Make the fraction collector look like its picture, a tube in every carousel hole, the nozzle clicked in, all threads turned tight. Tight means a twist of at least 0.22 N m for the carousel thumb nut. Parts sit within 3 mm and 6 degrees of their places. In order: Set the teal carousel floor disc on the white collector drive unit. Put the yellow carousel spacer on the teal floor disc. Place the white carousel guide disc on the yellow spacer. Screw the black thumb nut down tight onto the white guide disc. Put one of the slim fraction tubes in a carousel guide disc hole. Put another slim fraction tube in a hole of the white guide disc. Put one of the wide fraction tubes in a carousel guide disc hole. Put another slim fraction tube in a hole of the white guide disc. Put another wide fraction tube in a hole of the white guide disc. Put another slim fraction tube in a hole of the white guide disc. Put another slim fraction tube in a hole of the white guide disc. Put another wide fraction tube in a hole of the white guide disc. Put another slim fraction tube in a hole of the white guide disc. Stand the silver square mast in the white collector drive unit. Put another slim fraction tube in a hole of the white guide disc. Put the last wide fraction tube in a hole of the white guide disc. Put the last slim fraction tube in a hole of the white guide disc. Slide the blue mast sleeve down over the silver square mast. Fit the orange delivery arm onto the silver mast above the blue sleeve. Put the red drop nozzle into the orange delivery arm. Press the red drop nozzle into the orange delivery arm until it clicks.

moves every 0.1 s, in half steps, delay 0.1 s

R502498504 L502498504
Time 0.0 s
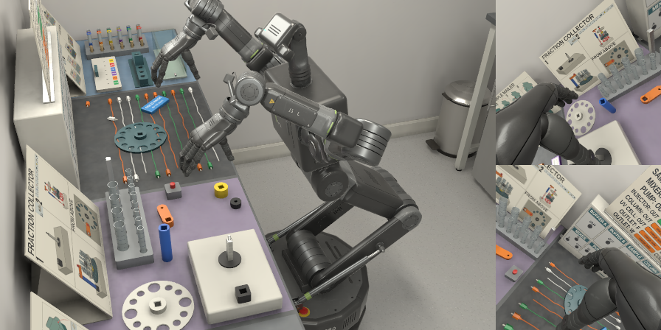C537 R452721643500600500405500468096t515488623i521606624m504606625r487607622l472604602e468698726 L478725549500600500595500532096t515512623i521394624m504394625r487393622l472396602e572708545

R503492503 L503492503
R505480504499500502500e494496495 L505478504499500502500e508478506
R507464504e491486492 L506462505e514456512
R508450506e494474492 L506448505e514438514
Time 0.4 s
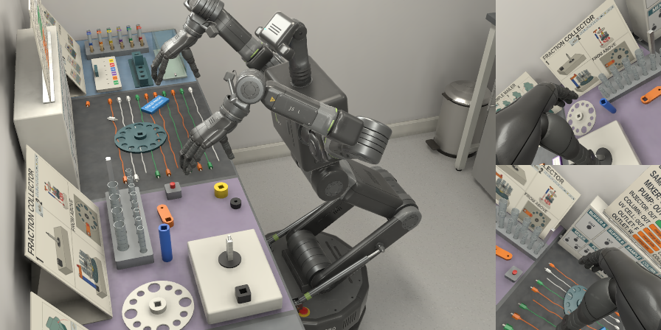C537 R452718643500600499405500468096t515488623i521606624m504606625r487607622l472604602e468698726 L478722549500600500595501532096t515512623i521394624m504394625r487393622l472396602e573707546

R506444505e501466490 L505444504e508436515
R500444503e503464490 L503442503e506436515
R499452502e505464494 L500450503e505444512
R499458502e504466495 L497456503e505450510
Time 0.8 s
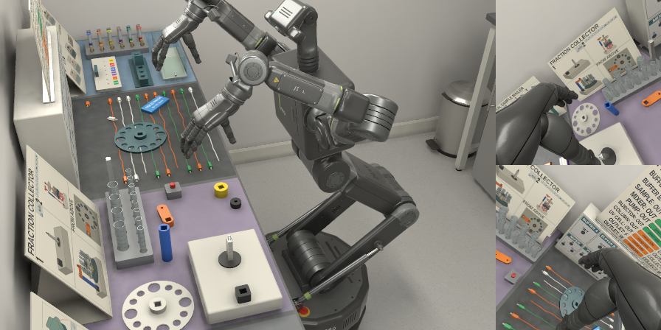C537 R453707643500600499405500468096t515488623i521606624m504606625r487607622l472604602e467691724 L480711549499600500595501532096t515512623i521394624m504394625r487393622l472396602e575693549

R499462502e504466498 L499462502e505454507
R499460502e504464498 L499460502e506452505
R500458503e504462498 L500458503e503450505
R500456503e504464498 L500456503e502450507
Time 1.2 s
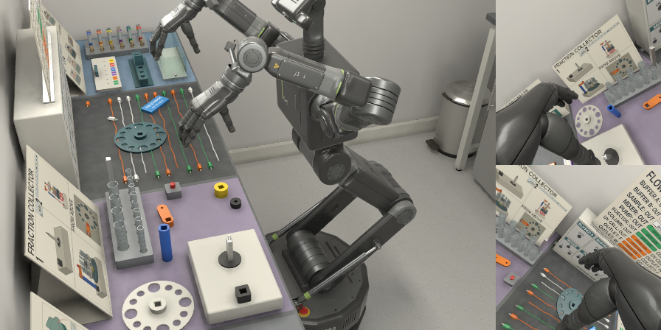C537 R453699643500600499405500468096t515488623i521606624m504606625r487607622l472604602e468684723 L479703549499600500595501532096t515512623i521394624m504394625r487393622l472396602e576683551

R497458503e503466497 L499458502e502452507
R497460503e503466497 L499458502e502454504
R499462502e501466496 L496462502e500454503
R499470502e498468499 L497468503500500500500e502456501
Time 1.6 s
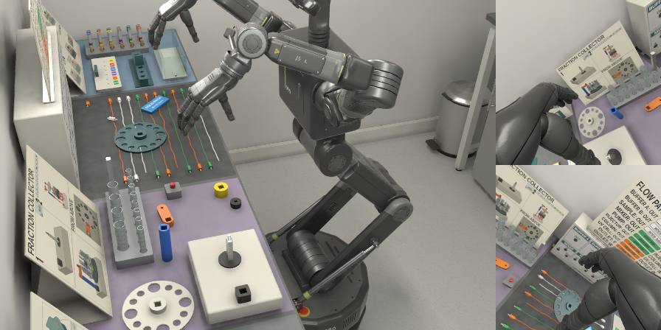C537 R453690643500600499405500468096t515488623i521606624m504606625r487607622l472604602e469677723 L479694549500600500595501532096t515512623i521394624m504394625r487393622l472396602e576673552

R499482502e496480499 L497482503e500468500
R497496503501500498500
R497500503
hold
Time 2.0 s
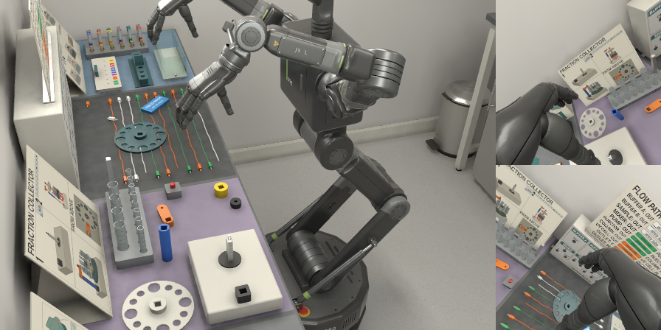C537 R452688643501600500405500468096t515488623i521606624m504606625r487607622l472604602e468673723 L478692549500600500595500532096t515512623i521394624m504394625r487393622l472396602e576666552

L502494501500500500500
hold
L513504503500498500500
L533520502500494500500
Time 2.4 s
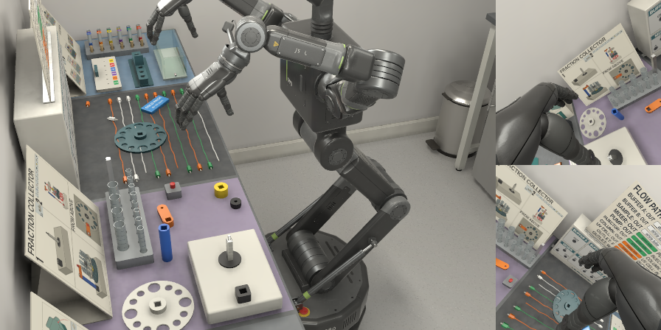C537 R452688643501600500405501468096t515488623i521606624m504606625r487607622l472604602e469673722 L478691549500600500595500532096t515512623i521394624m504394625r487393622l472396602e576666552

L561538496500490500500
L586556494500486500500
L603566493500482500500
L609570492501480498500
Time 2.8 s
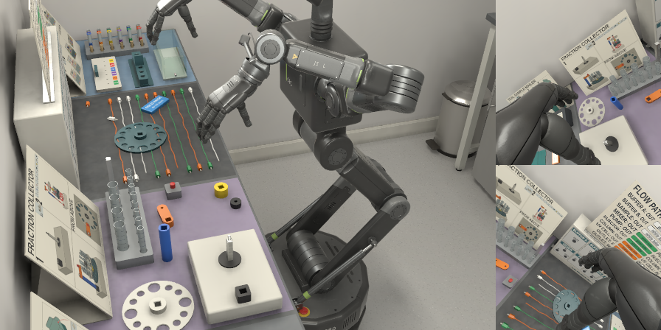C537 R452688643501600500405501468096t515488623i521606624m504606625r487607622l472604602e469673722 L492701547500600500592500540096t515512623i521394624m504394625r487393622l472396602e587674548

L599566495500482497500
L575552498500486497500
L547532500500492497500
L520514501500496497500
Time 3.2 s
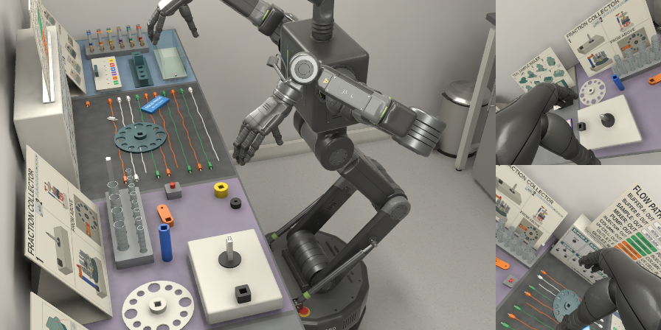C537 R453687643501600500405500468096t515488623i521606624m504606625r487607622l472604602e469673723 L510714546499600501586500550096t515512623i521394624m504394625r487393622l472396602e600697541

hold
hold
hold
hold
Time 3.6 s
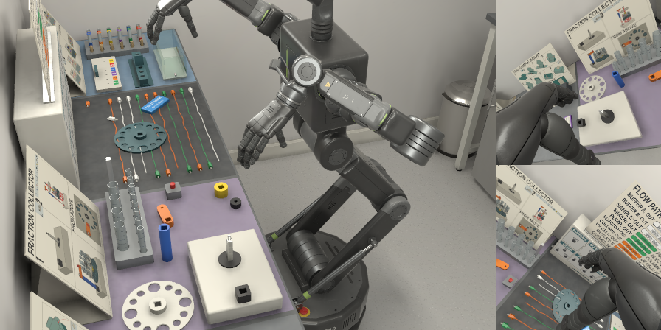C537 R452688643501600500405501468096t515488623i521606624m504606625r487607622l472604602e469673723 L512715546500600500586500551096t515512623i521394624m504394625r487393622l472396602e600702539

hold
L500496503
hold
L499494504
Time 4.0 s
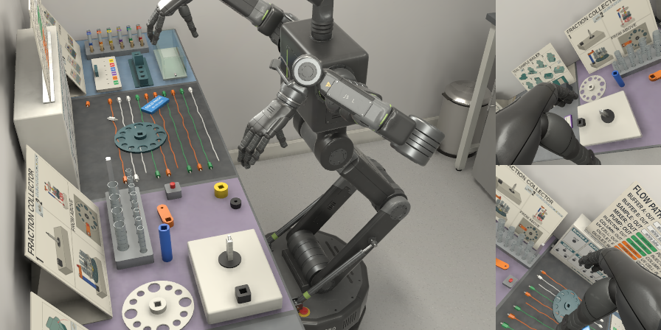C537 R452688643501600500405501468096t515488623i521606624m504606625r487607622l472604602e469673723 L512715546500600500586500551096t515512623i521394624m504394625r487393622l472396602e600702539

hold
hold
hold
R500498500498500499500
R503500497495500496500
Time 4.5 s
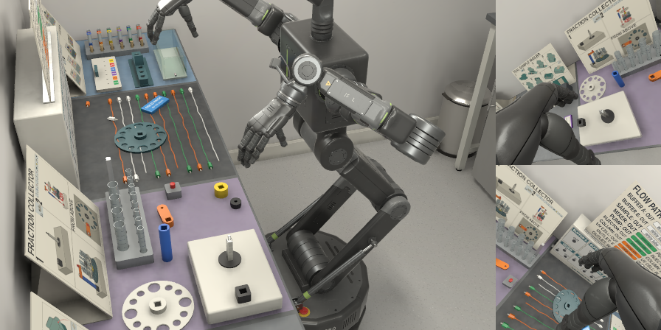C537 R452688643501600500405500468096t515488623i521606624m504606625r487607622l472604602e469673723 L512714546500600500586500551096t515512623i521394624m504394625r487393622l472396602e600701540

R506504492491500492500 L500498503
R510506488486498488500e498504506
R515506482482498485500e499502510
R522506477477500481500e498504512
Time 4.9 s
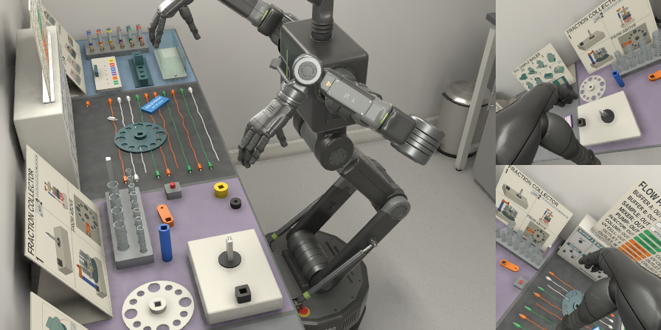C537 R454689640507599493406504467096t515488623i521606624m504606625r487607622l472604602e468674723 L512714546500600501586499551096t515512623i521394624m504394625r487393622l472396602e600702539

R528508474474500475500e495508512
R534506469469502469500e494510513
R540500465465504460500e494512516 L499498502
R544492464461504454500e494512519
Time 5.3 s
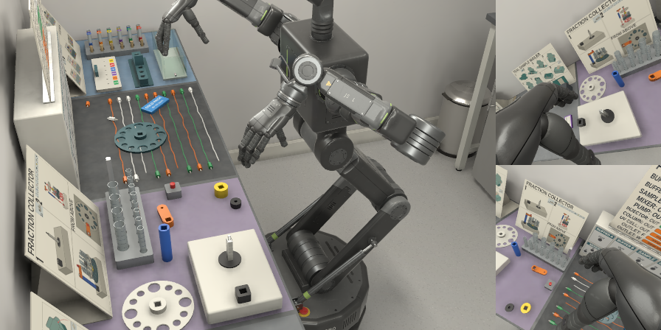C537 R461690633525593473407515466096t515488623i521606624m504606625r487607622l472604602e467675726 L512714546500600500586500551096t515512623i521394624m504394625r487393622l472396602e600702540

R547484463459506447500e493514520
R550474466458510438500e493516523
R550462469457514430500e493516523
R544448472455516423500e492520525
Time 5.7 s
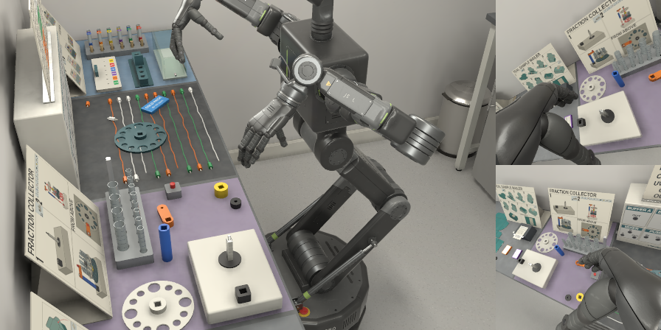C537 R473685624555565447417541463096t515488623i521606624m504606625r487607622l472604602e466678730 L512714546500600500586499551096t515512623i521394624m504394625r487393622l472396602e600702540

R538434477456520413500e492522528
R523422485458522404500e494522529
R505412494460522398500e495522530
R485408503461524391500e496524533
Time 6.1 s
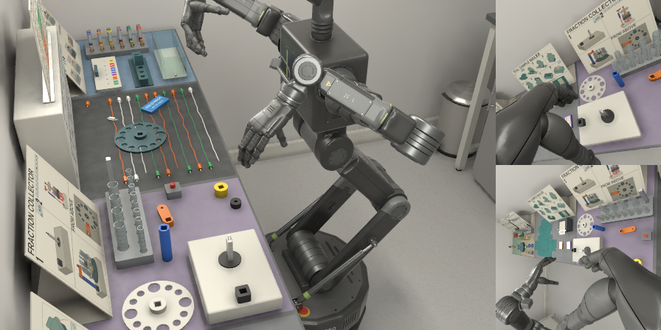C537 R480668618568504427447572455096t515488623i521606624m504606625r487607622l472604602e465682736 L512714546500600501586499551096t515512623i521394624m504394625r487393622l472396602e600702539

R461408512463524382500e496526533
R435412521464524378500e497526534
R410426532467524372500e498526533
R389446542468524368500e500526534
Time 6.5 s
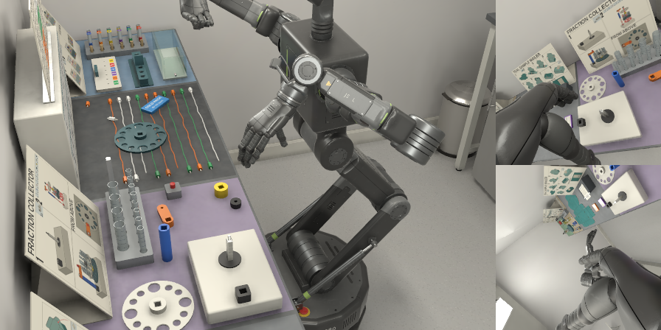C537 R469648621528439425506579439096t515488623i521606624m504606625r487607622l472604602e464687742 L512714546500600500586500551096t515512623i521394624m504394625r487393622l472396602e600702539

R370470552467524365500e502528535
R356498559466524364500
R355526566463524364500
R360550573461524363500e506524534
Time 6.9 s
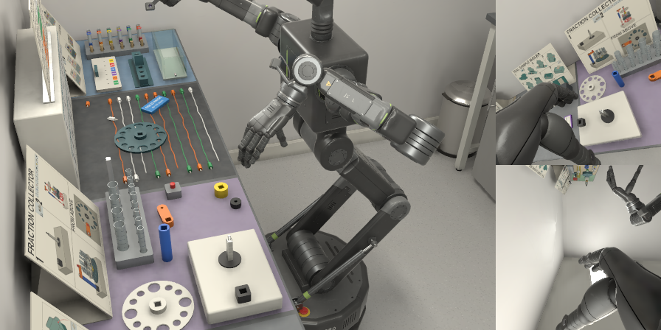C537 R438643632449435444551530419096t515488623i521606624m504606625r487607622l472604602e465692750 L512714546500600500586500551096t515512623i521394624m504394625r487393622l472396602e600702539

R384562575463522370500e508516531
R415562570467520384500e509510526
R447550563469516398500e512500523
R473540553471514407500e513492519
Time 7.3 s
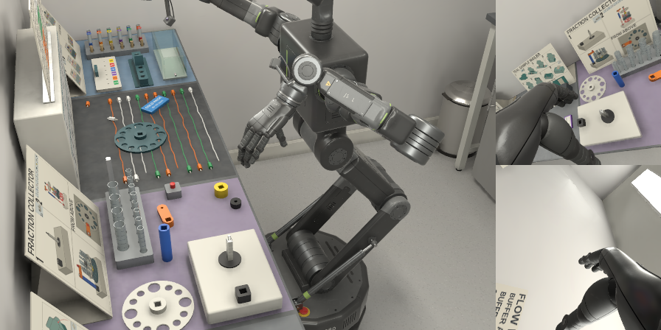C537 R415658647406492466535465413096t515488623i521606624m504606625r487607622l472604602e466695756 L512714546500600500586499551096t515512623i521394624m504394625r487393622l472396602e600702539

R487538559472518409500e514490520
R490550570475524408500
R493560580479530414500
R497564584483536421500
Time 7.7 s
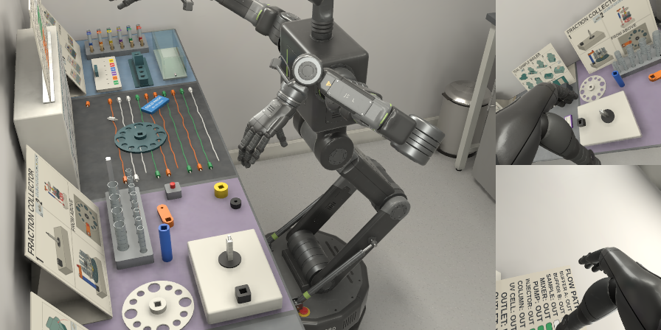C537 R412670660415546475490439421096t515488623i521606624m504606625r487607622l472604602e469694761 L512714546500600500586500551096t515512623i521394624m504394625r487393622l472396602e600702539

R507562585488536430500
R515560581492536435500
R524558577493536440500
R530552570497532445500
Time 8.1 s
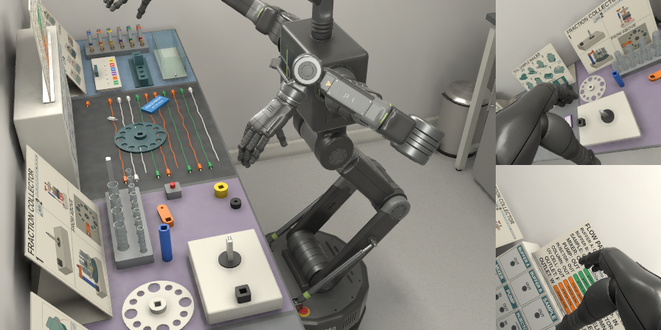C537 R415684678443581488443450435096t515488623i521606624m504606625r487607622l472604602e473695766 L512714546500600500586500551096t515512623i521394624m504394625r487393622l472396602e600702539

R534546565497530451500e508508515
R535540561499528455500
R537536555501526459500
R537528549501522464500
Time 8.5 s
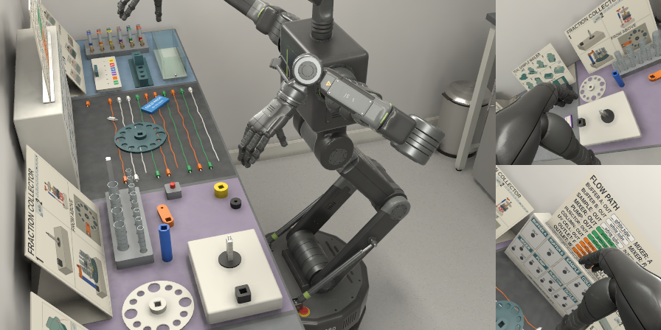C537 R424695691472596495417473451096t515488623i521606624m504606625r487607622l472604602e475696770 L512714546500600500586500551096t515512623i521394624m504394625r487393622l472396602e600702539

R535524542502520470500
R532520537504516474500
R527514530504514480500
R521510525503510484500
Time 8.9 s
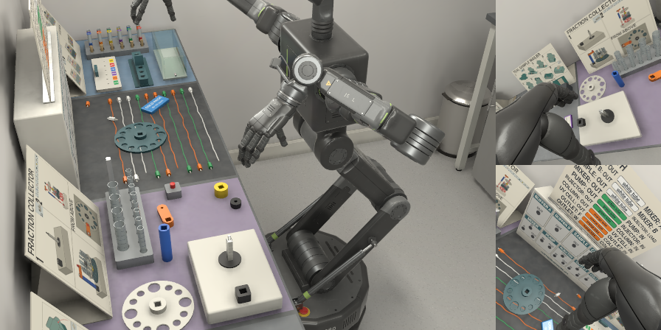C537 R432700700492600498407492463096t515488623i521606624m504606625r487607622l472604602e477696773 L512714546500600500586500551096t515512623i521394624m504394625r487393622l472396602e600702539

R516506519503508487500
R508504512502504491500
R503502505501502496500
hold
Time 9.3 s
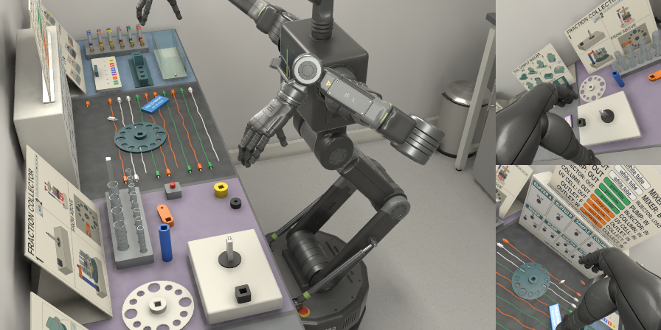C537 R436701703500600500405500468096t515488623i521606624m504606625r487607622l472604602e478696774 L512714546500600500586500551096t515512623i521394624m504394625r487393622l472396602e600702539

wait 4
R497498500
hold
hold
hold
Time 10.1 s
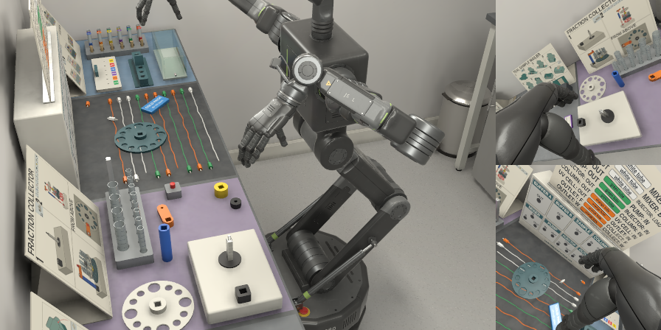C537 R435701703500600500405500468096t515488623i521606624m504606625r487607622l472604602e478696774 L512714546500600500586500551096t515512623i521394624m504394625r487393622l472396602e600702539

hold
Ri501500500r500492501l500499501
Ri502500500m501500500r500462496l502480507
Rm502500500r502437471l505448499
Ri502500500m502500500r502445450l507437472
Rr502472451l505457452
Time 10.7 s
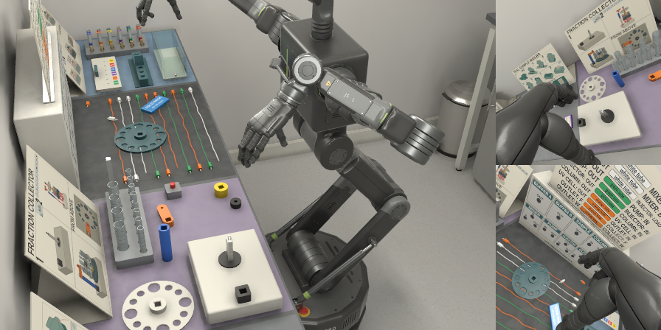C537 R435701703500600500405500468096t515488623i523606624m505606625r488554607l475568608e478696774 L512714546500600500586500551096t515512623i521394624m504394625r487393622l472396602e600702539

Rr501494471
Rl500500481
Rr500501497
R496514499t500505501i500491501m500494500r500501499l501500498
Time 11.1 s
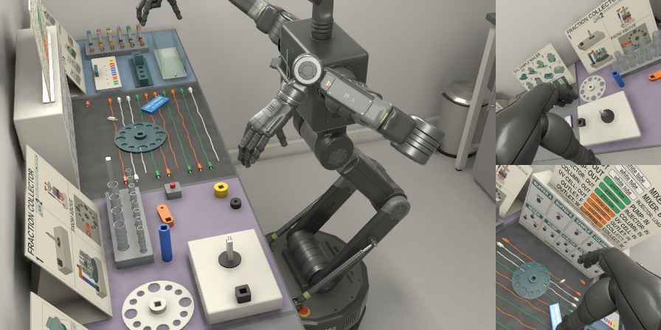C537 R435701703500600500405500468096t515488623i524605624m506606625r490540567l478539562e478696774 L512714546500600500586500551096t515512623i521394624m504394625r487393622l472396602e600702539

R488538492500496500500t500511501i500486501m500489500
R480568486500494500500t500511501m500488500
R473594480500492500500t500506500i500496500m500490500
R468610476498490499500t500505500i500498500m500495500
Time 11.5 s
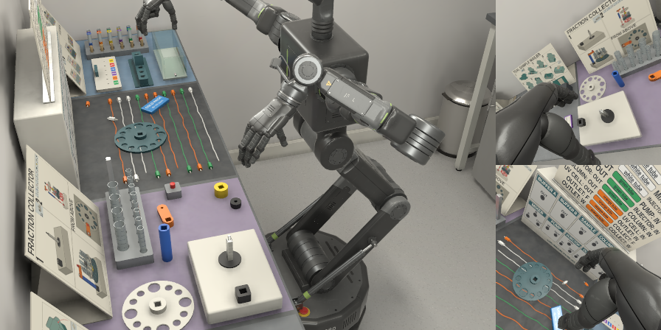C537 R433711701500600500406500465080t515498624i524592625m506595625r490541567l479539560e478700775 L512714546500600500586500551096t515512623i521394624m504394625r487393622l472396602e600702539

R467614474498490499500t500507501i500496500r500500499l500500499
R467618474500490500500t501522500i499488500m500492499r500500497l500500498
R469616474499490502500t500506500i500498500m500497500r500500499l500500499
R469616474499490502500t500496499i500503500m500501500r500500501
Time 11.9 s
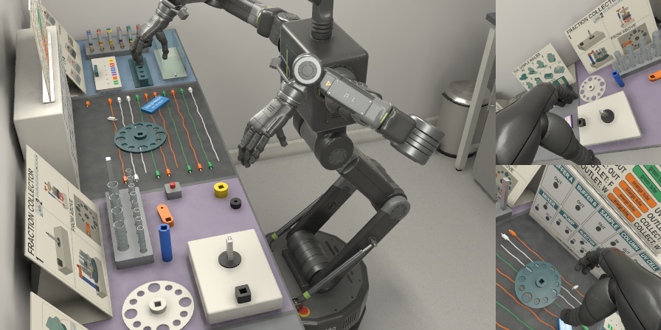C537 R426735696500600500409500458060t516512625i523585626m506588625r490540565l479539559e476709776 L512714546500600500586500551096t515512623i521394624m504394625r487393622l472396602e600702539

R469612474500490500500l500500501e488530490
R468612473500490500500r500500501
R467614474499490502500
R468616476499490502500i500501500
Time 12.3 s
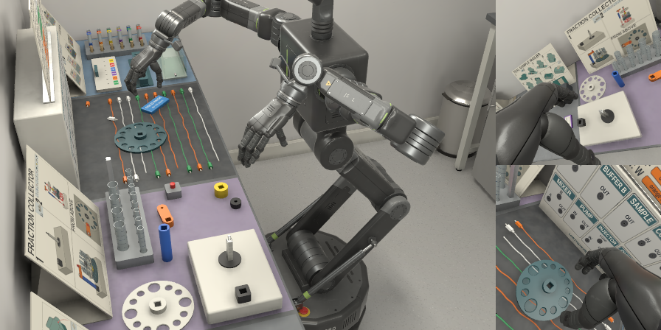C537 R420759690500600500412501452072t515503624i524590626m506591625r490540566l478539560e474716774 L512714546500600500586500551096t515512623i521394624m504394625r487393622l472396602e600702539

R468614476500490500500
R471600478500490500500e481532473
R477578481499492502500e484524476
R486550488
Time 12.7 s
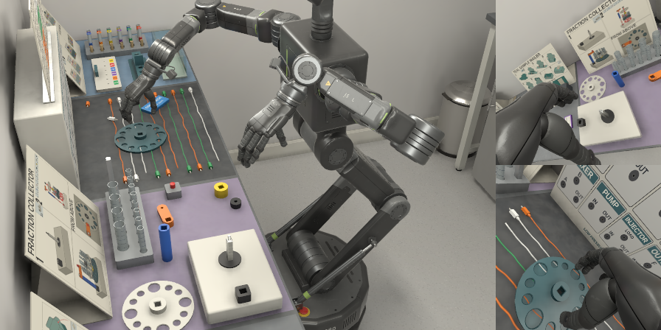C537 R413782685501600500416501445073t515503624i524591626m506591625r490540566l478539560e470725769 L512714546500600500586500551096t515512623i521394624m504394625r487393622l472396602e600702539

hold
hold
R499496502
R499498502
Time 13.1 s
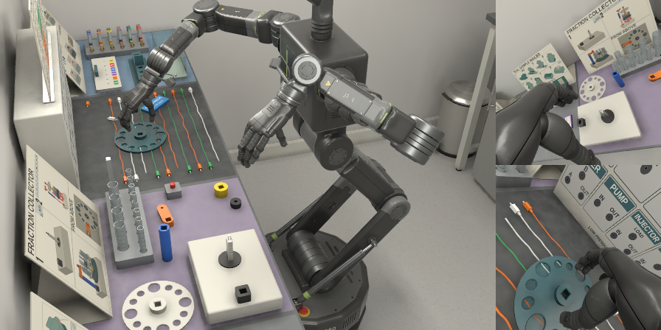C537 R412786684500600500417500445073t515503624i524591626m506591625r490540566l478539560e469727767 L512714546500600500586500551096t515512623i521394624m504394625r487393622l472396602e600702539

R497516503t500507500i500495500m500494500
R496548505t500513500i500489500m500489500
R495562506t500514500i500489500m500488500
R496550505t500512500i500489500m500488500
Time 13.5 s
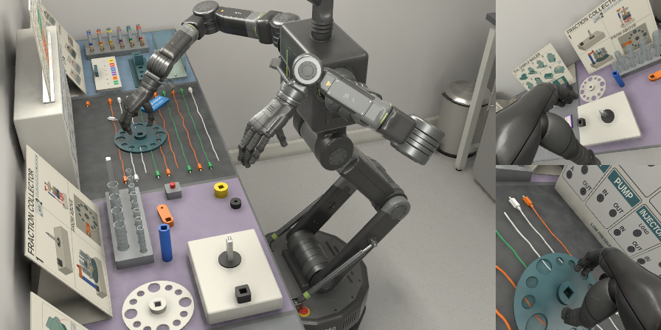C537 R412792684500600500417500445058t515511624i524584626m506584625r490540566l478539560e469729766 L512714546500600500586500551096t515512623i521394624m504394625r487393622l472396602e600702539

R499524502t500510500i500488500m500488500
R500510500500498500500t500505500i500492500m500493500
Rt501512498i499494499m500495498r500500499l501500499
Rt503534488i498485495m500486494r500500497l501500497
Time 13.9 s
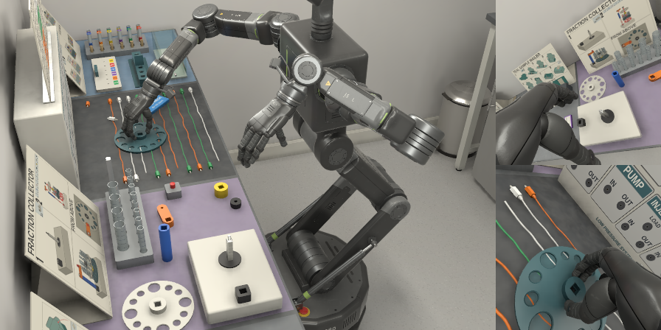C537 R411797685500600500417500444038t515520624i524572626m506573625r490540566l478539560e469732766 L512714546500600500586500551096t515512623i521394624m504394625r487393622l472396602e600702539

Rt506552473i497475491m499476489
Rt507553471i497472490m499474488r500500497
Rt507554469i497468488m499470486r500500497l501501497
Rm500469486
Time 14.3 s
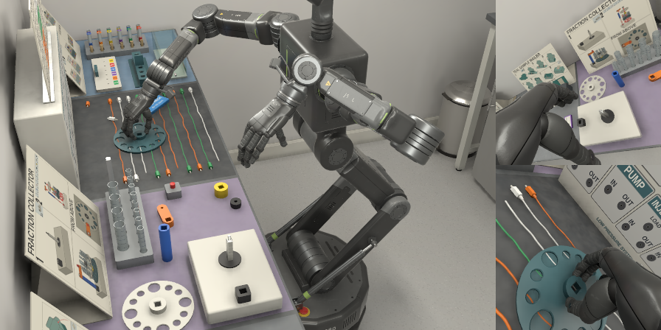C537 R411797685500600500417500444033t516524624i523572625m505573624r490540563l479539557e469732766 L512714546500600500586500551096t515512623i521394624m504394625r487393622l472396602e600702539

Rt506552471i496469489m499470487r500500497
R502496501t507548476i493475492m494474490r500500497l500500498
Rt509542482i494480494m496477492l500500498
Rt509535487i498482495m500481494r500501497l500500498
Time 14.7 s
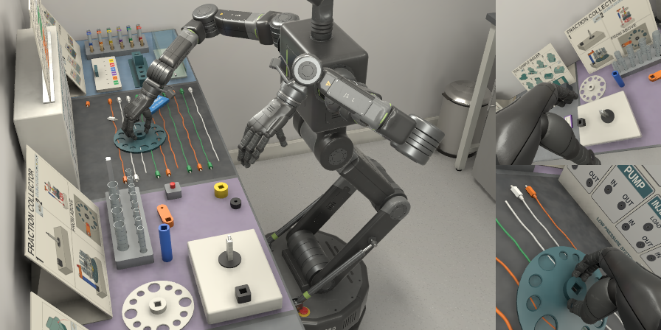C537 R412797685500600500417500444033t513523624i524571625m504572625r490540559l479540554e469732766 L512714546500600500586499551096t515512623i521394624m504394625r487393622l472396602e600702539

Rt505528491i498486496m501486495r500501497l500501498
Rt503520495i498490498m500490497l500501498
R500494500t501511498i499494499m500494499r500501497l500501498
R503482500t500510498i499495499r500501498
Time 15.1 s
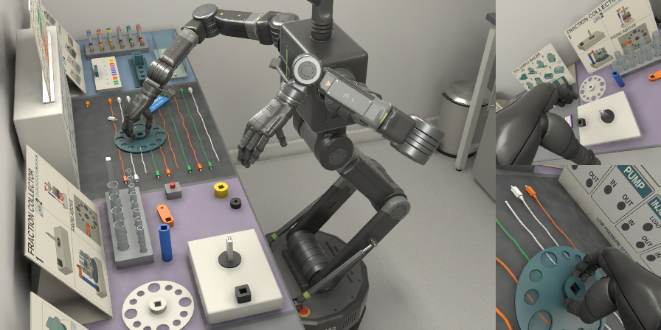C537 R411797685500600500417500444035t516522624i523572625m506572625r490541556l478541551e469732766 L512714546500600500586500551096t515512623i521394624m504394625r487393622l472396602e600702539

R505462497t501519495i499491498m500491497r499502500l500501500
R512432489t502531490i498485496m500485494
R517408480t504545480i498477492m500478490l500500501e494462498
R522396474t506552473i497472490m499474488e494460498
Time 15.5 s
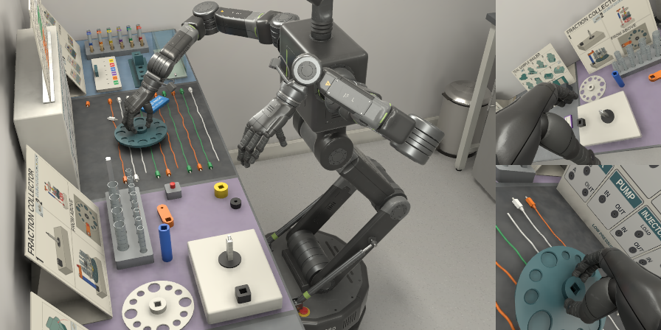C537 R413788683500600500417500444034t517522624i523571625m506571625r490543556l478542551e469729766 L512714546500600500586499551096t515512623i521394624m504394625r487393622l472396602e600702539

R529400469t506553471m499473487e491460489
R538412459t506552472i496471490
R544422448t504548476i497473491m502475489
R541446451t502542482i498476493m502478492l500501500
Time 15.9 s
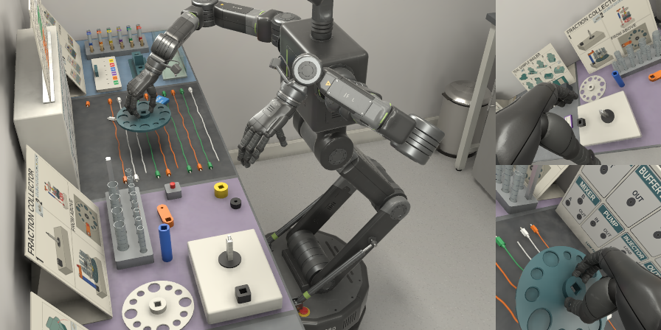C537 R420768675500600500417500444033t517524624i523572625m503571625r490543556l478541551e467721765 L512714546500600500586499551096t515512623i521394624m504394625r487393622l472396602e600702539

R531466463t501535487i499480495m502482494r500501499l500501499
R520482480t499528491i499485496m501486495
Rt499519495i498489497m501489496
Rt499513497i498492498m500492498
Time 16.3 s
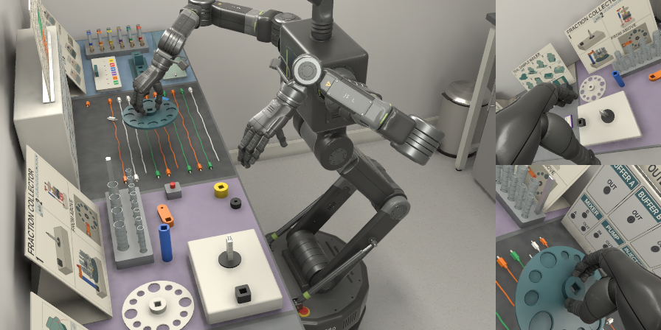C537 R425762668500600500417500444034t515522624i525571626m506572626r490544555l477542550e464718759 L512714546500600500586499551096t515512623i521394624m504394625r487393622l472396602e600702539

Rt500511498i499495499m500494498
Rt501517496i499493498m500492497r500499500l501499501
Rt502527492i499488497m500487495r500499501
R499500502t504540485i497481495m499480493
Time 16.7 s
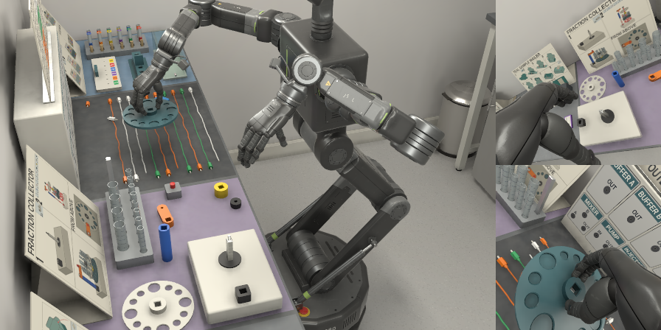C537 R425762669500600500417500444035t514521624i524571625m506572625r490543556l478542551e464718759 L512714546500600500586500551096t515512623i521394624m504394625r487393622l472396602e600702539

Rt507551475i497475491m499474489
Rt507552474i496474491m499473488
Rt507549475m499474488
Rt506545480i496477493m499477491
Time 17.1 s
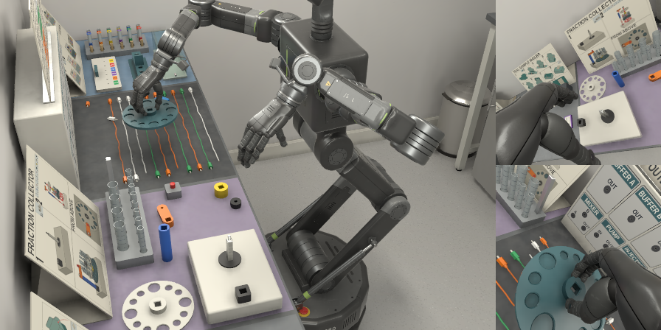C537 R425763669500600500417500444033t515523624i524570625m506571625r490543556l478541551e464718759 L512714546500600500586499551096t515512623i521394624m504394625r487393622l472396602e600702539

Rt504538484i498480494m500480492r500501499
Rt503531490i499484496m502484495l500501499 B500502501
Rt501523494i499488497m502488496 B501508502
Rt500515497i499492499m501492498 B502517505
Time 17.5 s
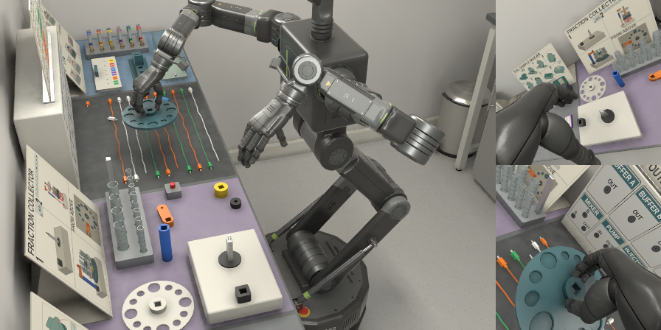C537 R425763668500600500417500444034t515522624i524571626m505572626r490543556l478542551e464718759 L512714546500600500586500551096t515512623i521394624m504394625r487393622l472396602e600702539

Rt500512498i499494499m501493498 B503527508
Rt500512498i499495499m500494498 B504536511
Rt501518496i499492498m500491497l501499501 B505544513
Rt503527492i498488497m500487495r500499501 B506550514
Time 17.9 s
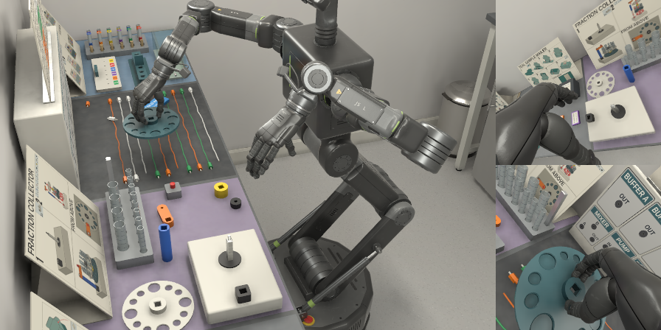C537 R428763653500600500419500442036t514521625i524571626m506572626r490543556l478542550e464718747 L518714533500600500584500554096t515512623i521394624m504394625r487393622l472396602e605702530

Rt504535488i498484496m499483494 B506556516
Rt504539485i498482495m499481493 B506560517
Rt505540484i498481494m499480492r500501499 B506562518
Rt504539485 B507564519
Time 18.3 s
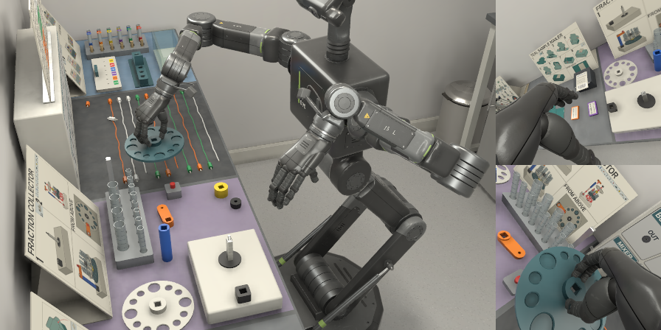C537 R434763623500600500422500438034t515522624i524571626m506571625r490543557l478541551e466718720 L530714507500600500582499557096t515512623i521394624m504394625r487393622l472396602e617702510

Rt504536487i497482495m500481493 B507563519
Rt503532489i497484496m500483494 B507561518
Rt503528491i497487496m500486495l500501500 B506558517
Rt503524493i498489497m500488496 B506554516
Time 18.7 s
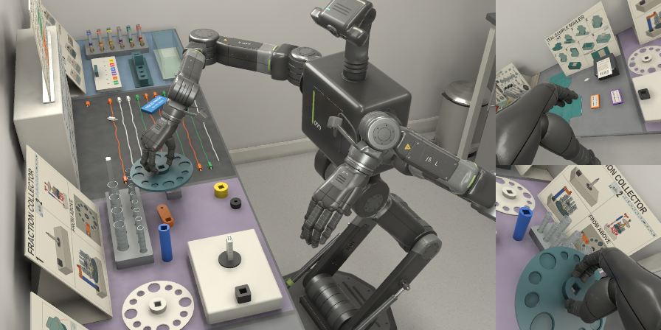C537 R443763590500600500425500434034t515522624i524571626m506571625r490543556l478541551e469718689 L545715479500600501579499562096t515512623i521394624m504394625r487393622l472396602e632702487

Rt502521494i498490497m501489496 B505548514
Rt502521495 B505540512
Rt501525493i499487497m500487496 B504532509
Rt503534489i498483496m499483494 B503524507
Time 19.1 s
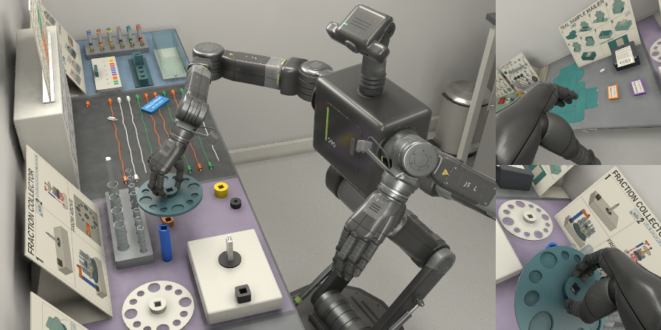C537 R451762566500600500428500431035t516521624i523571625m506572625r490544556l478542551e473718665 L557715460500600501576499565096t515512623i521394624m504394625r487393622l472396602e644702470

Rt504539485i498481495m499481493 B501515504
Rt504541484i497480494m500479492
Rt504539484m500480492
Rt503538485i497481494
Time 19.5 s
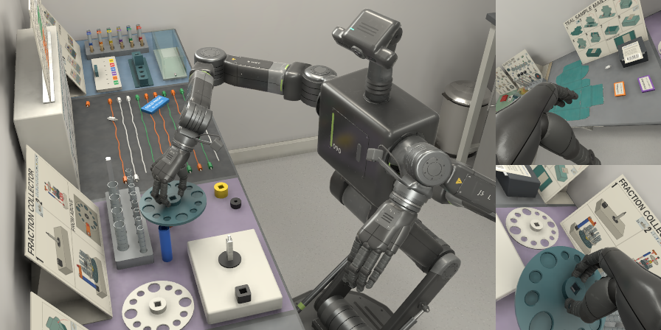C537 R453763560500600500429500430034t516522624i524571625m506571625r490544556l478542551e475718657 L560715455500600501575499566096t515512623i521394624m504394625r487393622l472396602e648701465

Rt503535487i498482495m500482493
Rt502532489i498483496m500483494
Rt502530490i498485496m500484494
Rt502527491i498486496m500486495
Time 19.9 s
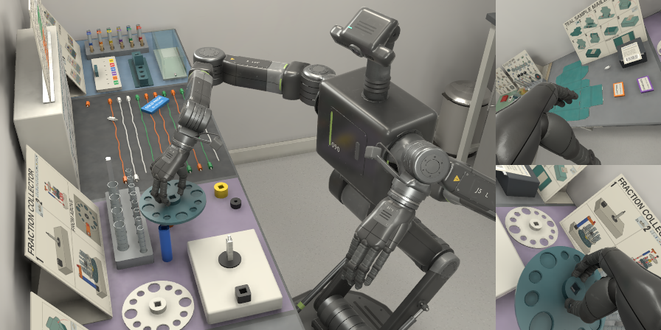C537 R453763561500600500429500430034t516522624i524571626m506572625r490544556l478542551e475718657 L560714455500600500575499566096t515512623i521394624m504394625r487393622l472396602e648702465

Rt501525493i498487497m500487496
Rt501523493i498488497m500488496
Rt501525493m500487496
hold
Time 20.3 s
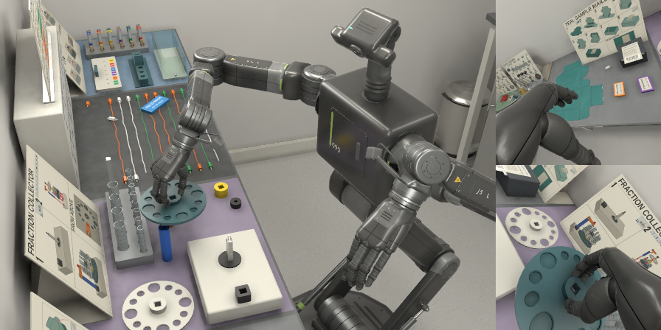C537 R453763561500600500429500430034t515522624i524571625m506572625r490544556l478542551e475718657 L560714455500600501575500566096t515512623i521394624m504394625r487393622l472396602e648702465

R502484501t502530490i498485496m500484494
R503462500t503534488i498483495m500482493
R527454478500502500500t503535487
R562466448500506500500t503537486i498482495m499481493
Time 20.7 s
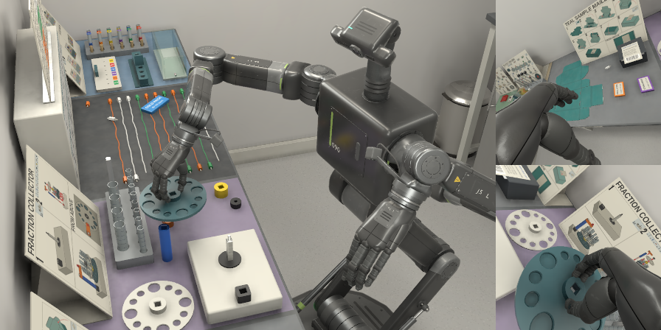C537 R453758560500600500428500430034t515522624i524571625m506571625r490544556l478542551e475717657 L560714455500600500575499566096t515512623i521394624m504394625r487393622l472396602e648702465

R594486423500510500500e480482409
R606506414500512500500t504537486e482488391
R609518411500512500500t504535487m500482493e488494378
R609520411500512500500t503533489i498484496m500483494e499494365
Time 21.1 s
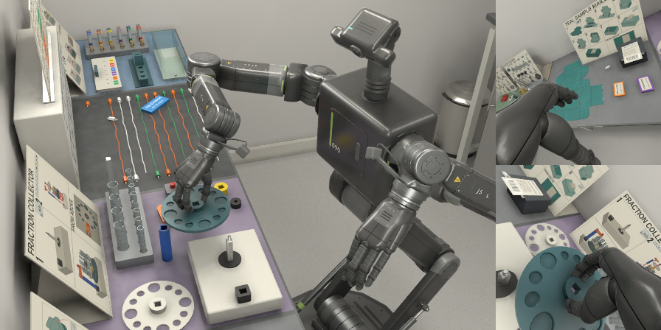C537 R472757544500600500424500435034t515522624i524571625m505572625r490544556l478542551e471714641 L560714455500600500575499566096t515512623i521394624m504394625r487393622l472396602e648702465

R593518427500510500500t503530490i498485496m500484494
R571514444500508500500t503529491i498486496m500485494
R543510468t502527492i498487497m500485495
R517502489m500486495
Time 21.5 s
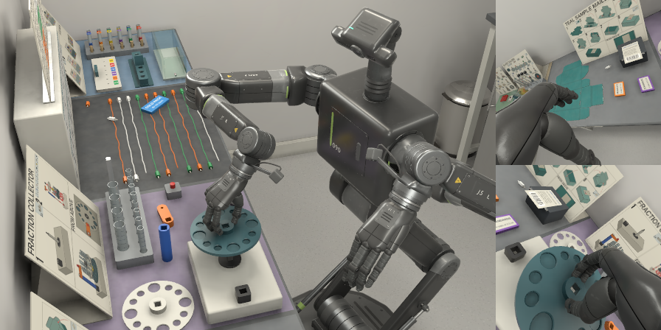C537 R490761530500600501419500441034t515522624i524571625m506571625r490544556l478542551e472714617 L560715455500600501575499566096t515512623i521394624m504394625r487393622l472396602e648702465

R502498501498500499500t502526492
hold
Rt502529491i498486497m500485495
R500500503t503532489i498484496m500483494
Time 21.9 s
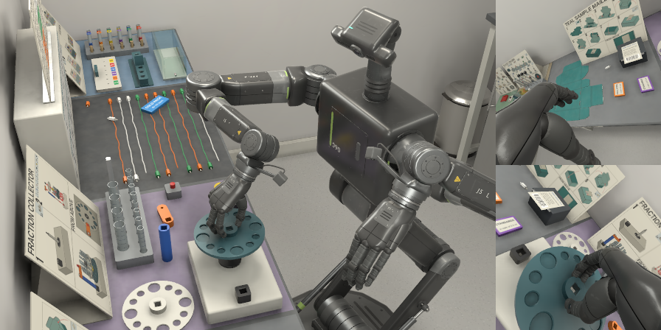C537 R491761529500600500419500441034t515522624i524571626m506572625r490544556l478542551e473714614 L560714455500600500575499566096t515512623i521394624m504394625r487393622l472396602e648702465

R499504504t503534488i498483495
R498510506t503533489
R499518504t502532490i498484496
R500524503
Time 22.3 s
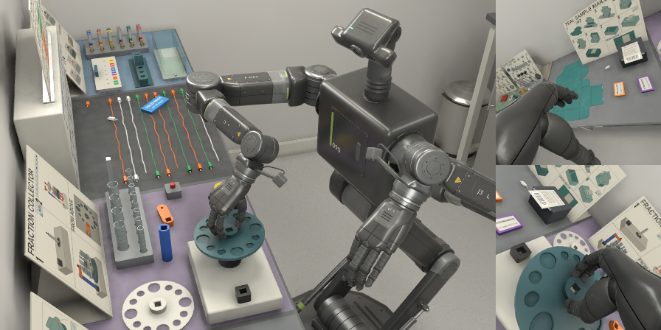C537 R491763529500600500419500441034t515522624i524571625m506571625r490544556l478542551e472715614 L560714455500600501575499566096t515512623i521394624m504394625r487393622l472396602e648702465

R500526503t502530490i497485496m500484494
R500520503t503529491i497486496m500485494
Rt502527492i498487497m500486495
hold
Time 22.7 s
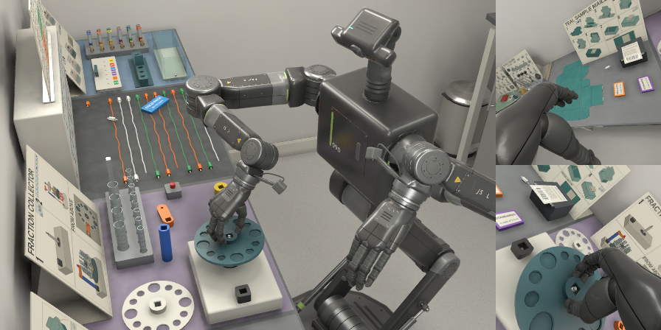C537 R491768529500600500419500441034t515522624i524571626m506572625r490544556l478542551e472718614 L560714455500600501575499566096t515512623i521394624m504394625r487393622l472396602e648702465

Rt502529491i498486497m500485495
hold
hold
hold
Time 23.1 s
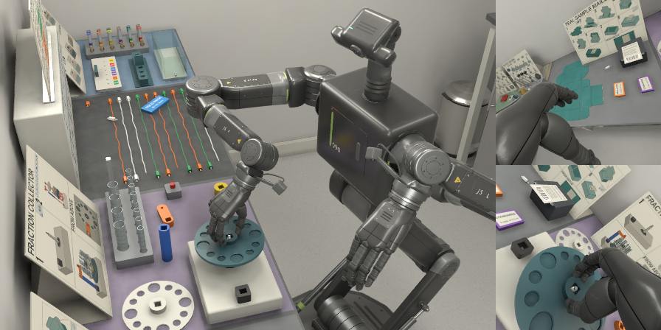C537 R491768529500600500419500441034t516522624i524571626m506572626r490544556l478542551e472719614 L560714455500600501575499566096t515512623i521394624m504394625r487393622l472396602e648702465

R500496503t502528492
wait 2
R500522503500502500500t502526492i498487496m500486495
R500548503e501522496
R500564503t502525493i498488497m500487495e501530496
R500562503t502531490i498484496m499484494e501534498
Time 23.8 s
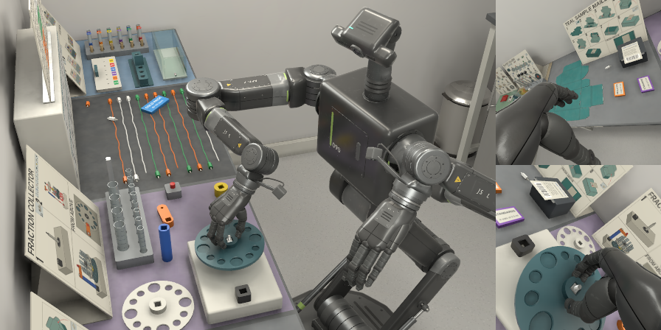C537 R491773529500600500419500442034t516522624i524571625m506572626r490544556l478542551e472721614 L560714455500600501575499566096t515512623i521394624m504394625r487393622l472396602e648702465

R500548503t503537486i498481495m499481492e503528497
R500526503t503538485i498480494m499480492
R500510503m500480492
Rt503537486
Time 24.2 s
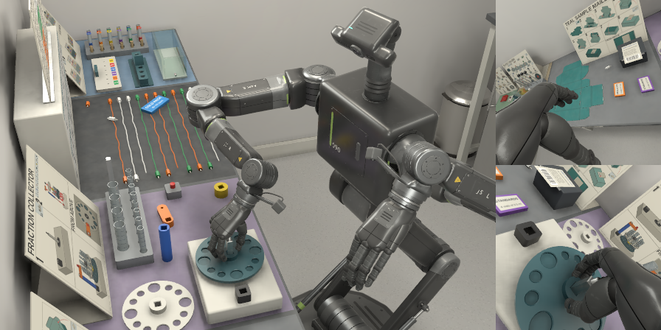C537 R491783529500600500419500441034t516522624i524571625m505571625r490544556l478542551e473726614 L560714455500600501575499566096t515512623i521394624m504394625r487393622l472396602e648702465

Rt502536487i497481495m500481493
Rt502534488i497483495m500482493
Rt501525493i498488497m500487496
Rt500509498i500496499m500495499
Rt500499500i501500500m500501500
Rt500499500i500501500m500501500
Rt500499500i500502500m500502500
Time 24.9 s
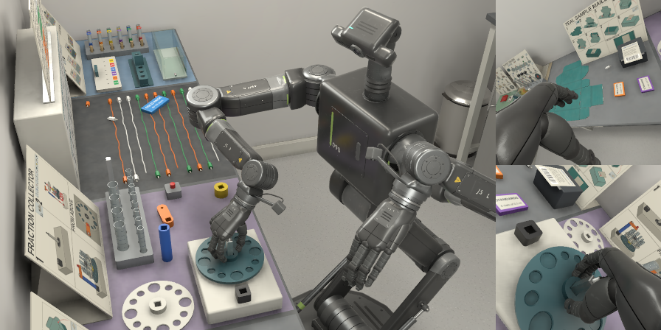C537 R491783529500600500419500441036t516521624i524572626m506573626r490544556l478542551e473726614 L560714455500600501575499566096t515512623i521394624m504394625r487393622l472396602e648702465

Rt500498500i500502500m500502500
R500496503t500494500i500505500m500505500r500499501l500499501
R500482503t500489500i500510500m500510500r500500503l500500503
R498462506500496500500t499486500i499514500m500514500r500499505l500499504
R497426516500488500500r500498507l501498506
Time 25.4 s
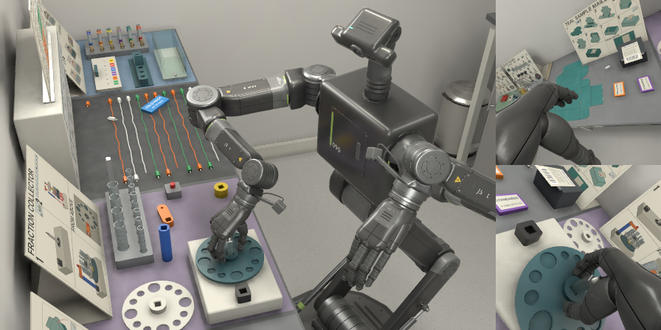C537 R491782530500600500419500441048t516515625i524578626m506579626r490543557l478542552e473726614 L560714455500600501575499566096t515512623i521394624m504394625r487393622l472396602e648702465

R497398529500478500500m500505500l501498503e491440545
R497398544499466502500r500499502l500499502e492440569
R495426559500454500500r500500502l500500502
R493462570501446498500r500500502
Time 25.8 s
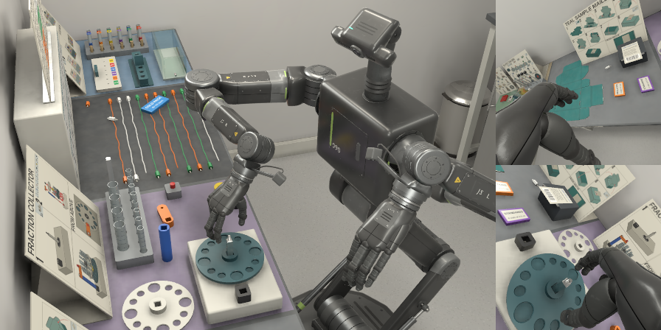C537 R490765535499600500428500430069t515505625i523589626m506589626r490541563l478540557e471716623 L560714455500600501575499566096t515512623i521394624m504394625r487393622l472396602e648702465

R491488576501440498500
R489504578500438500500t500501500r500499501
R491508576498438499500r500499501
R492508577500438500500l501499501
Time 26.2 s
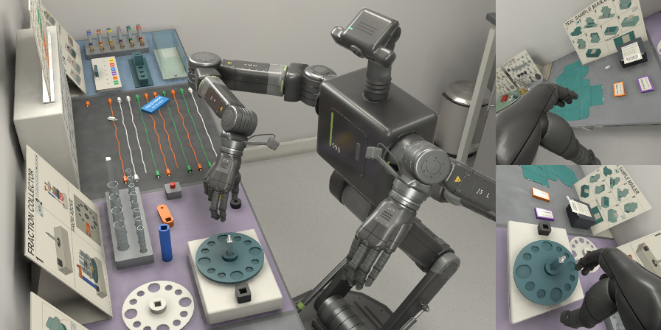C537 R489760549500600500462500407069t515504625i523589626m506589626r490541565l478540559e472716647 L560714455500600501575500566096t515512623i521394624m504394625r487393622l472396602e648702465

R491506576500438500500
R489506578500436500500
R489506578501436498500e531510566
R491506579501436498500e528506550
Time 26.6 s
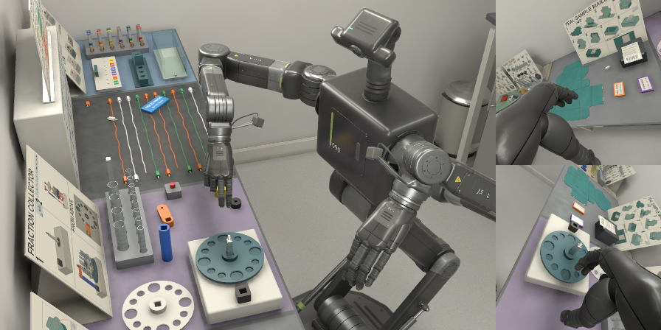C537 R488762565500600500505500400069t515505625i523589626m506589626r490540566l479539560e479719667 L560714455500600501575500566096t515512623i521394624m504394625r487393622l472396602e648702465

R491506576500436500500e525506542
R491506576500436500500
R491508576502438501500
R489508578502436501500
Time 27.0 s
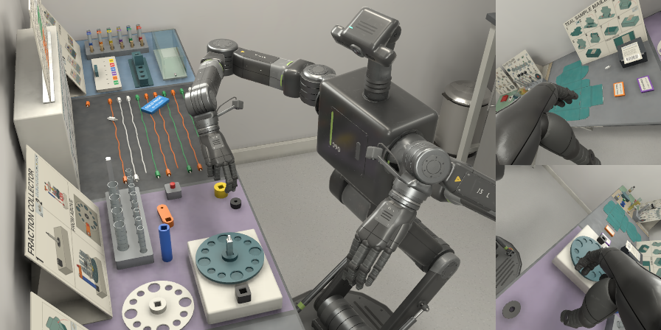C537 R486763581500600499548499412069t515505625i523589626m506589626r490540566l479539560e484721676 L560714455500600500575500566096t515512623i521394624m504394625r487393622l472396602e648702465

R491512576503436500500
R492530572501440498500
R493552567503446500500
R492576562503450500500
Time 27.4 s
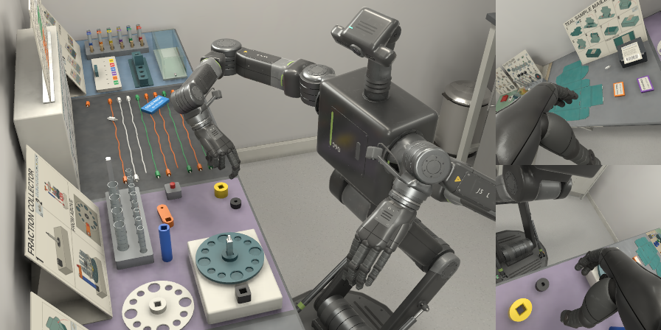C537 R484766596500600499581499441069t515505625i523589626m506589626r490540566l479539560e487723680 L560714455500600500575500566096t515512623i521394624m504394625r487393622l472396602e648702465

R493586554502456501500
R495580543500464500500e500514497
R495558530500474500500
R497528516502486501500
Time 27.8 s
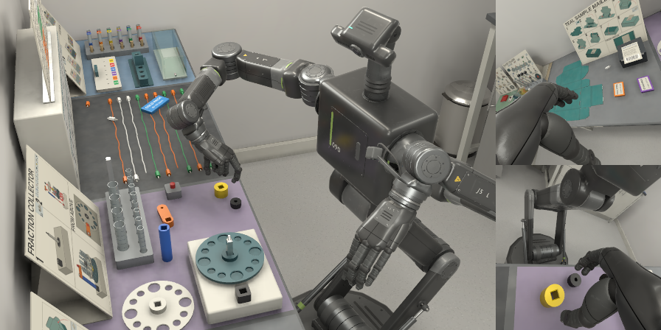C537 R484783608500600500595500469069t515505625i523589626m506589626r490540566l479539560e488727681 L560714456500600500575500566096t515512623i521394624m504394625r487393622l472396602e648702465

hold
R500500500
R498500499500500500500
hold
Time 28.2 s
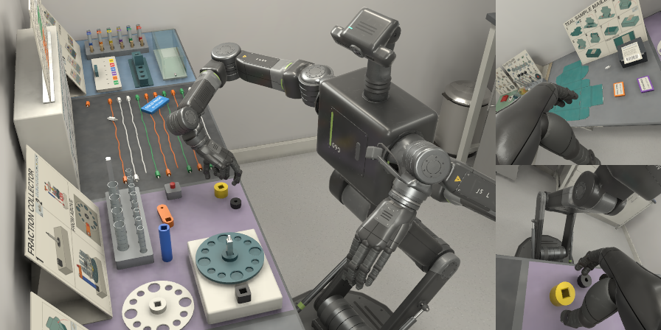C537 R483786610500600500597500475069t515505625i523589626m506589626r490540566l479539560e488727681 L560714455500600500575500566096t515512623i521394624m504394625r487393622l472396602e648702465

R499500502t500502500i500498500m500497500
R499508504t500508500i500493500m500492500
R496518507t500511500i500489500m500488500
R496530507t500511500i500489500m500488500
R497538503t500510500i500488500m500488500
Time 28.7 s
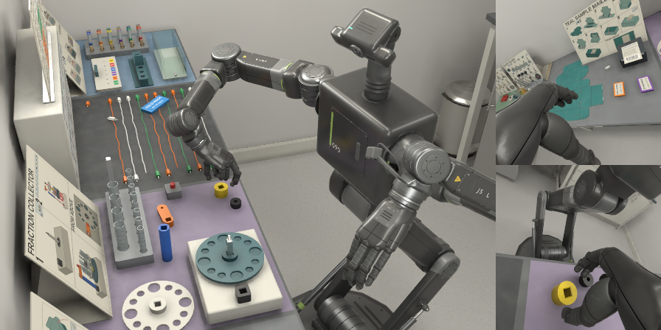C537 R483788610500600500597500475056t515511625i523583626m506581626r490540566l479539560e488728681 L560714455500600500575500566096t515512623i521394624m504394625r487393622l472396602e648702465

R500534500t500510500i500495500m500494500
R500524500t500502500i500494500m500495500
Rt501508498i500495499m500494498
Rt503531490i499483496m500482493r500500498l500500498
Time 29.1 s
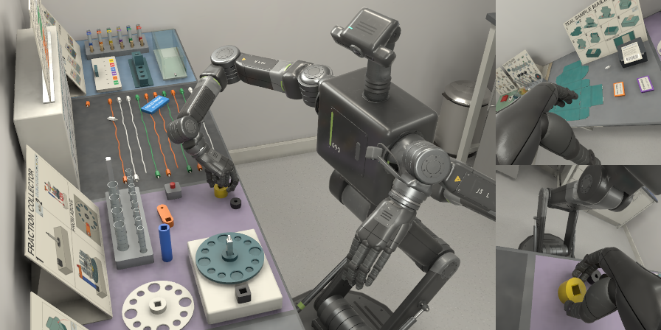C537 R483795611500600500597500475038t515519625i523573626m506573626r490540566l479539560e488730680 L560714455500600500575500566096t515512623i521394624m504394625r487393622l472396602e648702465

Rt506551475i497474490m499473487r500500497
Rt506553472i497473489m499472486l501500497
R498500499t506551475i497472490m500471487r500500497l501501497
Rt504546479i497475491m503473488r500500497
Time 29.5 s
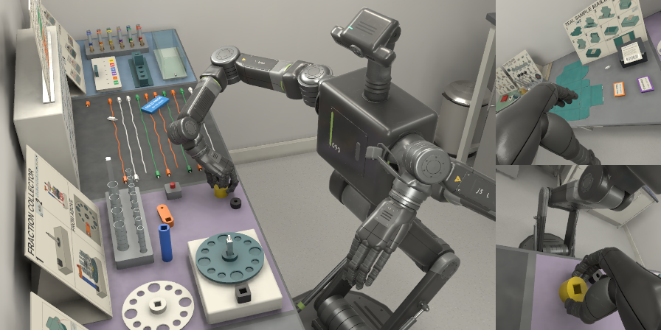C537 R483796611500600500597500475032t516523624i523569625m502571625r490540564l479539558e488730680 L560714456500600500575500566096t515512623i521394624m504394625r487393622l472396602e648702465

R498488499t502537485i496480494m507477491r500500497l500500498
R501468496t499530490i495486496m508481493r500500497l500500498
R500438484t498523493i496490497m501484494l500500498
R503404471500502500500t497515496i498495499m501488496r500501497l500501498
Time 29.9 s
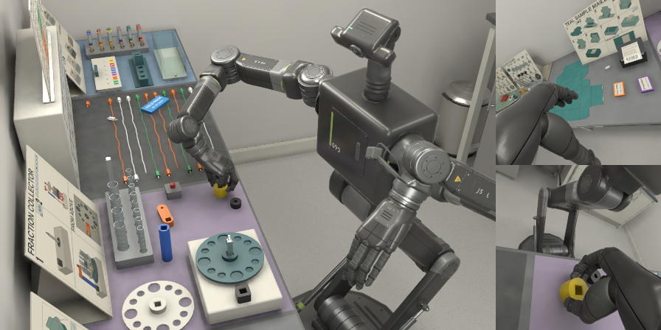C537 R483793611500600500597500475031t517523624i525566625m506572626r490540560l479539555e488730681 L560714455500600500575500566096t515512623i521394624m504394625r487393622l472396602e648702465

R502384460t497507499i499500500m501492498l500501498e483470480
R505376454500504500500t498505499i499501500m501493498r500501497l500501498e478468471
R506390437t500505499i499502500r499501499e468470454
R509420416501506498500t501508499i499500500m499492498r499502500l500501500e459478434
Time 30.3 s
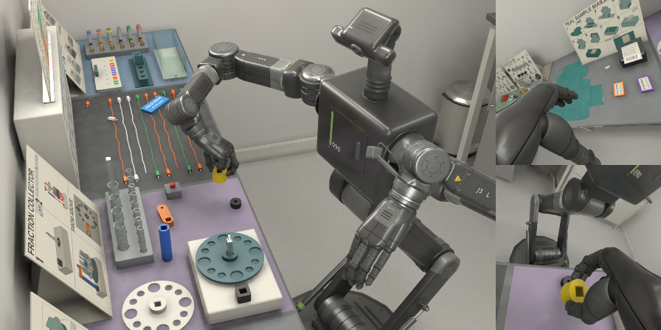C537 R483771603499600500596500473035t513520624i524567625m507572626r491541557l479541552e485724677 L560714456500600500575500566096t515512623i521394624m504394625r487393622l472396602e648702465

R509452393501506498500t502514497i500496499m499489496e453486410
R511476378498508499500t502524494i499491498m499485495e456492400
R515490371498508499500t503534489i499486496m499480492e461496391
R515496371500508500500t503534489r500500499e469496388
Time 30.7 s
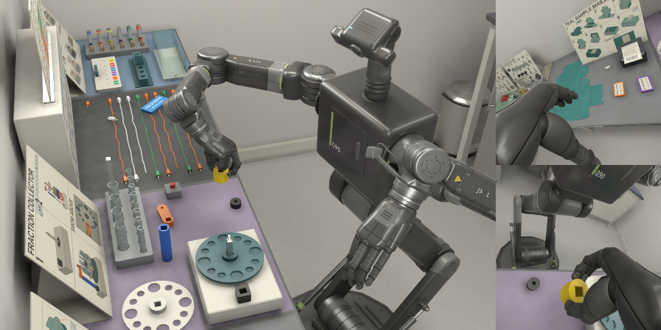C537 R486759583500600500595500469034t515520624i523567625m506571626r490542557l478542552e476721660 L560714455500600500575500566096t515512623i521394624m504394625r487393622l472396602e648702465

R515496371499508502500m499480492r500501499l500500499e478496387
R513496373499510502500t502531491i498489497e486494386
R513498373497510500500t501526493i498492498m500483494r500501499e495494385
R512498374497508500500t501521495i499495499m500486495e503494385
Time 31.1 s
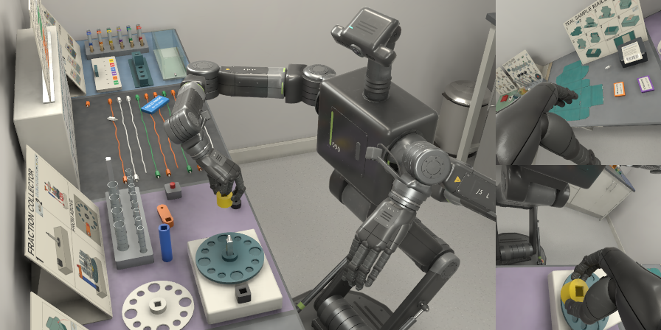C537 R489758556500600501593500464032t515521624i524566625m506571626r490543557l478542551e471720636 L560714455500600500575499566096t515512623i521394624m504394625r487393622l472396602e648702465

R512502387499508502500t500515497i500497500m500488497e510496396
R508508413499506502500t500511498i500499500m500490497e513500417
R503508447t500509499i499500500m500491498
R500504479497502500500t500507499i499501500m500492498
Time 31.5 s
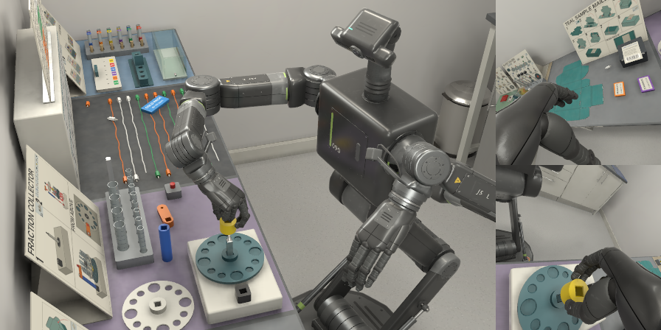C537 R491759532500600501591500459033t515521624i524567625m506571626r490543556l478542551e472719614 L560715455500600501575499566096t515512623i521394624m504394625r487393622l472396602e648702465

Rr500499501l501500501
hold
Rt500511498i500498499m500491497
R500500503500498500500t500513497i500497499m500490496
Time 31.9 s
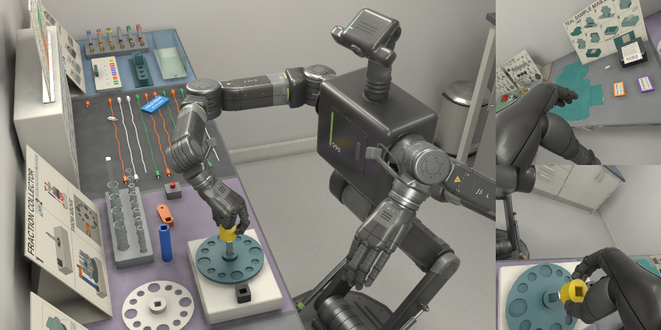C537 R491759529500600500591500458035t515520625i523568625m506571626r490542557l478542552e473719612 L560714455500600500575499566096t515512623i521394624m504394625r487393622l472396602e648702465

R502500504500492500500t500514497m500489496r500501499l500500499
R504502508500488500500t501517497i500496500m500488496
R504502511500488500500t501521495i499494499m499486495
R502502513500488500500t501522495m499485495
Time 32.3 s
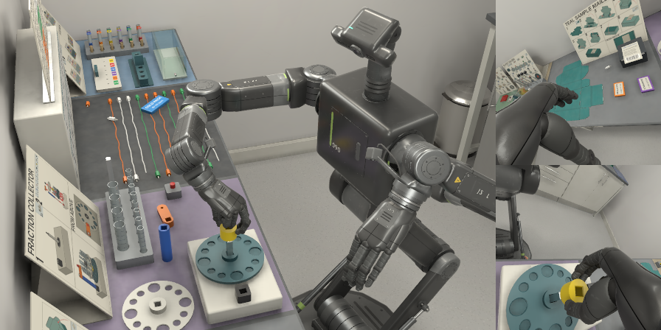C537 R491760530500600500593500462034t515520624i523567625m507571626r490543557l478542551e473719611 L560714455500600501575499566096t515512623i521394624m504394625r487393622l472396602e648702465

R502500510500486500500t501519495m499486495
R502506504500488500500t500517497i500496499m500487496
R502516501t500515497i500497499m500488496
R500524503
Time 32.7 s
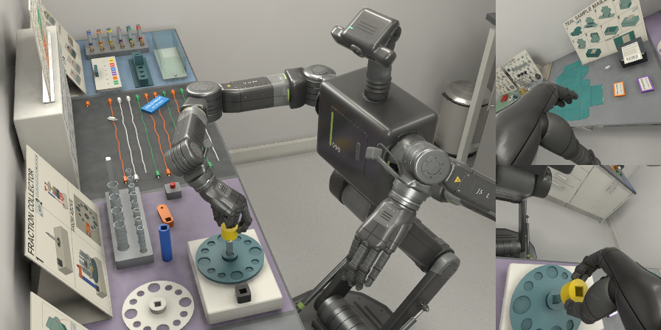C537 R492761531501600500596500471033t515521624i523567625m506571626r490543556l478542551e473720610 L560714455500600500575499566096t515512623i521394624m504394625r487393622l472396602e648702465

R500528503t500514497i500498499m500489496
R500540503
R500560503e502526501
R500566503t501519496i499497500m499487496e502526501
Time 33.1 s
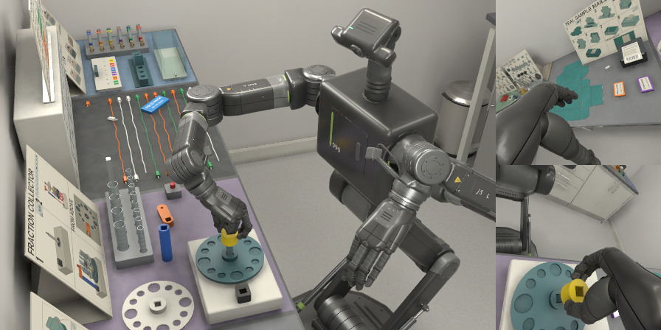C537 R492767531500600500596500471034t515520624i524567625m507571626r490543556l478542551e473724610 L560714455500600501575499566096t515512623i521394624m504394625r487393622l472396602e648702465

R500546503t503527493i499493499m499484495
R502520501t503532490i499491497m499482493
R502506501t503531491i499492498
Rt503527493i499494498m499484494
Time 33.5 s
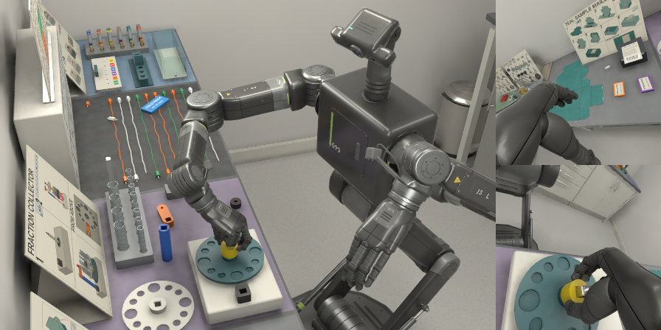C537 R492777531501600500596499471032t515520624i523565625m506570625r490543556l478542551e474728610 L560714455500600501575499566096t515512623i521394624m504394625r487393622l472396602e648702465

Rt502525494i499496499m499485495
Rt502521495i500497499m500487496
Rt501511498i500499500m500493498
Rt500501500i500499500m501500500
Rt500499500i500501500m500501500
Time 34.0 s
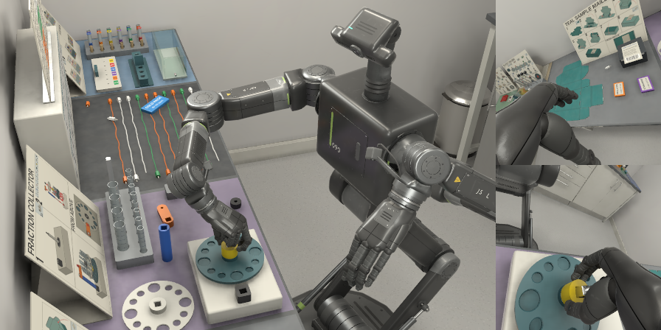C537 R492777531501600500596499471034t515519624i524565625m506570625r490543556l478542551e474728610 L560714455500600501575499566096t515512623i521394624m504394625r487393622l472396602e648702465

Rt500499500i500502500m500502500
Rt500499500i500503500m500502500
Rt500499500i500503500m500503500
R500490503t500494500i500511501m500508500r500498503l500500502
R500476503t500488500i500516501m500513500r500499503l500499503
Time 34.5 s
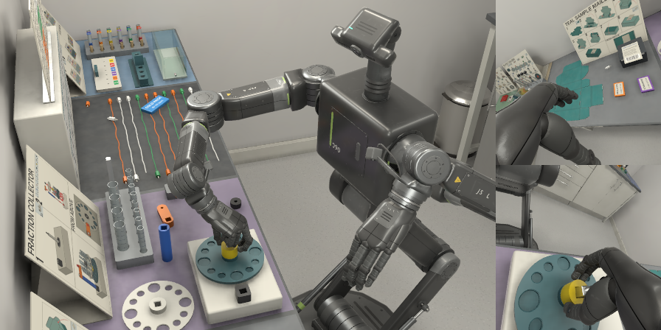C537 R492777531500600500596500471039t515516625i524568625m506573625r490543556l478542551e474728610 L560714455500600501575499566096t515512623i521394624m504394625r487393622l472396602e648702465

R491454498499506502500t500485500i500520501m500516500r500498507l501498506
R478434489499518502500t500491500i500514500
R464438477500534500500r500500504l500500503
R451464469500548500500r500500502l500500502e498474499
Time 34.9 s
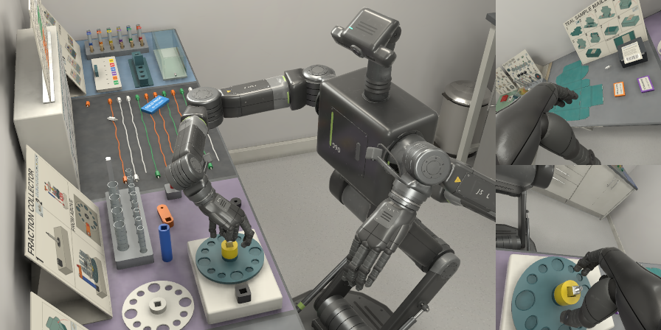C537 R490769530500600500594500466071t515503625i524588626m506589626r490541563l479540556e473724611 L560714455500600501575499566096t515512623i521394624m504394625r487393622l472396602e648702465

R443488462500554500500r500500502l500500502e500484500
R439496461498556499500e500490497
R440498460497558500500
R440496460499558502500r500499501
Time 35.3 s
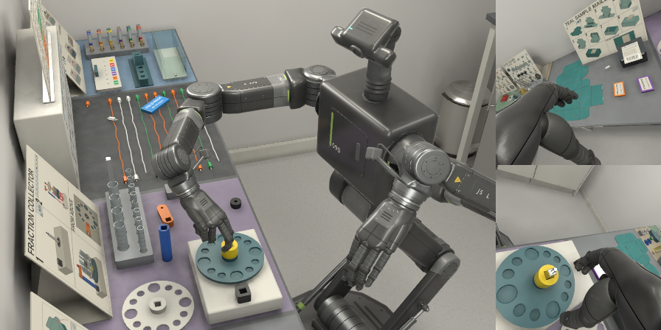C537 R479764522501600500576500435073t515502625i524591626m506590625r490541565l478540559e473721610 L560714455500600501575499566096t515512623i521394624m504394625r487393622l472396602e648702465

R440496460499556502500
R440496460499556502500
R441500461499556502500l500499501e506482481
R441500461499556502500
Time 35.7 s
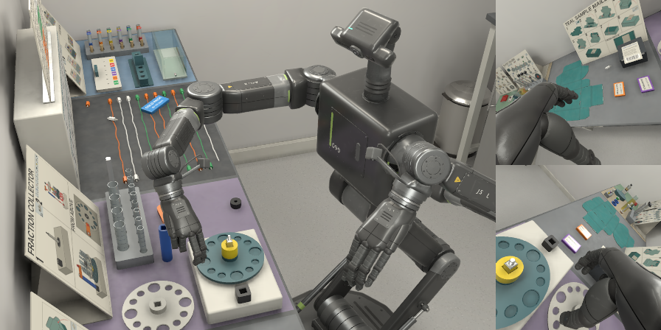C537 R466764513501600500543500410073t515502625i524591626m506590625r490540566l478540559e474719608 L560714455500600500575499566096t515512623i521394624m504394625r487393622l472396602e648702465

R444518464499554502500
R451550469499548502500
R456578471500542500500
R459592474502538501500
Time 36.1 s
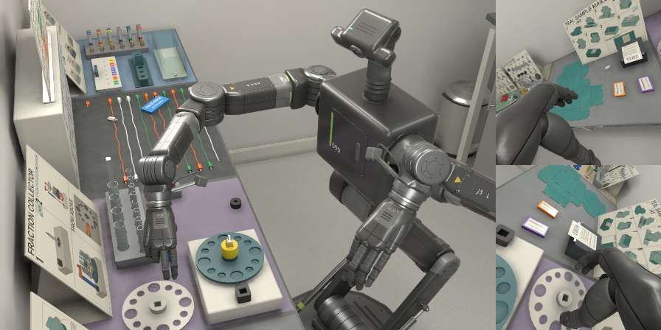C537 R455769505500600500506500400073t515502625i524591626m506590625r490540566l478539560e476718603 L560714455500600501575499566096t515512623i521394624m504394625r487393622l472396602e648702465

R466586479500534503500e517534465
R475568484499526502500e516526469
R484542491499516502500
hold
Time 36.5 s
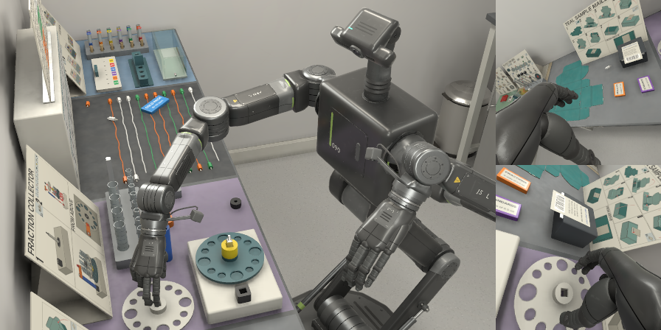C537 R447785500500600500482500402073t515502625i524591626m506590625r490540566l478539560e479725595 L560714455500600501575499566096t515512623i521394624m504394625r487393622l472396602e648702465

R499502502
hold
hold
R503526503t500504500i500496500m500495500
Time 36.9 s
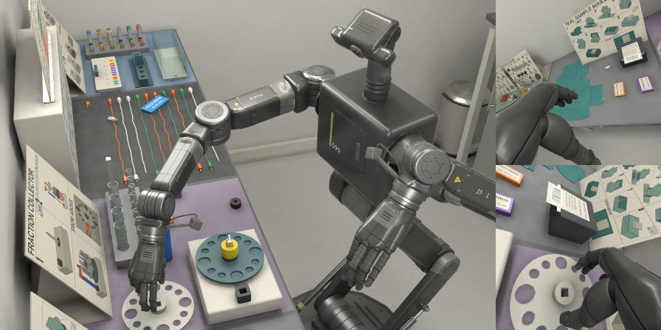C537 R446788500500600500480500402073t515502625i524591626m506590625r490540566l478539560e480726594 L560714455500600501575499566096t515512623i521394624m504394625r487393622l472396602e648702465

R505552504t500510500i500490500m500489500
R505554504t500510500i500489500m500488500
R500530503t500510500i500490500m500488500
R500512503t500510500i500489500m500488500
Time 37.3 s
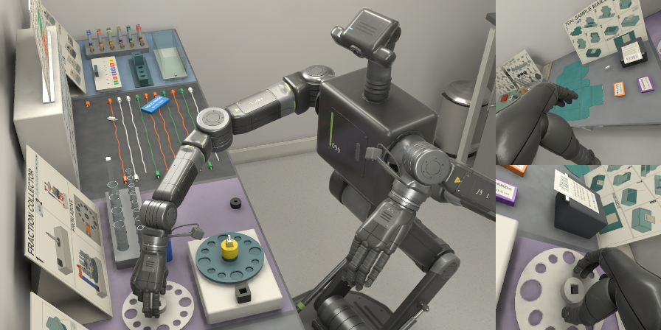C537 R447797500500600500480500402054t515511625i524581626m506580626r490540566l478539560e481731593 L560715455500600501575499566096t515512623i521394624m504394625r487393622l472396602e648702465

Rt500509500i500489500m500495500
Rt500509500i500494500m500494500
Rt501508498i499495498m500494498l501500499
Rt503531490i498484495m499482493r500500498l501501498
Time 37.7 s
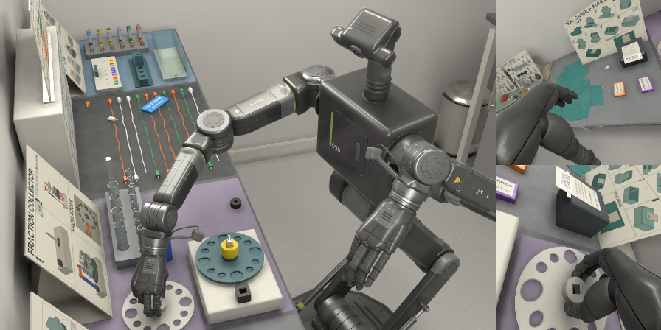C537 R447798500500600500480500402037t515519625i524571626m506572626r490540566l478539560e481733593 L560714455500600501575499566096t515512623i521394624m504394625r487393622l472396602e648702465

Rt506550476i497473490m499473487r500500497l501500497
R502494501t507555470i497471489m499471486r500500497l501500497
R503476503t507556468i496468487m499468484r500500497l501500497
R506452505t506553470i496470488m499469485r500500497
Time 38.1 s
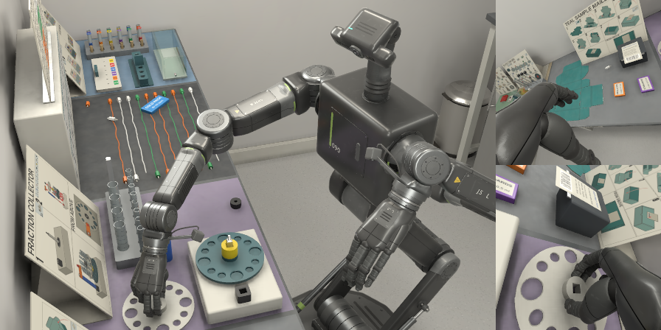C537 R447798500500600500480500402033t516522624i525569625m504570625r490540563l479539557e481733593 L560714455500600501575499566096t515512623i521394624m504394625r487393622l472396602e648702465

R514416512t505548476i495473490m502473488r500500497l500500498e481442529
R526390519t504542482i493479493m502476490r500500497l500500498e476424540
R536376528t504534488i489487496m501478492l500500498e477416549
R547384534t506526492i493489497m498481493r500501497l500501498e483418551
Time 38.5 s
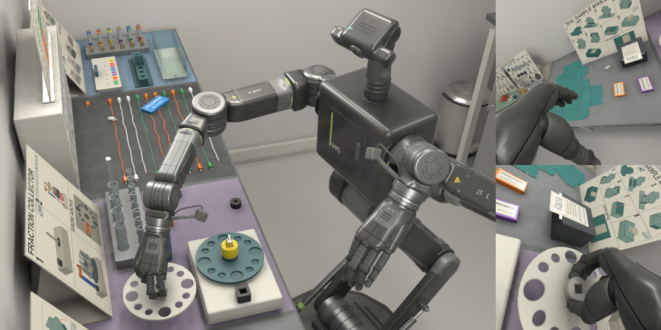C537 R450780502499600500480500402031t512523624i528566625m507573626r491540560l479539554e477722599 L560715455500600501575499566096t515512623i521394624m504394625r487393622l472396602e648702465

R561400546t506517496i494492498m499484495l500501498e487424559
R577420557501498498500t505509498i497496499m500489496r500501497l500501498e490430568 Le498502499
R591450566t502506499i498497499m501491497e493442573
R600474571t500506499i499498500m501493498r499501499l500501499e497452566
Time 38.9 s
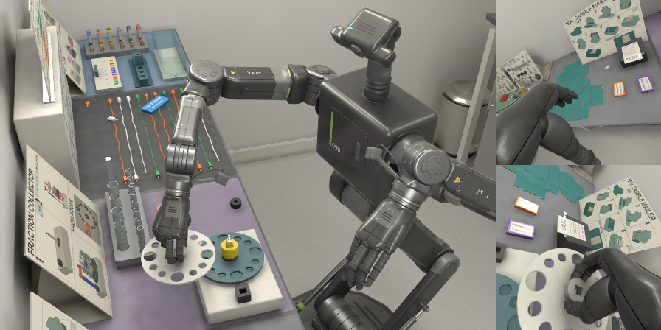C537 R464761512499600500480500402034t517520624i524567625m506571626r491541557l479540552e474706612 L560714455500600501575499566096t515512623i521394624m504394625r487393622l472396602e648702465

R606494573t499514497i499496499m500490497r499502500l500501500e500462562
R604504572t500526493i498490497m500485495r499502501l500501501e502470554
R587512561t502540485i497482494m499478491e502482538
R560510543t503544482i497480493m499476489r500501500
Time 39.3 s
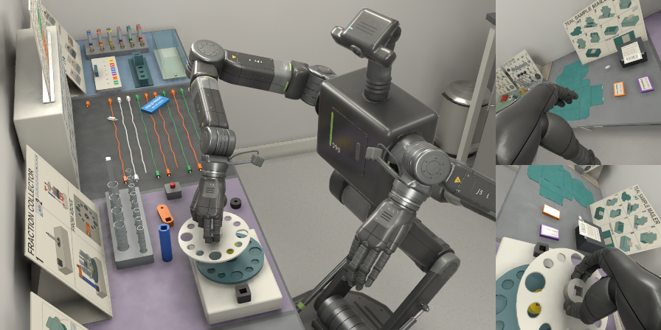C537 R485760526499600500480500402033t517520624i524567625m506570626r490542557l478541552e474698625 L560714455500600501575499566096t515512623i521394624m504394625r487393622l472396602e648702465

R532506524t503544482m499475489l500500499
R511502509t503542483
Rt502538486i498483495m501477491r500500499
Rt501532489i499486496m502481492
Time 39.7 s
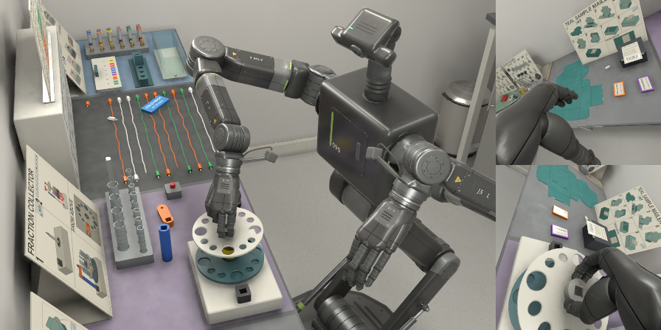C537 R491762530500600500480500402032t517521624i523567625m504570625r490543557l478542551e474696628 L560714455500600501575499566096t515512623i521394624m504394625r487393622l472396602e648702465

Rt499525493i499490497m502485494
Rt498519496i499493499m501487496r500501499
R503498500499498502500t497512498i499496499m501491497
R507500495t498509499i500498500m501492498
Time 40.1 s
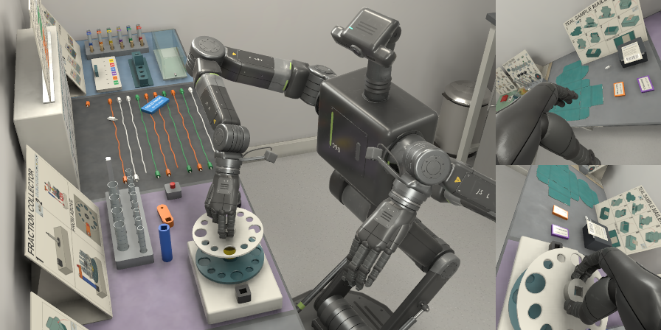C537 R491762530500600500481500402034t515520624i523567625m506570626r490543556l478541551e474697628 L560714455500600501575500566096t515512623i521394624m504394625r487393622l472396602e648702465

R508502494497498503500t499508499i500499500m500493498
R505504497497498503500t501514497i500498499m500491497r500499501
R502508501t501521496i499494499m499488496l501500501
R500518503499498502500t502526494i499491498m500485495
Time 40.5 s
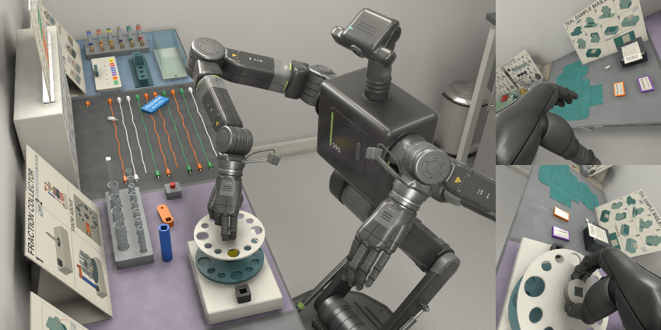C537 R492763528498600499482499402035t514519625i524567625m507570626r490543556l478542551e474697627 L560714455500600501575499566096t515512623i521394624m504394625r487393622l472396602e648702465

R500524503t503532490i498488496m499482492
R500528503t503531491m499482493r500501499
R499520502t502527493i498490497m499484494l500500499
R499510502t502526493i499491498
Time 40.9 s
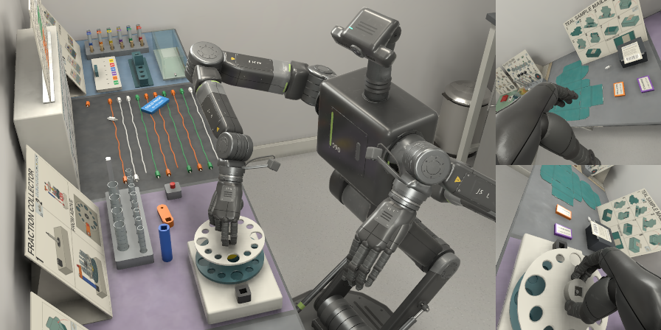C537 R492768529497600498483498401033t514520624i523566625m506570626r490543557l479541552e473700626 L560714455500600500575499566096t515512623i521394624m504394625r487393622l472396602e648702465

Rt502525493i499492498
Rt502523494i499493498m500486495
Rt502521495i499494498m500487495
R499506502t502519496i499495499m500487496
R499510504t502523495i499494499
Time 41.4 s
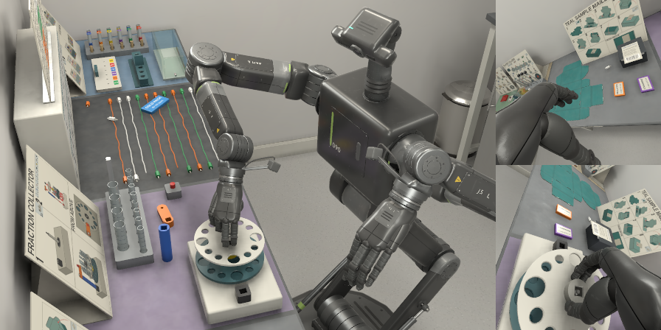C537 R492768528497600498483498401033t514519624i524566625m506570626r490543556l478541551e473701626 L560714455500600500575500566096t515512623i521394624m504394625r487393622l472396602e648702465

R499516504t503528493i498492498m500485495
R497524503t504529492i498491497m499484494
R499520502t504526493i498491497e498506496
Rt504524494i499492498m499484494e501498496
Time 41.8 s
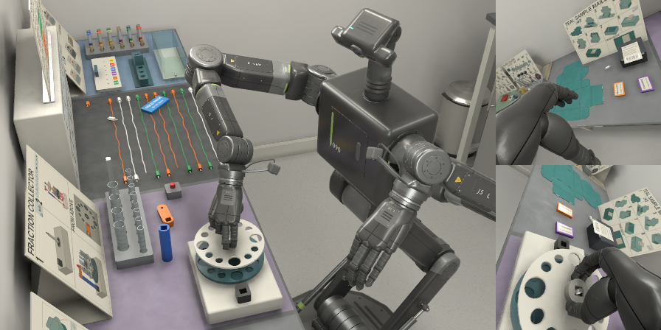C537 R492771529497600499483498401033t513520624i523566625m507571626r490543556l478541551e473702626 L560714455500600501575500566096t515512623i521394624m504394625r487393622l472396602e648702465

hold
Rt505527493i499491498m500483494
hold
R499498502
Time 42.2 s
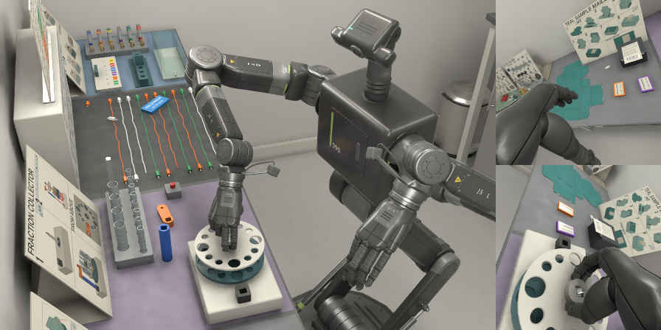C537 R492772528497600499483498401033t514520624i524566625m506570626r490543556l478541551e473702625 L560714455500600501575500566096t515512623i521394624m504394625r487393622l472396602e648702465

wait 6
Rt505526493
Rt504518496i499494498m499488496
R500500503500500500500t501505499i500498499m500496499
Rt500499500i500501500m500501500
R500502503t500499500i500502500m500501500
Rt500499500i500502500m500502500
Rt500498500i500503500m500502500
R500496503t501494500i500508500m500506499r500499502l500499501
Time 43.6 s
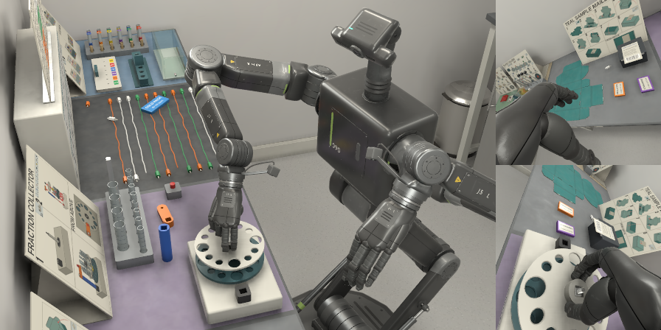C537 R492772529497600499483498401038t514518624i524568625m506573626r490543556l478541551e473702625 L560714455500600501575500566096t515512623i521394624m504394625r487393622l472396602e648702465

R500482503t501488500i500514500m500511499r500498503l500499503
R498464509500496500500t501488499i500514500m500511499r500498507l501498506
R499438536500484500500t501495500r500500505
R501430567500470500500t501500500r500499503
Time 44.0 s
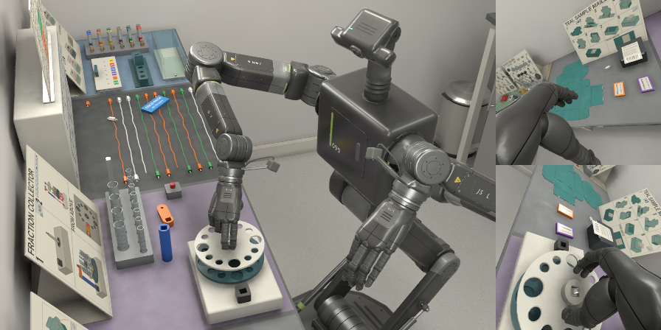C537 R492767530497600499485499401061t515507624i524582625m506584625r490541561l479540555e473700626 L560714455500600501575499566096t515512623i521394624m504394625r487393622l472396602e648702465

R501452601500456497500r500500502l500500502
R503488623500446497500t500502500l500500502
R503508633501442498500r500500502
R503514633501440498500r500500502l500500502
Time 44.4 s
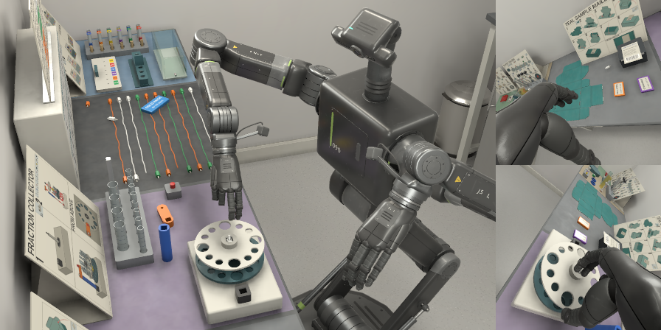C537 R493760551498600498517498401062t515508624i524585625m506585625r490541564l479539558e475700648 L560714455500600501575500566096t515512623i521394624m504394625r487393622l472396602e648702465

R501514632503440497500e535548608
R502520628503442497500r500499501e541538595
R503544615504448498500r500499501
R501574601504454498500
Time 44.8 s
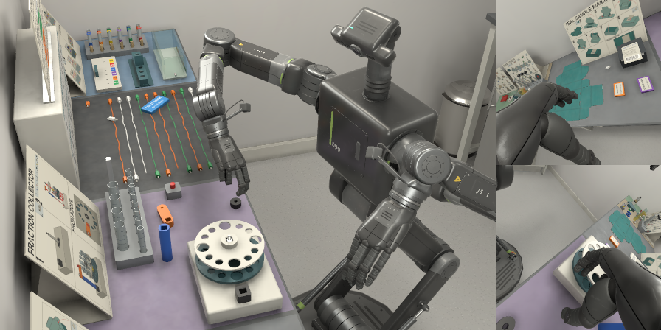C537 R494763577499600498555499416061t515509624i524585625m506585625r490541565l478539559e482710671 L560714455500600501575500566096t515512623i521394624m504394625r487393622l472396602e648702465

R500596581503462500500
R500606565501472498500
R500592550503478500500
R500564534503484500500
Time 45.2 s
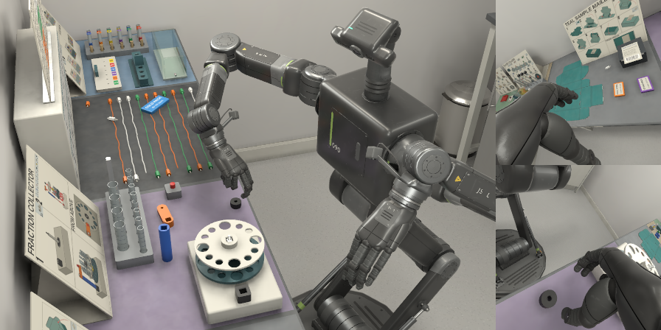C537 R494783593500600499573499432061t515509624i524585625m506585625r490540566l478539559e487719680 L560714456500600500575500566096t515512623i521394624m504394625r487393622l472396602e648702465

R501532517
R500510506500498500500
hold
R498498499
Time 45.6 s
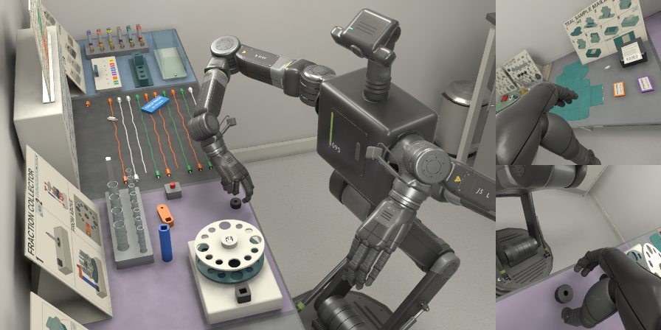C537 R494789596500600500577500436061t515509624i524585625m506585625r490540566l478539559e488722681 L560714455500600500575500566096t515512623i521394624m504394625r487393622l472396602e648702465

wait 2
R496500499
R497500497
hold
R498500499
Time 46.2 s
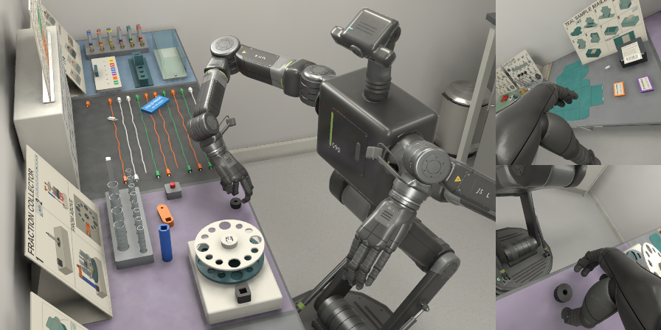C537 R494789596500600500577500436061t515509624i524585625m506585625r490540566l478539559e488722681 L560714455500600500575500566096t515512623i521394624m504394625r487393622l472396602e648702465

Re498492499
hold
R500504503t500506500i500494500m500495500
R501512508t500512500i500488500m500489500
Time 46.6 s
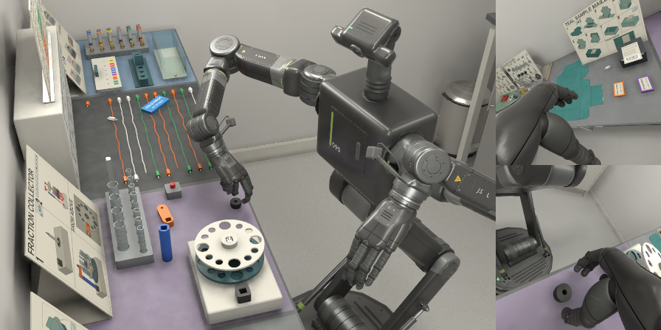C537 R494789595500600500577500436061t515509624i524585625m506585625r490540566l478539559e487721680 L560714455500600500575500566096t515512623i521394624m504394625r487393622l472396602e648702465

R499524510t500512500i500488500m500488500
R498536506t500511500i499488500m500488500
R499538502t500509500i499495500m500493500
R500528500t500502500i500495500m500495500
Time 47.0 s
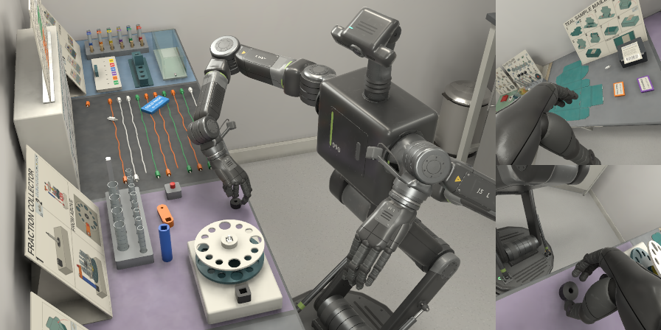C537 R494794597500600500577500436037t515521624i524572625m506573625r490540566l478539559e488722681 L560714456500600500575500566096t515512623i521394624m504394625r487393622l472396602e648702465

R500516500t500502500i500497500m500496500
Rt501509498i500495499m500495499
Rt503534487i498485495m499486494r500500498l501500498
Rt507551472i497475490m499477488r500500497
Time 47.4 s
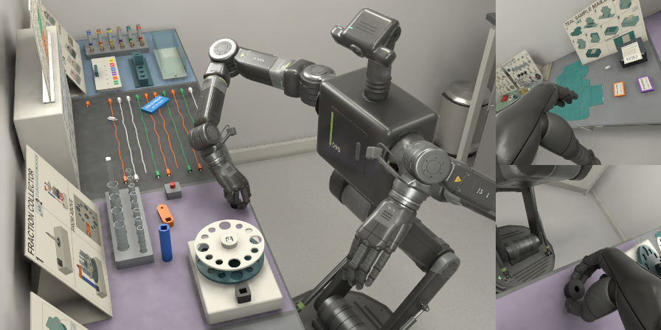C537 R494798597500600500577500436028t515524624i524567625m506568625r490540566l478539559e487724680 L560714455500600500575500566096t515512623i521394624m504394625r487393622l472396602e648702465

Rm499476488l501500497
R498488499t506545477r500500497
R498468493500498500500t505540481i495478492m498478491r500500497l501500497
R497438485500496500500t504533486i495482494m497482493
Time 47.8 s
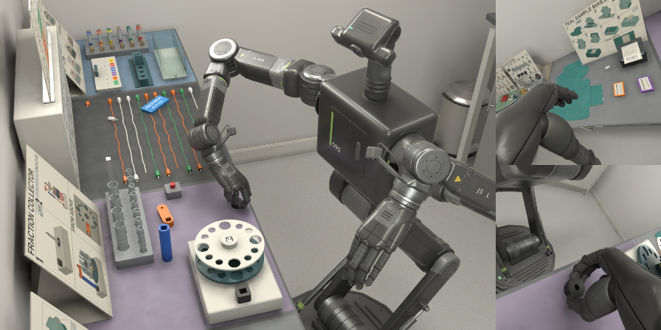C537 R494798597500600500577500436024t515528623i527566625m508568625r491540563l479539557e487724680 L560714455500600500575500566096t515512623i521394624m504394625r487393622l472396602e648702465

R498408472500492500500t503526491i495487496m498486495r500500497l500500498e487468484
R497386461500488500500t503518495i496490498m499490497r499500497l500500498
R497378453500486500500t502511498i498494499m500493498l500500498
R498394441501484498500t501508498i499495499m500495498r500501497l500501498
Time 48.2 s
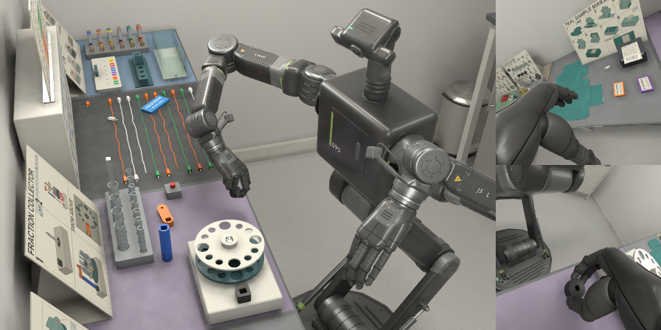C537 R494780591500600499580500440025t515527624i524567625m506567625r491540559l479539554e485718677 L560714456500600500575500566096t515512623i521394624m504394625r487393622l472396602e648702465

R496418418501478498500t500507499i499496499m500497499r500501498e452458405
R495446394500470500500t500505499i499497499m501498499r500502499l500501499
R494474380500466500500t500509498i499496499m501497499l500501500
R495490373500462500500t500515496i499494498m500494498r499502500
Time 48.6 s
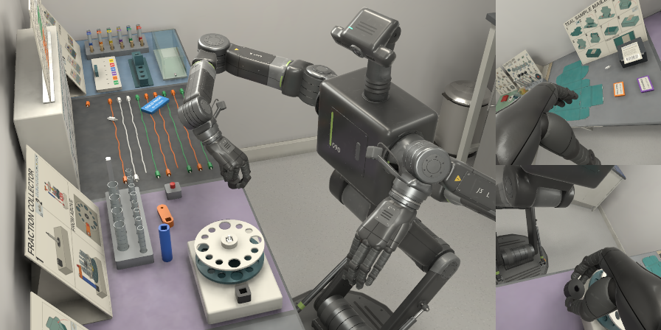C537 R493763575500600500589500454027t516525625i523567625m506567625r490541557l479540552e476710659 L560714456500600500575500566096t515512623i521394624m504394625r487393622l472396602e648702465

R495496373500462500500t501520494i499491497m500491497l500501500e479500339
R495496373499462502500t502523493i499489497m499489496r500501499e496500337
R496498374499464502500t502525491i498487496m500488495l500501499e513504339
R498498388499468502500t502527491i498486496m500487495e526502357
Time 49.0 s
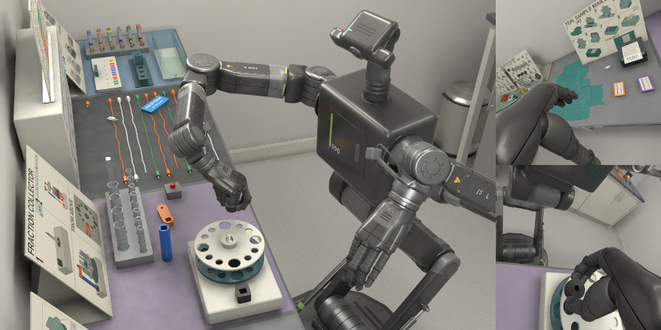C537 R492761549501600501598500479026t516526624i524567625m506567625r490543557l478542552e471710626 L560715455500600501575499566096t515512623i521394624m504394625r487393622l472396602e648702465

R497506414500474500500t502526491
R497506448499484502500
R498504480t502524492i498488496m499488495
R498498499t502521493i498489497m499490496
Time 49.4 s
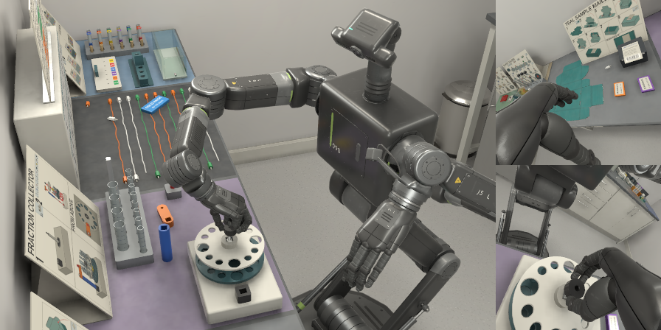C537 R491762529501600501600499498025t516526624i524566625m507567625r490543556l478542551e476712601 L560715455500600501575499566096t515512623i521394624m504394625r487393622l472396602e648702465

Rt501519495i498490498m500491497
R500498503t501517495i498491497
Ri499491497m500492497
Rt501515496i499492498m500493498
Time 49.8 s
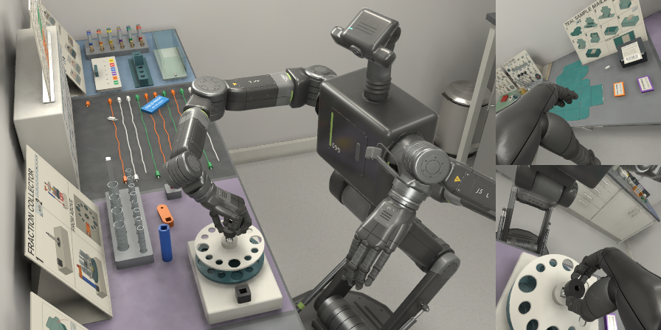C537 R491762529500600500600500498026t515526624i524567625m506567625r490543556l478542551e477712601 L560714455500600500575499566096t515512623i521394624m504394625r487393622l472396602e648702465

R502498504t501516496m500492497
Rt501521494i498489497m500490496
Rm500489496
Rm500490497
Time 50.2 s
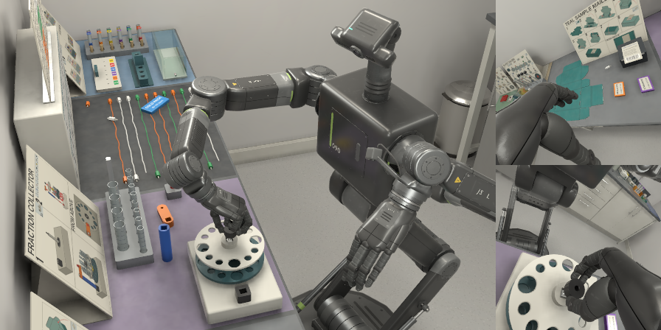C537 R491762529500600500600500498026t515526624i524566625m506567625r490543556l478542551e477712601 L560714455500600501575499566096t515512623i521394624m504394625r487393622l472396602e648702465

Rt501520494i498490497
hold
R499502504t502518495m500491497
R496506505i499491497
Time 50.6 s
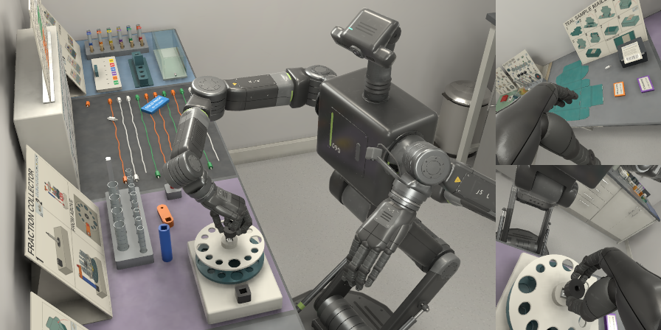C537 R491762529500600500600500498026t515526624i524566625m506567625r490543556l478542551e477712601 L560714455500600501575499566096t515512623i521394624m504394625r487393622l472396602e648702465

R496516505
R499522504t501517496i499491498
R499516504t501519495
R500504503
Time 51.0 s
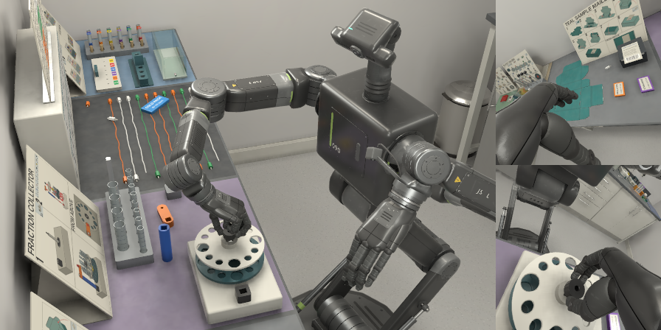C537 R491765530500600500600500498026t515526624i524566625m507567625r490543556l478542551e476714602 L560714455500600501575499566096t515512623i521394624m504394625r487393622l472396602e648702465

hold
Rt502517495i498493498m500493497
R500500503500504500500t501515496i498494498
R500500503500528500500t501514497m500494498e492492525
R500500503500558500500t502516496
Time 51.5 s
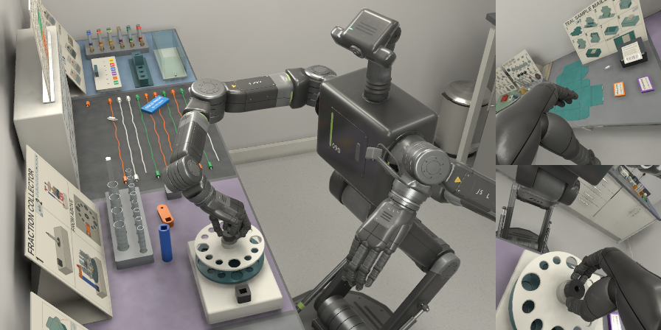C537 R491766530500600500600500497026t515525624i524566625m507567625r490543556l478542551e476714602 L560714455500600501575499566096t515512623i521394624m504394625r487393622l472396602e648702465

R497500503500588500500t502522494i499491498m499491497
R497502503500608500500t503524493i499490497m499490496e481472594
R497500503499612502500i498489497m500489496
R497500503499606502500t502520494i498490497m500490496e502436569
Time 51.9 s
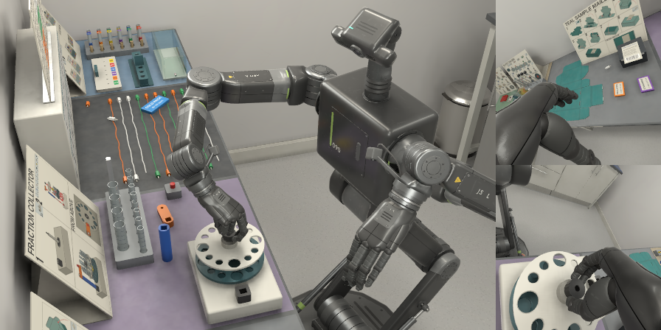C537 R491766530500600501583501444025t515526624i524566625m506567625r490543556l478542551e472711616 L560714455500600501575499566096t515512623i521394624m504394625r487393622l472396602e648702465

R497500503497596500500t502518494e512422544
R496500505498580499500t502518495m500491497
R495500503500572500500m500490497e534400494
R496502502500566500500t502521494i498489497m500489496e557372464
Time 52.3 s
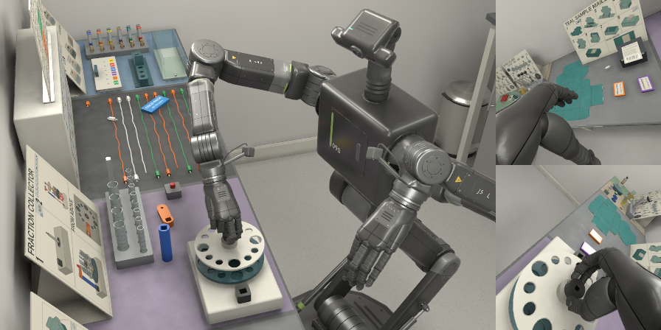C537 R491766530500600500530500405025t515527624i524567625m506568625r490543556l478542551e474696626 L560714455500600501575500566096t515512623i521394624m504394625r487393622l472396602e648702465

R497502503499556502500i498488497
R496500505502550501500i498489497e569400446
R496500505502546501500t502520494e542450465
R496502505502544501500e508494488
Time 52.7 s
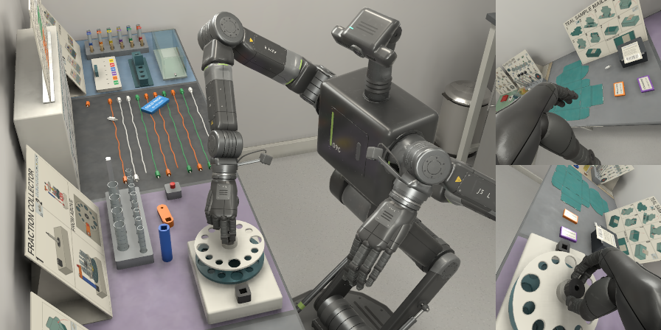C537 R491766529500600500490500401025t516527624i524567625m506568625r490543556l478542551e486673618 L560714455500600501575500566096t515512623i521394624m504394625r487393622l472396602e648702465

R496502505500546500500t501519494i498489497m500490496e483522501
R496502505500566500500e473540495
R496500505500588500500
R495500503502604501500e506518437
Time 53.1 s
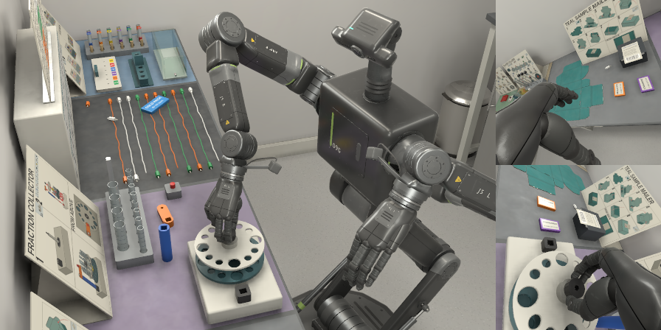C537 R491766529500600500455500411025t516527624i524567625m506568625r490543556l478542551e485675617 L560714455500600500575500566096t515512623i521394624m504394625r487393622l472396602e648701465

R495500503502610501500t501521493i498487496m500489496e504532424
R495500503502616501500t500523493e509538416
R496500505500620500500t501524492i498487496m499489496
R496500505502598501500t501525491m499489496
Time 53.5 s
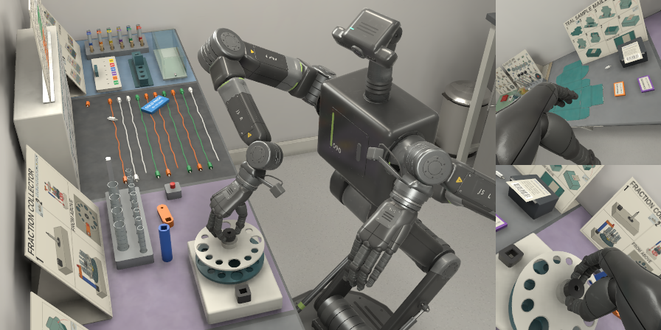C537 R491766529500600499406500466025t516526624i524566625m507567625r490543556l478542551e486681603 L561714455500600501575500566096t515512623i521394624m504394625r487393622l472396602e648701465

R498500506502554501500t500524492i498488497
hold
R498498506501502498500t500523493i498489497m500491497
hold
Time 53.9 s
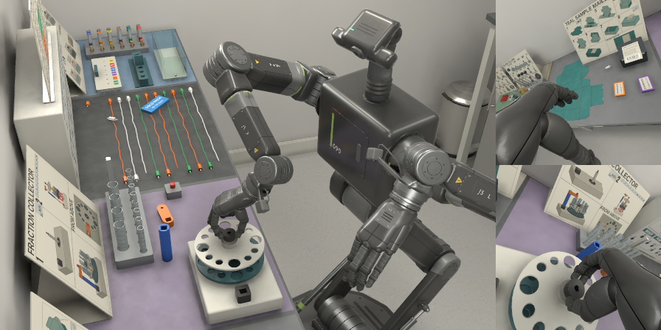C537 R491766529499600499401499510025t516525624i524566625m506566624r490543556l478542551e489683594 L560715455500600501575499566096t515512623i521394624m504394625r487393622l472396602e648701465

R498500506t500520494i498491497m500492497
R500498503500500500500t500519495m500493498
hold
hold
hold
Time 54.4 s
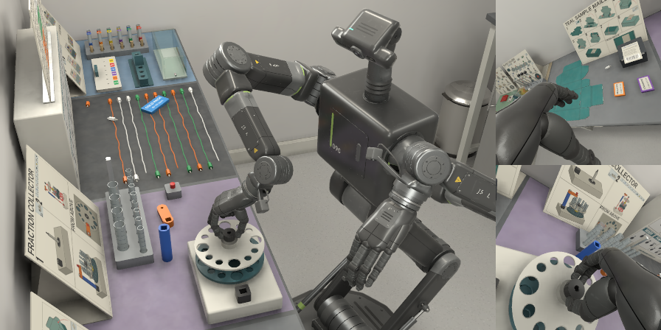C537 R491766529500600499401500511026t516525624i524566625m506566625r490543556l478542551e490684593 L560714455500600501575499566096t515512623i521394624m504394625r487393622l472396602e648701465

R500498503500500500500
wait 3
R499500504t500515497i499494499m500494498
R495500506501498498500t500505499i500498499m500498499
R489500507t500499500i500501500m500501500
R482498506501498498500t500499500m500502500
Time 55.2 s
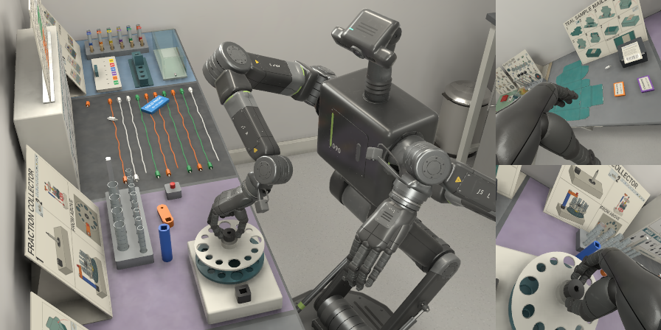C537 R490766529500600499401500510027t516524625i524566625m506566625r490543556l478542551e489684593 L560714455500600501575500566096t515512623i521394624m504394625r487393622l472396602e648701465

R472498492500488500500t499500499i500503500m500503500
R468500479500476500500t499502499i500503500m500503500
R465500476500470500500t500503499i500506500m500506500r500499501l500499501
R463500479500468500500i500506500m500506500r500499504l500500503
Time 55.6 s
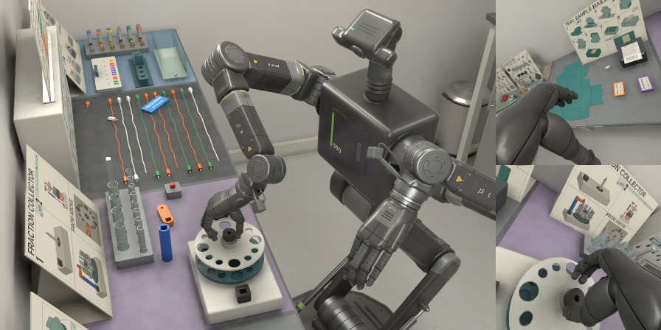C537 R487766527500600500400500499043t515511625i524569625m506569625r490543556l478542551e488684595 L561714456500600500575500566096t515512623i521394624m504394625r487393622l472396602e648701465

R462500492500466500500t499511499i500505500m500505500l500499504
R465500504500466500500t496513499r500499507l501498506
R473500519500466500500t492514499i500502501
R485500530502466501500t489511499r500499505l500499502e473514551
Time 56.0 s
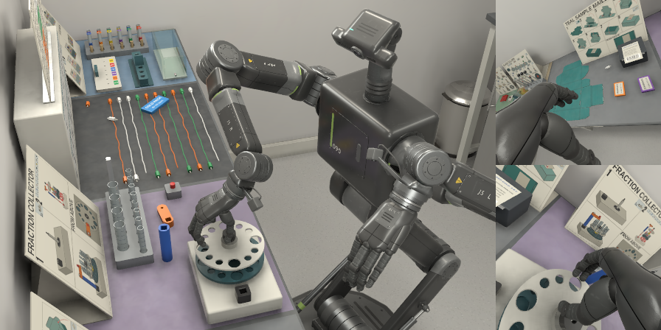C537 R480766524500600500403500477042t524518624i524574625m506575625r490541562l478540556e485686600 L560715455500600501575499566096t515512623i521394624m504394625r487393622l472396602e648701465

R501500530500466500500t488504499l500500502e474518549
R516500524500466500500t492498500
R525498513499466502500t498495501
R531498503499466502500t503494501l501499501
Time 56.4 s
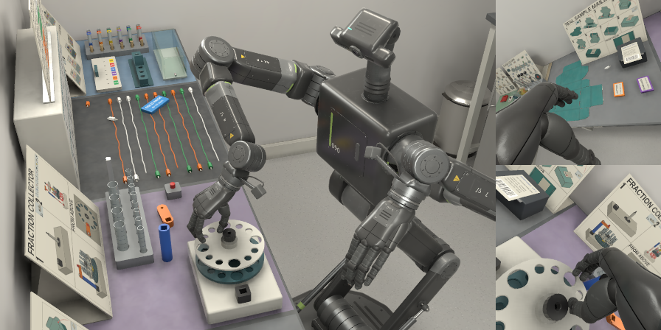C537 R481766530500600500411500455035t511525623i524576626m506575625r490540566l478540559e480688610 L560714456500600500575500566096t515512623i521394624m504394625r487393622l472396602e648701465

R535500493500468500500t504495501
R534500484500468497500t505495501
R530498473500468497500t508496501
R521498466498468499500t510499501e502502488
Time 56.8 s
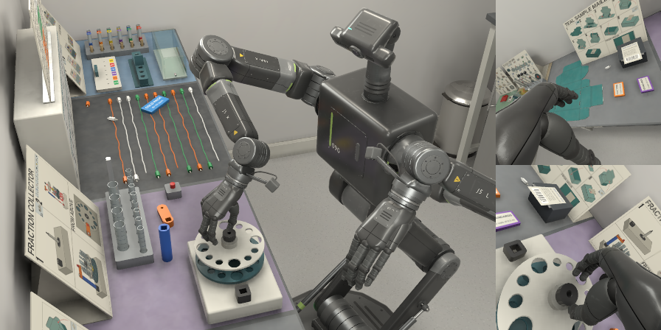C537 R487766528500600500424500436044t508516624i524576626m506575625r490540566l479539560e479689613 L560714456500600500575500566096t515512623i521394624m504394625r487393622l472396602e648702465

R508498460499468502500t511503500
R494498464499468502500t508508500
R480498470498468499500t504511499
R473498482498468499500t500511499
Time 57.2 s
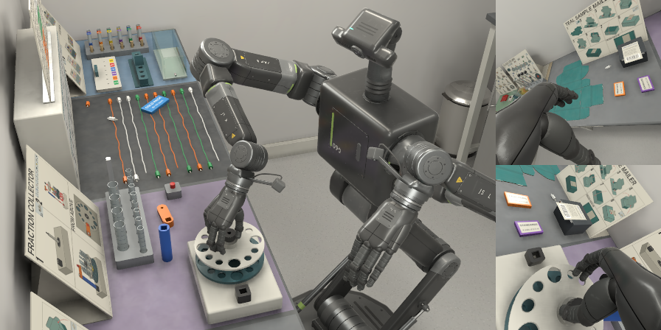C537 R489766521499600500441500419049t521512625i524576626m506575625r490540566l479539560e479690611 L561714455500600501575500566096t515512623i521394624m504394625r487393622l472396602e648702465

R470498498498468499500t496510499
R471498510500468500500t493507499
R479500522500468500500t491501500
R488502529500468500500t489496501e492506535
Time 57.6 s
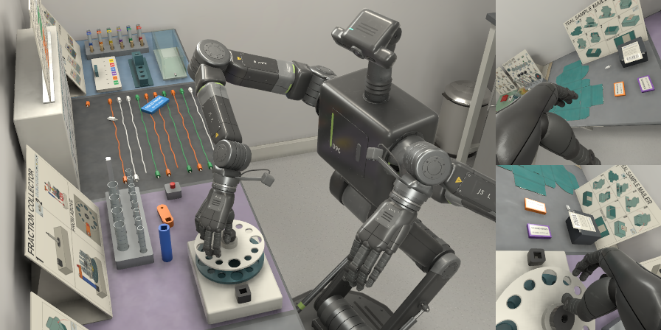C537 R485766519500600500460500408033t522528623i524576626m506575625r490540566l479539560e477693615 L560714455500600501575500566096t515512623i521394624m504394625r487393622l472396602e648701465

R503504534500468500500t491492501e493506533
R517504533500468500500t493488502e495504527
R532502524500468500500t497487502
R540500515501468498500t501487502
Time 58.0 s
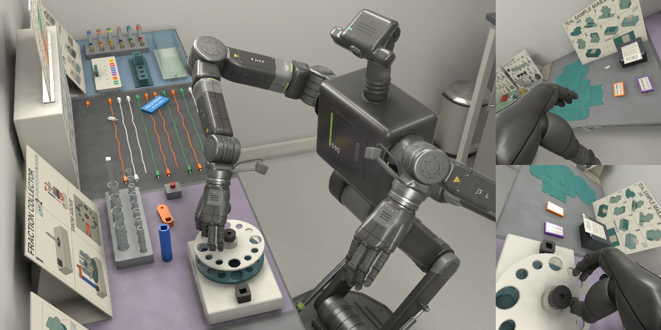C537 R486766525499600500482500402036t509524623i524576626m506575625r490540566l479539560e475694622 L560714455500600501575499566096t515512623i521394624m504394625r487393622l472396602e648702465

R543498502500466497500t504491501
R539498491498468499500t507496501
R530498480500468500500t507501500
R523498475500468500500t507506500
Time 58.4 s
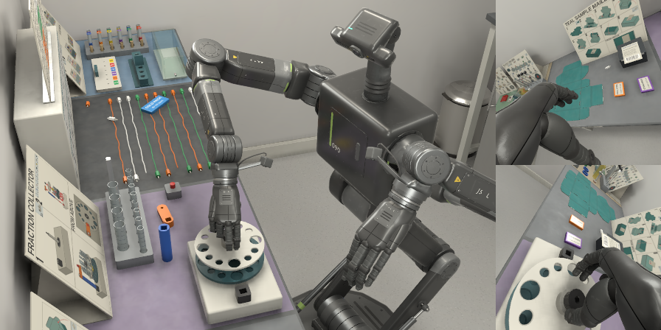C537 R494766525500600500505500400052t511508625i524576626m506575625r490540566l479539560e475696623 L560714455500600501575500566096t515512623i521394624m504394625r487393622l472396602e648702465

R510498472498468499500t505510500
R496498473498468499500t502514500
R484498479500468500500t497516499
R473500488500468500500t492514499
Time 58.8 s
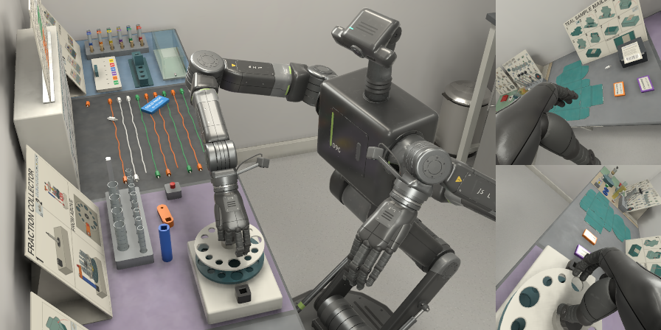C537 R496766520500600500528500404048t525512625i524576626m506575625r490540566l479539560e474702618 L561714455500600500575500566096t515512623i521394624m504394625r487393622l472396602e648702465

R466500500500468500500t490510499
R467500514500466500500t487502500e496530499
R477502528500466500500t490495500
R487502537500468500500t492490501
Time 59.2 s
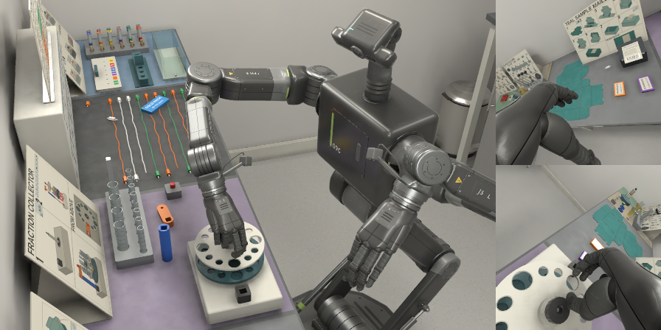C537 R492766520500600500549500413029t515531622i524576626m506575625r490540566l479539560e473710616 L560714455500600501575499566096t515512623i521394624m504394625r487393622l472396602e648702465

R502502541500468500500t496487502
R515502541501468498500t501486502
R527502536501468498500t506488502
R533500526501470498500t510494501
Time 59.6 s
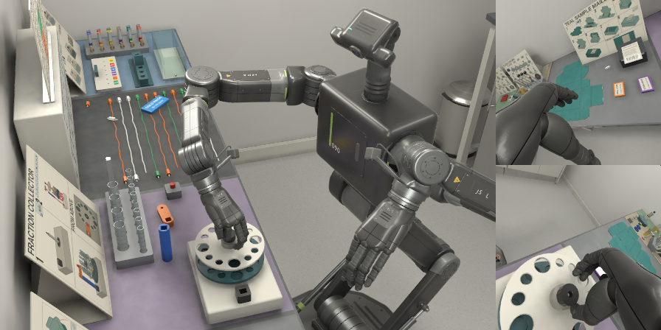C537 R492766527500600499568499427043t505517623i524576626m506575625r490540566l479539560e472714619 L560714455500600501575499566096t515512623i521394624m504394625r487393622l472396602e648701465

R527498515502480501500t511499501
Rt510504501
Rt507507500
Rt503508500
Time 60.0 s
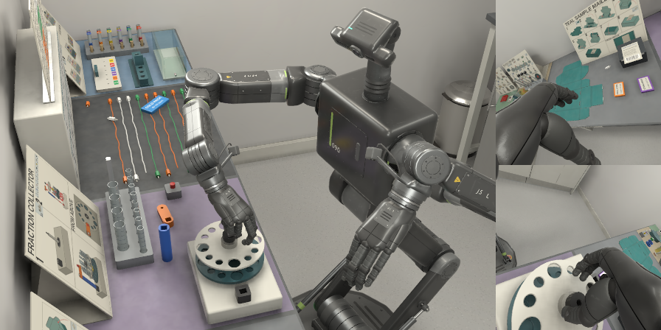C537 R496766529499600500576500435049t517511625i524576626m506575625r490540566l479539560e472715619 L560714455500600501575499566096t515512623i521394624m504394625r487393622l472396602e648702465

R500500503501498498500t501508500
R511500499500488497500t499508500e502498488
R525500495498476499500t498507499
R527498486500470500500t497508499
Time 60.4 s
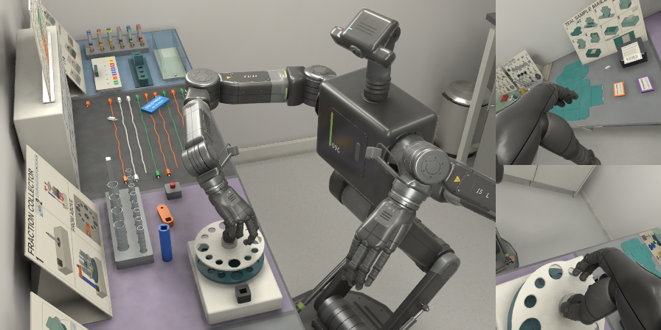C537 R498767529501600500579499439046t520515625i524576626m506575625r490540566l479539560e472715618 L560714455500600500575499566096t515512623i521394624m504394625r487393622l472396602e648702465

R520498480500468500500t496508499
R507498477500466500500t493507499
R492500478500466500500t490504499
R479500485500466500500t490499500
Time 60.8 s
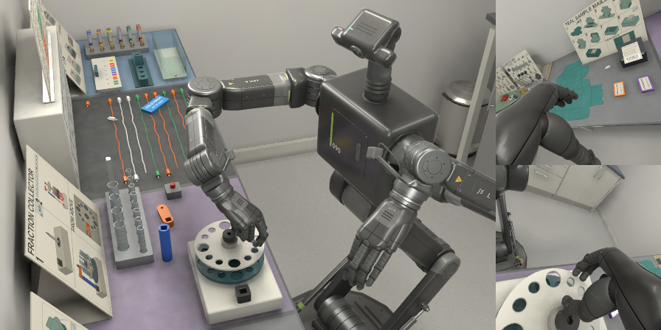C537 R502766525501600500591500459035t520525624i524576626m506575625r490540566l479539560e473717610 L561714455500600500575500566096t515512623i521394624m504394625r487393622l472396602e648702465

R470502495500468500500t492495500
R467502508500468500500t494492501
R468502520500468500500t497489501e507498482
R474502533500466500500t501487502
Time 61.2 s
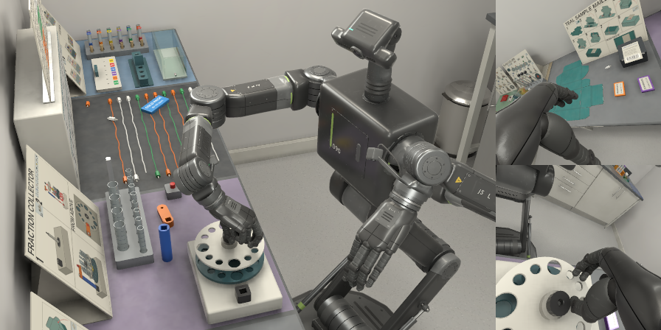C537 R497766524501600500598499481033t509527622i524576626m506575625r490540566l479539560e476719602 L560714455500600501575499566096t515512623i521394624m504394625r487393622l472396602e648701465

R479500537502470501500t504488502
R477502530502480501500t508492502
R473500516t509497501
R481498504t505502500
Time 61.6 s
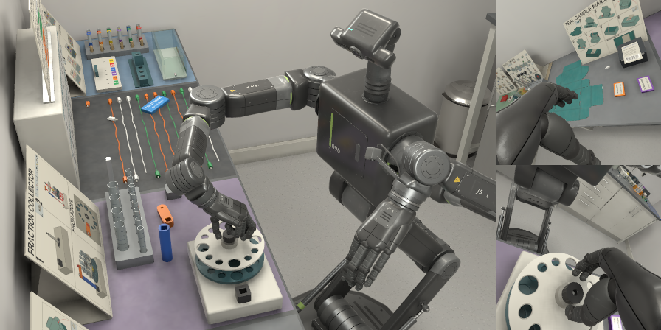C537 R492767530500600500600500498047t512514625i524576626m506575625r490540566l479539560e476719602 L560714455500600500575499566096t515512623i521394624m504394625r487393622l472396602e648701465

R494498500t502504500
Rt500505500
hold
Rt500503500i500496500m500498501
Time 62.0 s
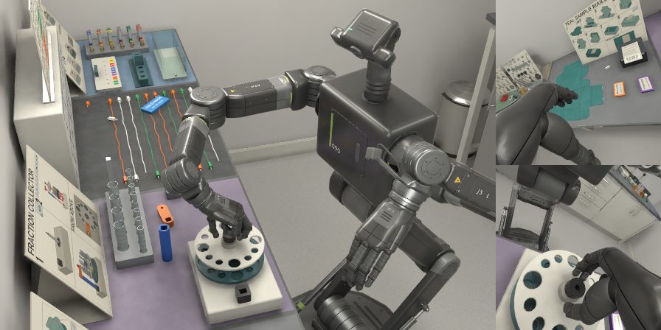C537 R490767530500600501600500498043t515517625i524576626m506575625r490540566l479539560e476719601 L560715455500600501575499566096t515512623i521394624m504394625r487393622l472396602e648702465

Rt500507499i500490499m500492500
R500498503500502500500t500512500i500488500m500488500
Rt501515497i499493498m500493498r500500499l500500499
Rt503532488i498485495m499486493r500500497l500500498
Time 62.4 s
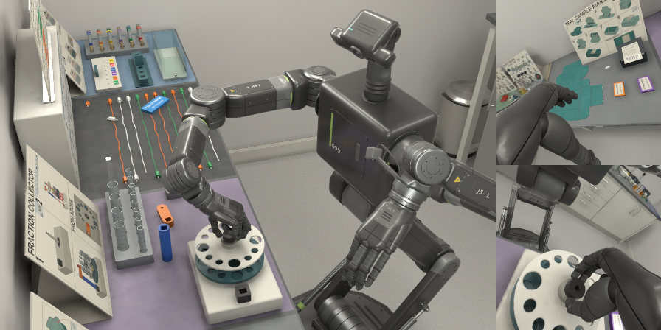C537 R491767530500600501600500498028t515525625i524568626m506569626r490540566l479539560e476719601 L560714455500600501575499566096t515512623i521394624m504394625r487393622l472396602e648702465

R497498503500502500500t507549472i496475489m499477487l501500497
R499498502500506500500t508552468i496472488m499474486r500500497
R499496502500520500500t508552467i496469486m499471485r500500497l501501497
R500496500497538500500t507551467i499467486
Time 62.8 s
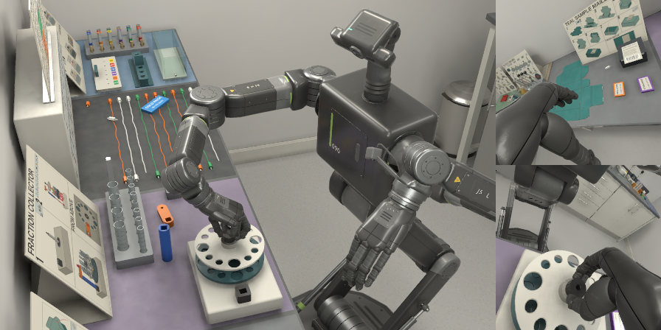C537 R490767530500600501600500495024t518529624i518569625m505568624r490540562l479539557e476719602 L560714455500600501575499566096t515512623i521394624m504394625r487393622l472396602e648702465

R500496500497560500500t504551467m500472486r500500497l500500498e482492558
R500498503499576502500t503551467i497468486r500500497l500500498
R500498503500584500500t503550469i496470487m499473487l500500498
R499498502498586499500t503547472i497472489m498474488r500501497l500501498e489474569
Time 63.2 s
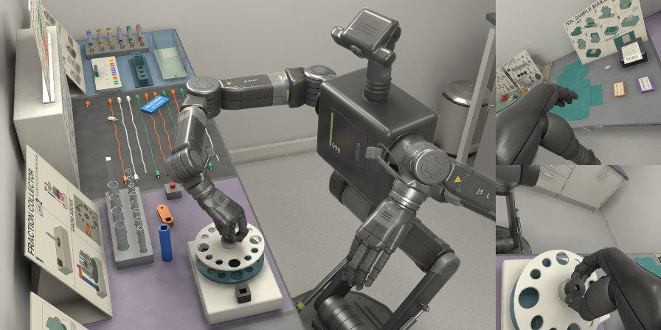C537 R490767530500600501588501452024t517529624i523567625m507568625r491540559l479539554e473718612 L560714455500600501575499566096t515512623i521394624m504394625r487393622l472396602e648702465

R497498500497586500500t503545475i497474490m498476489l500501498
R497498500499586502500t504542479i494479492m498477490
R496498499499582502500t503536483i492488495m499480491r499501499l500501499e503442537
R491498498499578502500t504530488i496488496m498483494e513418519
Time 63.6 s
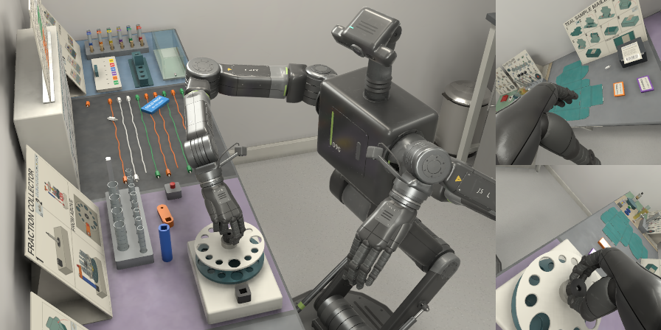C537 R491767530500600501545500410023t514529624i525564625m507569625r491541557l479541552e471711626 L561714456500600500575500566096t515512623i521394624m504394625r487393622l472396602e648702465

R491498498499572502500t503527489i497489496m499484494r499501499l500501499e519412503
R490498499500570500500t503528489i496488496m499482493r500502499e519428493
R492498501500570500500t503531487i496486495m499481492e508474491
R492498501500574503500t504538482i495481493m499477490e500502484
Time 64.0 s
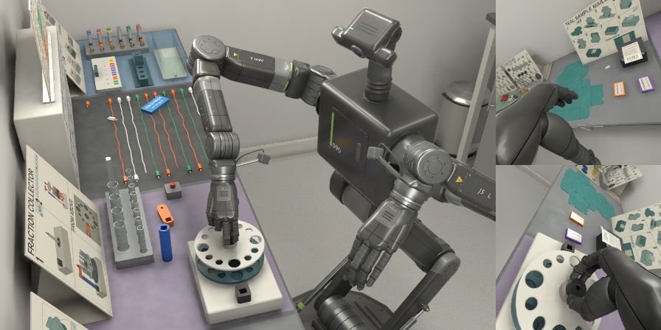C537 R492767530501600500495500400023t515529624i525565625m506569625r490542556l478542551e474696627 L561714455500600501575500566096t515512623i521394624m504394625r487393622l472396602e648702465

R489498501500582503500t505544476i495478491m500474487
R489498501500588503500t506547473i495475490m501472486
R489498504502588501500t505547472i496474489e515482436
R488498505502588501500t504548471i497473488e521476429
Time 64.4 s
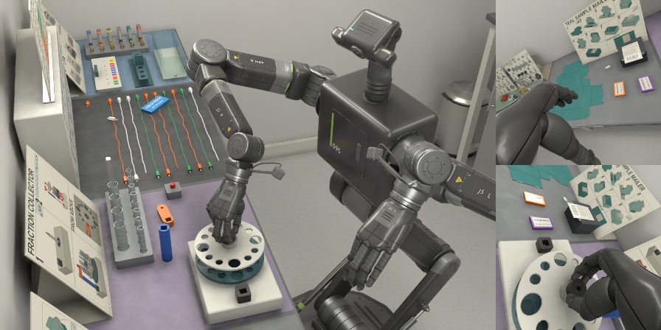C537 R492767529501600499442500418022t518530624i522566625m502567625r490543556l478542551e475696622 L561714455500600500575500566096t515512623i521394624m504394625r487393622l472396602e648701465

R488498505503588503500
R489496507503588503500t501546473i495475489m504476487
R491496508503588503500t499543476i498476490m505478489
R492498509503588503500t498542478i499477491m503479490e530498424
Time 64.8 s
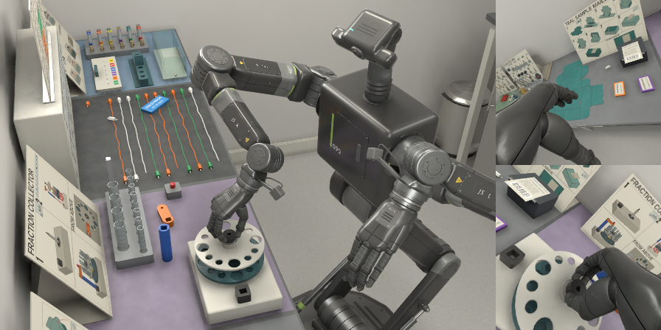C537 R491767528501600499406500466023t519528624i521566625m507567625r490543556l478542551e479693607 L560715455500600501575499566096t515512623i521394624m504394625r487393622l472396602e648701465

R495498512503582503500t497541479i500480492m496480491
R495498512503552503500t498539482i497485494m496481492
Rt498536484i497486495m496482492
Rt500534486i497488496m497482493
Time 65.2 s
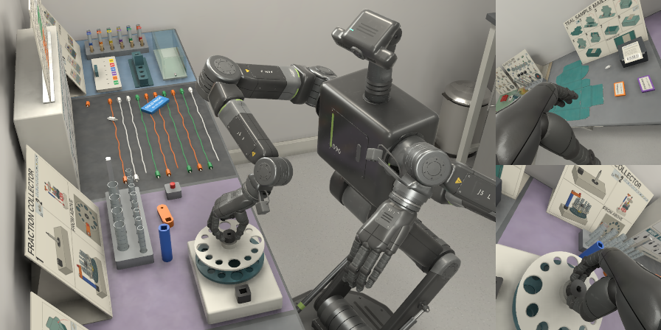C537 R491767528500600498401500510023t514527624i524563624m508569625r490543556l478542551e484694595 L560715455500600501575499566096t515512623i521394624m504394625r487393622l472396602e648701465

Rt501533486
R500498506500500500500t501534486
hold
hold
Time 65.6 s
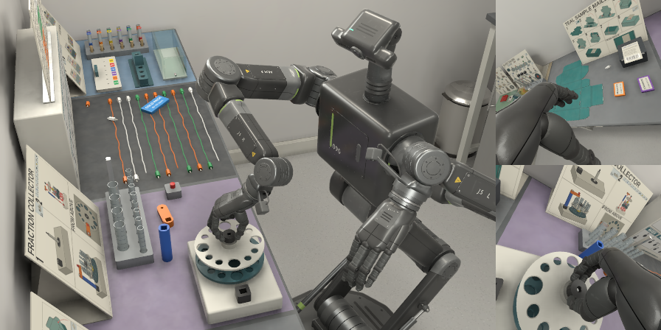C537 R491767528500600497401500510023t514528624i524564625m506569625r490543556l478542551e484694595 L560715455500600501575499566096t515512623i521394624m504394625r487393622l472396602e648701465

hold
R502498501500500500500
hold
hold
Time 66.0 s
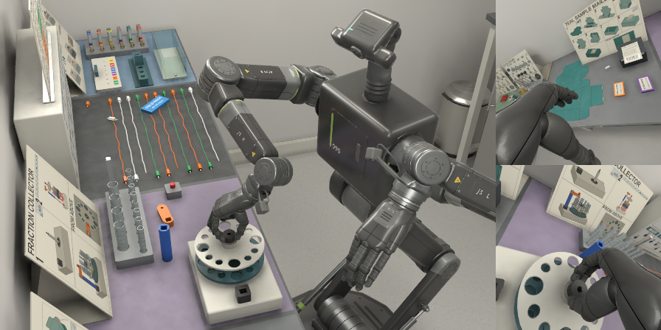C537 R491767528500600497401501510023t513528624i523563625m506569625r490543556l478542551e484694595 L560715455500600501575499566096t515512623i521394624m504394625r487393622l472396602e648701465

hold
R500498503500500500500t504533486m499481492
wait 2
R500498503
hold
R499498507503500500500t502517495i499494498m500490497
R497498513506500500500t501500500i500501500m500499500
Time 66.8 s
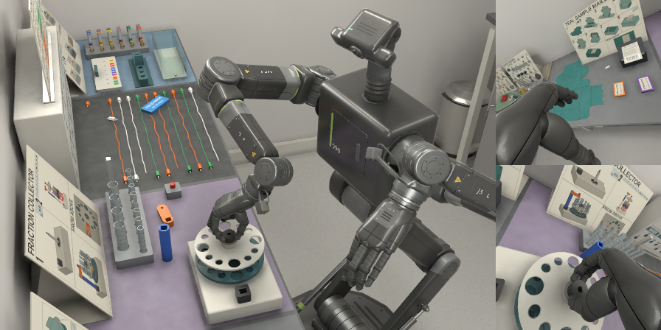C537 R491767528500600497401500510023t513528624i523563625m505569625r490543556l478542551e484694594 L560714455500600501575499566096t515512623i521394624m504394625r487393622l472396602e648701465

R494498516506500500500t500499500m500501500
Rt499499500i500501500m500502500
R498498512503486500500t498500499i500501500m500503500
R498498509502460501500t498500499i499502500m500504500
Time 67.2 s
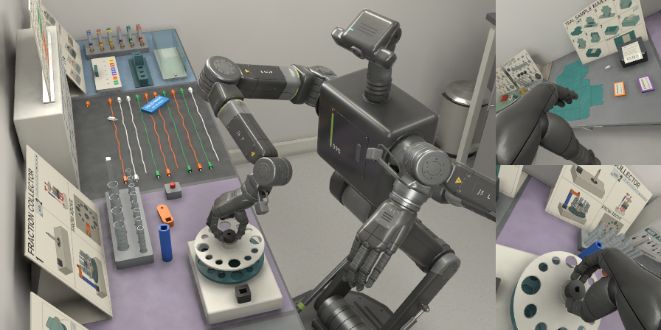C537 R490767529500600499400500509030t515523624i524566625m505570625r490543556l478542551e484694595 L560715455500600501575499566096t515512623i521394624m504394625r487393622l472396602e648701465

R498498506500428500500t498494499i499508500m500507500r500498504l500499503e479488556
R497498503500400500500t500493500i499509500m500505500
R500498503500386500500t501494500i500508500m501501500r500498507l501498506
R500500503500382500500t502498501i500503500l500499503e469514602
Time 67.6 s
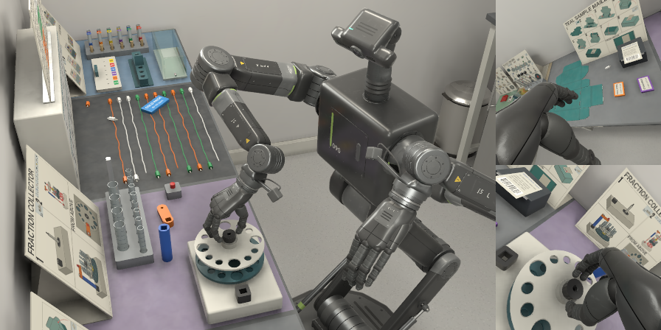C537 R490767530500600500410500456043t513518624i523574625m506577625r490541559l478541553e479693606 L560714455500600501575500566096t515512623i521394624m504394625r487393622l472396602e648701465

R500498503498388499500t501501501r500500503
R499496502498404499500i500499500r500500502l500500502e490500568
R500498500498416499500r500500502
R500496500497422500500
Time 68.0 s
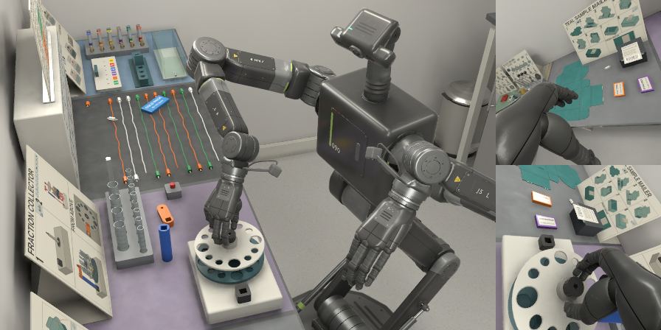C537 R490767530500600501463501407043t515518625i523576625m506575625r490541563l478540557e475695623 L560714455500600501575500566096t515512623i521394624m504394625r487393622l472396602e648702465

R499498502497428500500r500500502l500500502
R497496500497430500500
R499498502500430500500e482582506 Le500500500
R499498502500424500500l501500501e481616492
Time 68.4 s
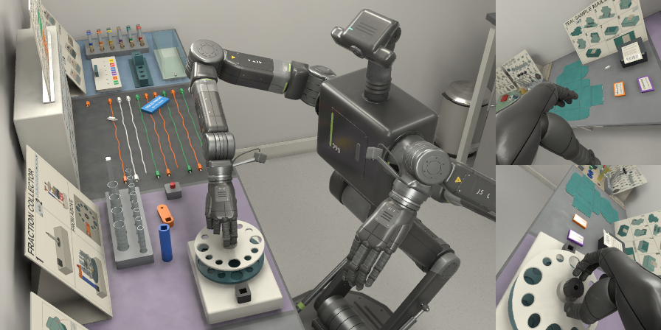C537 R490767529500600500514500401042t515518625i523575625m506575625r490541566l478540559e473699628 L560714455500600501575500566096t515512623i521394624m504394625r487393622l472396602e648702465

R497502503500414500500
R499500502500404500500
R500498500500394500500
R502498501500384500500
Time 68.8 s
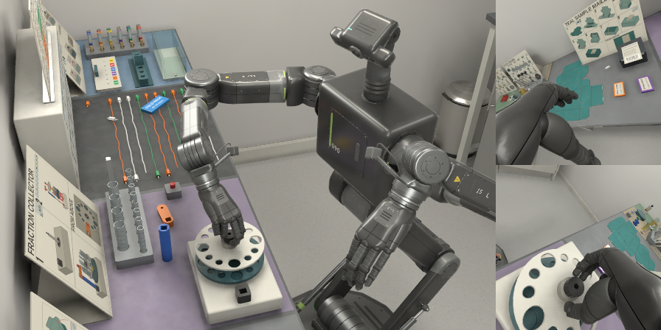C537 R490767530500600500569500428042t515518625i523575625m506575625r490541566l479539560e471718623 L560714455500600500575500566096t515512623i521394624m504394625r487393622l472396602e648702465

R500500503500380500500
R500498503500398500500e529498404
R500498503500440500500
hold
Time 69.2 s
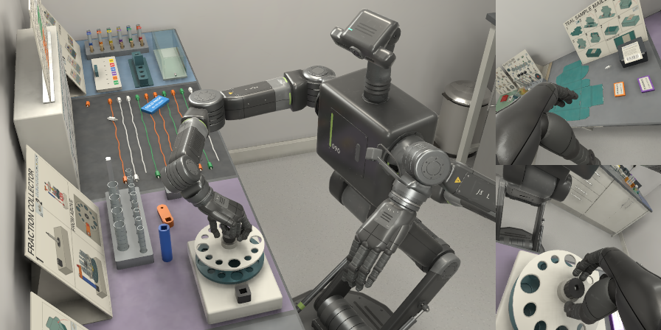C537 R490767529501600500600499495042t515518625i523575625m506575625r490541566l479539560e475723604 L560715455500600501575499566096t515512623i521394624m504394625r487393622l472396602e648702465

hold
hold
hold
Rt500502500i500499500m500498500
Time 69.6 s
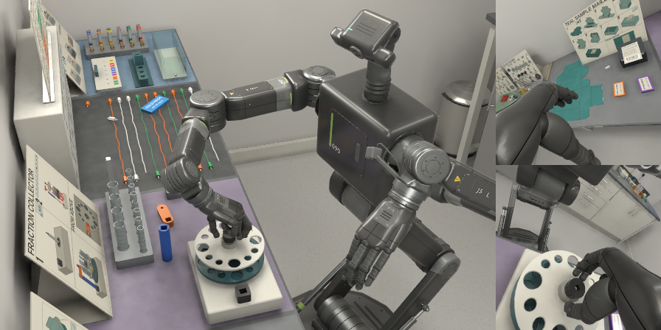C537 R490767530501600500600499498042t515518625i523575625m506575625r490541566l479539560e476722601 L560714455500600500575500566096t515512623i521394624m504394625r487393622l472396602e648701465

Rt500508500i500494500m500493500
Rt500513500i500489500m500488500
R500498503499502502500i500489500m500493500
Rt501513497i500495499m500494498r500500499l500500499
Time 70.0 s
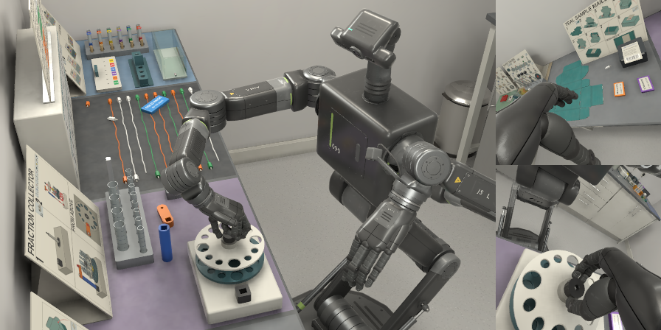C537 R490767529501600500600499498029t514525625i524569626m507569626r490541566l479539560e476722601 L560714455500600501575499566096t515512623i521394624m504394625r487393622l472396602e648702465

R497500503500506500500t504534485i498486495m499484492r500500497l500500497
R497500503500520500500t508551469i497475489m498475486
R500498503500538500500t509552467i496473489m498473485r500500497
R502498501500560500500t510553465i496469487m500469484r500500497l501500498
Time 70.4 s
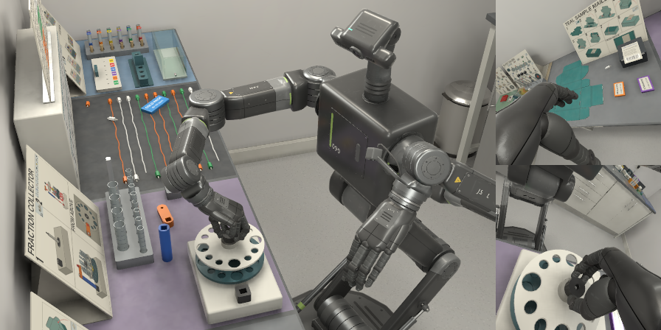C537 R490767530500600500599500488023t515530624i525568625m501567624r490541563l479540557e475722603 L560714455500600501575499566096t515512623i521394624m504394625r487393622l472396602e648702465

R503496500500576500500t508551466l501501498e482492571
R502496501499586502500t508552465r500500497l501501498
R502498501499582502500t507551468i498470488m499471485r500500497l500500498
R500498500498564499500t506548472i498473490m500473487l500500498
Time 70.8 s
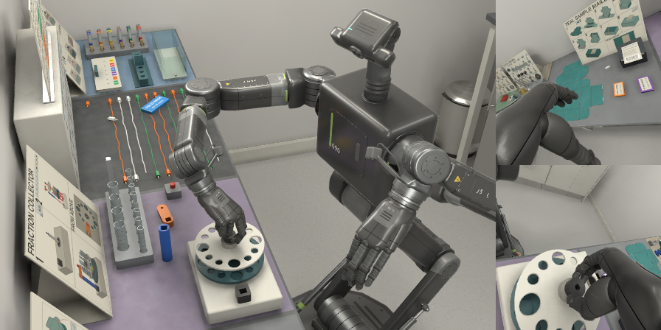C537 R490767530499600501579501439024t515529624i522569625m505568625r490541560l479540555e472721616 L560714455500600501575500566096t515512623i521394624m504394625r487393622l472396602e648702465

R498498499498542499500t506545475i499475491m500475488r500501497l500500498e497484531
R497498500498532499500t507543477m501477489l500501498
R499500502500496500500t507542478i501475491
Rr499501499l500501499
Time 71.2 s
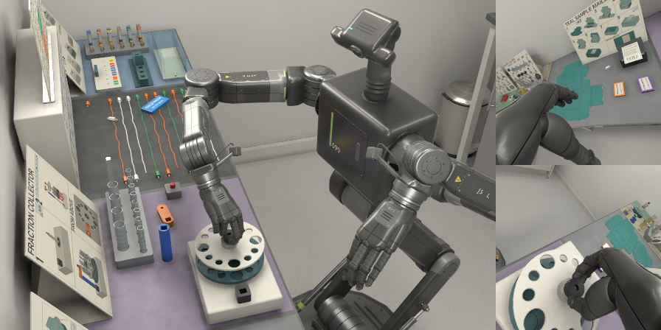C537 R490767530500600500559500419025t513528624i522568625m507568625r491541557l479541552e471718624 L560714455500600501575499566096t515512623i521394624m504394625r487393622l472396602e648702465

Ri499477491l500501499
hold
hold
R502498504500514500500t505542479i496478492m500478490r500501499
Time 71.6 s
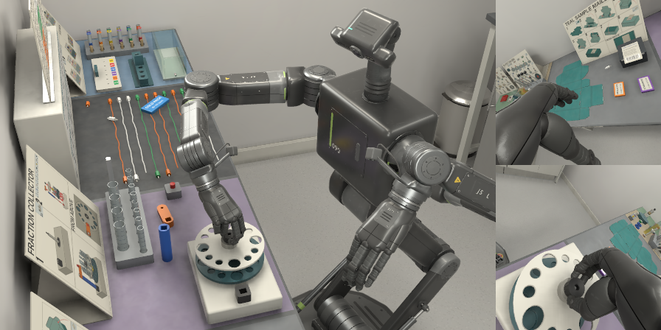C537 R490767530500600500565500424024t514528624i525567625m505567625r490542556l478542551e471719623 L560714455500600501575499566096t515512623i521394624m504394625r487393622l472396602e648702465

R500498503500530500500t505541480i496479493
R500498503500538500500
R499498502500538500500t509540481i497480493
R497498500500540500500t511539482
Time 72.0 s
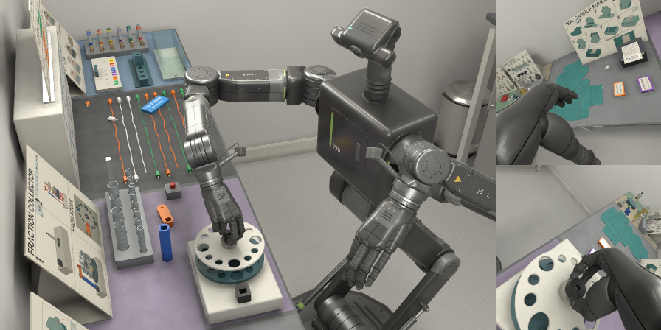C537 R491767530500600501548500413023t509529623i526566625m503568625r490543556l478542551e471718626 L560714455500600500575500566096t515512623i521394624m504394625r487393622l472396602e648702465

R496498502500540500500t512537483i495482494m502479491
R497498503499538502500t513536484m502481491
R497498503499538502500t514534485i495483494e502470510
R497498503500530500500t515534486m501481492
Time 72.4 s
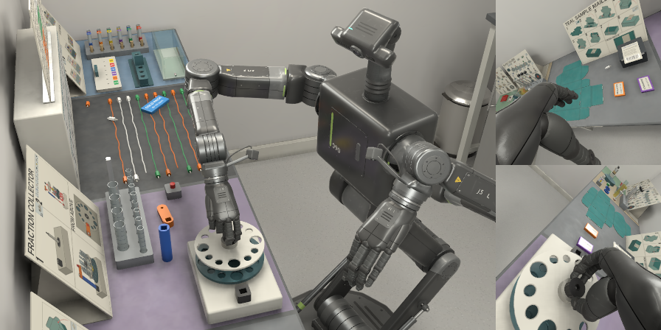C537 R491767530500600500524500403023t507529623i525567625m505568625r490543556l478542551e471714629 L560714455500600501575499566096t515512623i521394624m504394625r487393622l472396602e648702465

R497498503500520500500
R496498502500516500500t516535485m500480491
R497498503500514500500
R497498503500514500500
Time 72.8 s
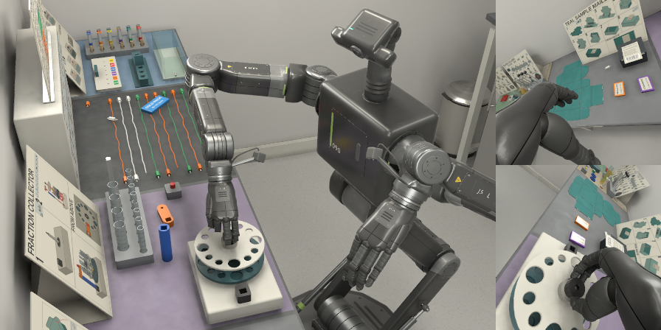C537 R491767530500600500510500400024t509529623i525566625m507568625r490543556l478542551e471711630 L560714455500600501575500566096t515512623i521394624m504394625r487393622l472396602e648702465

R497498503500514500500t516536484i496481493m498479491
R496498502502516501500t517538483i496480493m498478491
R496498502502516501500
R496498502500516500500t516539481i495479492m499478490e502484494
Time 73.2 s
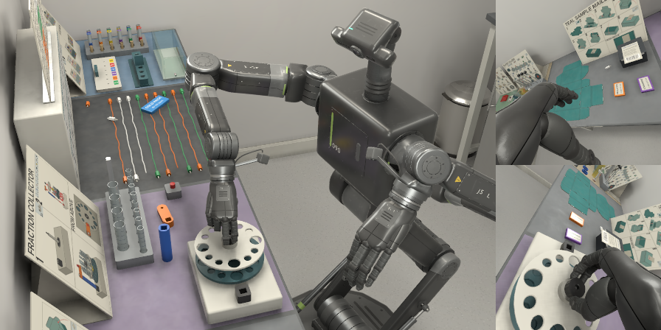C537 R491767530500600500501500400023t510529624i525566625m506568625r490543556l478542551e471710630 L560714455500600500575500566096t515512623i521394624m504394625r487393622l472396602e648702465

R496498502500514500500
R496498502500514500500t516538482
R495498503500516500500t516539481m500478490
R495498503500516500500t516541480m500477490
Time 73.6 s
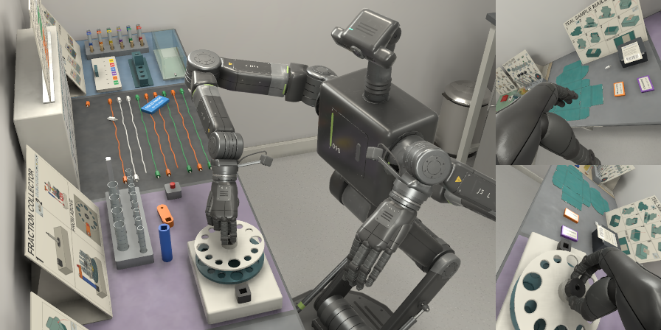C537 R491767530500600499492499400024t512528624i524566625m505568625r490543556l478542551e472707630 L560714455500600500575500566096t515512623i521394624m504394625r487393622l472396602e648702465

R495498503502516501500t515541479i496478491m500477489
R499498502500500500500
hold
hold
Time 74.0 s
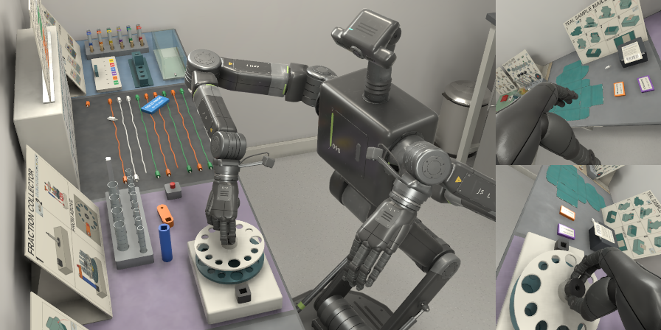C537 R491767530500600499489499401024t513528624i524566625m506568625r490543556l478542551e472707629 L560714455500600501575500566096t515512623i521394624m504394625r487393622l472396602e648702465

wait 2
Rt514540480i496479492m499478490
Rt508521494i498490497m499489496
Rt500499500i500501500m500499500
Rm500501500
Rt501499500i500502500m501502500
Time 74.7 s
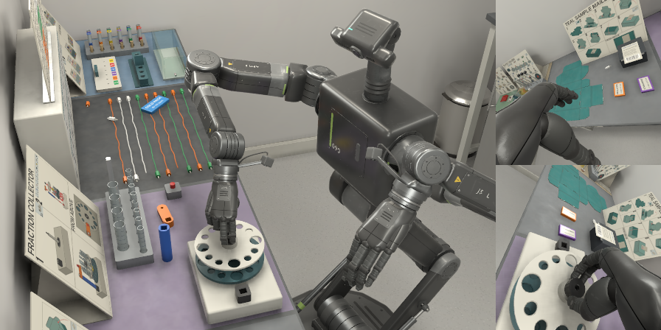C537 R491767530500600499490499401026t513527624i525567625m506569626r490543556l478542551e472707629 L560714455500600501575499566096t515512623i521394624m504394625r487393622l472396602e648702465

Rt501499500i500502500m500502500
R500496503t501498500i500503500m500503500
R500476503t502490500i499510500m500508500r500499502l500500502
R500456503t502490500i499510500r500498506l501498505
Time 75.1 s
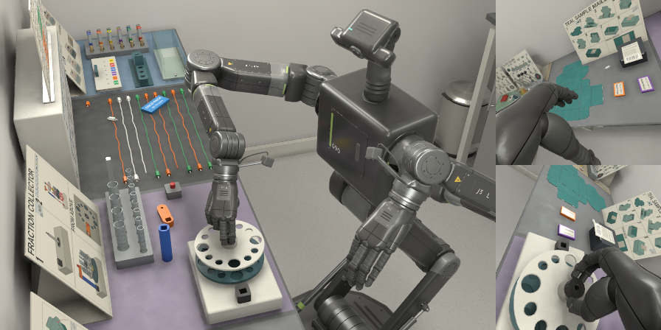C537 R491767530500600499489499401032t513524624i525571625m506572626r490543556l478542551e472707629 L560714455500600501575499566096t515512623i521394624m504394625r487393622l472396602e648702465

R500462503t501493500i499506500m500504499r500499505l500498503
R500484503i499500500r500499503l501498505
Ri500498500r500498503l500499504
Rr500498503
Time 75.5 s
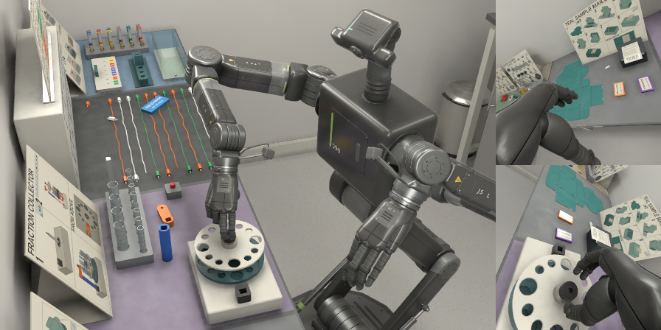C537 R491761530500600499489499401047t515516624i523578625m506577625r490541561l479540556e472704630 L560714455500600501575500566096t515512623i521394624m504394625r487393622l472396602e648702465

Rr500499503
Rr500500502l501500501
Ri500501500m500499500
Rt500494501i498508502m499490497
Rt500484501i495519501m498473479
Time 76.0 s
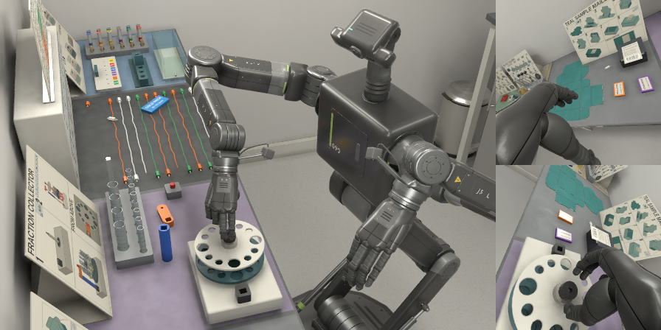C537 R491761530500600499489499401047t515516624i524578625m506577625r490539565l479539559e472704630 L560714455500600501575499566096t515512623i521394624m504394625r487393622l472396602e648702465

Rt500476500i494524499m499470463r500501501
Rt501478498i494520497m501478458
Ri496511497m501492474
R499498502m501499487
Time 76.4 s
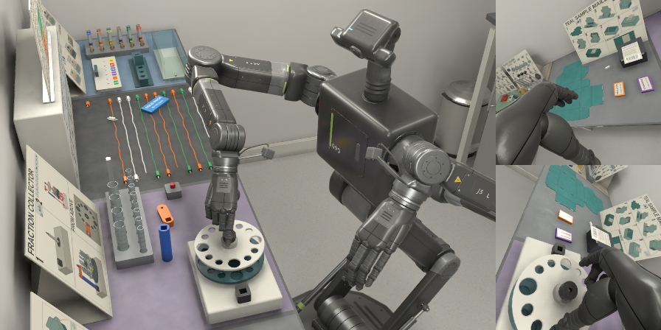C537 R491761530500600499489499401068t515491624i517604624m506544584r490540566l479539559e472704630 L560714455500600501575499566096t515512623i521394624m504394625r487393622l472396602e648702465

Rm501499494
hold
R491504492500496500500m500499497
R478512473500488500500
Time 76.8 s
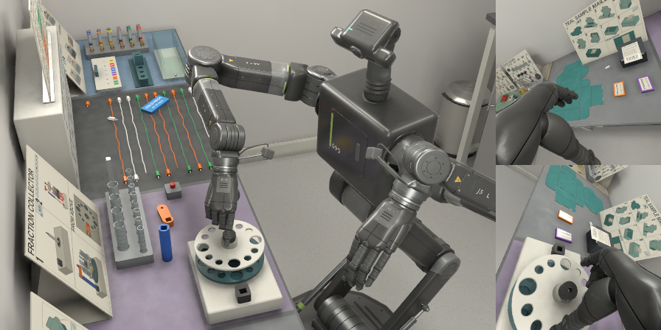C537 R491761530500600499489499401070t515488623i516604624m507543575r490540566l479539559e472704630 L560714455500600501575500566096t515512623i521394624m504394625r487393622l472396602e648702465

R460522451500476500500
R446530431500468500500
R444532427500466500500
R454526440499472502500e507534436
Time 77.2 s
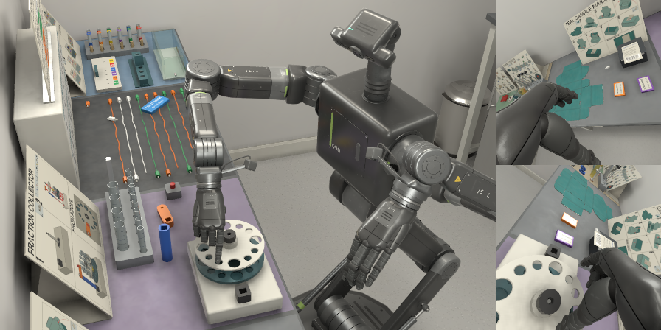C537 R482766518501600500507500400071t515488623i516604624m506543574r490540566l479539559e472710622 L560714455500600500575500566096t515512623i521394624m504394625r487393622l472396602e648702465

R470522464499482502500e506528458
R488526487499492502500e503524481
R498532499e501522493
R501526498e502510491
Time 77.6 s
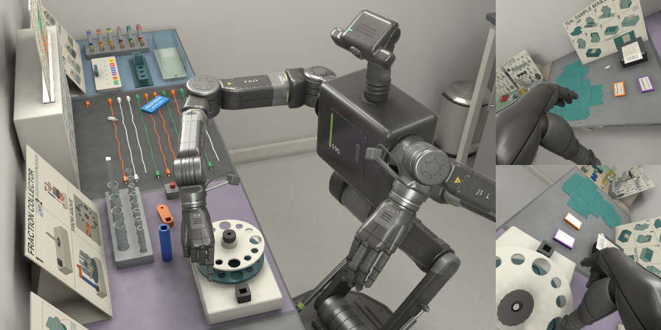C537 R477772511501600500518500402071t515488623i516604624m506543574r490540566l479539559e473717612 L560715455500600501575499566096t515512623i521394624m504394625r487393622l472396602e648702465

R503518487
R506510471
R508504462
R509498461
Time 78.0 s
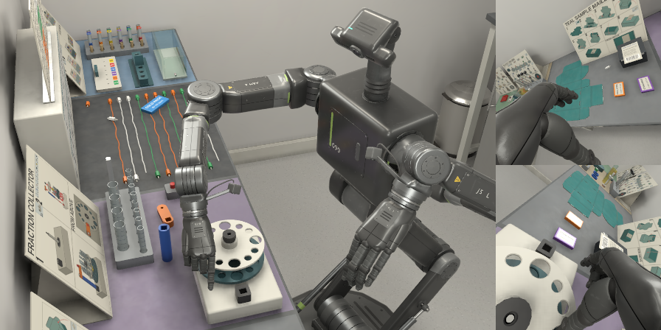C537 R477776508500600500518500402078t516481621i516604624m506543574r490540566l479539559e474720609 L560714455500600500575499566096t515512623i521394624m504394625r487393622l472396602e648702465

R509496468t499511504
R505496478t499518507
Rt499522509
Rt499525509
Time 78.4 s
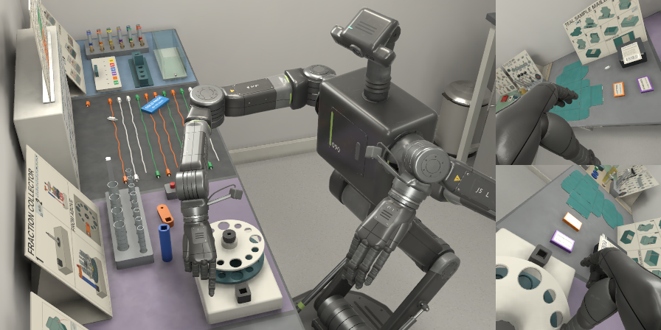C537 R478776504500600501517501402086t516473617i516604624m506543574r490540566l479539559e475720603 L560714456500600500575500566096t515512623i521394624m504394625r487393622l472396602e648702465

Rt499529510
Rt499532511
Rt500530509
R501510496t501528507
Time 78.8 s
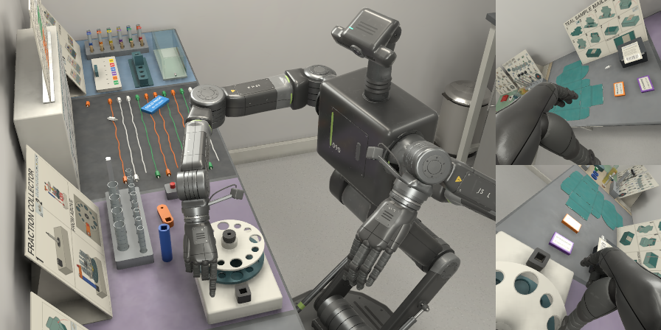C537 R479774502500600501518501402076t513483620i516604624m506543574r490540566l479539559e476719602 L561714455500600500575500566096t515512623i521394624m504394625r487393622l472396602e648702465

R503512490t502527506
R504512485
R502514488t503524504
Rt504523504
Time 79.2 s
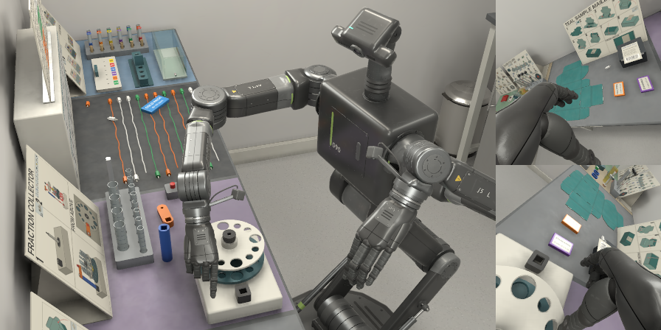C537 R479774501499600502518502402070t513489623i516604624m506543574r490540566l479539559e477719600 L560714456500600500575500566096t515512623i521394624m504394625r487393622l472396602e648702465

hold
Rt504522504
hold
Rt505522504
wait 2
R497514519t505521505
R493514546
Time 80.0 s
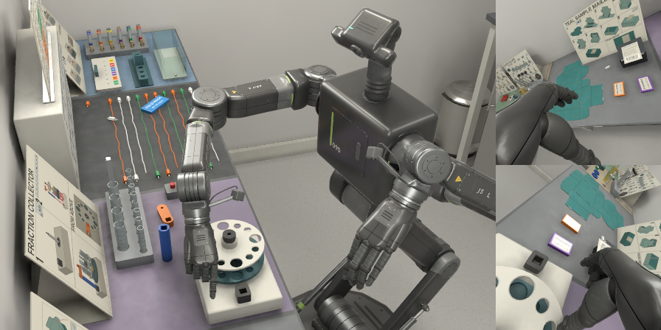C537 R479774501499600502518502402070t514489623i516604624m506543574r490540566l479539559e477719600 L560714455500600500575500566096t515512623i521394624m504394625r487393622l472396602e648702465

R489516559e477506564
R489520556t506508501e482504555
R492516540t506496500e488508542
R494506529t507485498e492506528
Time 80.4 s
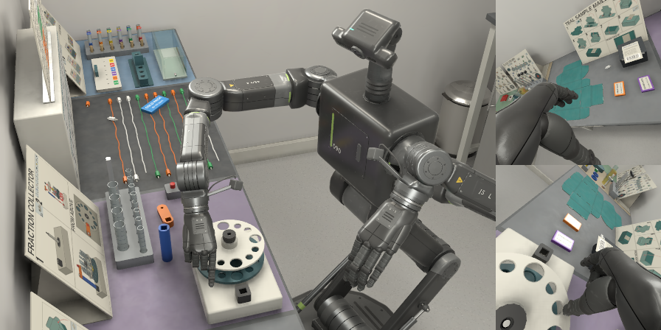C537 R478772508499600501518501402041t513518628i516604624m506543574r490540566l479539559e474717608 L561714455500600501575500566096t515512623i521394624m504394625r487393622l472396602e648702465

R497486519t507474497e496496517
R498464514t506469495e498482512
R500458506t499481495
R502478501t496491497
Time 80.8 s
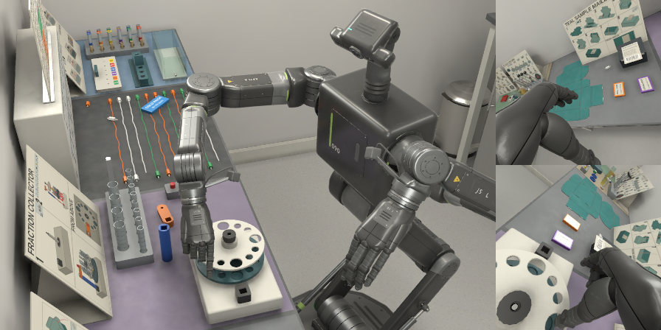C537 R477767512500600500518500402066t521493625i516604624m506543574r490540566l479539559e473715612 L560714455500600500575499566096t515512623i521394624m504394625r487393622l472396602e648701465

Rt495498499
hold
hold
hold
R506510502500494500500
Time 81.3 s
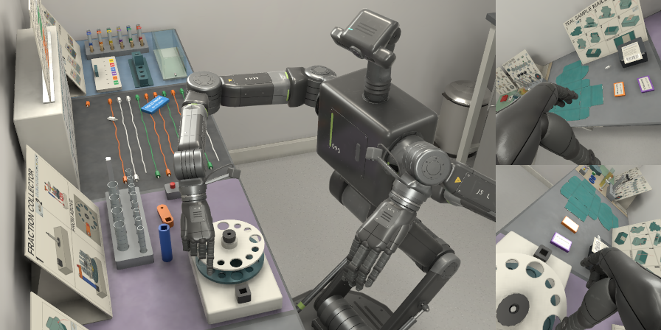C537 R477766511500600500518500402071t516488623i516604624m506543574r490540566l479539559e473714612 L560714455500600501575499566096t515512623i521394624m504394625r487393622l472396602e648702465

R510522501500488500500
R507532498
R501534498
R501532498
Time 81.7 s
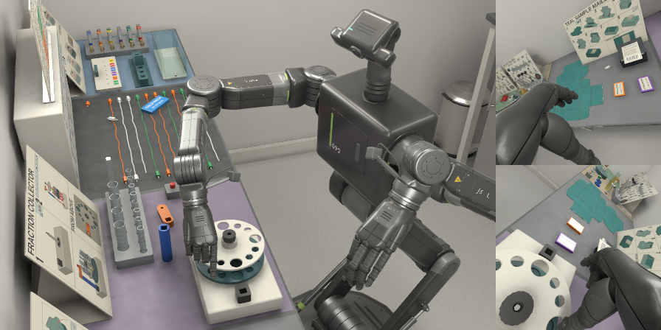C537 R478770511500600500523500403071t516488623i516604624m506543574r490540566l479539559e473718611 L560714455500600501575499566096t515512623i521394624m504394625r487393622l472396602e648702465

R503526497
R503514490
R504504483
R507500477
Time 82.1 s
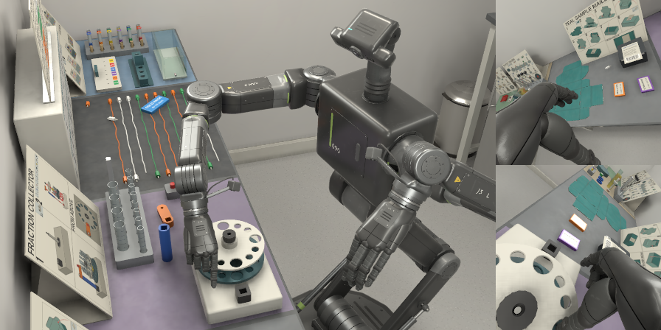C537 R478776509500600500523500403071t516488623i516604624m506543574r490540566l479539559e473721610 L560714455500600501575499566096t515512623i521394624m504394625r487393622l472396602e648702465

R507498480
R506498487t499505502
R503496490t499509503
Rt499512504
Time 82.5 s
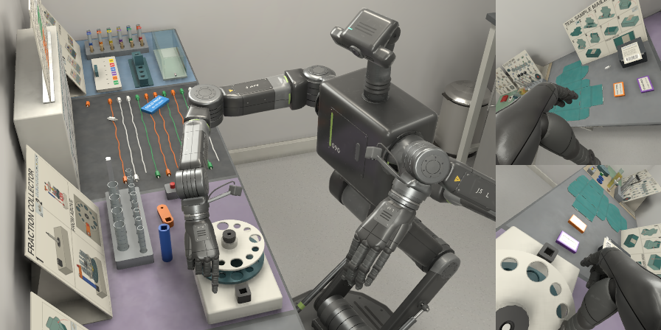C537 R479776506500600500523500403079t516480620i516604624m506543574r490540566l479539559e474721606 L560714456500600500575500566096t515512623i521394624m504394625r487393622l472396602e648702465

Rt499515505
Rt499517506
Rt498518506
R501498498t498520506
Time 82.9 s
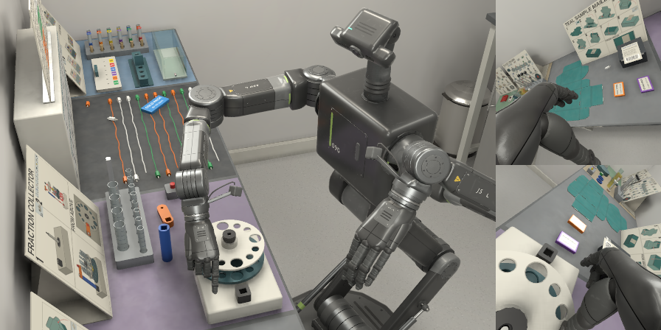C537 R479776506500600501523500403080t516479620i516604624m506543574r490540566l479539559e475721605 L560714456500600500575500566096t515512623i521394624m504394625r487393622l472396602e648702465

R501498508t498522507
R499498517t498523507e494494516
R496498517t499522506e494494519
R496496515e496496515
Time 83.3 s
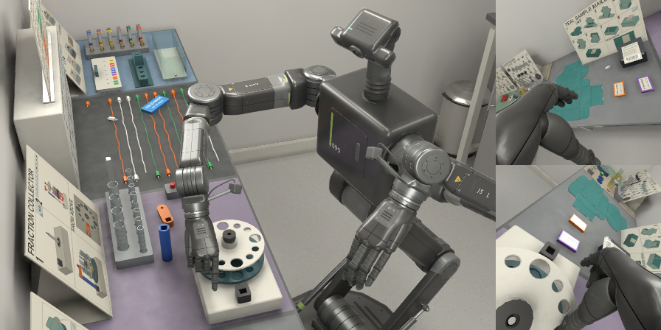C537 R479775508500600501523501403071t515488623i516604624m506543574r490540566l479539559e474721608 L560714455500600500575500566096t515512623i521394624m504394625r487393622l472396602e648702465

R497486510
R498472506
R500454503t500508502
R502446501t500504501
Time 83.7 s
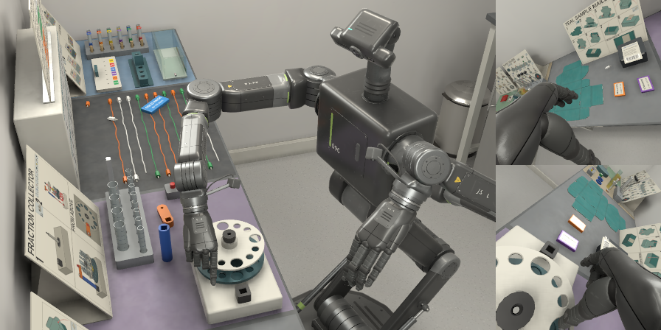C537 R478772510500600500523500403059t514500626i516604624m506543574r490540566l479539559e473719610 L560714455500600501575499566096t515512623i521394624m504394625r487393622l472396602e648702465

R502464504t500492498
Rt501487497
R499496504t501488497
Rt501492498
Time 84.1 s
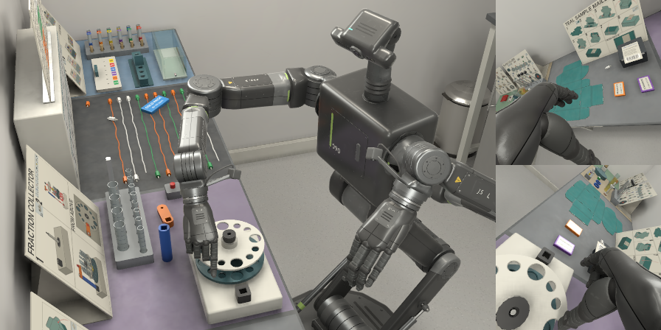C537 R479766510500600500523500403065t515493625i516604624m506543574r490540566l479539559e473716610 L560714455500600501575499566096t515512623i521394624m504394625r487393622l472396602e648702465

hold
hold
R481498516500510500500t499506501i499494501
R460500532500524500500t499511501i499489501e493488533
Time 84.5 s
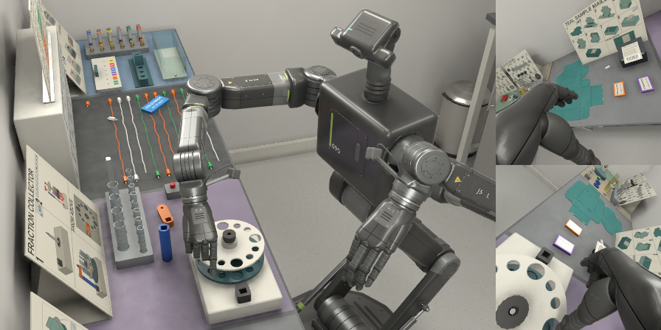C537 R478766510500600500523500403071t515488623i516604624m506543574r490540566l479539559e473716611 L560714455500600501575499566096t515512623i521394624m504394625r487393622l472396602e648702465

R436500548500538500500t500512501i500488501e491478550
R421498559500548500500t500513500i500492499
R413496563499552502500t500512500i500492499
R413498563499554502500t500512500i500490500
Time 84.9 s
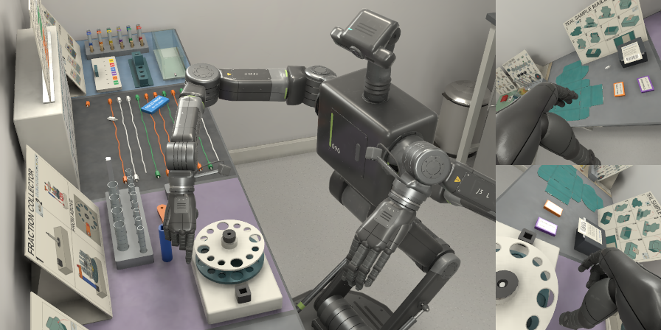C537 R464766520500600500494500400048t515503624i515590625m506543574r490540566l479539559e472713620 L560714455500600501575499566096t515512623i521394624m504394625r487393622l472396602e648701465

R414500561500552500500t500513500i500488500e500480547
R413500563500552500500t500501500i500496500
R413498563500552500500t501515498i501485498m500500499r500500499l500500499
R416500562500552500500t500499500i500498500m500501500r500500501l500500501
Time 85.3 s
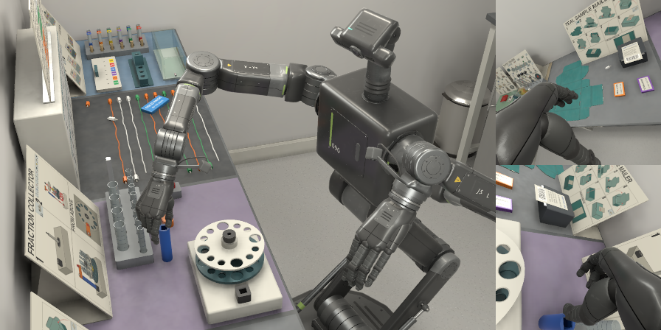C537 R447766532500600500458500409033t515514624i515580625m506543574r490540566l479539559e471709630 L560714455500600501575499566096t515512623i521394624m504394625r487393622l472396602e648702465

R431498551500544500500t500503500i500496500
R451498537502530501500t500508499i500491499r499500500l500500501
R472498521502516501500t503531492i504470491m500500497r500500497l500500498
Rt500503500i500498500m500499500r500500499l500500499
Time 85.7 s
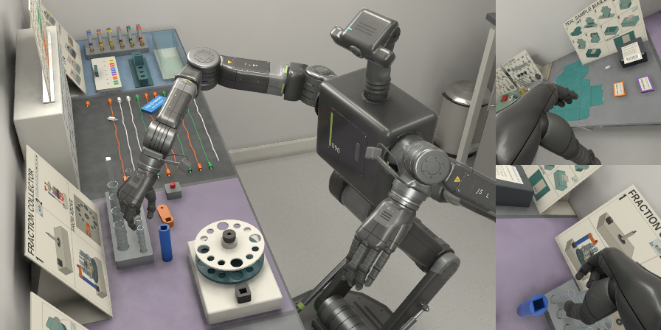C537 R433766542500600500435500424019t515522624i516569625m506544574r490540566l479539560e472708635 L560714455500600500575499566096t515512623i521394624m504394625r487393622l472396602e648702465

Rt499491502i498511502r500500501
R502500501500500500500m500500502l500500501
Ri499509501
hold
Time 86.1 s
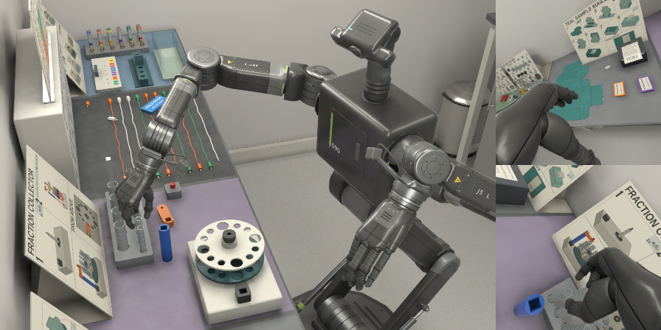C537 R433766542500600500434500425022t515521625i515573625m506543574r490540566l479539559e472708636 L560714455500600501575499566096t515512623i521394624m504394625r487393622l472396602e648702465

Ri500501500
R500506503t501509500i500496500e500496497
R500524503t501508500
R499538504i500495500
R500540506t500506499i500496500
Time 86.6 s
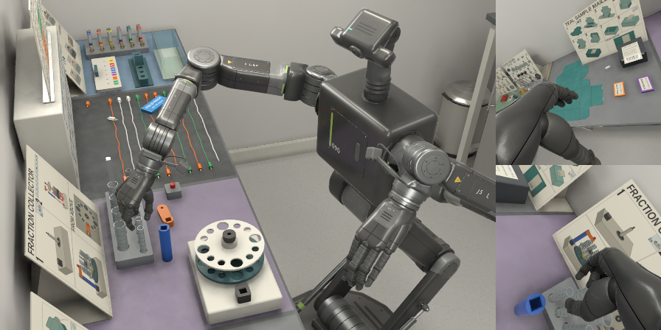C537 R433768542500600500434500425018t515525625i515572625m506544574r490540566l478539560e472708635 L560714455500600501575499566096t515512623i521394624m504394625r487393622l472396602e648702465

R499528504i500496500
R500516503t500505500i500495500
R500506500i500495500
Rt500503500i500495500
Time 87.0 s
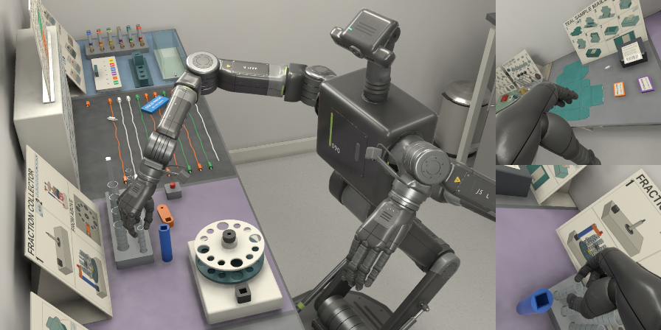C537 R433775542500600500434500425010t515531624i515567625m506544574r490540566l478539560e471712635 L560714455500600501575499566096t515512623i521394624m504394625r487393622l472396602e648702465

Rt499504500i500495500
Rt499505500i500495500
Ri500495500
R500490503t501502499i501496499r500500499
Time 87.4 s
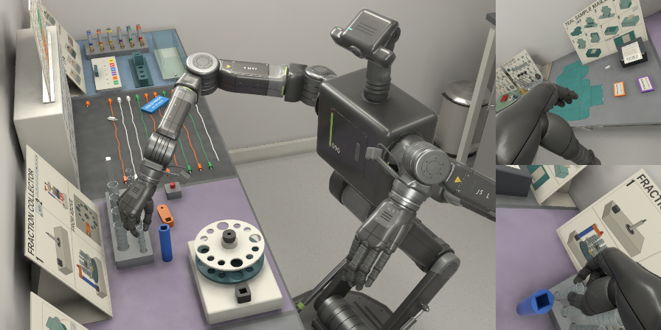C537 R433775542500600500434500425004t515534625i515562626m506544574r490540566l478539560e471712635 L560714455500600501575499566096t515512623i521394624m504394625r487393622l472396602e648702465

R500472503t501503498i501496498m500500497r500500497l501500498
R503444503t501507498i501493498
R516410500m500500497r500500497l501500497e508454506
R529388496m500500497r500501497e510442503
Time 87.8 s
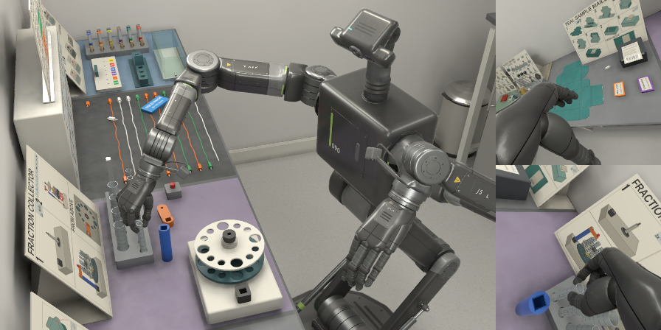C537 R433770542500600500434500425003t515534624i516561625m506544572r490540564l479539558e471710636 L560714455500600501575499566096t515512623i521394624m504394625r487393622l472396602e648702465

R541380492e513440503
R557392488m500500498l500501498e514446502
R579414483e515446494
R599446482
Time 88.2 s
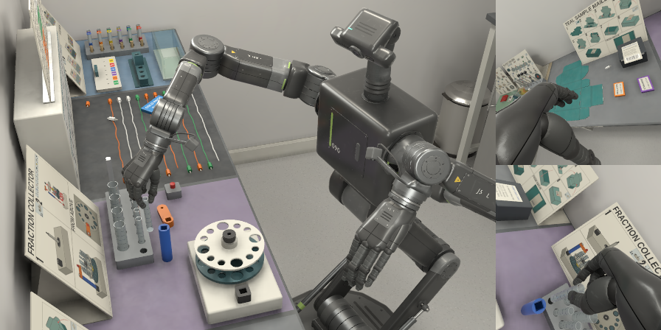C537 R441747540500600500434499425002t515535625i516560626m506544569r490541562l479540556e474698636 L560714455500600501575499566096t515512623i521394624m504394625r487393622l472396602e648702465

R613468478
R620484476
R623488473
R623490473e517462455
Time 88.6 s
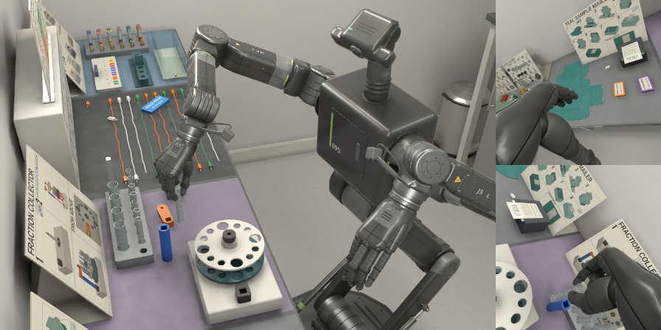C537 R464739535500600500434500425002t515535625i516560626m506544569r490541561l479540555e476690633 L560714455500600501575499566096t515512623i521394624m504394625r487393622l472396602e648702465

R623490473t501507498i501494498m500500499r500501499e521458450
R620496476i501493498m500500498
R620508476r500501498l500500499
R607522478
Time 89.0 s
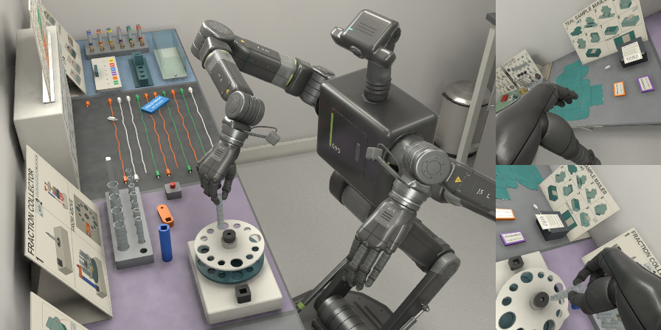C537 R489738529499600500434500425001t515535625i516559625m507544568r490541561l479540555e480682623 L560714455500600501575499566096t515512623i521394624m504394625r487393622l472396602e648702465

R581532485m500500499
R550530490
R521516497i501494499
R504504501t501506499i501495499
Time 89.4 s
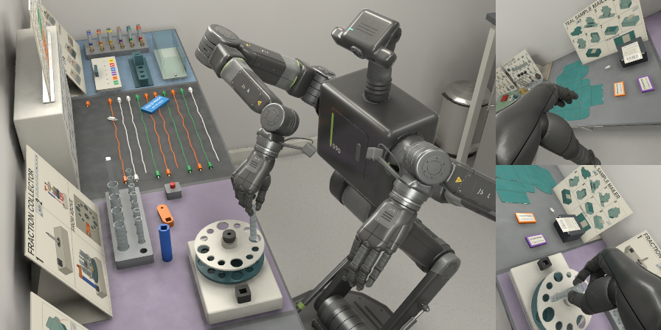C537 R507743525500600500434500425001t515535625i516559626m507544567r490542559l478540554e483681612 L560714455500600501575500566096t515512623i521394624m504394625r487393622l472396602e648701465

Rm500500501r500500501
Rl501500501
R500502500t500506498e505492497
R501510498497500503500e508496488
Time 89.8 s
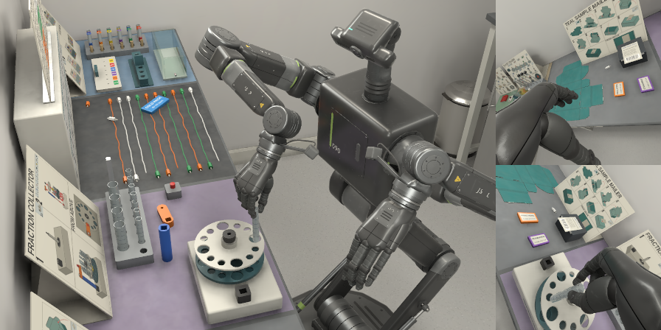C537 R508744525500600500434500425001t516535625i516560626m507544567r490542560l479540554e483681611 L560714455500600500575500566096t515512623i521394624m504394625r487393622l472396602e648701465

R503516497498500506500
R503520500498500506500
R500520500498500506500
R499522502
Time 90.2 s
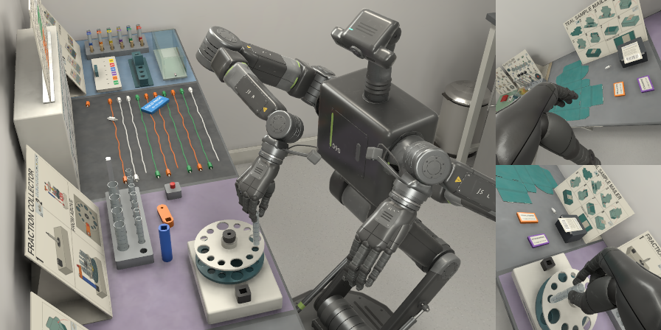C537 R508747524497600499434497425001t515536625i516560626m507544568r490542560l479540555e484681609 L560714455500600501575500566096t515512623i521394624m504394625r487393622l472396602e648702465

R499534502
R499560502
R500572503e492534475
R500556503
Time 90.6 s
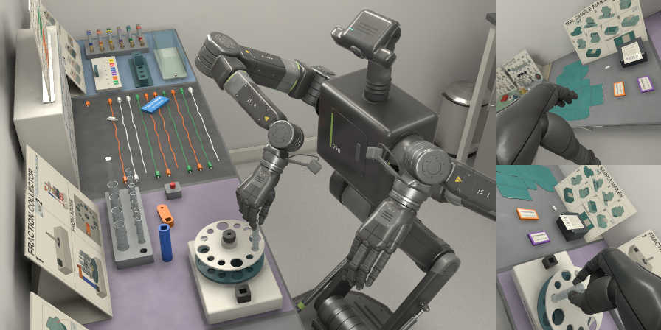C537 R508755524495600498434496425001t515536624i516560626m507544568r490542560l479540555e483685606 L560714455500600500575500566096t515512623i521394624m504394625r487393622l472396602e648701465

R499526502
hold
R500500503
hold
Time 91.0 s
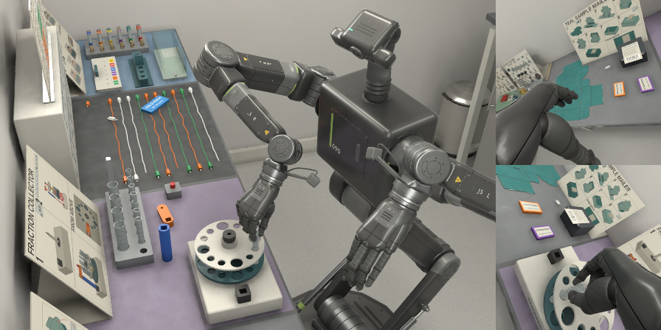C537 R508762524495600498434496425001t515536624i516560626m507544568r490542560l479540555e482688604 L560714455500600501575500566096t515512623i521394624m504394625r487393622l472396602e648701465

Rt501505499
Rt501503499i500496499
Rt500501500i500499500
Rt500499500i500501500
Rt500499500i500502500
R499494502t500498500i500502500
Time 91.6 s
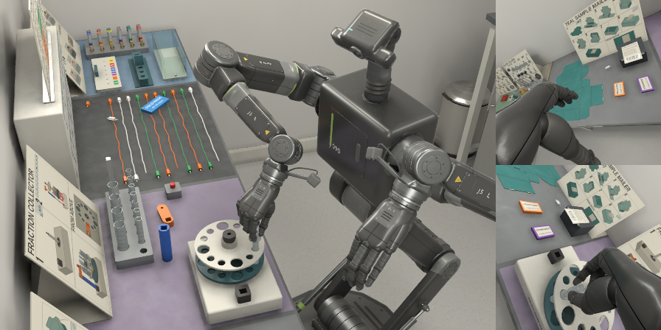C537 R508763524495600498434496425002t515535625i516561626m507544568r490542560l479540555e482688604 L560714455500600501575500566096t515512623i521394624m504394625r487393622l472396602e648701465

R499478502t500497500i500503500
R488458505t500493500i499507500m500500502r500499502l500500501
R461440515t500488499i499511499m500499503r500498503l500499502
R431446526500498500500t500488499i499511499m500499504r500498503l500499504
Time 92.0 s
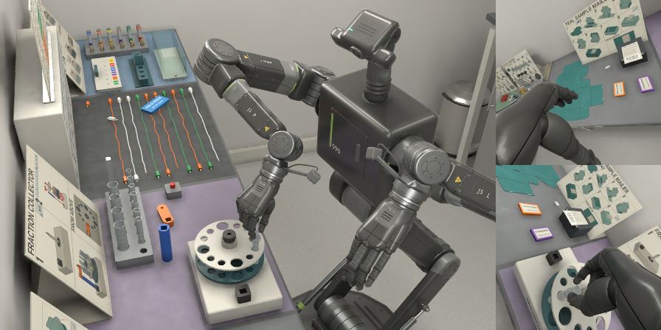C537 R508759524495600498434496425008t515531625i516564626m507544568r490542561l479540555e482686606 L560714455500600501575499566096t515512623i521394624m504394625r487393622l472396602e648701465

R401478537500496497500t500491500m500499504r500499503l500499503e477506586
R381512541500496497500i500503500m500500502e472526589
R372526543500496497500m500500502r500500502l500500501e474538583
R374528543501496498500
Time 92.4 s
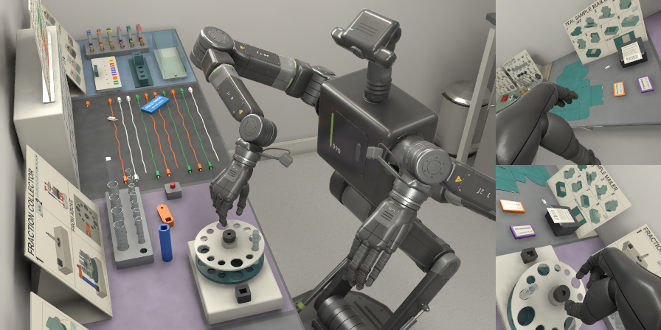C537 R489753531496600498435496424024t515519624i515575625m507543573r490540564l479539559e478687623 L560714455500600500575500566096t515512623i521394624m504394625r487393622l472396602e648701465

R377526543501496498500
R379524544501496498500
R376526544501496498500e494532547
R376526544501496498500e496528536
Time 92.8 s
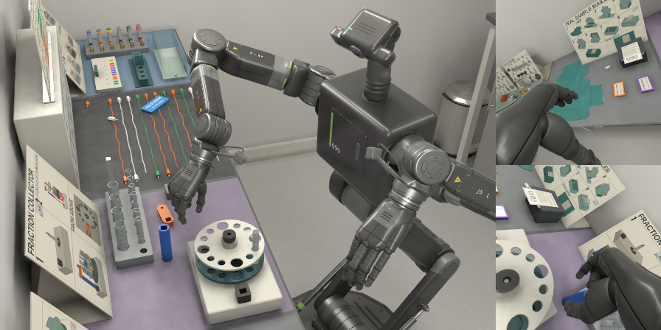C537 R464759539498600499438498422025t515519625i515575625m507543574r490540566l478539559e475696637 L560714455500600501575500566096t515512623i521394624m504394625r487393622l472396602e648702465

R376526544501496498500
R384522541500496500500
R406518533
R438512524500498500500
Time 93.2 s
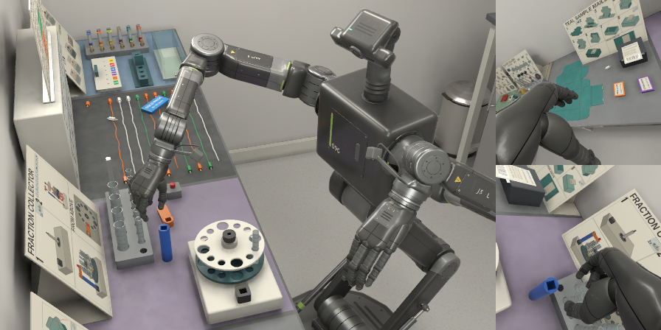C537 R439765548500600500440500420025t515519625i515575625m507543574r490540566l478539559e473702643 L560714455500600501575500566096t515512623i521394624m504394625r487393622l472396602e648702465

R470504511
hold
R502498501
hold
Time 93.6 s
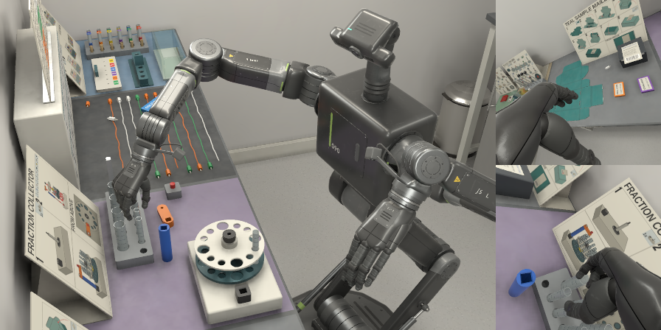C537 R430766551500600500440500420025t515519625i515575625m507543574r490540566l478539559e473706643 L560714455500600501575499566096t515512623i521394624m504394625r487393622l472396602e648702465

R500506503t500505500i500495500
R502526501t500506500
R502540501t500506500i500495500
R502540501t500505500i500495500e497512497
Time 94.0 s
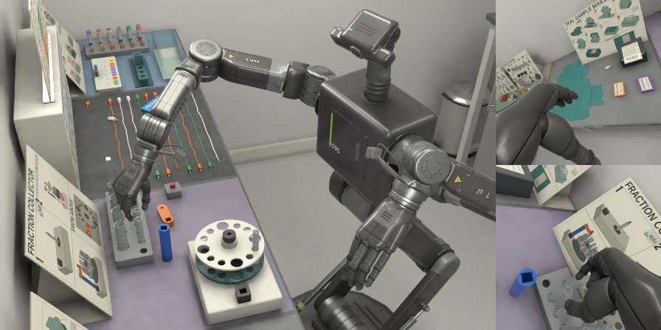C537 R430769551500600500440500420020t515522625i515571625m507543574r490540566l478539559e473706643 L560714455500600501575499566096t515512623i521394624m504394625r487393622l472396602e648702465

R502528501t500505500i500495500e498506496
R500516503t500504500i500495500e498500496
Rt500505500i500495500e502500501
Rt500505500i500495500
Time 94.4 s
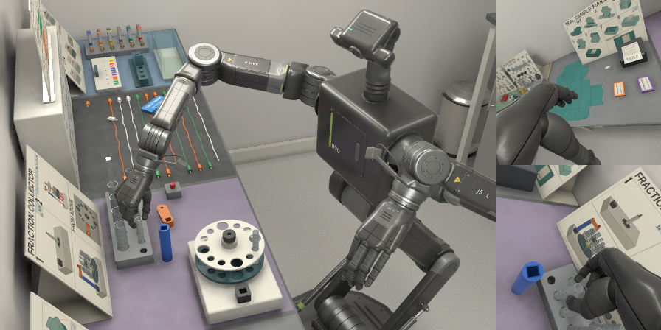C537 R431775551500600500440500420011t515528625i515566626m507543574r490540566l478539559e472708642 L560714455500600501575499566096t515512623i521394624m504394625r487393622l472396602e648702465

R500500503t500505500i500494500
Rt500505500i501494500
Rt500501500i500497500
R500490503t500505498i501495498m500500499r500501499
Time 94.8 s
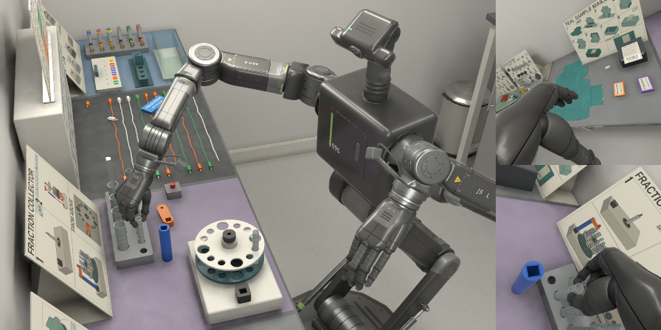C537 R431775551500600500440500420004t515533625i515561626m507543574r490540566l478539559e472708642 L560714455500600501575499566096t515512623i521394624m504394625r487393622l472396602e648702465

R500472503m500500497r500501498l501500498
R504442498500498500500t500508498i501494498r500500497
R515408494500492500500m500500497r500500497l501500497
R530384489500484500500t501507499m500500497e510454506
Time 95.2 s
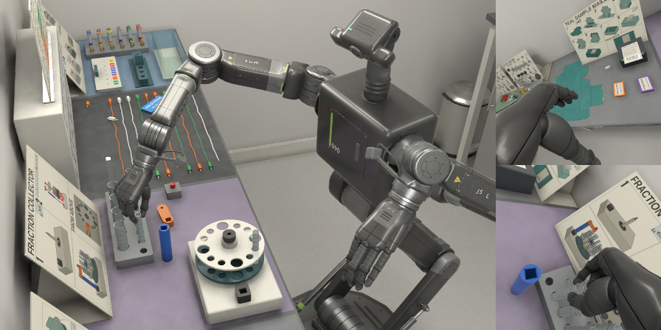C537 R431770551500600500441500419003t515533624i516560625m507543571r490540564l479539558e473706643 L560714455500600501575499566096t515512623i521394624m504394625r487393622l472396602e648702465

R548382480500474500500i501493499r500501498l500501498e512454502
R567398470500466500500e508466494
R588424461500456500500e505478488
R600446456500448500500i501493498m500501499r499501499l500500499e501486480
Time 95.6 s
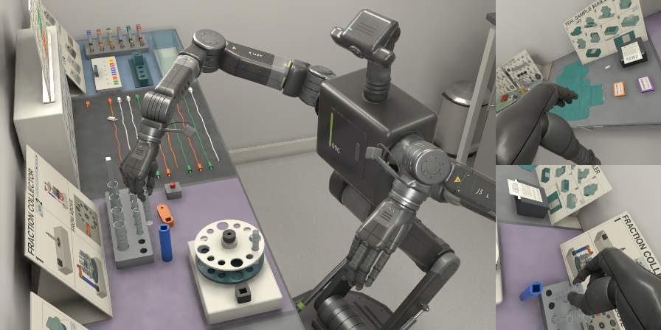C537 R440748547499600500455500411003t515534625i516560626m507543569r490541561l479540555e475698643 L560714455500600501575499566096t515512623i521394624m504394625r487393622l472396602e648702465

R608470453501444498500t501507498e497496469
R612484451500442497500i501492497m500501499r500501499e495504462
R615488451500440497500m500500499r500500499e495508454
R616486449498440499500l500501499e497504445
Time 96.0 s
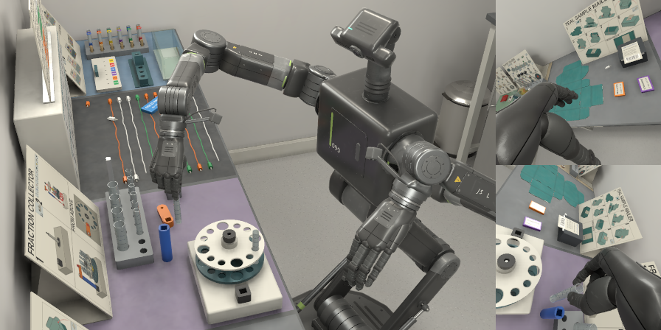C537 R462740537500600500492500400003t515534625i516560626m507544568r490542560l479540554e474696637 L560714455500600501575499566096t515512623i521394624m504394625r487393622l472396602e648702465

R614486449500442500500r500500499
R612494451500442500500i501494498
R611510452501442498500t501506499i500495499l501500500
R601526457500448497500r500500501l501499501e505522426
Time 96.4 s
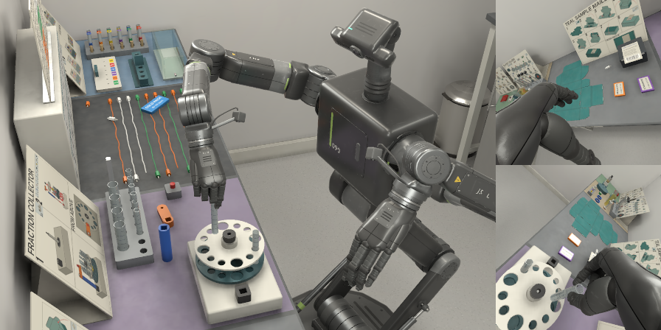C537 R486737526499600500534500406003t515534625i516559626m507544567r490542559l478541554e474698624 L560714455500600501575499566096t515512623i521394624m504394625r487393622l472396602e648702465

R578532466498460499500i501495499m500500501
R551526480498474499500t501506498i501494498
R525512492498486499500
hold
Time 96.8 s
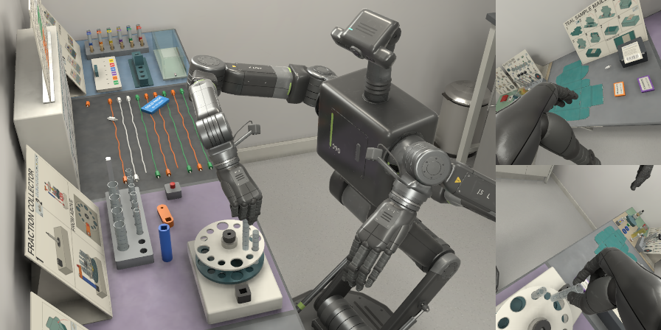C537 R503743518500600500561500421003t515534625i516560626m507544568r490542560l479540554e475702612 L560714455500600501575499566096t515512623i521394624m504394625r487393622l472396602e648701465

hold
hold
hold
R500508506
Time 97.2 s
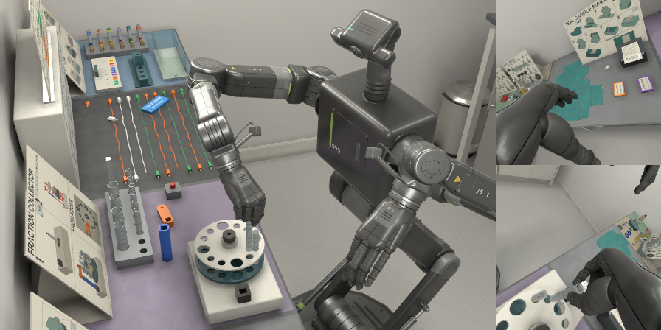C537 R504744518500600499563499422003t515534625i516560626m507544568r490542560l479540555e475703611 L560714455500600500575499566096t515512623i521394624m504394625r487393622l472396602e648701465

R502518510498500499500
R502522510
R500520506497500497500
R500520503
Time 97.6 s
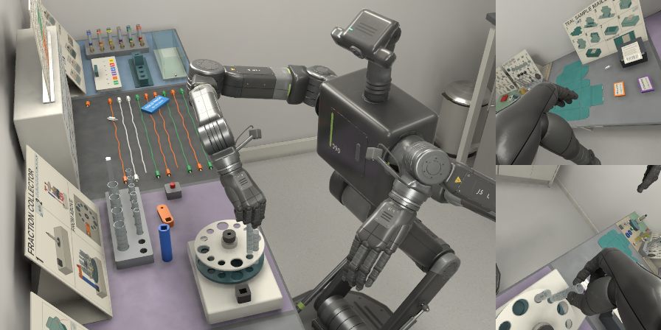C537 R504747518501600499563499422003t516534625i516560626m507544568r490542560l479540555e474705612 L560714455500600501575499566096t515512623i521394624m504394625r487393622l472396602e648702465

R499528502
R499552502e497522497
R500572503e496532499
R500562503e497528497
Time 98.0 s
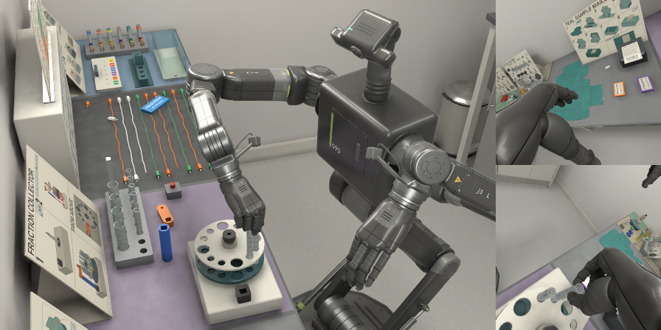C537 R504754518502600498562497422003t516534625i516560626m507544568r490542560l479540555e473709613 L560714455500600501575499566096t515512623i521394624m504394625r487393622l472396602e648702465

R500534503
hold
R500502503
hold
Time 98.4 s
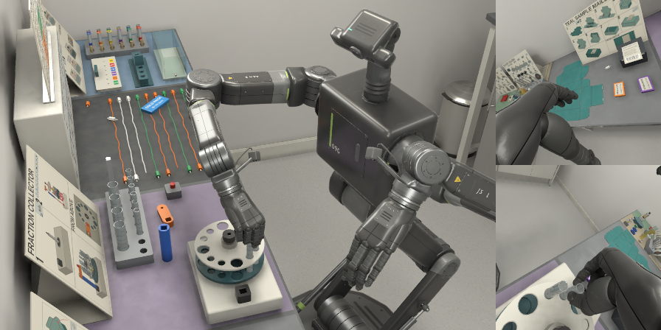C537 R504763518502600498562497422003t516534624i516559626m507544568r490542560l479540555e473713613 L560714455500600500575499566096t515512623i521394624m504394625r487393622l472396602e648702465

hold
Rt501504499i501496499
Rt500501500i500499500
Rt500499500i500501500
R500496503t500499500i500501500
R500484503t500498500i500502500
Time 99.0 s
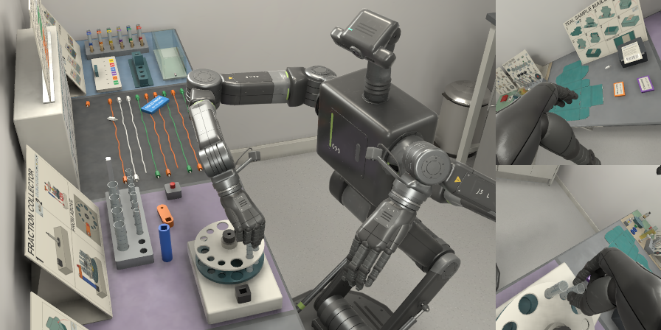C537 R504763518502600498562497422004t516533625i516560626m507544568r490542560l479540555e473713613 L560714455500600501575499566096t515512623i521394624m504394625r487393622l472396602e648702465

R495466503500502500500t500497500i499503500
R474446509500510500500t500494500i499506500m500500501r500500501l500500501
R449438517500520500500t500490500i499510500m500499503r500499503l500500502
R417462530500532500500t500486500i500514500m500499504r500498503l500499503e495472546
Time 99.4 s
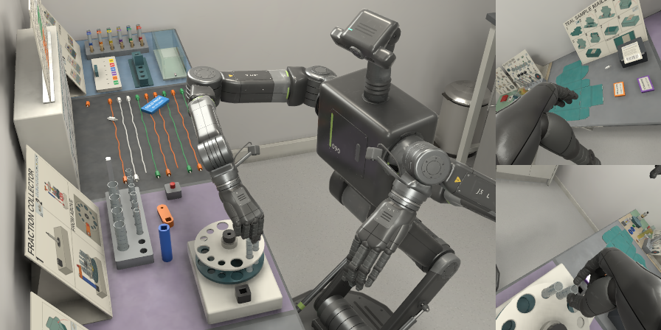C537 R502757519502600498560498420008t515530625i515563626m507544568r490542560l479540555e473710614 L560714455500600501575499566096t515512623i521394624m504394625r487393622l472396602e648702465

R395496537502540501500t500486500i500514500r500499503
R383518540502544501500m499500502r500500502l500499502
R381524538500546500500m499500502r500500502l500500502
R382524537500546500500r500500502e497502544
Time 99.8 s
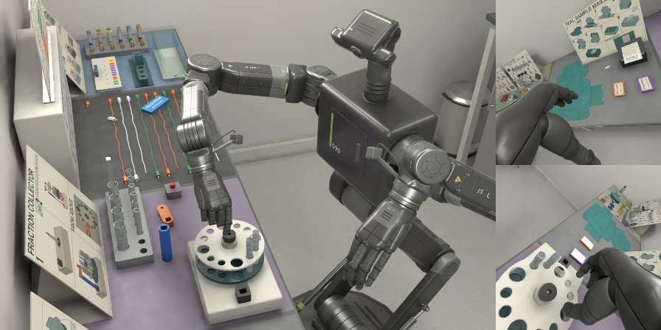C537 R482754526501600499538498407031t515515625i515579626m507543572r490540564l478539558e472707625 L560714455500600500575500566096t515512623i521394624m504394625r487393622l472396602e648702465

R384522538502544501500
R381520538502544501500
R384520538502544501500
R383522540502544501500
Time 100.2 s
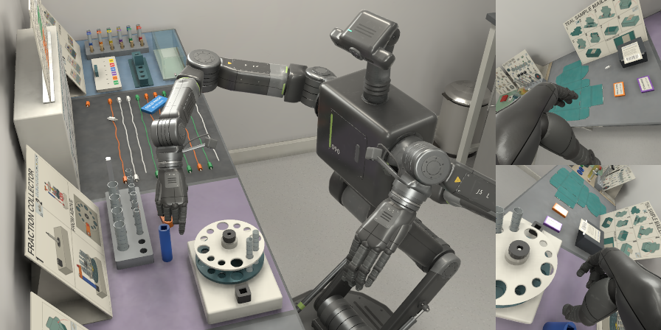C537 R458759533501600499506499400033t515513625i515580626m506543574r490540566l478539559e471709633 L560714455500600501575499566096t515512623i521394624m504394625r487393622l472396602e648702465

R384520538502544501500m500500501e502500510
R383520540500546500500
R388518536499544502500
R406520533502536501500
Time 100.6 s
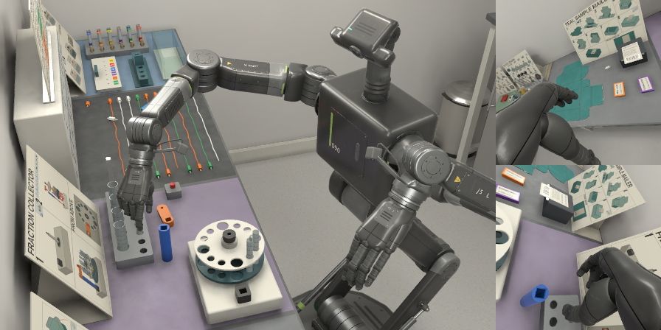C537 R434763541501600500474500403033t515513625i515580626m506543574r490540566l478539559e471710635 L560714455500600500575500566096t515512623i521394624m504394625r487393622l472396602e648702465

R432510521500524503500
R465504510500514503500
hold
hold
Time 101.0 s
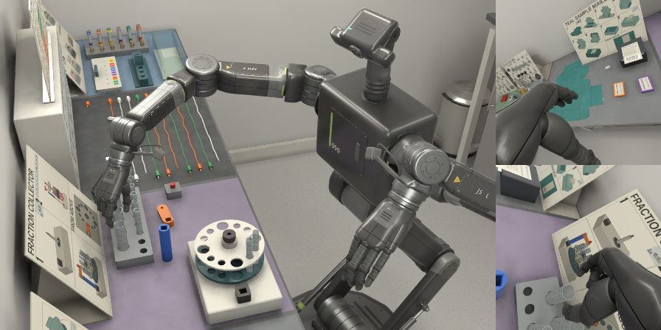C537 R419767546500600500456500410033t515513625i515580626m506543574r490540566l478539559e471712632 L560714455500600501575499566096t515512623i521394624m504394625r487393622l472396602e648702465

hold
R500498503
R499498504
hold
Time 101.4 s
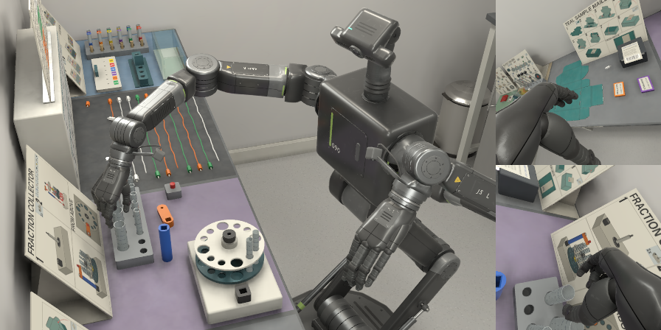C537 R419766546500600500455500411033t515513625i515580626m506543574r490540566l478539559e471712632 L560714455500600501575499566096t515512623i521394624m504394625r487393622l472396602e648702465

Rt500501500i500499500
R502512501t500505500i500495500
R500532503
R500542503t500505500i500494500
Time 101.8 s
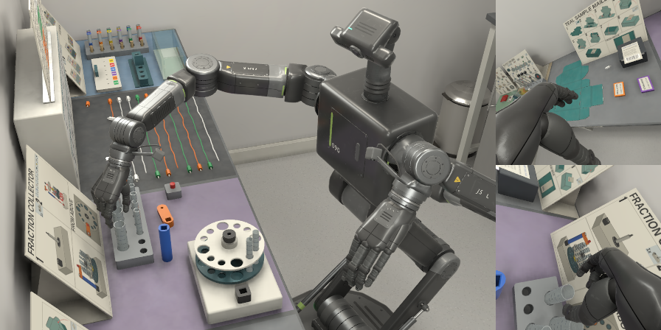C537 R419767546500600500455500411032t515514625i515579626m506543574r490540566l478539559e471712633 L560714455500600501575499566096t515512623i521394624m504394625r487393622l472396602e648702465

R499534504t500505500i500493500e498512499
R500522503i500493500e498504496
R502510501t500504500i500493500
R502502501t500505500i500493500
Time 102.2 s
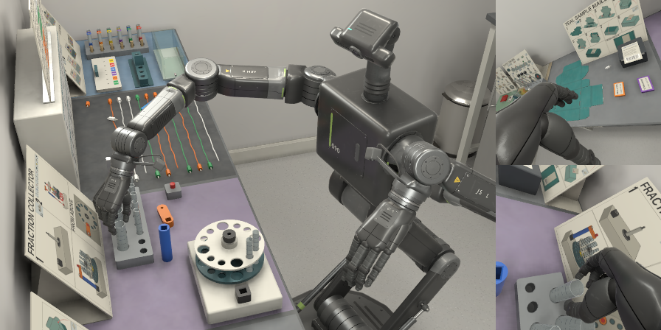C537 R418775546500600500455500411022t516520625i515571626m506543574r490540566l478539559e471715632 L560715455500600501575499566096t515512623i521394624m504394625r487393622l472396602e648702465

Rt499505500i500493500
Rt499505500i500493500
Rt500502499i500496499
Rt501506499i501493498m500500498r500500499l501500499
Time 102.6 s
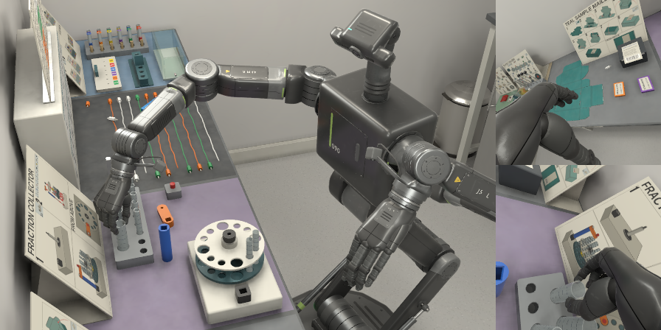C537 R419775546500600500455500411015t515524625i515565626m506543574r490540566l478539559e471715632 L560714455500600501575499566096t515512623i521394624m504394625r487393622l472396602e648702465

R500486503t501507498i501493497m500500497r500500497l501500497
R500464503t501509498i501493498
R509426502498502499500t501508498m500500497r500500497
R524392499498504499500m500500497r500500497l500500498
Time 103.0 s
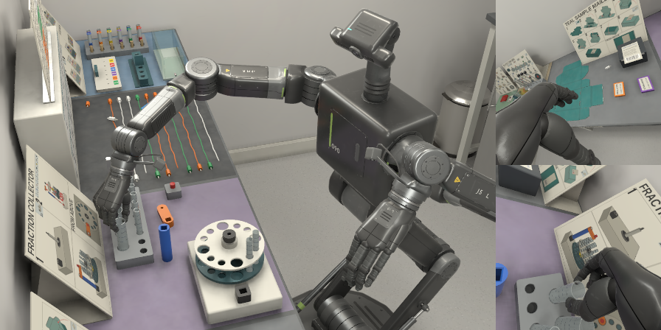C537 R419772546500600500455500411014t515524624i515563625m506543572r490540564l479539557e471714632 L560714455500600501575499566096t515512623i521394624m504394625r487393622l472396602e648702465

R546376495500510500500e513426519
R569380493500516500500t501507499i501492498m500500497r500501498l500501498e517416520
R594408491500522500500e523416525
R617440489501526498500e524428521
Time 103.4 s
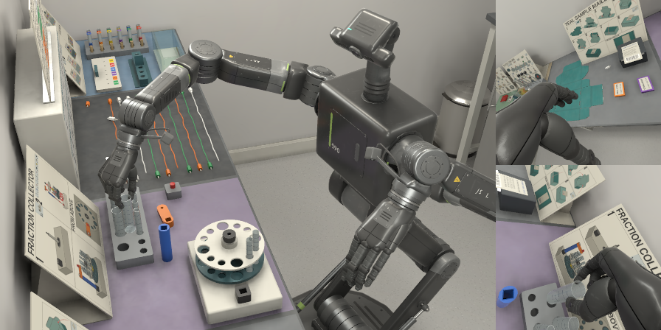C537 R427750545500600500449500414014t515525624i515564626m506543569r490540561l479539555e473701636 L560714455500600501575499566096t515512623i521394624m504394625r487393622l472396602e648702465

R632464486501528498500m500501498r499501498l500501499
R635478486501530498500
R636484484500532500500
R639486484498532499500e528438464
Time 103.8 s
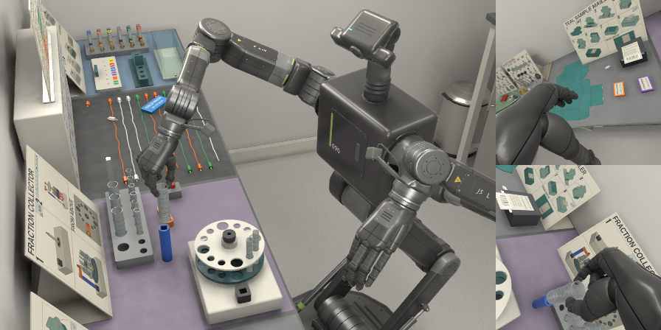C537 R453741542500600500434500425014t515524624i515563626m506544566r490541559l478541554e478687639 L560714455500600501575499566096t515512623i521394624m504394625r487393622l472396602e648702465

R636486484498532499500e534436447
R635486486500532497500e539438436
R635496486500532497500e543444424
R634508485500530497500
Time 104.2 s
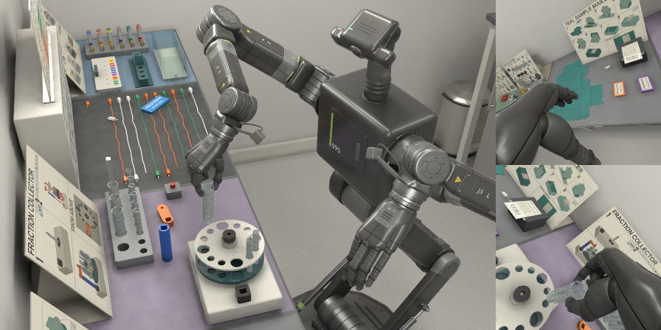C537 R481738538499600500418499442014t515524624i515563626m506545566r490541559l478541553e485674629 L560714455500600501575499566096t515512623i521394624m504394625r487393622l472396602e648702465

R611524486501526498500
R581532490501520498500
R547528497498512499500
R518514500
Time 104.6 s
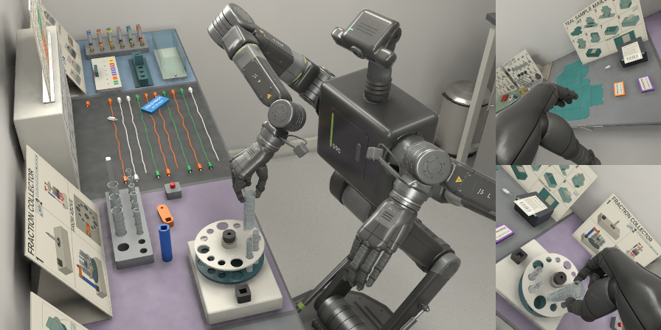C537 R505742535499600500409500458014t515524624i515563626m506544566r490541559l478541553e493667612 L561714455500600501575500566096t515512623i521394624m504394625r487393622l472396602e648701465

hold
R496498502501500498500
hold
hold
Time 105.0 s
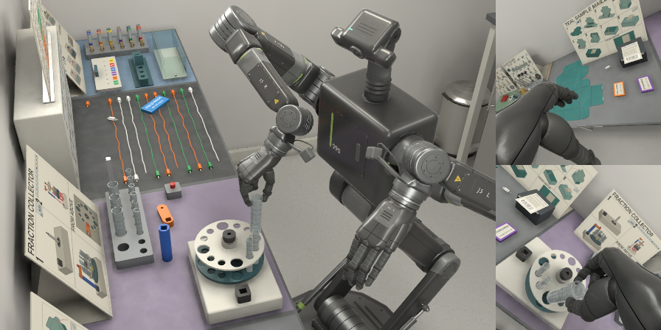C537 R507744535500600500408500460014t515524624i515563626m506544566r490541559l478541553e494667610 L560714455500600500575500566096t515512623i521394624m504394625r487393622l472396602e648701465

R500500500
R498508496501500498500
R496516492504500498500
R496520492504500498500
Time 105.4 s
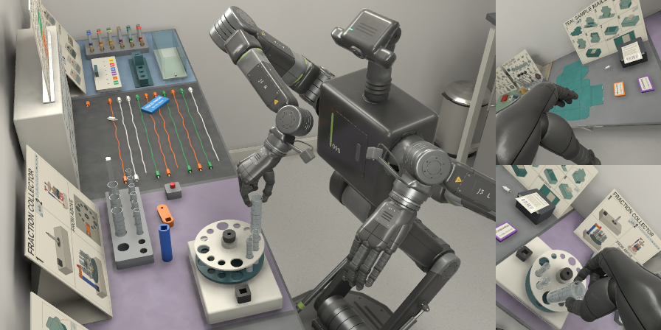C537 R507744534500600500408500460014t515524624i515563626m506544566r490541559l478541553e494668609 L560714455500600501575500566096t515512623i521394624m504394625r487393622l472396602e648702465

R498520496504500498500
R500522500
R499528502e500506487
R497552503e497516476
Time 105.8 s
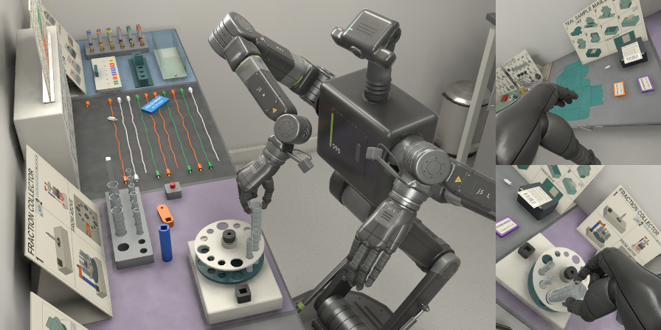C537 R507749533502600503408503460014t515524624i515563626m506545566r490541559l478541553e493670606 L560714455500600501575500566096t515512623i521394624m504394625r487393622l472396602e648701465

R499572504e492528467
R500560503
R499534502
R499512502t502508499i500494499
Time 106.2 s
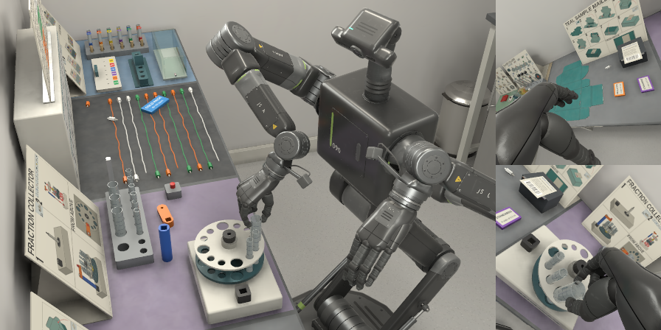C537 R507761533502600504408503460014t515524624i515563626m506545566r490541559l478541553e492674601 L560714455500600500575500566096t515512623i521394624m504394625r487393622l472396602e648701465

hold
hold
hold
R497500503t501505499i501494499
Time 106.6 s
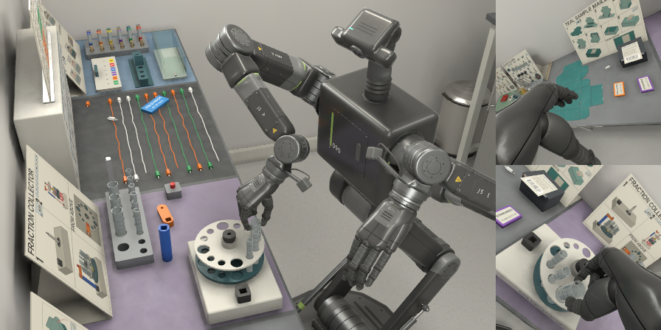C537 R507762533501600503408503460014t516525625i515564626m506544566r490541559l478541553e491675600 L560714455500600500575500566096t515512623i521394624m504394625r487393622l472396602e648701465

Rt500502500i500498500
Rt500499500i500501500
R499498504t500499500
R499484504t500498500i500502500
R497464503t500498500i500503500
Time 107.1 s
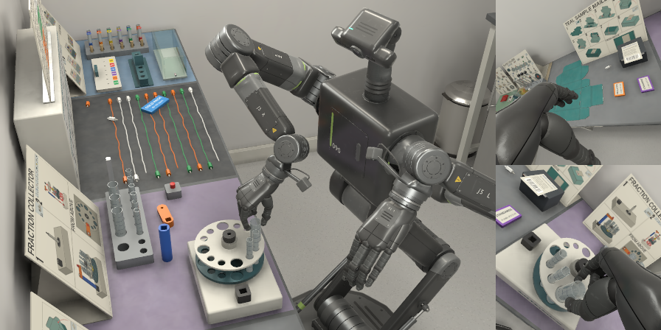C537 R507762533501600503408503460016t516524625i515565626m506544566r490541559l478541553e491675600 L560714455500600501575500566096t515512623i521394624m504394625r487393622l472396602e648701465

R489430504t500495500i500507500m500500501r500500501l500500501
R475410508500496500500t500494500i500509499m500499503r500499504l501498503e506466555
R441442521500492500500t500496500i500507499m500499505r500499505l500499504e486484572
R406490533498488499500t500500499i500503499m500500505r500499505l500500503
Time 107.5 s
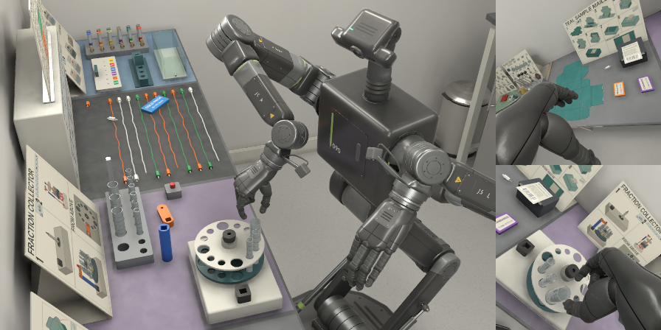C537 R505750534501600503409503459023t516520625i515572626m506544567r490541560l478541554e492670607 L560714455500600501575499566096t515512623i521394624m504394625r487393622l472396602e648701465

R387522541498486499500m500500505r500500502l500500502
R384530538497486500500r500500502l500500502
R384530538499486502500t499500500e467542577
R388528539499486502500m500500501l501500501e475540570
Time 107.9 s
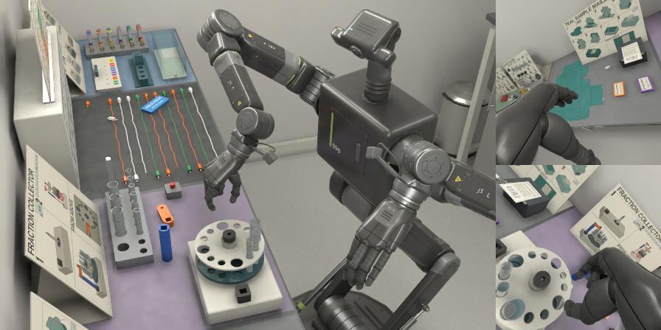C537 R484752541502600502413503451024t516519624i515575625m506543573r490540564l478540558e483677625 L560714455500600500575500566096t515512623i521394624m504394625r487393622l472396602e648701465

R388528539499486502500r500500501e479542566
R388528539497486500500l501499501e481546560
R388528539497486500500e485546552
R387528541497486503500e488542545
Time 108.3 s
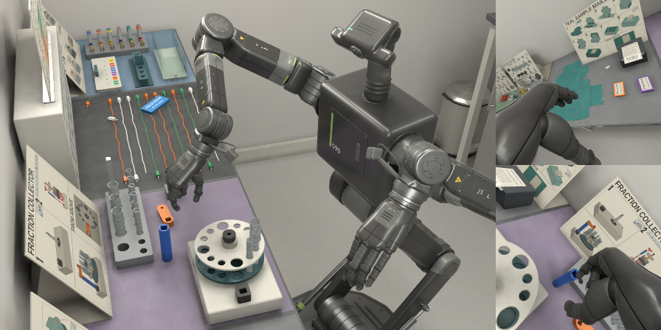C537 R460758549501600502418502442025t515519624i515575625m506543574r490540566l479540559e479686639 L560714455500600501575500566096t515512623i521394624m504394625r487393622l472396602e648702465

R387530538497484503500e490540533
R390528538499486502500
R410522532499488502500
R434514525499492502500
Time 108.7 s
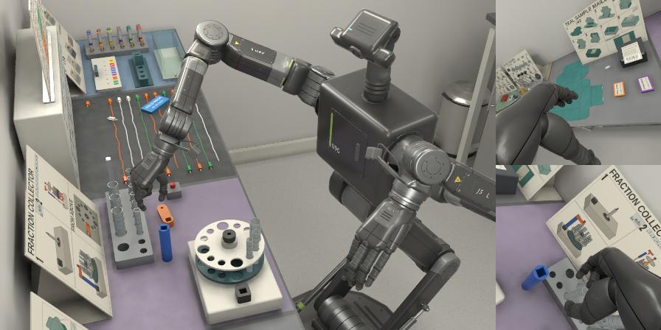C537 R437764557501600501425501434025t515519624i515575625m506543574r490540566l479539560e476694646 L560714455500600501575500566096t515512623i521394624m504394625r487393622l472396602e648702465

R466508513
R488502505499498502500
hold
hold
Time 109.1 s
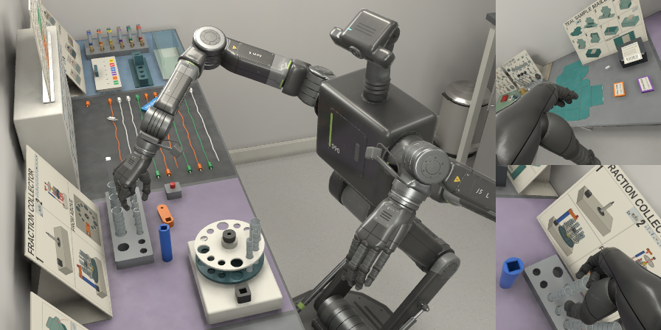C537 R428767560500600500427500431025t515519624i515575625m506543574r490540566l479539560e475698647 L560714455500600500575499566096t515512623i521394624m504394625r487393622l472396602e648702465

hold
R502498501e496516505
Re492536509
Re493546515
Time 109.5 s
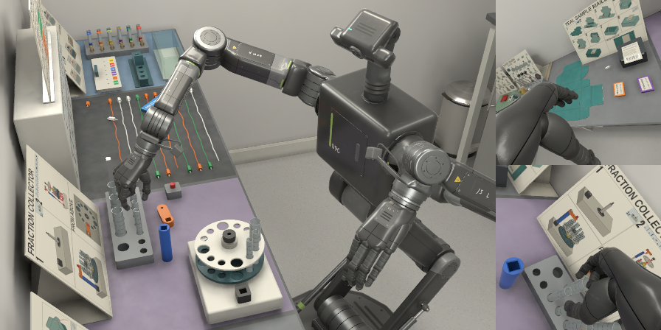C537 R428766560500600500428500431025t515519624i515575625m506543574r490540566l479539560e475699648 L560714455500600501575499566096t515512623i521394624m504394625r487393622l472396602e648702465

Re492548512
R499498502e494548508 Le500500500
R500498500e495550506
Re496548505
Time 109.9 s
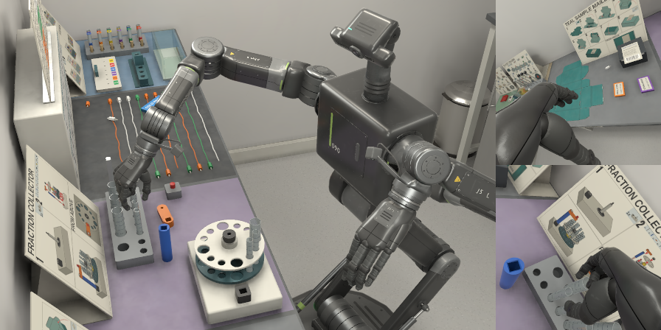C537 R428766560500600500428500431025t515519624i515575625m506543574r490540566l479539560e474709650 L560714455500600500575500566096t515512623i521394624m504394625r487393622l472396602e648702465

Re497548503
Re499548502
Re498540499
hold
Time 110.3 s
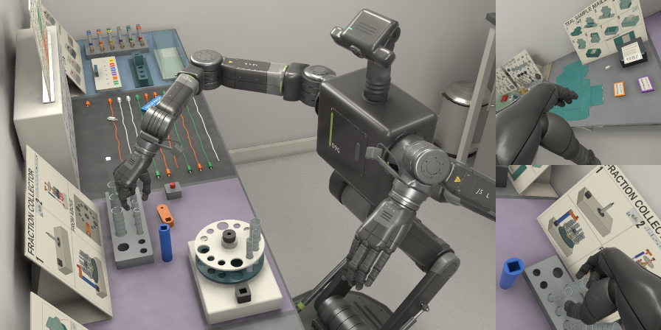C537 R428766560500600500428500431025t515519624i515575625m506543574r490540566l479539560e473719651 L560714455500600501575499566096t515512623i521394624m504394625r487393622l472396602e648702465

hold
hold
hold
R499518502t500503500i500497500
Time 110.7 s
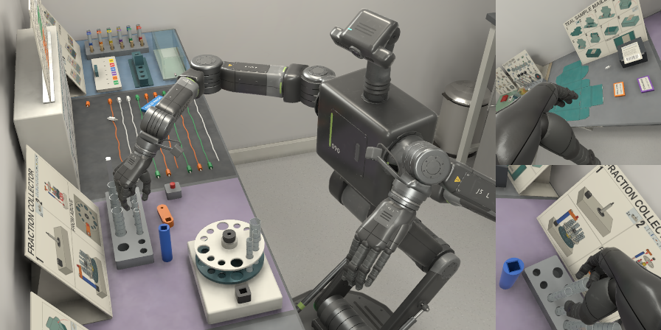C537 R428766560500600500428500431025t515519624i515575625m506543574r490540566l479539560e473721651 L560714455500600500575500566096t515512623i521394624m504394625r487393622l472396602e648702465

R499538502t500505500i500495500
R499544502
R499532502498500499500t500504500i500495500
R500520503t500503500i500495500
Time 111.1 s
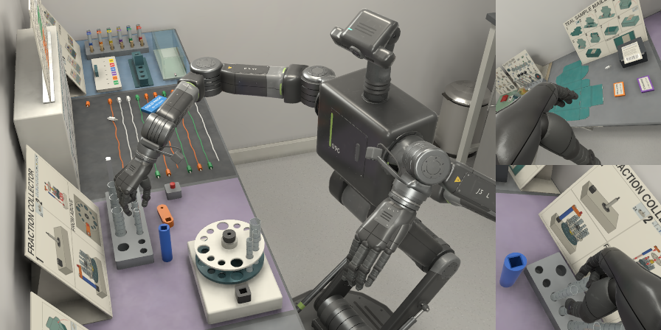C537 R428772560500600500428500431019t515523624i515571625m506543574r490540566l479539560e473724651 L560714455500600500575499566096t515512623i521394624m504394625r487393622l472396602e648702465

R500508503t500503500
R502502501t500504500i500495500
Rt500504500i500495500
Rt500504500i500495500
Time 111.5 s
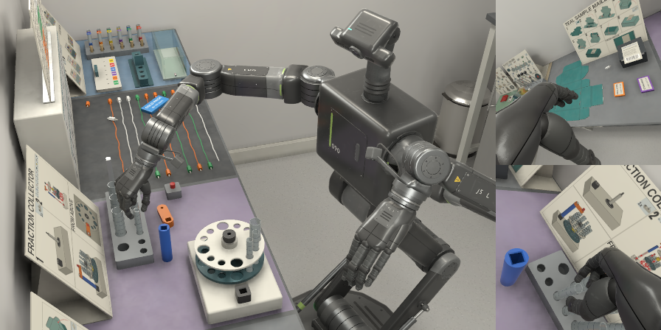C537 R428775560500600500428500431013t515526624i515566625m506543574r490540566l479539560e473725651 L560714455500600501575499566096t515512623i521394624m504394625r487393622l472396602e648702465

Rt500504500i500495500
Rt500504500i500495500
Rt500504500i501495500
Rt500502500
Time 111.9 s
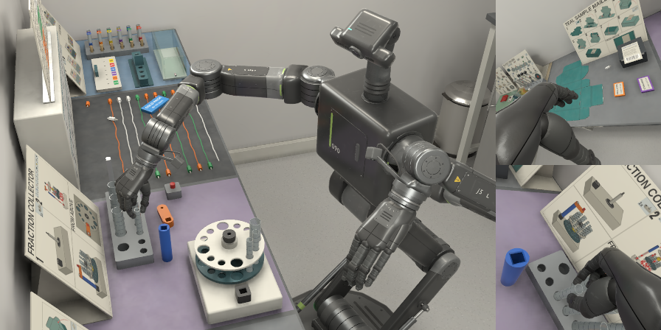C537 R428775560500600500428500431006t515531624i515560626m506543574r490540566l479539560e473725651 L560714455500600501575499566096t515512623i521394624m504394625r487393622l472396602e648702465

R499498502t500503499i501496499m500500499r500500499l500500499
Rt500505498i500494498m500500497r500500497l500500497
Rt501508498i501493498
Rm500500497r500500497
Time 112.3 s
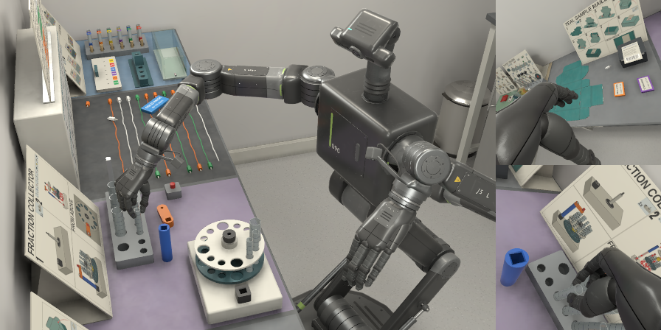C537 R428775560500600500428500431005t515531624i516558626m506544573r490540565l479539559e473725651 L560714455500600500575499566096t515512623i521394624m504394625r487393622l472396602e648702465

Rm500500497r500500497l501501498
R502494501t501506499m500500497l501501498
R502474501
R504446501m500500497r500501498l500501498
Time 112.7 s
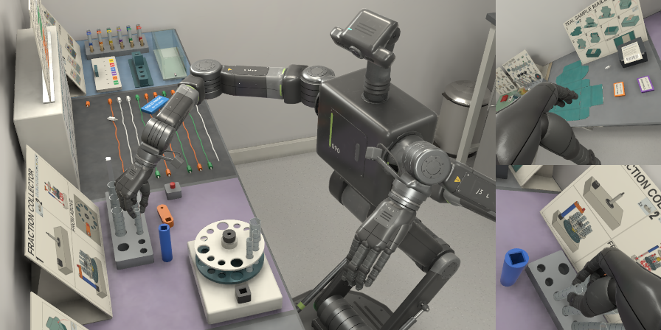C537 R428775560500600500428500431004t515532624i516559626m506544569r490540562l479540556e473725651 L560714455500600500575499566096t515512623i521394624m504394625r487393622l472396602e648702465

R514410499
R531386495e500446497
R556376487
R579390481
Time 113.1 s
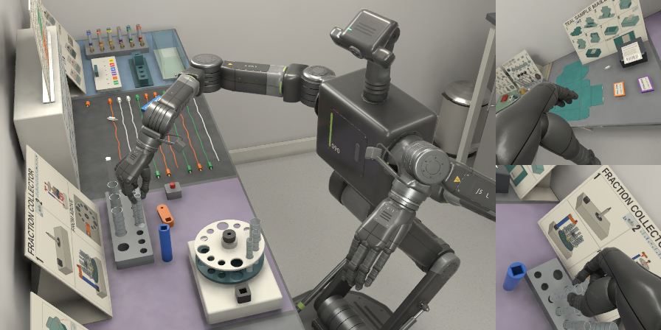C537 R431759559500600499428500431004t515532625i516558626m506544567r490541560l479541554e473719651 L560714455500600500575499566096t515512623i521394624m504394625r487393622l472396602e648702465

R604430476
R620464473
R631486469
R631498469e494478464
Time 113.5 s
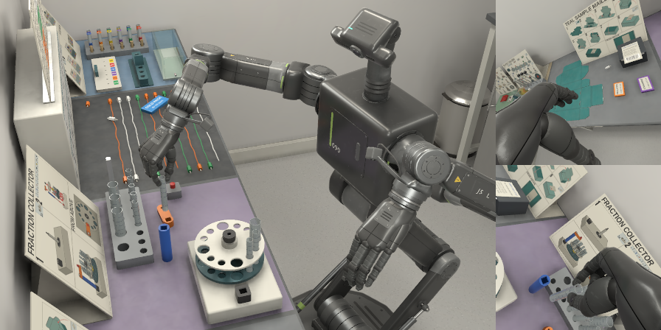C537 R451743554500600499428499431004t515532625i516558626m506544566r490541560l479541554e473711649 L560714455500600501575499566096t515512623i521394624m504394625r487393622l472396602e648702465

R634502469e496476452
R634502469e496474439
R634502469
R627502471
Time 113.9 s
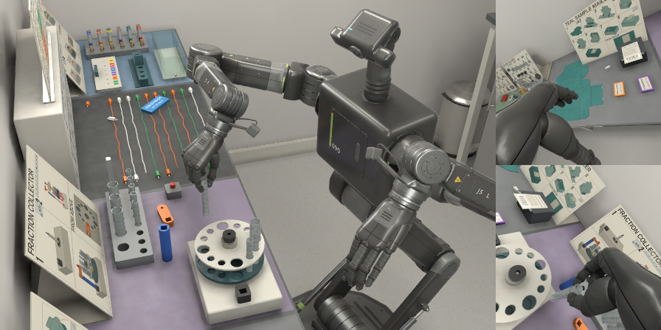C537 R479743547500600499428499431004t515532625i516558626m506544566r490541560l479541554e472706639 L560715455500600501575499566096t515512623i521394624m504394625r487393622l472396602e648702465

R602502476
R572500483
R536498494
Rt502507498i500494498r500501499
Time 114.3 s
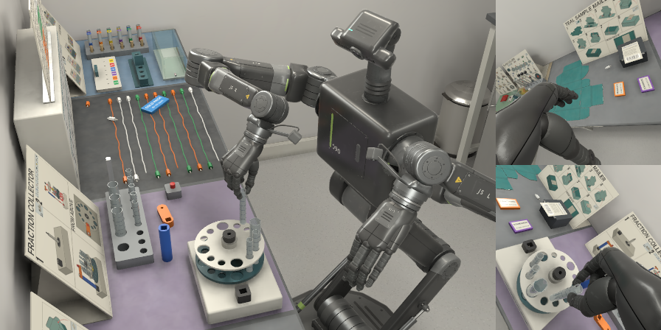C537 R501744541500600500427500431004t515532625i516558626m506544566r490541560l479541554e473702624 L560714455500600501575499566096t515512623i521394624m504394625r487393622l472396602e648702465

hold
hold
hold
R500502500
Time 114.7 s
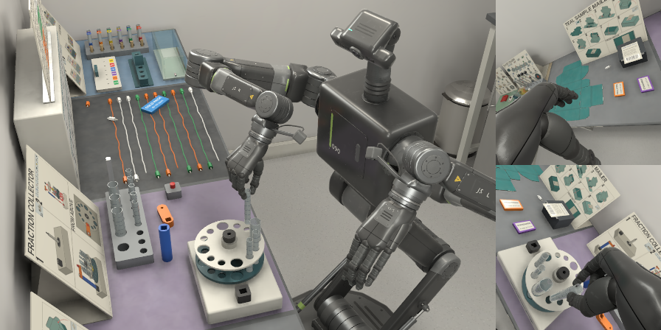C537 R502743541500600499428500431004t516532624i516558626m506544566r490542559l479541554e473702623 L560714455500600500575500566096t515512623i521394624m504394625r487393622l472396602e648702465

R500518500502498501500
R500532503503498503500
R499536504
R497534503
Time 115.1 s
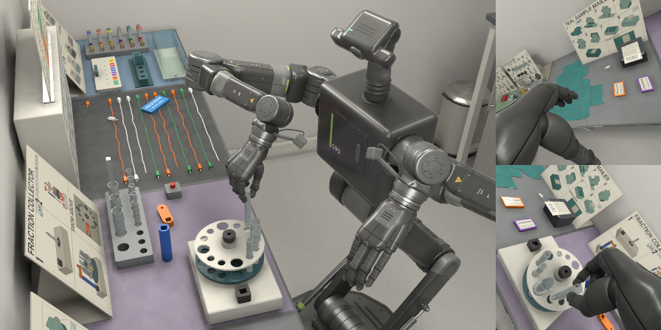C537 R502747541499600501428500430004t516532624i516559626m506544566r490542559l479541554e473703622 L560714455500600501575500566096t515512623i521394624m504394625r487393622l472396602e648702465

R499552502e497524497
R499572502e496536492
R500560503e497532495
R500536503
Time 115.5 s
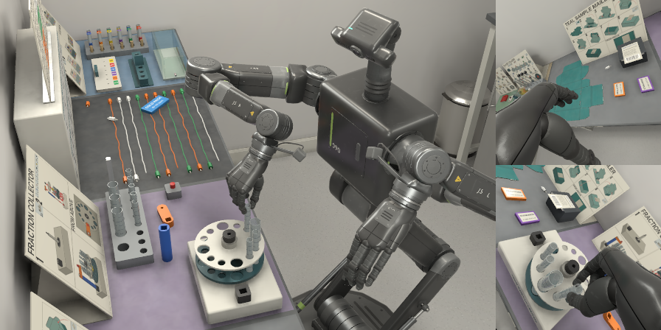C537 R502758541499600501428500430004t516532624i516559626m506544566r490542559l479541554e472709621 L560714455500600500575500566096t515512623i521394624m504394625r487393622l472396602e648702465

R499508502
R500506503
Rt500506499i501493498
hold
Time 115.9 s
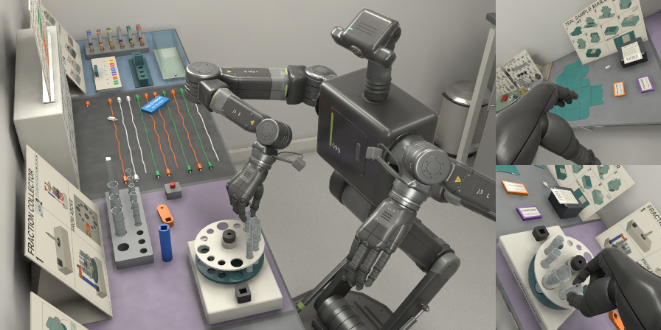C537 R502763541499600501428500430004t516533624i516559626m506544566r490542559l479541554e472712621 L560714455500600501575500566096t515512623i521394624m504394625r487393622l472396602e648702465

Rt500505499i501495499
R497500503t500502499i500498499
R496500505t501500500i500501500
R496500505t501499500i500501500
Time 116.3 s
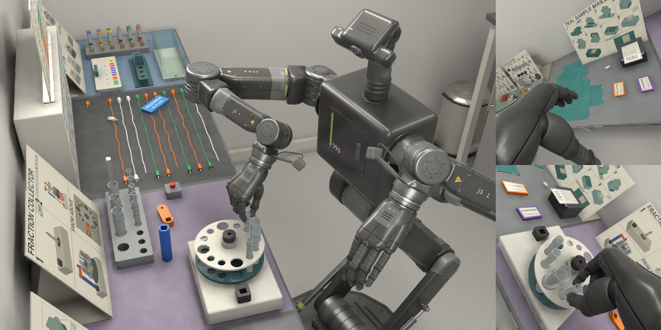C537 R502762541499600501428500430004t516532625i516559626m506544566r490542559l479541554e472712621 L560714455500600501575500566096t515512623i521394624m504394625r487393622l472396602e648702465

R497498503t501498500i500502500
R499484502t500498500i500503500
R493466502500502500500t499494500i499508500m500500501r500500501l500500501
R474446506500508500500t499490500i499512500m500499503r500500502
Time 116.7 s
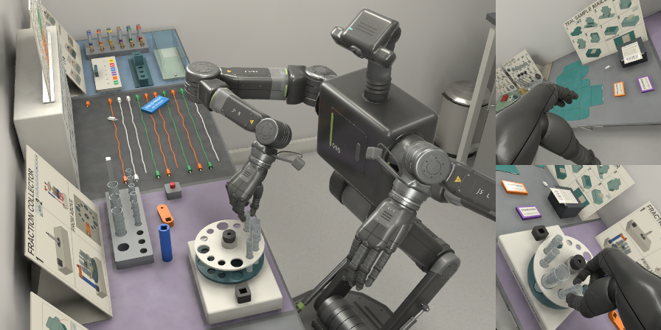C537 R502762542499600501428500430007t517530625i516561626m506544566r490542559l479541554e472711622 L560714455500600501575500566096t515512623i521394624m504394625r487393622l472396602e648702465

R447440513500514500500t499485500i499515500m500498504l500499502
R415464520500522500500t499487500i500514500m500498504r500500502
R391498523498528499500t499492500m500500502r500500502l500500502e497506553
R380520524498530499500m500502504l500500502e497518550
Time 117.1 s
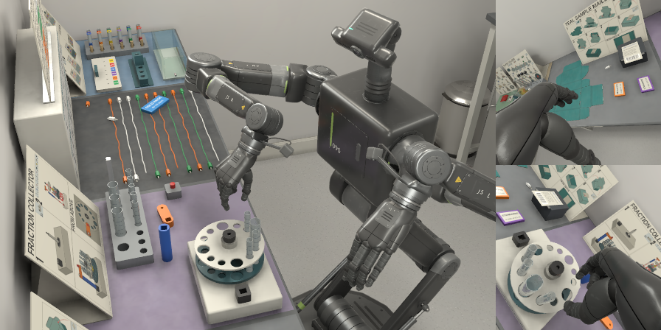C537 R492752544499600501422500438028t515516625i515576626m506542570r490542561l478540555e472707628 L560714455500600501575500566096t515512623i521394624m504394625r487393622l472396602e648702465

R379522526500532500500r500500502e499516538
R380522524500532500500r500500502l500500502e500516528
R383522524499530502500
R380522527499530502500r500500502
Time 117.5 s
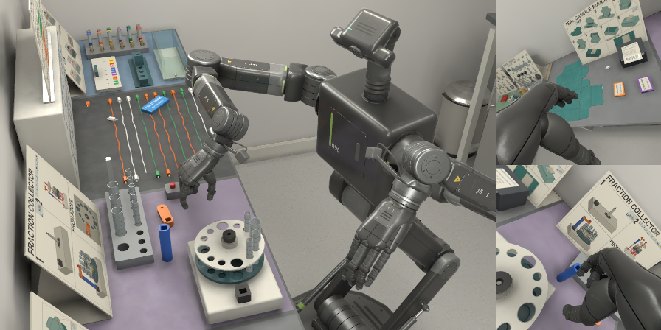C537 R467756549501600501410501456034t515513625i515581626m506544574r490541563l478540557e471710637 L560714455500600500575500566096t515512623i521394624m504394625r487393622l472396602e648702465

R379520529499532502500r500499501l501499501
R380522527499532502500r500499501
R382522526499530502500r500499501e498512487
R380522524500530500500e499506483
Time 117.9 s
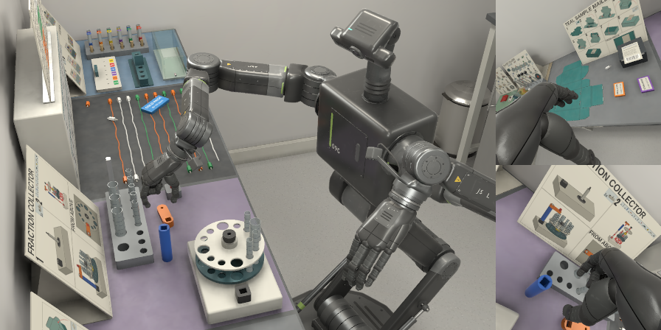C537 R443761554501600500403501477034t515513625i515581626m506544574r490541565l479539559e471714639 L560714455500600500575500566096t515512623i521394624m504394625r487393622l472396602e648702465

R384518523499530502500
R405516519500526503500
R433512514500518503500
R465506507499510502500
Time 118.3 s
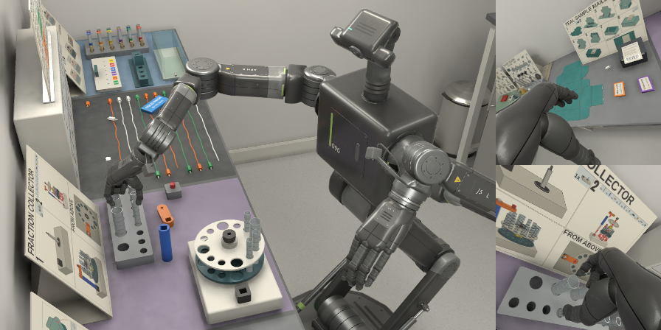C537 R420765559501600500400501498034t515513625i515581626m506544574r490540566l479539559e471716634 L560714455500600501575499566096t515512623i521394624m504394625r487393622l472396602e648702465

hold
hold
R502496501
R500500503t500503500i500498500
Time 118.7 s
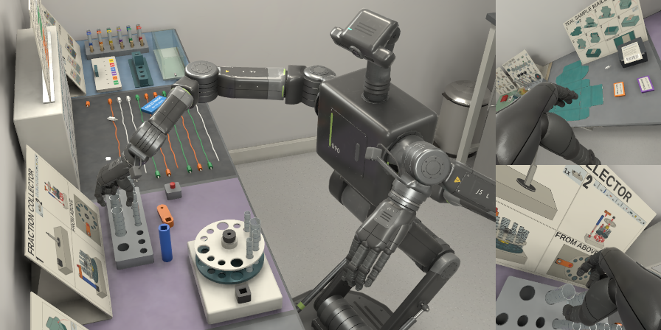C537 R415767559500600500400500502034t515513625i515581626m506544574r490540566l479539559e471717632 L560714455500600501575499566096t515512623i521394624m504394625r487393622l472396602e648702465

R499518502t500505500i500495500
R499538502
R499540502t500505500i500494500
R499532502t500505500i500493500
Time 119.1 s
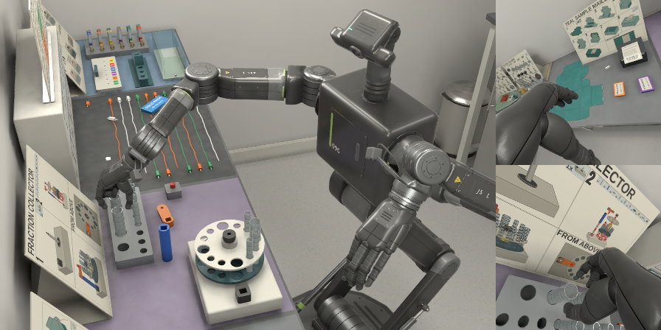C537 R415770559500600500400500502028t515517625i515577626m506544574r490540566l479539559e471719632 L560714455500600501575499566096t515512623i521394624m504394625r487393622l472396602e648702465

R500518503t500505500i500493500
R500510503t500505499i500493499
Rt500505499i500493499
Rt500505500i500493500
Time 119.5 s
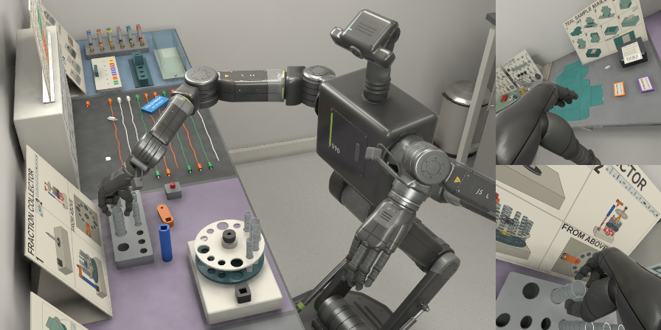C537 R415775559500600500400500502019t515522625i515569626m506544574r490540566l479539559e471721632 L560714455500600501575499566096t515512623i521394624m504394625r487393622l472396602e648702465

hold
Rt500501500i500499500
R500496503t501504499i501496498m500500498r500500498l500500499
R500478503m500500497r500500497l500500497
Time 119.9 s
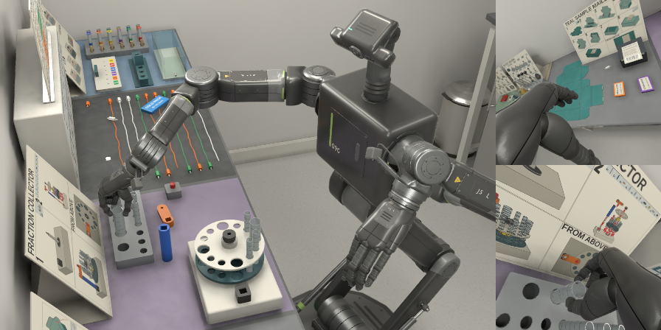C537 R415775559500600500400500502015t515525625i515565626m506544574r490540566l479539559e471721632 L560714455500600501575499566096t515512623i521394624m504394625r487393622l472396602e648702465

R502454501t501508498i501492498e500474500
R511418496500494500500t500508499m500500497r500500497e502454504
R523394491500488500500m500500497r500500497l500501498
R541384480500480500500m500500497
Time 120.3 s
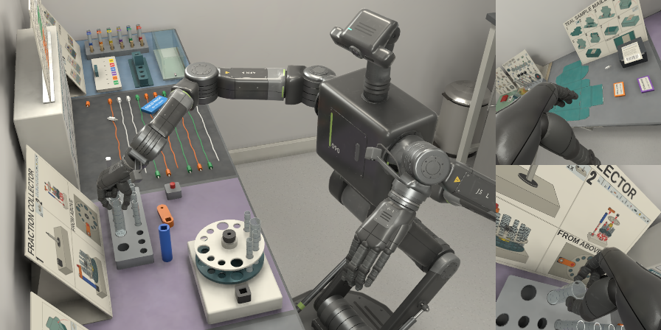C537 R415767559500600500400500501013t515526624i516564625m507544571r490540563l479539556e471717632 L560714455500600501575499566096t515512623i521394624m504394625r487393622l472396602e648702465

R557394470500470500500m500500497r499501498l500501498
R577416458500460500500
R591444451500452500500e504476501
R600474446500448500500e503486500
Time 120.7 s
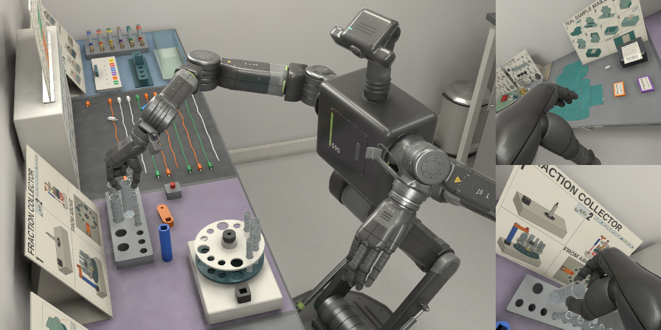C537 R427745552500600500402500481013t515526625i516564625m507544567r490541560l478540554e472708634 L560714455500600501575499566096t515512623i521394624m504394625r487393622l472396602e648702465

R604490442500444500500e501494493
R607502441501444498500e499504486
R608502440500442497500e498506477
R610504441500442497500e499504473
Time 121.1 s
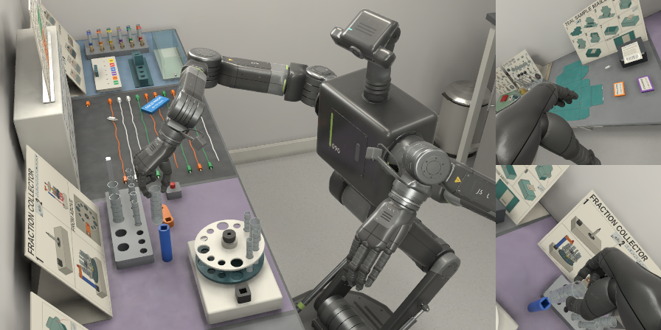C537 R448742540499600501417500445013t515526625i516564625m507544567r490541560l478540554e472706632 L560714455500600501575499566096t515512623i521394624m504394625r487393622l472396602e648702465

R608502440498442499500
R608500440498442499500
R608502440498444499500
R607502441500444500500
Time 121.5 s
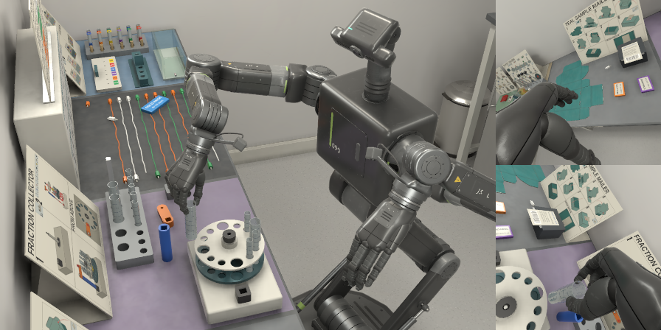C537 R471743527500600500446500416013t515526625i516564625m507544567r490541560l478540554e472707625 L560714455500600501575499566096t515512623i521394624m504394625r487393622l472396602e648702465

R605502444500446500500e509502440
R587500453498454499500
R561500468498468499500
R533498483498482499500
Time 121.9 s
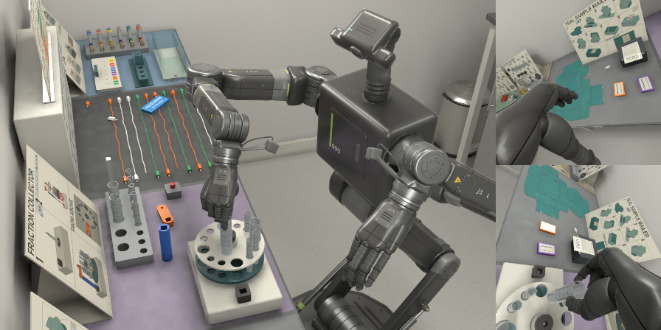C537 R492744515499600501481500402013t515526625i516564625m507544567r490541560l478540554e473709613 L560715455500600501575499566096t515512623i521394624m504394625r487393622l472396602e648702465

R511498496
hold
hold
R500516503503500500500
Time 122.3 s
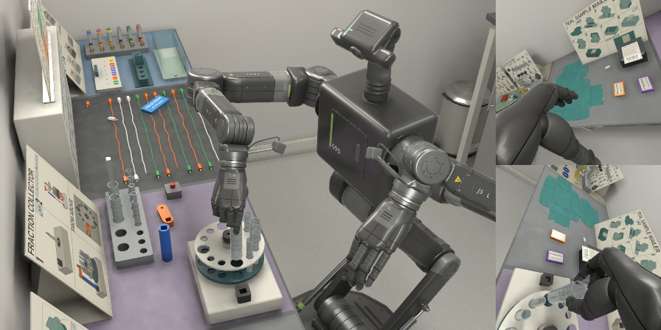C537 R496744512500600500489500401013t515526625i516564625m507544567r490541560l478540554e474709610 L560714455500600500575499566096t515512623i521394624m504394625r487393622l472396602e648701465

R502532501504500501500
R502536501
R500534503
R497552503
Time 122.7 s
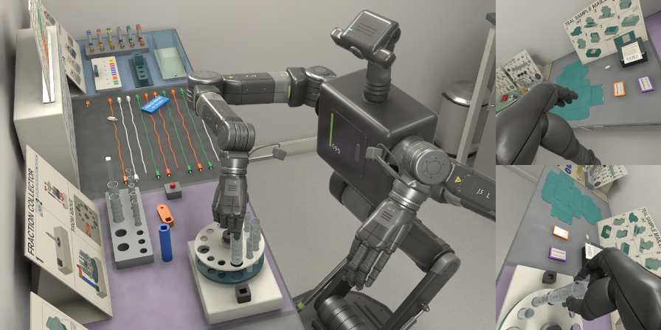C537 R496749512500600502489502401013t515526625i516564625m507544567r490541560l478540554e474711610 L560714455500600501575499566096t515512623i521394624m504394625r487393622l472396602e648702465

R500572503e496536505
R500560503e499524502
R500532503e500514500
R499512502
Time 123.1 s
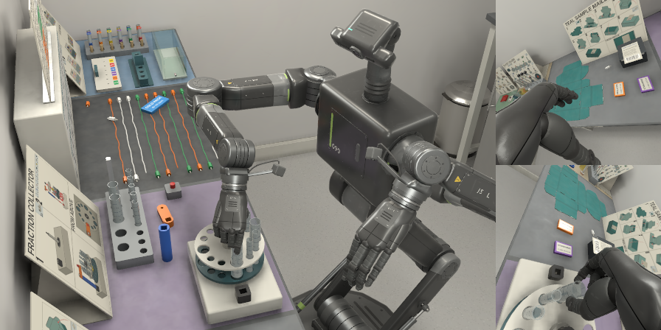C537 R496761512500600502489502401013t515526625i516564625m507544567r490541560l478540554e473717610 L560714455500600500575499566096t515512623i521394624m504394625r487393622l472396602e648702465

R500504503
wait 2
R500500503t501506499i500495499m500500499r500501499
R503500503500498500500t500502500i500498500m500500499r500500499
Rt500499500i500501500m500500501r500499500
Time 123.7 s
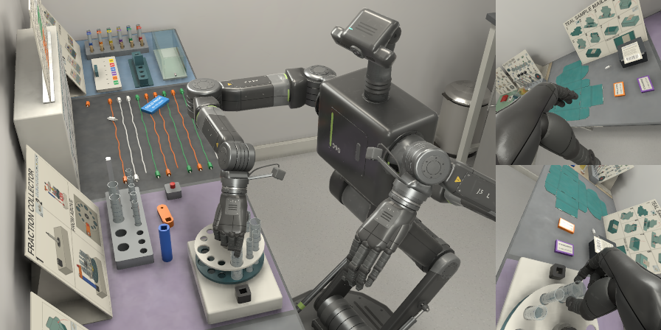C537 R496762512499600502489502401013t515526625i515564625m507544567r490541560l478540554e473718610 L560714455500600501575500566096t515512623i521394624m504394625r487393622l472396602e648702465

R502496504500500500500t500498500i500501500m500500501r500500501
R500484503t500498500i500502500
R496464505500502500500t500497500i500503500
R483438514500506500500t500495500i500506500m500500502r500500501l500500501
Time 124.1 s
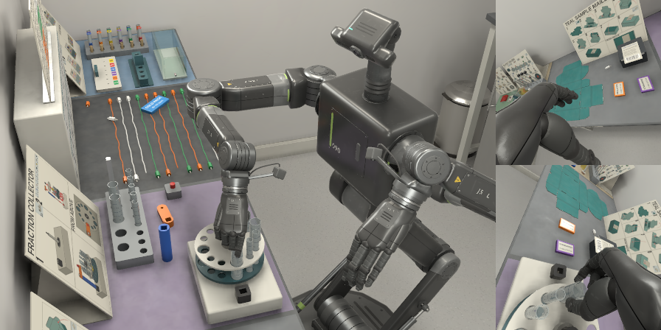C537 R497762513499600502489502401016t515524625i515566626m507544567r490541560l478540554e473718610 L560714455500600501575499566096t515512623i521394624m504394625r487393622l472396602e648702465

R464424530500514500500i500508500r500500502l501499503
R435452552498526499500l501499504
R412496570498534499500m499499505r500500502l501499504e488494576
R402522579500538500500r500500502l500500502
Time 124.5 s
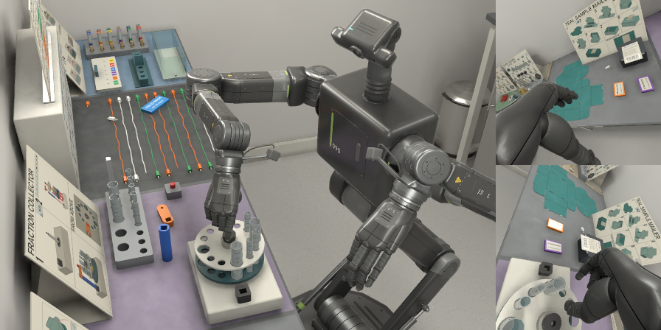C537 R490750518500600502479502402024t515520625i515574626m507544569r490541562l479540557e472712617 L560714455500600501575499566096t515512623i521394624m504394625r487393622l472396602e648701465

R399524579500538500500r500500502l500500502
R400526578500538500500r500500502
R400526578499538502500
R402524579499538502500r500499501e505508565
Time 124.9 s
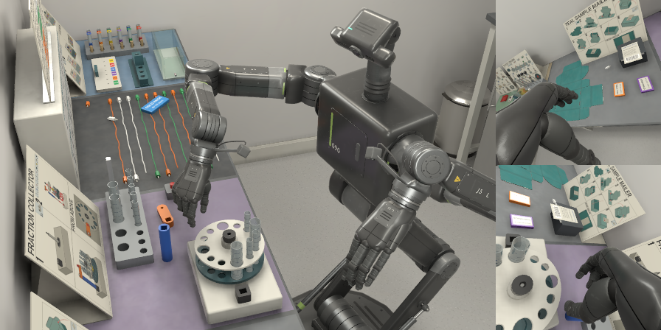C537 R469755534501600501454501411025t515519625i515575626m506543574r490541564l478539559e471715634 L560714455500600501575499566096t515512623i521394624m504394625r487393622l472396602e648702465

R402524579500538500500r500499501
R399524579500540500500
R400526578500538500500
R399526579499538502500
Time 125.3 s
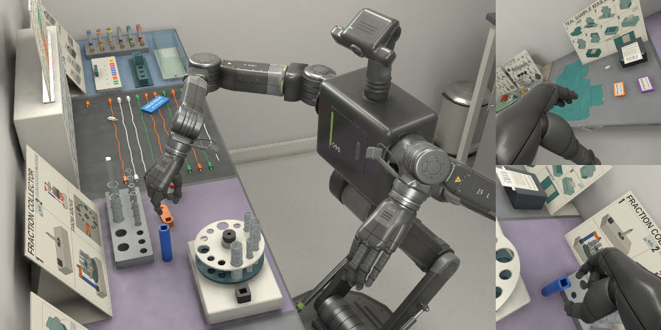C537 R449760550501600501431501427025t515519625i515575626m506543574r490540566l478539560e472717647 L560714455500600501575500566096t515512623i521394624m504394625r487393622l472396602e648702465

R403524578499538502500
R420520563500532503500e506504526
R444512544500522503500
R469504524500512500500
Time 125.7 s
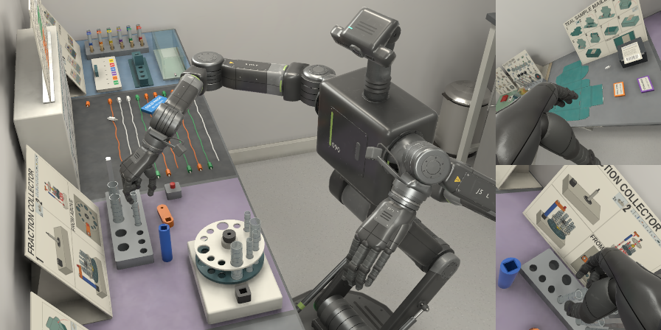C537 R429766565500600500415500447025t515519625i515575626m506543574r490540566l478539560e474720654 L560714455500600500575500566096t515512623i521394624m504394625r487393622l472396602e648702465

R489500509
hold
hold
R502520501t501504500i500496500
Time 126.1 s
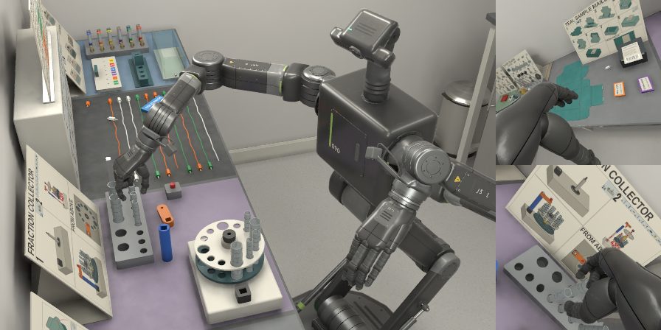C537 R425766568500600500412500452025t515519625i515575626m506543574r490540566l478539560e474720655 L560714455500600500575500566096t515512623i521394624m504394625r487393622l472396602e648702465

R502540501502500501500t501506500i500494500
R502544501t500506500
R502532501t500506500i500494500
R500518503t500505500i500494500
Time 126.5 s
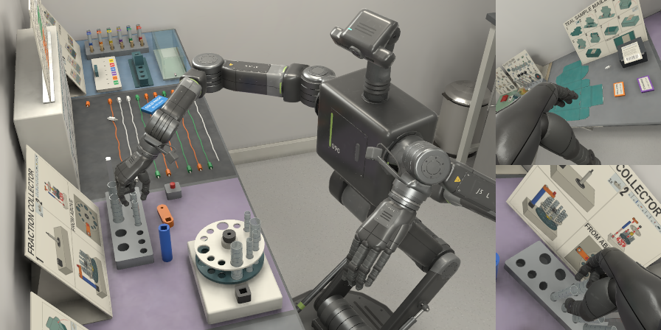C537 R426773568500600501412500452018t515524625i515570626m506543574r490540566l478539560e474723655 L560714455500600500575499566096t515512623i521394624m504394625r487393622l472396602e648702465

R500508503t500506500i500493500
Rt500505500i500493500
Rt500505500i500493500
Rt500506500i501493500
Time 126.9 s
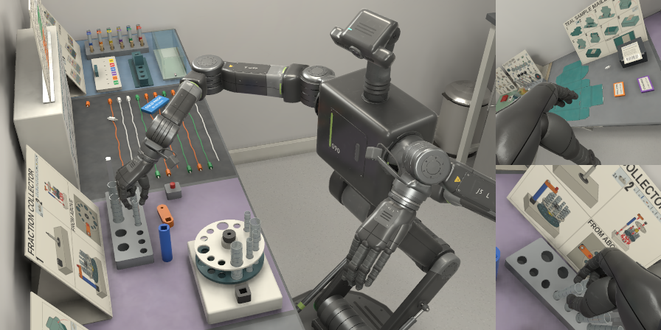C537 R426775569500600501412500452008t515530625i516563626m506543574r490540566l478539560e474724655 L560714455500600500575499566096t515512623i521394624m504394625r487393622l472396602e648702465

Rt500506499i501493499
R500496500t500504498
R500480500t501507497i501492497m500500498r500501498l500500497
R501454498m501500497r500500497l501500497
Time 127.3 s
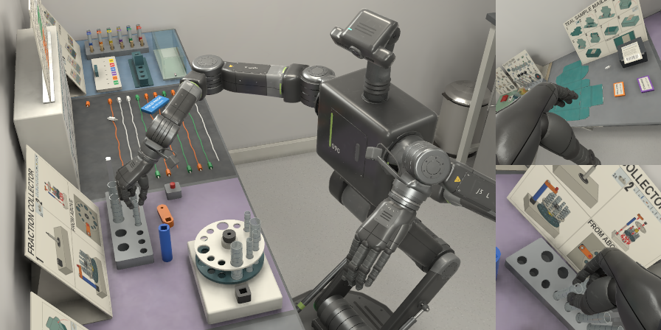C537 R426775569500600501412500452004t515533625i516559627m506543574r490540566l478539560e474724655 L560714455500600500575499566096t515512623i521394624m504394625r487393622l472396602e648702465

R508418494500496500500i500494497e500464500
R520392486500490500500t500507498m500500497r500500497l501501498e498452490
R536386470500482500500e497452485
R552394455500474500500m500500497r500500497l500500498e497458479
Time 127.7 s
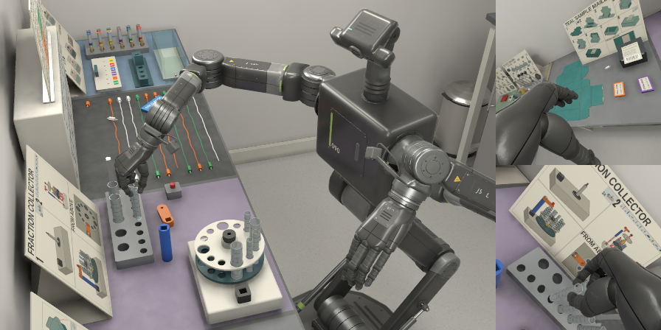C537 R427761567500600500414500449003t516533624i516559625m507543571r490540563l479539557e474718654 L560714455500600500575499566096t515512623i521394624m504394625r487393622l472396602e648702465

R566420441500466500500t500506499m500500497r500501498l500500498e494466466
R578444430500462500500
R589476423501458498500
R594492417500454500500
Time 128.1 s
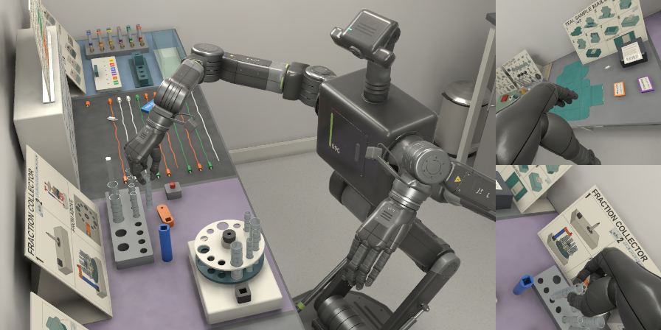C537 R440743555499600500427500432004t515532625i516559625m506543567r490541560l479540554e473711648 L560714455500600500575500566096t515512623i521394624m504394625r487393622l472396602e648702465

R595502415498452499500
R595502415498452499500e495496438
R597502417498454499500
R594500417500454500500
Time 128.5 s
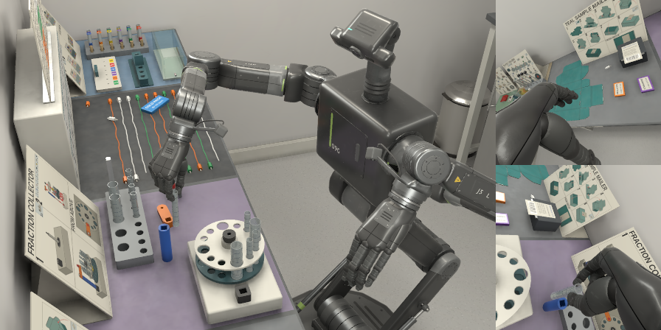C537 R460743537500600500454500411004t515532625i516559625m506543567r490541560l479540554e471710636 L560714455500600500575499566096t515512623i521394624m504394625r487393622l472396602e648702465

R595504415500452500500
R591502420498454499500
R575500435498464499500
R554500454498474499500e510498448
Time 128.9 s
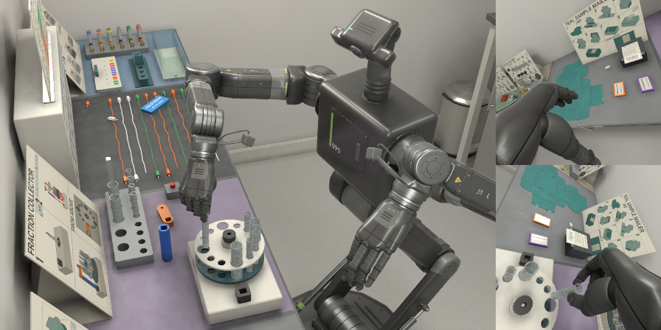C537 R479744519499600500486500401004t515532625i516559625m506543567r490541560l479540554e472711619 L560714455500600501575499566096t515512623i521394624m504394625r487393622l472396602e648702465

R529500478498486499500
hold
R499498504500500500500
hold
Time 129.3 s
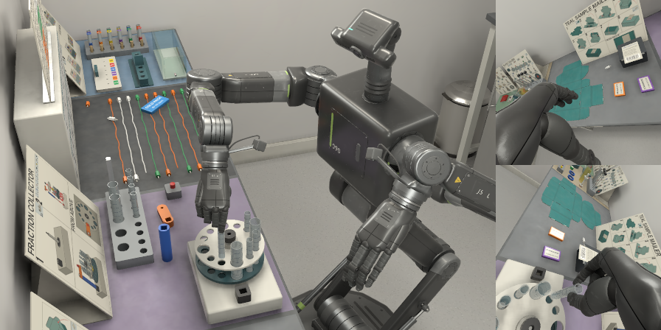C537 R487744513500600500498500400004t515533625i516559625m506543567r490541560l479540554e473711613 L560714455500600501575499566096t515512623i521394624m504394625r487393622l472396602e648701465

R499500502
R500514500503500500500
R500530500506500500500
R499534502
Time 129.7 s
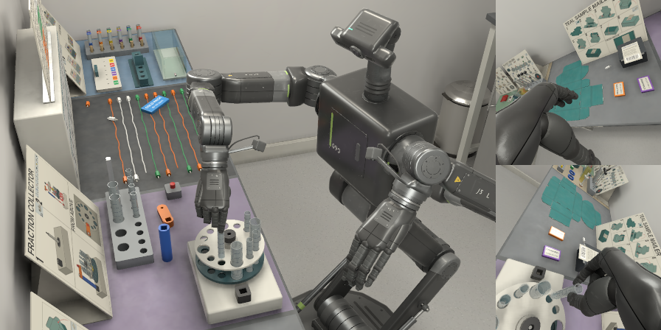C537 R487745513500600501498501400004t515533625i516559625m506543567r490541560l479540554e473711612 L560714455500600501575499566096t515512623i521394624m504394625r487393622l472396602e648702465

R497532503
R499550504500500500500
R500572503
R500562503
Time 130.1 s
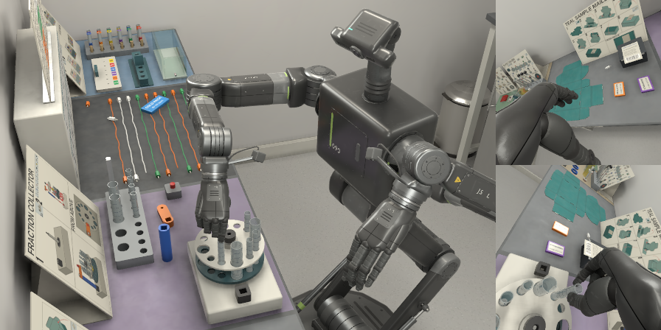C537 R486753513500600503498503400004t515533625i516559625m506543567r490541560l479540554e473716612 L560714455500600501575499566096t515512623i521394624m504394625r487393622l472396602e648702465

R500534503
R500512503
hold
hold
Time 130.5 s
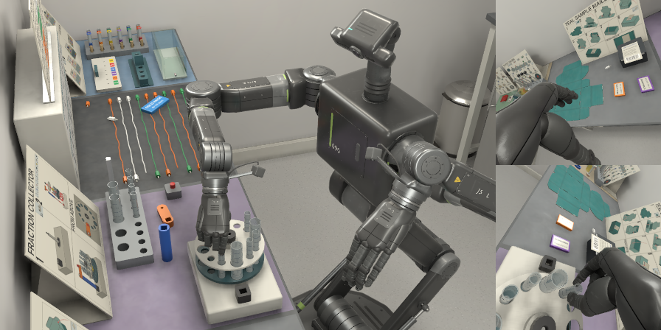C537 R486763513500600503498503400004t515532625i516559625m506543567r490541560l479540554e473721612 L560714455500600501575499566096t515512623i521394624m504394625r487393622l472396602e648702465

hold
R499498502t501505498i501496499r500500499
Rt500502500i500499500r500500499
Rt500499500i500501500r500500501
R500496503t500498500i500501500r500500501
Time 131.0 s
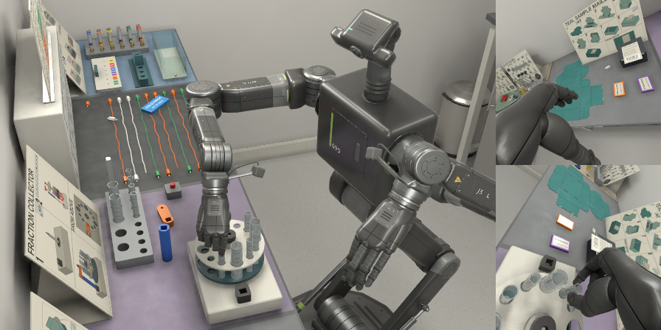C537 R486763513500600503498503400004t515532625i516560626m506543567r490541559l479540554e473721612 L560714455500600501575499566096t515512623i521394624m504394625r487393622l472396602e648702465

R500482503t500498500i500502500
R498466506t500498500i500502500
R480446520500506500500t500495500i499506500m500500501l500500501e497466516
R461438540500512500500t500490500i499511500m500499503r500500502l500499502
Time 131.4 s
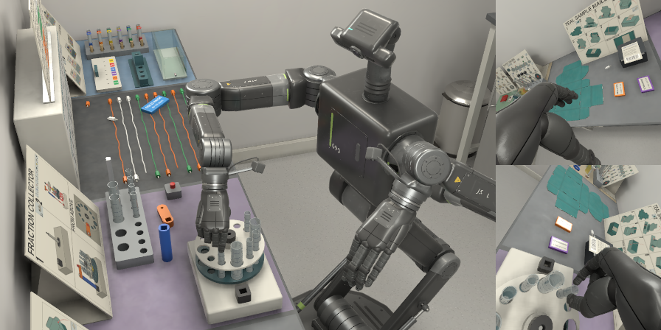C537 R486758513500600503498503400008t515530625i516562626m506543567r490541560l479540554e473719612 L560714455500600501575499566096t515512623i521394624m504394625r487393622l472396602e648702465

R437462565500516500500t500490500i499512500m500500505l500498503
R422498583498520499500m500500505
R414520590498524499500m500501503r500500502l501499502
R412522588499524502500m500500502l501500502e499512588
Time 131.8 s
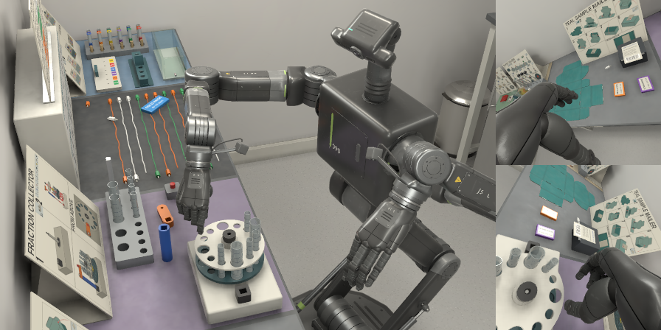C537 R473753527501600502485502401024t515520625i515574626m506543572r490541562l478538557e471716625 L560714455500600501575500566096t515512623i521394624m504394625r487393622l472396602e648701465

R412522588499524502500m500500502r500500502e504508585
R414522590500524500500r500500502e508510583
R413522591500524500500l500501501e511514577
R414524590500524500500e513514571
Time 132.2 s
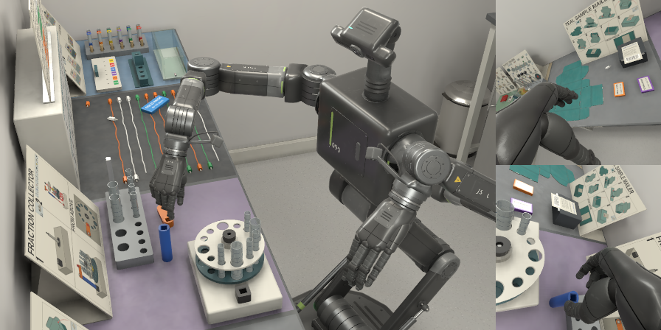C537 R455758545501600501468502405025t515519625i515575626m506543574r490541565l479538559e471719642 L560714455500600501575499566096t515512623i521394624m504394625r487393622l472396602e648702465

R414522590499524502500r500499501e515512565
R411520590499524502500e516508558
R414520587499524502500
R418522585500524500500
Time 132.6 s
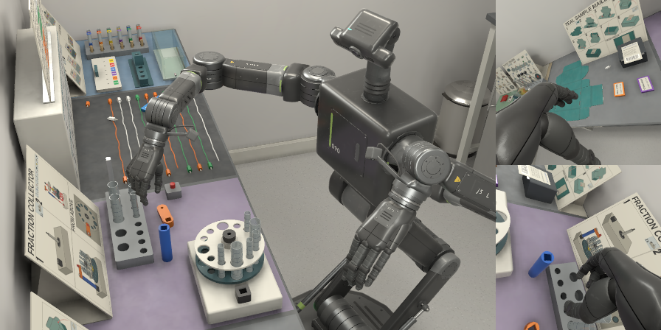C537 R437763563500600500452500412025t515519625i515575626m506543574r490540566l479539559e475721656 L560714455500600500575500566096t515512623i521394624m504394625r487393622l472396602e648702465

R431518573500520500500
R448512553499514502500
R474506528
hold
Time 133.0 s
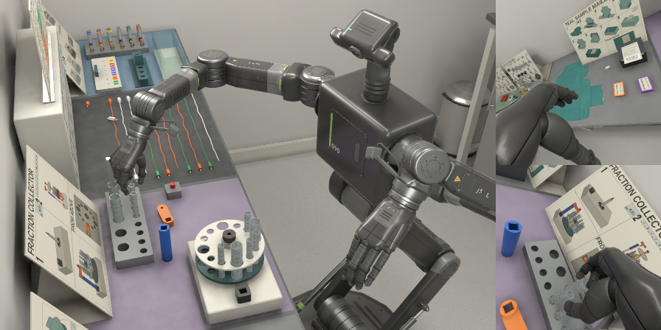C537 R424766577500600500441500419025t515519625i515575626m506543574r491540566l479539559e477723663 L560714455500600500575500566096t515512623i521394624m504394625r487393622l472396602e648702465

hold
hold
hold
R500518500t500504500i500496500
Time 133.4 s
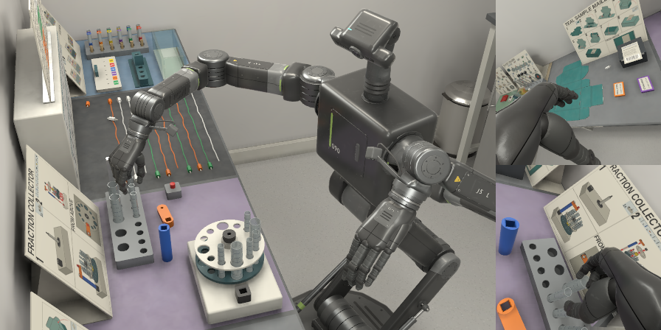C537 R423766577500600500441500419025t515519625i515575626m506543574r490540566l479539559e477724664 L560714455500600500575500566096t515512623i521394624m504394625r487393622l472396602e648702465

R500538500t500506500i500494500
R502544501t500506500
R500534500t500506500i500494500
R500518500t500505500i500494500
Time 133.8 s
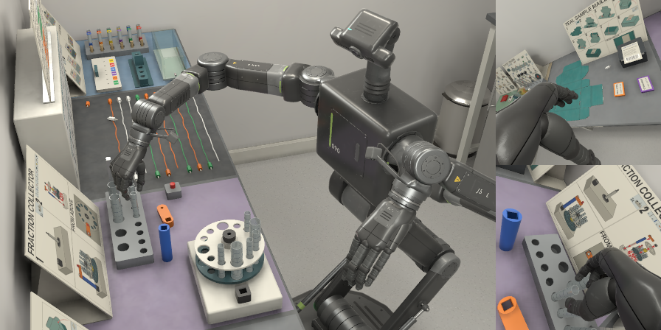C537 R423773577500600500441500419017t515525625i515569626m506543574r491540566l479539559e478726664 L560714455500600500575499566096t515512623i521394624m504394625r487393622l472396602e648702465

R500510500t500505500i500494500
Rt500505500i501494500
Rt500505500i501494500
Rt500505500i501494500
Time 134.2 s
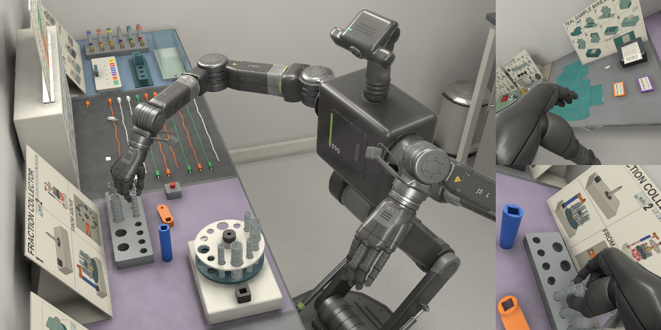C537 R423775577500600500441500419007t515531625i515562626m506543574r491540566l479539559e478727664 L560714455500600500575500566096t515512623i521394624m504394625r487393622l472396602e648702465

Rt500506500i501494500
R500496503t500503499i500496499
R500480503t500505498i500495498m500500498r500500498l500500498
R502456501t500507498i500493498m500500497r500500497e497476497
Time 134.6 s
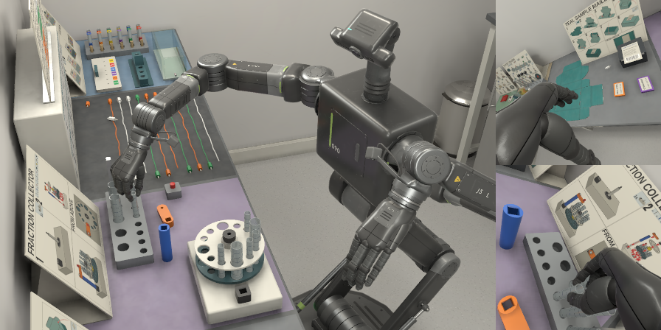C537 R423775577500600500441500419004t515533625i516559626m506543574r491540566l479539559e478727664 L560714455500600500575500566096t515512623i521394624m504394625r487393622l472396602e648702465

R511420496t500508498i501493498l500500497
R523396491m500500497r500500498l500501498
R541388482
R558396475501498498500t501507498i501493498m500500497r499501498l500501499
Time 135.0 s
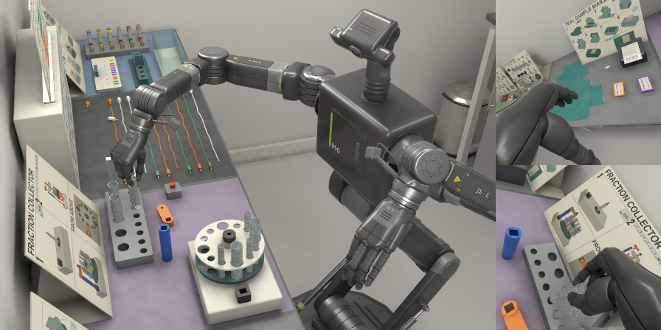C537 R426758576499600500441499419003t515533625i516559626m507543571r491540563l479540556e477721664 L560714455500600500575499566096t515512623i521394624m504394625r487393622l472396602e648702465

R578416466
R592444462501496498500
R604470457500496500500t501508498i501492498e498476490
R608490455500496500500m500500499r500501499l501500499
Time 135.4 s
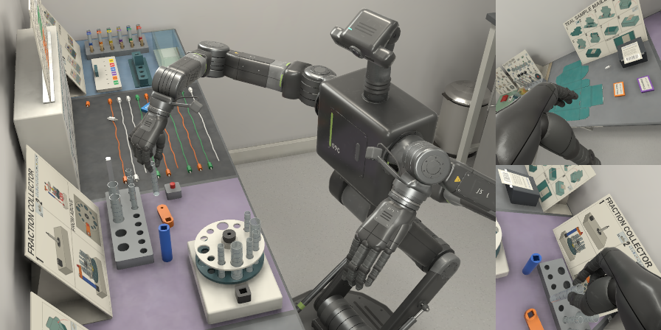C537 R443743569500600500443500418002t515534625i516559626m507543569r490541561l478540555e477715662 L560714455500600500575499566096t515512623i521394624m504394625r487393622l472396602e648702465

R612500454500496500500t501509498i501491498m500501498r500501498
R614504452501496498500
R614502452500496497500l500500499
R614502452498496499500e487480444
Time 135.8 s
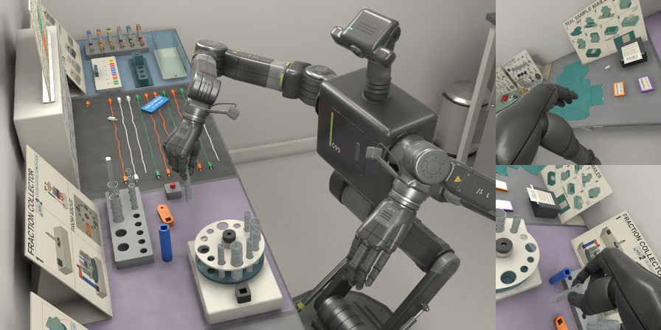C537 R467743558499600501445500417003t515534625i516559627m507544567r490542560l479540554e475712657 L560714455500600500575499566096t515512623i521394624m504394625r487393622l472396602e648702465

R612502454500496500500
R607502457500496500500
R588500464
R564500473498498499500
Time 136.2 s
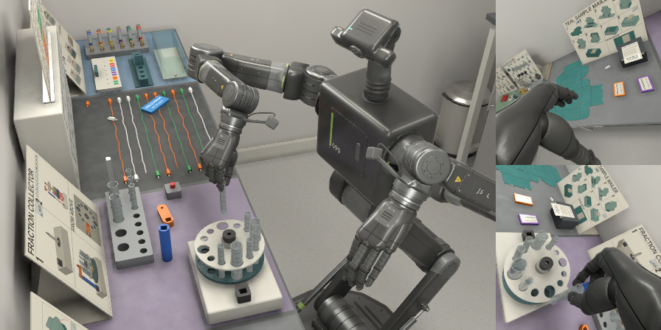C537 R490743549499600500447500415003t515534625i516559627m507544567r490542559l478540554e473708644 L560714455500600500575500566096t515512623i521394624m504394625r487393622l472396602e648702465

R534500487500498497500
hold
hold
hold
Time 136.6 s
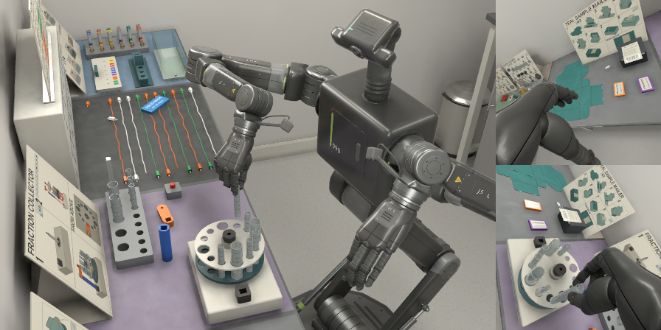C537 R496744546500600500448500415003t515534625i516559627m507544567r490542559l478540554e472706637 L560714455500600500575500566096t515512623i521394624m504394625r487393622l472396602e648702465

hold
hold
R500508497496500502500
R500516494495500503500
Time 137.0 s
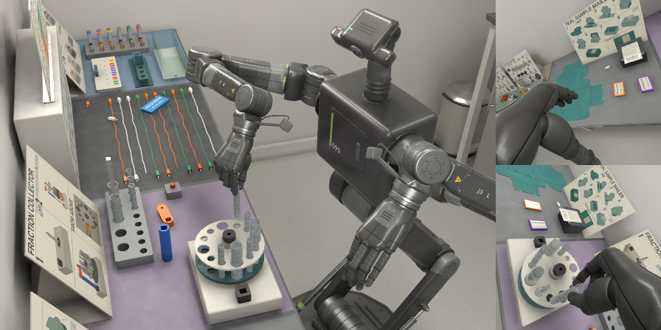C537 R496744546500600500448500415003t515534625i516559627m507544567r490542559l478540554e472707637 L560714455500600501575500566096t515512623i521394624m504394625r487393622l472396602e648702465

R500520497493500502500
R500520500493500502500
R499522504
R499528504
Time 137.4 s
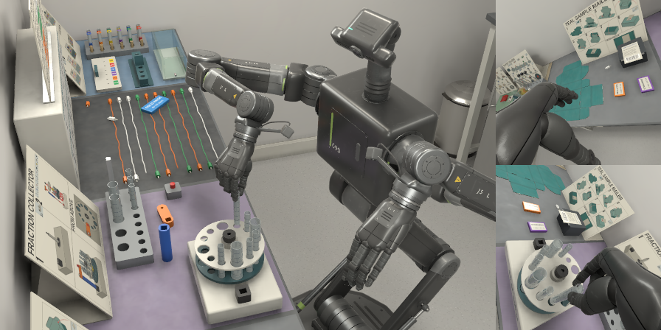C537 R496748545498600496448495415003t515534625i516559627m507544567r490542559l478540554e471710637 L560714455500600501575500566096t515512623i521394624m504394625r487393622l472396602e648702465

R499552502e496524505
R500574500e496536502
R499562502
R499534502
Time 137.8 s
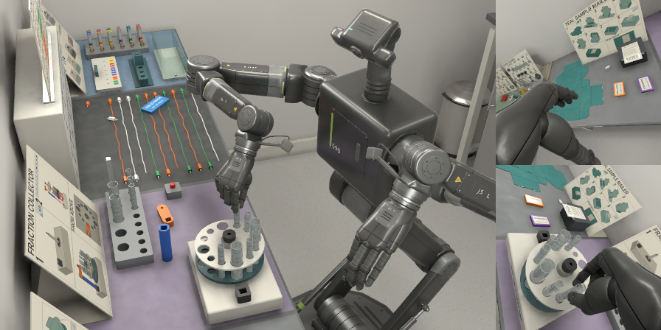C537 R496760545498600496448495415003t515534625i516559627m507544567r490542559l478540554e471715638 L560714455500600501575500566096t515512623i521394624m504394625r487393622l472396602e648702465

hold
R500502503
hold
hold
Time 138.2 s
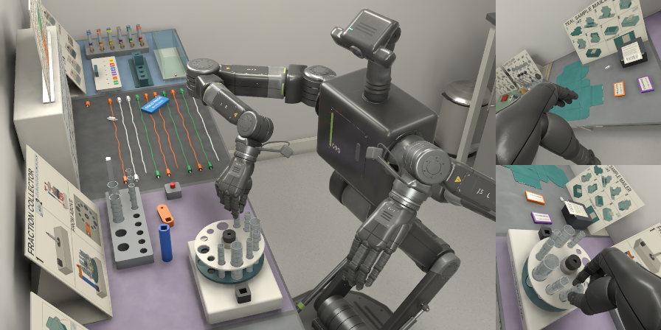C537 R496762545498600495448495415002t515534625i516559627m507544567r490542559l478540554e471718638 L560714455500600500575500566096t515512623i521394624m504394625r487393622l472396602e648702465

hold
hold
hold
R496502502t502508498i502491497
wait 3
R500500503t500504499i500496499
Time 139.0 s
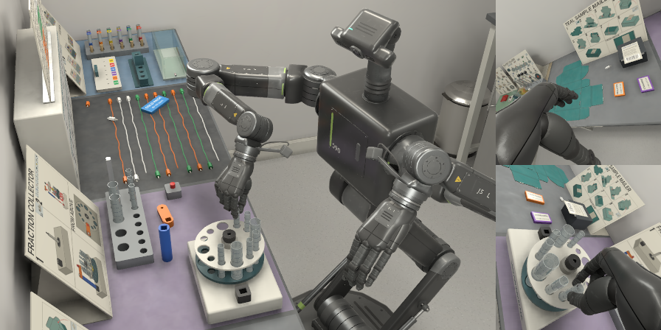C537 R496762545498600495448495415002t516534625i516558626m507544567r490542559l478540554e471718638 L560714455500600500575500566096t515512623i521394624m504394625r487393622l472396602e648702465

R502500504498498499500t499500500i499500500
Rt500499500i500501500
R500500503500500500500t500498500i500501500
Rt500498500i500502500
R499496502t500497500i500503500
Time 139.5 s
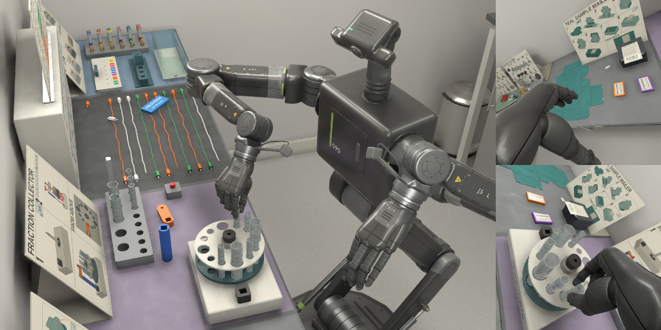C537 R496763545498600495449495414005t515532625i516559626m507544567r490542559l478540554e471718639 L560714455500600500575500566096t515512623i521394624m504394625r487393622l472396602e648702465

R499484502t500493499i499508499m500500502r500500502l500500502
R495468503t500489499i499512499m500499505r500500503l500500503
R474448509500506500500t500485499i499516499r500500504
R446438517500514500500t500487500i500514500m500499504
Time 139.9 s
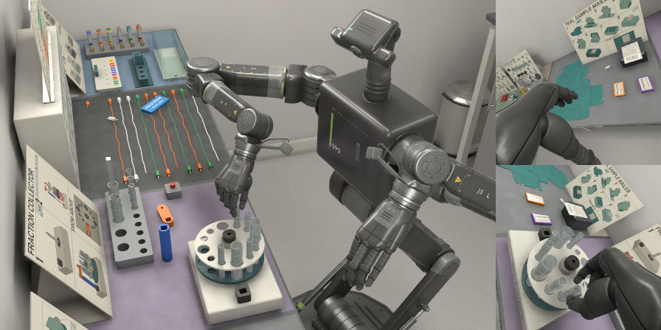C537 R496760545498600495448495414014t515526624i515566626m507544569r490541561l478540555e471716639 L560714455500600501575500566096t515512623i521394624m504394625r487393622l472396602e648702465

R416464528501522498500t500492500i500509500r500500502l500500502
R394498536501528498500m500500502r500500502
R384520541501530498500e510510547
R383522540503532500500r500499501l501499501
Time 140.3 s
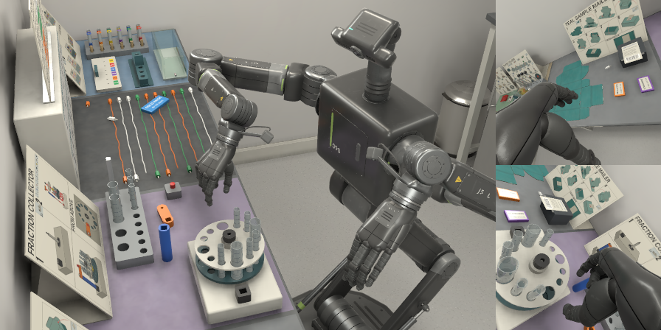C537 R480753550498600496437496423033t515514624i515580626m507543573r490541564l478540558e472714647 L560714455500600501575500566096t515512623i521394624m504394625r487393622l472396602e648702465

R381522538503532500500r500499501
R384522538503532500500
R383522540500532500500m500500501l500499501
R384522538500530500500r500500501
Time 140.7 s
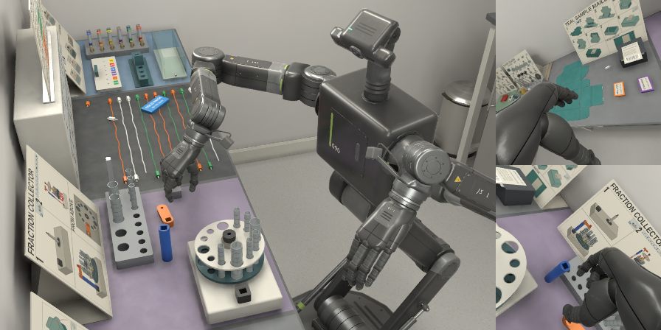C537 R456757558499600498421498439034t515513624i515580626m507543574r490541565l479539559e474716654 L560714455500600500575500566096t515512623i521394624m504394625r487393622l472396602e648702465

R383522540502530501500e500504500
R383522540503532500500
R383522540501532498500
R388522536500530500500
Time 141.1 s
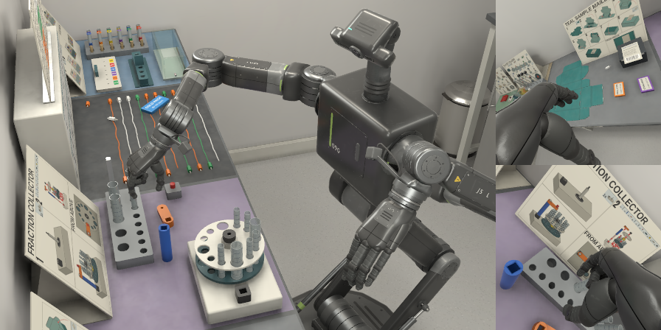C537 R432762567499600500409499458034t515513624i515580626m507543574r490540566l478539560e474718654 L560714455500600500575500566096t515512623i521394624m504394625r487393622l472396602e648702465

R406516531500526500500
R435510521502518501500
R464504512
hold
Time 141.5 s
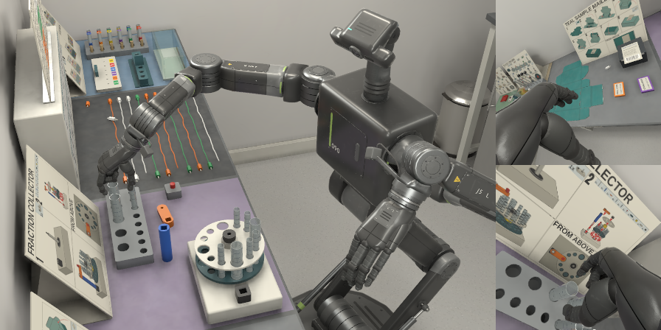C537 R413766573501600500403501475034t515513624i515580626m507543574r490540566l478539560e473720650 L560714455500600500575500566096t515512623i521394624m504394625r487393622l472396602e648702465

R502498501499500502500
hold
hold
hold
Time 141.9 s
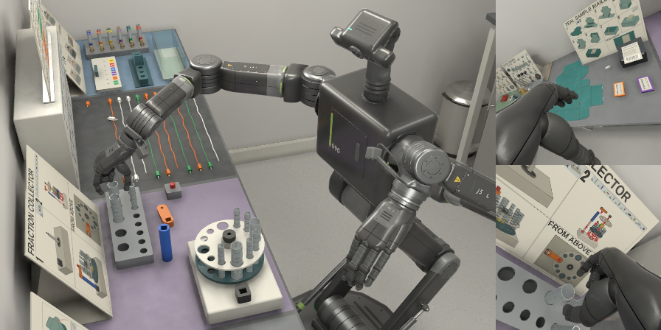C537 R411767573500600500403500476034t515513624i515580626m507543574r490540566l478539560e473720649 L560714455500600500575499566096t515512623i521394624m504394625r487393622l472396602e648702465

hold
hold
R502496501
hold
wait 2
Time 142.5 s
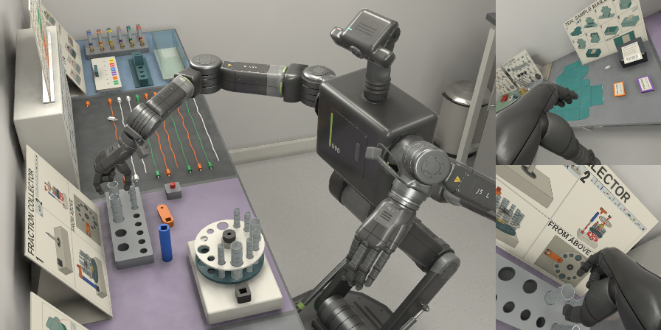C537 R411766573500600500403500476034t515513624i515580626m507543574r490540566l478539560e473720649 L560714455500600500575499566096t515512623i521394624m504394625r487393622l472396602e648702465

R500520500t500503500i500497500
R497540500t500505500i500495500e500510497
R499546502i500495500
R499530502t500504500i500495500
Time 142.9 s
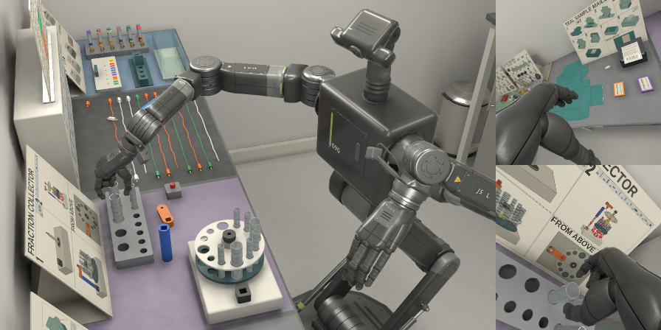C537 R411771573500600500403500476029t515516624i515577626m507543574r490540566l478539560e473722649 L560714455500600500575500566096t515512623i521394624m504394625r487393622l472396602e648702465

R502520501t500504500i500495500
R500508500i500495500
Rt500504500i500494500
R500500503t500504500i500494500
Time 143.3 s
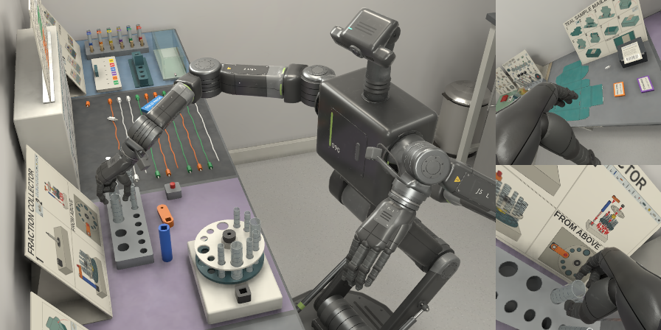C537 R411775573500600500403500476022t515520624i515571626m507543574r490540566l478539560e473723649 L560714455500600500575499566096t515512623i521394624m504394625r487393622l472396602e648702465

Rt500504500i500494500
Rt500504500i500494500
Rt500504500i500494500
Rt500501500i500496500
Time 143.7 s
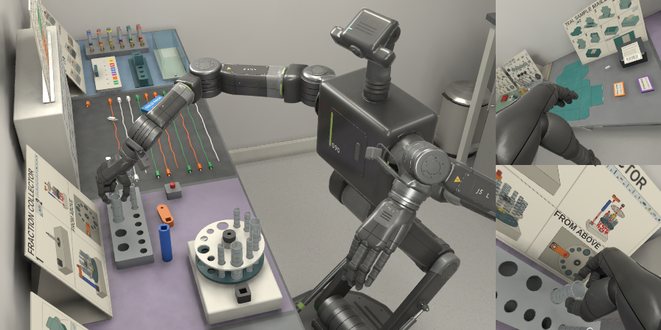C537 R411775573500600500403500476015t515524624i515565626m507543574r490540566l478539560e473723649 L560714455500600500575499566096t515512623i521394624m504394625r487393622l472396602e648702465

Rt500504499i501495498m500500499r500500499l501501499
Rt500506499i501494498m500500497r500500497l501501497
Rt500509498i501493498
Rm500500497r500500497
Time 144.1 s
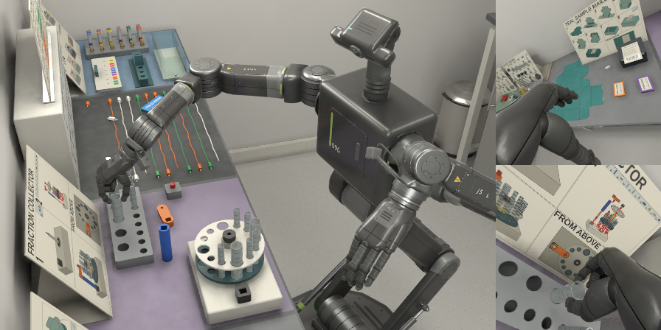C537 R411775573500600500403500476014t515524624i516563625m507543573r490541564l479539558e473723649 L560714455500600500575499566096t515512623i521394624m504394625r487393622l472396602e648702465

Rm500500497r500500497l500500498
R500498500t501507499m500500497l500500498
R500494500
R502478501m500500497r500501498l500501498
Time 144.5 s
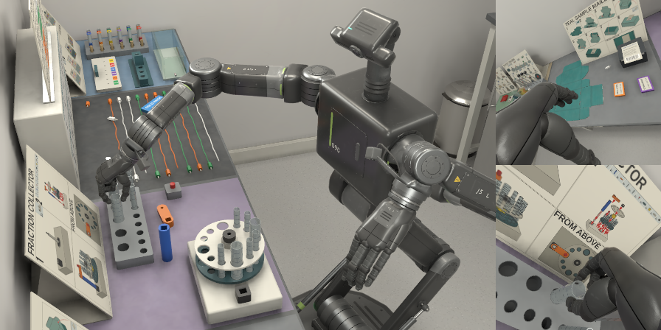C537 R411775573500600500403500476013t515525624i515564626m507544569r490540561l479540555e473723649 L560714455500600500575499566096t515512623i521394624m504394625r487393622l472396602e648702465

R502454501
R511420499500496500500
R525394492500490500500
R544386485500480500500e504450508
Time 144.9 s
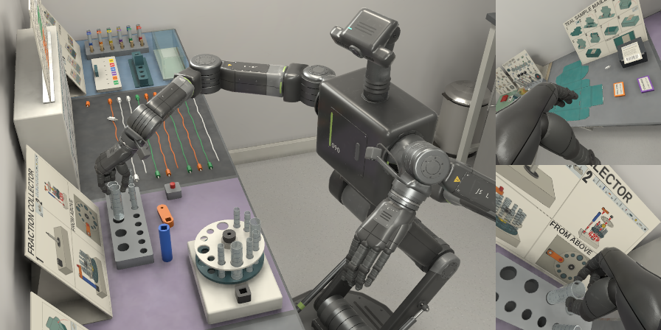C537 R412764573500600500403500474013t515525624i515564626m507544567r490541560l478541554e473720649 L560714455500600500575499566096t515512623i521394624m504394625r487393622l472396602e648702465

R561394478500472500500
R581418472500464500500
R599448466501458498500
R610474462501454498500
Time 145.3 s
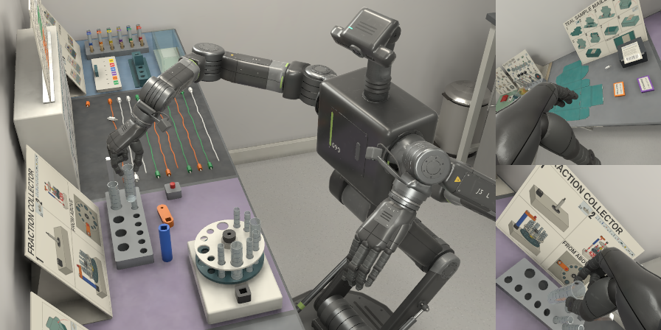C537 R426745567499600500411499454013t515525624i515564626m507544567r490541560l478541554e474712652 L560714455500600501575499566096t515512623i521394624m504394625r487393622l472396602e648702465

R613492459500452497500
R616500459498448499500e500502503
R617502458498448499500e500498500
R617504458500448497500e496500486
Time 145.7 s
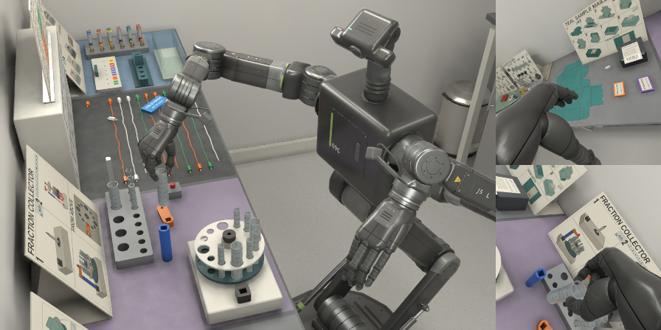C537 R450743559499600500433500426013t515525624i515563626m507544567r490541560l478541554e474711654 L560715455500600501575499566096t515512623i521394624m504394625r487393622l472396602e648702465

R618500456500448497500e494500479
R616504459501450498500e492502472
R613500459500452500500e493496462
R591500467498460499500
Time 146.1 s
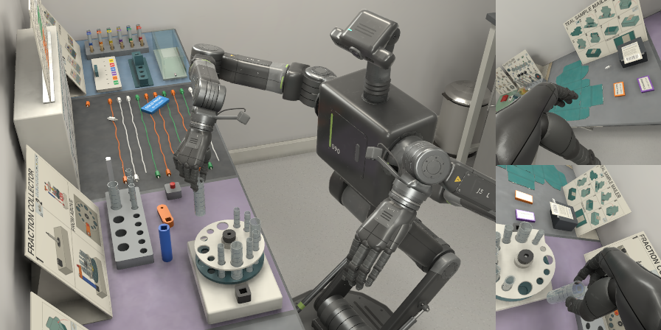C537 R474743550499600501463500407013t515525624i515563626m507544567r490541560l478541554e473711649 L560714455500600500575499566096t515512623i521394624m504394625r487393622l472396602e648702465

R569500474498470499500
R536502488500484497500
hold
hold
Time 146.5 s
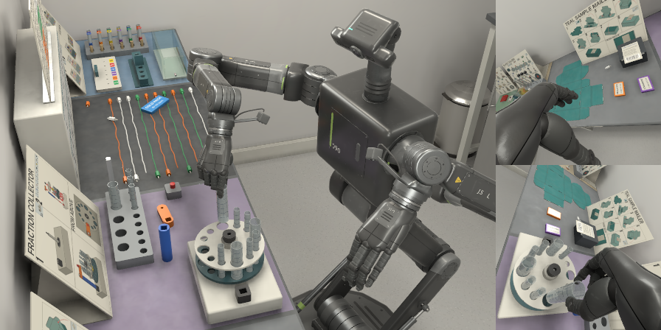C537 R486744545500600500481500402013t515525624i515564626m507544567r490541560l478541554e472711643 L560714455500600501575499566096t515512623i521394624m504394625r487393622l472396602e648702465

hold
hold
hold
R500518500
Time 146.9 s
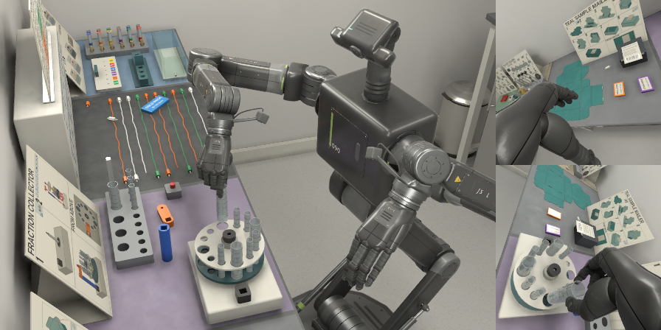C537 R486744545500600500481500402013t515525624i515563626m507544567r490541560l478541554e472711644 L560714455500600500575500566096t515512623i521394624m504394625r487393622l472396602e648702465

R500534500502500501500
R500538503
R499532504
R499552504
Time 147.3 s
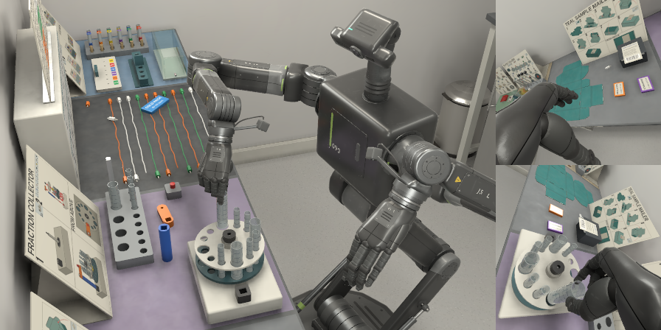C537 R486750545500600501481501402013t515525624i515563626m507544567r490541560l478541554e472714643 L560714455500600501575500566096t515512623i521394624m504394625r487393622l472396602e648702465

R499572502
R499564502
R499534502
R500512503
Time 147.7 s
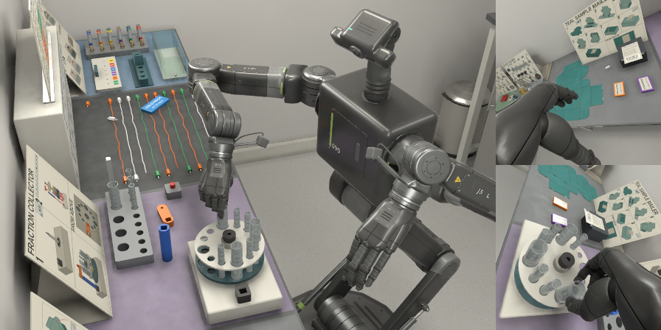C537 R486762545500600501481501402013t515525624i515563626m507544567r490541560l478541554e472720644 L560714455500600501575499566096t515512623i521394624m504394625r487393622l472396602e648702465

hold
hold
hold
R496500502500498500500t500505499i500495499r500500499
Rt500502500i500498500r500500499
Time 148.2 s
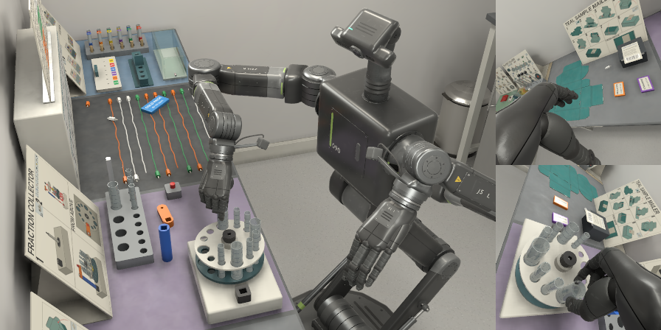C537 R486763545500600501481501402013t515525624i515563626m507544567r490541560l478541554e472721644 L560714455500600501575500566096t515512623i521394624m504394625r487393622l472396602e648702465

R496500502t500499500i500501500r500500501
R497498503t500498500i500501500r500500501e500492503
R497484503t500498500i500502500
R496464505500502500500t500498500i500503500
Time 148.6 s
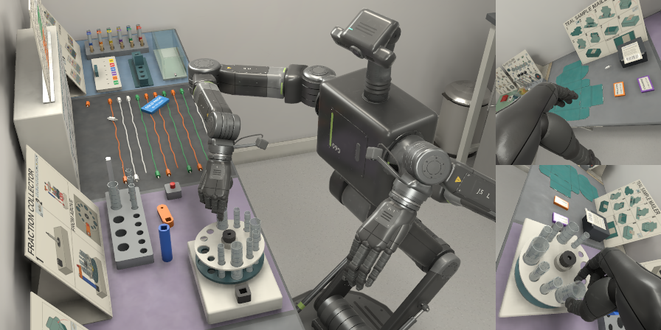C537 R486763545500600501481501402016t515524625i515565626m507544567r490541560l478541554e472721645 L560714455500600501575500566096t515512623i521394624m504394625r487393622l472396602e648702465

R487432510500506500500t500495500i500507500m500500501r500500501l500500501
R468416520500510500500t500495500i500509500m500500502r500500502l500500502
R435446540500520500500t500497500r500498503
R407496560498528499500m499500506r500498503l500500502
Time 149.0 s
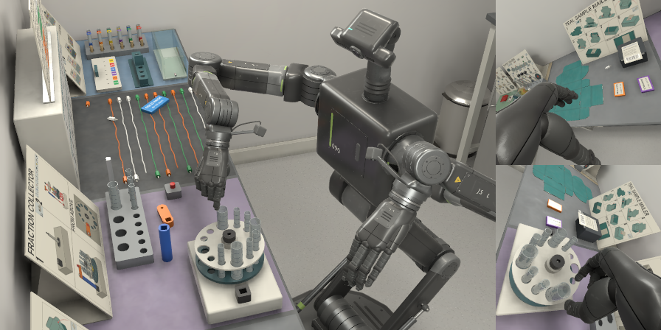C537 R483751546499600501478501403023t515519625i515571626m507544568r490541561l478541555e472715646 L560714455500600501575499566096t515512623i521394624m504394625r487393622l472396602e648702465

R390528572498532499500t500501500r500499503e519516571
R390534572500532500500l500500502e520514564
R391534567500534500500m500500502r500501502l501499503e519512552
R392534566499534502500
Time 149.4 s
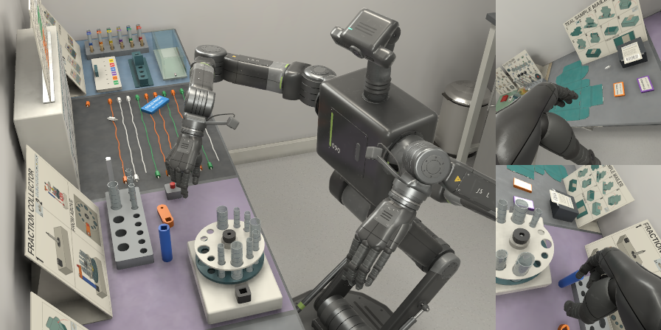C537 R462753560500600501458501409025t515519625i515575626m506543573r490540564l478541557e476717659 L560714456500600500575500566096t515512623i521394624m504394625r487393622l472396602e648702465

R392532566499534502500
R392532569502534501500l500499501
R392532569500534500500
R395532566499532502500
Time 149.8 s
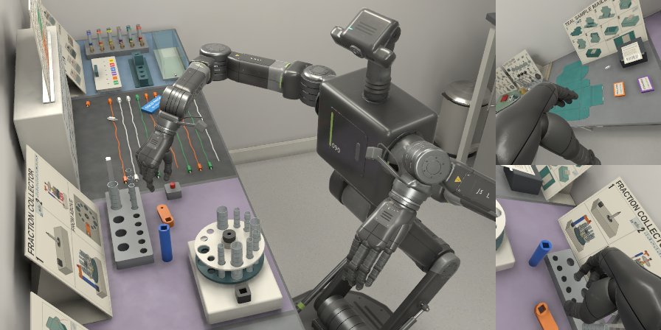C537 R440760573500600500437500422025t515519625i515575626m506543574r490540566l479539559e479720667 L560714455500600501575500566096t515512623i521394624m504394625r487393622l472396602e648702465

R412526554499526502500
R438518539502518501500
R468508520502510501500
R489502507
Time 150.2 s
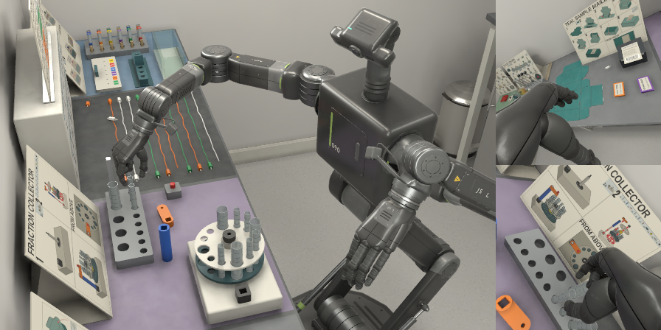C537 R422766585501600500423500436025t515519625i515575626m506543574r490540566l479539560e480723669 L560714456500600500575500566096t515512623i521394624m504394625r487393622l472396602e648702465

hold
hold
R503518500t500503500i500495500e502498504
R503538500t500505500i500493500
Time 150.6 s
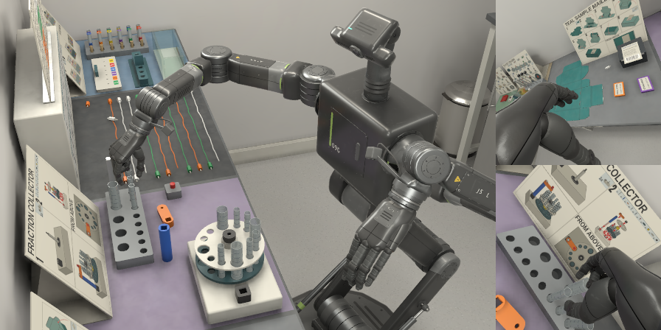C537 R421767586500600500422500437025t515519625i515575626m506543574r490540566l479539560e480723668 L560714455500600500575500566096t515512623i521394624m504394625r487393622l472396602e648702465

R502542501t500505500i500492499
R500532500t500505500i500492499
R500520500t500505500i500493500
R500510500t500505500i500495500
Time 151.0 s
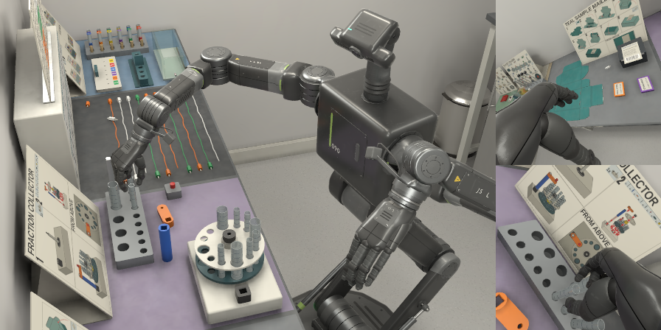C537 R421774586500600500422500437015t515525625i515567625m506543574r490540566l479539560e480724669 L560714455500600500575500566096t515512623i521394624m504394625r487393622l472396602e648702465

Rt500505500i500495500
Rt500505500i501494500
Rt500505500
Rt500505500i501494500
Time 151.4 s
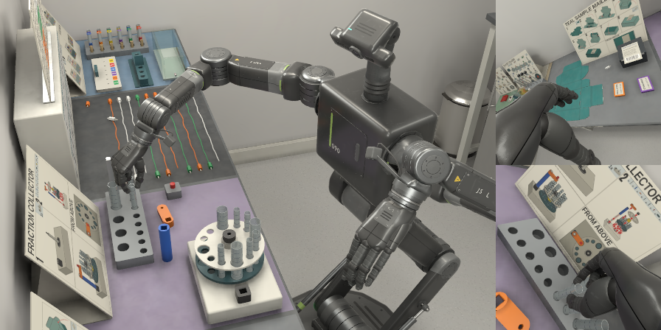C537 R421775586500600500422500437006t515530625i516560626m506543574r490540566l479539560e480725669 L560714455500600500575500566096t515512623i521394624m504394625r487393622l472396602e648702465

R502496501t500503499i500496499
R502478501t500506498i500493497m500500498r500500498l500501498
R501452498m500500497r500500497l501500497
R508412491t500509498i501492498
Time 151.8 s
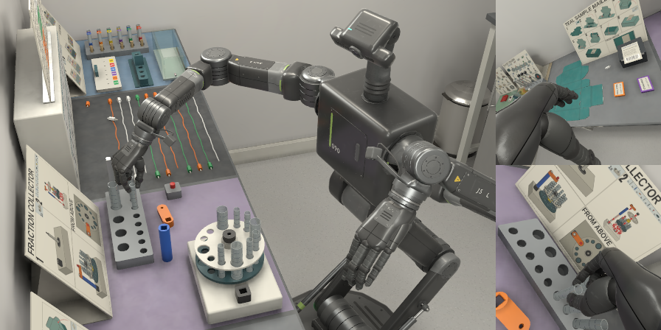C537 R421774586500600500422500437004t515531625i516558626m506543574r490540565l479539559e480724669 L560714455500600500575500566096t515512623i521394624m504394625r487393622l472396602e648702465

R519386477500498500500t501509498m500500497r500500497l501500497
R536376457500494500500m500500497r500500497e489452475
R552392439500490500500
R567426421500488500500m500500497r500501498l500501498
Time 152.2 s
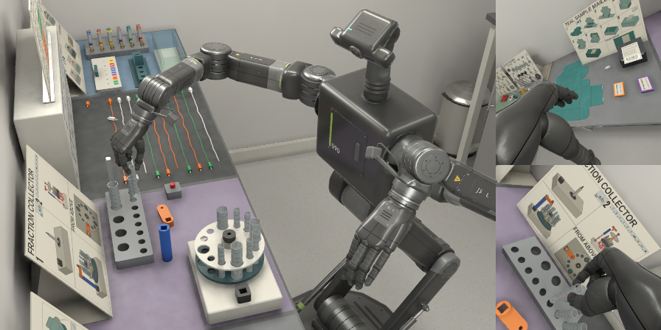C537 R425753581500600500424500436003t515532625i516558626m506544570r490540561l479539556e479718666 L560714456500600500575499566096t515512623i521394624m504394625r487393622l472396602e648702465

R582462407501486498500
R587486400500486500500
R586496398500484500500e482486435
R588502396498484499500e484482423
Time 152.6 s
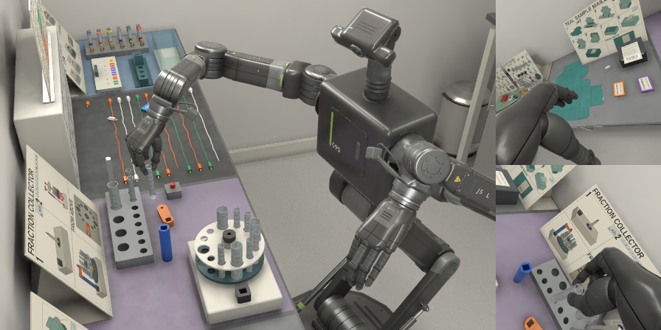C537 R441743562499600500430500429004t515532625i516558626m506544567r491541560l479540554e475713655 L560714455500600500575499566096t515512623i521394624m504394625r487393622l472396602e648702465

R591502396498484499500
R589502397498486499500
R588500399500486500500
R588500399500484500500e501488396
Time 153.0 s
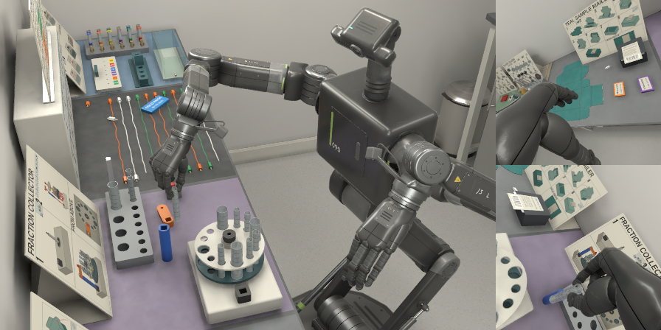C537 R459743540500600500438500421004t515532625i516558626m506544567r491541560l479540554e472710638 L560714455500600500575499566096t515512623i521394624m504394625r487393622l472396602e648702465

R585500402498484499500e508486404
R573500417498488499500
R551498443499492502500
R526500472
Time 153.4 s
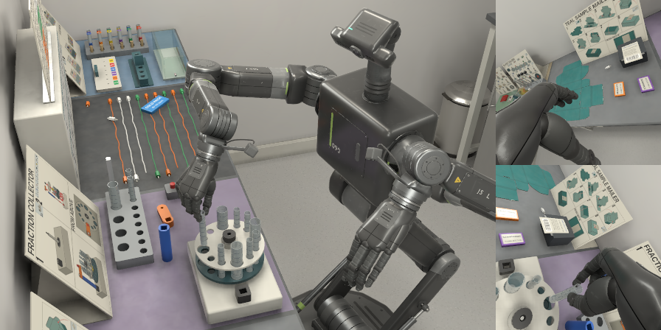C537 R476743520500600500447500415004t515532625i516558626m506544567r491541560l479540554e473708618 L560714455500600501575500566096t515512623i521394624m504394625r487393622l472396602e648702465

R508498494498498499500
hold
hold
hold
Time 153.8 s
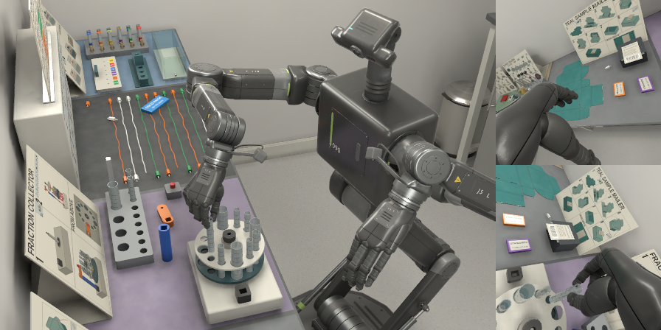C537 R480744516500600500448500414004t515532625i516558626m506544567r491541560l479540554e473708614 L560714455500600500575499566096t515512623i521394624m504394625r487393622l472396602e648701465

hold
R502516501499500502500
R502532501497500503500
R500536503
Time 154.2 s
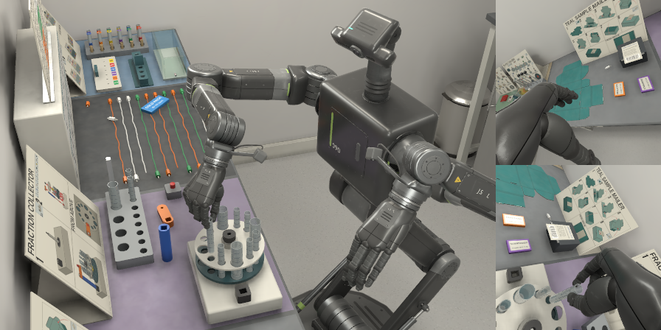C537 R480745516500600499449499414004t515532625i516558626m506544567r491541560l479540554e473708614 L560714455500600501575499566096t515512623i521394624m504394625r487393622l472396602e648702465

R499532504
R500552503
R499572502
R500564503e497528503
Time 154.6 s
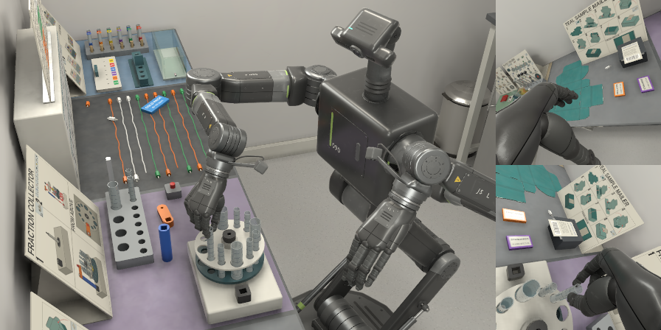C537 R480753516499600499449498414004t515532625i516558626m506544567r491541560l479540554e473713614 L560714455500600500575500566096t515512623i521394624m504394625r487393622l472396602e648702465

R500534503
R500510503
hold
hold
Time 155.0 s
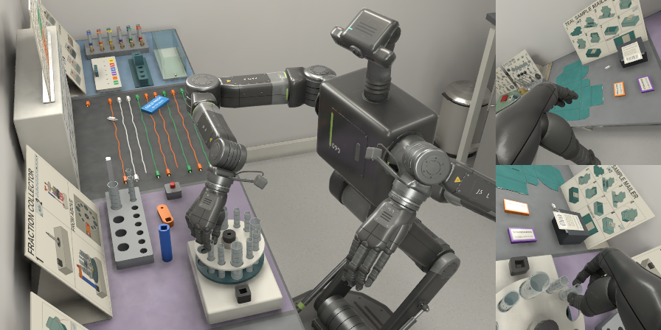C537 R480762516499600499448498414003t515532625i516558626m506544567r491541560l479540554e472717615 L560714455500600501575499566096t515512623i521394624m504394625r487393622l472396602e648702465

hold
Rt501506499i501494498
Rt500502500i500498500
Rt500499500i500501500
R499498502t500499500i500502500
R499484502t500498500
R496464505t500498500i499503500
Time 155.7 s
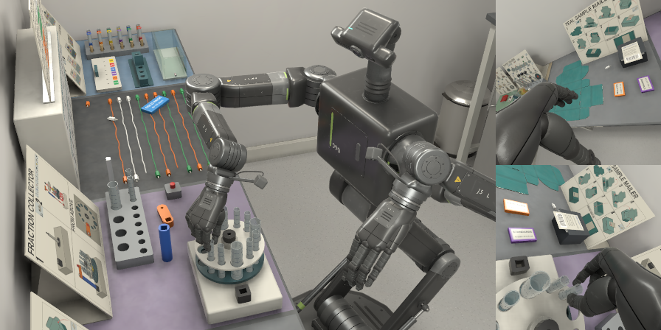C537 R480762516499600499448498414006t515531625i516559626m506544567r491541560l479540554e472717615 L560714455500600501575499566096t515512623i521394624m504394625r487393622l472396602e648702465

R479442524499506502500t500495499i499507499m500500501r500500501l500500501
R457432550499514502500t500491499i499512499m500499503r500500502
R433452577500520500500t501490499i500512499m500499504r499500504l500500503
R418482593501524498500t500494500i500508500l500500503e494492581
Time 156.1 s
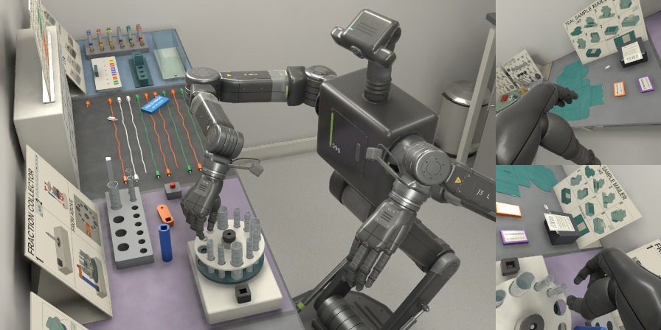C537 R475753520498600498445498417013t515526624i515565626m506543568r491541560l479540555e472713619 L560715455500600501575499566096t515512623i521394624m504394625r487393622l472396602e648702465

R409502601501526498500t500498500i500503500m500500502r499500503e497502594
R409502601500526500500m500501503r500500502l500500502e502506588
R409502601500526500500t500501500m500501503r500500502e507506582
R409498598500526500500
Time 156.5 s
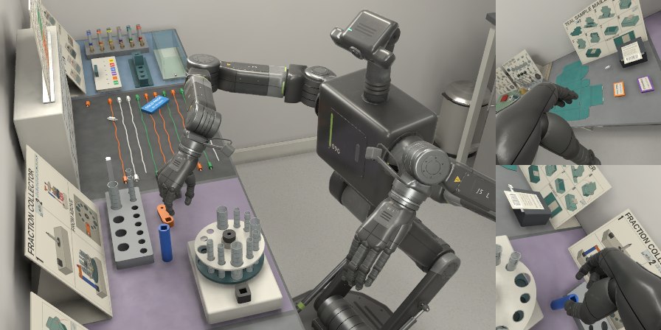C537 R458751540499600499431498428023t515520624i515573625m506543572r490541564l478540558e471713638 L560715455500600501575499566096t515512623i521394624m504394625r487393622l472396602e648702465

R409504598501526498500l500499501
R410506600501526498500
R410502600500526500500
R409500601500526500500l501500501e518500557
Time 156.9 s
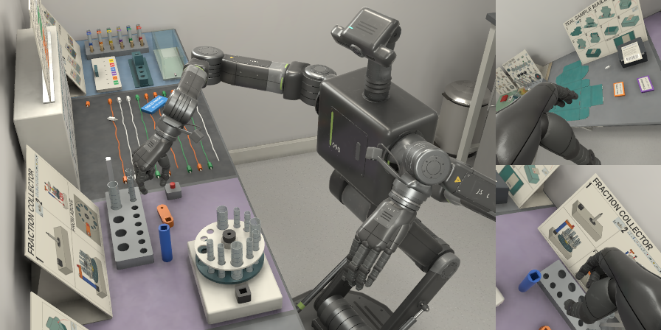C537 R439752561499600499418499442023t515521624i515573625m506543574r490541565l478540559e474715653 L560714455500600501575499566096t515512623i521394624m504394625r487393622l472396602e648702465

R410502600500526500500
R408502600502528501500l501500500
R409500598502528501500
R412502595501526498500
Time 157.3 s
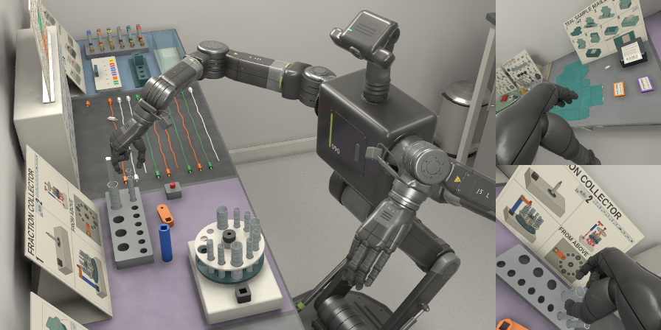C537 R420752582499600499409499459023t515521624i515573625m506543574r490541566l479539560e477715663 L560714455500600500575500566096t515512623i521394624m504394625r487393622l472396602e648702465

R427502580500520500500e505498512
R448502558500514500500
R474498531502508501500
R491500511502504501500
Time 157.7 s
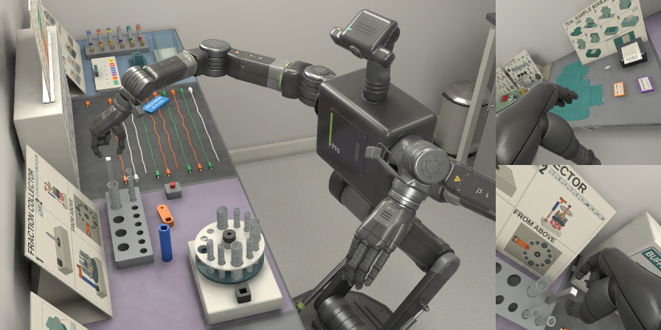C537 R405753598500600500404500473023t515521624i515573625m506543574r490541566l479539559e478716666 L560714455500600500575500566096t515512623i521394624m504394625r487393622l472396602e648702465

hold
R501498498
hold
hold
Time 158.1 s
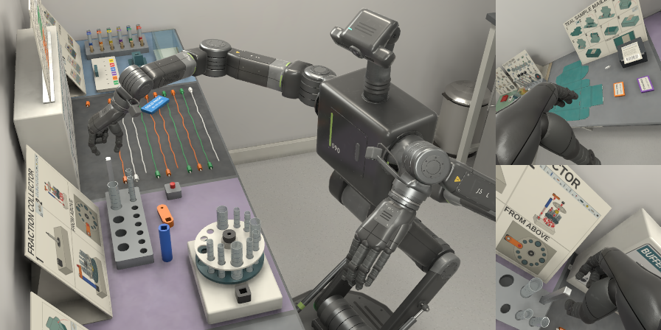C537 R404753600500600500403500475023t515521624i515573625m506543574r490541566l479539559e478716666 L560714455500600500575500566096t515512623i521394624m504394625r487393622l472396602e648702465

R501520498t500505500i500495500
R500538497
R498544499i500495500
R500532500t500504500i500495500
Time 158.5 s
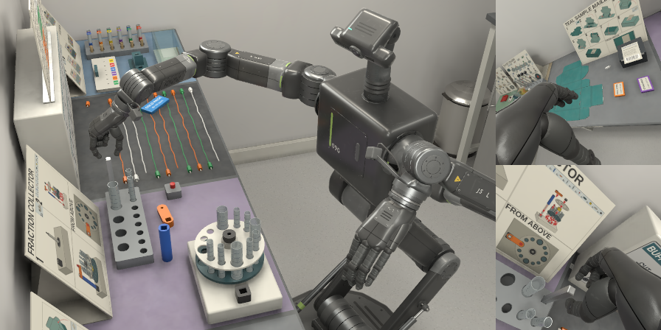C537 R404757599500600500403500474018t515524624i515570625m506543574r490541566l479539559e478717666 L560714455500600500575500566096t515512623i521394624m504394625r487393622l472396602e648702465

R502518501t500503500i500495500
R502508501t500504500i500495500
R500502500t500504500i500495500
Rt500504500i501495500
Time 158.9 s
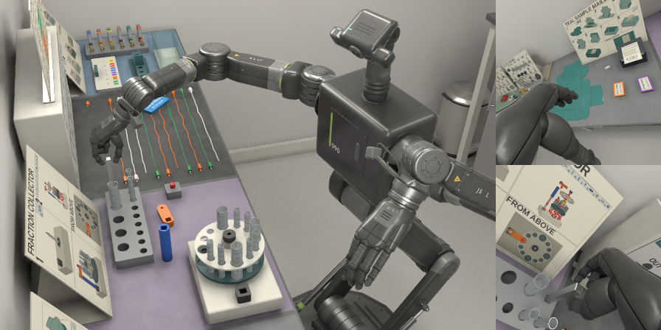C537 R404762599500600500403500474011t515528624i515565626m506543574r490541566l479539559e478719666 L560714455500600500575500566096t515512623i521394624m504394625r487393622l472396602e648702465

Rt500504500i501495500
Rt500504500i501495500
Rt500504500i500495500
Rt500501499i500498499
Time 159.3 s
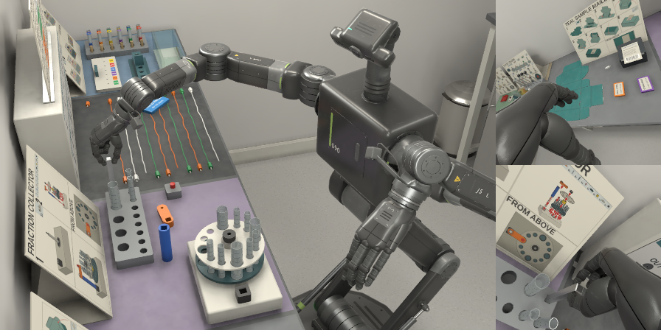C537 R404762599500600500403500475004t515532624i516560626m506544574r490541566l479539559e478719666 L560714455500600500575500566096t515512623i521394624m504394625r487393622l472396602e648702465

R502498501498498499500t500505498i500494497m500500499r500500499l500500499
Rt500507498i501493497m500500497r500500497l500500497
hold
R500498500t501507498m500500497r500500497
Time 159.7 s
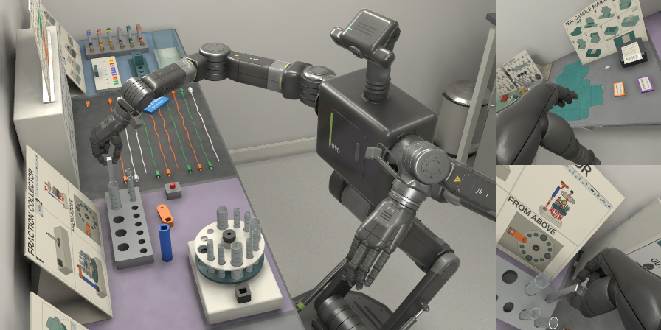C537 R404762599500600500404500474003t515533624i516558625m506544573r490541565l479539558e479719666 L560714455500600500575499566096t515512623i521394624m504394625r487393622l472396602e648702465

Rm500500497r500500497l501501498
Rm500500497l501501498
R500494500
R500480500m500500497r500501497l500500498
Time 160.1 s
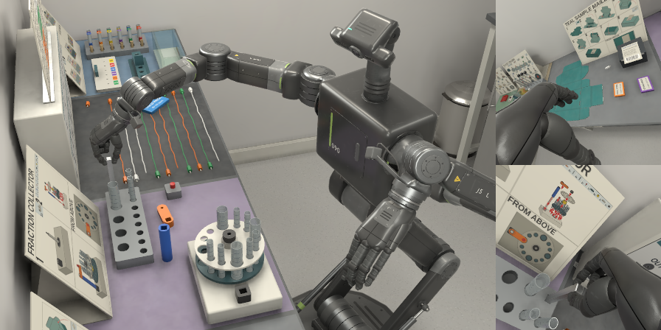C537 R404762599500600500404500474003t515533624i516558625m507544569r490541561l479540555e479719666 L560714455500600500575500566096t515512623i521394624m504394625r487393622l472396602e648702465

R501456498
R505422494500498500500
R509396486502494501500m500500497r500501498l500501498e496458486
R511382481502492501500
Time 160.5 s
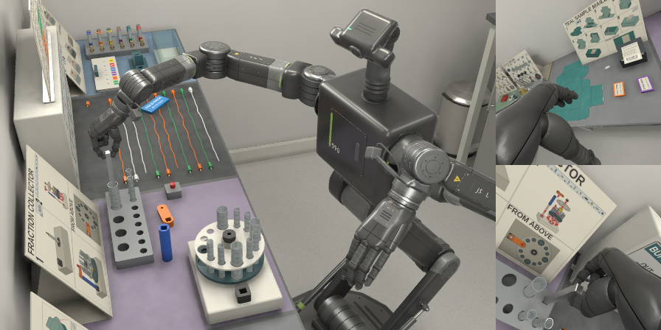C537 R404754599500600500404500473003t515533624i516558625m507544567r490541558l479540553e478717665 L560714455500600500575499566096t515512623i521394624m504394625r487393622l472396602e648702465

R516384475500490500500
R526400459500484500500
R536418442500478500500
R549448424500472500500
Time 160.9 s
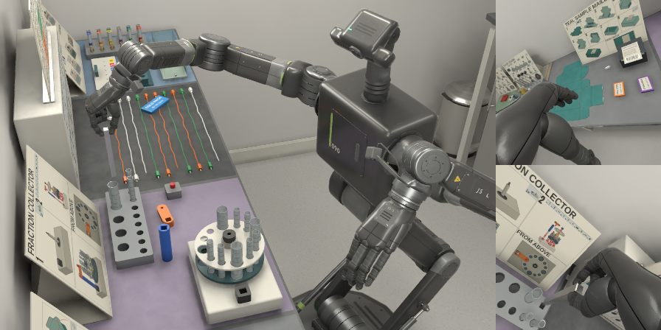C537 R408731593500600500406500466003t515533624i516558625m507544564r490542557l478541552e477708660 L560714455500600500575500566096t515512623i521394624m504394625r487393622l472396602e648702465

R561472410500466500500e491482464
R566488406501462498500e493486465
R567488405500462500500
R570488405498462499500
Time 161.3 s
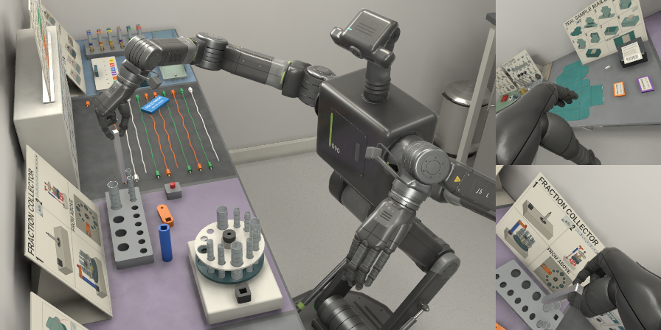C537 R419724575500600500416500445003t515533624i516558625m507544564r490542557l478541552e475704653 L560714455500600500575499566096t515512623i521394624m504394625r487393622l472396602e648702465

R572490409498462499500
R575488411500462500500
R576488413500462500500e496490449
R578488414500462500500e498484446
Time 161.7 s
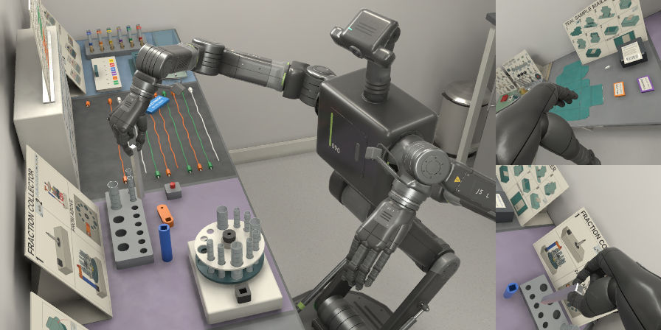C537 R434722555500600500435500424003t515533624i516558625m507544564r490542557l478541552e473703642 L560714455500600500575499566096t515512623i521394624m504394625r487393622l472396602e648702465

R578488417498464499500
R582486418498462499500
R583488421498462499500
R584488422500462500500
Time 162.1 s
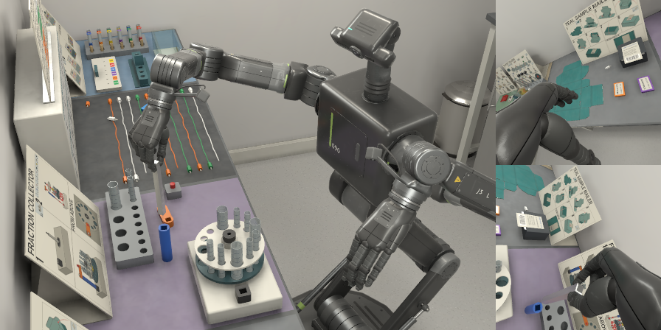C537 R450719537500600500457500410003t515533624i516558625m507544564r490542557l478541552e473701630 L560714455500600501575499566096t515512623i521394624m504394625r487393622l472396602e648702465

R587488425500464500500
R589488426498464499500e513492432
R589488429498462499500e517490433
R591492433499462502500e520494430
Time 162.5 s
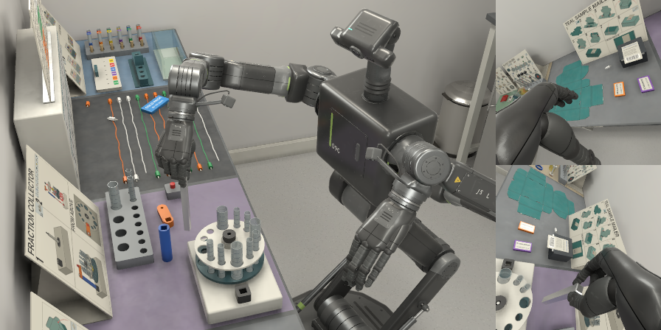C537 R468717520500600500483500401003t515533624i516558625m507544564r490542557l478541552e475700616 L560714455500600501575499566096t515512623i521394624m504394625r487393622l472396602e648702465

R591502436500464500500e522500427
R581534445498468499500e515516442
R567566455498474499500
R558588462498478499500
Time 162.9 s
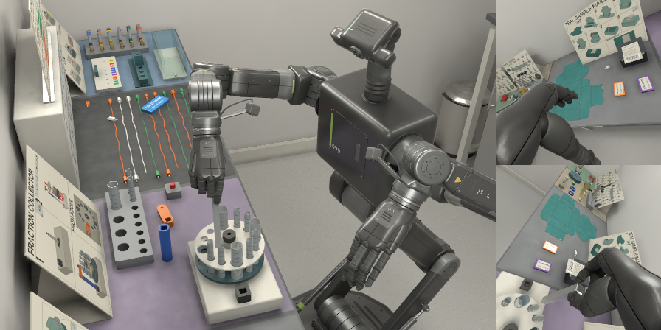C537 R487719506500600500509500400003t515533624i516558625m507544564r490542557l478541552e478700602 L560714455500600501575499566096t515512623i521394624m504394625r487393622l472396602e648701465

R554590467498478499500
R543576474500482500500
R531554482500488500500
R518528491
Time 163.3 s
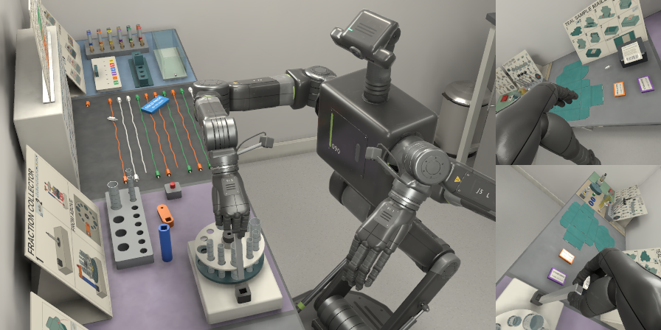C537 R498737499500600500524500403003t515533624i516558625m507544564r490542557l478541552e479710596 L560714455500600500575499566096t515512623i521394624m504394625r487393622l472396602e648701465

hold
hold
hold
hold
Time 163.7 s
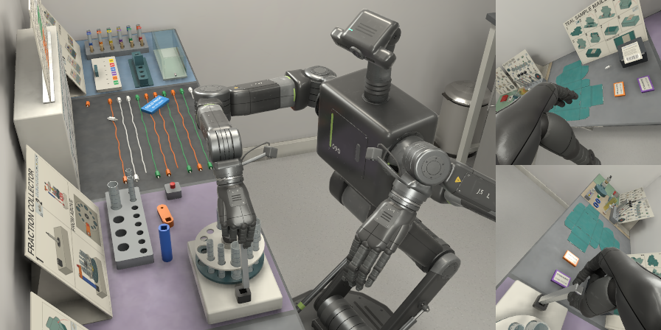C537 R500741497500600500526500404003t515533624i516558625m507544564r490542557l478541552e479713594 L560714455500600501575499566096t515512623i521394624m504394625r487393622l472396602e648701465

hold
R502506504496502505500
R503516505494504508500
R502524507495502506500
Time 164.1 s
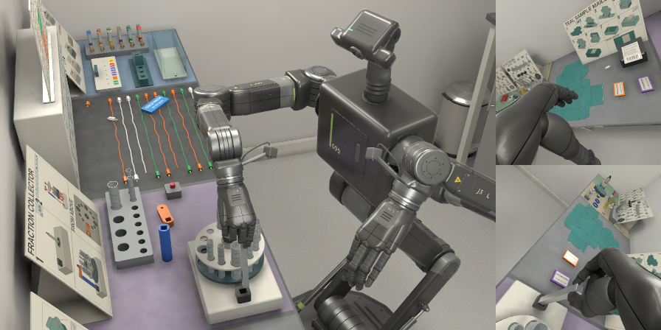C537 R500742497499600499526499403003t515533624i516558625m507544564r490542557l478541552e479713595 L560714455500600501575499566096t515512623i521394624m504394625r487393622l472396602e648701465

R502524504
R500516503
hold
hold
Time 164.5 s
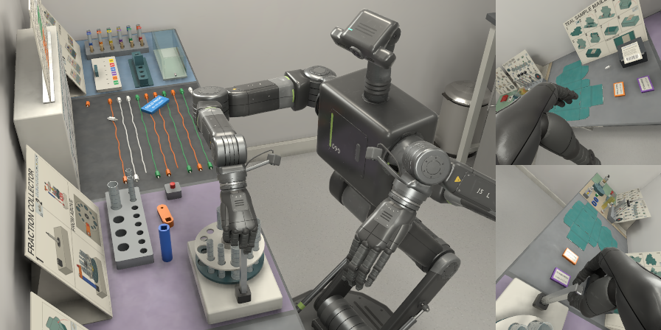C537 R500747498497600497525498403003t515533624i516558625m507544564r490542557l478541552e478715596 L560714455500600501575499566096t515512623i521394624m504394625r487393622l472396602e648701465

hold
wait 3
R499496504
hold
hold
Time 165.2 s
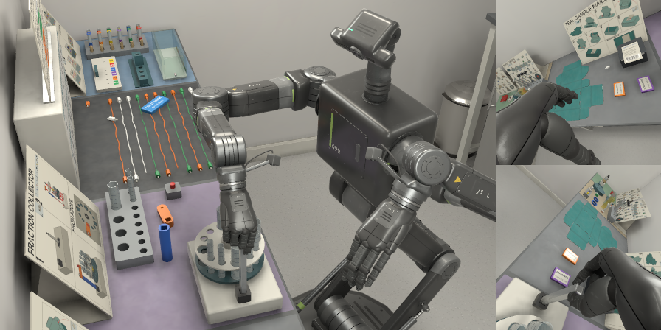C537 R500746498497600497525498403003t515533624i516558625m507544564r490542557l478541552e478715597 L560714455500600501575499566096t515512623i521394624m504394625r487393622l472396602e648701465

Rt499506498
hold
R500502503
R502512501e500498500
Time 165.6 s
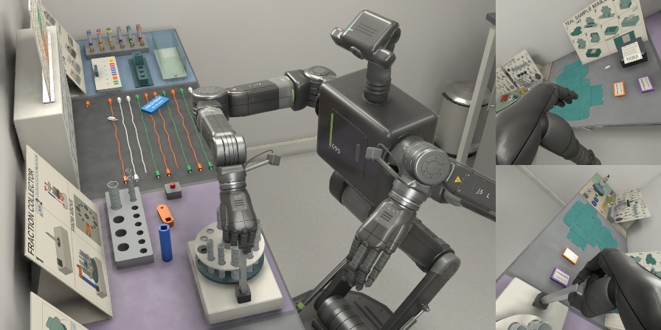C537 R500746498497600497525498403003t514533624i516558625m507544564r490542557l478541552e478715597 L560714455500600501575499566096t515512623i521394624m504394625r487393622l472396602e648701465

R502520501500502500500e500502500
R500520503
R500512503
Rt501507499
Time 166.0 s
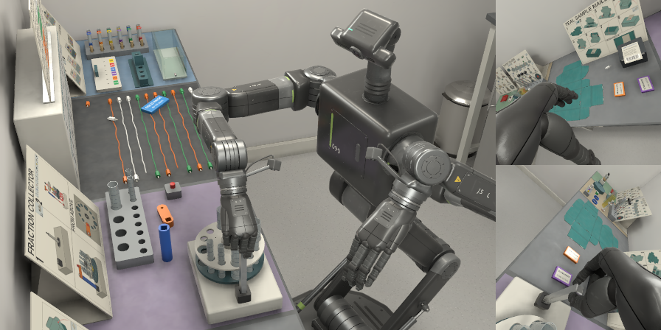C537 R500750498497600497524498403003t514533624i516558625m507544564r490542557l478541552e478716597 L560714455500600501575499566096t515512623i521394624m504394625r487393622l472396602e648701465

R500500503
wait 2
Rt501503499i501497499
R499500502500498500500t500500499i500499500
Rt500499500i500501500
R500498503500500500500t500498500i500502500
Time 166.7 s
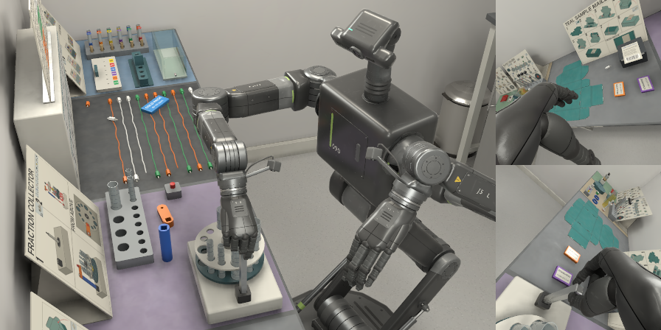C537 R500751498497600497525498403003t514533624i516558625m507544564r490542557l478541552e478717597 L560714455500600501575499566096t515512623i521394624m504394625r487393622l472396602e648701465

R500482503t500498500i500503500
R496464507499502502500t500497500i499503500
R478444526499506502500t500492500i499509500m500499503r500498502l500499502
R458438553500512500500t500489500i499513500m500498504r500499504l500500503
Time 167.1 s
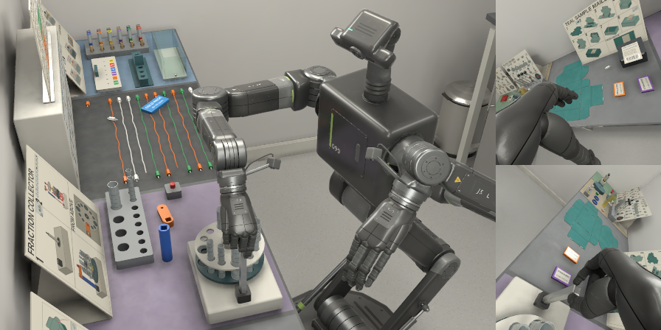C537 R500748498496600497524498403007t514530624i516561625m507544564r490542557l478541552e478715597 L560714455500600501575499566096t515512623i521394624m504394625r487393622l472396602e648701465

R434466578501518498500t501491500m500500507l500499503
R420504598500522497500m500500505r500500503l501497504e470506598
R412528604501524498500m500501505r500501504l501498503e474516609
R412530604501524498500m500500503l501499503e482516608
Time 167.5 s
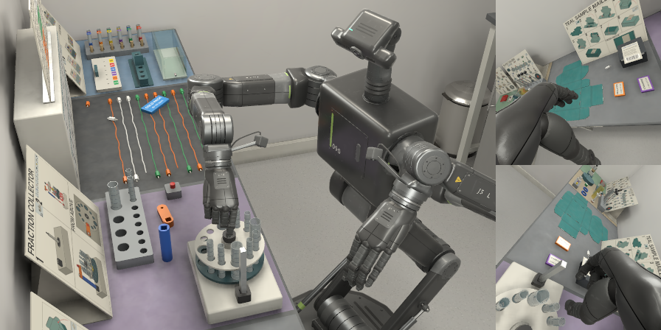C537 R488741512496600498513498401023t515520624i515574625m507543571r490541561l478540555e473713612 L560714455500600501575499566096t515512623i521394624m504394625r487393622l472396602e648701465

R414530602501524498500r500500502
R412532604501524498500m499500501r500500502l500500502
R412528604501524498500r500499501
R414528605501524498500r500499501
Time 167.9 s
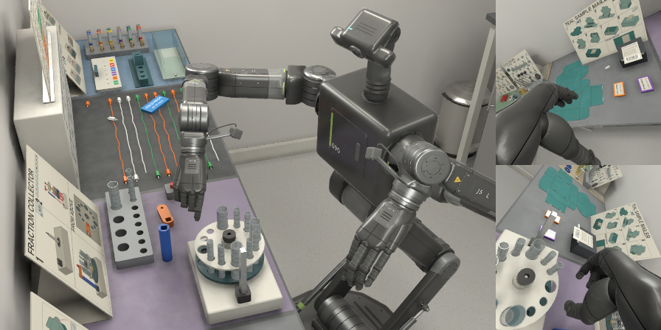C537 R470748533497600498495498400024t515519624i515574625m507543573r490541564l479539558e471717634 L560714455500600501575499566096t515512623i521394624m504394625r487393622l472396602e648702465

R412530604501524498500r500499501e515514588
R412530604501524498500e520510588
R414530602501522498500
R412530604501524498500
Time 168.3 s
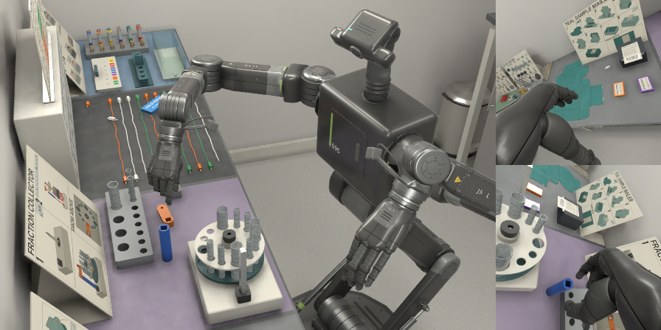C537 R452754555498600499478499402024t515519624i515574625m506543574r490540566l479539559e474721653 L560714455500600501575499566096t515512623i521394624m504394625r487393622l472396602e648702465

R412530604500524500500
R414528602500524500500
R415530601501524498500e522506545
R415530598501524498500e520500538
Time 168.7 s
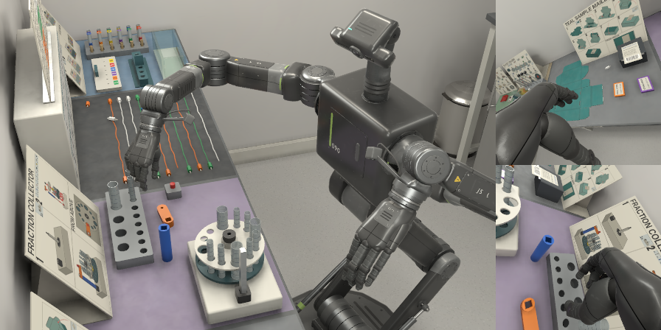C537 R434761576499600500462499408024t515519624i515574625m506543574r490540566l479539559e479724666 L560714455500600500575500566096t515512623i521394624m504394625r487393622l472396602e648702465

R429524581500518500500
R450516560500512500500
R473508532500508500500
hold
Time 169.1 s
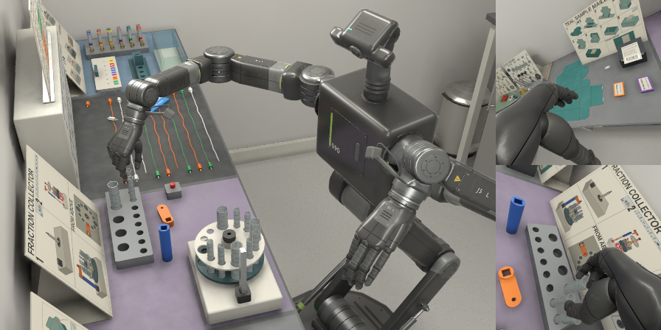C537 R420766593500600500450500413024t515519624i515574625m506543574r490540566l479539559e482725672 L560714456500600500575500566096t515512623i521394624m504394625r487393622l472396602e648702465

hold
R501498498
hold
hold
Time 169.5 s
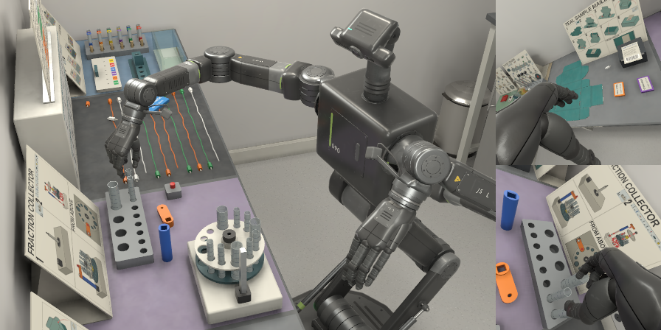C537 R418766595500600500448500414024t515519624i515574625m506543574r490540566l479539559e482725672 L560714455500600500575500566096t515512623i521394624m504394625r487393622l472396602e648702465

hold
R500500497
hold
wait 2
R503518503t500502500i500497500
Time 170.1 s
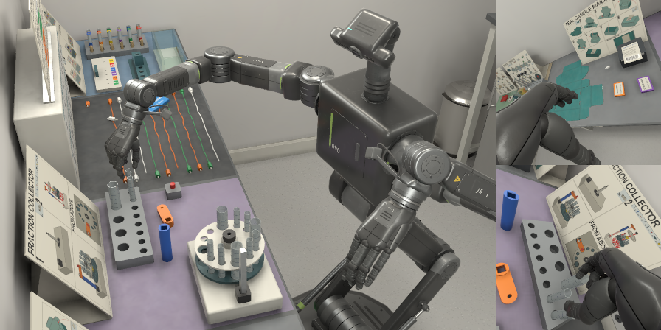C537 R418767594500600500448500414024t515519624i515574625m506543574r490540566l479539559e482725672 L560714455500600500575500566096t515512623i521394624m504394625r487393622l472396602e648702465

R505538504t500505500i500495500
R503544503
R500532500t500504500i500495500
R500518500t500503500i500495500
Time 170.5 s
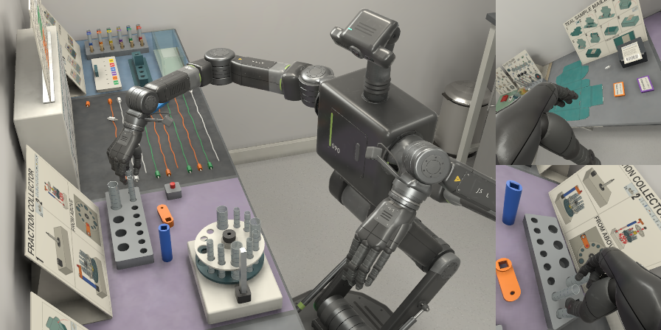C537 R419773595500600500448500414018t515524624i515570625m506543574r490540566l479539559e482727673 L560714456500600500575500566096t515512623i521394624m504394625r487393622l472396602e648702465

R500510500t500503500i500495500
Rt500503500i500495500
Rt500503500i500495500
Rt500504500i500495500
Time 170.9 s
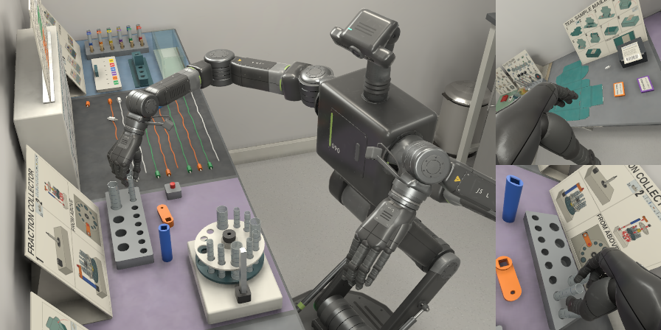C537 R419775595500600500448500414012t515527624i516565626m506543574r490540566l479539559e482728673 L560714455500600500575500566096t515512623i521394624m504394625r487393622l472396602e648702465

Rt500504500i500494500
Rt499504500i500494500
Rt500504500i501494500
Rt500504500i501494500
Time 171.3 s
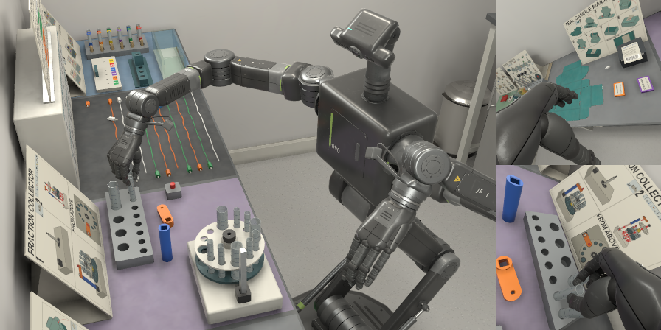C537 R419775595500600500448500414005t515531624i516559626m506543574r490540566l479539559e482728673 L560714455500600500575500566096t515512623i521394624m504394625r487393622l472396602e648702465

Rt501503499i501496498
R500500500500498500500t501504499i501496498m501500498r500500498l501501498
Rt501507499i501493498m501500497r500500497
Rt500507499l501500497
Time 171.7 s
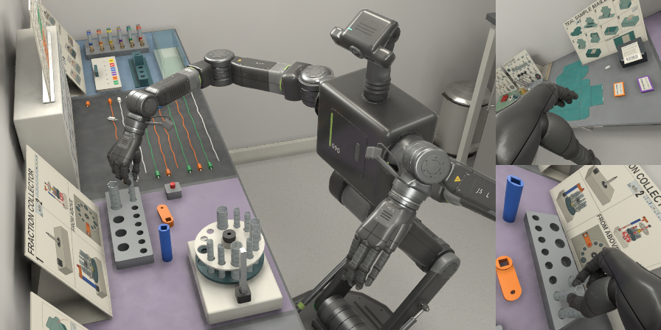C537 R419776595500600500449500414004t515531624i516557625m506543573r490540565l479539558e482728673 L560714455500600500575500566096t515512623i521394624m504394625r487393622l472396602e648702465

Rm500500497r500500497l500500498
R502496501
R500478503
R500454500t501506498m500500499r500501499l500501499
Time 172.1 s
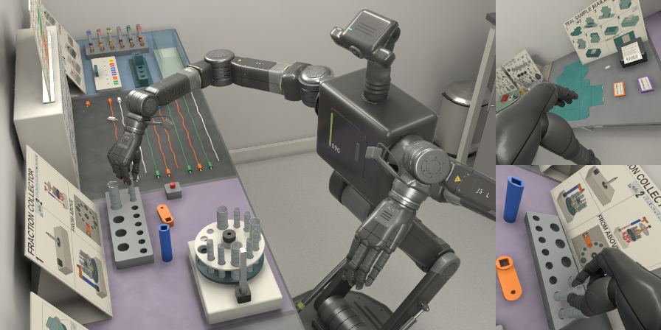C537 R419775595500600500449500414003t515532625i516557626m507543569r490540562l479539556e482728673 L560714455500600500575500566096t515512623i521394624m504394625r487393622l472396602e648702465

R508420491500496500500
R520394483500490500500
R534384469502484501500e489462483
R549394458503476500500e487462476
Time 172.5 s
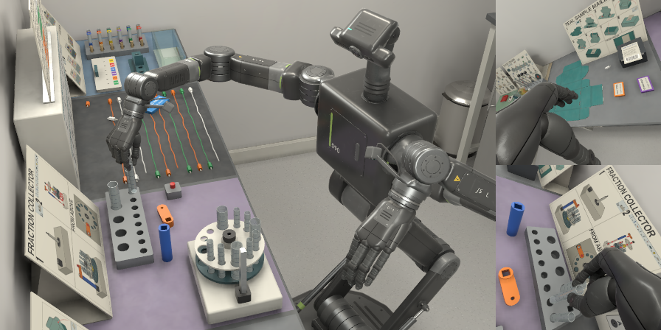C537 R421758592500600500453499412003t515532624i516557626m507543569r491541561l479540555e482724672 L560714456500600500575500566096t515512623i521394624m504394625r487393622l472396602e648702465

R565420442501468498500e486470473
R577444431498462499500
R586474423500456500500t502507499m500501499r499500499
R591492420500454500500l500500499
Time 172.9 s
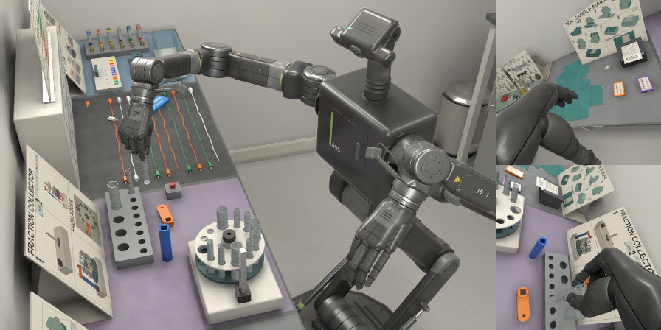C537 R435743580499600500475500403003t515532624i516557626m507543569r490541561l479540555e479718666 L560714455500600500575499566096t515512623i521394624m504394625r487393622l472396602e648702465

R594502417501452498500i501493497
R595502415498452499500t501508498i501492497m500500499r500501499e480500444
R594502417498454499500e481498439
R595502418500454500500m500500499r500501499e481500429
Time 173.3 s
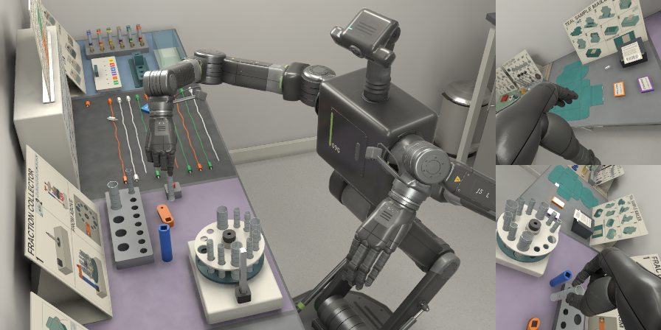C537 R455743562499600500509500400003t516532625i516556626m507544568r490541560l478540554e475718656 L560714455500600500575499566096t515512623i521394624m504394625r487393622l472396602e648702465

R595502418500454500500i501493498m500500499e484502423
R591502420498454499500
R573502436500462497500
R554502454498472499500
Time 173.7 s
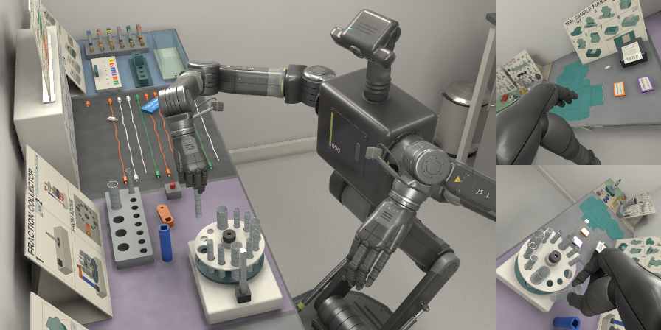C537 R474744545499600500541500409003t516532625i516557626m507544567r490542559l478540554e471718641 L560714455500600500575499566096t515512623i521394624m504394625r487393622l472396602e648702465

R528500476500486500500
hold
hold
hold
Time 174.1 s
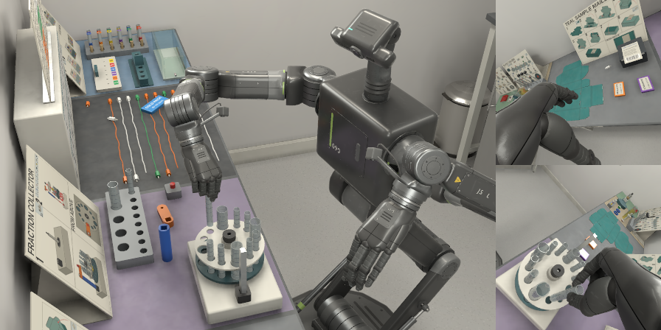C537 R479744540500600501549501413003t516532625i516557626m507544567r490542559l478540554e471719632 L560714455500600501575499566096t515512623i521394624m504394625r487393622l472396602e648702465

hold
hold
R503516503499500502500
R502532504497500503500
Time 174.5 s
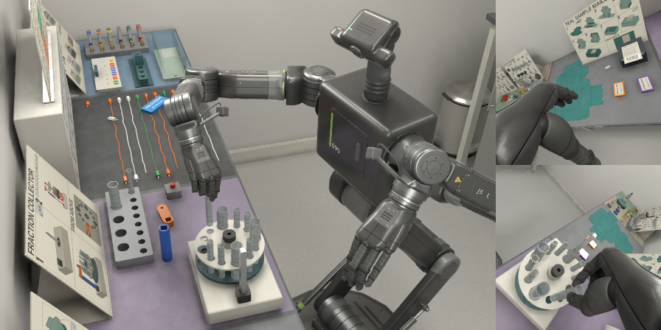C537 R479744540500600500549501413003t516532625i516557626m507544567r490542559l478540554e471719633 L560714455500600501575499566096t515512623i521394624m504394625r487393622l472396602e648702465

R500534506
R500532503
R500552503e501520508
R500572503
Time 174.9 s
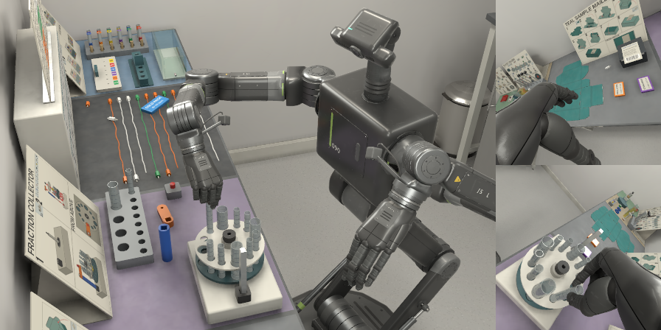C537 R479752540498600499549500413003t516532625i516557626m507544567r490542559l478540554e471723634 L560714455500600500575500566096t515512623i521394624m504394625r487393622l472396602e648702465

R500562503
R499534502
hold
R500502503
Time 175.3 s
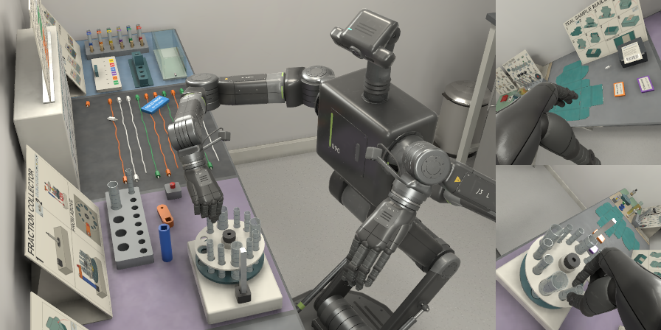C537 R479763540498600499549500413003t516532625i516557626m507544567r490542559l478540554e471728636 L560714455500600501575499566096t515512623i521394624m504394625r487393622l472396602e648702465

hold
hold
Rt500505498i500494498
Rt500502500i500498500
Rt500499500i500501500
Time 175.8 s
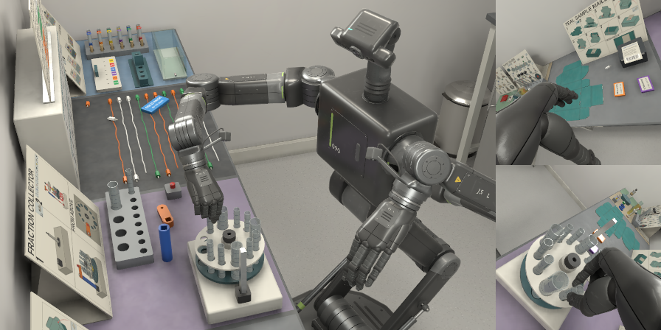C537 R479763540498600499549500413003t516532625i516557626m507544567r490542559l478540554e471728636 L560714455500600501575500566096t515512623i521394624m504394625r487393622l472396602e648702465

R499496502t500499500i500501500
R499482502t500498500i500502500
R496464505t500498500i500503500
R473446519500506500500t500495500i499507500m500500501r500500501l500500501
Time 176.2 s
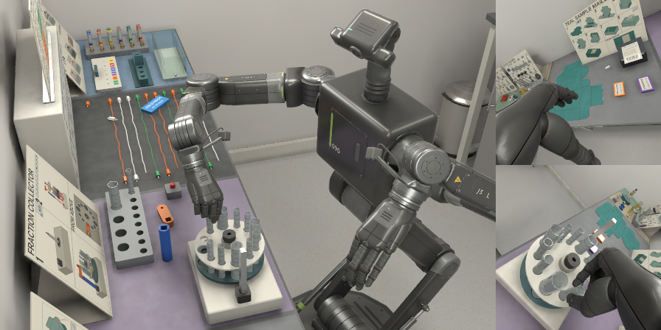C537 R479761540498600500549500413006t516530625i516558626m507544566r490542559l478540554e471727636 L560714455500600501575499566096t515512623i521394624m504394625r487393622l472396602e648702465

R445440537500514500500t500490500i499512499m500500502r500500502l500500502
R414468558500522500500t499486499i499516499e504482548
R395504571500526500500t500485499i500516499m500500502r500500502e508496559
R386524576501528498500t500491500i500511500m500500502r500500502l500500502e510510556
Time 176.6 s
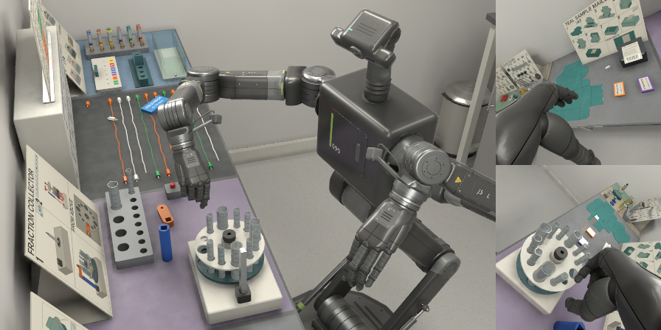C537 R469752547498600500541500409020t515522625i515569626m507544568r490542561l478540556e471723641 L560714455500600501575499566096t515512623i521394624m504394625r487393622l472396602e648702465

R384526575501528498500t500496500m500500505e511510549
R387526572500526500500m500499505r500500502e510506540
R386526573500526500500t500501500r500500502l501500501
R387526575500528500500
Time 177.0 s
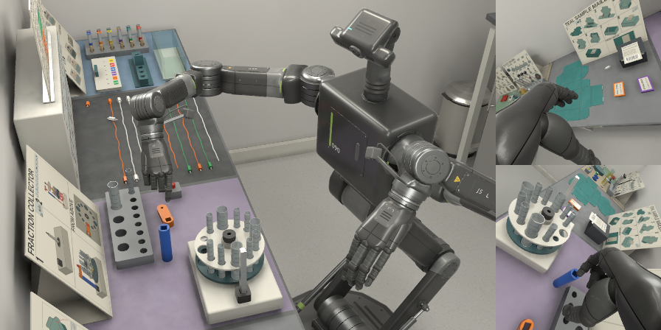C537 R446757562499600500522500403034t515513624i515580626m507544573r490542563l478540557e473725651 L560714455500600501575499566096t515512623i521394624m504394625r487393622l472396602e648702465

R387526575500528500500l501500501
R386526576500528500500r500499501l500499501
R391524570500526500500
R411520559502522501500r500499501
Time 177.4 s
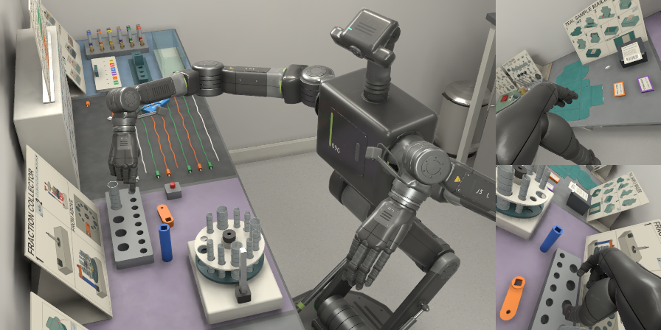C537 R422763578500600500503500400033t515513624i515580626m507543574r490541565l479540559e474727653 L560714455500600500575500566096t515512623i521394624m504394625r487393622l472396602e648702465

R435514542500516503500r500499501l501500501
R466504521500508503500
Re498492496
R500496500
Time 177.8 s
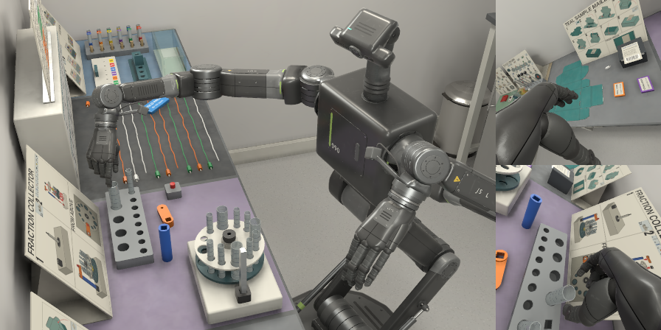C537 R408767588500600500491500400033t515513624i515580626m507543574r490540566l479539560e473727649 L560714455500600500575500566096t515512623i521394624m504394625r487393622l472396602e648702465

hold
R502502501t500503500i500497500
R500520500t500505500i500495500
R500538500i500495500
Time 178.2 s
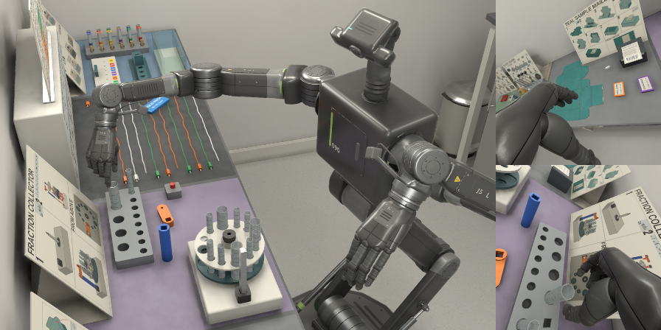C537 R408766588500600500491500400033t515514624i515580626m507543574r490540566l479539560e473726649 L560714455500600500575499566096t515512623i521394624m504394625r487393622l472396602e648702465

R500542500t500504500i500495500
R502532501t500504500i500494500
R502518501t500504500i500494500
R502508501t500504500i500494500
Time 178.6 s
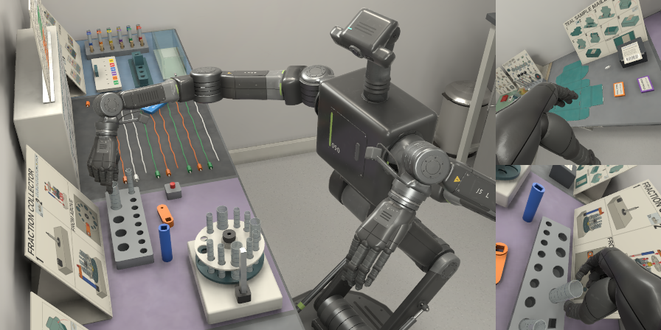C537 R407774587500600500491500400024t515519624i515573626m507543574r490540566l479539560e473730649 L560714455500600500575499566096t515512623i521394624m504394625r487393622l472396602e648702465

Rt500504500i500494500
Rt500504500i500494500
Rt499504500i500494500
Rt499505500i500494500
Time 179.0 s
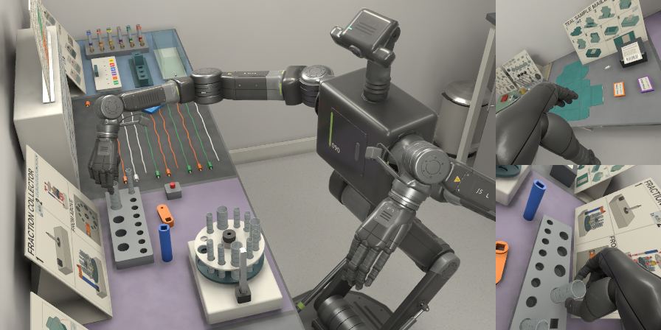C537 R408775587500600500491500400016t515524624i515566626m507543574r490540566l479539560e473730649 L560714455500600500575499566096t515512623i521394624m504394625r487393622l472396602e648702465

Rt500502499i500497499
Rt501506499i501493498m500500498r500500498l500500498
Rm500500497r500500497
Rt501508498i501493498l500500497
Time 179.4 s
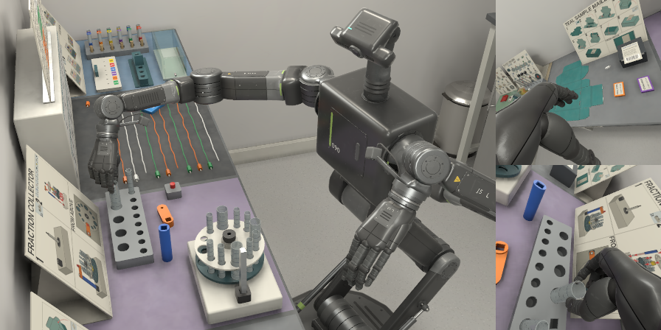C537 R408775587500600500491500400014t515524624i515564626m507543574r490540566l479539560e473730649 L560714455500600500575499566096t515512623i521394624m504394625r487393622l472396602e648702465

Rm500500497r500500497
Rt501507499m500500497r500500497l501500498
Rm500500497l500500498
hold
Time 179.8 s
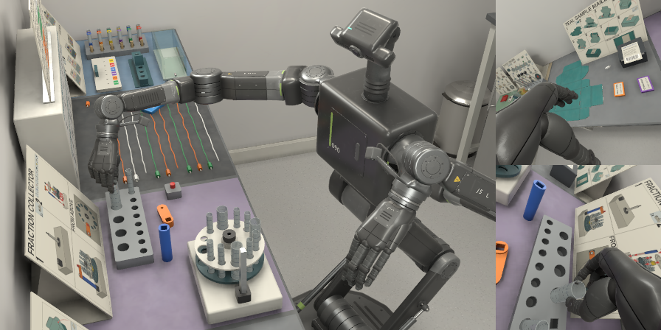C537 R408775587500600500491500400013t515525624i515563625m507543569r490540562l479539556e473730649 L560714455500600500575499566096t515512623i521394624m504394625r487393622l472396602e648702465

R502486501t500507499m500500497r500501498l500501498
R502464501
R505430497498502499500
R516396487498506499500e499454510
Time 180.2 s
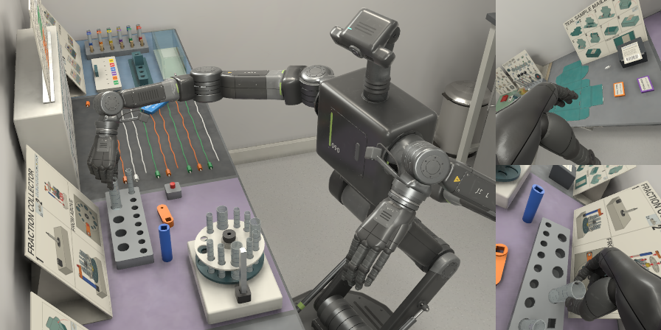C537 R408771587500600500490500400014t515525625i515563625m507544566r490541560l479540554e473729649 L560714455500600500575499566096t515512623i521394624m504394625r487393622l472396602e648702465

R533376470500510500500e500446513
R552378457502514501500e501450514
R570404439500520500500e504462517
R586442423500526500500e504476514
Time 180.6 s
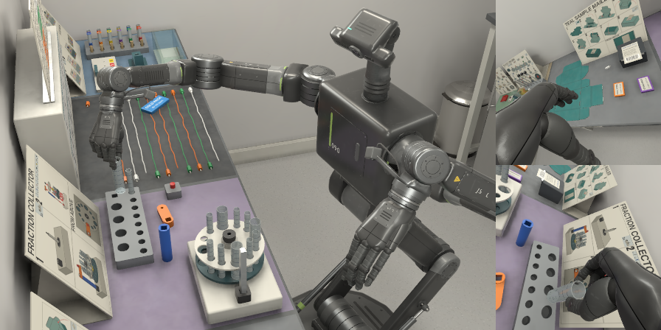C537 R415747580499600500482500402014t515525625i515563625m507543566r490541559l479540554e473720652 L560714455500600500575499566096t515512623i521394624m504394625r487393622l472396602e648702465

R596478411500528500500e504486508
R600492406498530499500
R603500406498530499500
R603502406498530499500
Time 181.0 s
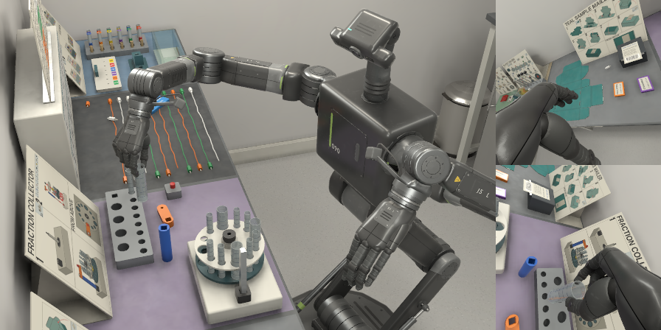C537 R435742562499600500463500407014t515525625i515563625m507543566r490541559l479540554e474715653 L560714455500600500575499566096t515512623i521394624m504394625r487393622l472396602e648702465

R603502406498532499500
R603502406498532499500e491470424
R603500406498532499500
R602500408498530499500
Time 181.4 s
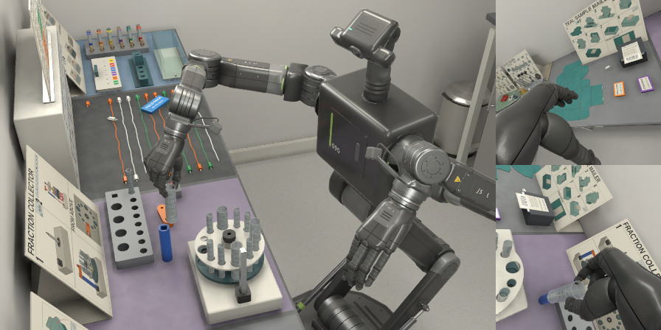C537 R456743542499600500443500418014t515525625i515563625m507543566r490541559l479540554e472712642 L560714455500600500575499566096t515512623i521394624m504394625r487393622l472396602e648702465

R591502417498528499500
R571500434498522499500
R544500461500514500500
R519500487
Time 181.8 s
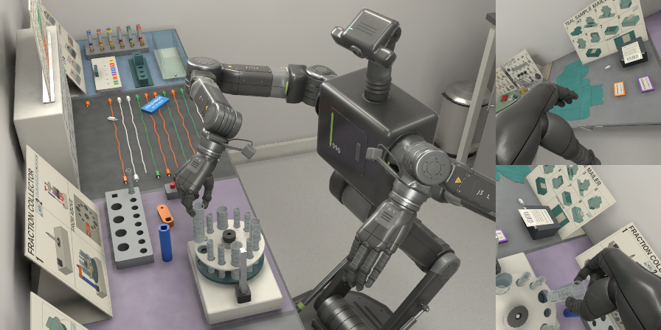C537 R473744525500600500430500429014t515525625i515563625m507543566r490541559l479540554e472707622 L560715455500600501575499566096t515512623i521394624m504394625r487393622l472396602e648702465

R503498503498502499500
R499498504
hold
R498504499503500500500
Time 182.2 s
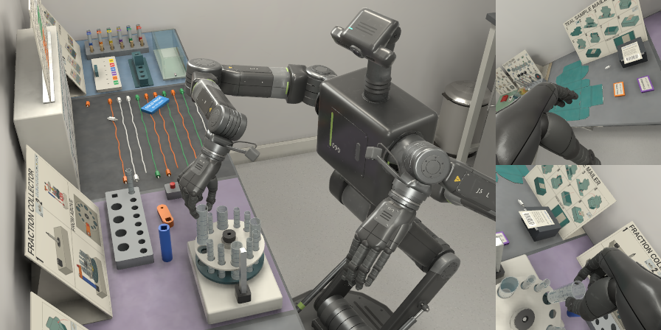C537 R475744525500600500428500430014t515525625i515563625m507543566r490541559l479540554e473707619 L560714455500600500575500566096t515512623i521394624m504394625r487393622l472396602e648701465

R498512496
R498518496504500498500e502498488
R498520499505500497500
R499520502
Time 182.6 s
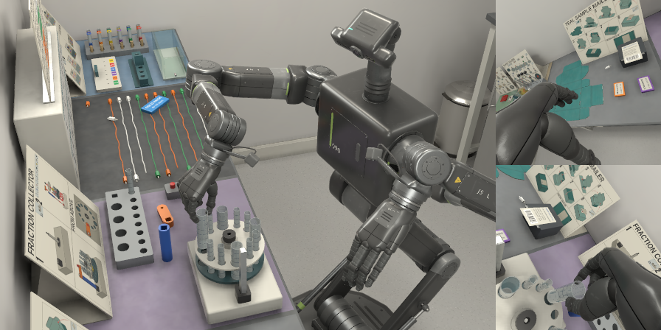C537 R474746524501600502429502430014t515525625i515563625m507543566r490541559l479540554e473707617 L560715455500600501575499566096t515512623i521394624m504394625r487393622l472396602e648702465

R499522502
R499538502
R500566503
R500572503
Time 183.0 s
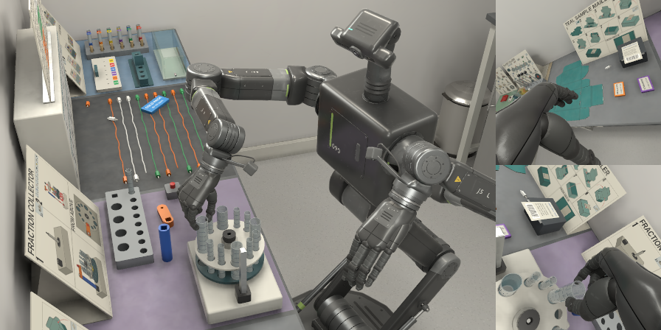C537 R474753524502600504429504430014t515525625i515563625m507543566r490541559l479540554e473709616 L560714455500600500575500566096t515512623i521394624m504394625r487393622l472396602e648701465

R499550504
R499520502
hold
hold
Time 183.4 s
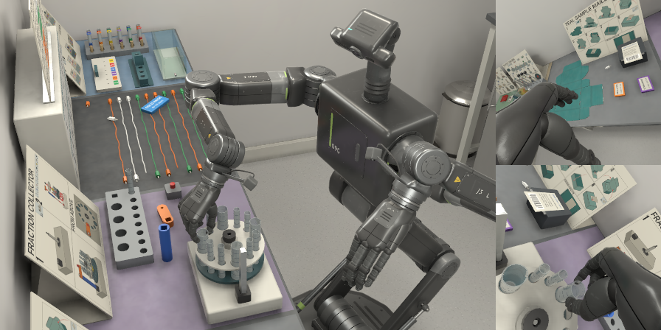C537 R474763524502600503429503430013t515525625i515563625m507543566r490541559l479540554e472716617 L560714455500600501575499566096t515512623i521394624m504394625r487393622l472396602e648702465

hold
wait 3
R499500504
hold
hold
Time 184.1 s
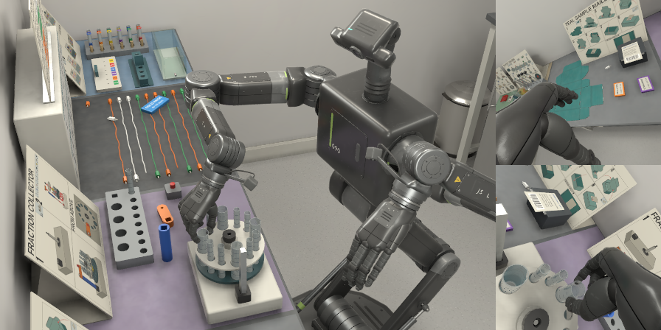C537 R474763524501600504429504430013t515525625i515563625m507543566r490541559l479540554e472716617 L560714455500600501575499566096t515512623i521394624m504394625r487393622l472396602e648702465

hold
R500498500t500504499i500497499
Rt500499500i500499500
R500498500i500501500
R500496500t500498500i500502500
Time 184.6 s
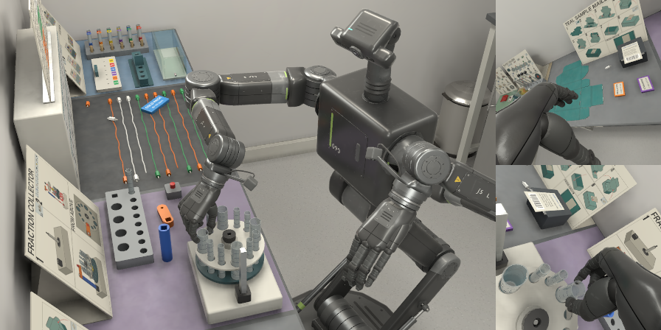C537 R474763524502600504429504430014t515524625i515564626m507543566r490541559l479540554e472716617 L560714455500600501575499566096t515512623i521394624m504394625r487393622l472396602e648702465

R500484503t500498500i500502500
R499464504t500497500i500503500
R492432512500498500500t500494500i500509500m500500502r500500502l500500502e502458510
R481412526500496500500t500497500m500501504r500500503l500500503
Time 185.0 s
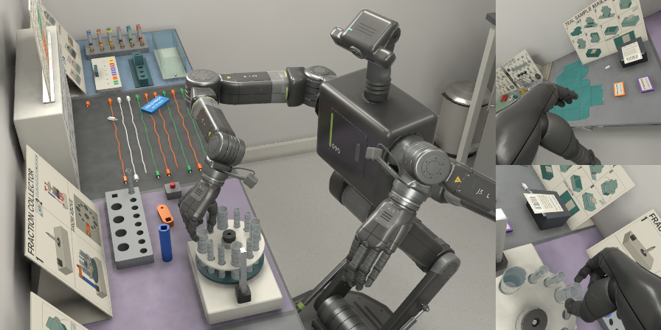C537 R474760524502600504429504430018t515522625i515566626m507543566r490541559l479540554e472714617 L560714455500600501575499566096t515512623i521394624m504394625r487393622l472396602e648702465

R459440557500490500500m499500506r500500504
R439490587500484500500m499500506r500501503
R428520604497482500500r500500502l500500502
R425524604497482500500m500500502r500500502
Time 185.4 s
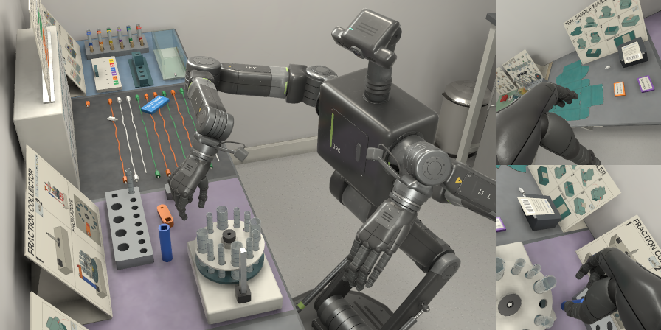C537 R467749534501600504433503425025t515519625i515574626m506543572r490541563l478540557e471710629 L560715455500600501575499566096t515512623i521394624m504394625r487393622l472396602e648702465

R429524600500482500500e512524604
R430524598500480500500r500500502l500499501e518522596
R430524598500480500500e523522593
R426524603497482500500e527524586
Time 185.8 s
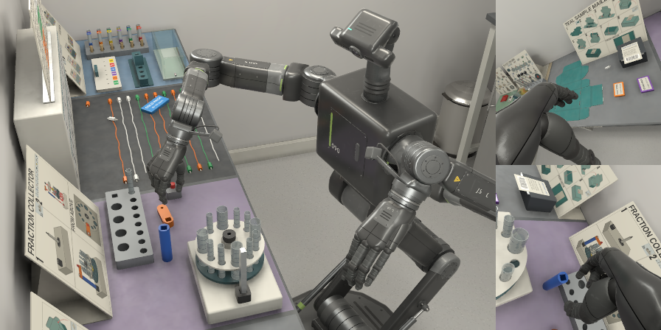C537 R452754555500600503444503417025t515519625i515575626m506543574r490541565l478540558e473716651 L560714455500600501575499566096t515512623i521394624m504394625r487393622l472396602e648702465

R428524601497482500500l501499501e529520574
R425524604500482500500e528516563
R426524600500480500500
R427526598500480500500
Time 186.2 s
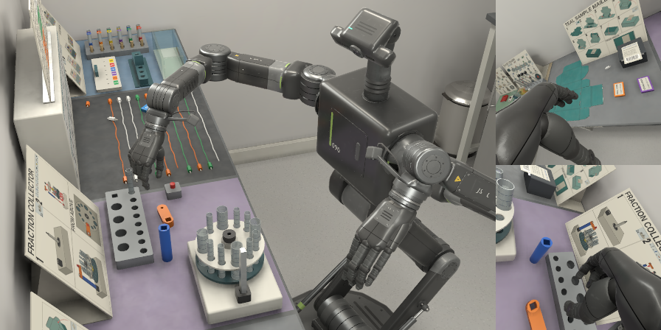C537 R437759576500600501455501411025t515519625i515575626m506543574r490541566l479539560e479720667 L560714455500600500575500566096t515512623i521394624m504394625r487393622l472396602e648702465

R427524598499480502500
R430522595499482502500
R442520582499484502500
R458514559500488500500
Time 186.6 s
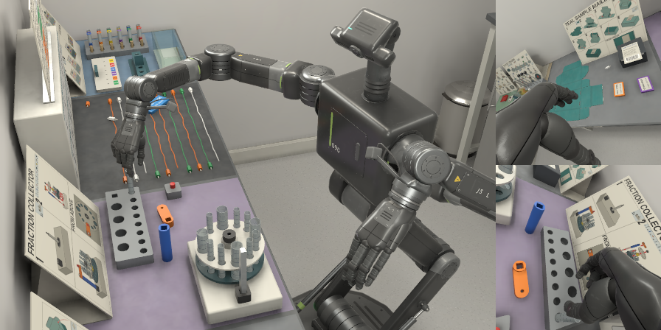C537 R422764596500600500468500405025t515519625i515575626m506543574r490541566l479539560e482724673 L560714455500600500575500566096t515512623i521394624m504394625r487393622l472396602e648702465

R478506529
R492500509
hold
hold
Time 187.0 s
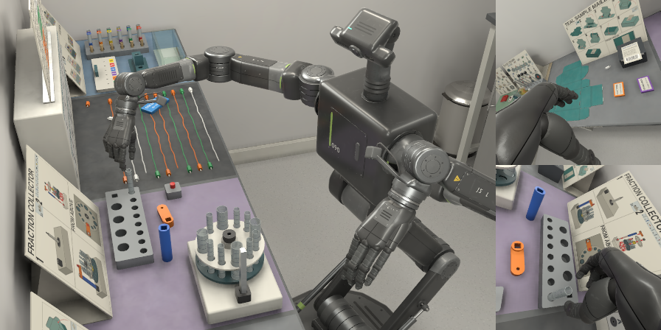C537 R416766604500600500473500404025t515519625i515575626m506543574r490541566l479539560e482725672 L560714456500600500575500566096t515512623i521394624m504394625r487393622l472396602e648702465

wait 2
R501500498
hold
R500498497
hold
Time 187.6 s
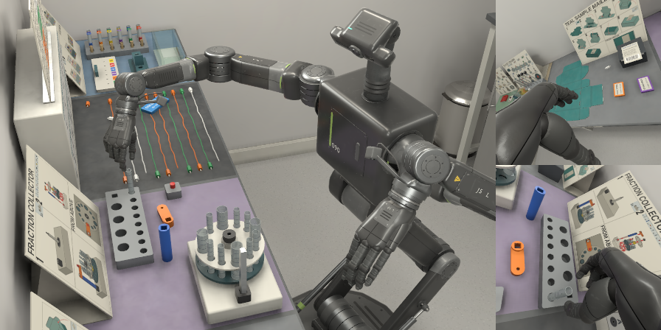C537 R417767604500600500473500404025t515519625i515575626m506543574r490541566l479539560e482725673 L560714456500600500575500566096t515512623i521394624m504394625r487393622l472396602e648702465

R500498500
hold
R500510500t500506500i500494500
R501530498e502506501
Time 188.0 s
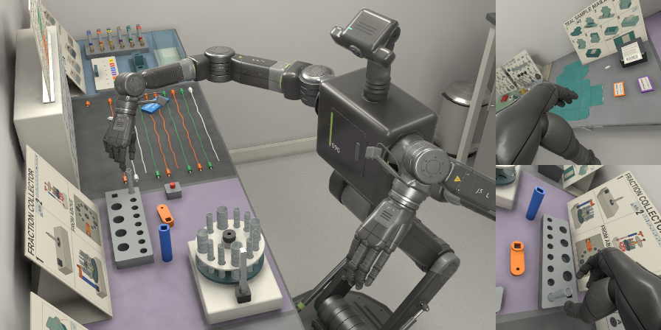C537 R416767604500600500473500404025t515519625i515575626m506543574r490541566l479539560e482725672 L560714455500600500575500566096t515512623i521394624m504394625r487393622l472396602e648702465

R501542498t500506500i500494500e502510501
R500538500t500505500i500494500e502508501
R499526502t500505500i500494500
R500512500t500505500i500494500
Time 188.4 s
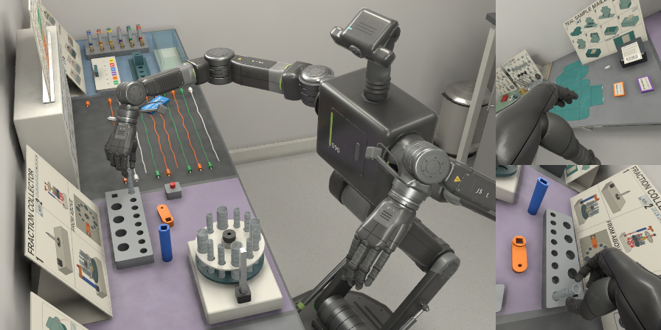C537 R416774603500600500473500404014t515526625i515567626m506543574r490541566l479539560e482726672 L560714456500600500575500566096t515512623i521394624m504394625r487393622l472396602e648702465

R500506500t500505500i500494500
Rt500505500i501494500
Rt500505500i501494500
Rt500506500i501493500
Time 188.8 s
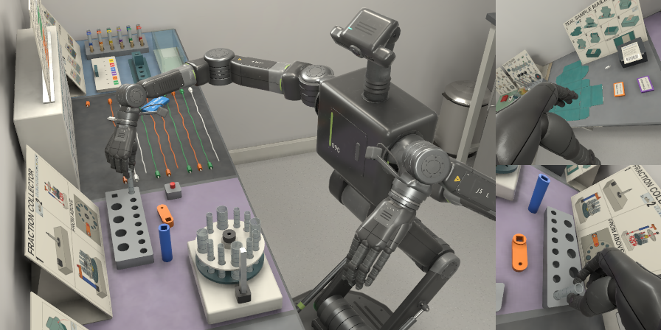C537 R416776604500600500473500404005t515532625i516560626m506543574r490541566l479539560e482727672 L560714455500600500575500566096t515512623i521394624m504394625r487393622l472396602e648702465

Rt500504498i500495498r500500499l500500499
R502486501t500506498i500493497m500500497r500500497l500500498
R502466501i501494497l500500497
R505430494499496502500m500500497r500500497
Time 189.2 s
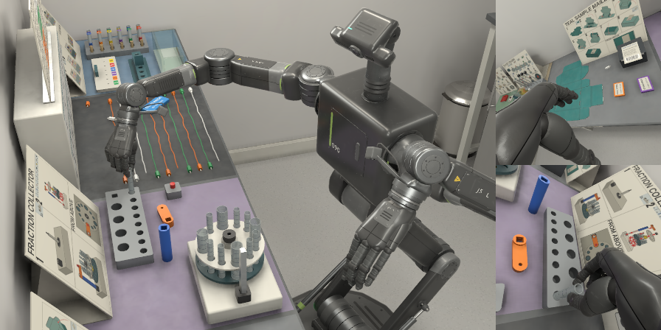C537 R416774604500600500473500404004t515532625i516558626m506544572r490541565l479539559e482727672 L560714455500600500575500566096t515512623i521394624m504394625r487393622l472396602e648702465

R514396483500492500500m500500497r499500497l501500497
R528378466500484500500
R543382450500476500500t501507498m500500497r500500497l500501498e485458474
R559406430500468500500
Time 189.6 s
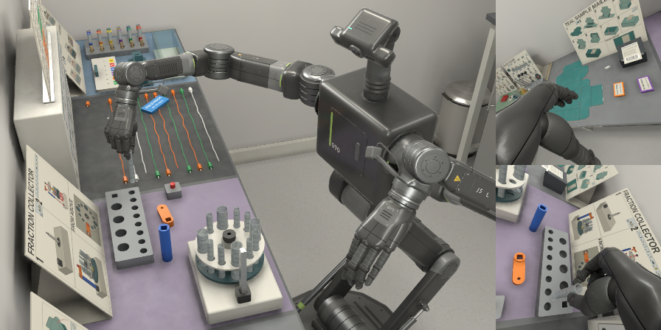C537 R420753599500600500481499402004t515532625i516558625m506544569r490540561l479539555e481722671 L560714456500600500575500566096t515512623i521394624m504394625r487393622l472396602e648702465

R575442411501460498500
R584472398501454498500t501506498m500500498r500501499l500501499
R586494395500450500500
R589500395498450499500e477498434
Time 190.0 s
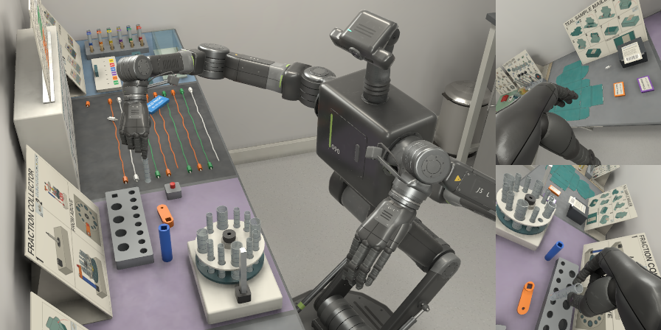C537 R436742580500600500510500400004t515533624i516559626m506544567r490541560l478540554e477717662 L560714455500600500575500566096t515512623i521394624m504394625r487393622l472396602e648702465

R589502395498450499500e480494428
R590502393500450500500
R591506396500450500500
R588500396498452499500
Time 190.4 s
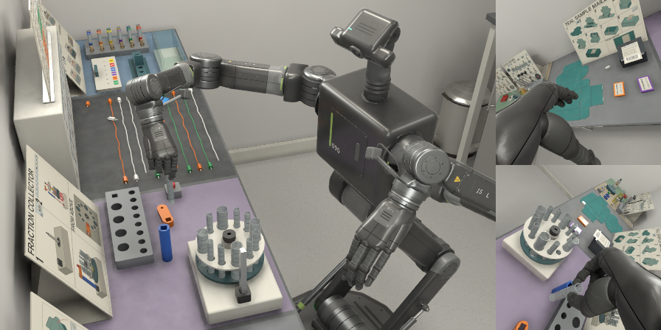C537 R454743558499600500545501410004t516533624i516559626m506544566r490541559l478540554e472716647 L560714455500600500575499566096t515512623i521394624m504394625r487393622l472396602e648702465

R588502396498452499500e495496391
R579502407500456500500
R562500429500464500500
R539500457498478499500
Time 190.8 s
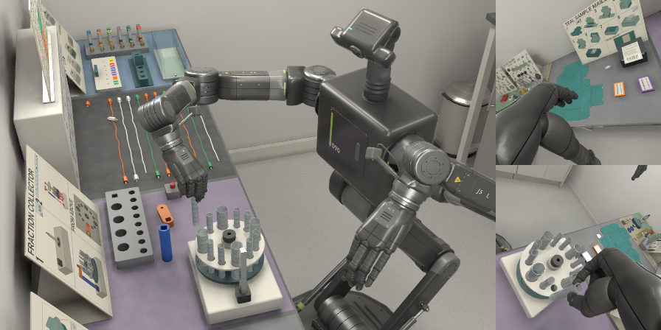C537 R471744537500600500571500430004t516533624i516559626m506544566r490541559l478540554e471716625 L560714455500600501575499566096t515512623i521394624m504394625r487393622l472396602e648702465

R516498484
R503498500
hold
hold
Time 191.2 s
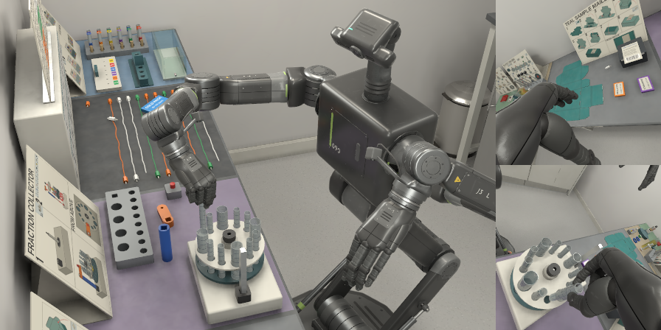C537 R475744533500600500576499435004t516533624i516559626m506544566r490541559l478540554e472716618 L560714455500600500575499566096t515512623i521394624m504394625r487393622l472396602e648701465

hold
R500506506499500502500
R501516508
R499520510497500503500
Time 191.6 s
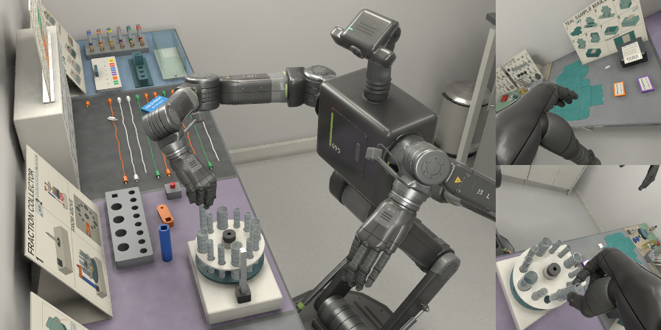C537 R475745533500600499576500435004t516533624i516559626m506544566r490541559l478540554e472717618 L560715455500600501575499566096t515512623i521394624m504394625r487393622l472396602e648702465

R499520507
R500520506
R502528501
R502552501e499522504
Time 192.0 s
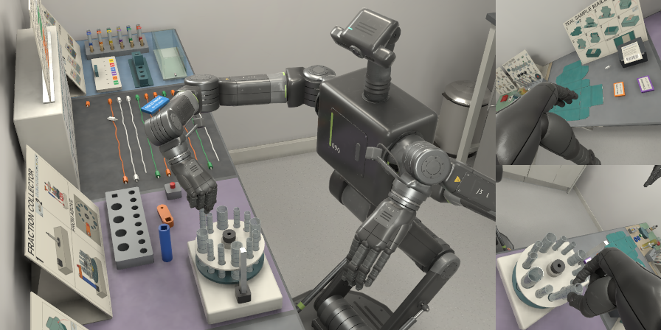C537 R475750534499600498576500435004t516533624i516559626m506544566r490541559l478540554e471719620 L560714455500600500575499566096t515512623i521394624m504394625r487393622l472396602e648702465

R500572503e499530507
R499560504
R500532503
R500512503
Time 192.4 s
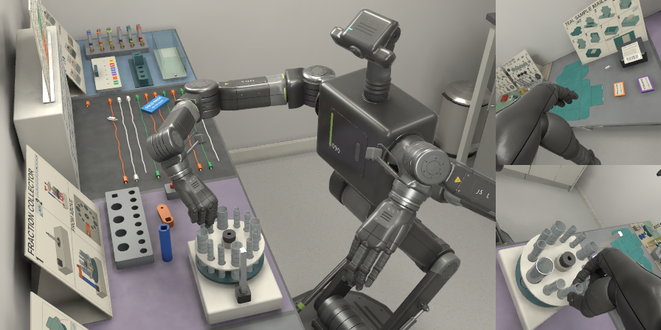C537 R475762534499600499576500435004t516533624i516559626m506544566r490541559l478540554e471725622 L560714455500600501575499566096t515512623i521394624m504394625r487393622l472396602e648702465

hold
hold
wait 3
R499498504
hold
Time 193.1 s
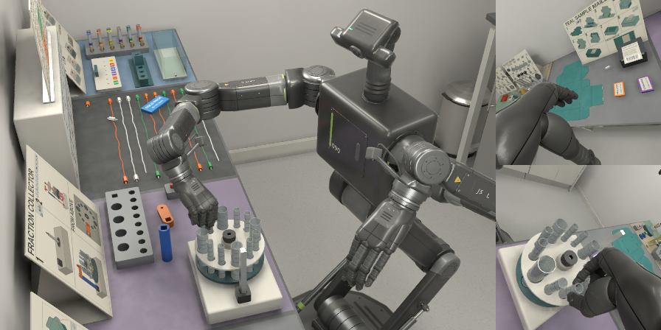C537 R475763534499600498576500435004t516533624i516559626m506544566r490541559l478540554e471726622 L560714455500600501575499566096t515512623i521394624m504394625r487393622l472396602e648702465

hold
hold
R500498500t500503499i500497499
R501498498500498500500t500501500i500500501
R501498498t500499500i500501500
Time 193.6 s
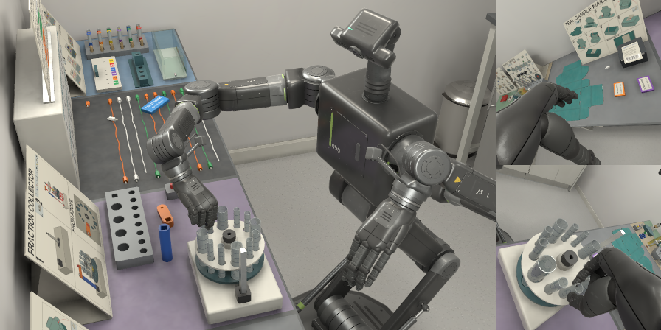C537 R475763534499600498576500435004t516532624i516559626m506544566r490541559l478540554e471726622 L560714455500600501575499566096t515512623i521394624m504394625r487393622l472396602e648702465

R500494500500500500500t500498500i500502500
R500484503t500497500i500502499
R497466503t500497500i500503500
R489438507500504500500t500492500i499509500m500500502r500500502l500500502
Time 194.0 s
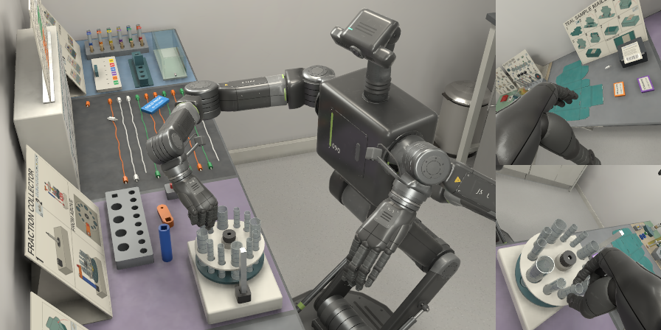C537 R475762534499600499576500435007t515530624i516561626m506544566r490541559l478540554e471725621 L560714455500600501575499566096t515512623i521394624m504394625r487393622l472396602e648702465

R474422512500508500500t500487500i499514500m500498504r500498503
R445462522500516500500t500485500i499516500m500498504r500498503
R419522531501524498500t500490500m500499504r500498503l500500502e496502520
R407564536501526498500m500501504r500500502
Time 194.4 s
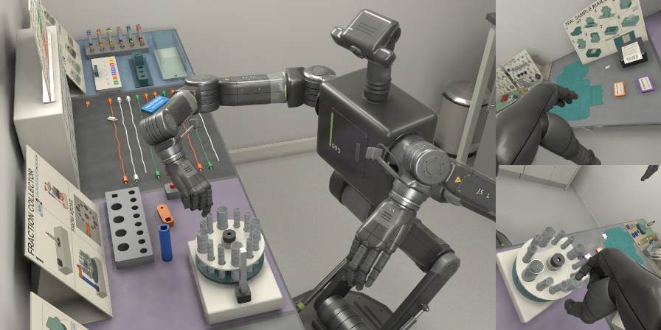C537 R469750535499600498572500431025t515519624i515574626m506542570r490540562l478540556e471720622 L560714455500600501575500566096t515512623i521394624m504394625r487393622l472396602e648702465

R412568533501524498500m500502504r500500502l500500502
R428560526501520498500r500501503l501499503
R452542517500514500500
R475522511500508503500
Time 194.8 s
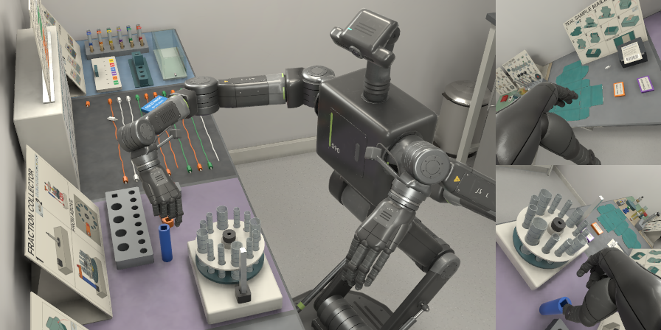C537 R451763542501600500559500419033t515514624i515580626m506544574r490539565l478540558e471725626 L560714455500600500575499566096t515512623i521394624m504394625r487393622l472396602e648702465

hold
R500498503500500500500
hold
hold
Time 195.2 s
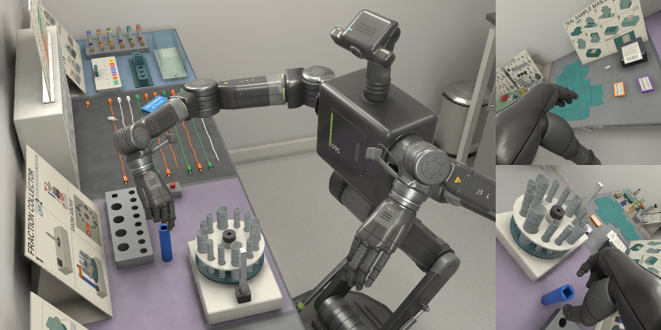C537 R448766543500600500556500417033t515513624i515580626m506544574r490540566l479539560e471727626 L560714455500600501575499566096t515512623i521394624m504394625r487393622l472396602e648702465

R500518503t500503500i500497500
R500536506t500505500i500495500
R500542506t500505500i500495500
R499530504t500505500i500494500
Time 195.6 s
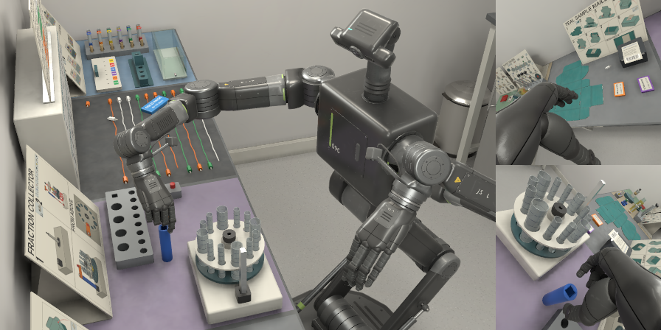C537 R448770543500600500556500417030t515516624i515577626m506544574r490540566l479539560e471729626 L560714455500600501575499566096t515512623i521394624m504394625r487393622l472396602e648702465

R500518503t500504500i500493500
R500508503t500504500i500493500
Rt500504500i500493500
Rt499504500i500493500
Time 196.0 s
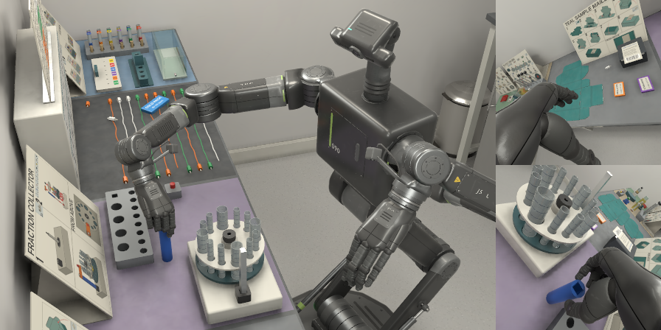C537 R448775543500600500556500417021t515521624i515570626m506544574r490540566l479539560e471731627 L560714455500600501575499566096t515512623i521394624m504394625r487393622l472396602e648702465

Rt499504500i500493500
Rt500504500i501493500
R500494503t501503499i501495498r500500499
R503476500t501507498i501491497m500500497r500500497l500500498e499482502
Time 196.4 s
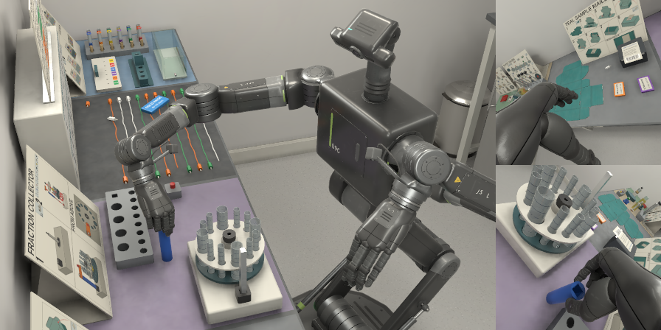C537 R448775543500600500556500417016t515523625i515564627m506544574r490540566l479539560e471731627 L560714455500600501575499566096t515512623i521394624m504394625r487393622l472396602e648702465

R508452496t501508498i501492497
R520414486500498500500t501510498i501492498m500500497r500500497l500500497
R531386476500496500500m500500497r500500497
R540368468t500509499m500500497l501500498e500436469
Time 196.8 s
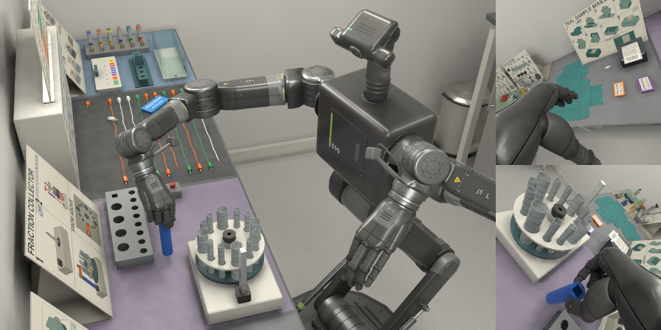C537 R450766542500600500557500418015t515523624i515563626m507544572r491540563l479539558e471726626 L560714455500600501575499566096t515512623i521394624m504394625r487393622l472396602e648702465

R545372465500496500500t500508499m500500497r500500497l501501498e506434465
R553380456500494500500e510434451
R564392446500494500500m500500497r500501497l500500498e515440442
R577410437500494500500m500500497l500500498e519446437
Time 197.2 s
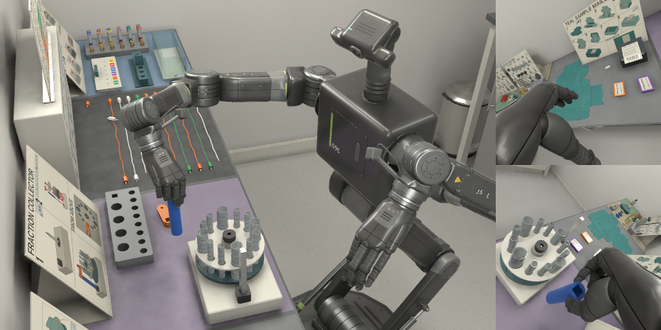C537 R459740534500600500559500420015t515524624i515563626m507544568r491540560l479540555e472713618 L560714455500600501575499566096t515512623i521394624m504394625r487393622l472396602e648702465

R588430427500492500500e526458433
R596448421500492500500e531462426
R599456416500490500500m500500499r499501499l500501499
R599464416500492500500
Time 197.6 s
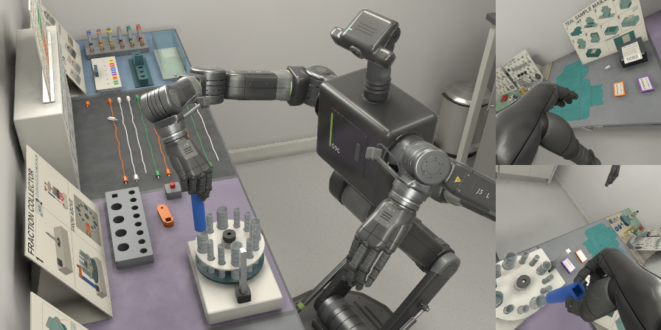C537 R477725518500600500564501423015t515524624i515563626m507544566r491541558l479540553e477703604 L560714455500600500575499566096t515512623i521394624m504394625r487393622l472396602e648702465

R599466416498490499500
R584478432e547474432
R560488451497494500500e539472454
R529496478e521480478
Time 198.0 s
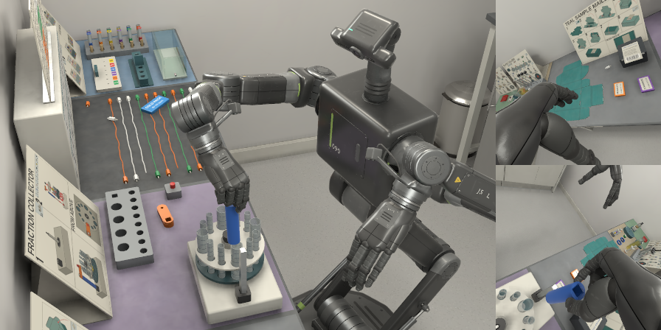C537 R496719501500600501568501427015t515524624i515563626m507544565r490542558l479541552e487698588 L560714455500600501575499566096t515512623i521394624m504394625r487393622l472396602e648701465

R510498495
hold
hold
R502506501502500504500
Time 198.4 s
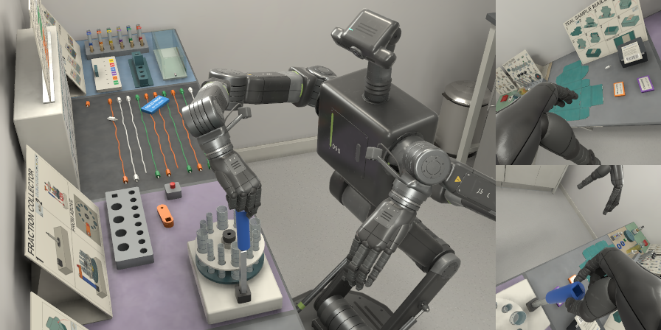C537 R500718498500600500569500428015t515524624i515563626m507544565r490542558l479541552e489695585 L560714455500600500575499566096t515512623i521394624m504394625r487393622l472396602e648701465

R504514501502500507500e503492500
R506522502502500507500e499496504
R500522506e495500509
R499516504e497504503
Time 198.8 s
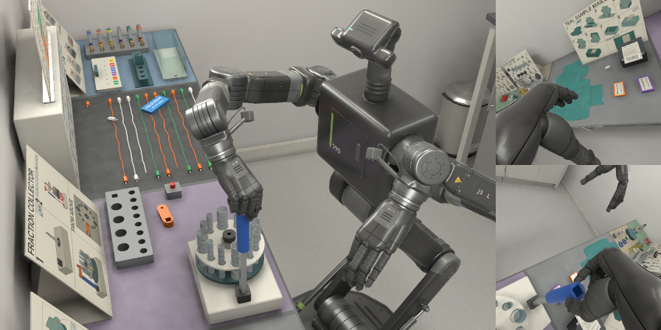C537 R500721498496600501569503428015t515524624i515563626m507544565r490542558l479541552e489694586 L560714455500600501575499566096t515512623i521394624m504394625r487393622l472396602e648701465

hold
hold
hold
hold
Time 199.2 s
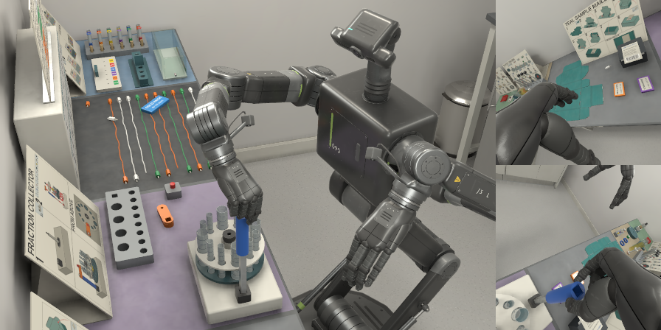C537 R500723498496600501569504428015t515524624i515563626m507544565r490542558l479541552e488695586 L560714455500600501575499566096t515512623i521394624m504394625r487393622l472396602e648701465

R500538503t502509498r500501500
R499578504
R499602504498498499500e476552513
R499598504e478544510
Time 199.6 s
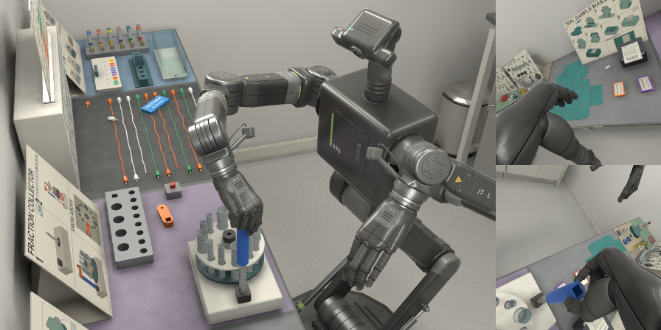C537 R500734498496600501569504428015t516524624i515563626m507544565r490542558l479541552e486699587 L560714455500600501575500566096t515512623i521394624m504394625r487393622l472396602e648701465

R500598503
R500592503
R502566501
R500532503t499508499
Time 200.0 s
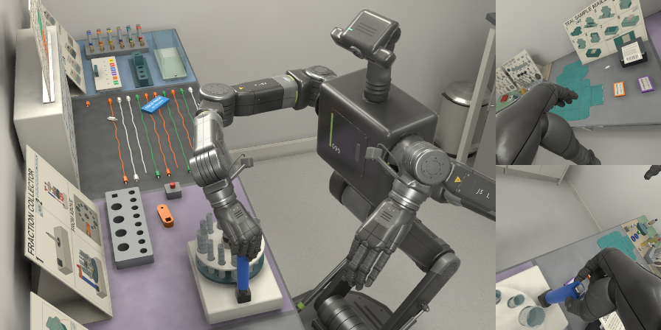C537 R500754498496600501570503429015t516524624i515563626m507544565r490542558l479541552e482710590 L560714455500600501575499566096t515512623i521394624m504394625r487393622l472396602e648701465

R500510503
hold
hold
Rt500504499i500496499
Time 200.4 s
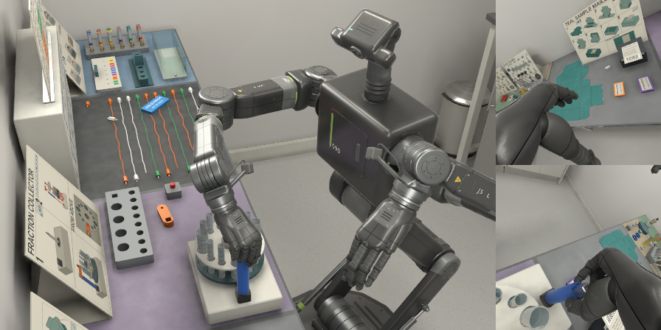C537 R500756498496600501570503428015t515524625i515563626m507544565r490542558l479541552e482712590 L560714455500600501575499566096t515512623i521394624m504394625r487393622l472396602e648701465

Rt501500500i500499500
Rt500499500i500501500
R500496503t500498500i500502500
R500474503t500498500i500502500
R500456503t500497500i500503500
R500462503t500495500i500509500m500499503r500499502l500499502
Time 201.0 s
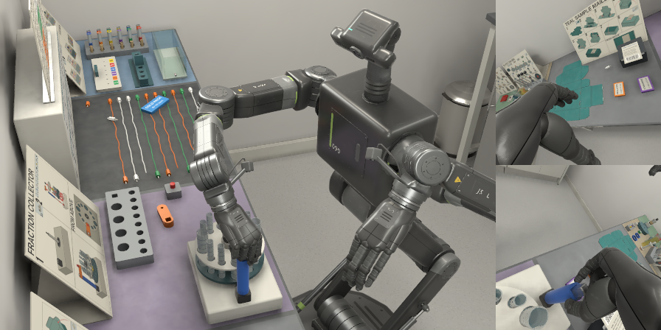C537 R500753498496600501570503428019t515521625i515566626m507544565r490542558l479541552e482712590 L560714455500600501575499566096t515512623i521394624m504394625r487393622l472396602e648701465

R500484503t500497500m500498504r500498504l501498503
Rt500500499m500499507r500497504l501497503
Rt500502500m499500506r500498504l501498503
Rr500500502l500500502
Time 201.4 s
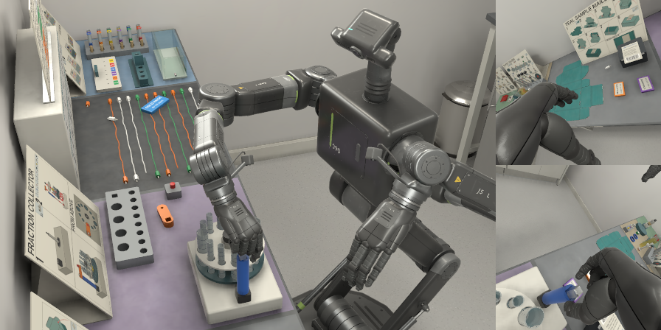C537 R500750498496600501570503428024t515519624i515574626m507543570r490540561l479539555e482710589 L560714455500600501575499566096t515512623i521394624m504394625r487393622l472396602e648701465

Rt500497501i500505501m499501507l500501501
Rt500487501i502515501m499505523r500501501
Rt500476500i506524500m499526544r500500502l500500501
Rt500473498i506523498m499551546l500500502
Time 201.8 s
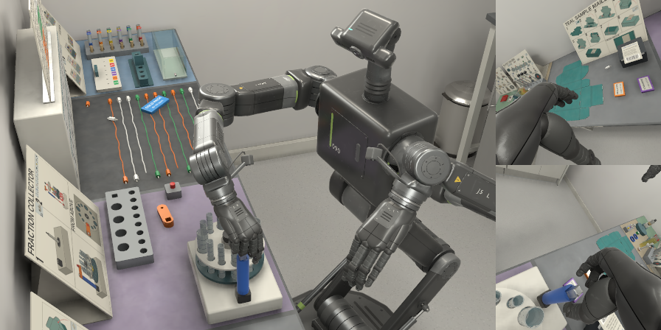C537 R500750498496600501570503428037t515512626i516584627m505544587r490540563l479539557e483710589 L560714455500600501575499566096t515512623i521394624m504394625r487393622l472396602e648701465

Rt500480497i504517497m501553529r500500502
Ri504508498m502541509r500500502l500500502
hold
hold
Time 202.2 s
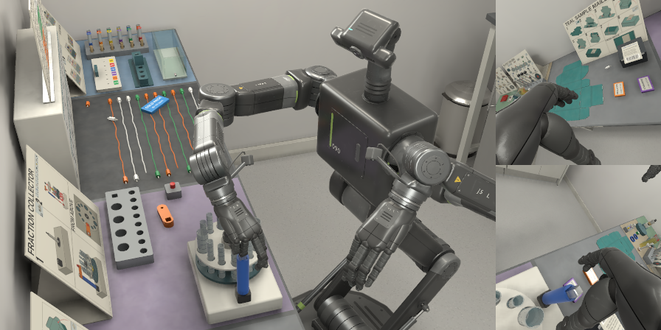C537 R500750498496600501570503428096t515489623i523605624m506601626r490540566l478539559e483710589 L560714455500600501575499566096t515512623i521394624m504394625r487393622l472396602e648701465

Rt500499500m500503500
hold
R495488509500506500500t500511502i500495501m500495500e498484509
R485470524500516500500t500517502i500490501m500489500
R471454544500528500500i500488501m500489500
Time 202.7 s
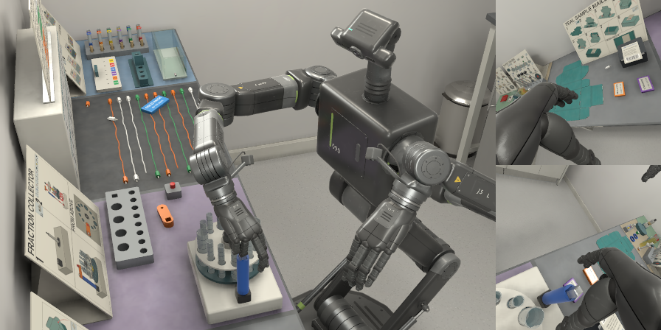C537 R500750498496600501569503428096t515489623i524604625m507606626r490540566l478539560e482709590 L560715455500600501575499566096t515512623i521394624m504394625r487393622l472396602e648701465

R457448563498542499500t500511500i500489500m500489500
R447464578498552499500t500508500i500489500m500488500
R442496587498558499500t500505500i500490500m500488500e473470613
R441524589500560500500t500504500i500496500m500495500e481474612
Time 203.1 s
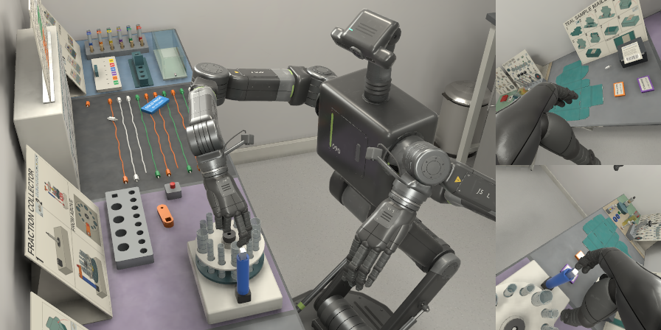C537 R492741510497600501547502412068t515507625i524589626m506591626r490540566l478539560e477702606 L560714455500600501575499566096t515512623i521394624m504394625r487393622l472396602e648701465

R442536587500560500500t500499500i500501500e489482603
R442536587500558497500t500504500i500499500m500499500r500500499l501500499e495486598
R441536586500560497500t500499500i500499500r499500500l501500500
R439536587498560499500t500501500i500499500r500500499
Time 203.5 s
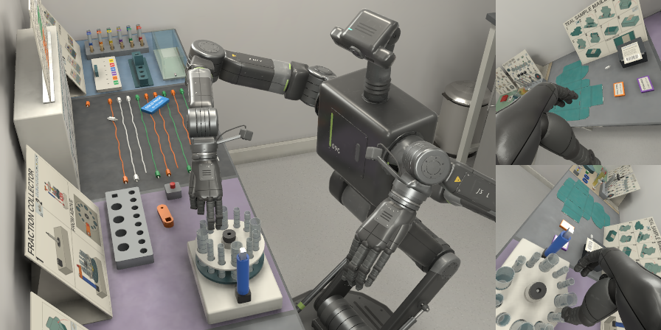C537 R480748528498600502506502400061t515510625i524586626m506585626r490540566l478539560e474698629 L560714455500600501575499566096t515512623i521394624m504394625r487393622l472396602e648702465

R441538589500560500500t500505499i500497499m500495499r500501498l500501498
R439536590500560500500t500500499i500500499m500499500r500501500l500501500
R439536587500560500500t500505500i500497500m500497500r500500499l500500499e513502566
R439538587498562499500t500497500i500500501m500502500r500500501l500500501
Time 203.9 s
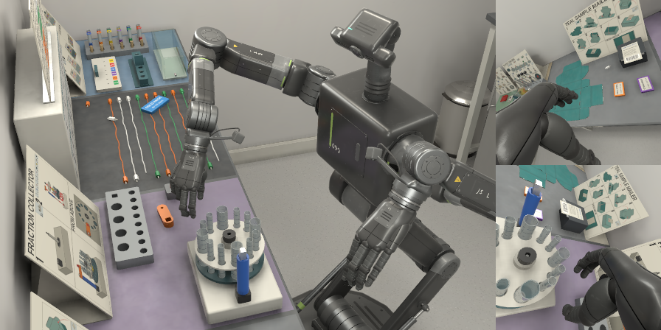C537 R468755546499600502464501407053t515514624i524582625m506581625r490541565l479540558e475697646 L560714455500600501575499566096t515512623i521394624m504394625r487393622l472396602e648702465

R441536586500560500500
R442544584500558500500i500501500r500500501l500500501
R446556580499556502500
R452578572500550500500e502534525
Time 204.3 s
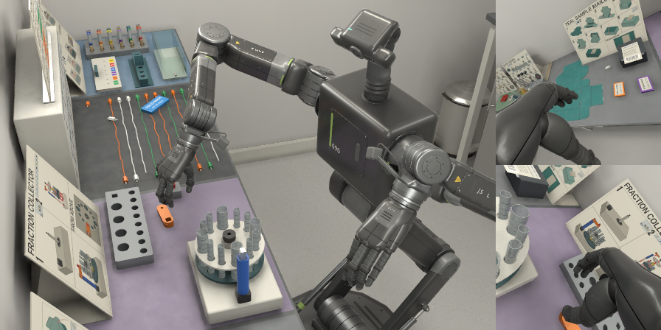C537 R455764563500600501428501430056t515511624i524582626m506583625r490541566l478540559e478701658 L560714455500600501575500566096t515512623i521394624m504394625r487393622l472396602e648702465

R459598557500540500500e497538513
R467600545500532500500e493542502
R477584533500524500500e496540499
R486556522500514500500e495526496
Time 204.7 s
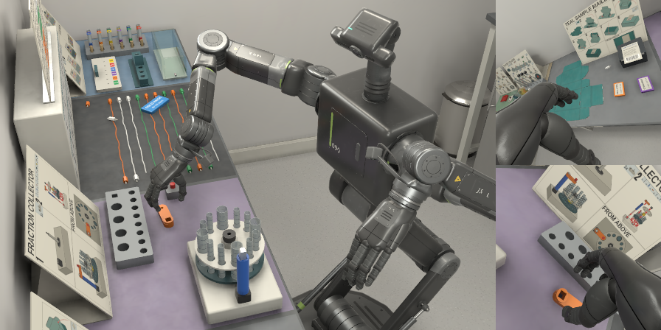C537 R447782576500600500411501455057t515511624i524583625m506583625r490540566l478539560e478709662 L560714455500600500575500566096t515512623i521394624m504394625r487393622l472396602e648702465

R494526510499506502500
hold
hold
hold
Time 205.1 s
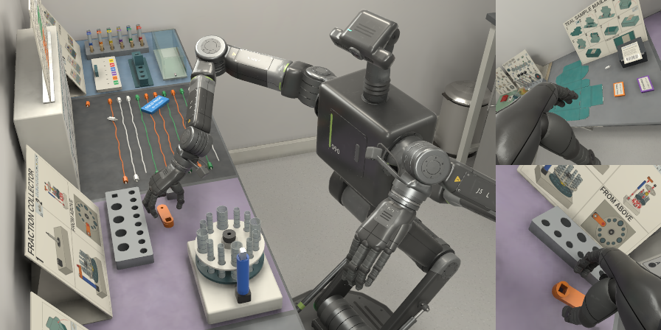C537 R445790579500600500408500461057t515511624i524583625m506583625r490540566l478539560e477712662 L560714455500600500575499566096t515512623i521394624m504394625r487393622l472396602e648702465

hold
hold
R500500500
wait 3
Re500508500
R500500500e502526510
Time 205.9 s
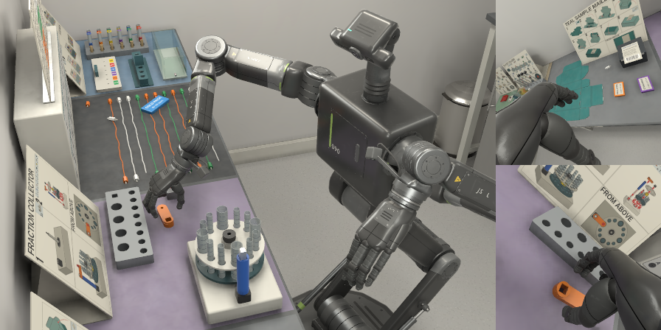C537 R445790579500600500408500461057t515511624i524583625m506583625r490540566l478539560e477712662 L560714455500600500575500566096t515512623i521394624m504394625r487393622l472396602e648702465

Re504542514
Re506548515
R499502502e504548508
Re505544510
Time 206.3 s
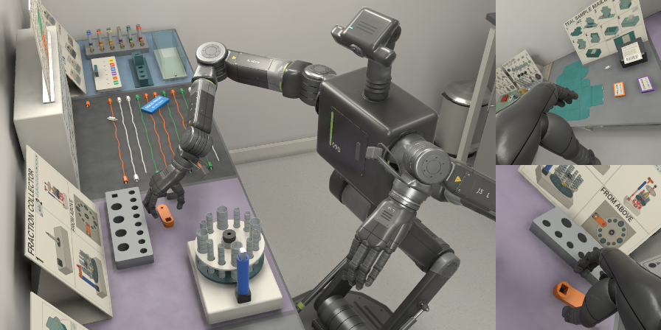C537 R445790578500600500408500461057t515511624i524583625m506583625r490540566l478539560e478720664 L560714455500600500575500566096t515512623i521394624m504394625r487393622l472396602e648702465

Re506542508
R500498500500500500500e508542506
Re507542504
hold
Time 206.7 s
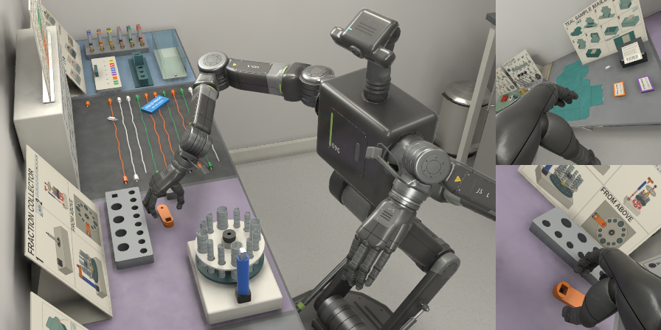C537 R445790578500600500408500461057t515511624i524583625m506583625r490540566l478539560e479729666 L560714455500600500575500566096t515512623i521394624m504394625r487393622l472396602e648702465

hold
R499498502
hold
hold
R500480500
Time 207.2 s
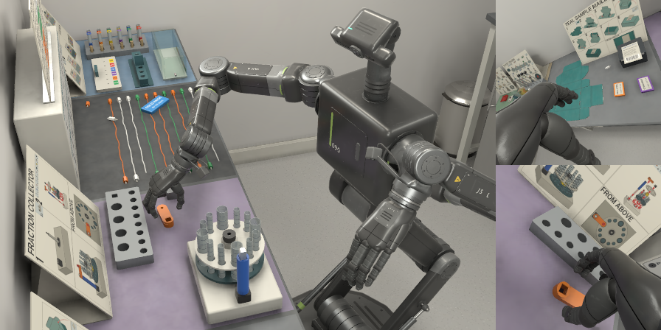C537 R445790579500600500408500461057t515511624i524583625m506583625r490540566l478539560e480732666 L560714455500600500575500566096t515512623i521394624m504394625r487393622l472396602e648702465

R500458500
R500422500
R500402503
R499406502
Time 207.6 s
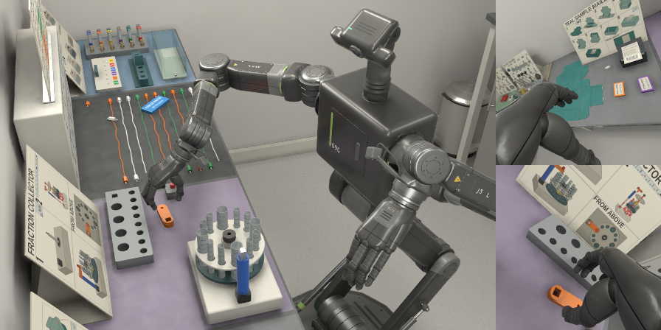C537 R445779578500600500408500461057t515511624i524583625m506583625r490540566l478539560e479729667 L560714455500600500575500566096t515512623i521394624m504394625r487393622l472396602e648702465

R499432502
R500464500
hold
hold
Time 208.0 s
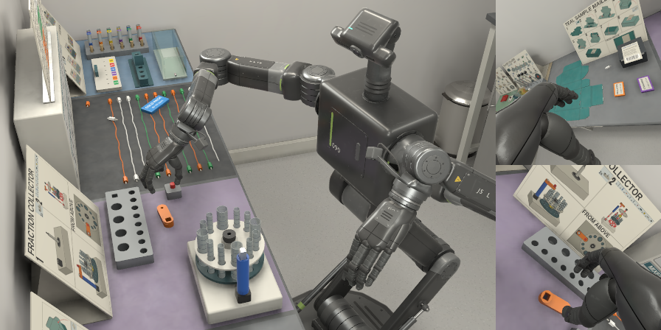C537 R445767578500600500408500461057t515511624i524583625m506583625r490540566l478539560e479724667 L560714455500600500575500566096t515512623i521394624m504394625r487393622l472396602e648702465

R499500502
B499501500
B493506500
B482515501
B470525502
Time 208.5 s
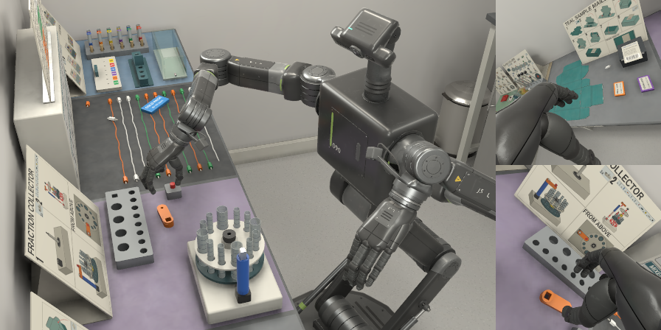C537 R446768578501600500408501461057t515511624i524583625m506583625r490540566l478539560e480724666 L561714455501600500575499566096t515512623i521394624m504394625r487393622l472396602e650702465

B461532502
B459534502
B464530502
B475522502
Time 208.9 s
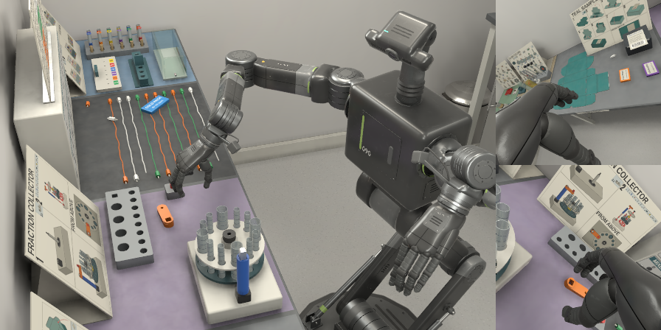C537 R469766573500600500408500461057t515511624i524583625m506583625r490540566l478539560e498724663 L585714451500600500575500566096t515512623i521394624m504394625r487393622l472396602e669703461

B488510501
hold
hold
hold
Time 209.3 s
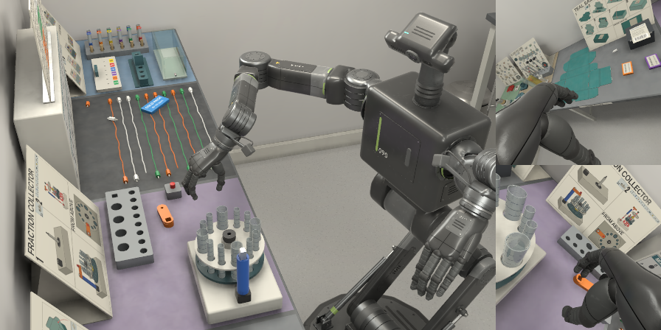C537 R474767572500600500408500461057t515511624i524583625m506583625r490540566l478539560e507724660 L590715450500600500575499566096t515512623i521394624m504394625r487393622l472396602e678700461

hold
hold
hold
hold
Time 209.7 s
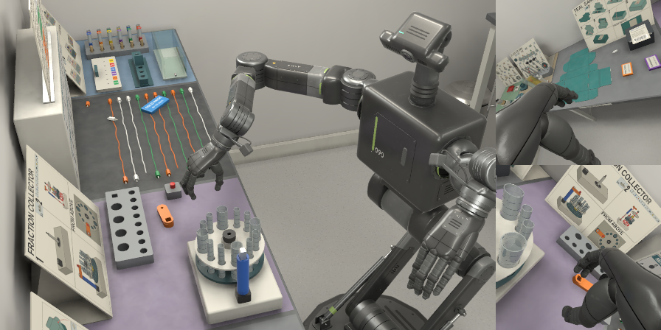C537 R474767572500600500408500460057t515511624i524583625m506583625r490540566l478539560e507724661 L590714450500600501575500566096t515512623i521394624m504394625r487393622l472396602e678702460

hold
R474496506
R448492511
R423490516
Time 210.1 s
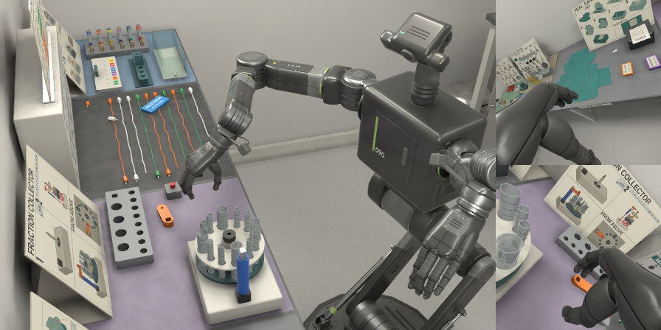C537 R471766573500600500408500460057t515511624i524583625m506583625r490540566l478539560e507724660 L590714450500600500575500566096t515512623i521394624m504394625r487393622l472396602e678702460

R408500519
R415534517
R427568515
R443590512
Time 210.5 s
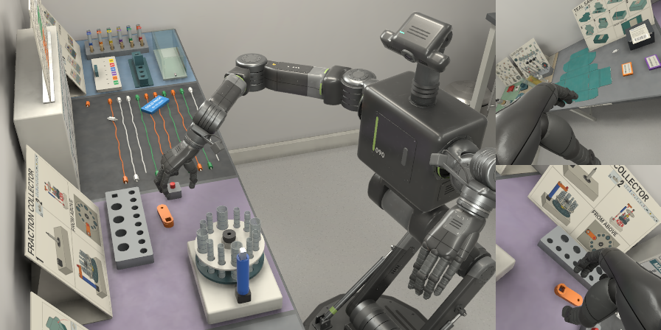C537 R454770576501600500408501460057t515511624i524583625m506583625r490540566l478539560e506725659 L590714450500600500575500566096t515512623i521394624m504394625r487393622l472396602e678702460

R453592510e498528487
R465578507
R475556505
R486528504
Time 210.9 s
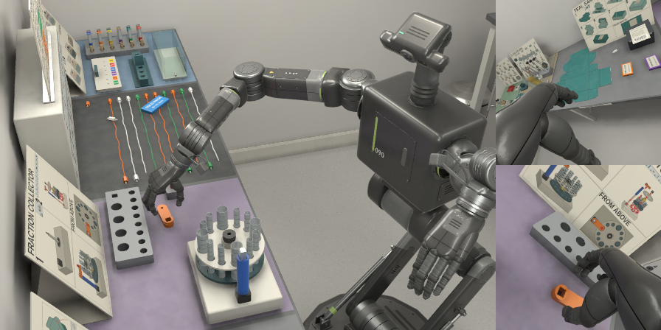C537 R444787578501600500408501460057t515511624i524583625m506583625r490540566l478539560e506731656 L590714450500600500575500566096t515512623i521394624m504394625r487393622l472396602e678702460

R496510502
hold
hold
hold
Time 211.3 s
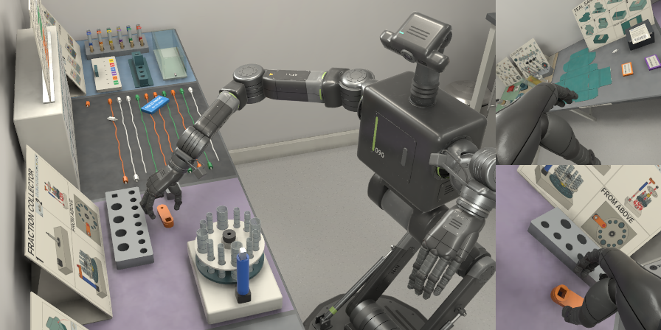C537 R443790578500600500408500460057t515511624i524583625m506583625r490540566l478539560e505732656 L590714450500600500575500566096t515512623i521394624m504394625r487393622l472396602e678702460

R505508504t500503500i500497500m500497500
R508518506t500506500i500495500m500495500
R506532508i500495500
R502540504t500505500i500495500m500495500
R500538503t500504500i500495500m500495500
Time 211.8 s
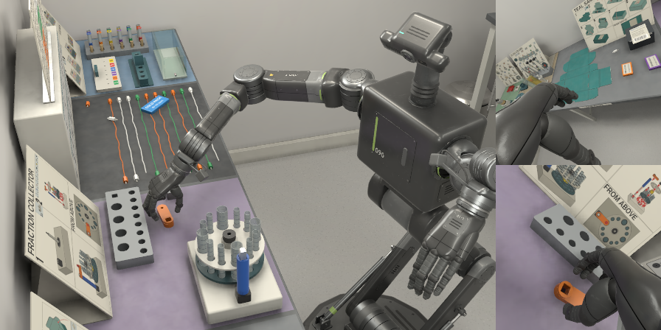C537 R444793579500600500408500460048t515515624i524579625m506579625r490540566l478539560e506734656 L590714450500600500575499566096t515512623i521394624m504394625r487393622l472396602e678702460

R500526500t500504500i500495500m500495500
Ri500495500m500495500
Rt500504500i500495500m500495500
Ri500495500m500495500
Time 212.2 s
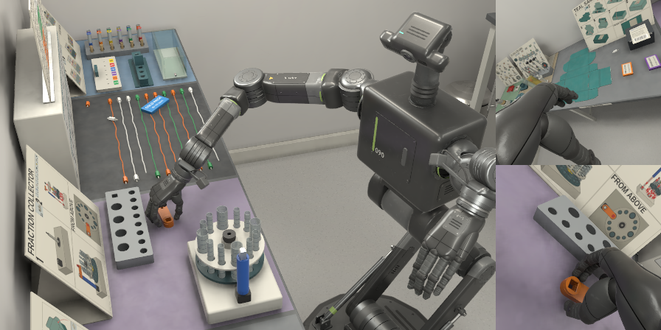C537 R444799579500600500408500461038t515520624i524573625m506573625r490540566l478539560e506736656 L590714450500600500575499566096t515512623i521394624m504394625r487393622l472396602e678702460

Rt500504500i500495500m500495500
Rt500504500i500495500m500495500
Rt500504500i500495500m500495500
Rt499499500i500494500m500495500
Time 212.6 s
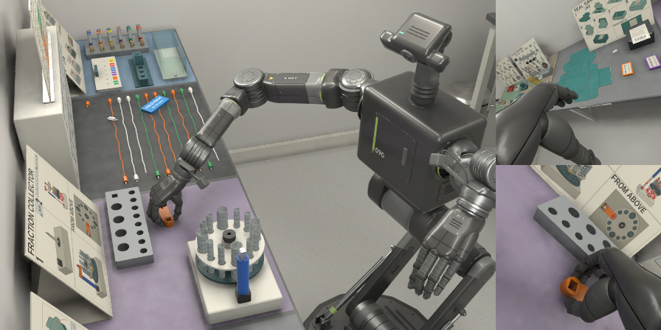C537 R445799579500600500408500461029t516523624i524567626m506567625r490540566l478539560e506736656 L590714450500600500575500566096t515512623i521394624m504394625r487393622l472396602e678702460

Rt500504499i500498499m500499499
R500500500500498500500t501512497i499496498m500497498r500500498l501500498
Rt502520495i499495498m500495497r500500497
Ri499493498m499493497l501500497
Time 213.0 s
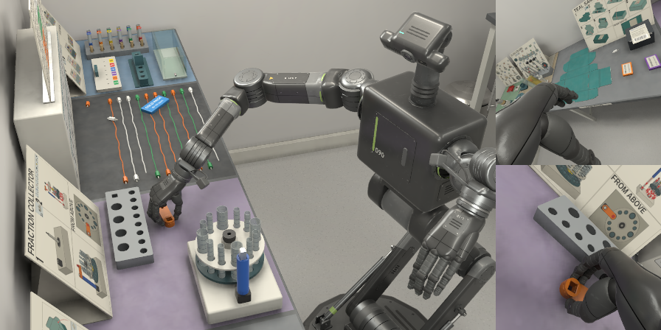C537 R444799579500600500408500460027t515523624i524565625m506565625r490540566l479539559e506736656 L590714450500600500575500566096t515512623i521394624m504394625r487393622l472396602e678702460

Ri499491498m499492497r500500497
R502494501t501516496r500500497l501500498
R501476498l500500498
R505448494r500500497l500500498
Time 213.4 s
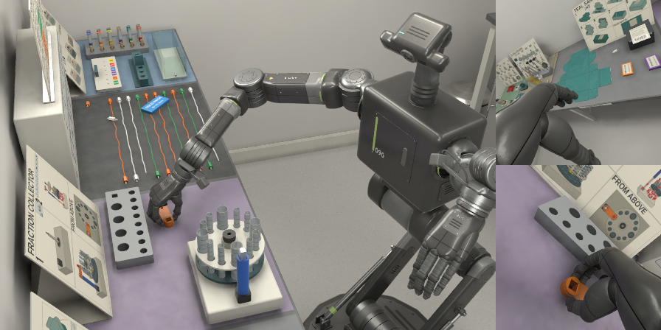C537 R445799579500600500408500460025t516525624i524565625m506565625r490540562l479539556e506736656 L590714450500600500575500566096t515512623i521394624m504394625r487393622l472396602e678702460

R514414480500502500500e494464500
R520386470r500501497l500501498
R527374462500502500500
R533382455500502500500
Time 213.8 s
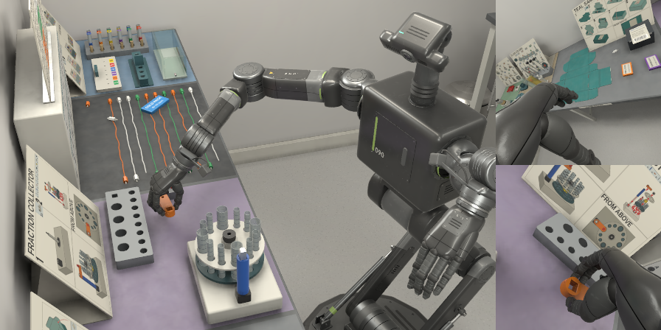C537 R447783575500600500408500461025t515525624i524565625m506565625r490540559l479540554e505730656 L590714450500600500575500566096t515512623i521394624m504394625r487393622l472396602e678702460

R544402435503504500500r499501498l500501498
R557424417503504500500e479466435
R567442402502504501500e479468422
R570454399500506500500r500501499l500501499e483476412
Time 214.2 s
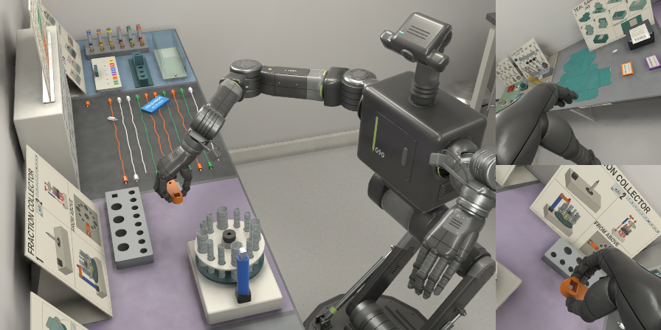C537 R456763562500600501407500463025t515525624i524565625m506565625r490542557l478541552e502723647 L590714450500600500575500566096t515512623i521394624m504394625r487393622l472396602e678702460

R572460396501506498500e486478399
R572460396503506500500e493476394
R572462396502504501500e501472391
R572460396500504500500e509474390
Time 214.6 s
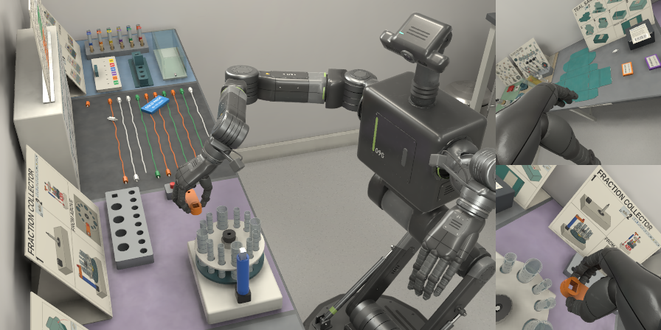C537 R470754541500600502406500466025t515525624i524565625m506565625r490542556l478542551e499718627 L590715450500600501575499566096t515512623i521394624m504394625r487393622l472396602e678702460

R574462397500506500500e519472385
R572464399502506501500e528472383
R571464398502506501500e540468382
R570472402
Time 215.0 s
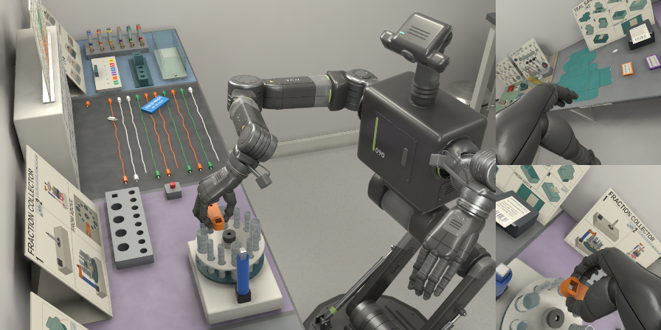C537 R485747519499600502405500470025t515525624i524565625m506565625r490542556l478542551e502712603 L590714450500600500575499566096t515512623i521394624m504394625r487393622l472396602e678701460

R558484418500504500500
R541494445
R519500474
hold
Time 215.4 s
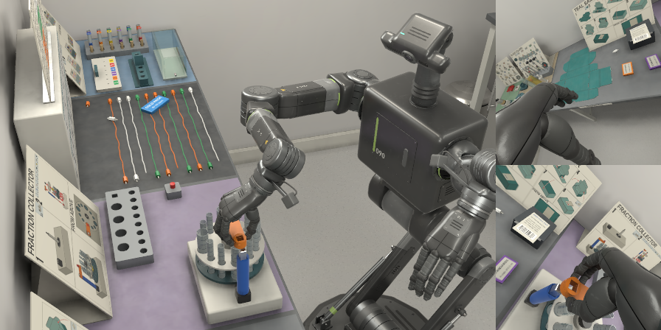C537 R497743501499600504404500473025t515525624i524565625m506565625r490542556l478542551e511709584 L590715449500600501575499566096t515512623i521394624m504394625r487393622l472396602e678701460

R499498504
hold
R502498501
hold
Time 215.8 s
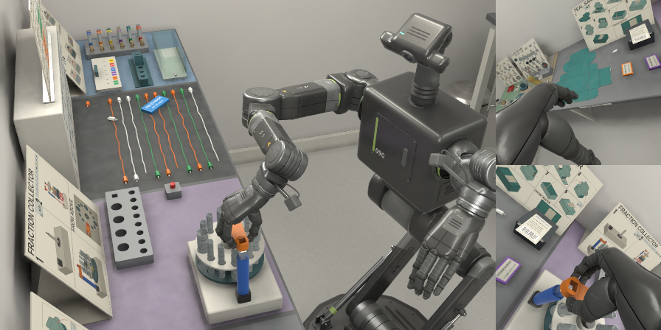C537 R498743500499600503404500473025t515525624i524565625m506565625r490542556l478542551e511709583 L590714450500600500575499566096t515512623i521394624m504394625r487393622l472396602e678701460

R502498501
hold
hold
R502502507500506500500
R504510508500510500500
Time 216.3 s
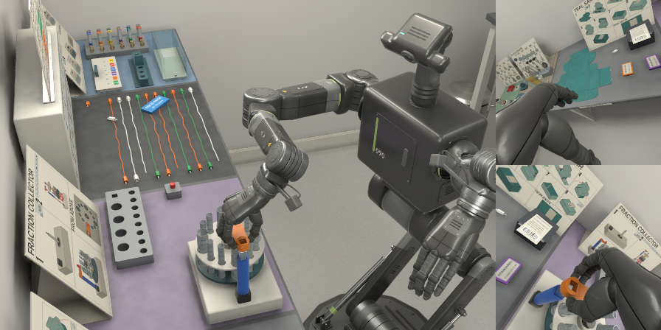C537 R498743500499600503404500473025t515525624i524565625m506565625r490542556l478542551e511709583 L590714450500600501575499566096t515512623i521394624m504394625r487393622l472396602e678701460

R503518505500508500500
R503524503500504500500
R500524503
R500522503
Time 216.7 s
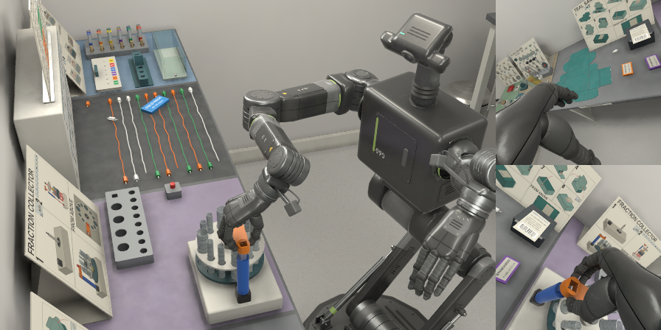C537 R499747500499600503402500478025t515525624i524565625m506565625r490542556l478542551e511711582 L590714450500600501575499566096t515512623i521394624m504394625r487393622l472396602e678701460

R499518502
R500518503
hold
hold
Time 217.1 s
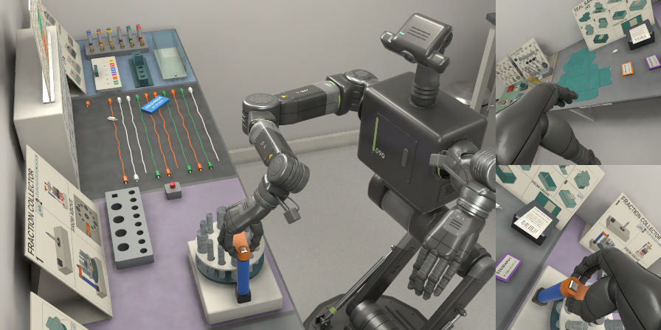C537 R499752500500600503402500478025t515525624i524565625m506565625r490542556l478542551e511713582 L590714450500600501575499566096t515512623i521394624m504394625r487393622l472396602e678701460

R500498503
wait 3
R499498504
hold
hold
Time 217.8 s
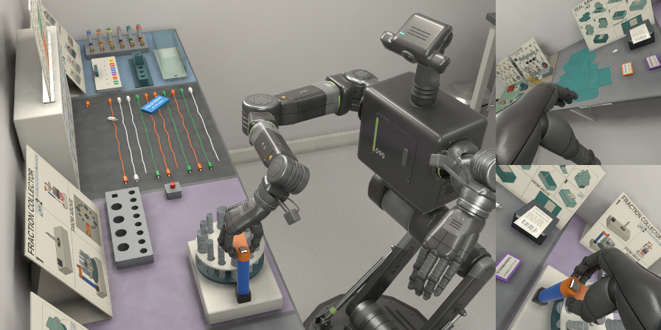C537 R499752500499600503402500478025t515525624i524565625m506565625r490542556l478542551e511714583 L590714450500600501575499566096t515512623i521394624m504394625r487393622l472396602e678701460

hold
Rt501508499i499495499m500496499
Rt499500500i500499500m500499500
Rt500499500i500501500m500501500
R500494503t500499500i500502500m500502500
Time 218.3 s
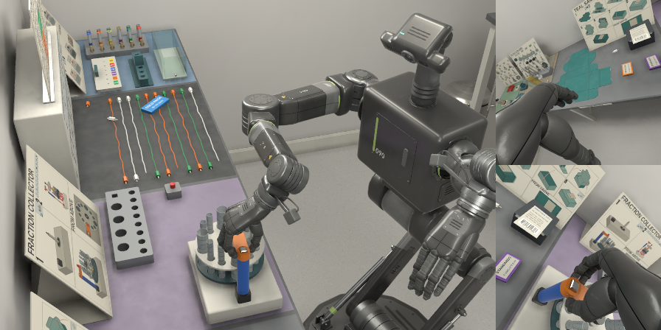C537 R498752501499600503402500478027t515524624i524565626m506566625r490542556l478542551e511714583 L590714450500600501575499566096t515512623i521394624m504394625r487393622l472396602e678701460

R500474503t500499500i500503500m500503500e504478498
R500456503t500498500i500503500m500503500
R500462503t500495500i500507500m500506500r500500503l500498503
Rt500497500r500499504l500499503
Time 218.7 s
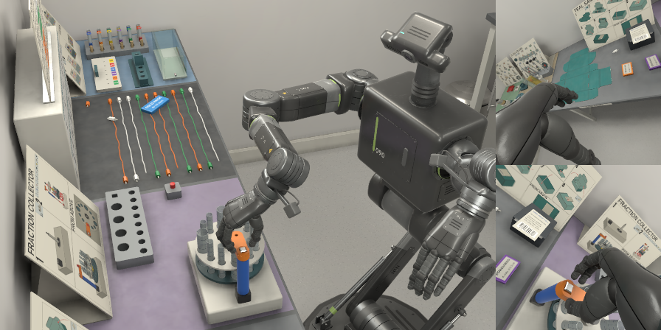C537 R498746501499600503402500478032t515522624i524569626m506569625r490542556l478542551e511710583 L590714450500600501575499566096t515512623i521394624m504394625r487393622l472396602e678701460

Rm500504500r500498507l501498506
Rl501499503
R500498503r500499501
Rt500497501i499505501m500496498r500499500l500500502
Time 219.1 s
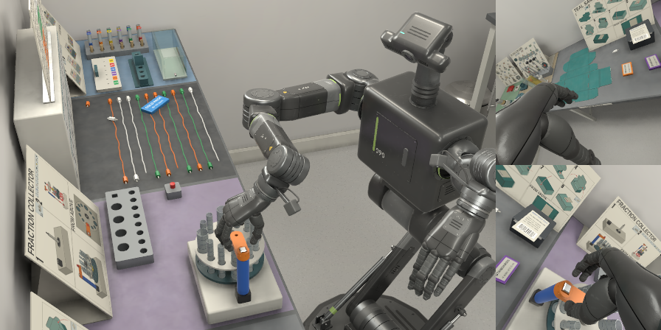C537 R498746501499600503402500478040t515519624i524574626m506574625r490540563l478540556e511709583 L590714450500600501575499566096t515512623i521394624m504394625r487393622l472396602e678701460

Rt500487502i497515502m499483487r500499501
Rt500477501i495525500m499471467r500500502
Rt500473498i494525497m500476458r500500502l500500501
Rt500481497i494517496m501487464r500500502l500500501
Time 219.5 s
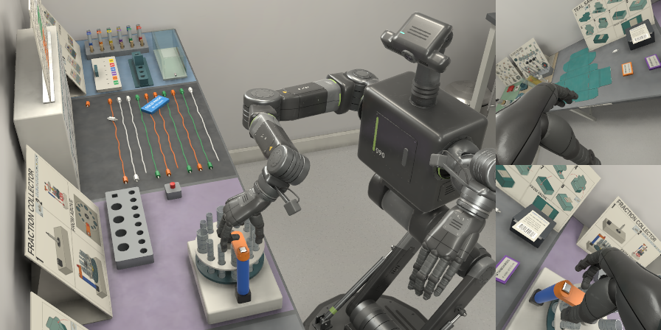C537 R499746501499600503402500478055t515502626i520594627m505550603r490540564l478540558e511709583 L590714450500600501575499566096t515512623i521394624m504394625r487393622l472396602e678701460

Rt500490497m501497485r500500502
Rm501499493
Rm500500497r500501501
R498500506t500506501i500497501l501499501
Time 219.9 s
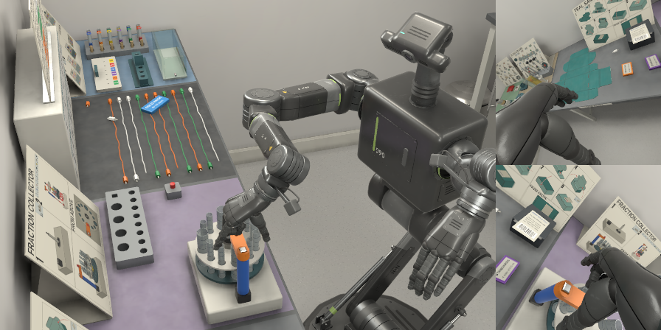C537 R498746501499600503402500478071t515488623i515606624m506543577r490540566l478540559e511709583 L590714450500600501575499566096t515512623i521394624m504394625r487393622l472396602e678701460

R485504530500504500500t500512502i500492502m500500498
R472508561500510500500t500517501i500489501m500500499
R455512593497516500500t500513501i500488501
R444516615497518500500t500511500i500488500e457512597
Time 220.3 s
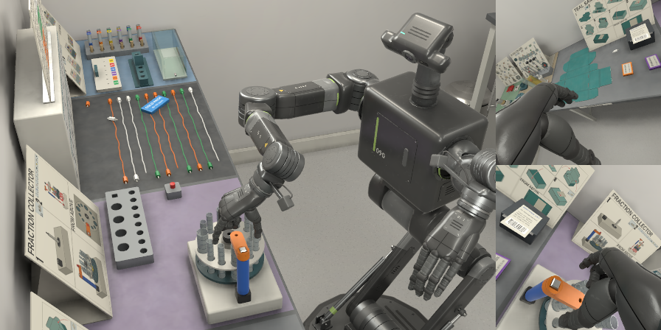C537 R495747508499600503402500483053t515502625i515596625m506543574r490540566l479539560e509710587 L590715449500600501575499566096t515512623i521394624m504394625r487393622l472396602e678701460

R439520624498520499500t500511500i500488500
R440520627500520500500t500514500i500488500
R441520626500520500500t500511500i500488500
R441520623500520500500t500499500i500499500e486514606
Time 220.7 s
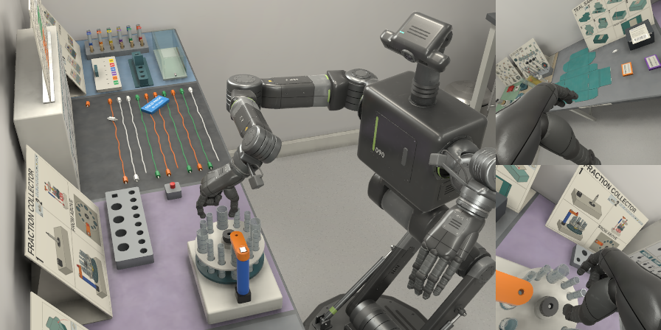C537 R482751534499600502400499496031t515516625i515581625m506543574r490540566l479539560e500714609 L590714450500600501575499566096t515512623i521394624m504394625r487393622l472396602e678701460

R439522624500520500500t500505499i500493499m500500499r500500499l500500499e495510605
R439524624500520500500t500501500i500496500m500501500r499500500l500501500
R440526627498520499500t500503500m500500501r500500501l500501500
R440528627498520499500t500502500i500498500m500500501r500500501l500500501
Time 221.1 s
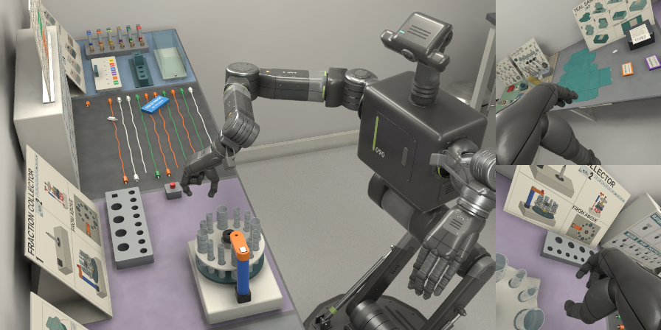C537 R470756559500600501401500511024t515520624i515574625m506544574r490540566l479539559e499717632 L590714450500600501575500566096t515512623i521394624m504394625r487393622l472396602e678702460

R439526624500520500500t501510498i501491498m500500498r500500498l500500498e521510593
R441528620500520500500t500503499i500497499m500500499r500500499l500499500e526506590
R439532621500520500500t500499500i499501500
R443542617500518500500i499504501m500500501r500500501
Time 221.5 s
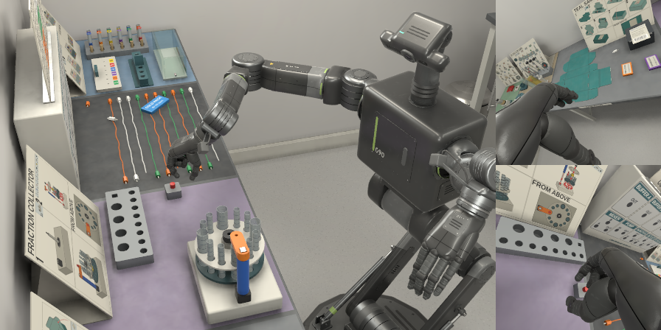C537 R458763585500600500403500525016t515525623i516569624m506544573r490540565l478539559e503720652 L590714450500600501575500566096t515512623i521394624m504394625r487393622l472396602e678702460

R450568602499516502500m500500501
R459590586499514502500
R471586562500510500500
R479564543500508500500
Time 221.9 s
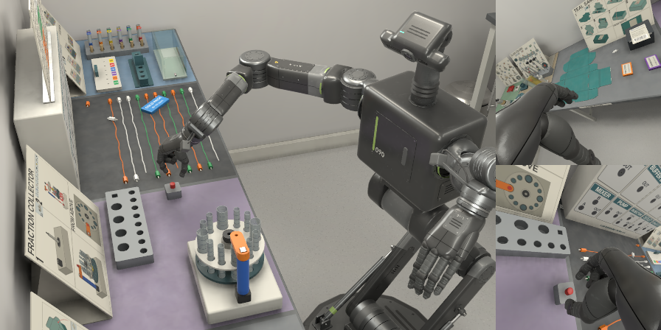C537 R448778605500600500407500536022t515521624i515573625m506543574r490540566l478539560e509725665 L590714450500600500575500566096t515512623i521394624m504394625r487393622l472396602e678702460

R489532519
R496512507
hold
hold
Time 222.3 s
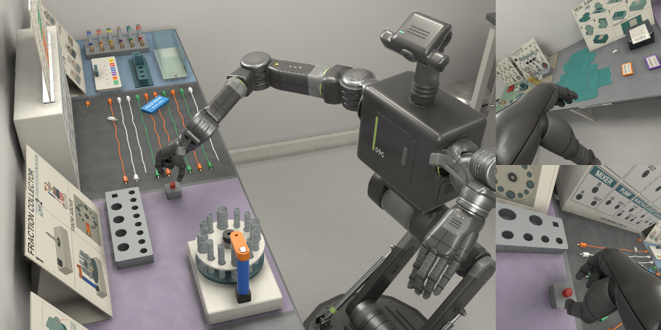C537 R446784609500600500407500538022t515521624i515573625m506543574r490540566l478539560e511728667 L590714450500600500575500566096t515512623i521394624m504394625r487393622l472396602e678702460

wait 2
R500498497
hold
R500498497
hold
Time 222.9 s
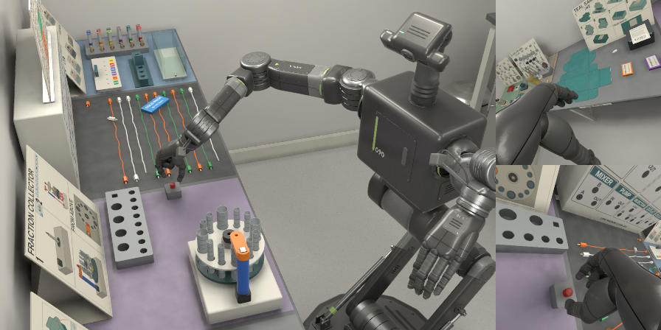C537 R446784609500600500407500538022t515521624i515573625m506543574r490540566l478539560e511728667 L590714450500600500575500566096t515512623i521394624m504394625r487393622l472396602e678702460

hold
hold
R499518504t500505500i500496500e498496499
R498536509e500504500
R496536507t500505500i500496500
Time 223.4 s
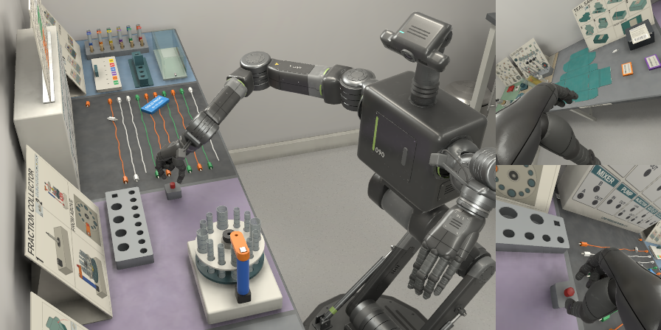C537 R446786609500600500407500538019t515523624i515571625m506543574r490540566l478539560e510728667 L590714450500600500575500566096t515512623i521394624m504394625r487393622l472396602e678702460

R499528504t500504500i500496500
R500516500t500504500i500496500
R500510500i500496500
Rt500504500i500496500
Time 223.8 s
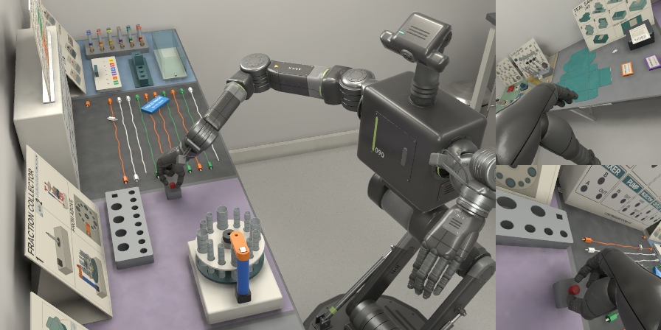C537 R446792610500600500407500538011t515529624i515567625m506543574r490540566l478539560e511730667 L590714450500600500575500566096t515512623i521394624m504394625r487393622l472396602e678702460

Ri500496500
Rt500503500i500496500
Rt500504500i500495500
Ri500495500
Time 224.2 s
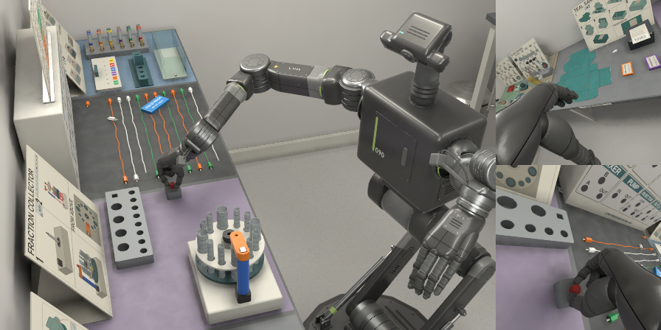C537 R446792610500600500407500538006t515532624i516562625m506543574r490540566l478539560e511730667 L590714450500600500575500566096t515512623i521394624m504394625r487393622l472396602e678702460

Rt499504500i500495500
Rt500502499i501497499
Rt500507498i501493498m500500498r500500498l501501498
Rt501508497i501492497m500500497r500500497
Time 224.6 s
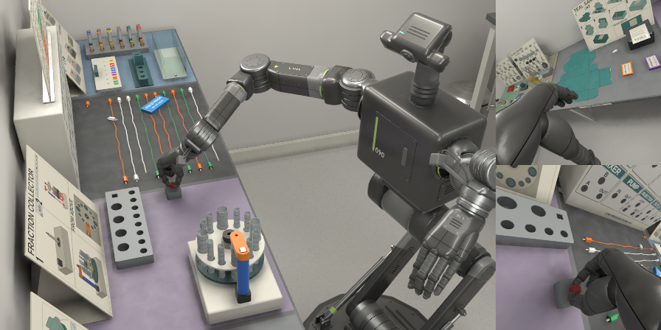C537 R446792610500600500407500538003t515533625i516560626m506544574r490540566l478539560e511730667 L590714450500600500575500566096t515512623i521394624m504394625r487393622l472396602e678702460

Rt501510497i501491497l501501497
Rm500500497r500500497
Rm500500497r500500497l501500498
R500492500m500500497l500500498
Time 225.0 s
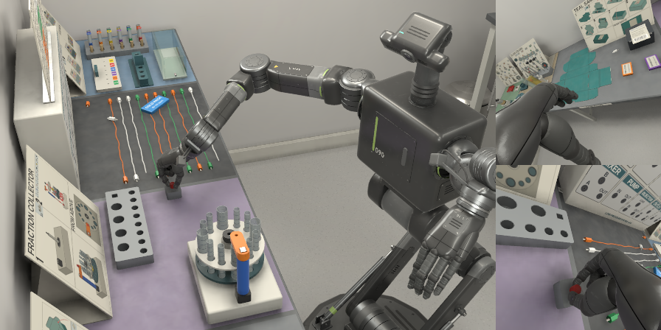C537 R446792610500600500407500538002t515534624i516559625m506544571r490540562l479540556e511730667 L590714450500600500575500566096t515512623i521394624m504394625r487393622l472396602e678702460

R500474500m500500497r500500497l500500498
R500446500
R501410496502498501500m500500497r500501497l500501498
R509386484500494500500
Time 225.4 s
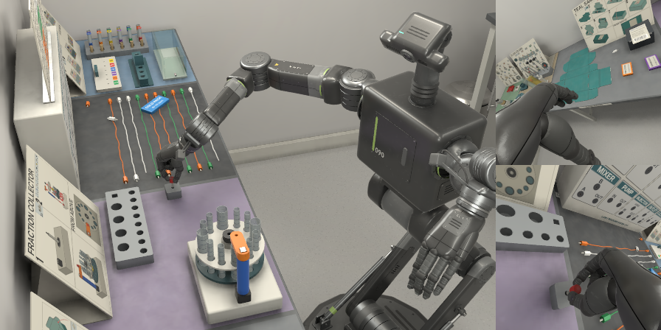C537 R446785610500600500407500538002t515534624i516559625m506544567r490540559l479540554e511728667 L590714450500600500575500566096t515512623i521394624m504394625r487393622l472396602e678702460

R522386458500488500500m500500497r500501498l500501498e492462491
R537402432498480499500
R546424408498474499500m500501497r500501498l500501498
R552444395498470499500
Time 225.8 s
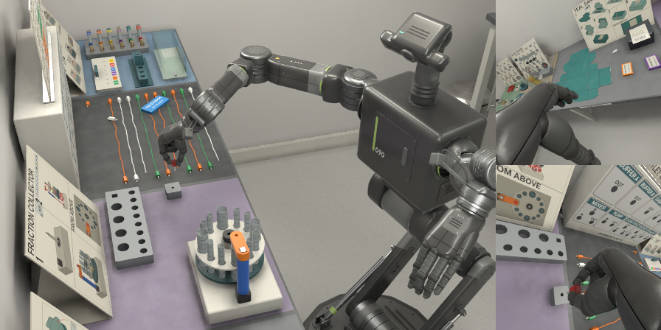C537 R451763599500600499404500528002t515534624i516559625m507544564r490541557l478541552e509721665 L590714450500600500575500566096t515512623i521394624m504394625r487393622l472396602e678702460

R556462390498468499500
R559470387498468499500r499502499e475484440
R557474389498468499500
R557472386498468499500
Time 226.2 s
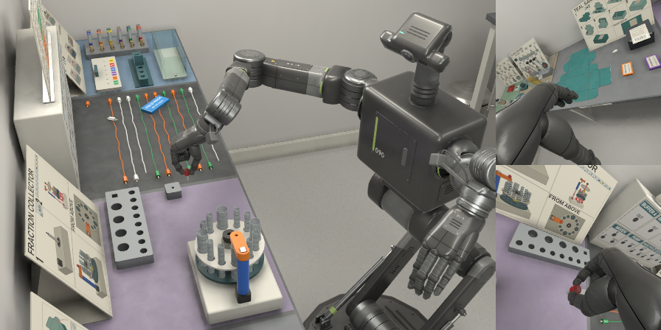C537 R463755576501600498400501506003t515534624i516559625m507545563r490543556l478542551e504719654 L590714450500600500575500566096t515512623i521394624m504394625r487393622l472396602e678702460

R556474387497468497500
R557474389497468497500e485484419
R557474389497468497500e489482417
R559472387498466499500e493482415
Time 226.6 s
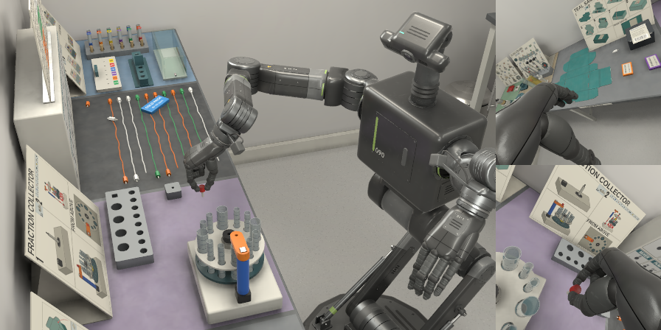C537 R475750553502600498402502482003t515534624i516559625m507545563r490543555l478542551e500716639 L590714450500600500575499566096t515512623i521394624m504394625r487393622l472396602e678702460

R557472389498468499500e498484409
R557472389498468499500e504484409
R557474389497468497500e509484408
R552474398497470497500
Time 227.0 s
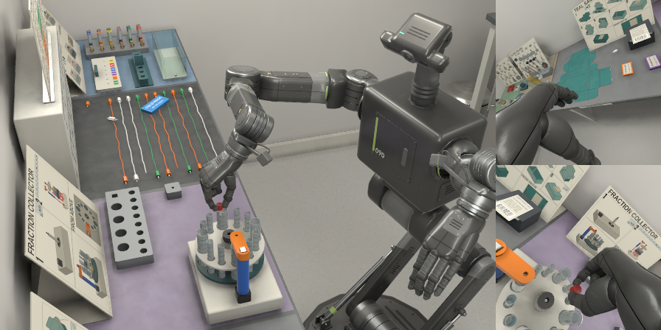C537 R487744528504600498408503460002t515534624i516559625m507545563r490543555l478542551e499712619 L590714450500600500575499566096t515512623i521394624m504394625r487393622l472396602e678702460

R543480418498476499500
R529484444498482499500
R515490473
R504496495
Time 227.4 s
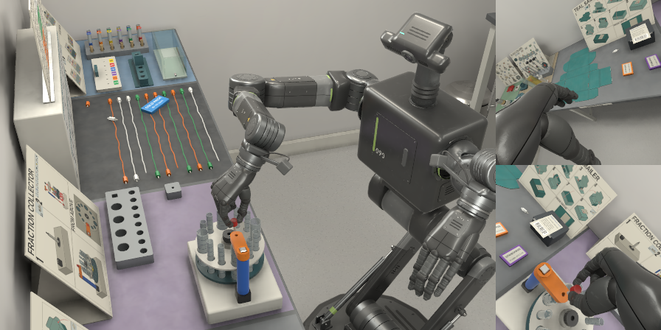C537 R495741512506600498416504446002t515534624i516559625m507545563r490543555l478542551e502710604 L590715449500600501575499566096t515512623i521394624m504394625r487393622l472396602e678701460

hold
hold
Rt502509498i501492498
hold
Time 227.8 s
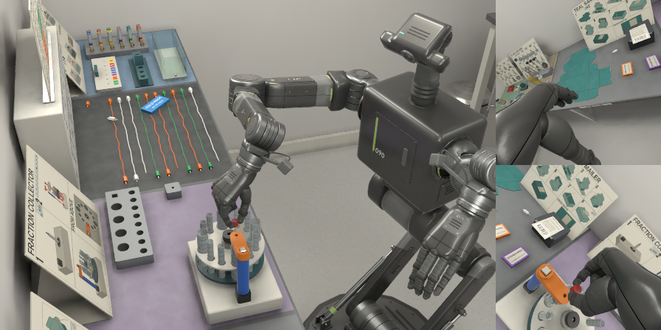C537 R495741512506600498416504446002t515534624i516559625m507545563r490543555l478542551e502710604 L590714450500600500575499566096t515512623i521394624m504394625r487393622l472396602e678701460

R500498503
hold
hold
R502502510497500503500
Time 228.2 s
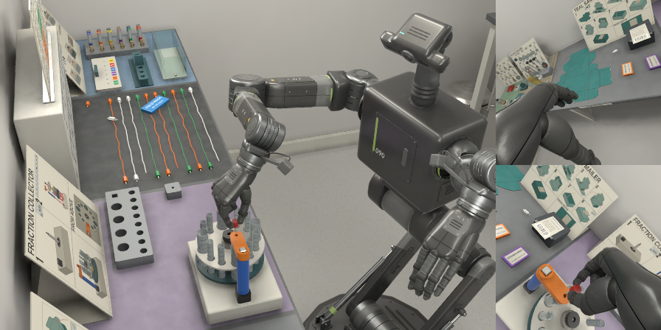C537 R495741512506600498416504446002t516535624i516559626m507545563r490543555l478542551e502710604 L590714450500600501575499566096t515512623i521394624m504394625r487393622l472396602e678701460

R505506512495500506500
R505508512495500506500
R504508508496500505500
R502514504497500503500
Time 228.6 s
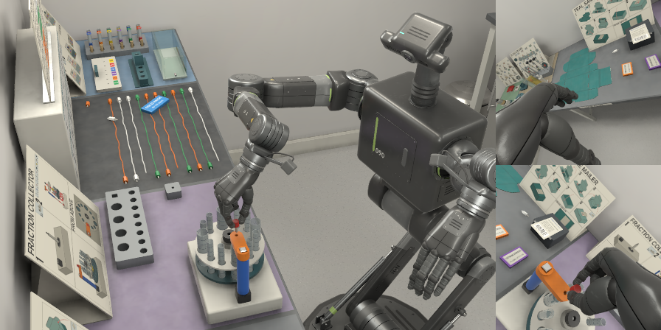C537 R496742514502600495416499446002t516535624i516559626m507545563r490543555l478542551e501711606 L590714450500600501575499566096t515512623i521394624m504394625r487393622l472396602e678701460

R500522500
R501528498
R500526500
R502516501
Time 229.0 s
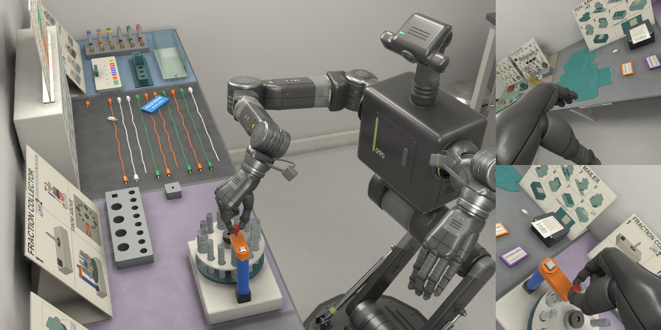C537 R496747513501600494416498446002t516535624i516559626m507545563r490543555l478542551e501714607 L590714450500600501575499566096t515512623i521394624m504394625r487393622l472396602e678701460

hold
R500498503
hold
Rt500506499i501493498
Rt500502499i500498499
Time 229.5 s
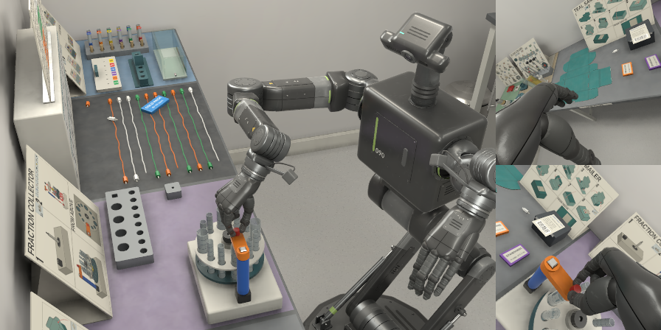C537 R496748513501600494416498446002t516535624i516559626m507545563r490543555l478542551e501715607 L590714450500600501575499566096t515512623i521394624m504394625r487393622l472396602e678701460

Rt500499500i500501500
Ri500502500
R499496502t500498500i500502500
R499488502503500500500t500498500i499502500
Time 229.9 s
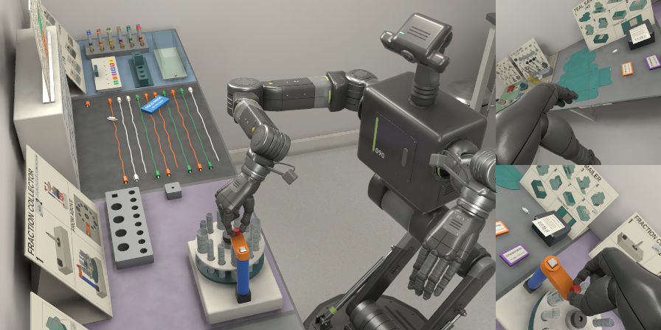C537 R496748513501600494416498446004t516533625i516561626m507545563r490543555l478542551e501715607 L590714450500600501575499566096t515512623i521394624m504394625r487393622l472396602e678701460

R500480503506500502500t500495500i499504500m500500502r500499501l500499501
R502478504507500504500t500496500r500499502
R500482503506500502500m500499507r500498506l501498505
R499488502504500501500m500497506r500499504l501499503
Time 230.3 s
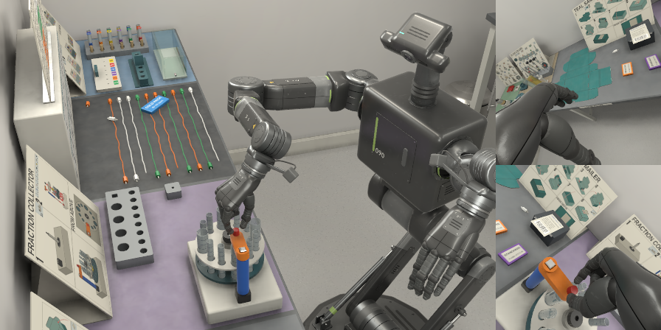C537 R496745514500600498416499446010t516530625i515564626m507545564r490542556l478541551e502713605 L590714450500600501575499566096t515512623i521394624m504394625r487393622l472396602e678701460

Rt499500500m500499507r500498507l501499506
R500498503m500500505r500499505
Rr500499505l501499504
Rt500503500i501495500m499501503
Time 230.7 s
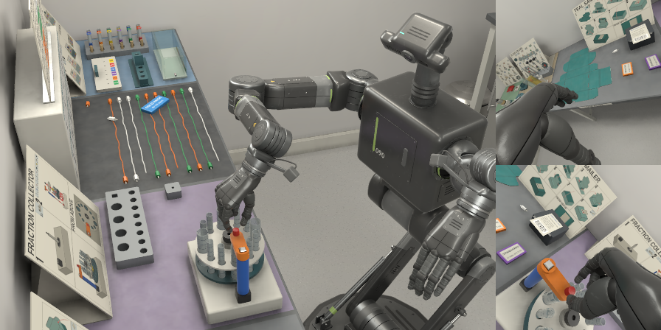C537 R496744514500600500416500446011t515529625i515566626m507543572r490540564l479539557e502712604 L590714450500600501575499566096t515512623i521394624m504394625r487393622l472396602e678701460

Rt500505500i501493500l500500501
R499500502t500505500i501493500
Rt500505500i501493500
R499502502t500505500i501493500
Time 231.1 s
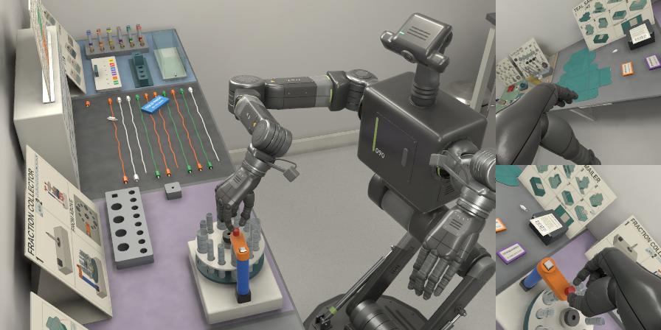C537 R496744514500600500416500446004t515533625i516560626m506544574r490540566l478539559e502712604 L590714450500600501575499566096t515512623i521394624m504394625r487393622l472396602e678701460

R499504502t500505500i501493499
R500508500t500505500i501494499e501494498
R502510501t500505500e501498496
R502512501t500505500
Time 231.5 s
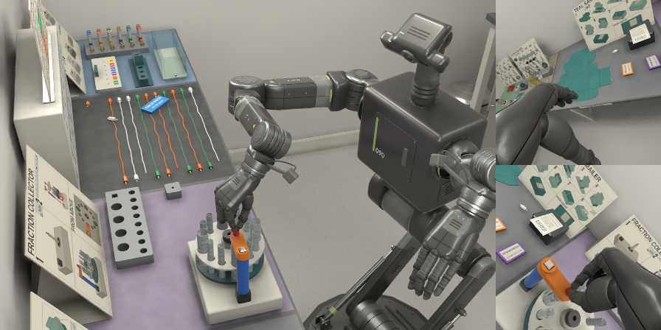C537 R495745513500600500416500445000t515538625i517552626m506544574r490540566l478539559e502712604 L590714450500600501575499566096t515512623i521394624m504394625r487393622l472396602e678701460

R502516501t501511496i501488496m500500499r500500499l501500499
R500520500501500498500t503522491i504478490m501500497r500500497l501500497
R500526497t504529485i506470484
R500528497t505529486m500500497r500500497
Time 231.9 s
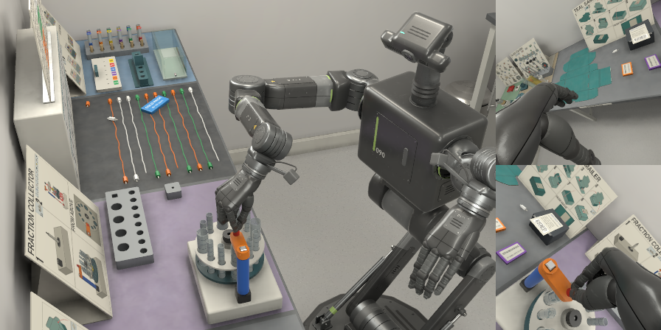C537 R495746513499600499416499446000t514540624i517551625m506544573r490540565l479539558e502712604 L590714450500600500575500566096t515512623i521394624m504394625r487393622l472396602e678702460

R501530498m500500497r500500497l501500498
R501532498m500500497l501501498
R501532496m500500497r500500497l500500498
Rm500500497r500500497l500500498
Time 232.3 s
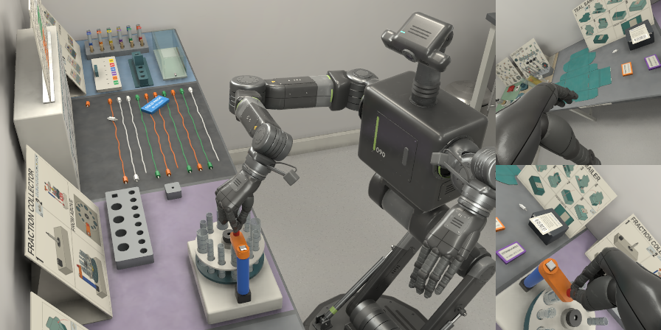C537 R495747514499600499416499446000t513540624i517550625m506544569r490540561l479540555e502713604 L590714450500600500575500566096t515512623i521394624m504394625r487393622l472396602e678702460

hold
Rm500500497r500501497l500501498
hold
Rm500500497l500501498
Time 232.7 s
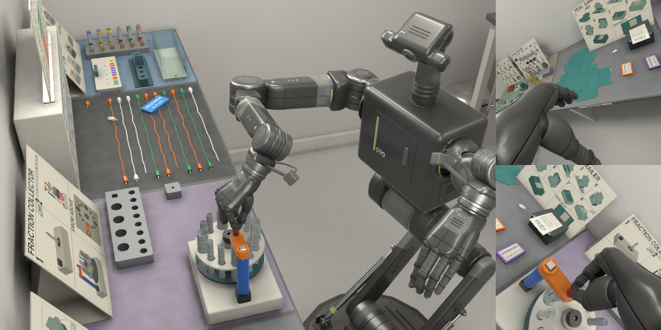C537 R495747514499600499416499446000t512540624i517550625m506544566r490540558l479540553e502712604 L590714450500600500575500566096t515512623i521394624m504394625r487393622l472396602e678702460

R501526496
R501522496m500501498r500501499l500501499
R501518496503498497500
R501514496
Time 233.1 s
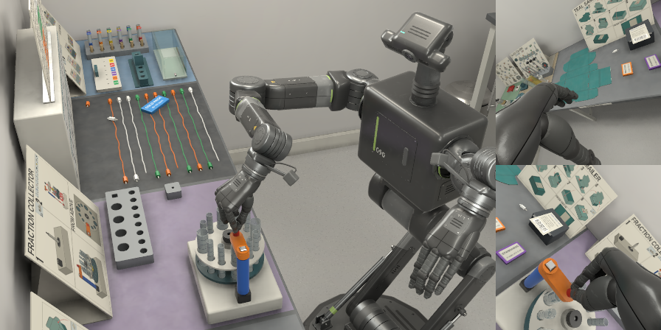C537 R495746513499600499416499446000t513540624i517550625m506545563r490541557l478541551e502712604 L590714450500600500575500566096t515512623i521394624m504394625r487393622l472396602e678702460

R501514498503500497500r500502499
R501512498
hold
hold
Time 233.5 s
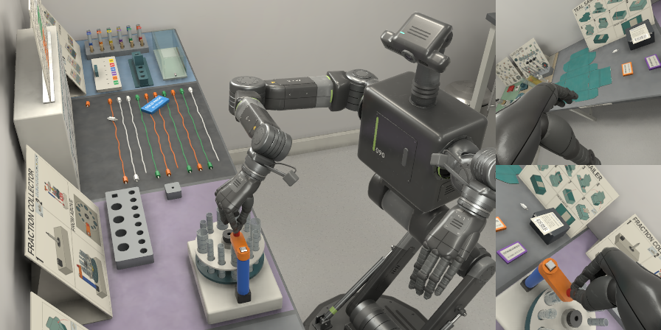C537 R496746513500600500416500446000t513540624i517550625m506545563r490543556l478542551e502712603 L590714450500600500575500566096t515512623i521394624m504394625r487393622l472396602e678702460

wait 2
R499510502t505525488i505476487m500500501r499500501
Rt503509495i501492495m500499505r500499504l501498502
R499506502t502491499i499512500m500499506r500497509l500499504
R500504503t502485500i498519500m500498508r500499506l500498505
Rt502484501i498522501m500499507r500499503l500499504
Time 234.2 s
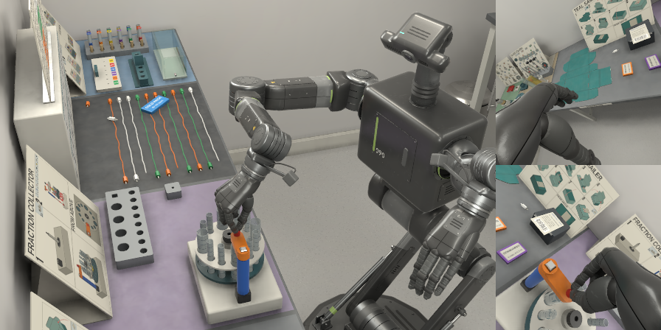C537 R495746513500600501416501446000t513538623i517551624m506544567r490541560l478540553e502712603 L590714450500600500575500566096t515512623i521394624m504394625r487393622l472396602e678702460

R500500503t502485501i499514501r500500502l500500502
R500498503t502489500i500504500r500499503l501500502
R499494504t500499500i500499500r500500502
Rt500503500r500500502
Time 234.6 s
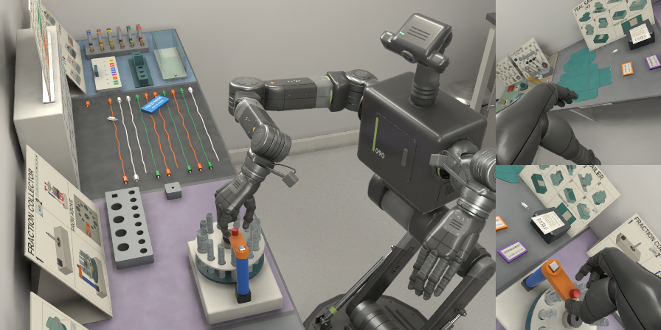C537 R496747513501600501416501446021t515521624i515571625m506543574r490540564l478540557e502712603 L590714450500600501575499566096t515512623i521394624m504394625r487393622l472396602e678701460

Rl500500502
hold
hold
R498506506t500504500i500496500
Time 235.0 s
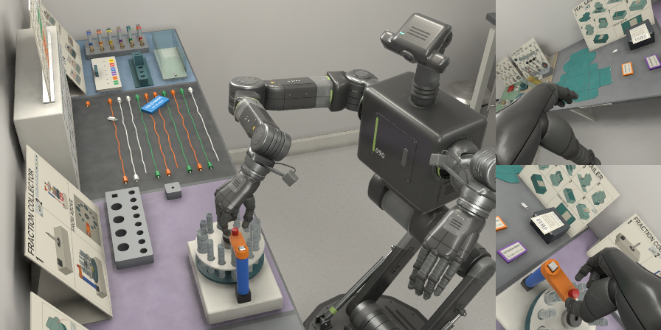C537 R495746513501600501416501446018t516524624i515570625m506543574r490540566l479539559e502712603 L590714450500600500575499566096t515512623i521394624m504394625r487393622l472396602e678701460

R497512510
R497514510i500496500
R496510507t499503500i500496500
Rt499503500i500496500
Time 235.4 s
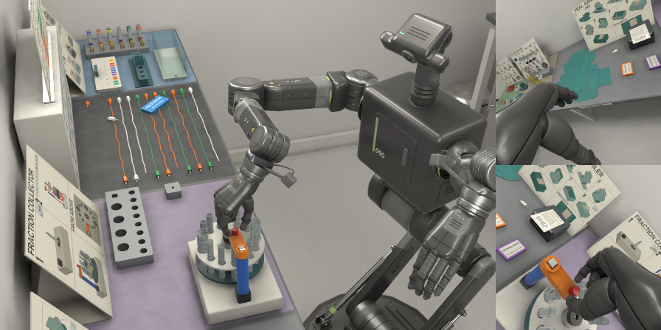C537 R495749514501600501416501446012t516527624i515566625m506543574r490540566l478539560e502713605 L590714450500600501575499566096t515512623i521394624m504394625r487393622l472396602e678701460

Rt499503500i500496500
R500498503t500504500i500495500
Ri500495500
Rt500504500i500495500
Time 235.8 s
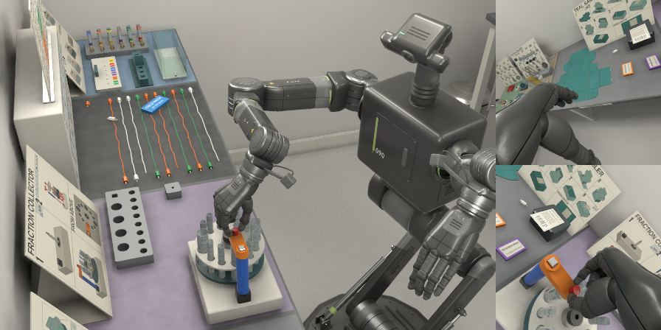C537 R495749514501600501416501446006t515531624i516561625m506543574r490540566l478539560e501714605 L590714450500600501575499566096t515512623i521394624m504394625r487393622l472396602e678701460

Rt500501500i501495500
R500498503500498500500t500503499i500496499r500500499
Rt501507498i501493497m500500497r500500497l500500497
Rl501500497
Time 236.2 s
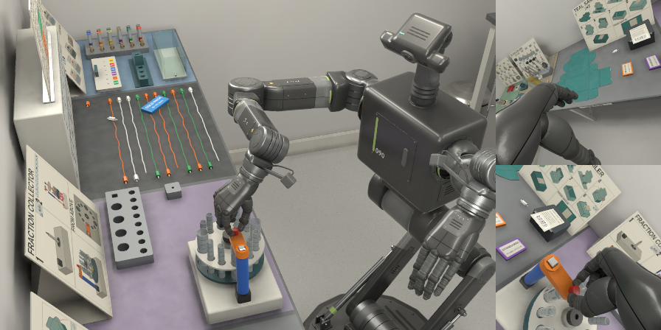C537 R495749514501600501416501445004t515532624i516558626m506543574r490540566l478539559e501714605 L590714450500600501575499566096t515512623i521394624m504394625r487393622l472396602e678701460

R499498502t501509498i501492498m500500497r500500497
R500496497m500500497r500500497l501501498
R504494493i501492498m500500497r500500497l500500498
R502492494m500500497r500500497l500500498
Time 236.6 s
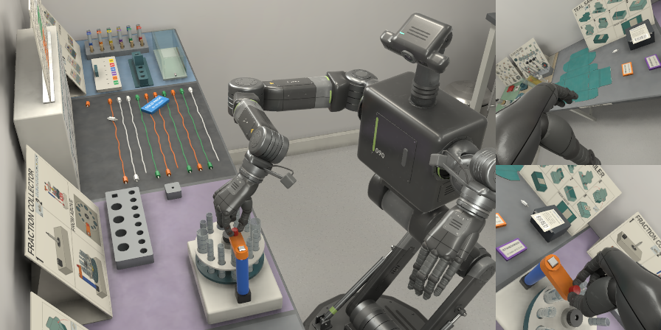C537 R495749514501600501416501445003t515533624i516558626m506543570r490540562l479540556e502714605 L590714450500600501575499566096t515512623i521394624m504394625r487393622l472396602e678701460

R501494498m500500497r500500497l500500498
R500498503t501509498m500500497l500501498
R500502503m500500497r500501497l500501498
hold
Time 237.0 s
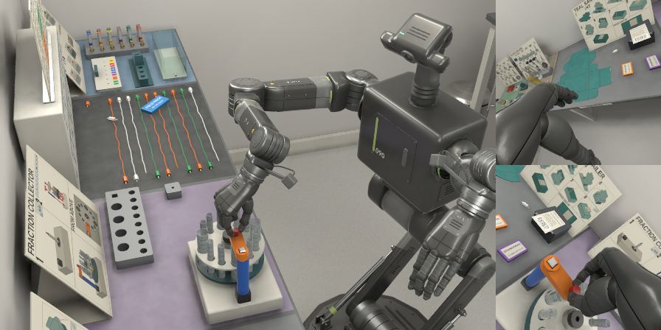C537 R495748513501600501417501445003t515533624i516558626m507544566r490540559l479540553e502713604 L590714450500600501575499566096t515512623i521394624m504394625r487393622l472396602e678701460

Rm500501498l500501498
hold
Rm500501498r499501499
Rt500506498i501494498m500500499
Rt500502500i500498500m500499500r500500501
Rt500499500i500501500m500499501r501499501l500500501
Rt500499500i500501500
R500498503t501498500i500502500
R500490503t501498500i500503500
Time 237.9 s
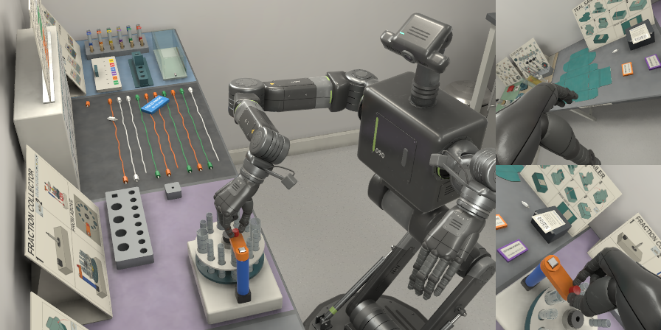C537 R495749513501600501416501445005t515532625i516560626m507544564r491541558l478541552e502714604 L590714450500600501575499566096t515512623i521394624m504394625r487393622l472396602e678701460

R500480503t500494500i499507500m500500502r500500501l500499501
R500468503500502500500t500493499i499509499m500500504r499500503l501498503
R500460503t500495500r499499504l500499502e505470494
R500456503m500498504l501498503
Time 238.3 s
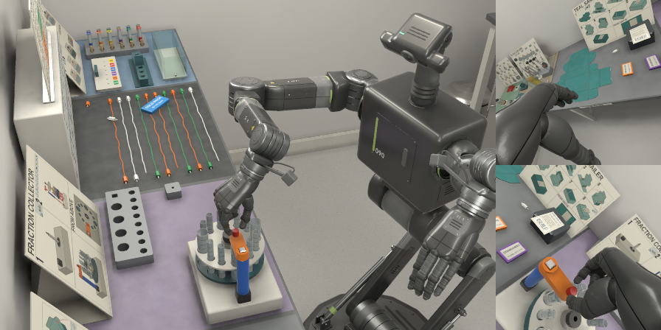C537 R495745513501600501416501445013t515527625i515566626m507544566r491541559l478540553e502712603 L590714450500600501575499566096t515512623i521394624m504394625r487393622l472396602e678701460

R500460503i500501500m500498504r500500502l500499504
R500476503m500499504r500500502
Rr500500502l500501503
Rr500500502l501500502
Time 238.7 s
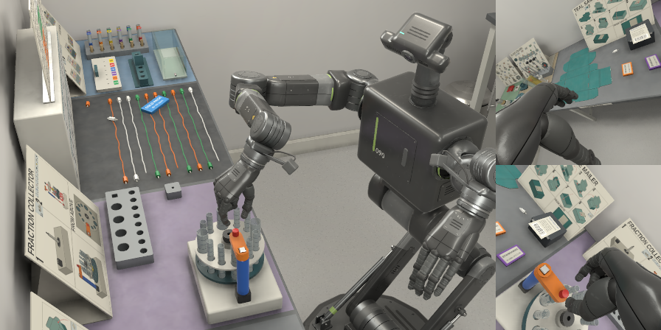C537 R495738513501600501416501446016t515524625i515570625m507542571r490540562l478539557e503707603 L590714450500600501575499566096t515512623i521394624m504394625r487393622l472396602e678701460

Rm499501502r500500502
R500492503t500497500i500503500r500500502
R500466506t500492500i500508500
R500440518t500486500i500513500m500501501
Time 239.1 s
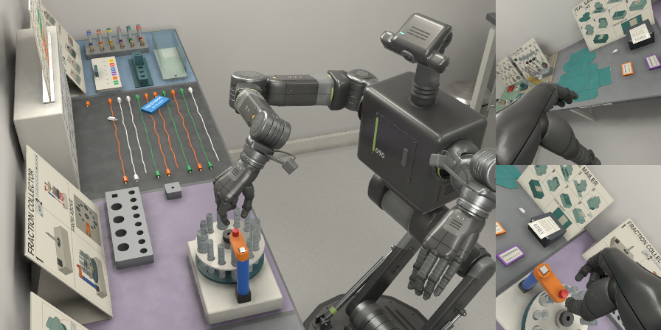C537 R495738513501600501416501446017t515524625i515570625m506543573r490540565l479539559e503707603 L590714450500600501575499566096t515512623i521394624m504394625r487393622l472396602e678701460

R499428557t500483500i500516500
R497432600t500482500i500517500
R498440624i500512500
R498450626e493484601
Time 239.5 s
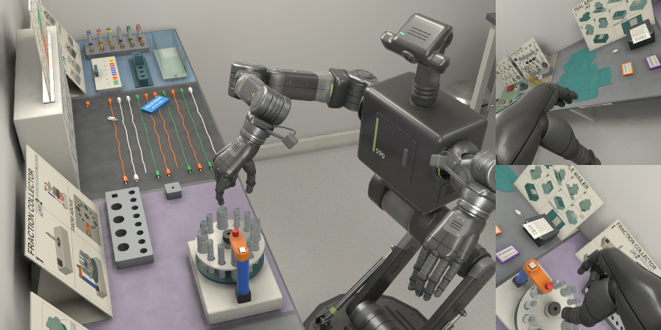C537 R495725523501600501416501446044t515506625i515588626m506544574r490540566l479539560e502702611 L590715449500600501575499566096t515512623i521394624m504394625r487393622l472396602e678701460

R497462602e499488585
R499472572e502490562
R500486537
hold
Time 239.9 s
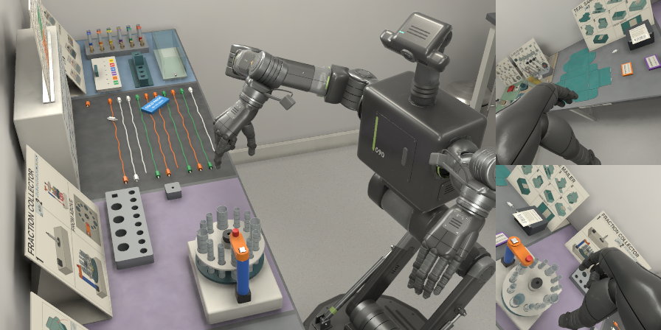C537 R495717544501600500416501446054t515499625i515594626m506544574r490540566l479539560e501700628 L590714450500600500575500566096t515512623i521394624m504394625r487393622l472396602e678702460

hold
hold
hold
hold
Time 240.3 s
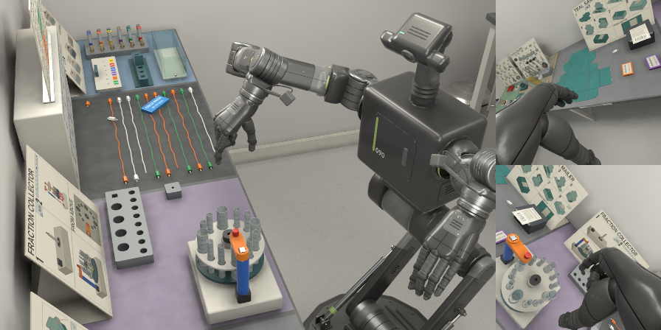C537 R495716545501600501416501446054t515499625i515594626m506544574r490540566l479539560e502699630 L590714450500600501575499566096t515512623i521394624m504394625r487393622l472396602e678702460

hold
R497500503
hold
hold
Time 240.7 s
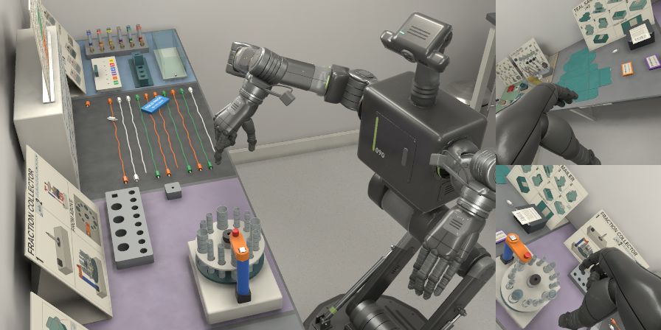C537 R495716545501600501416501446054t515499625i515594626m506544574r490540566l479539560e501699630 L590714450500600500575500566096t515512623i521394624m504394625r487393622l472396602e678702460

hold
hold
hold
R500498503
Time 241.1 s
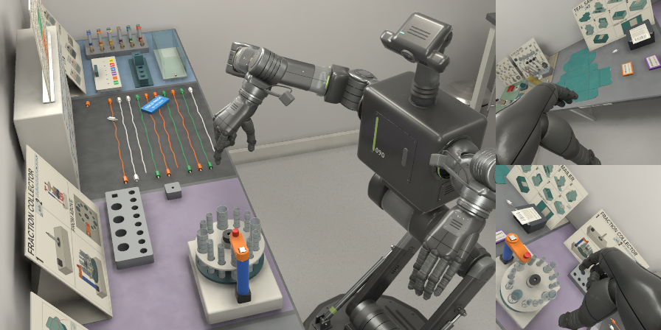C537 R494716545501600501416501446054t515499625i515594626m506544574r490540566l479539560e501699630 L590714450500600501575500566096t515512623i521394624m504394625r487393622l472396602e678702460

done
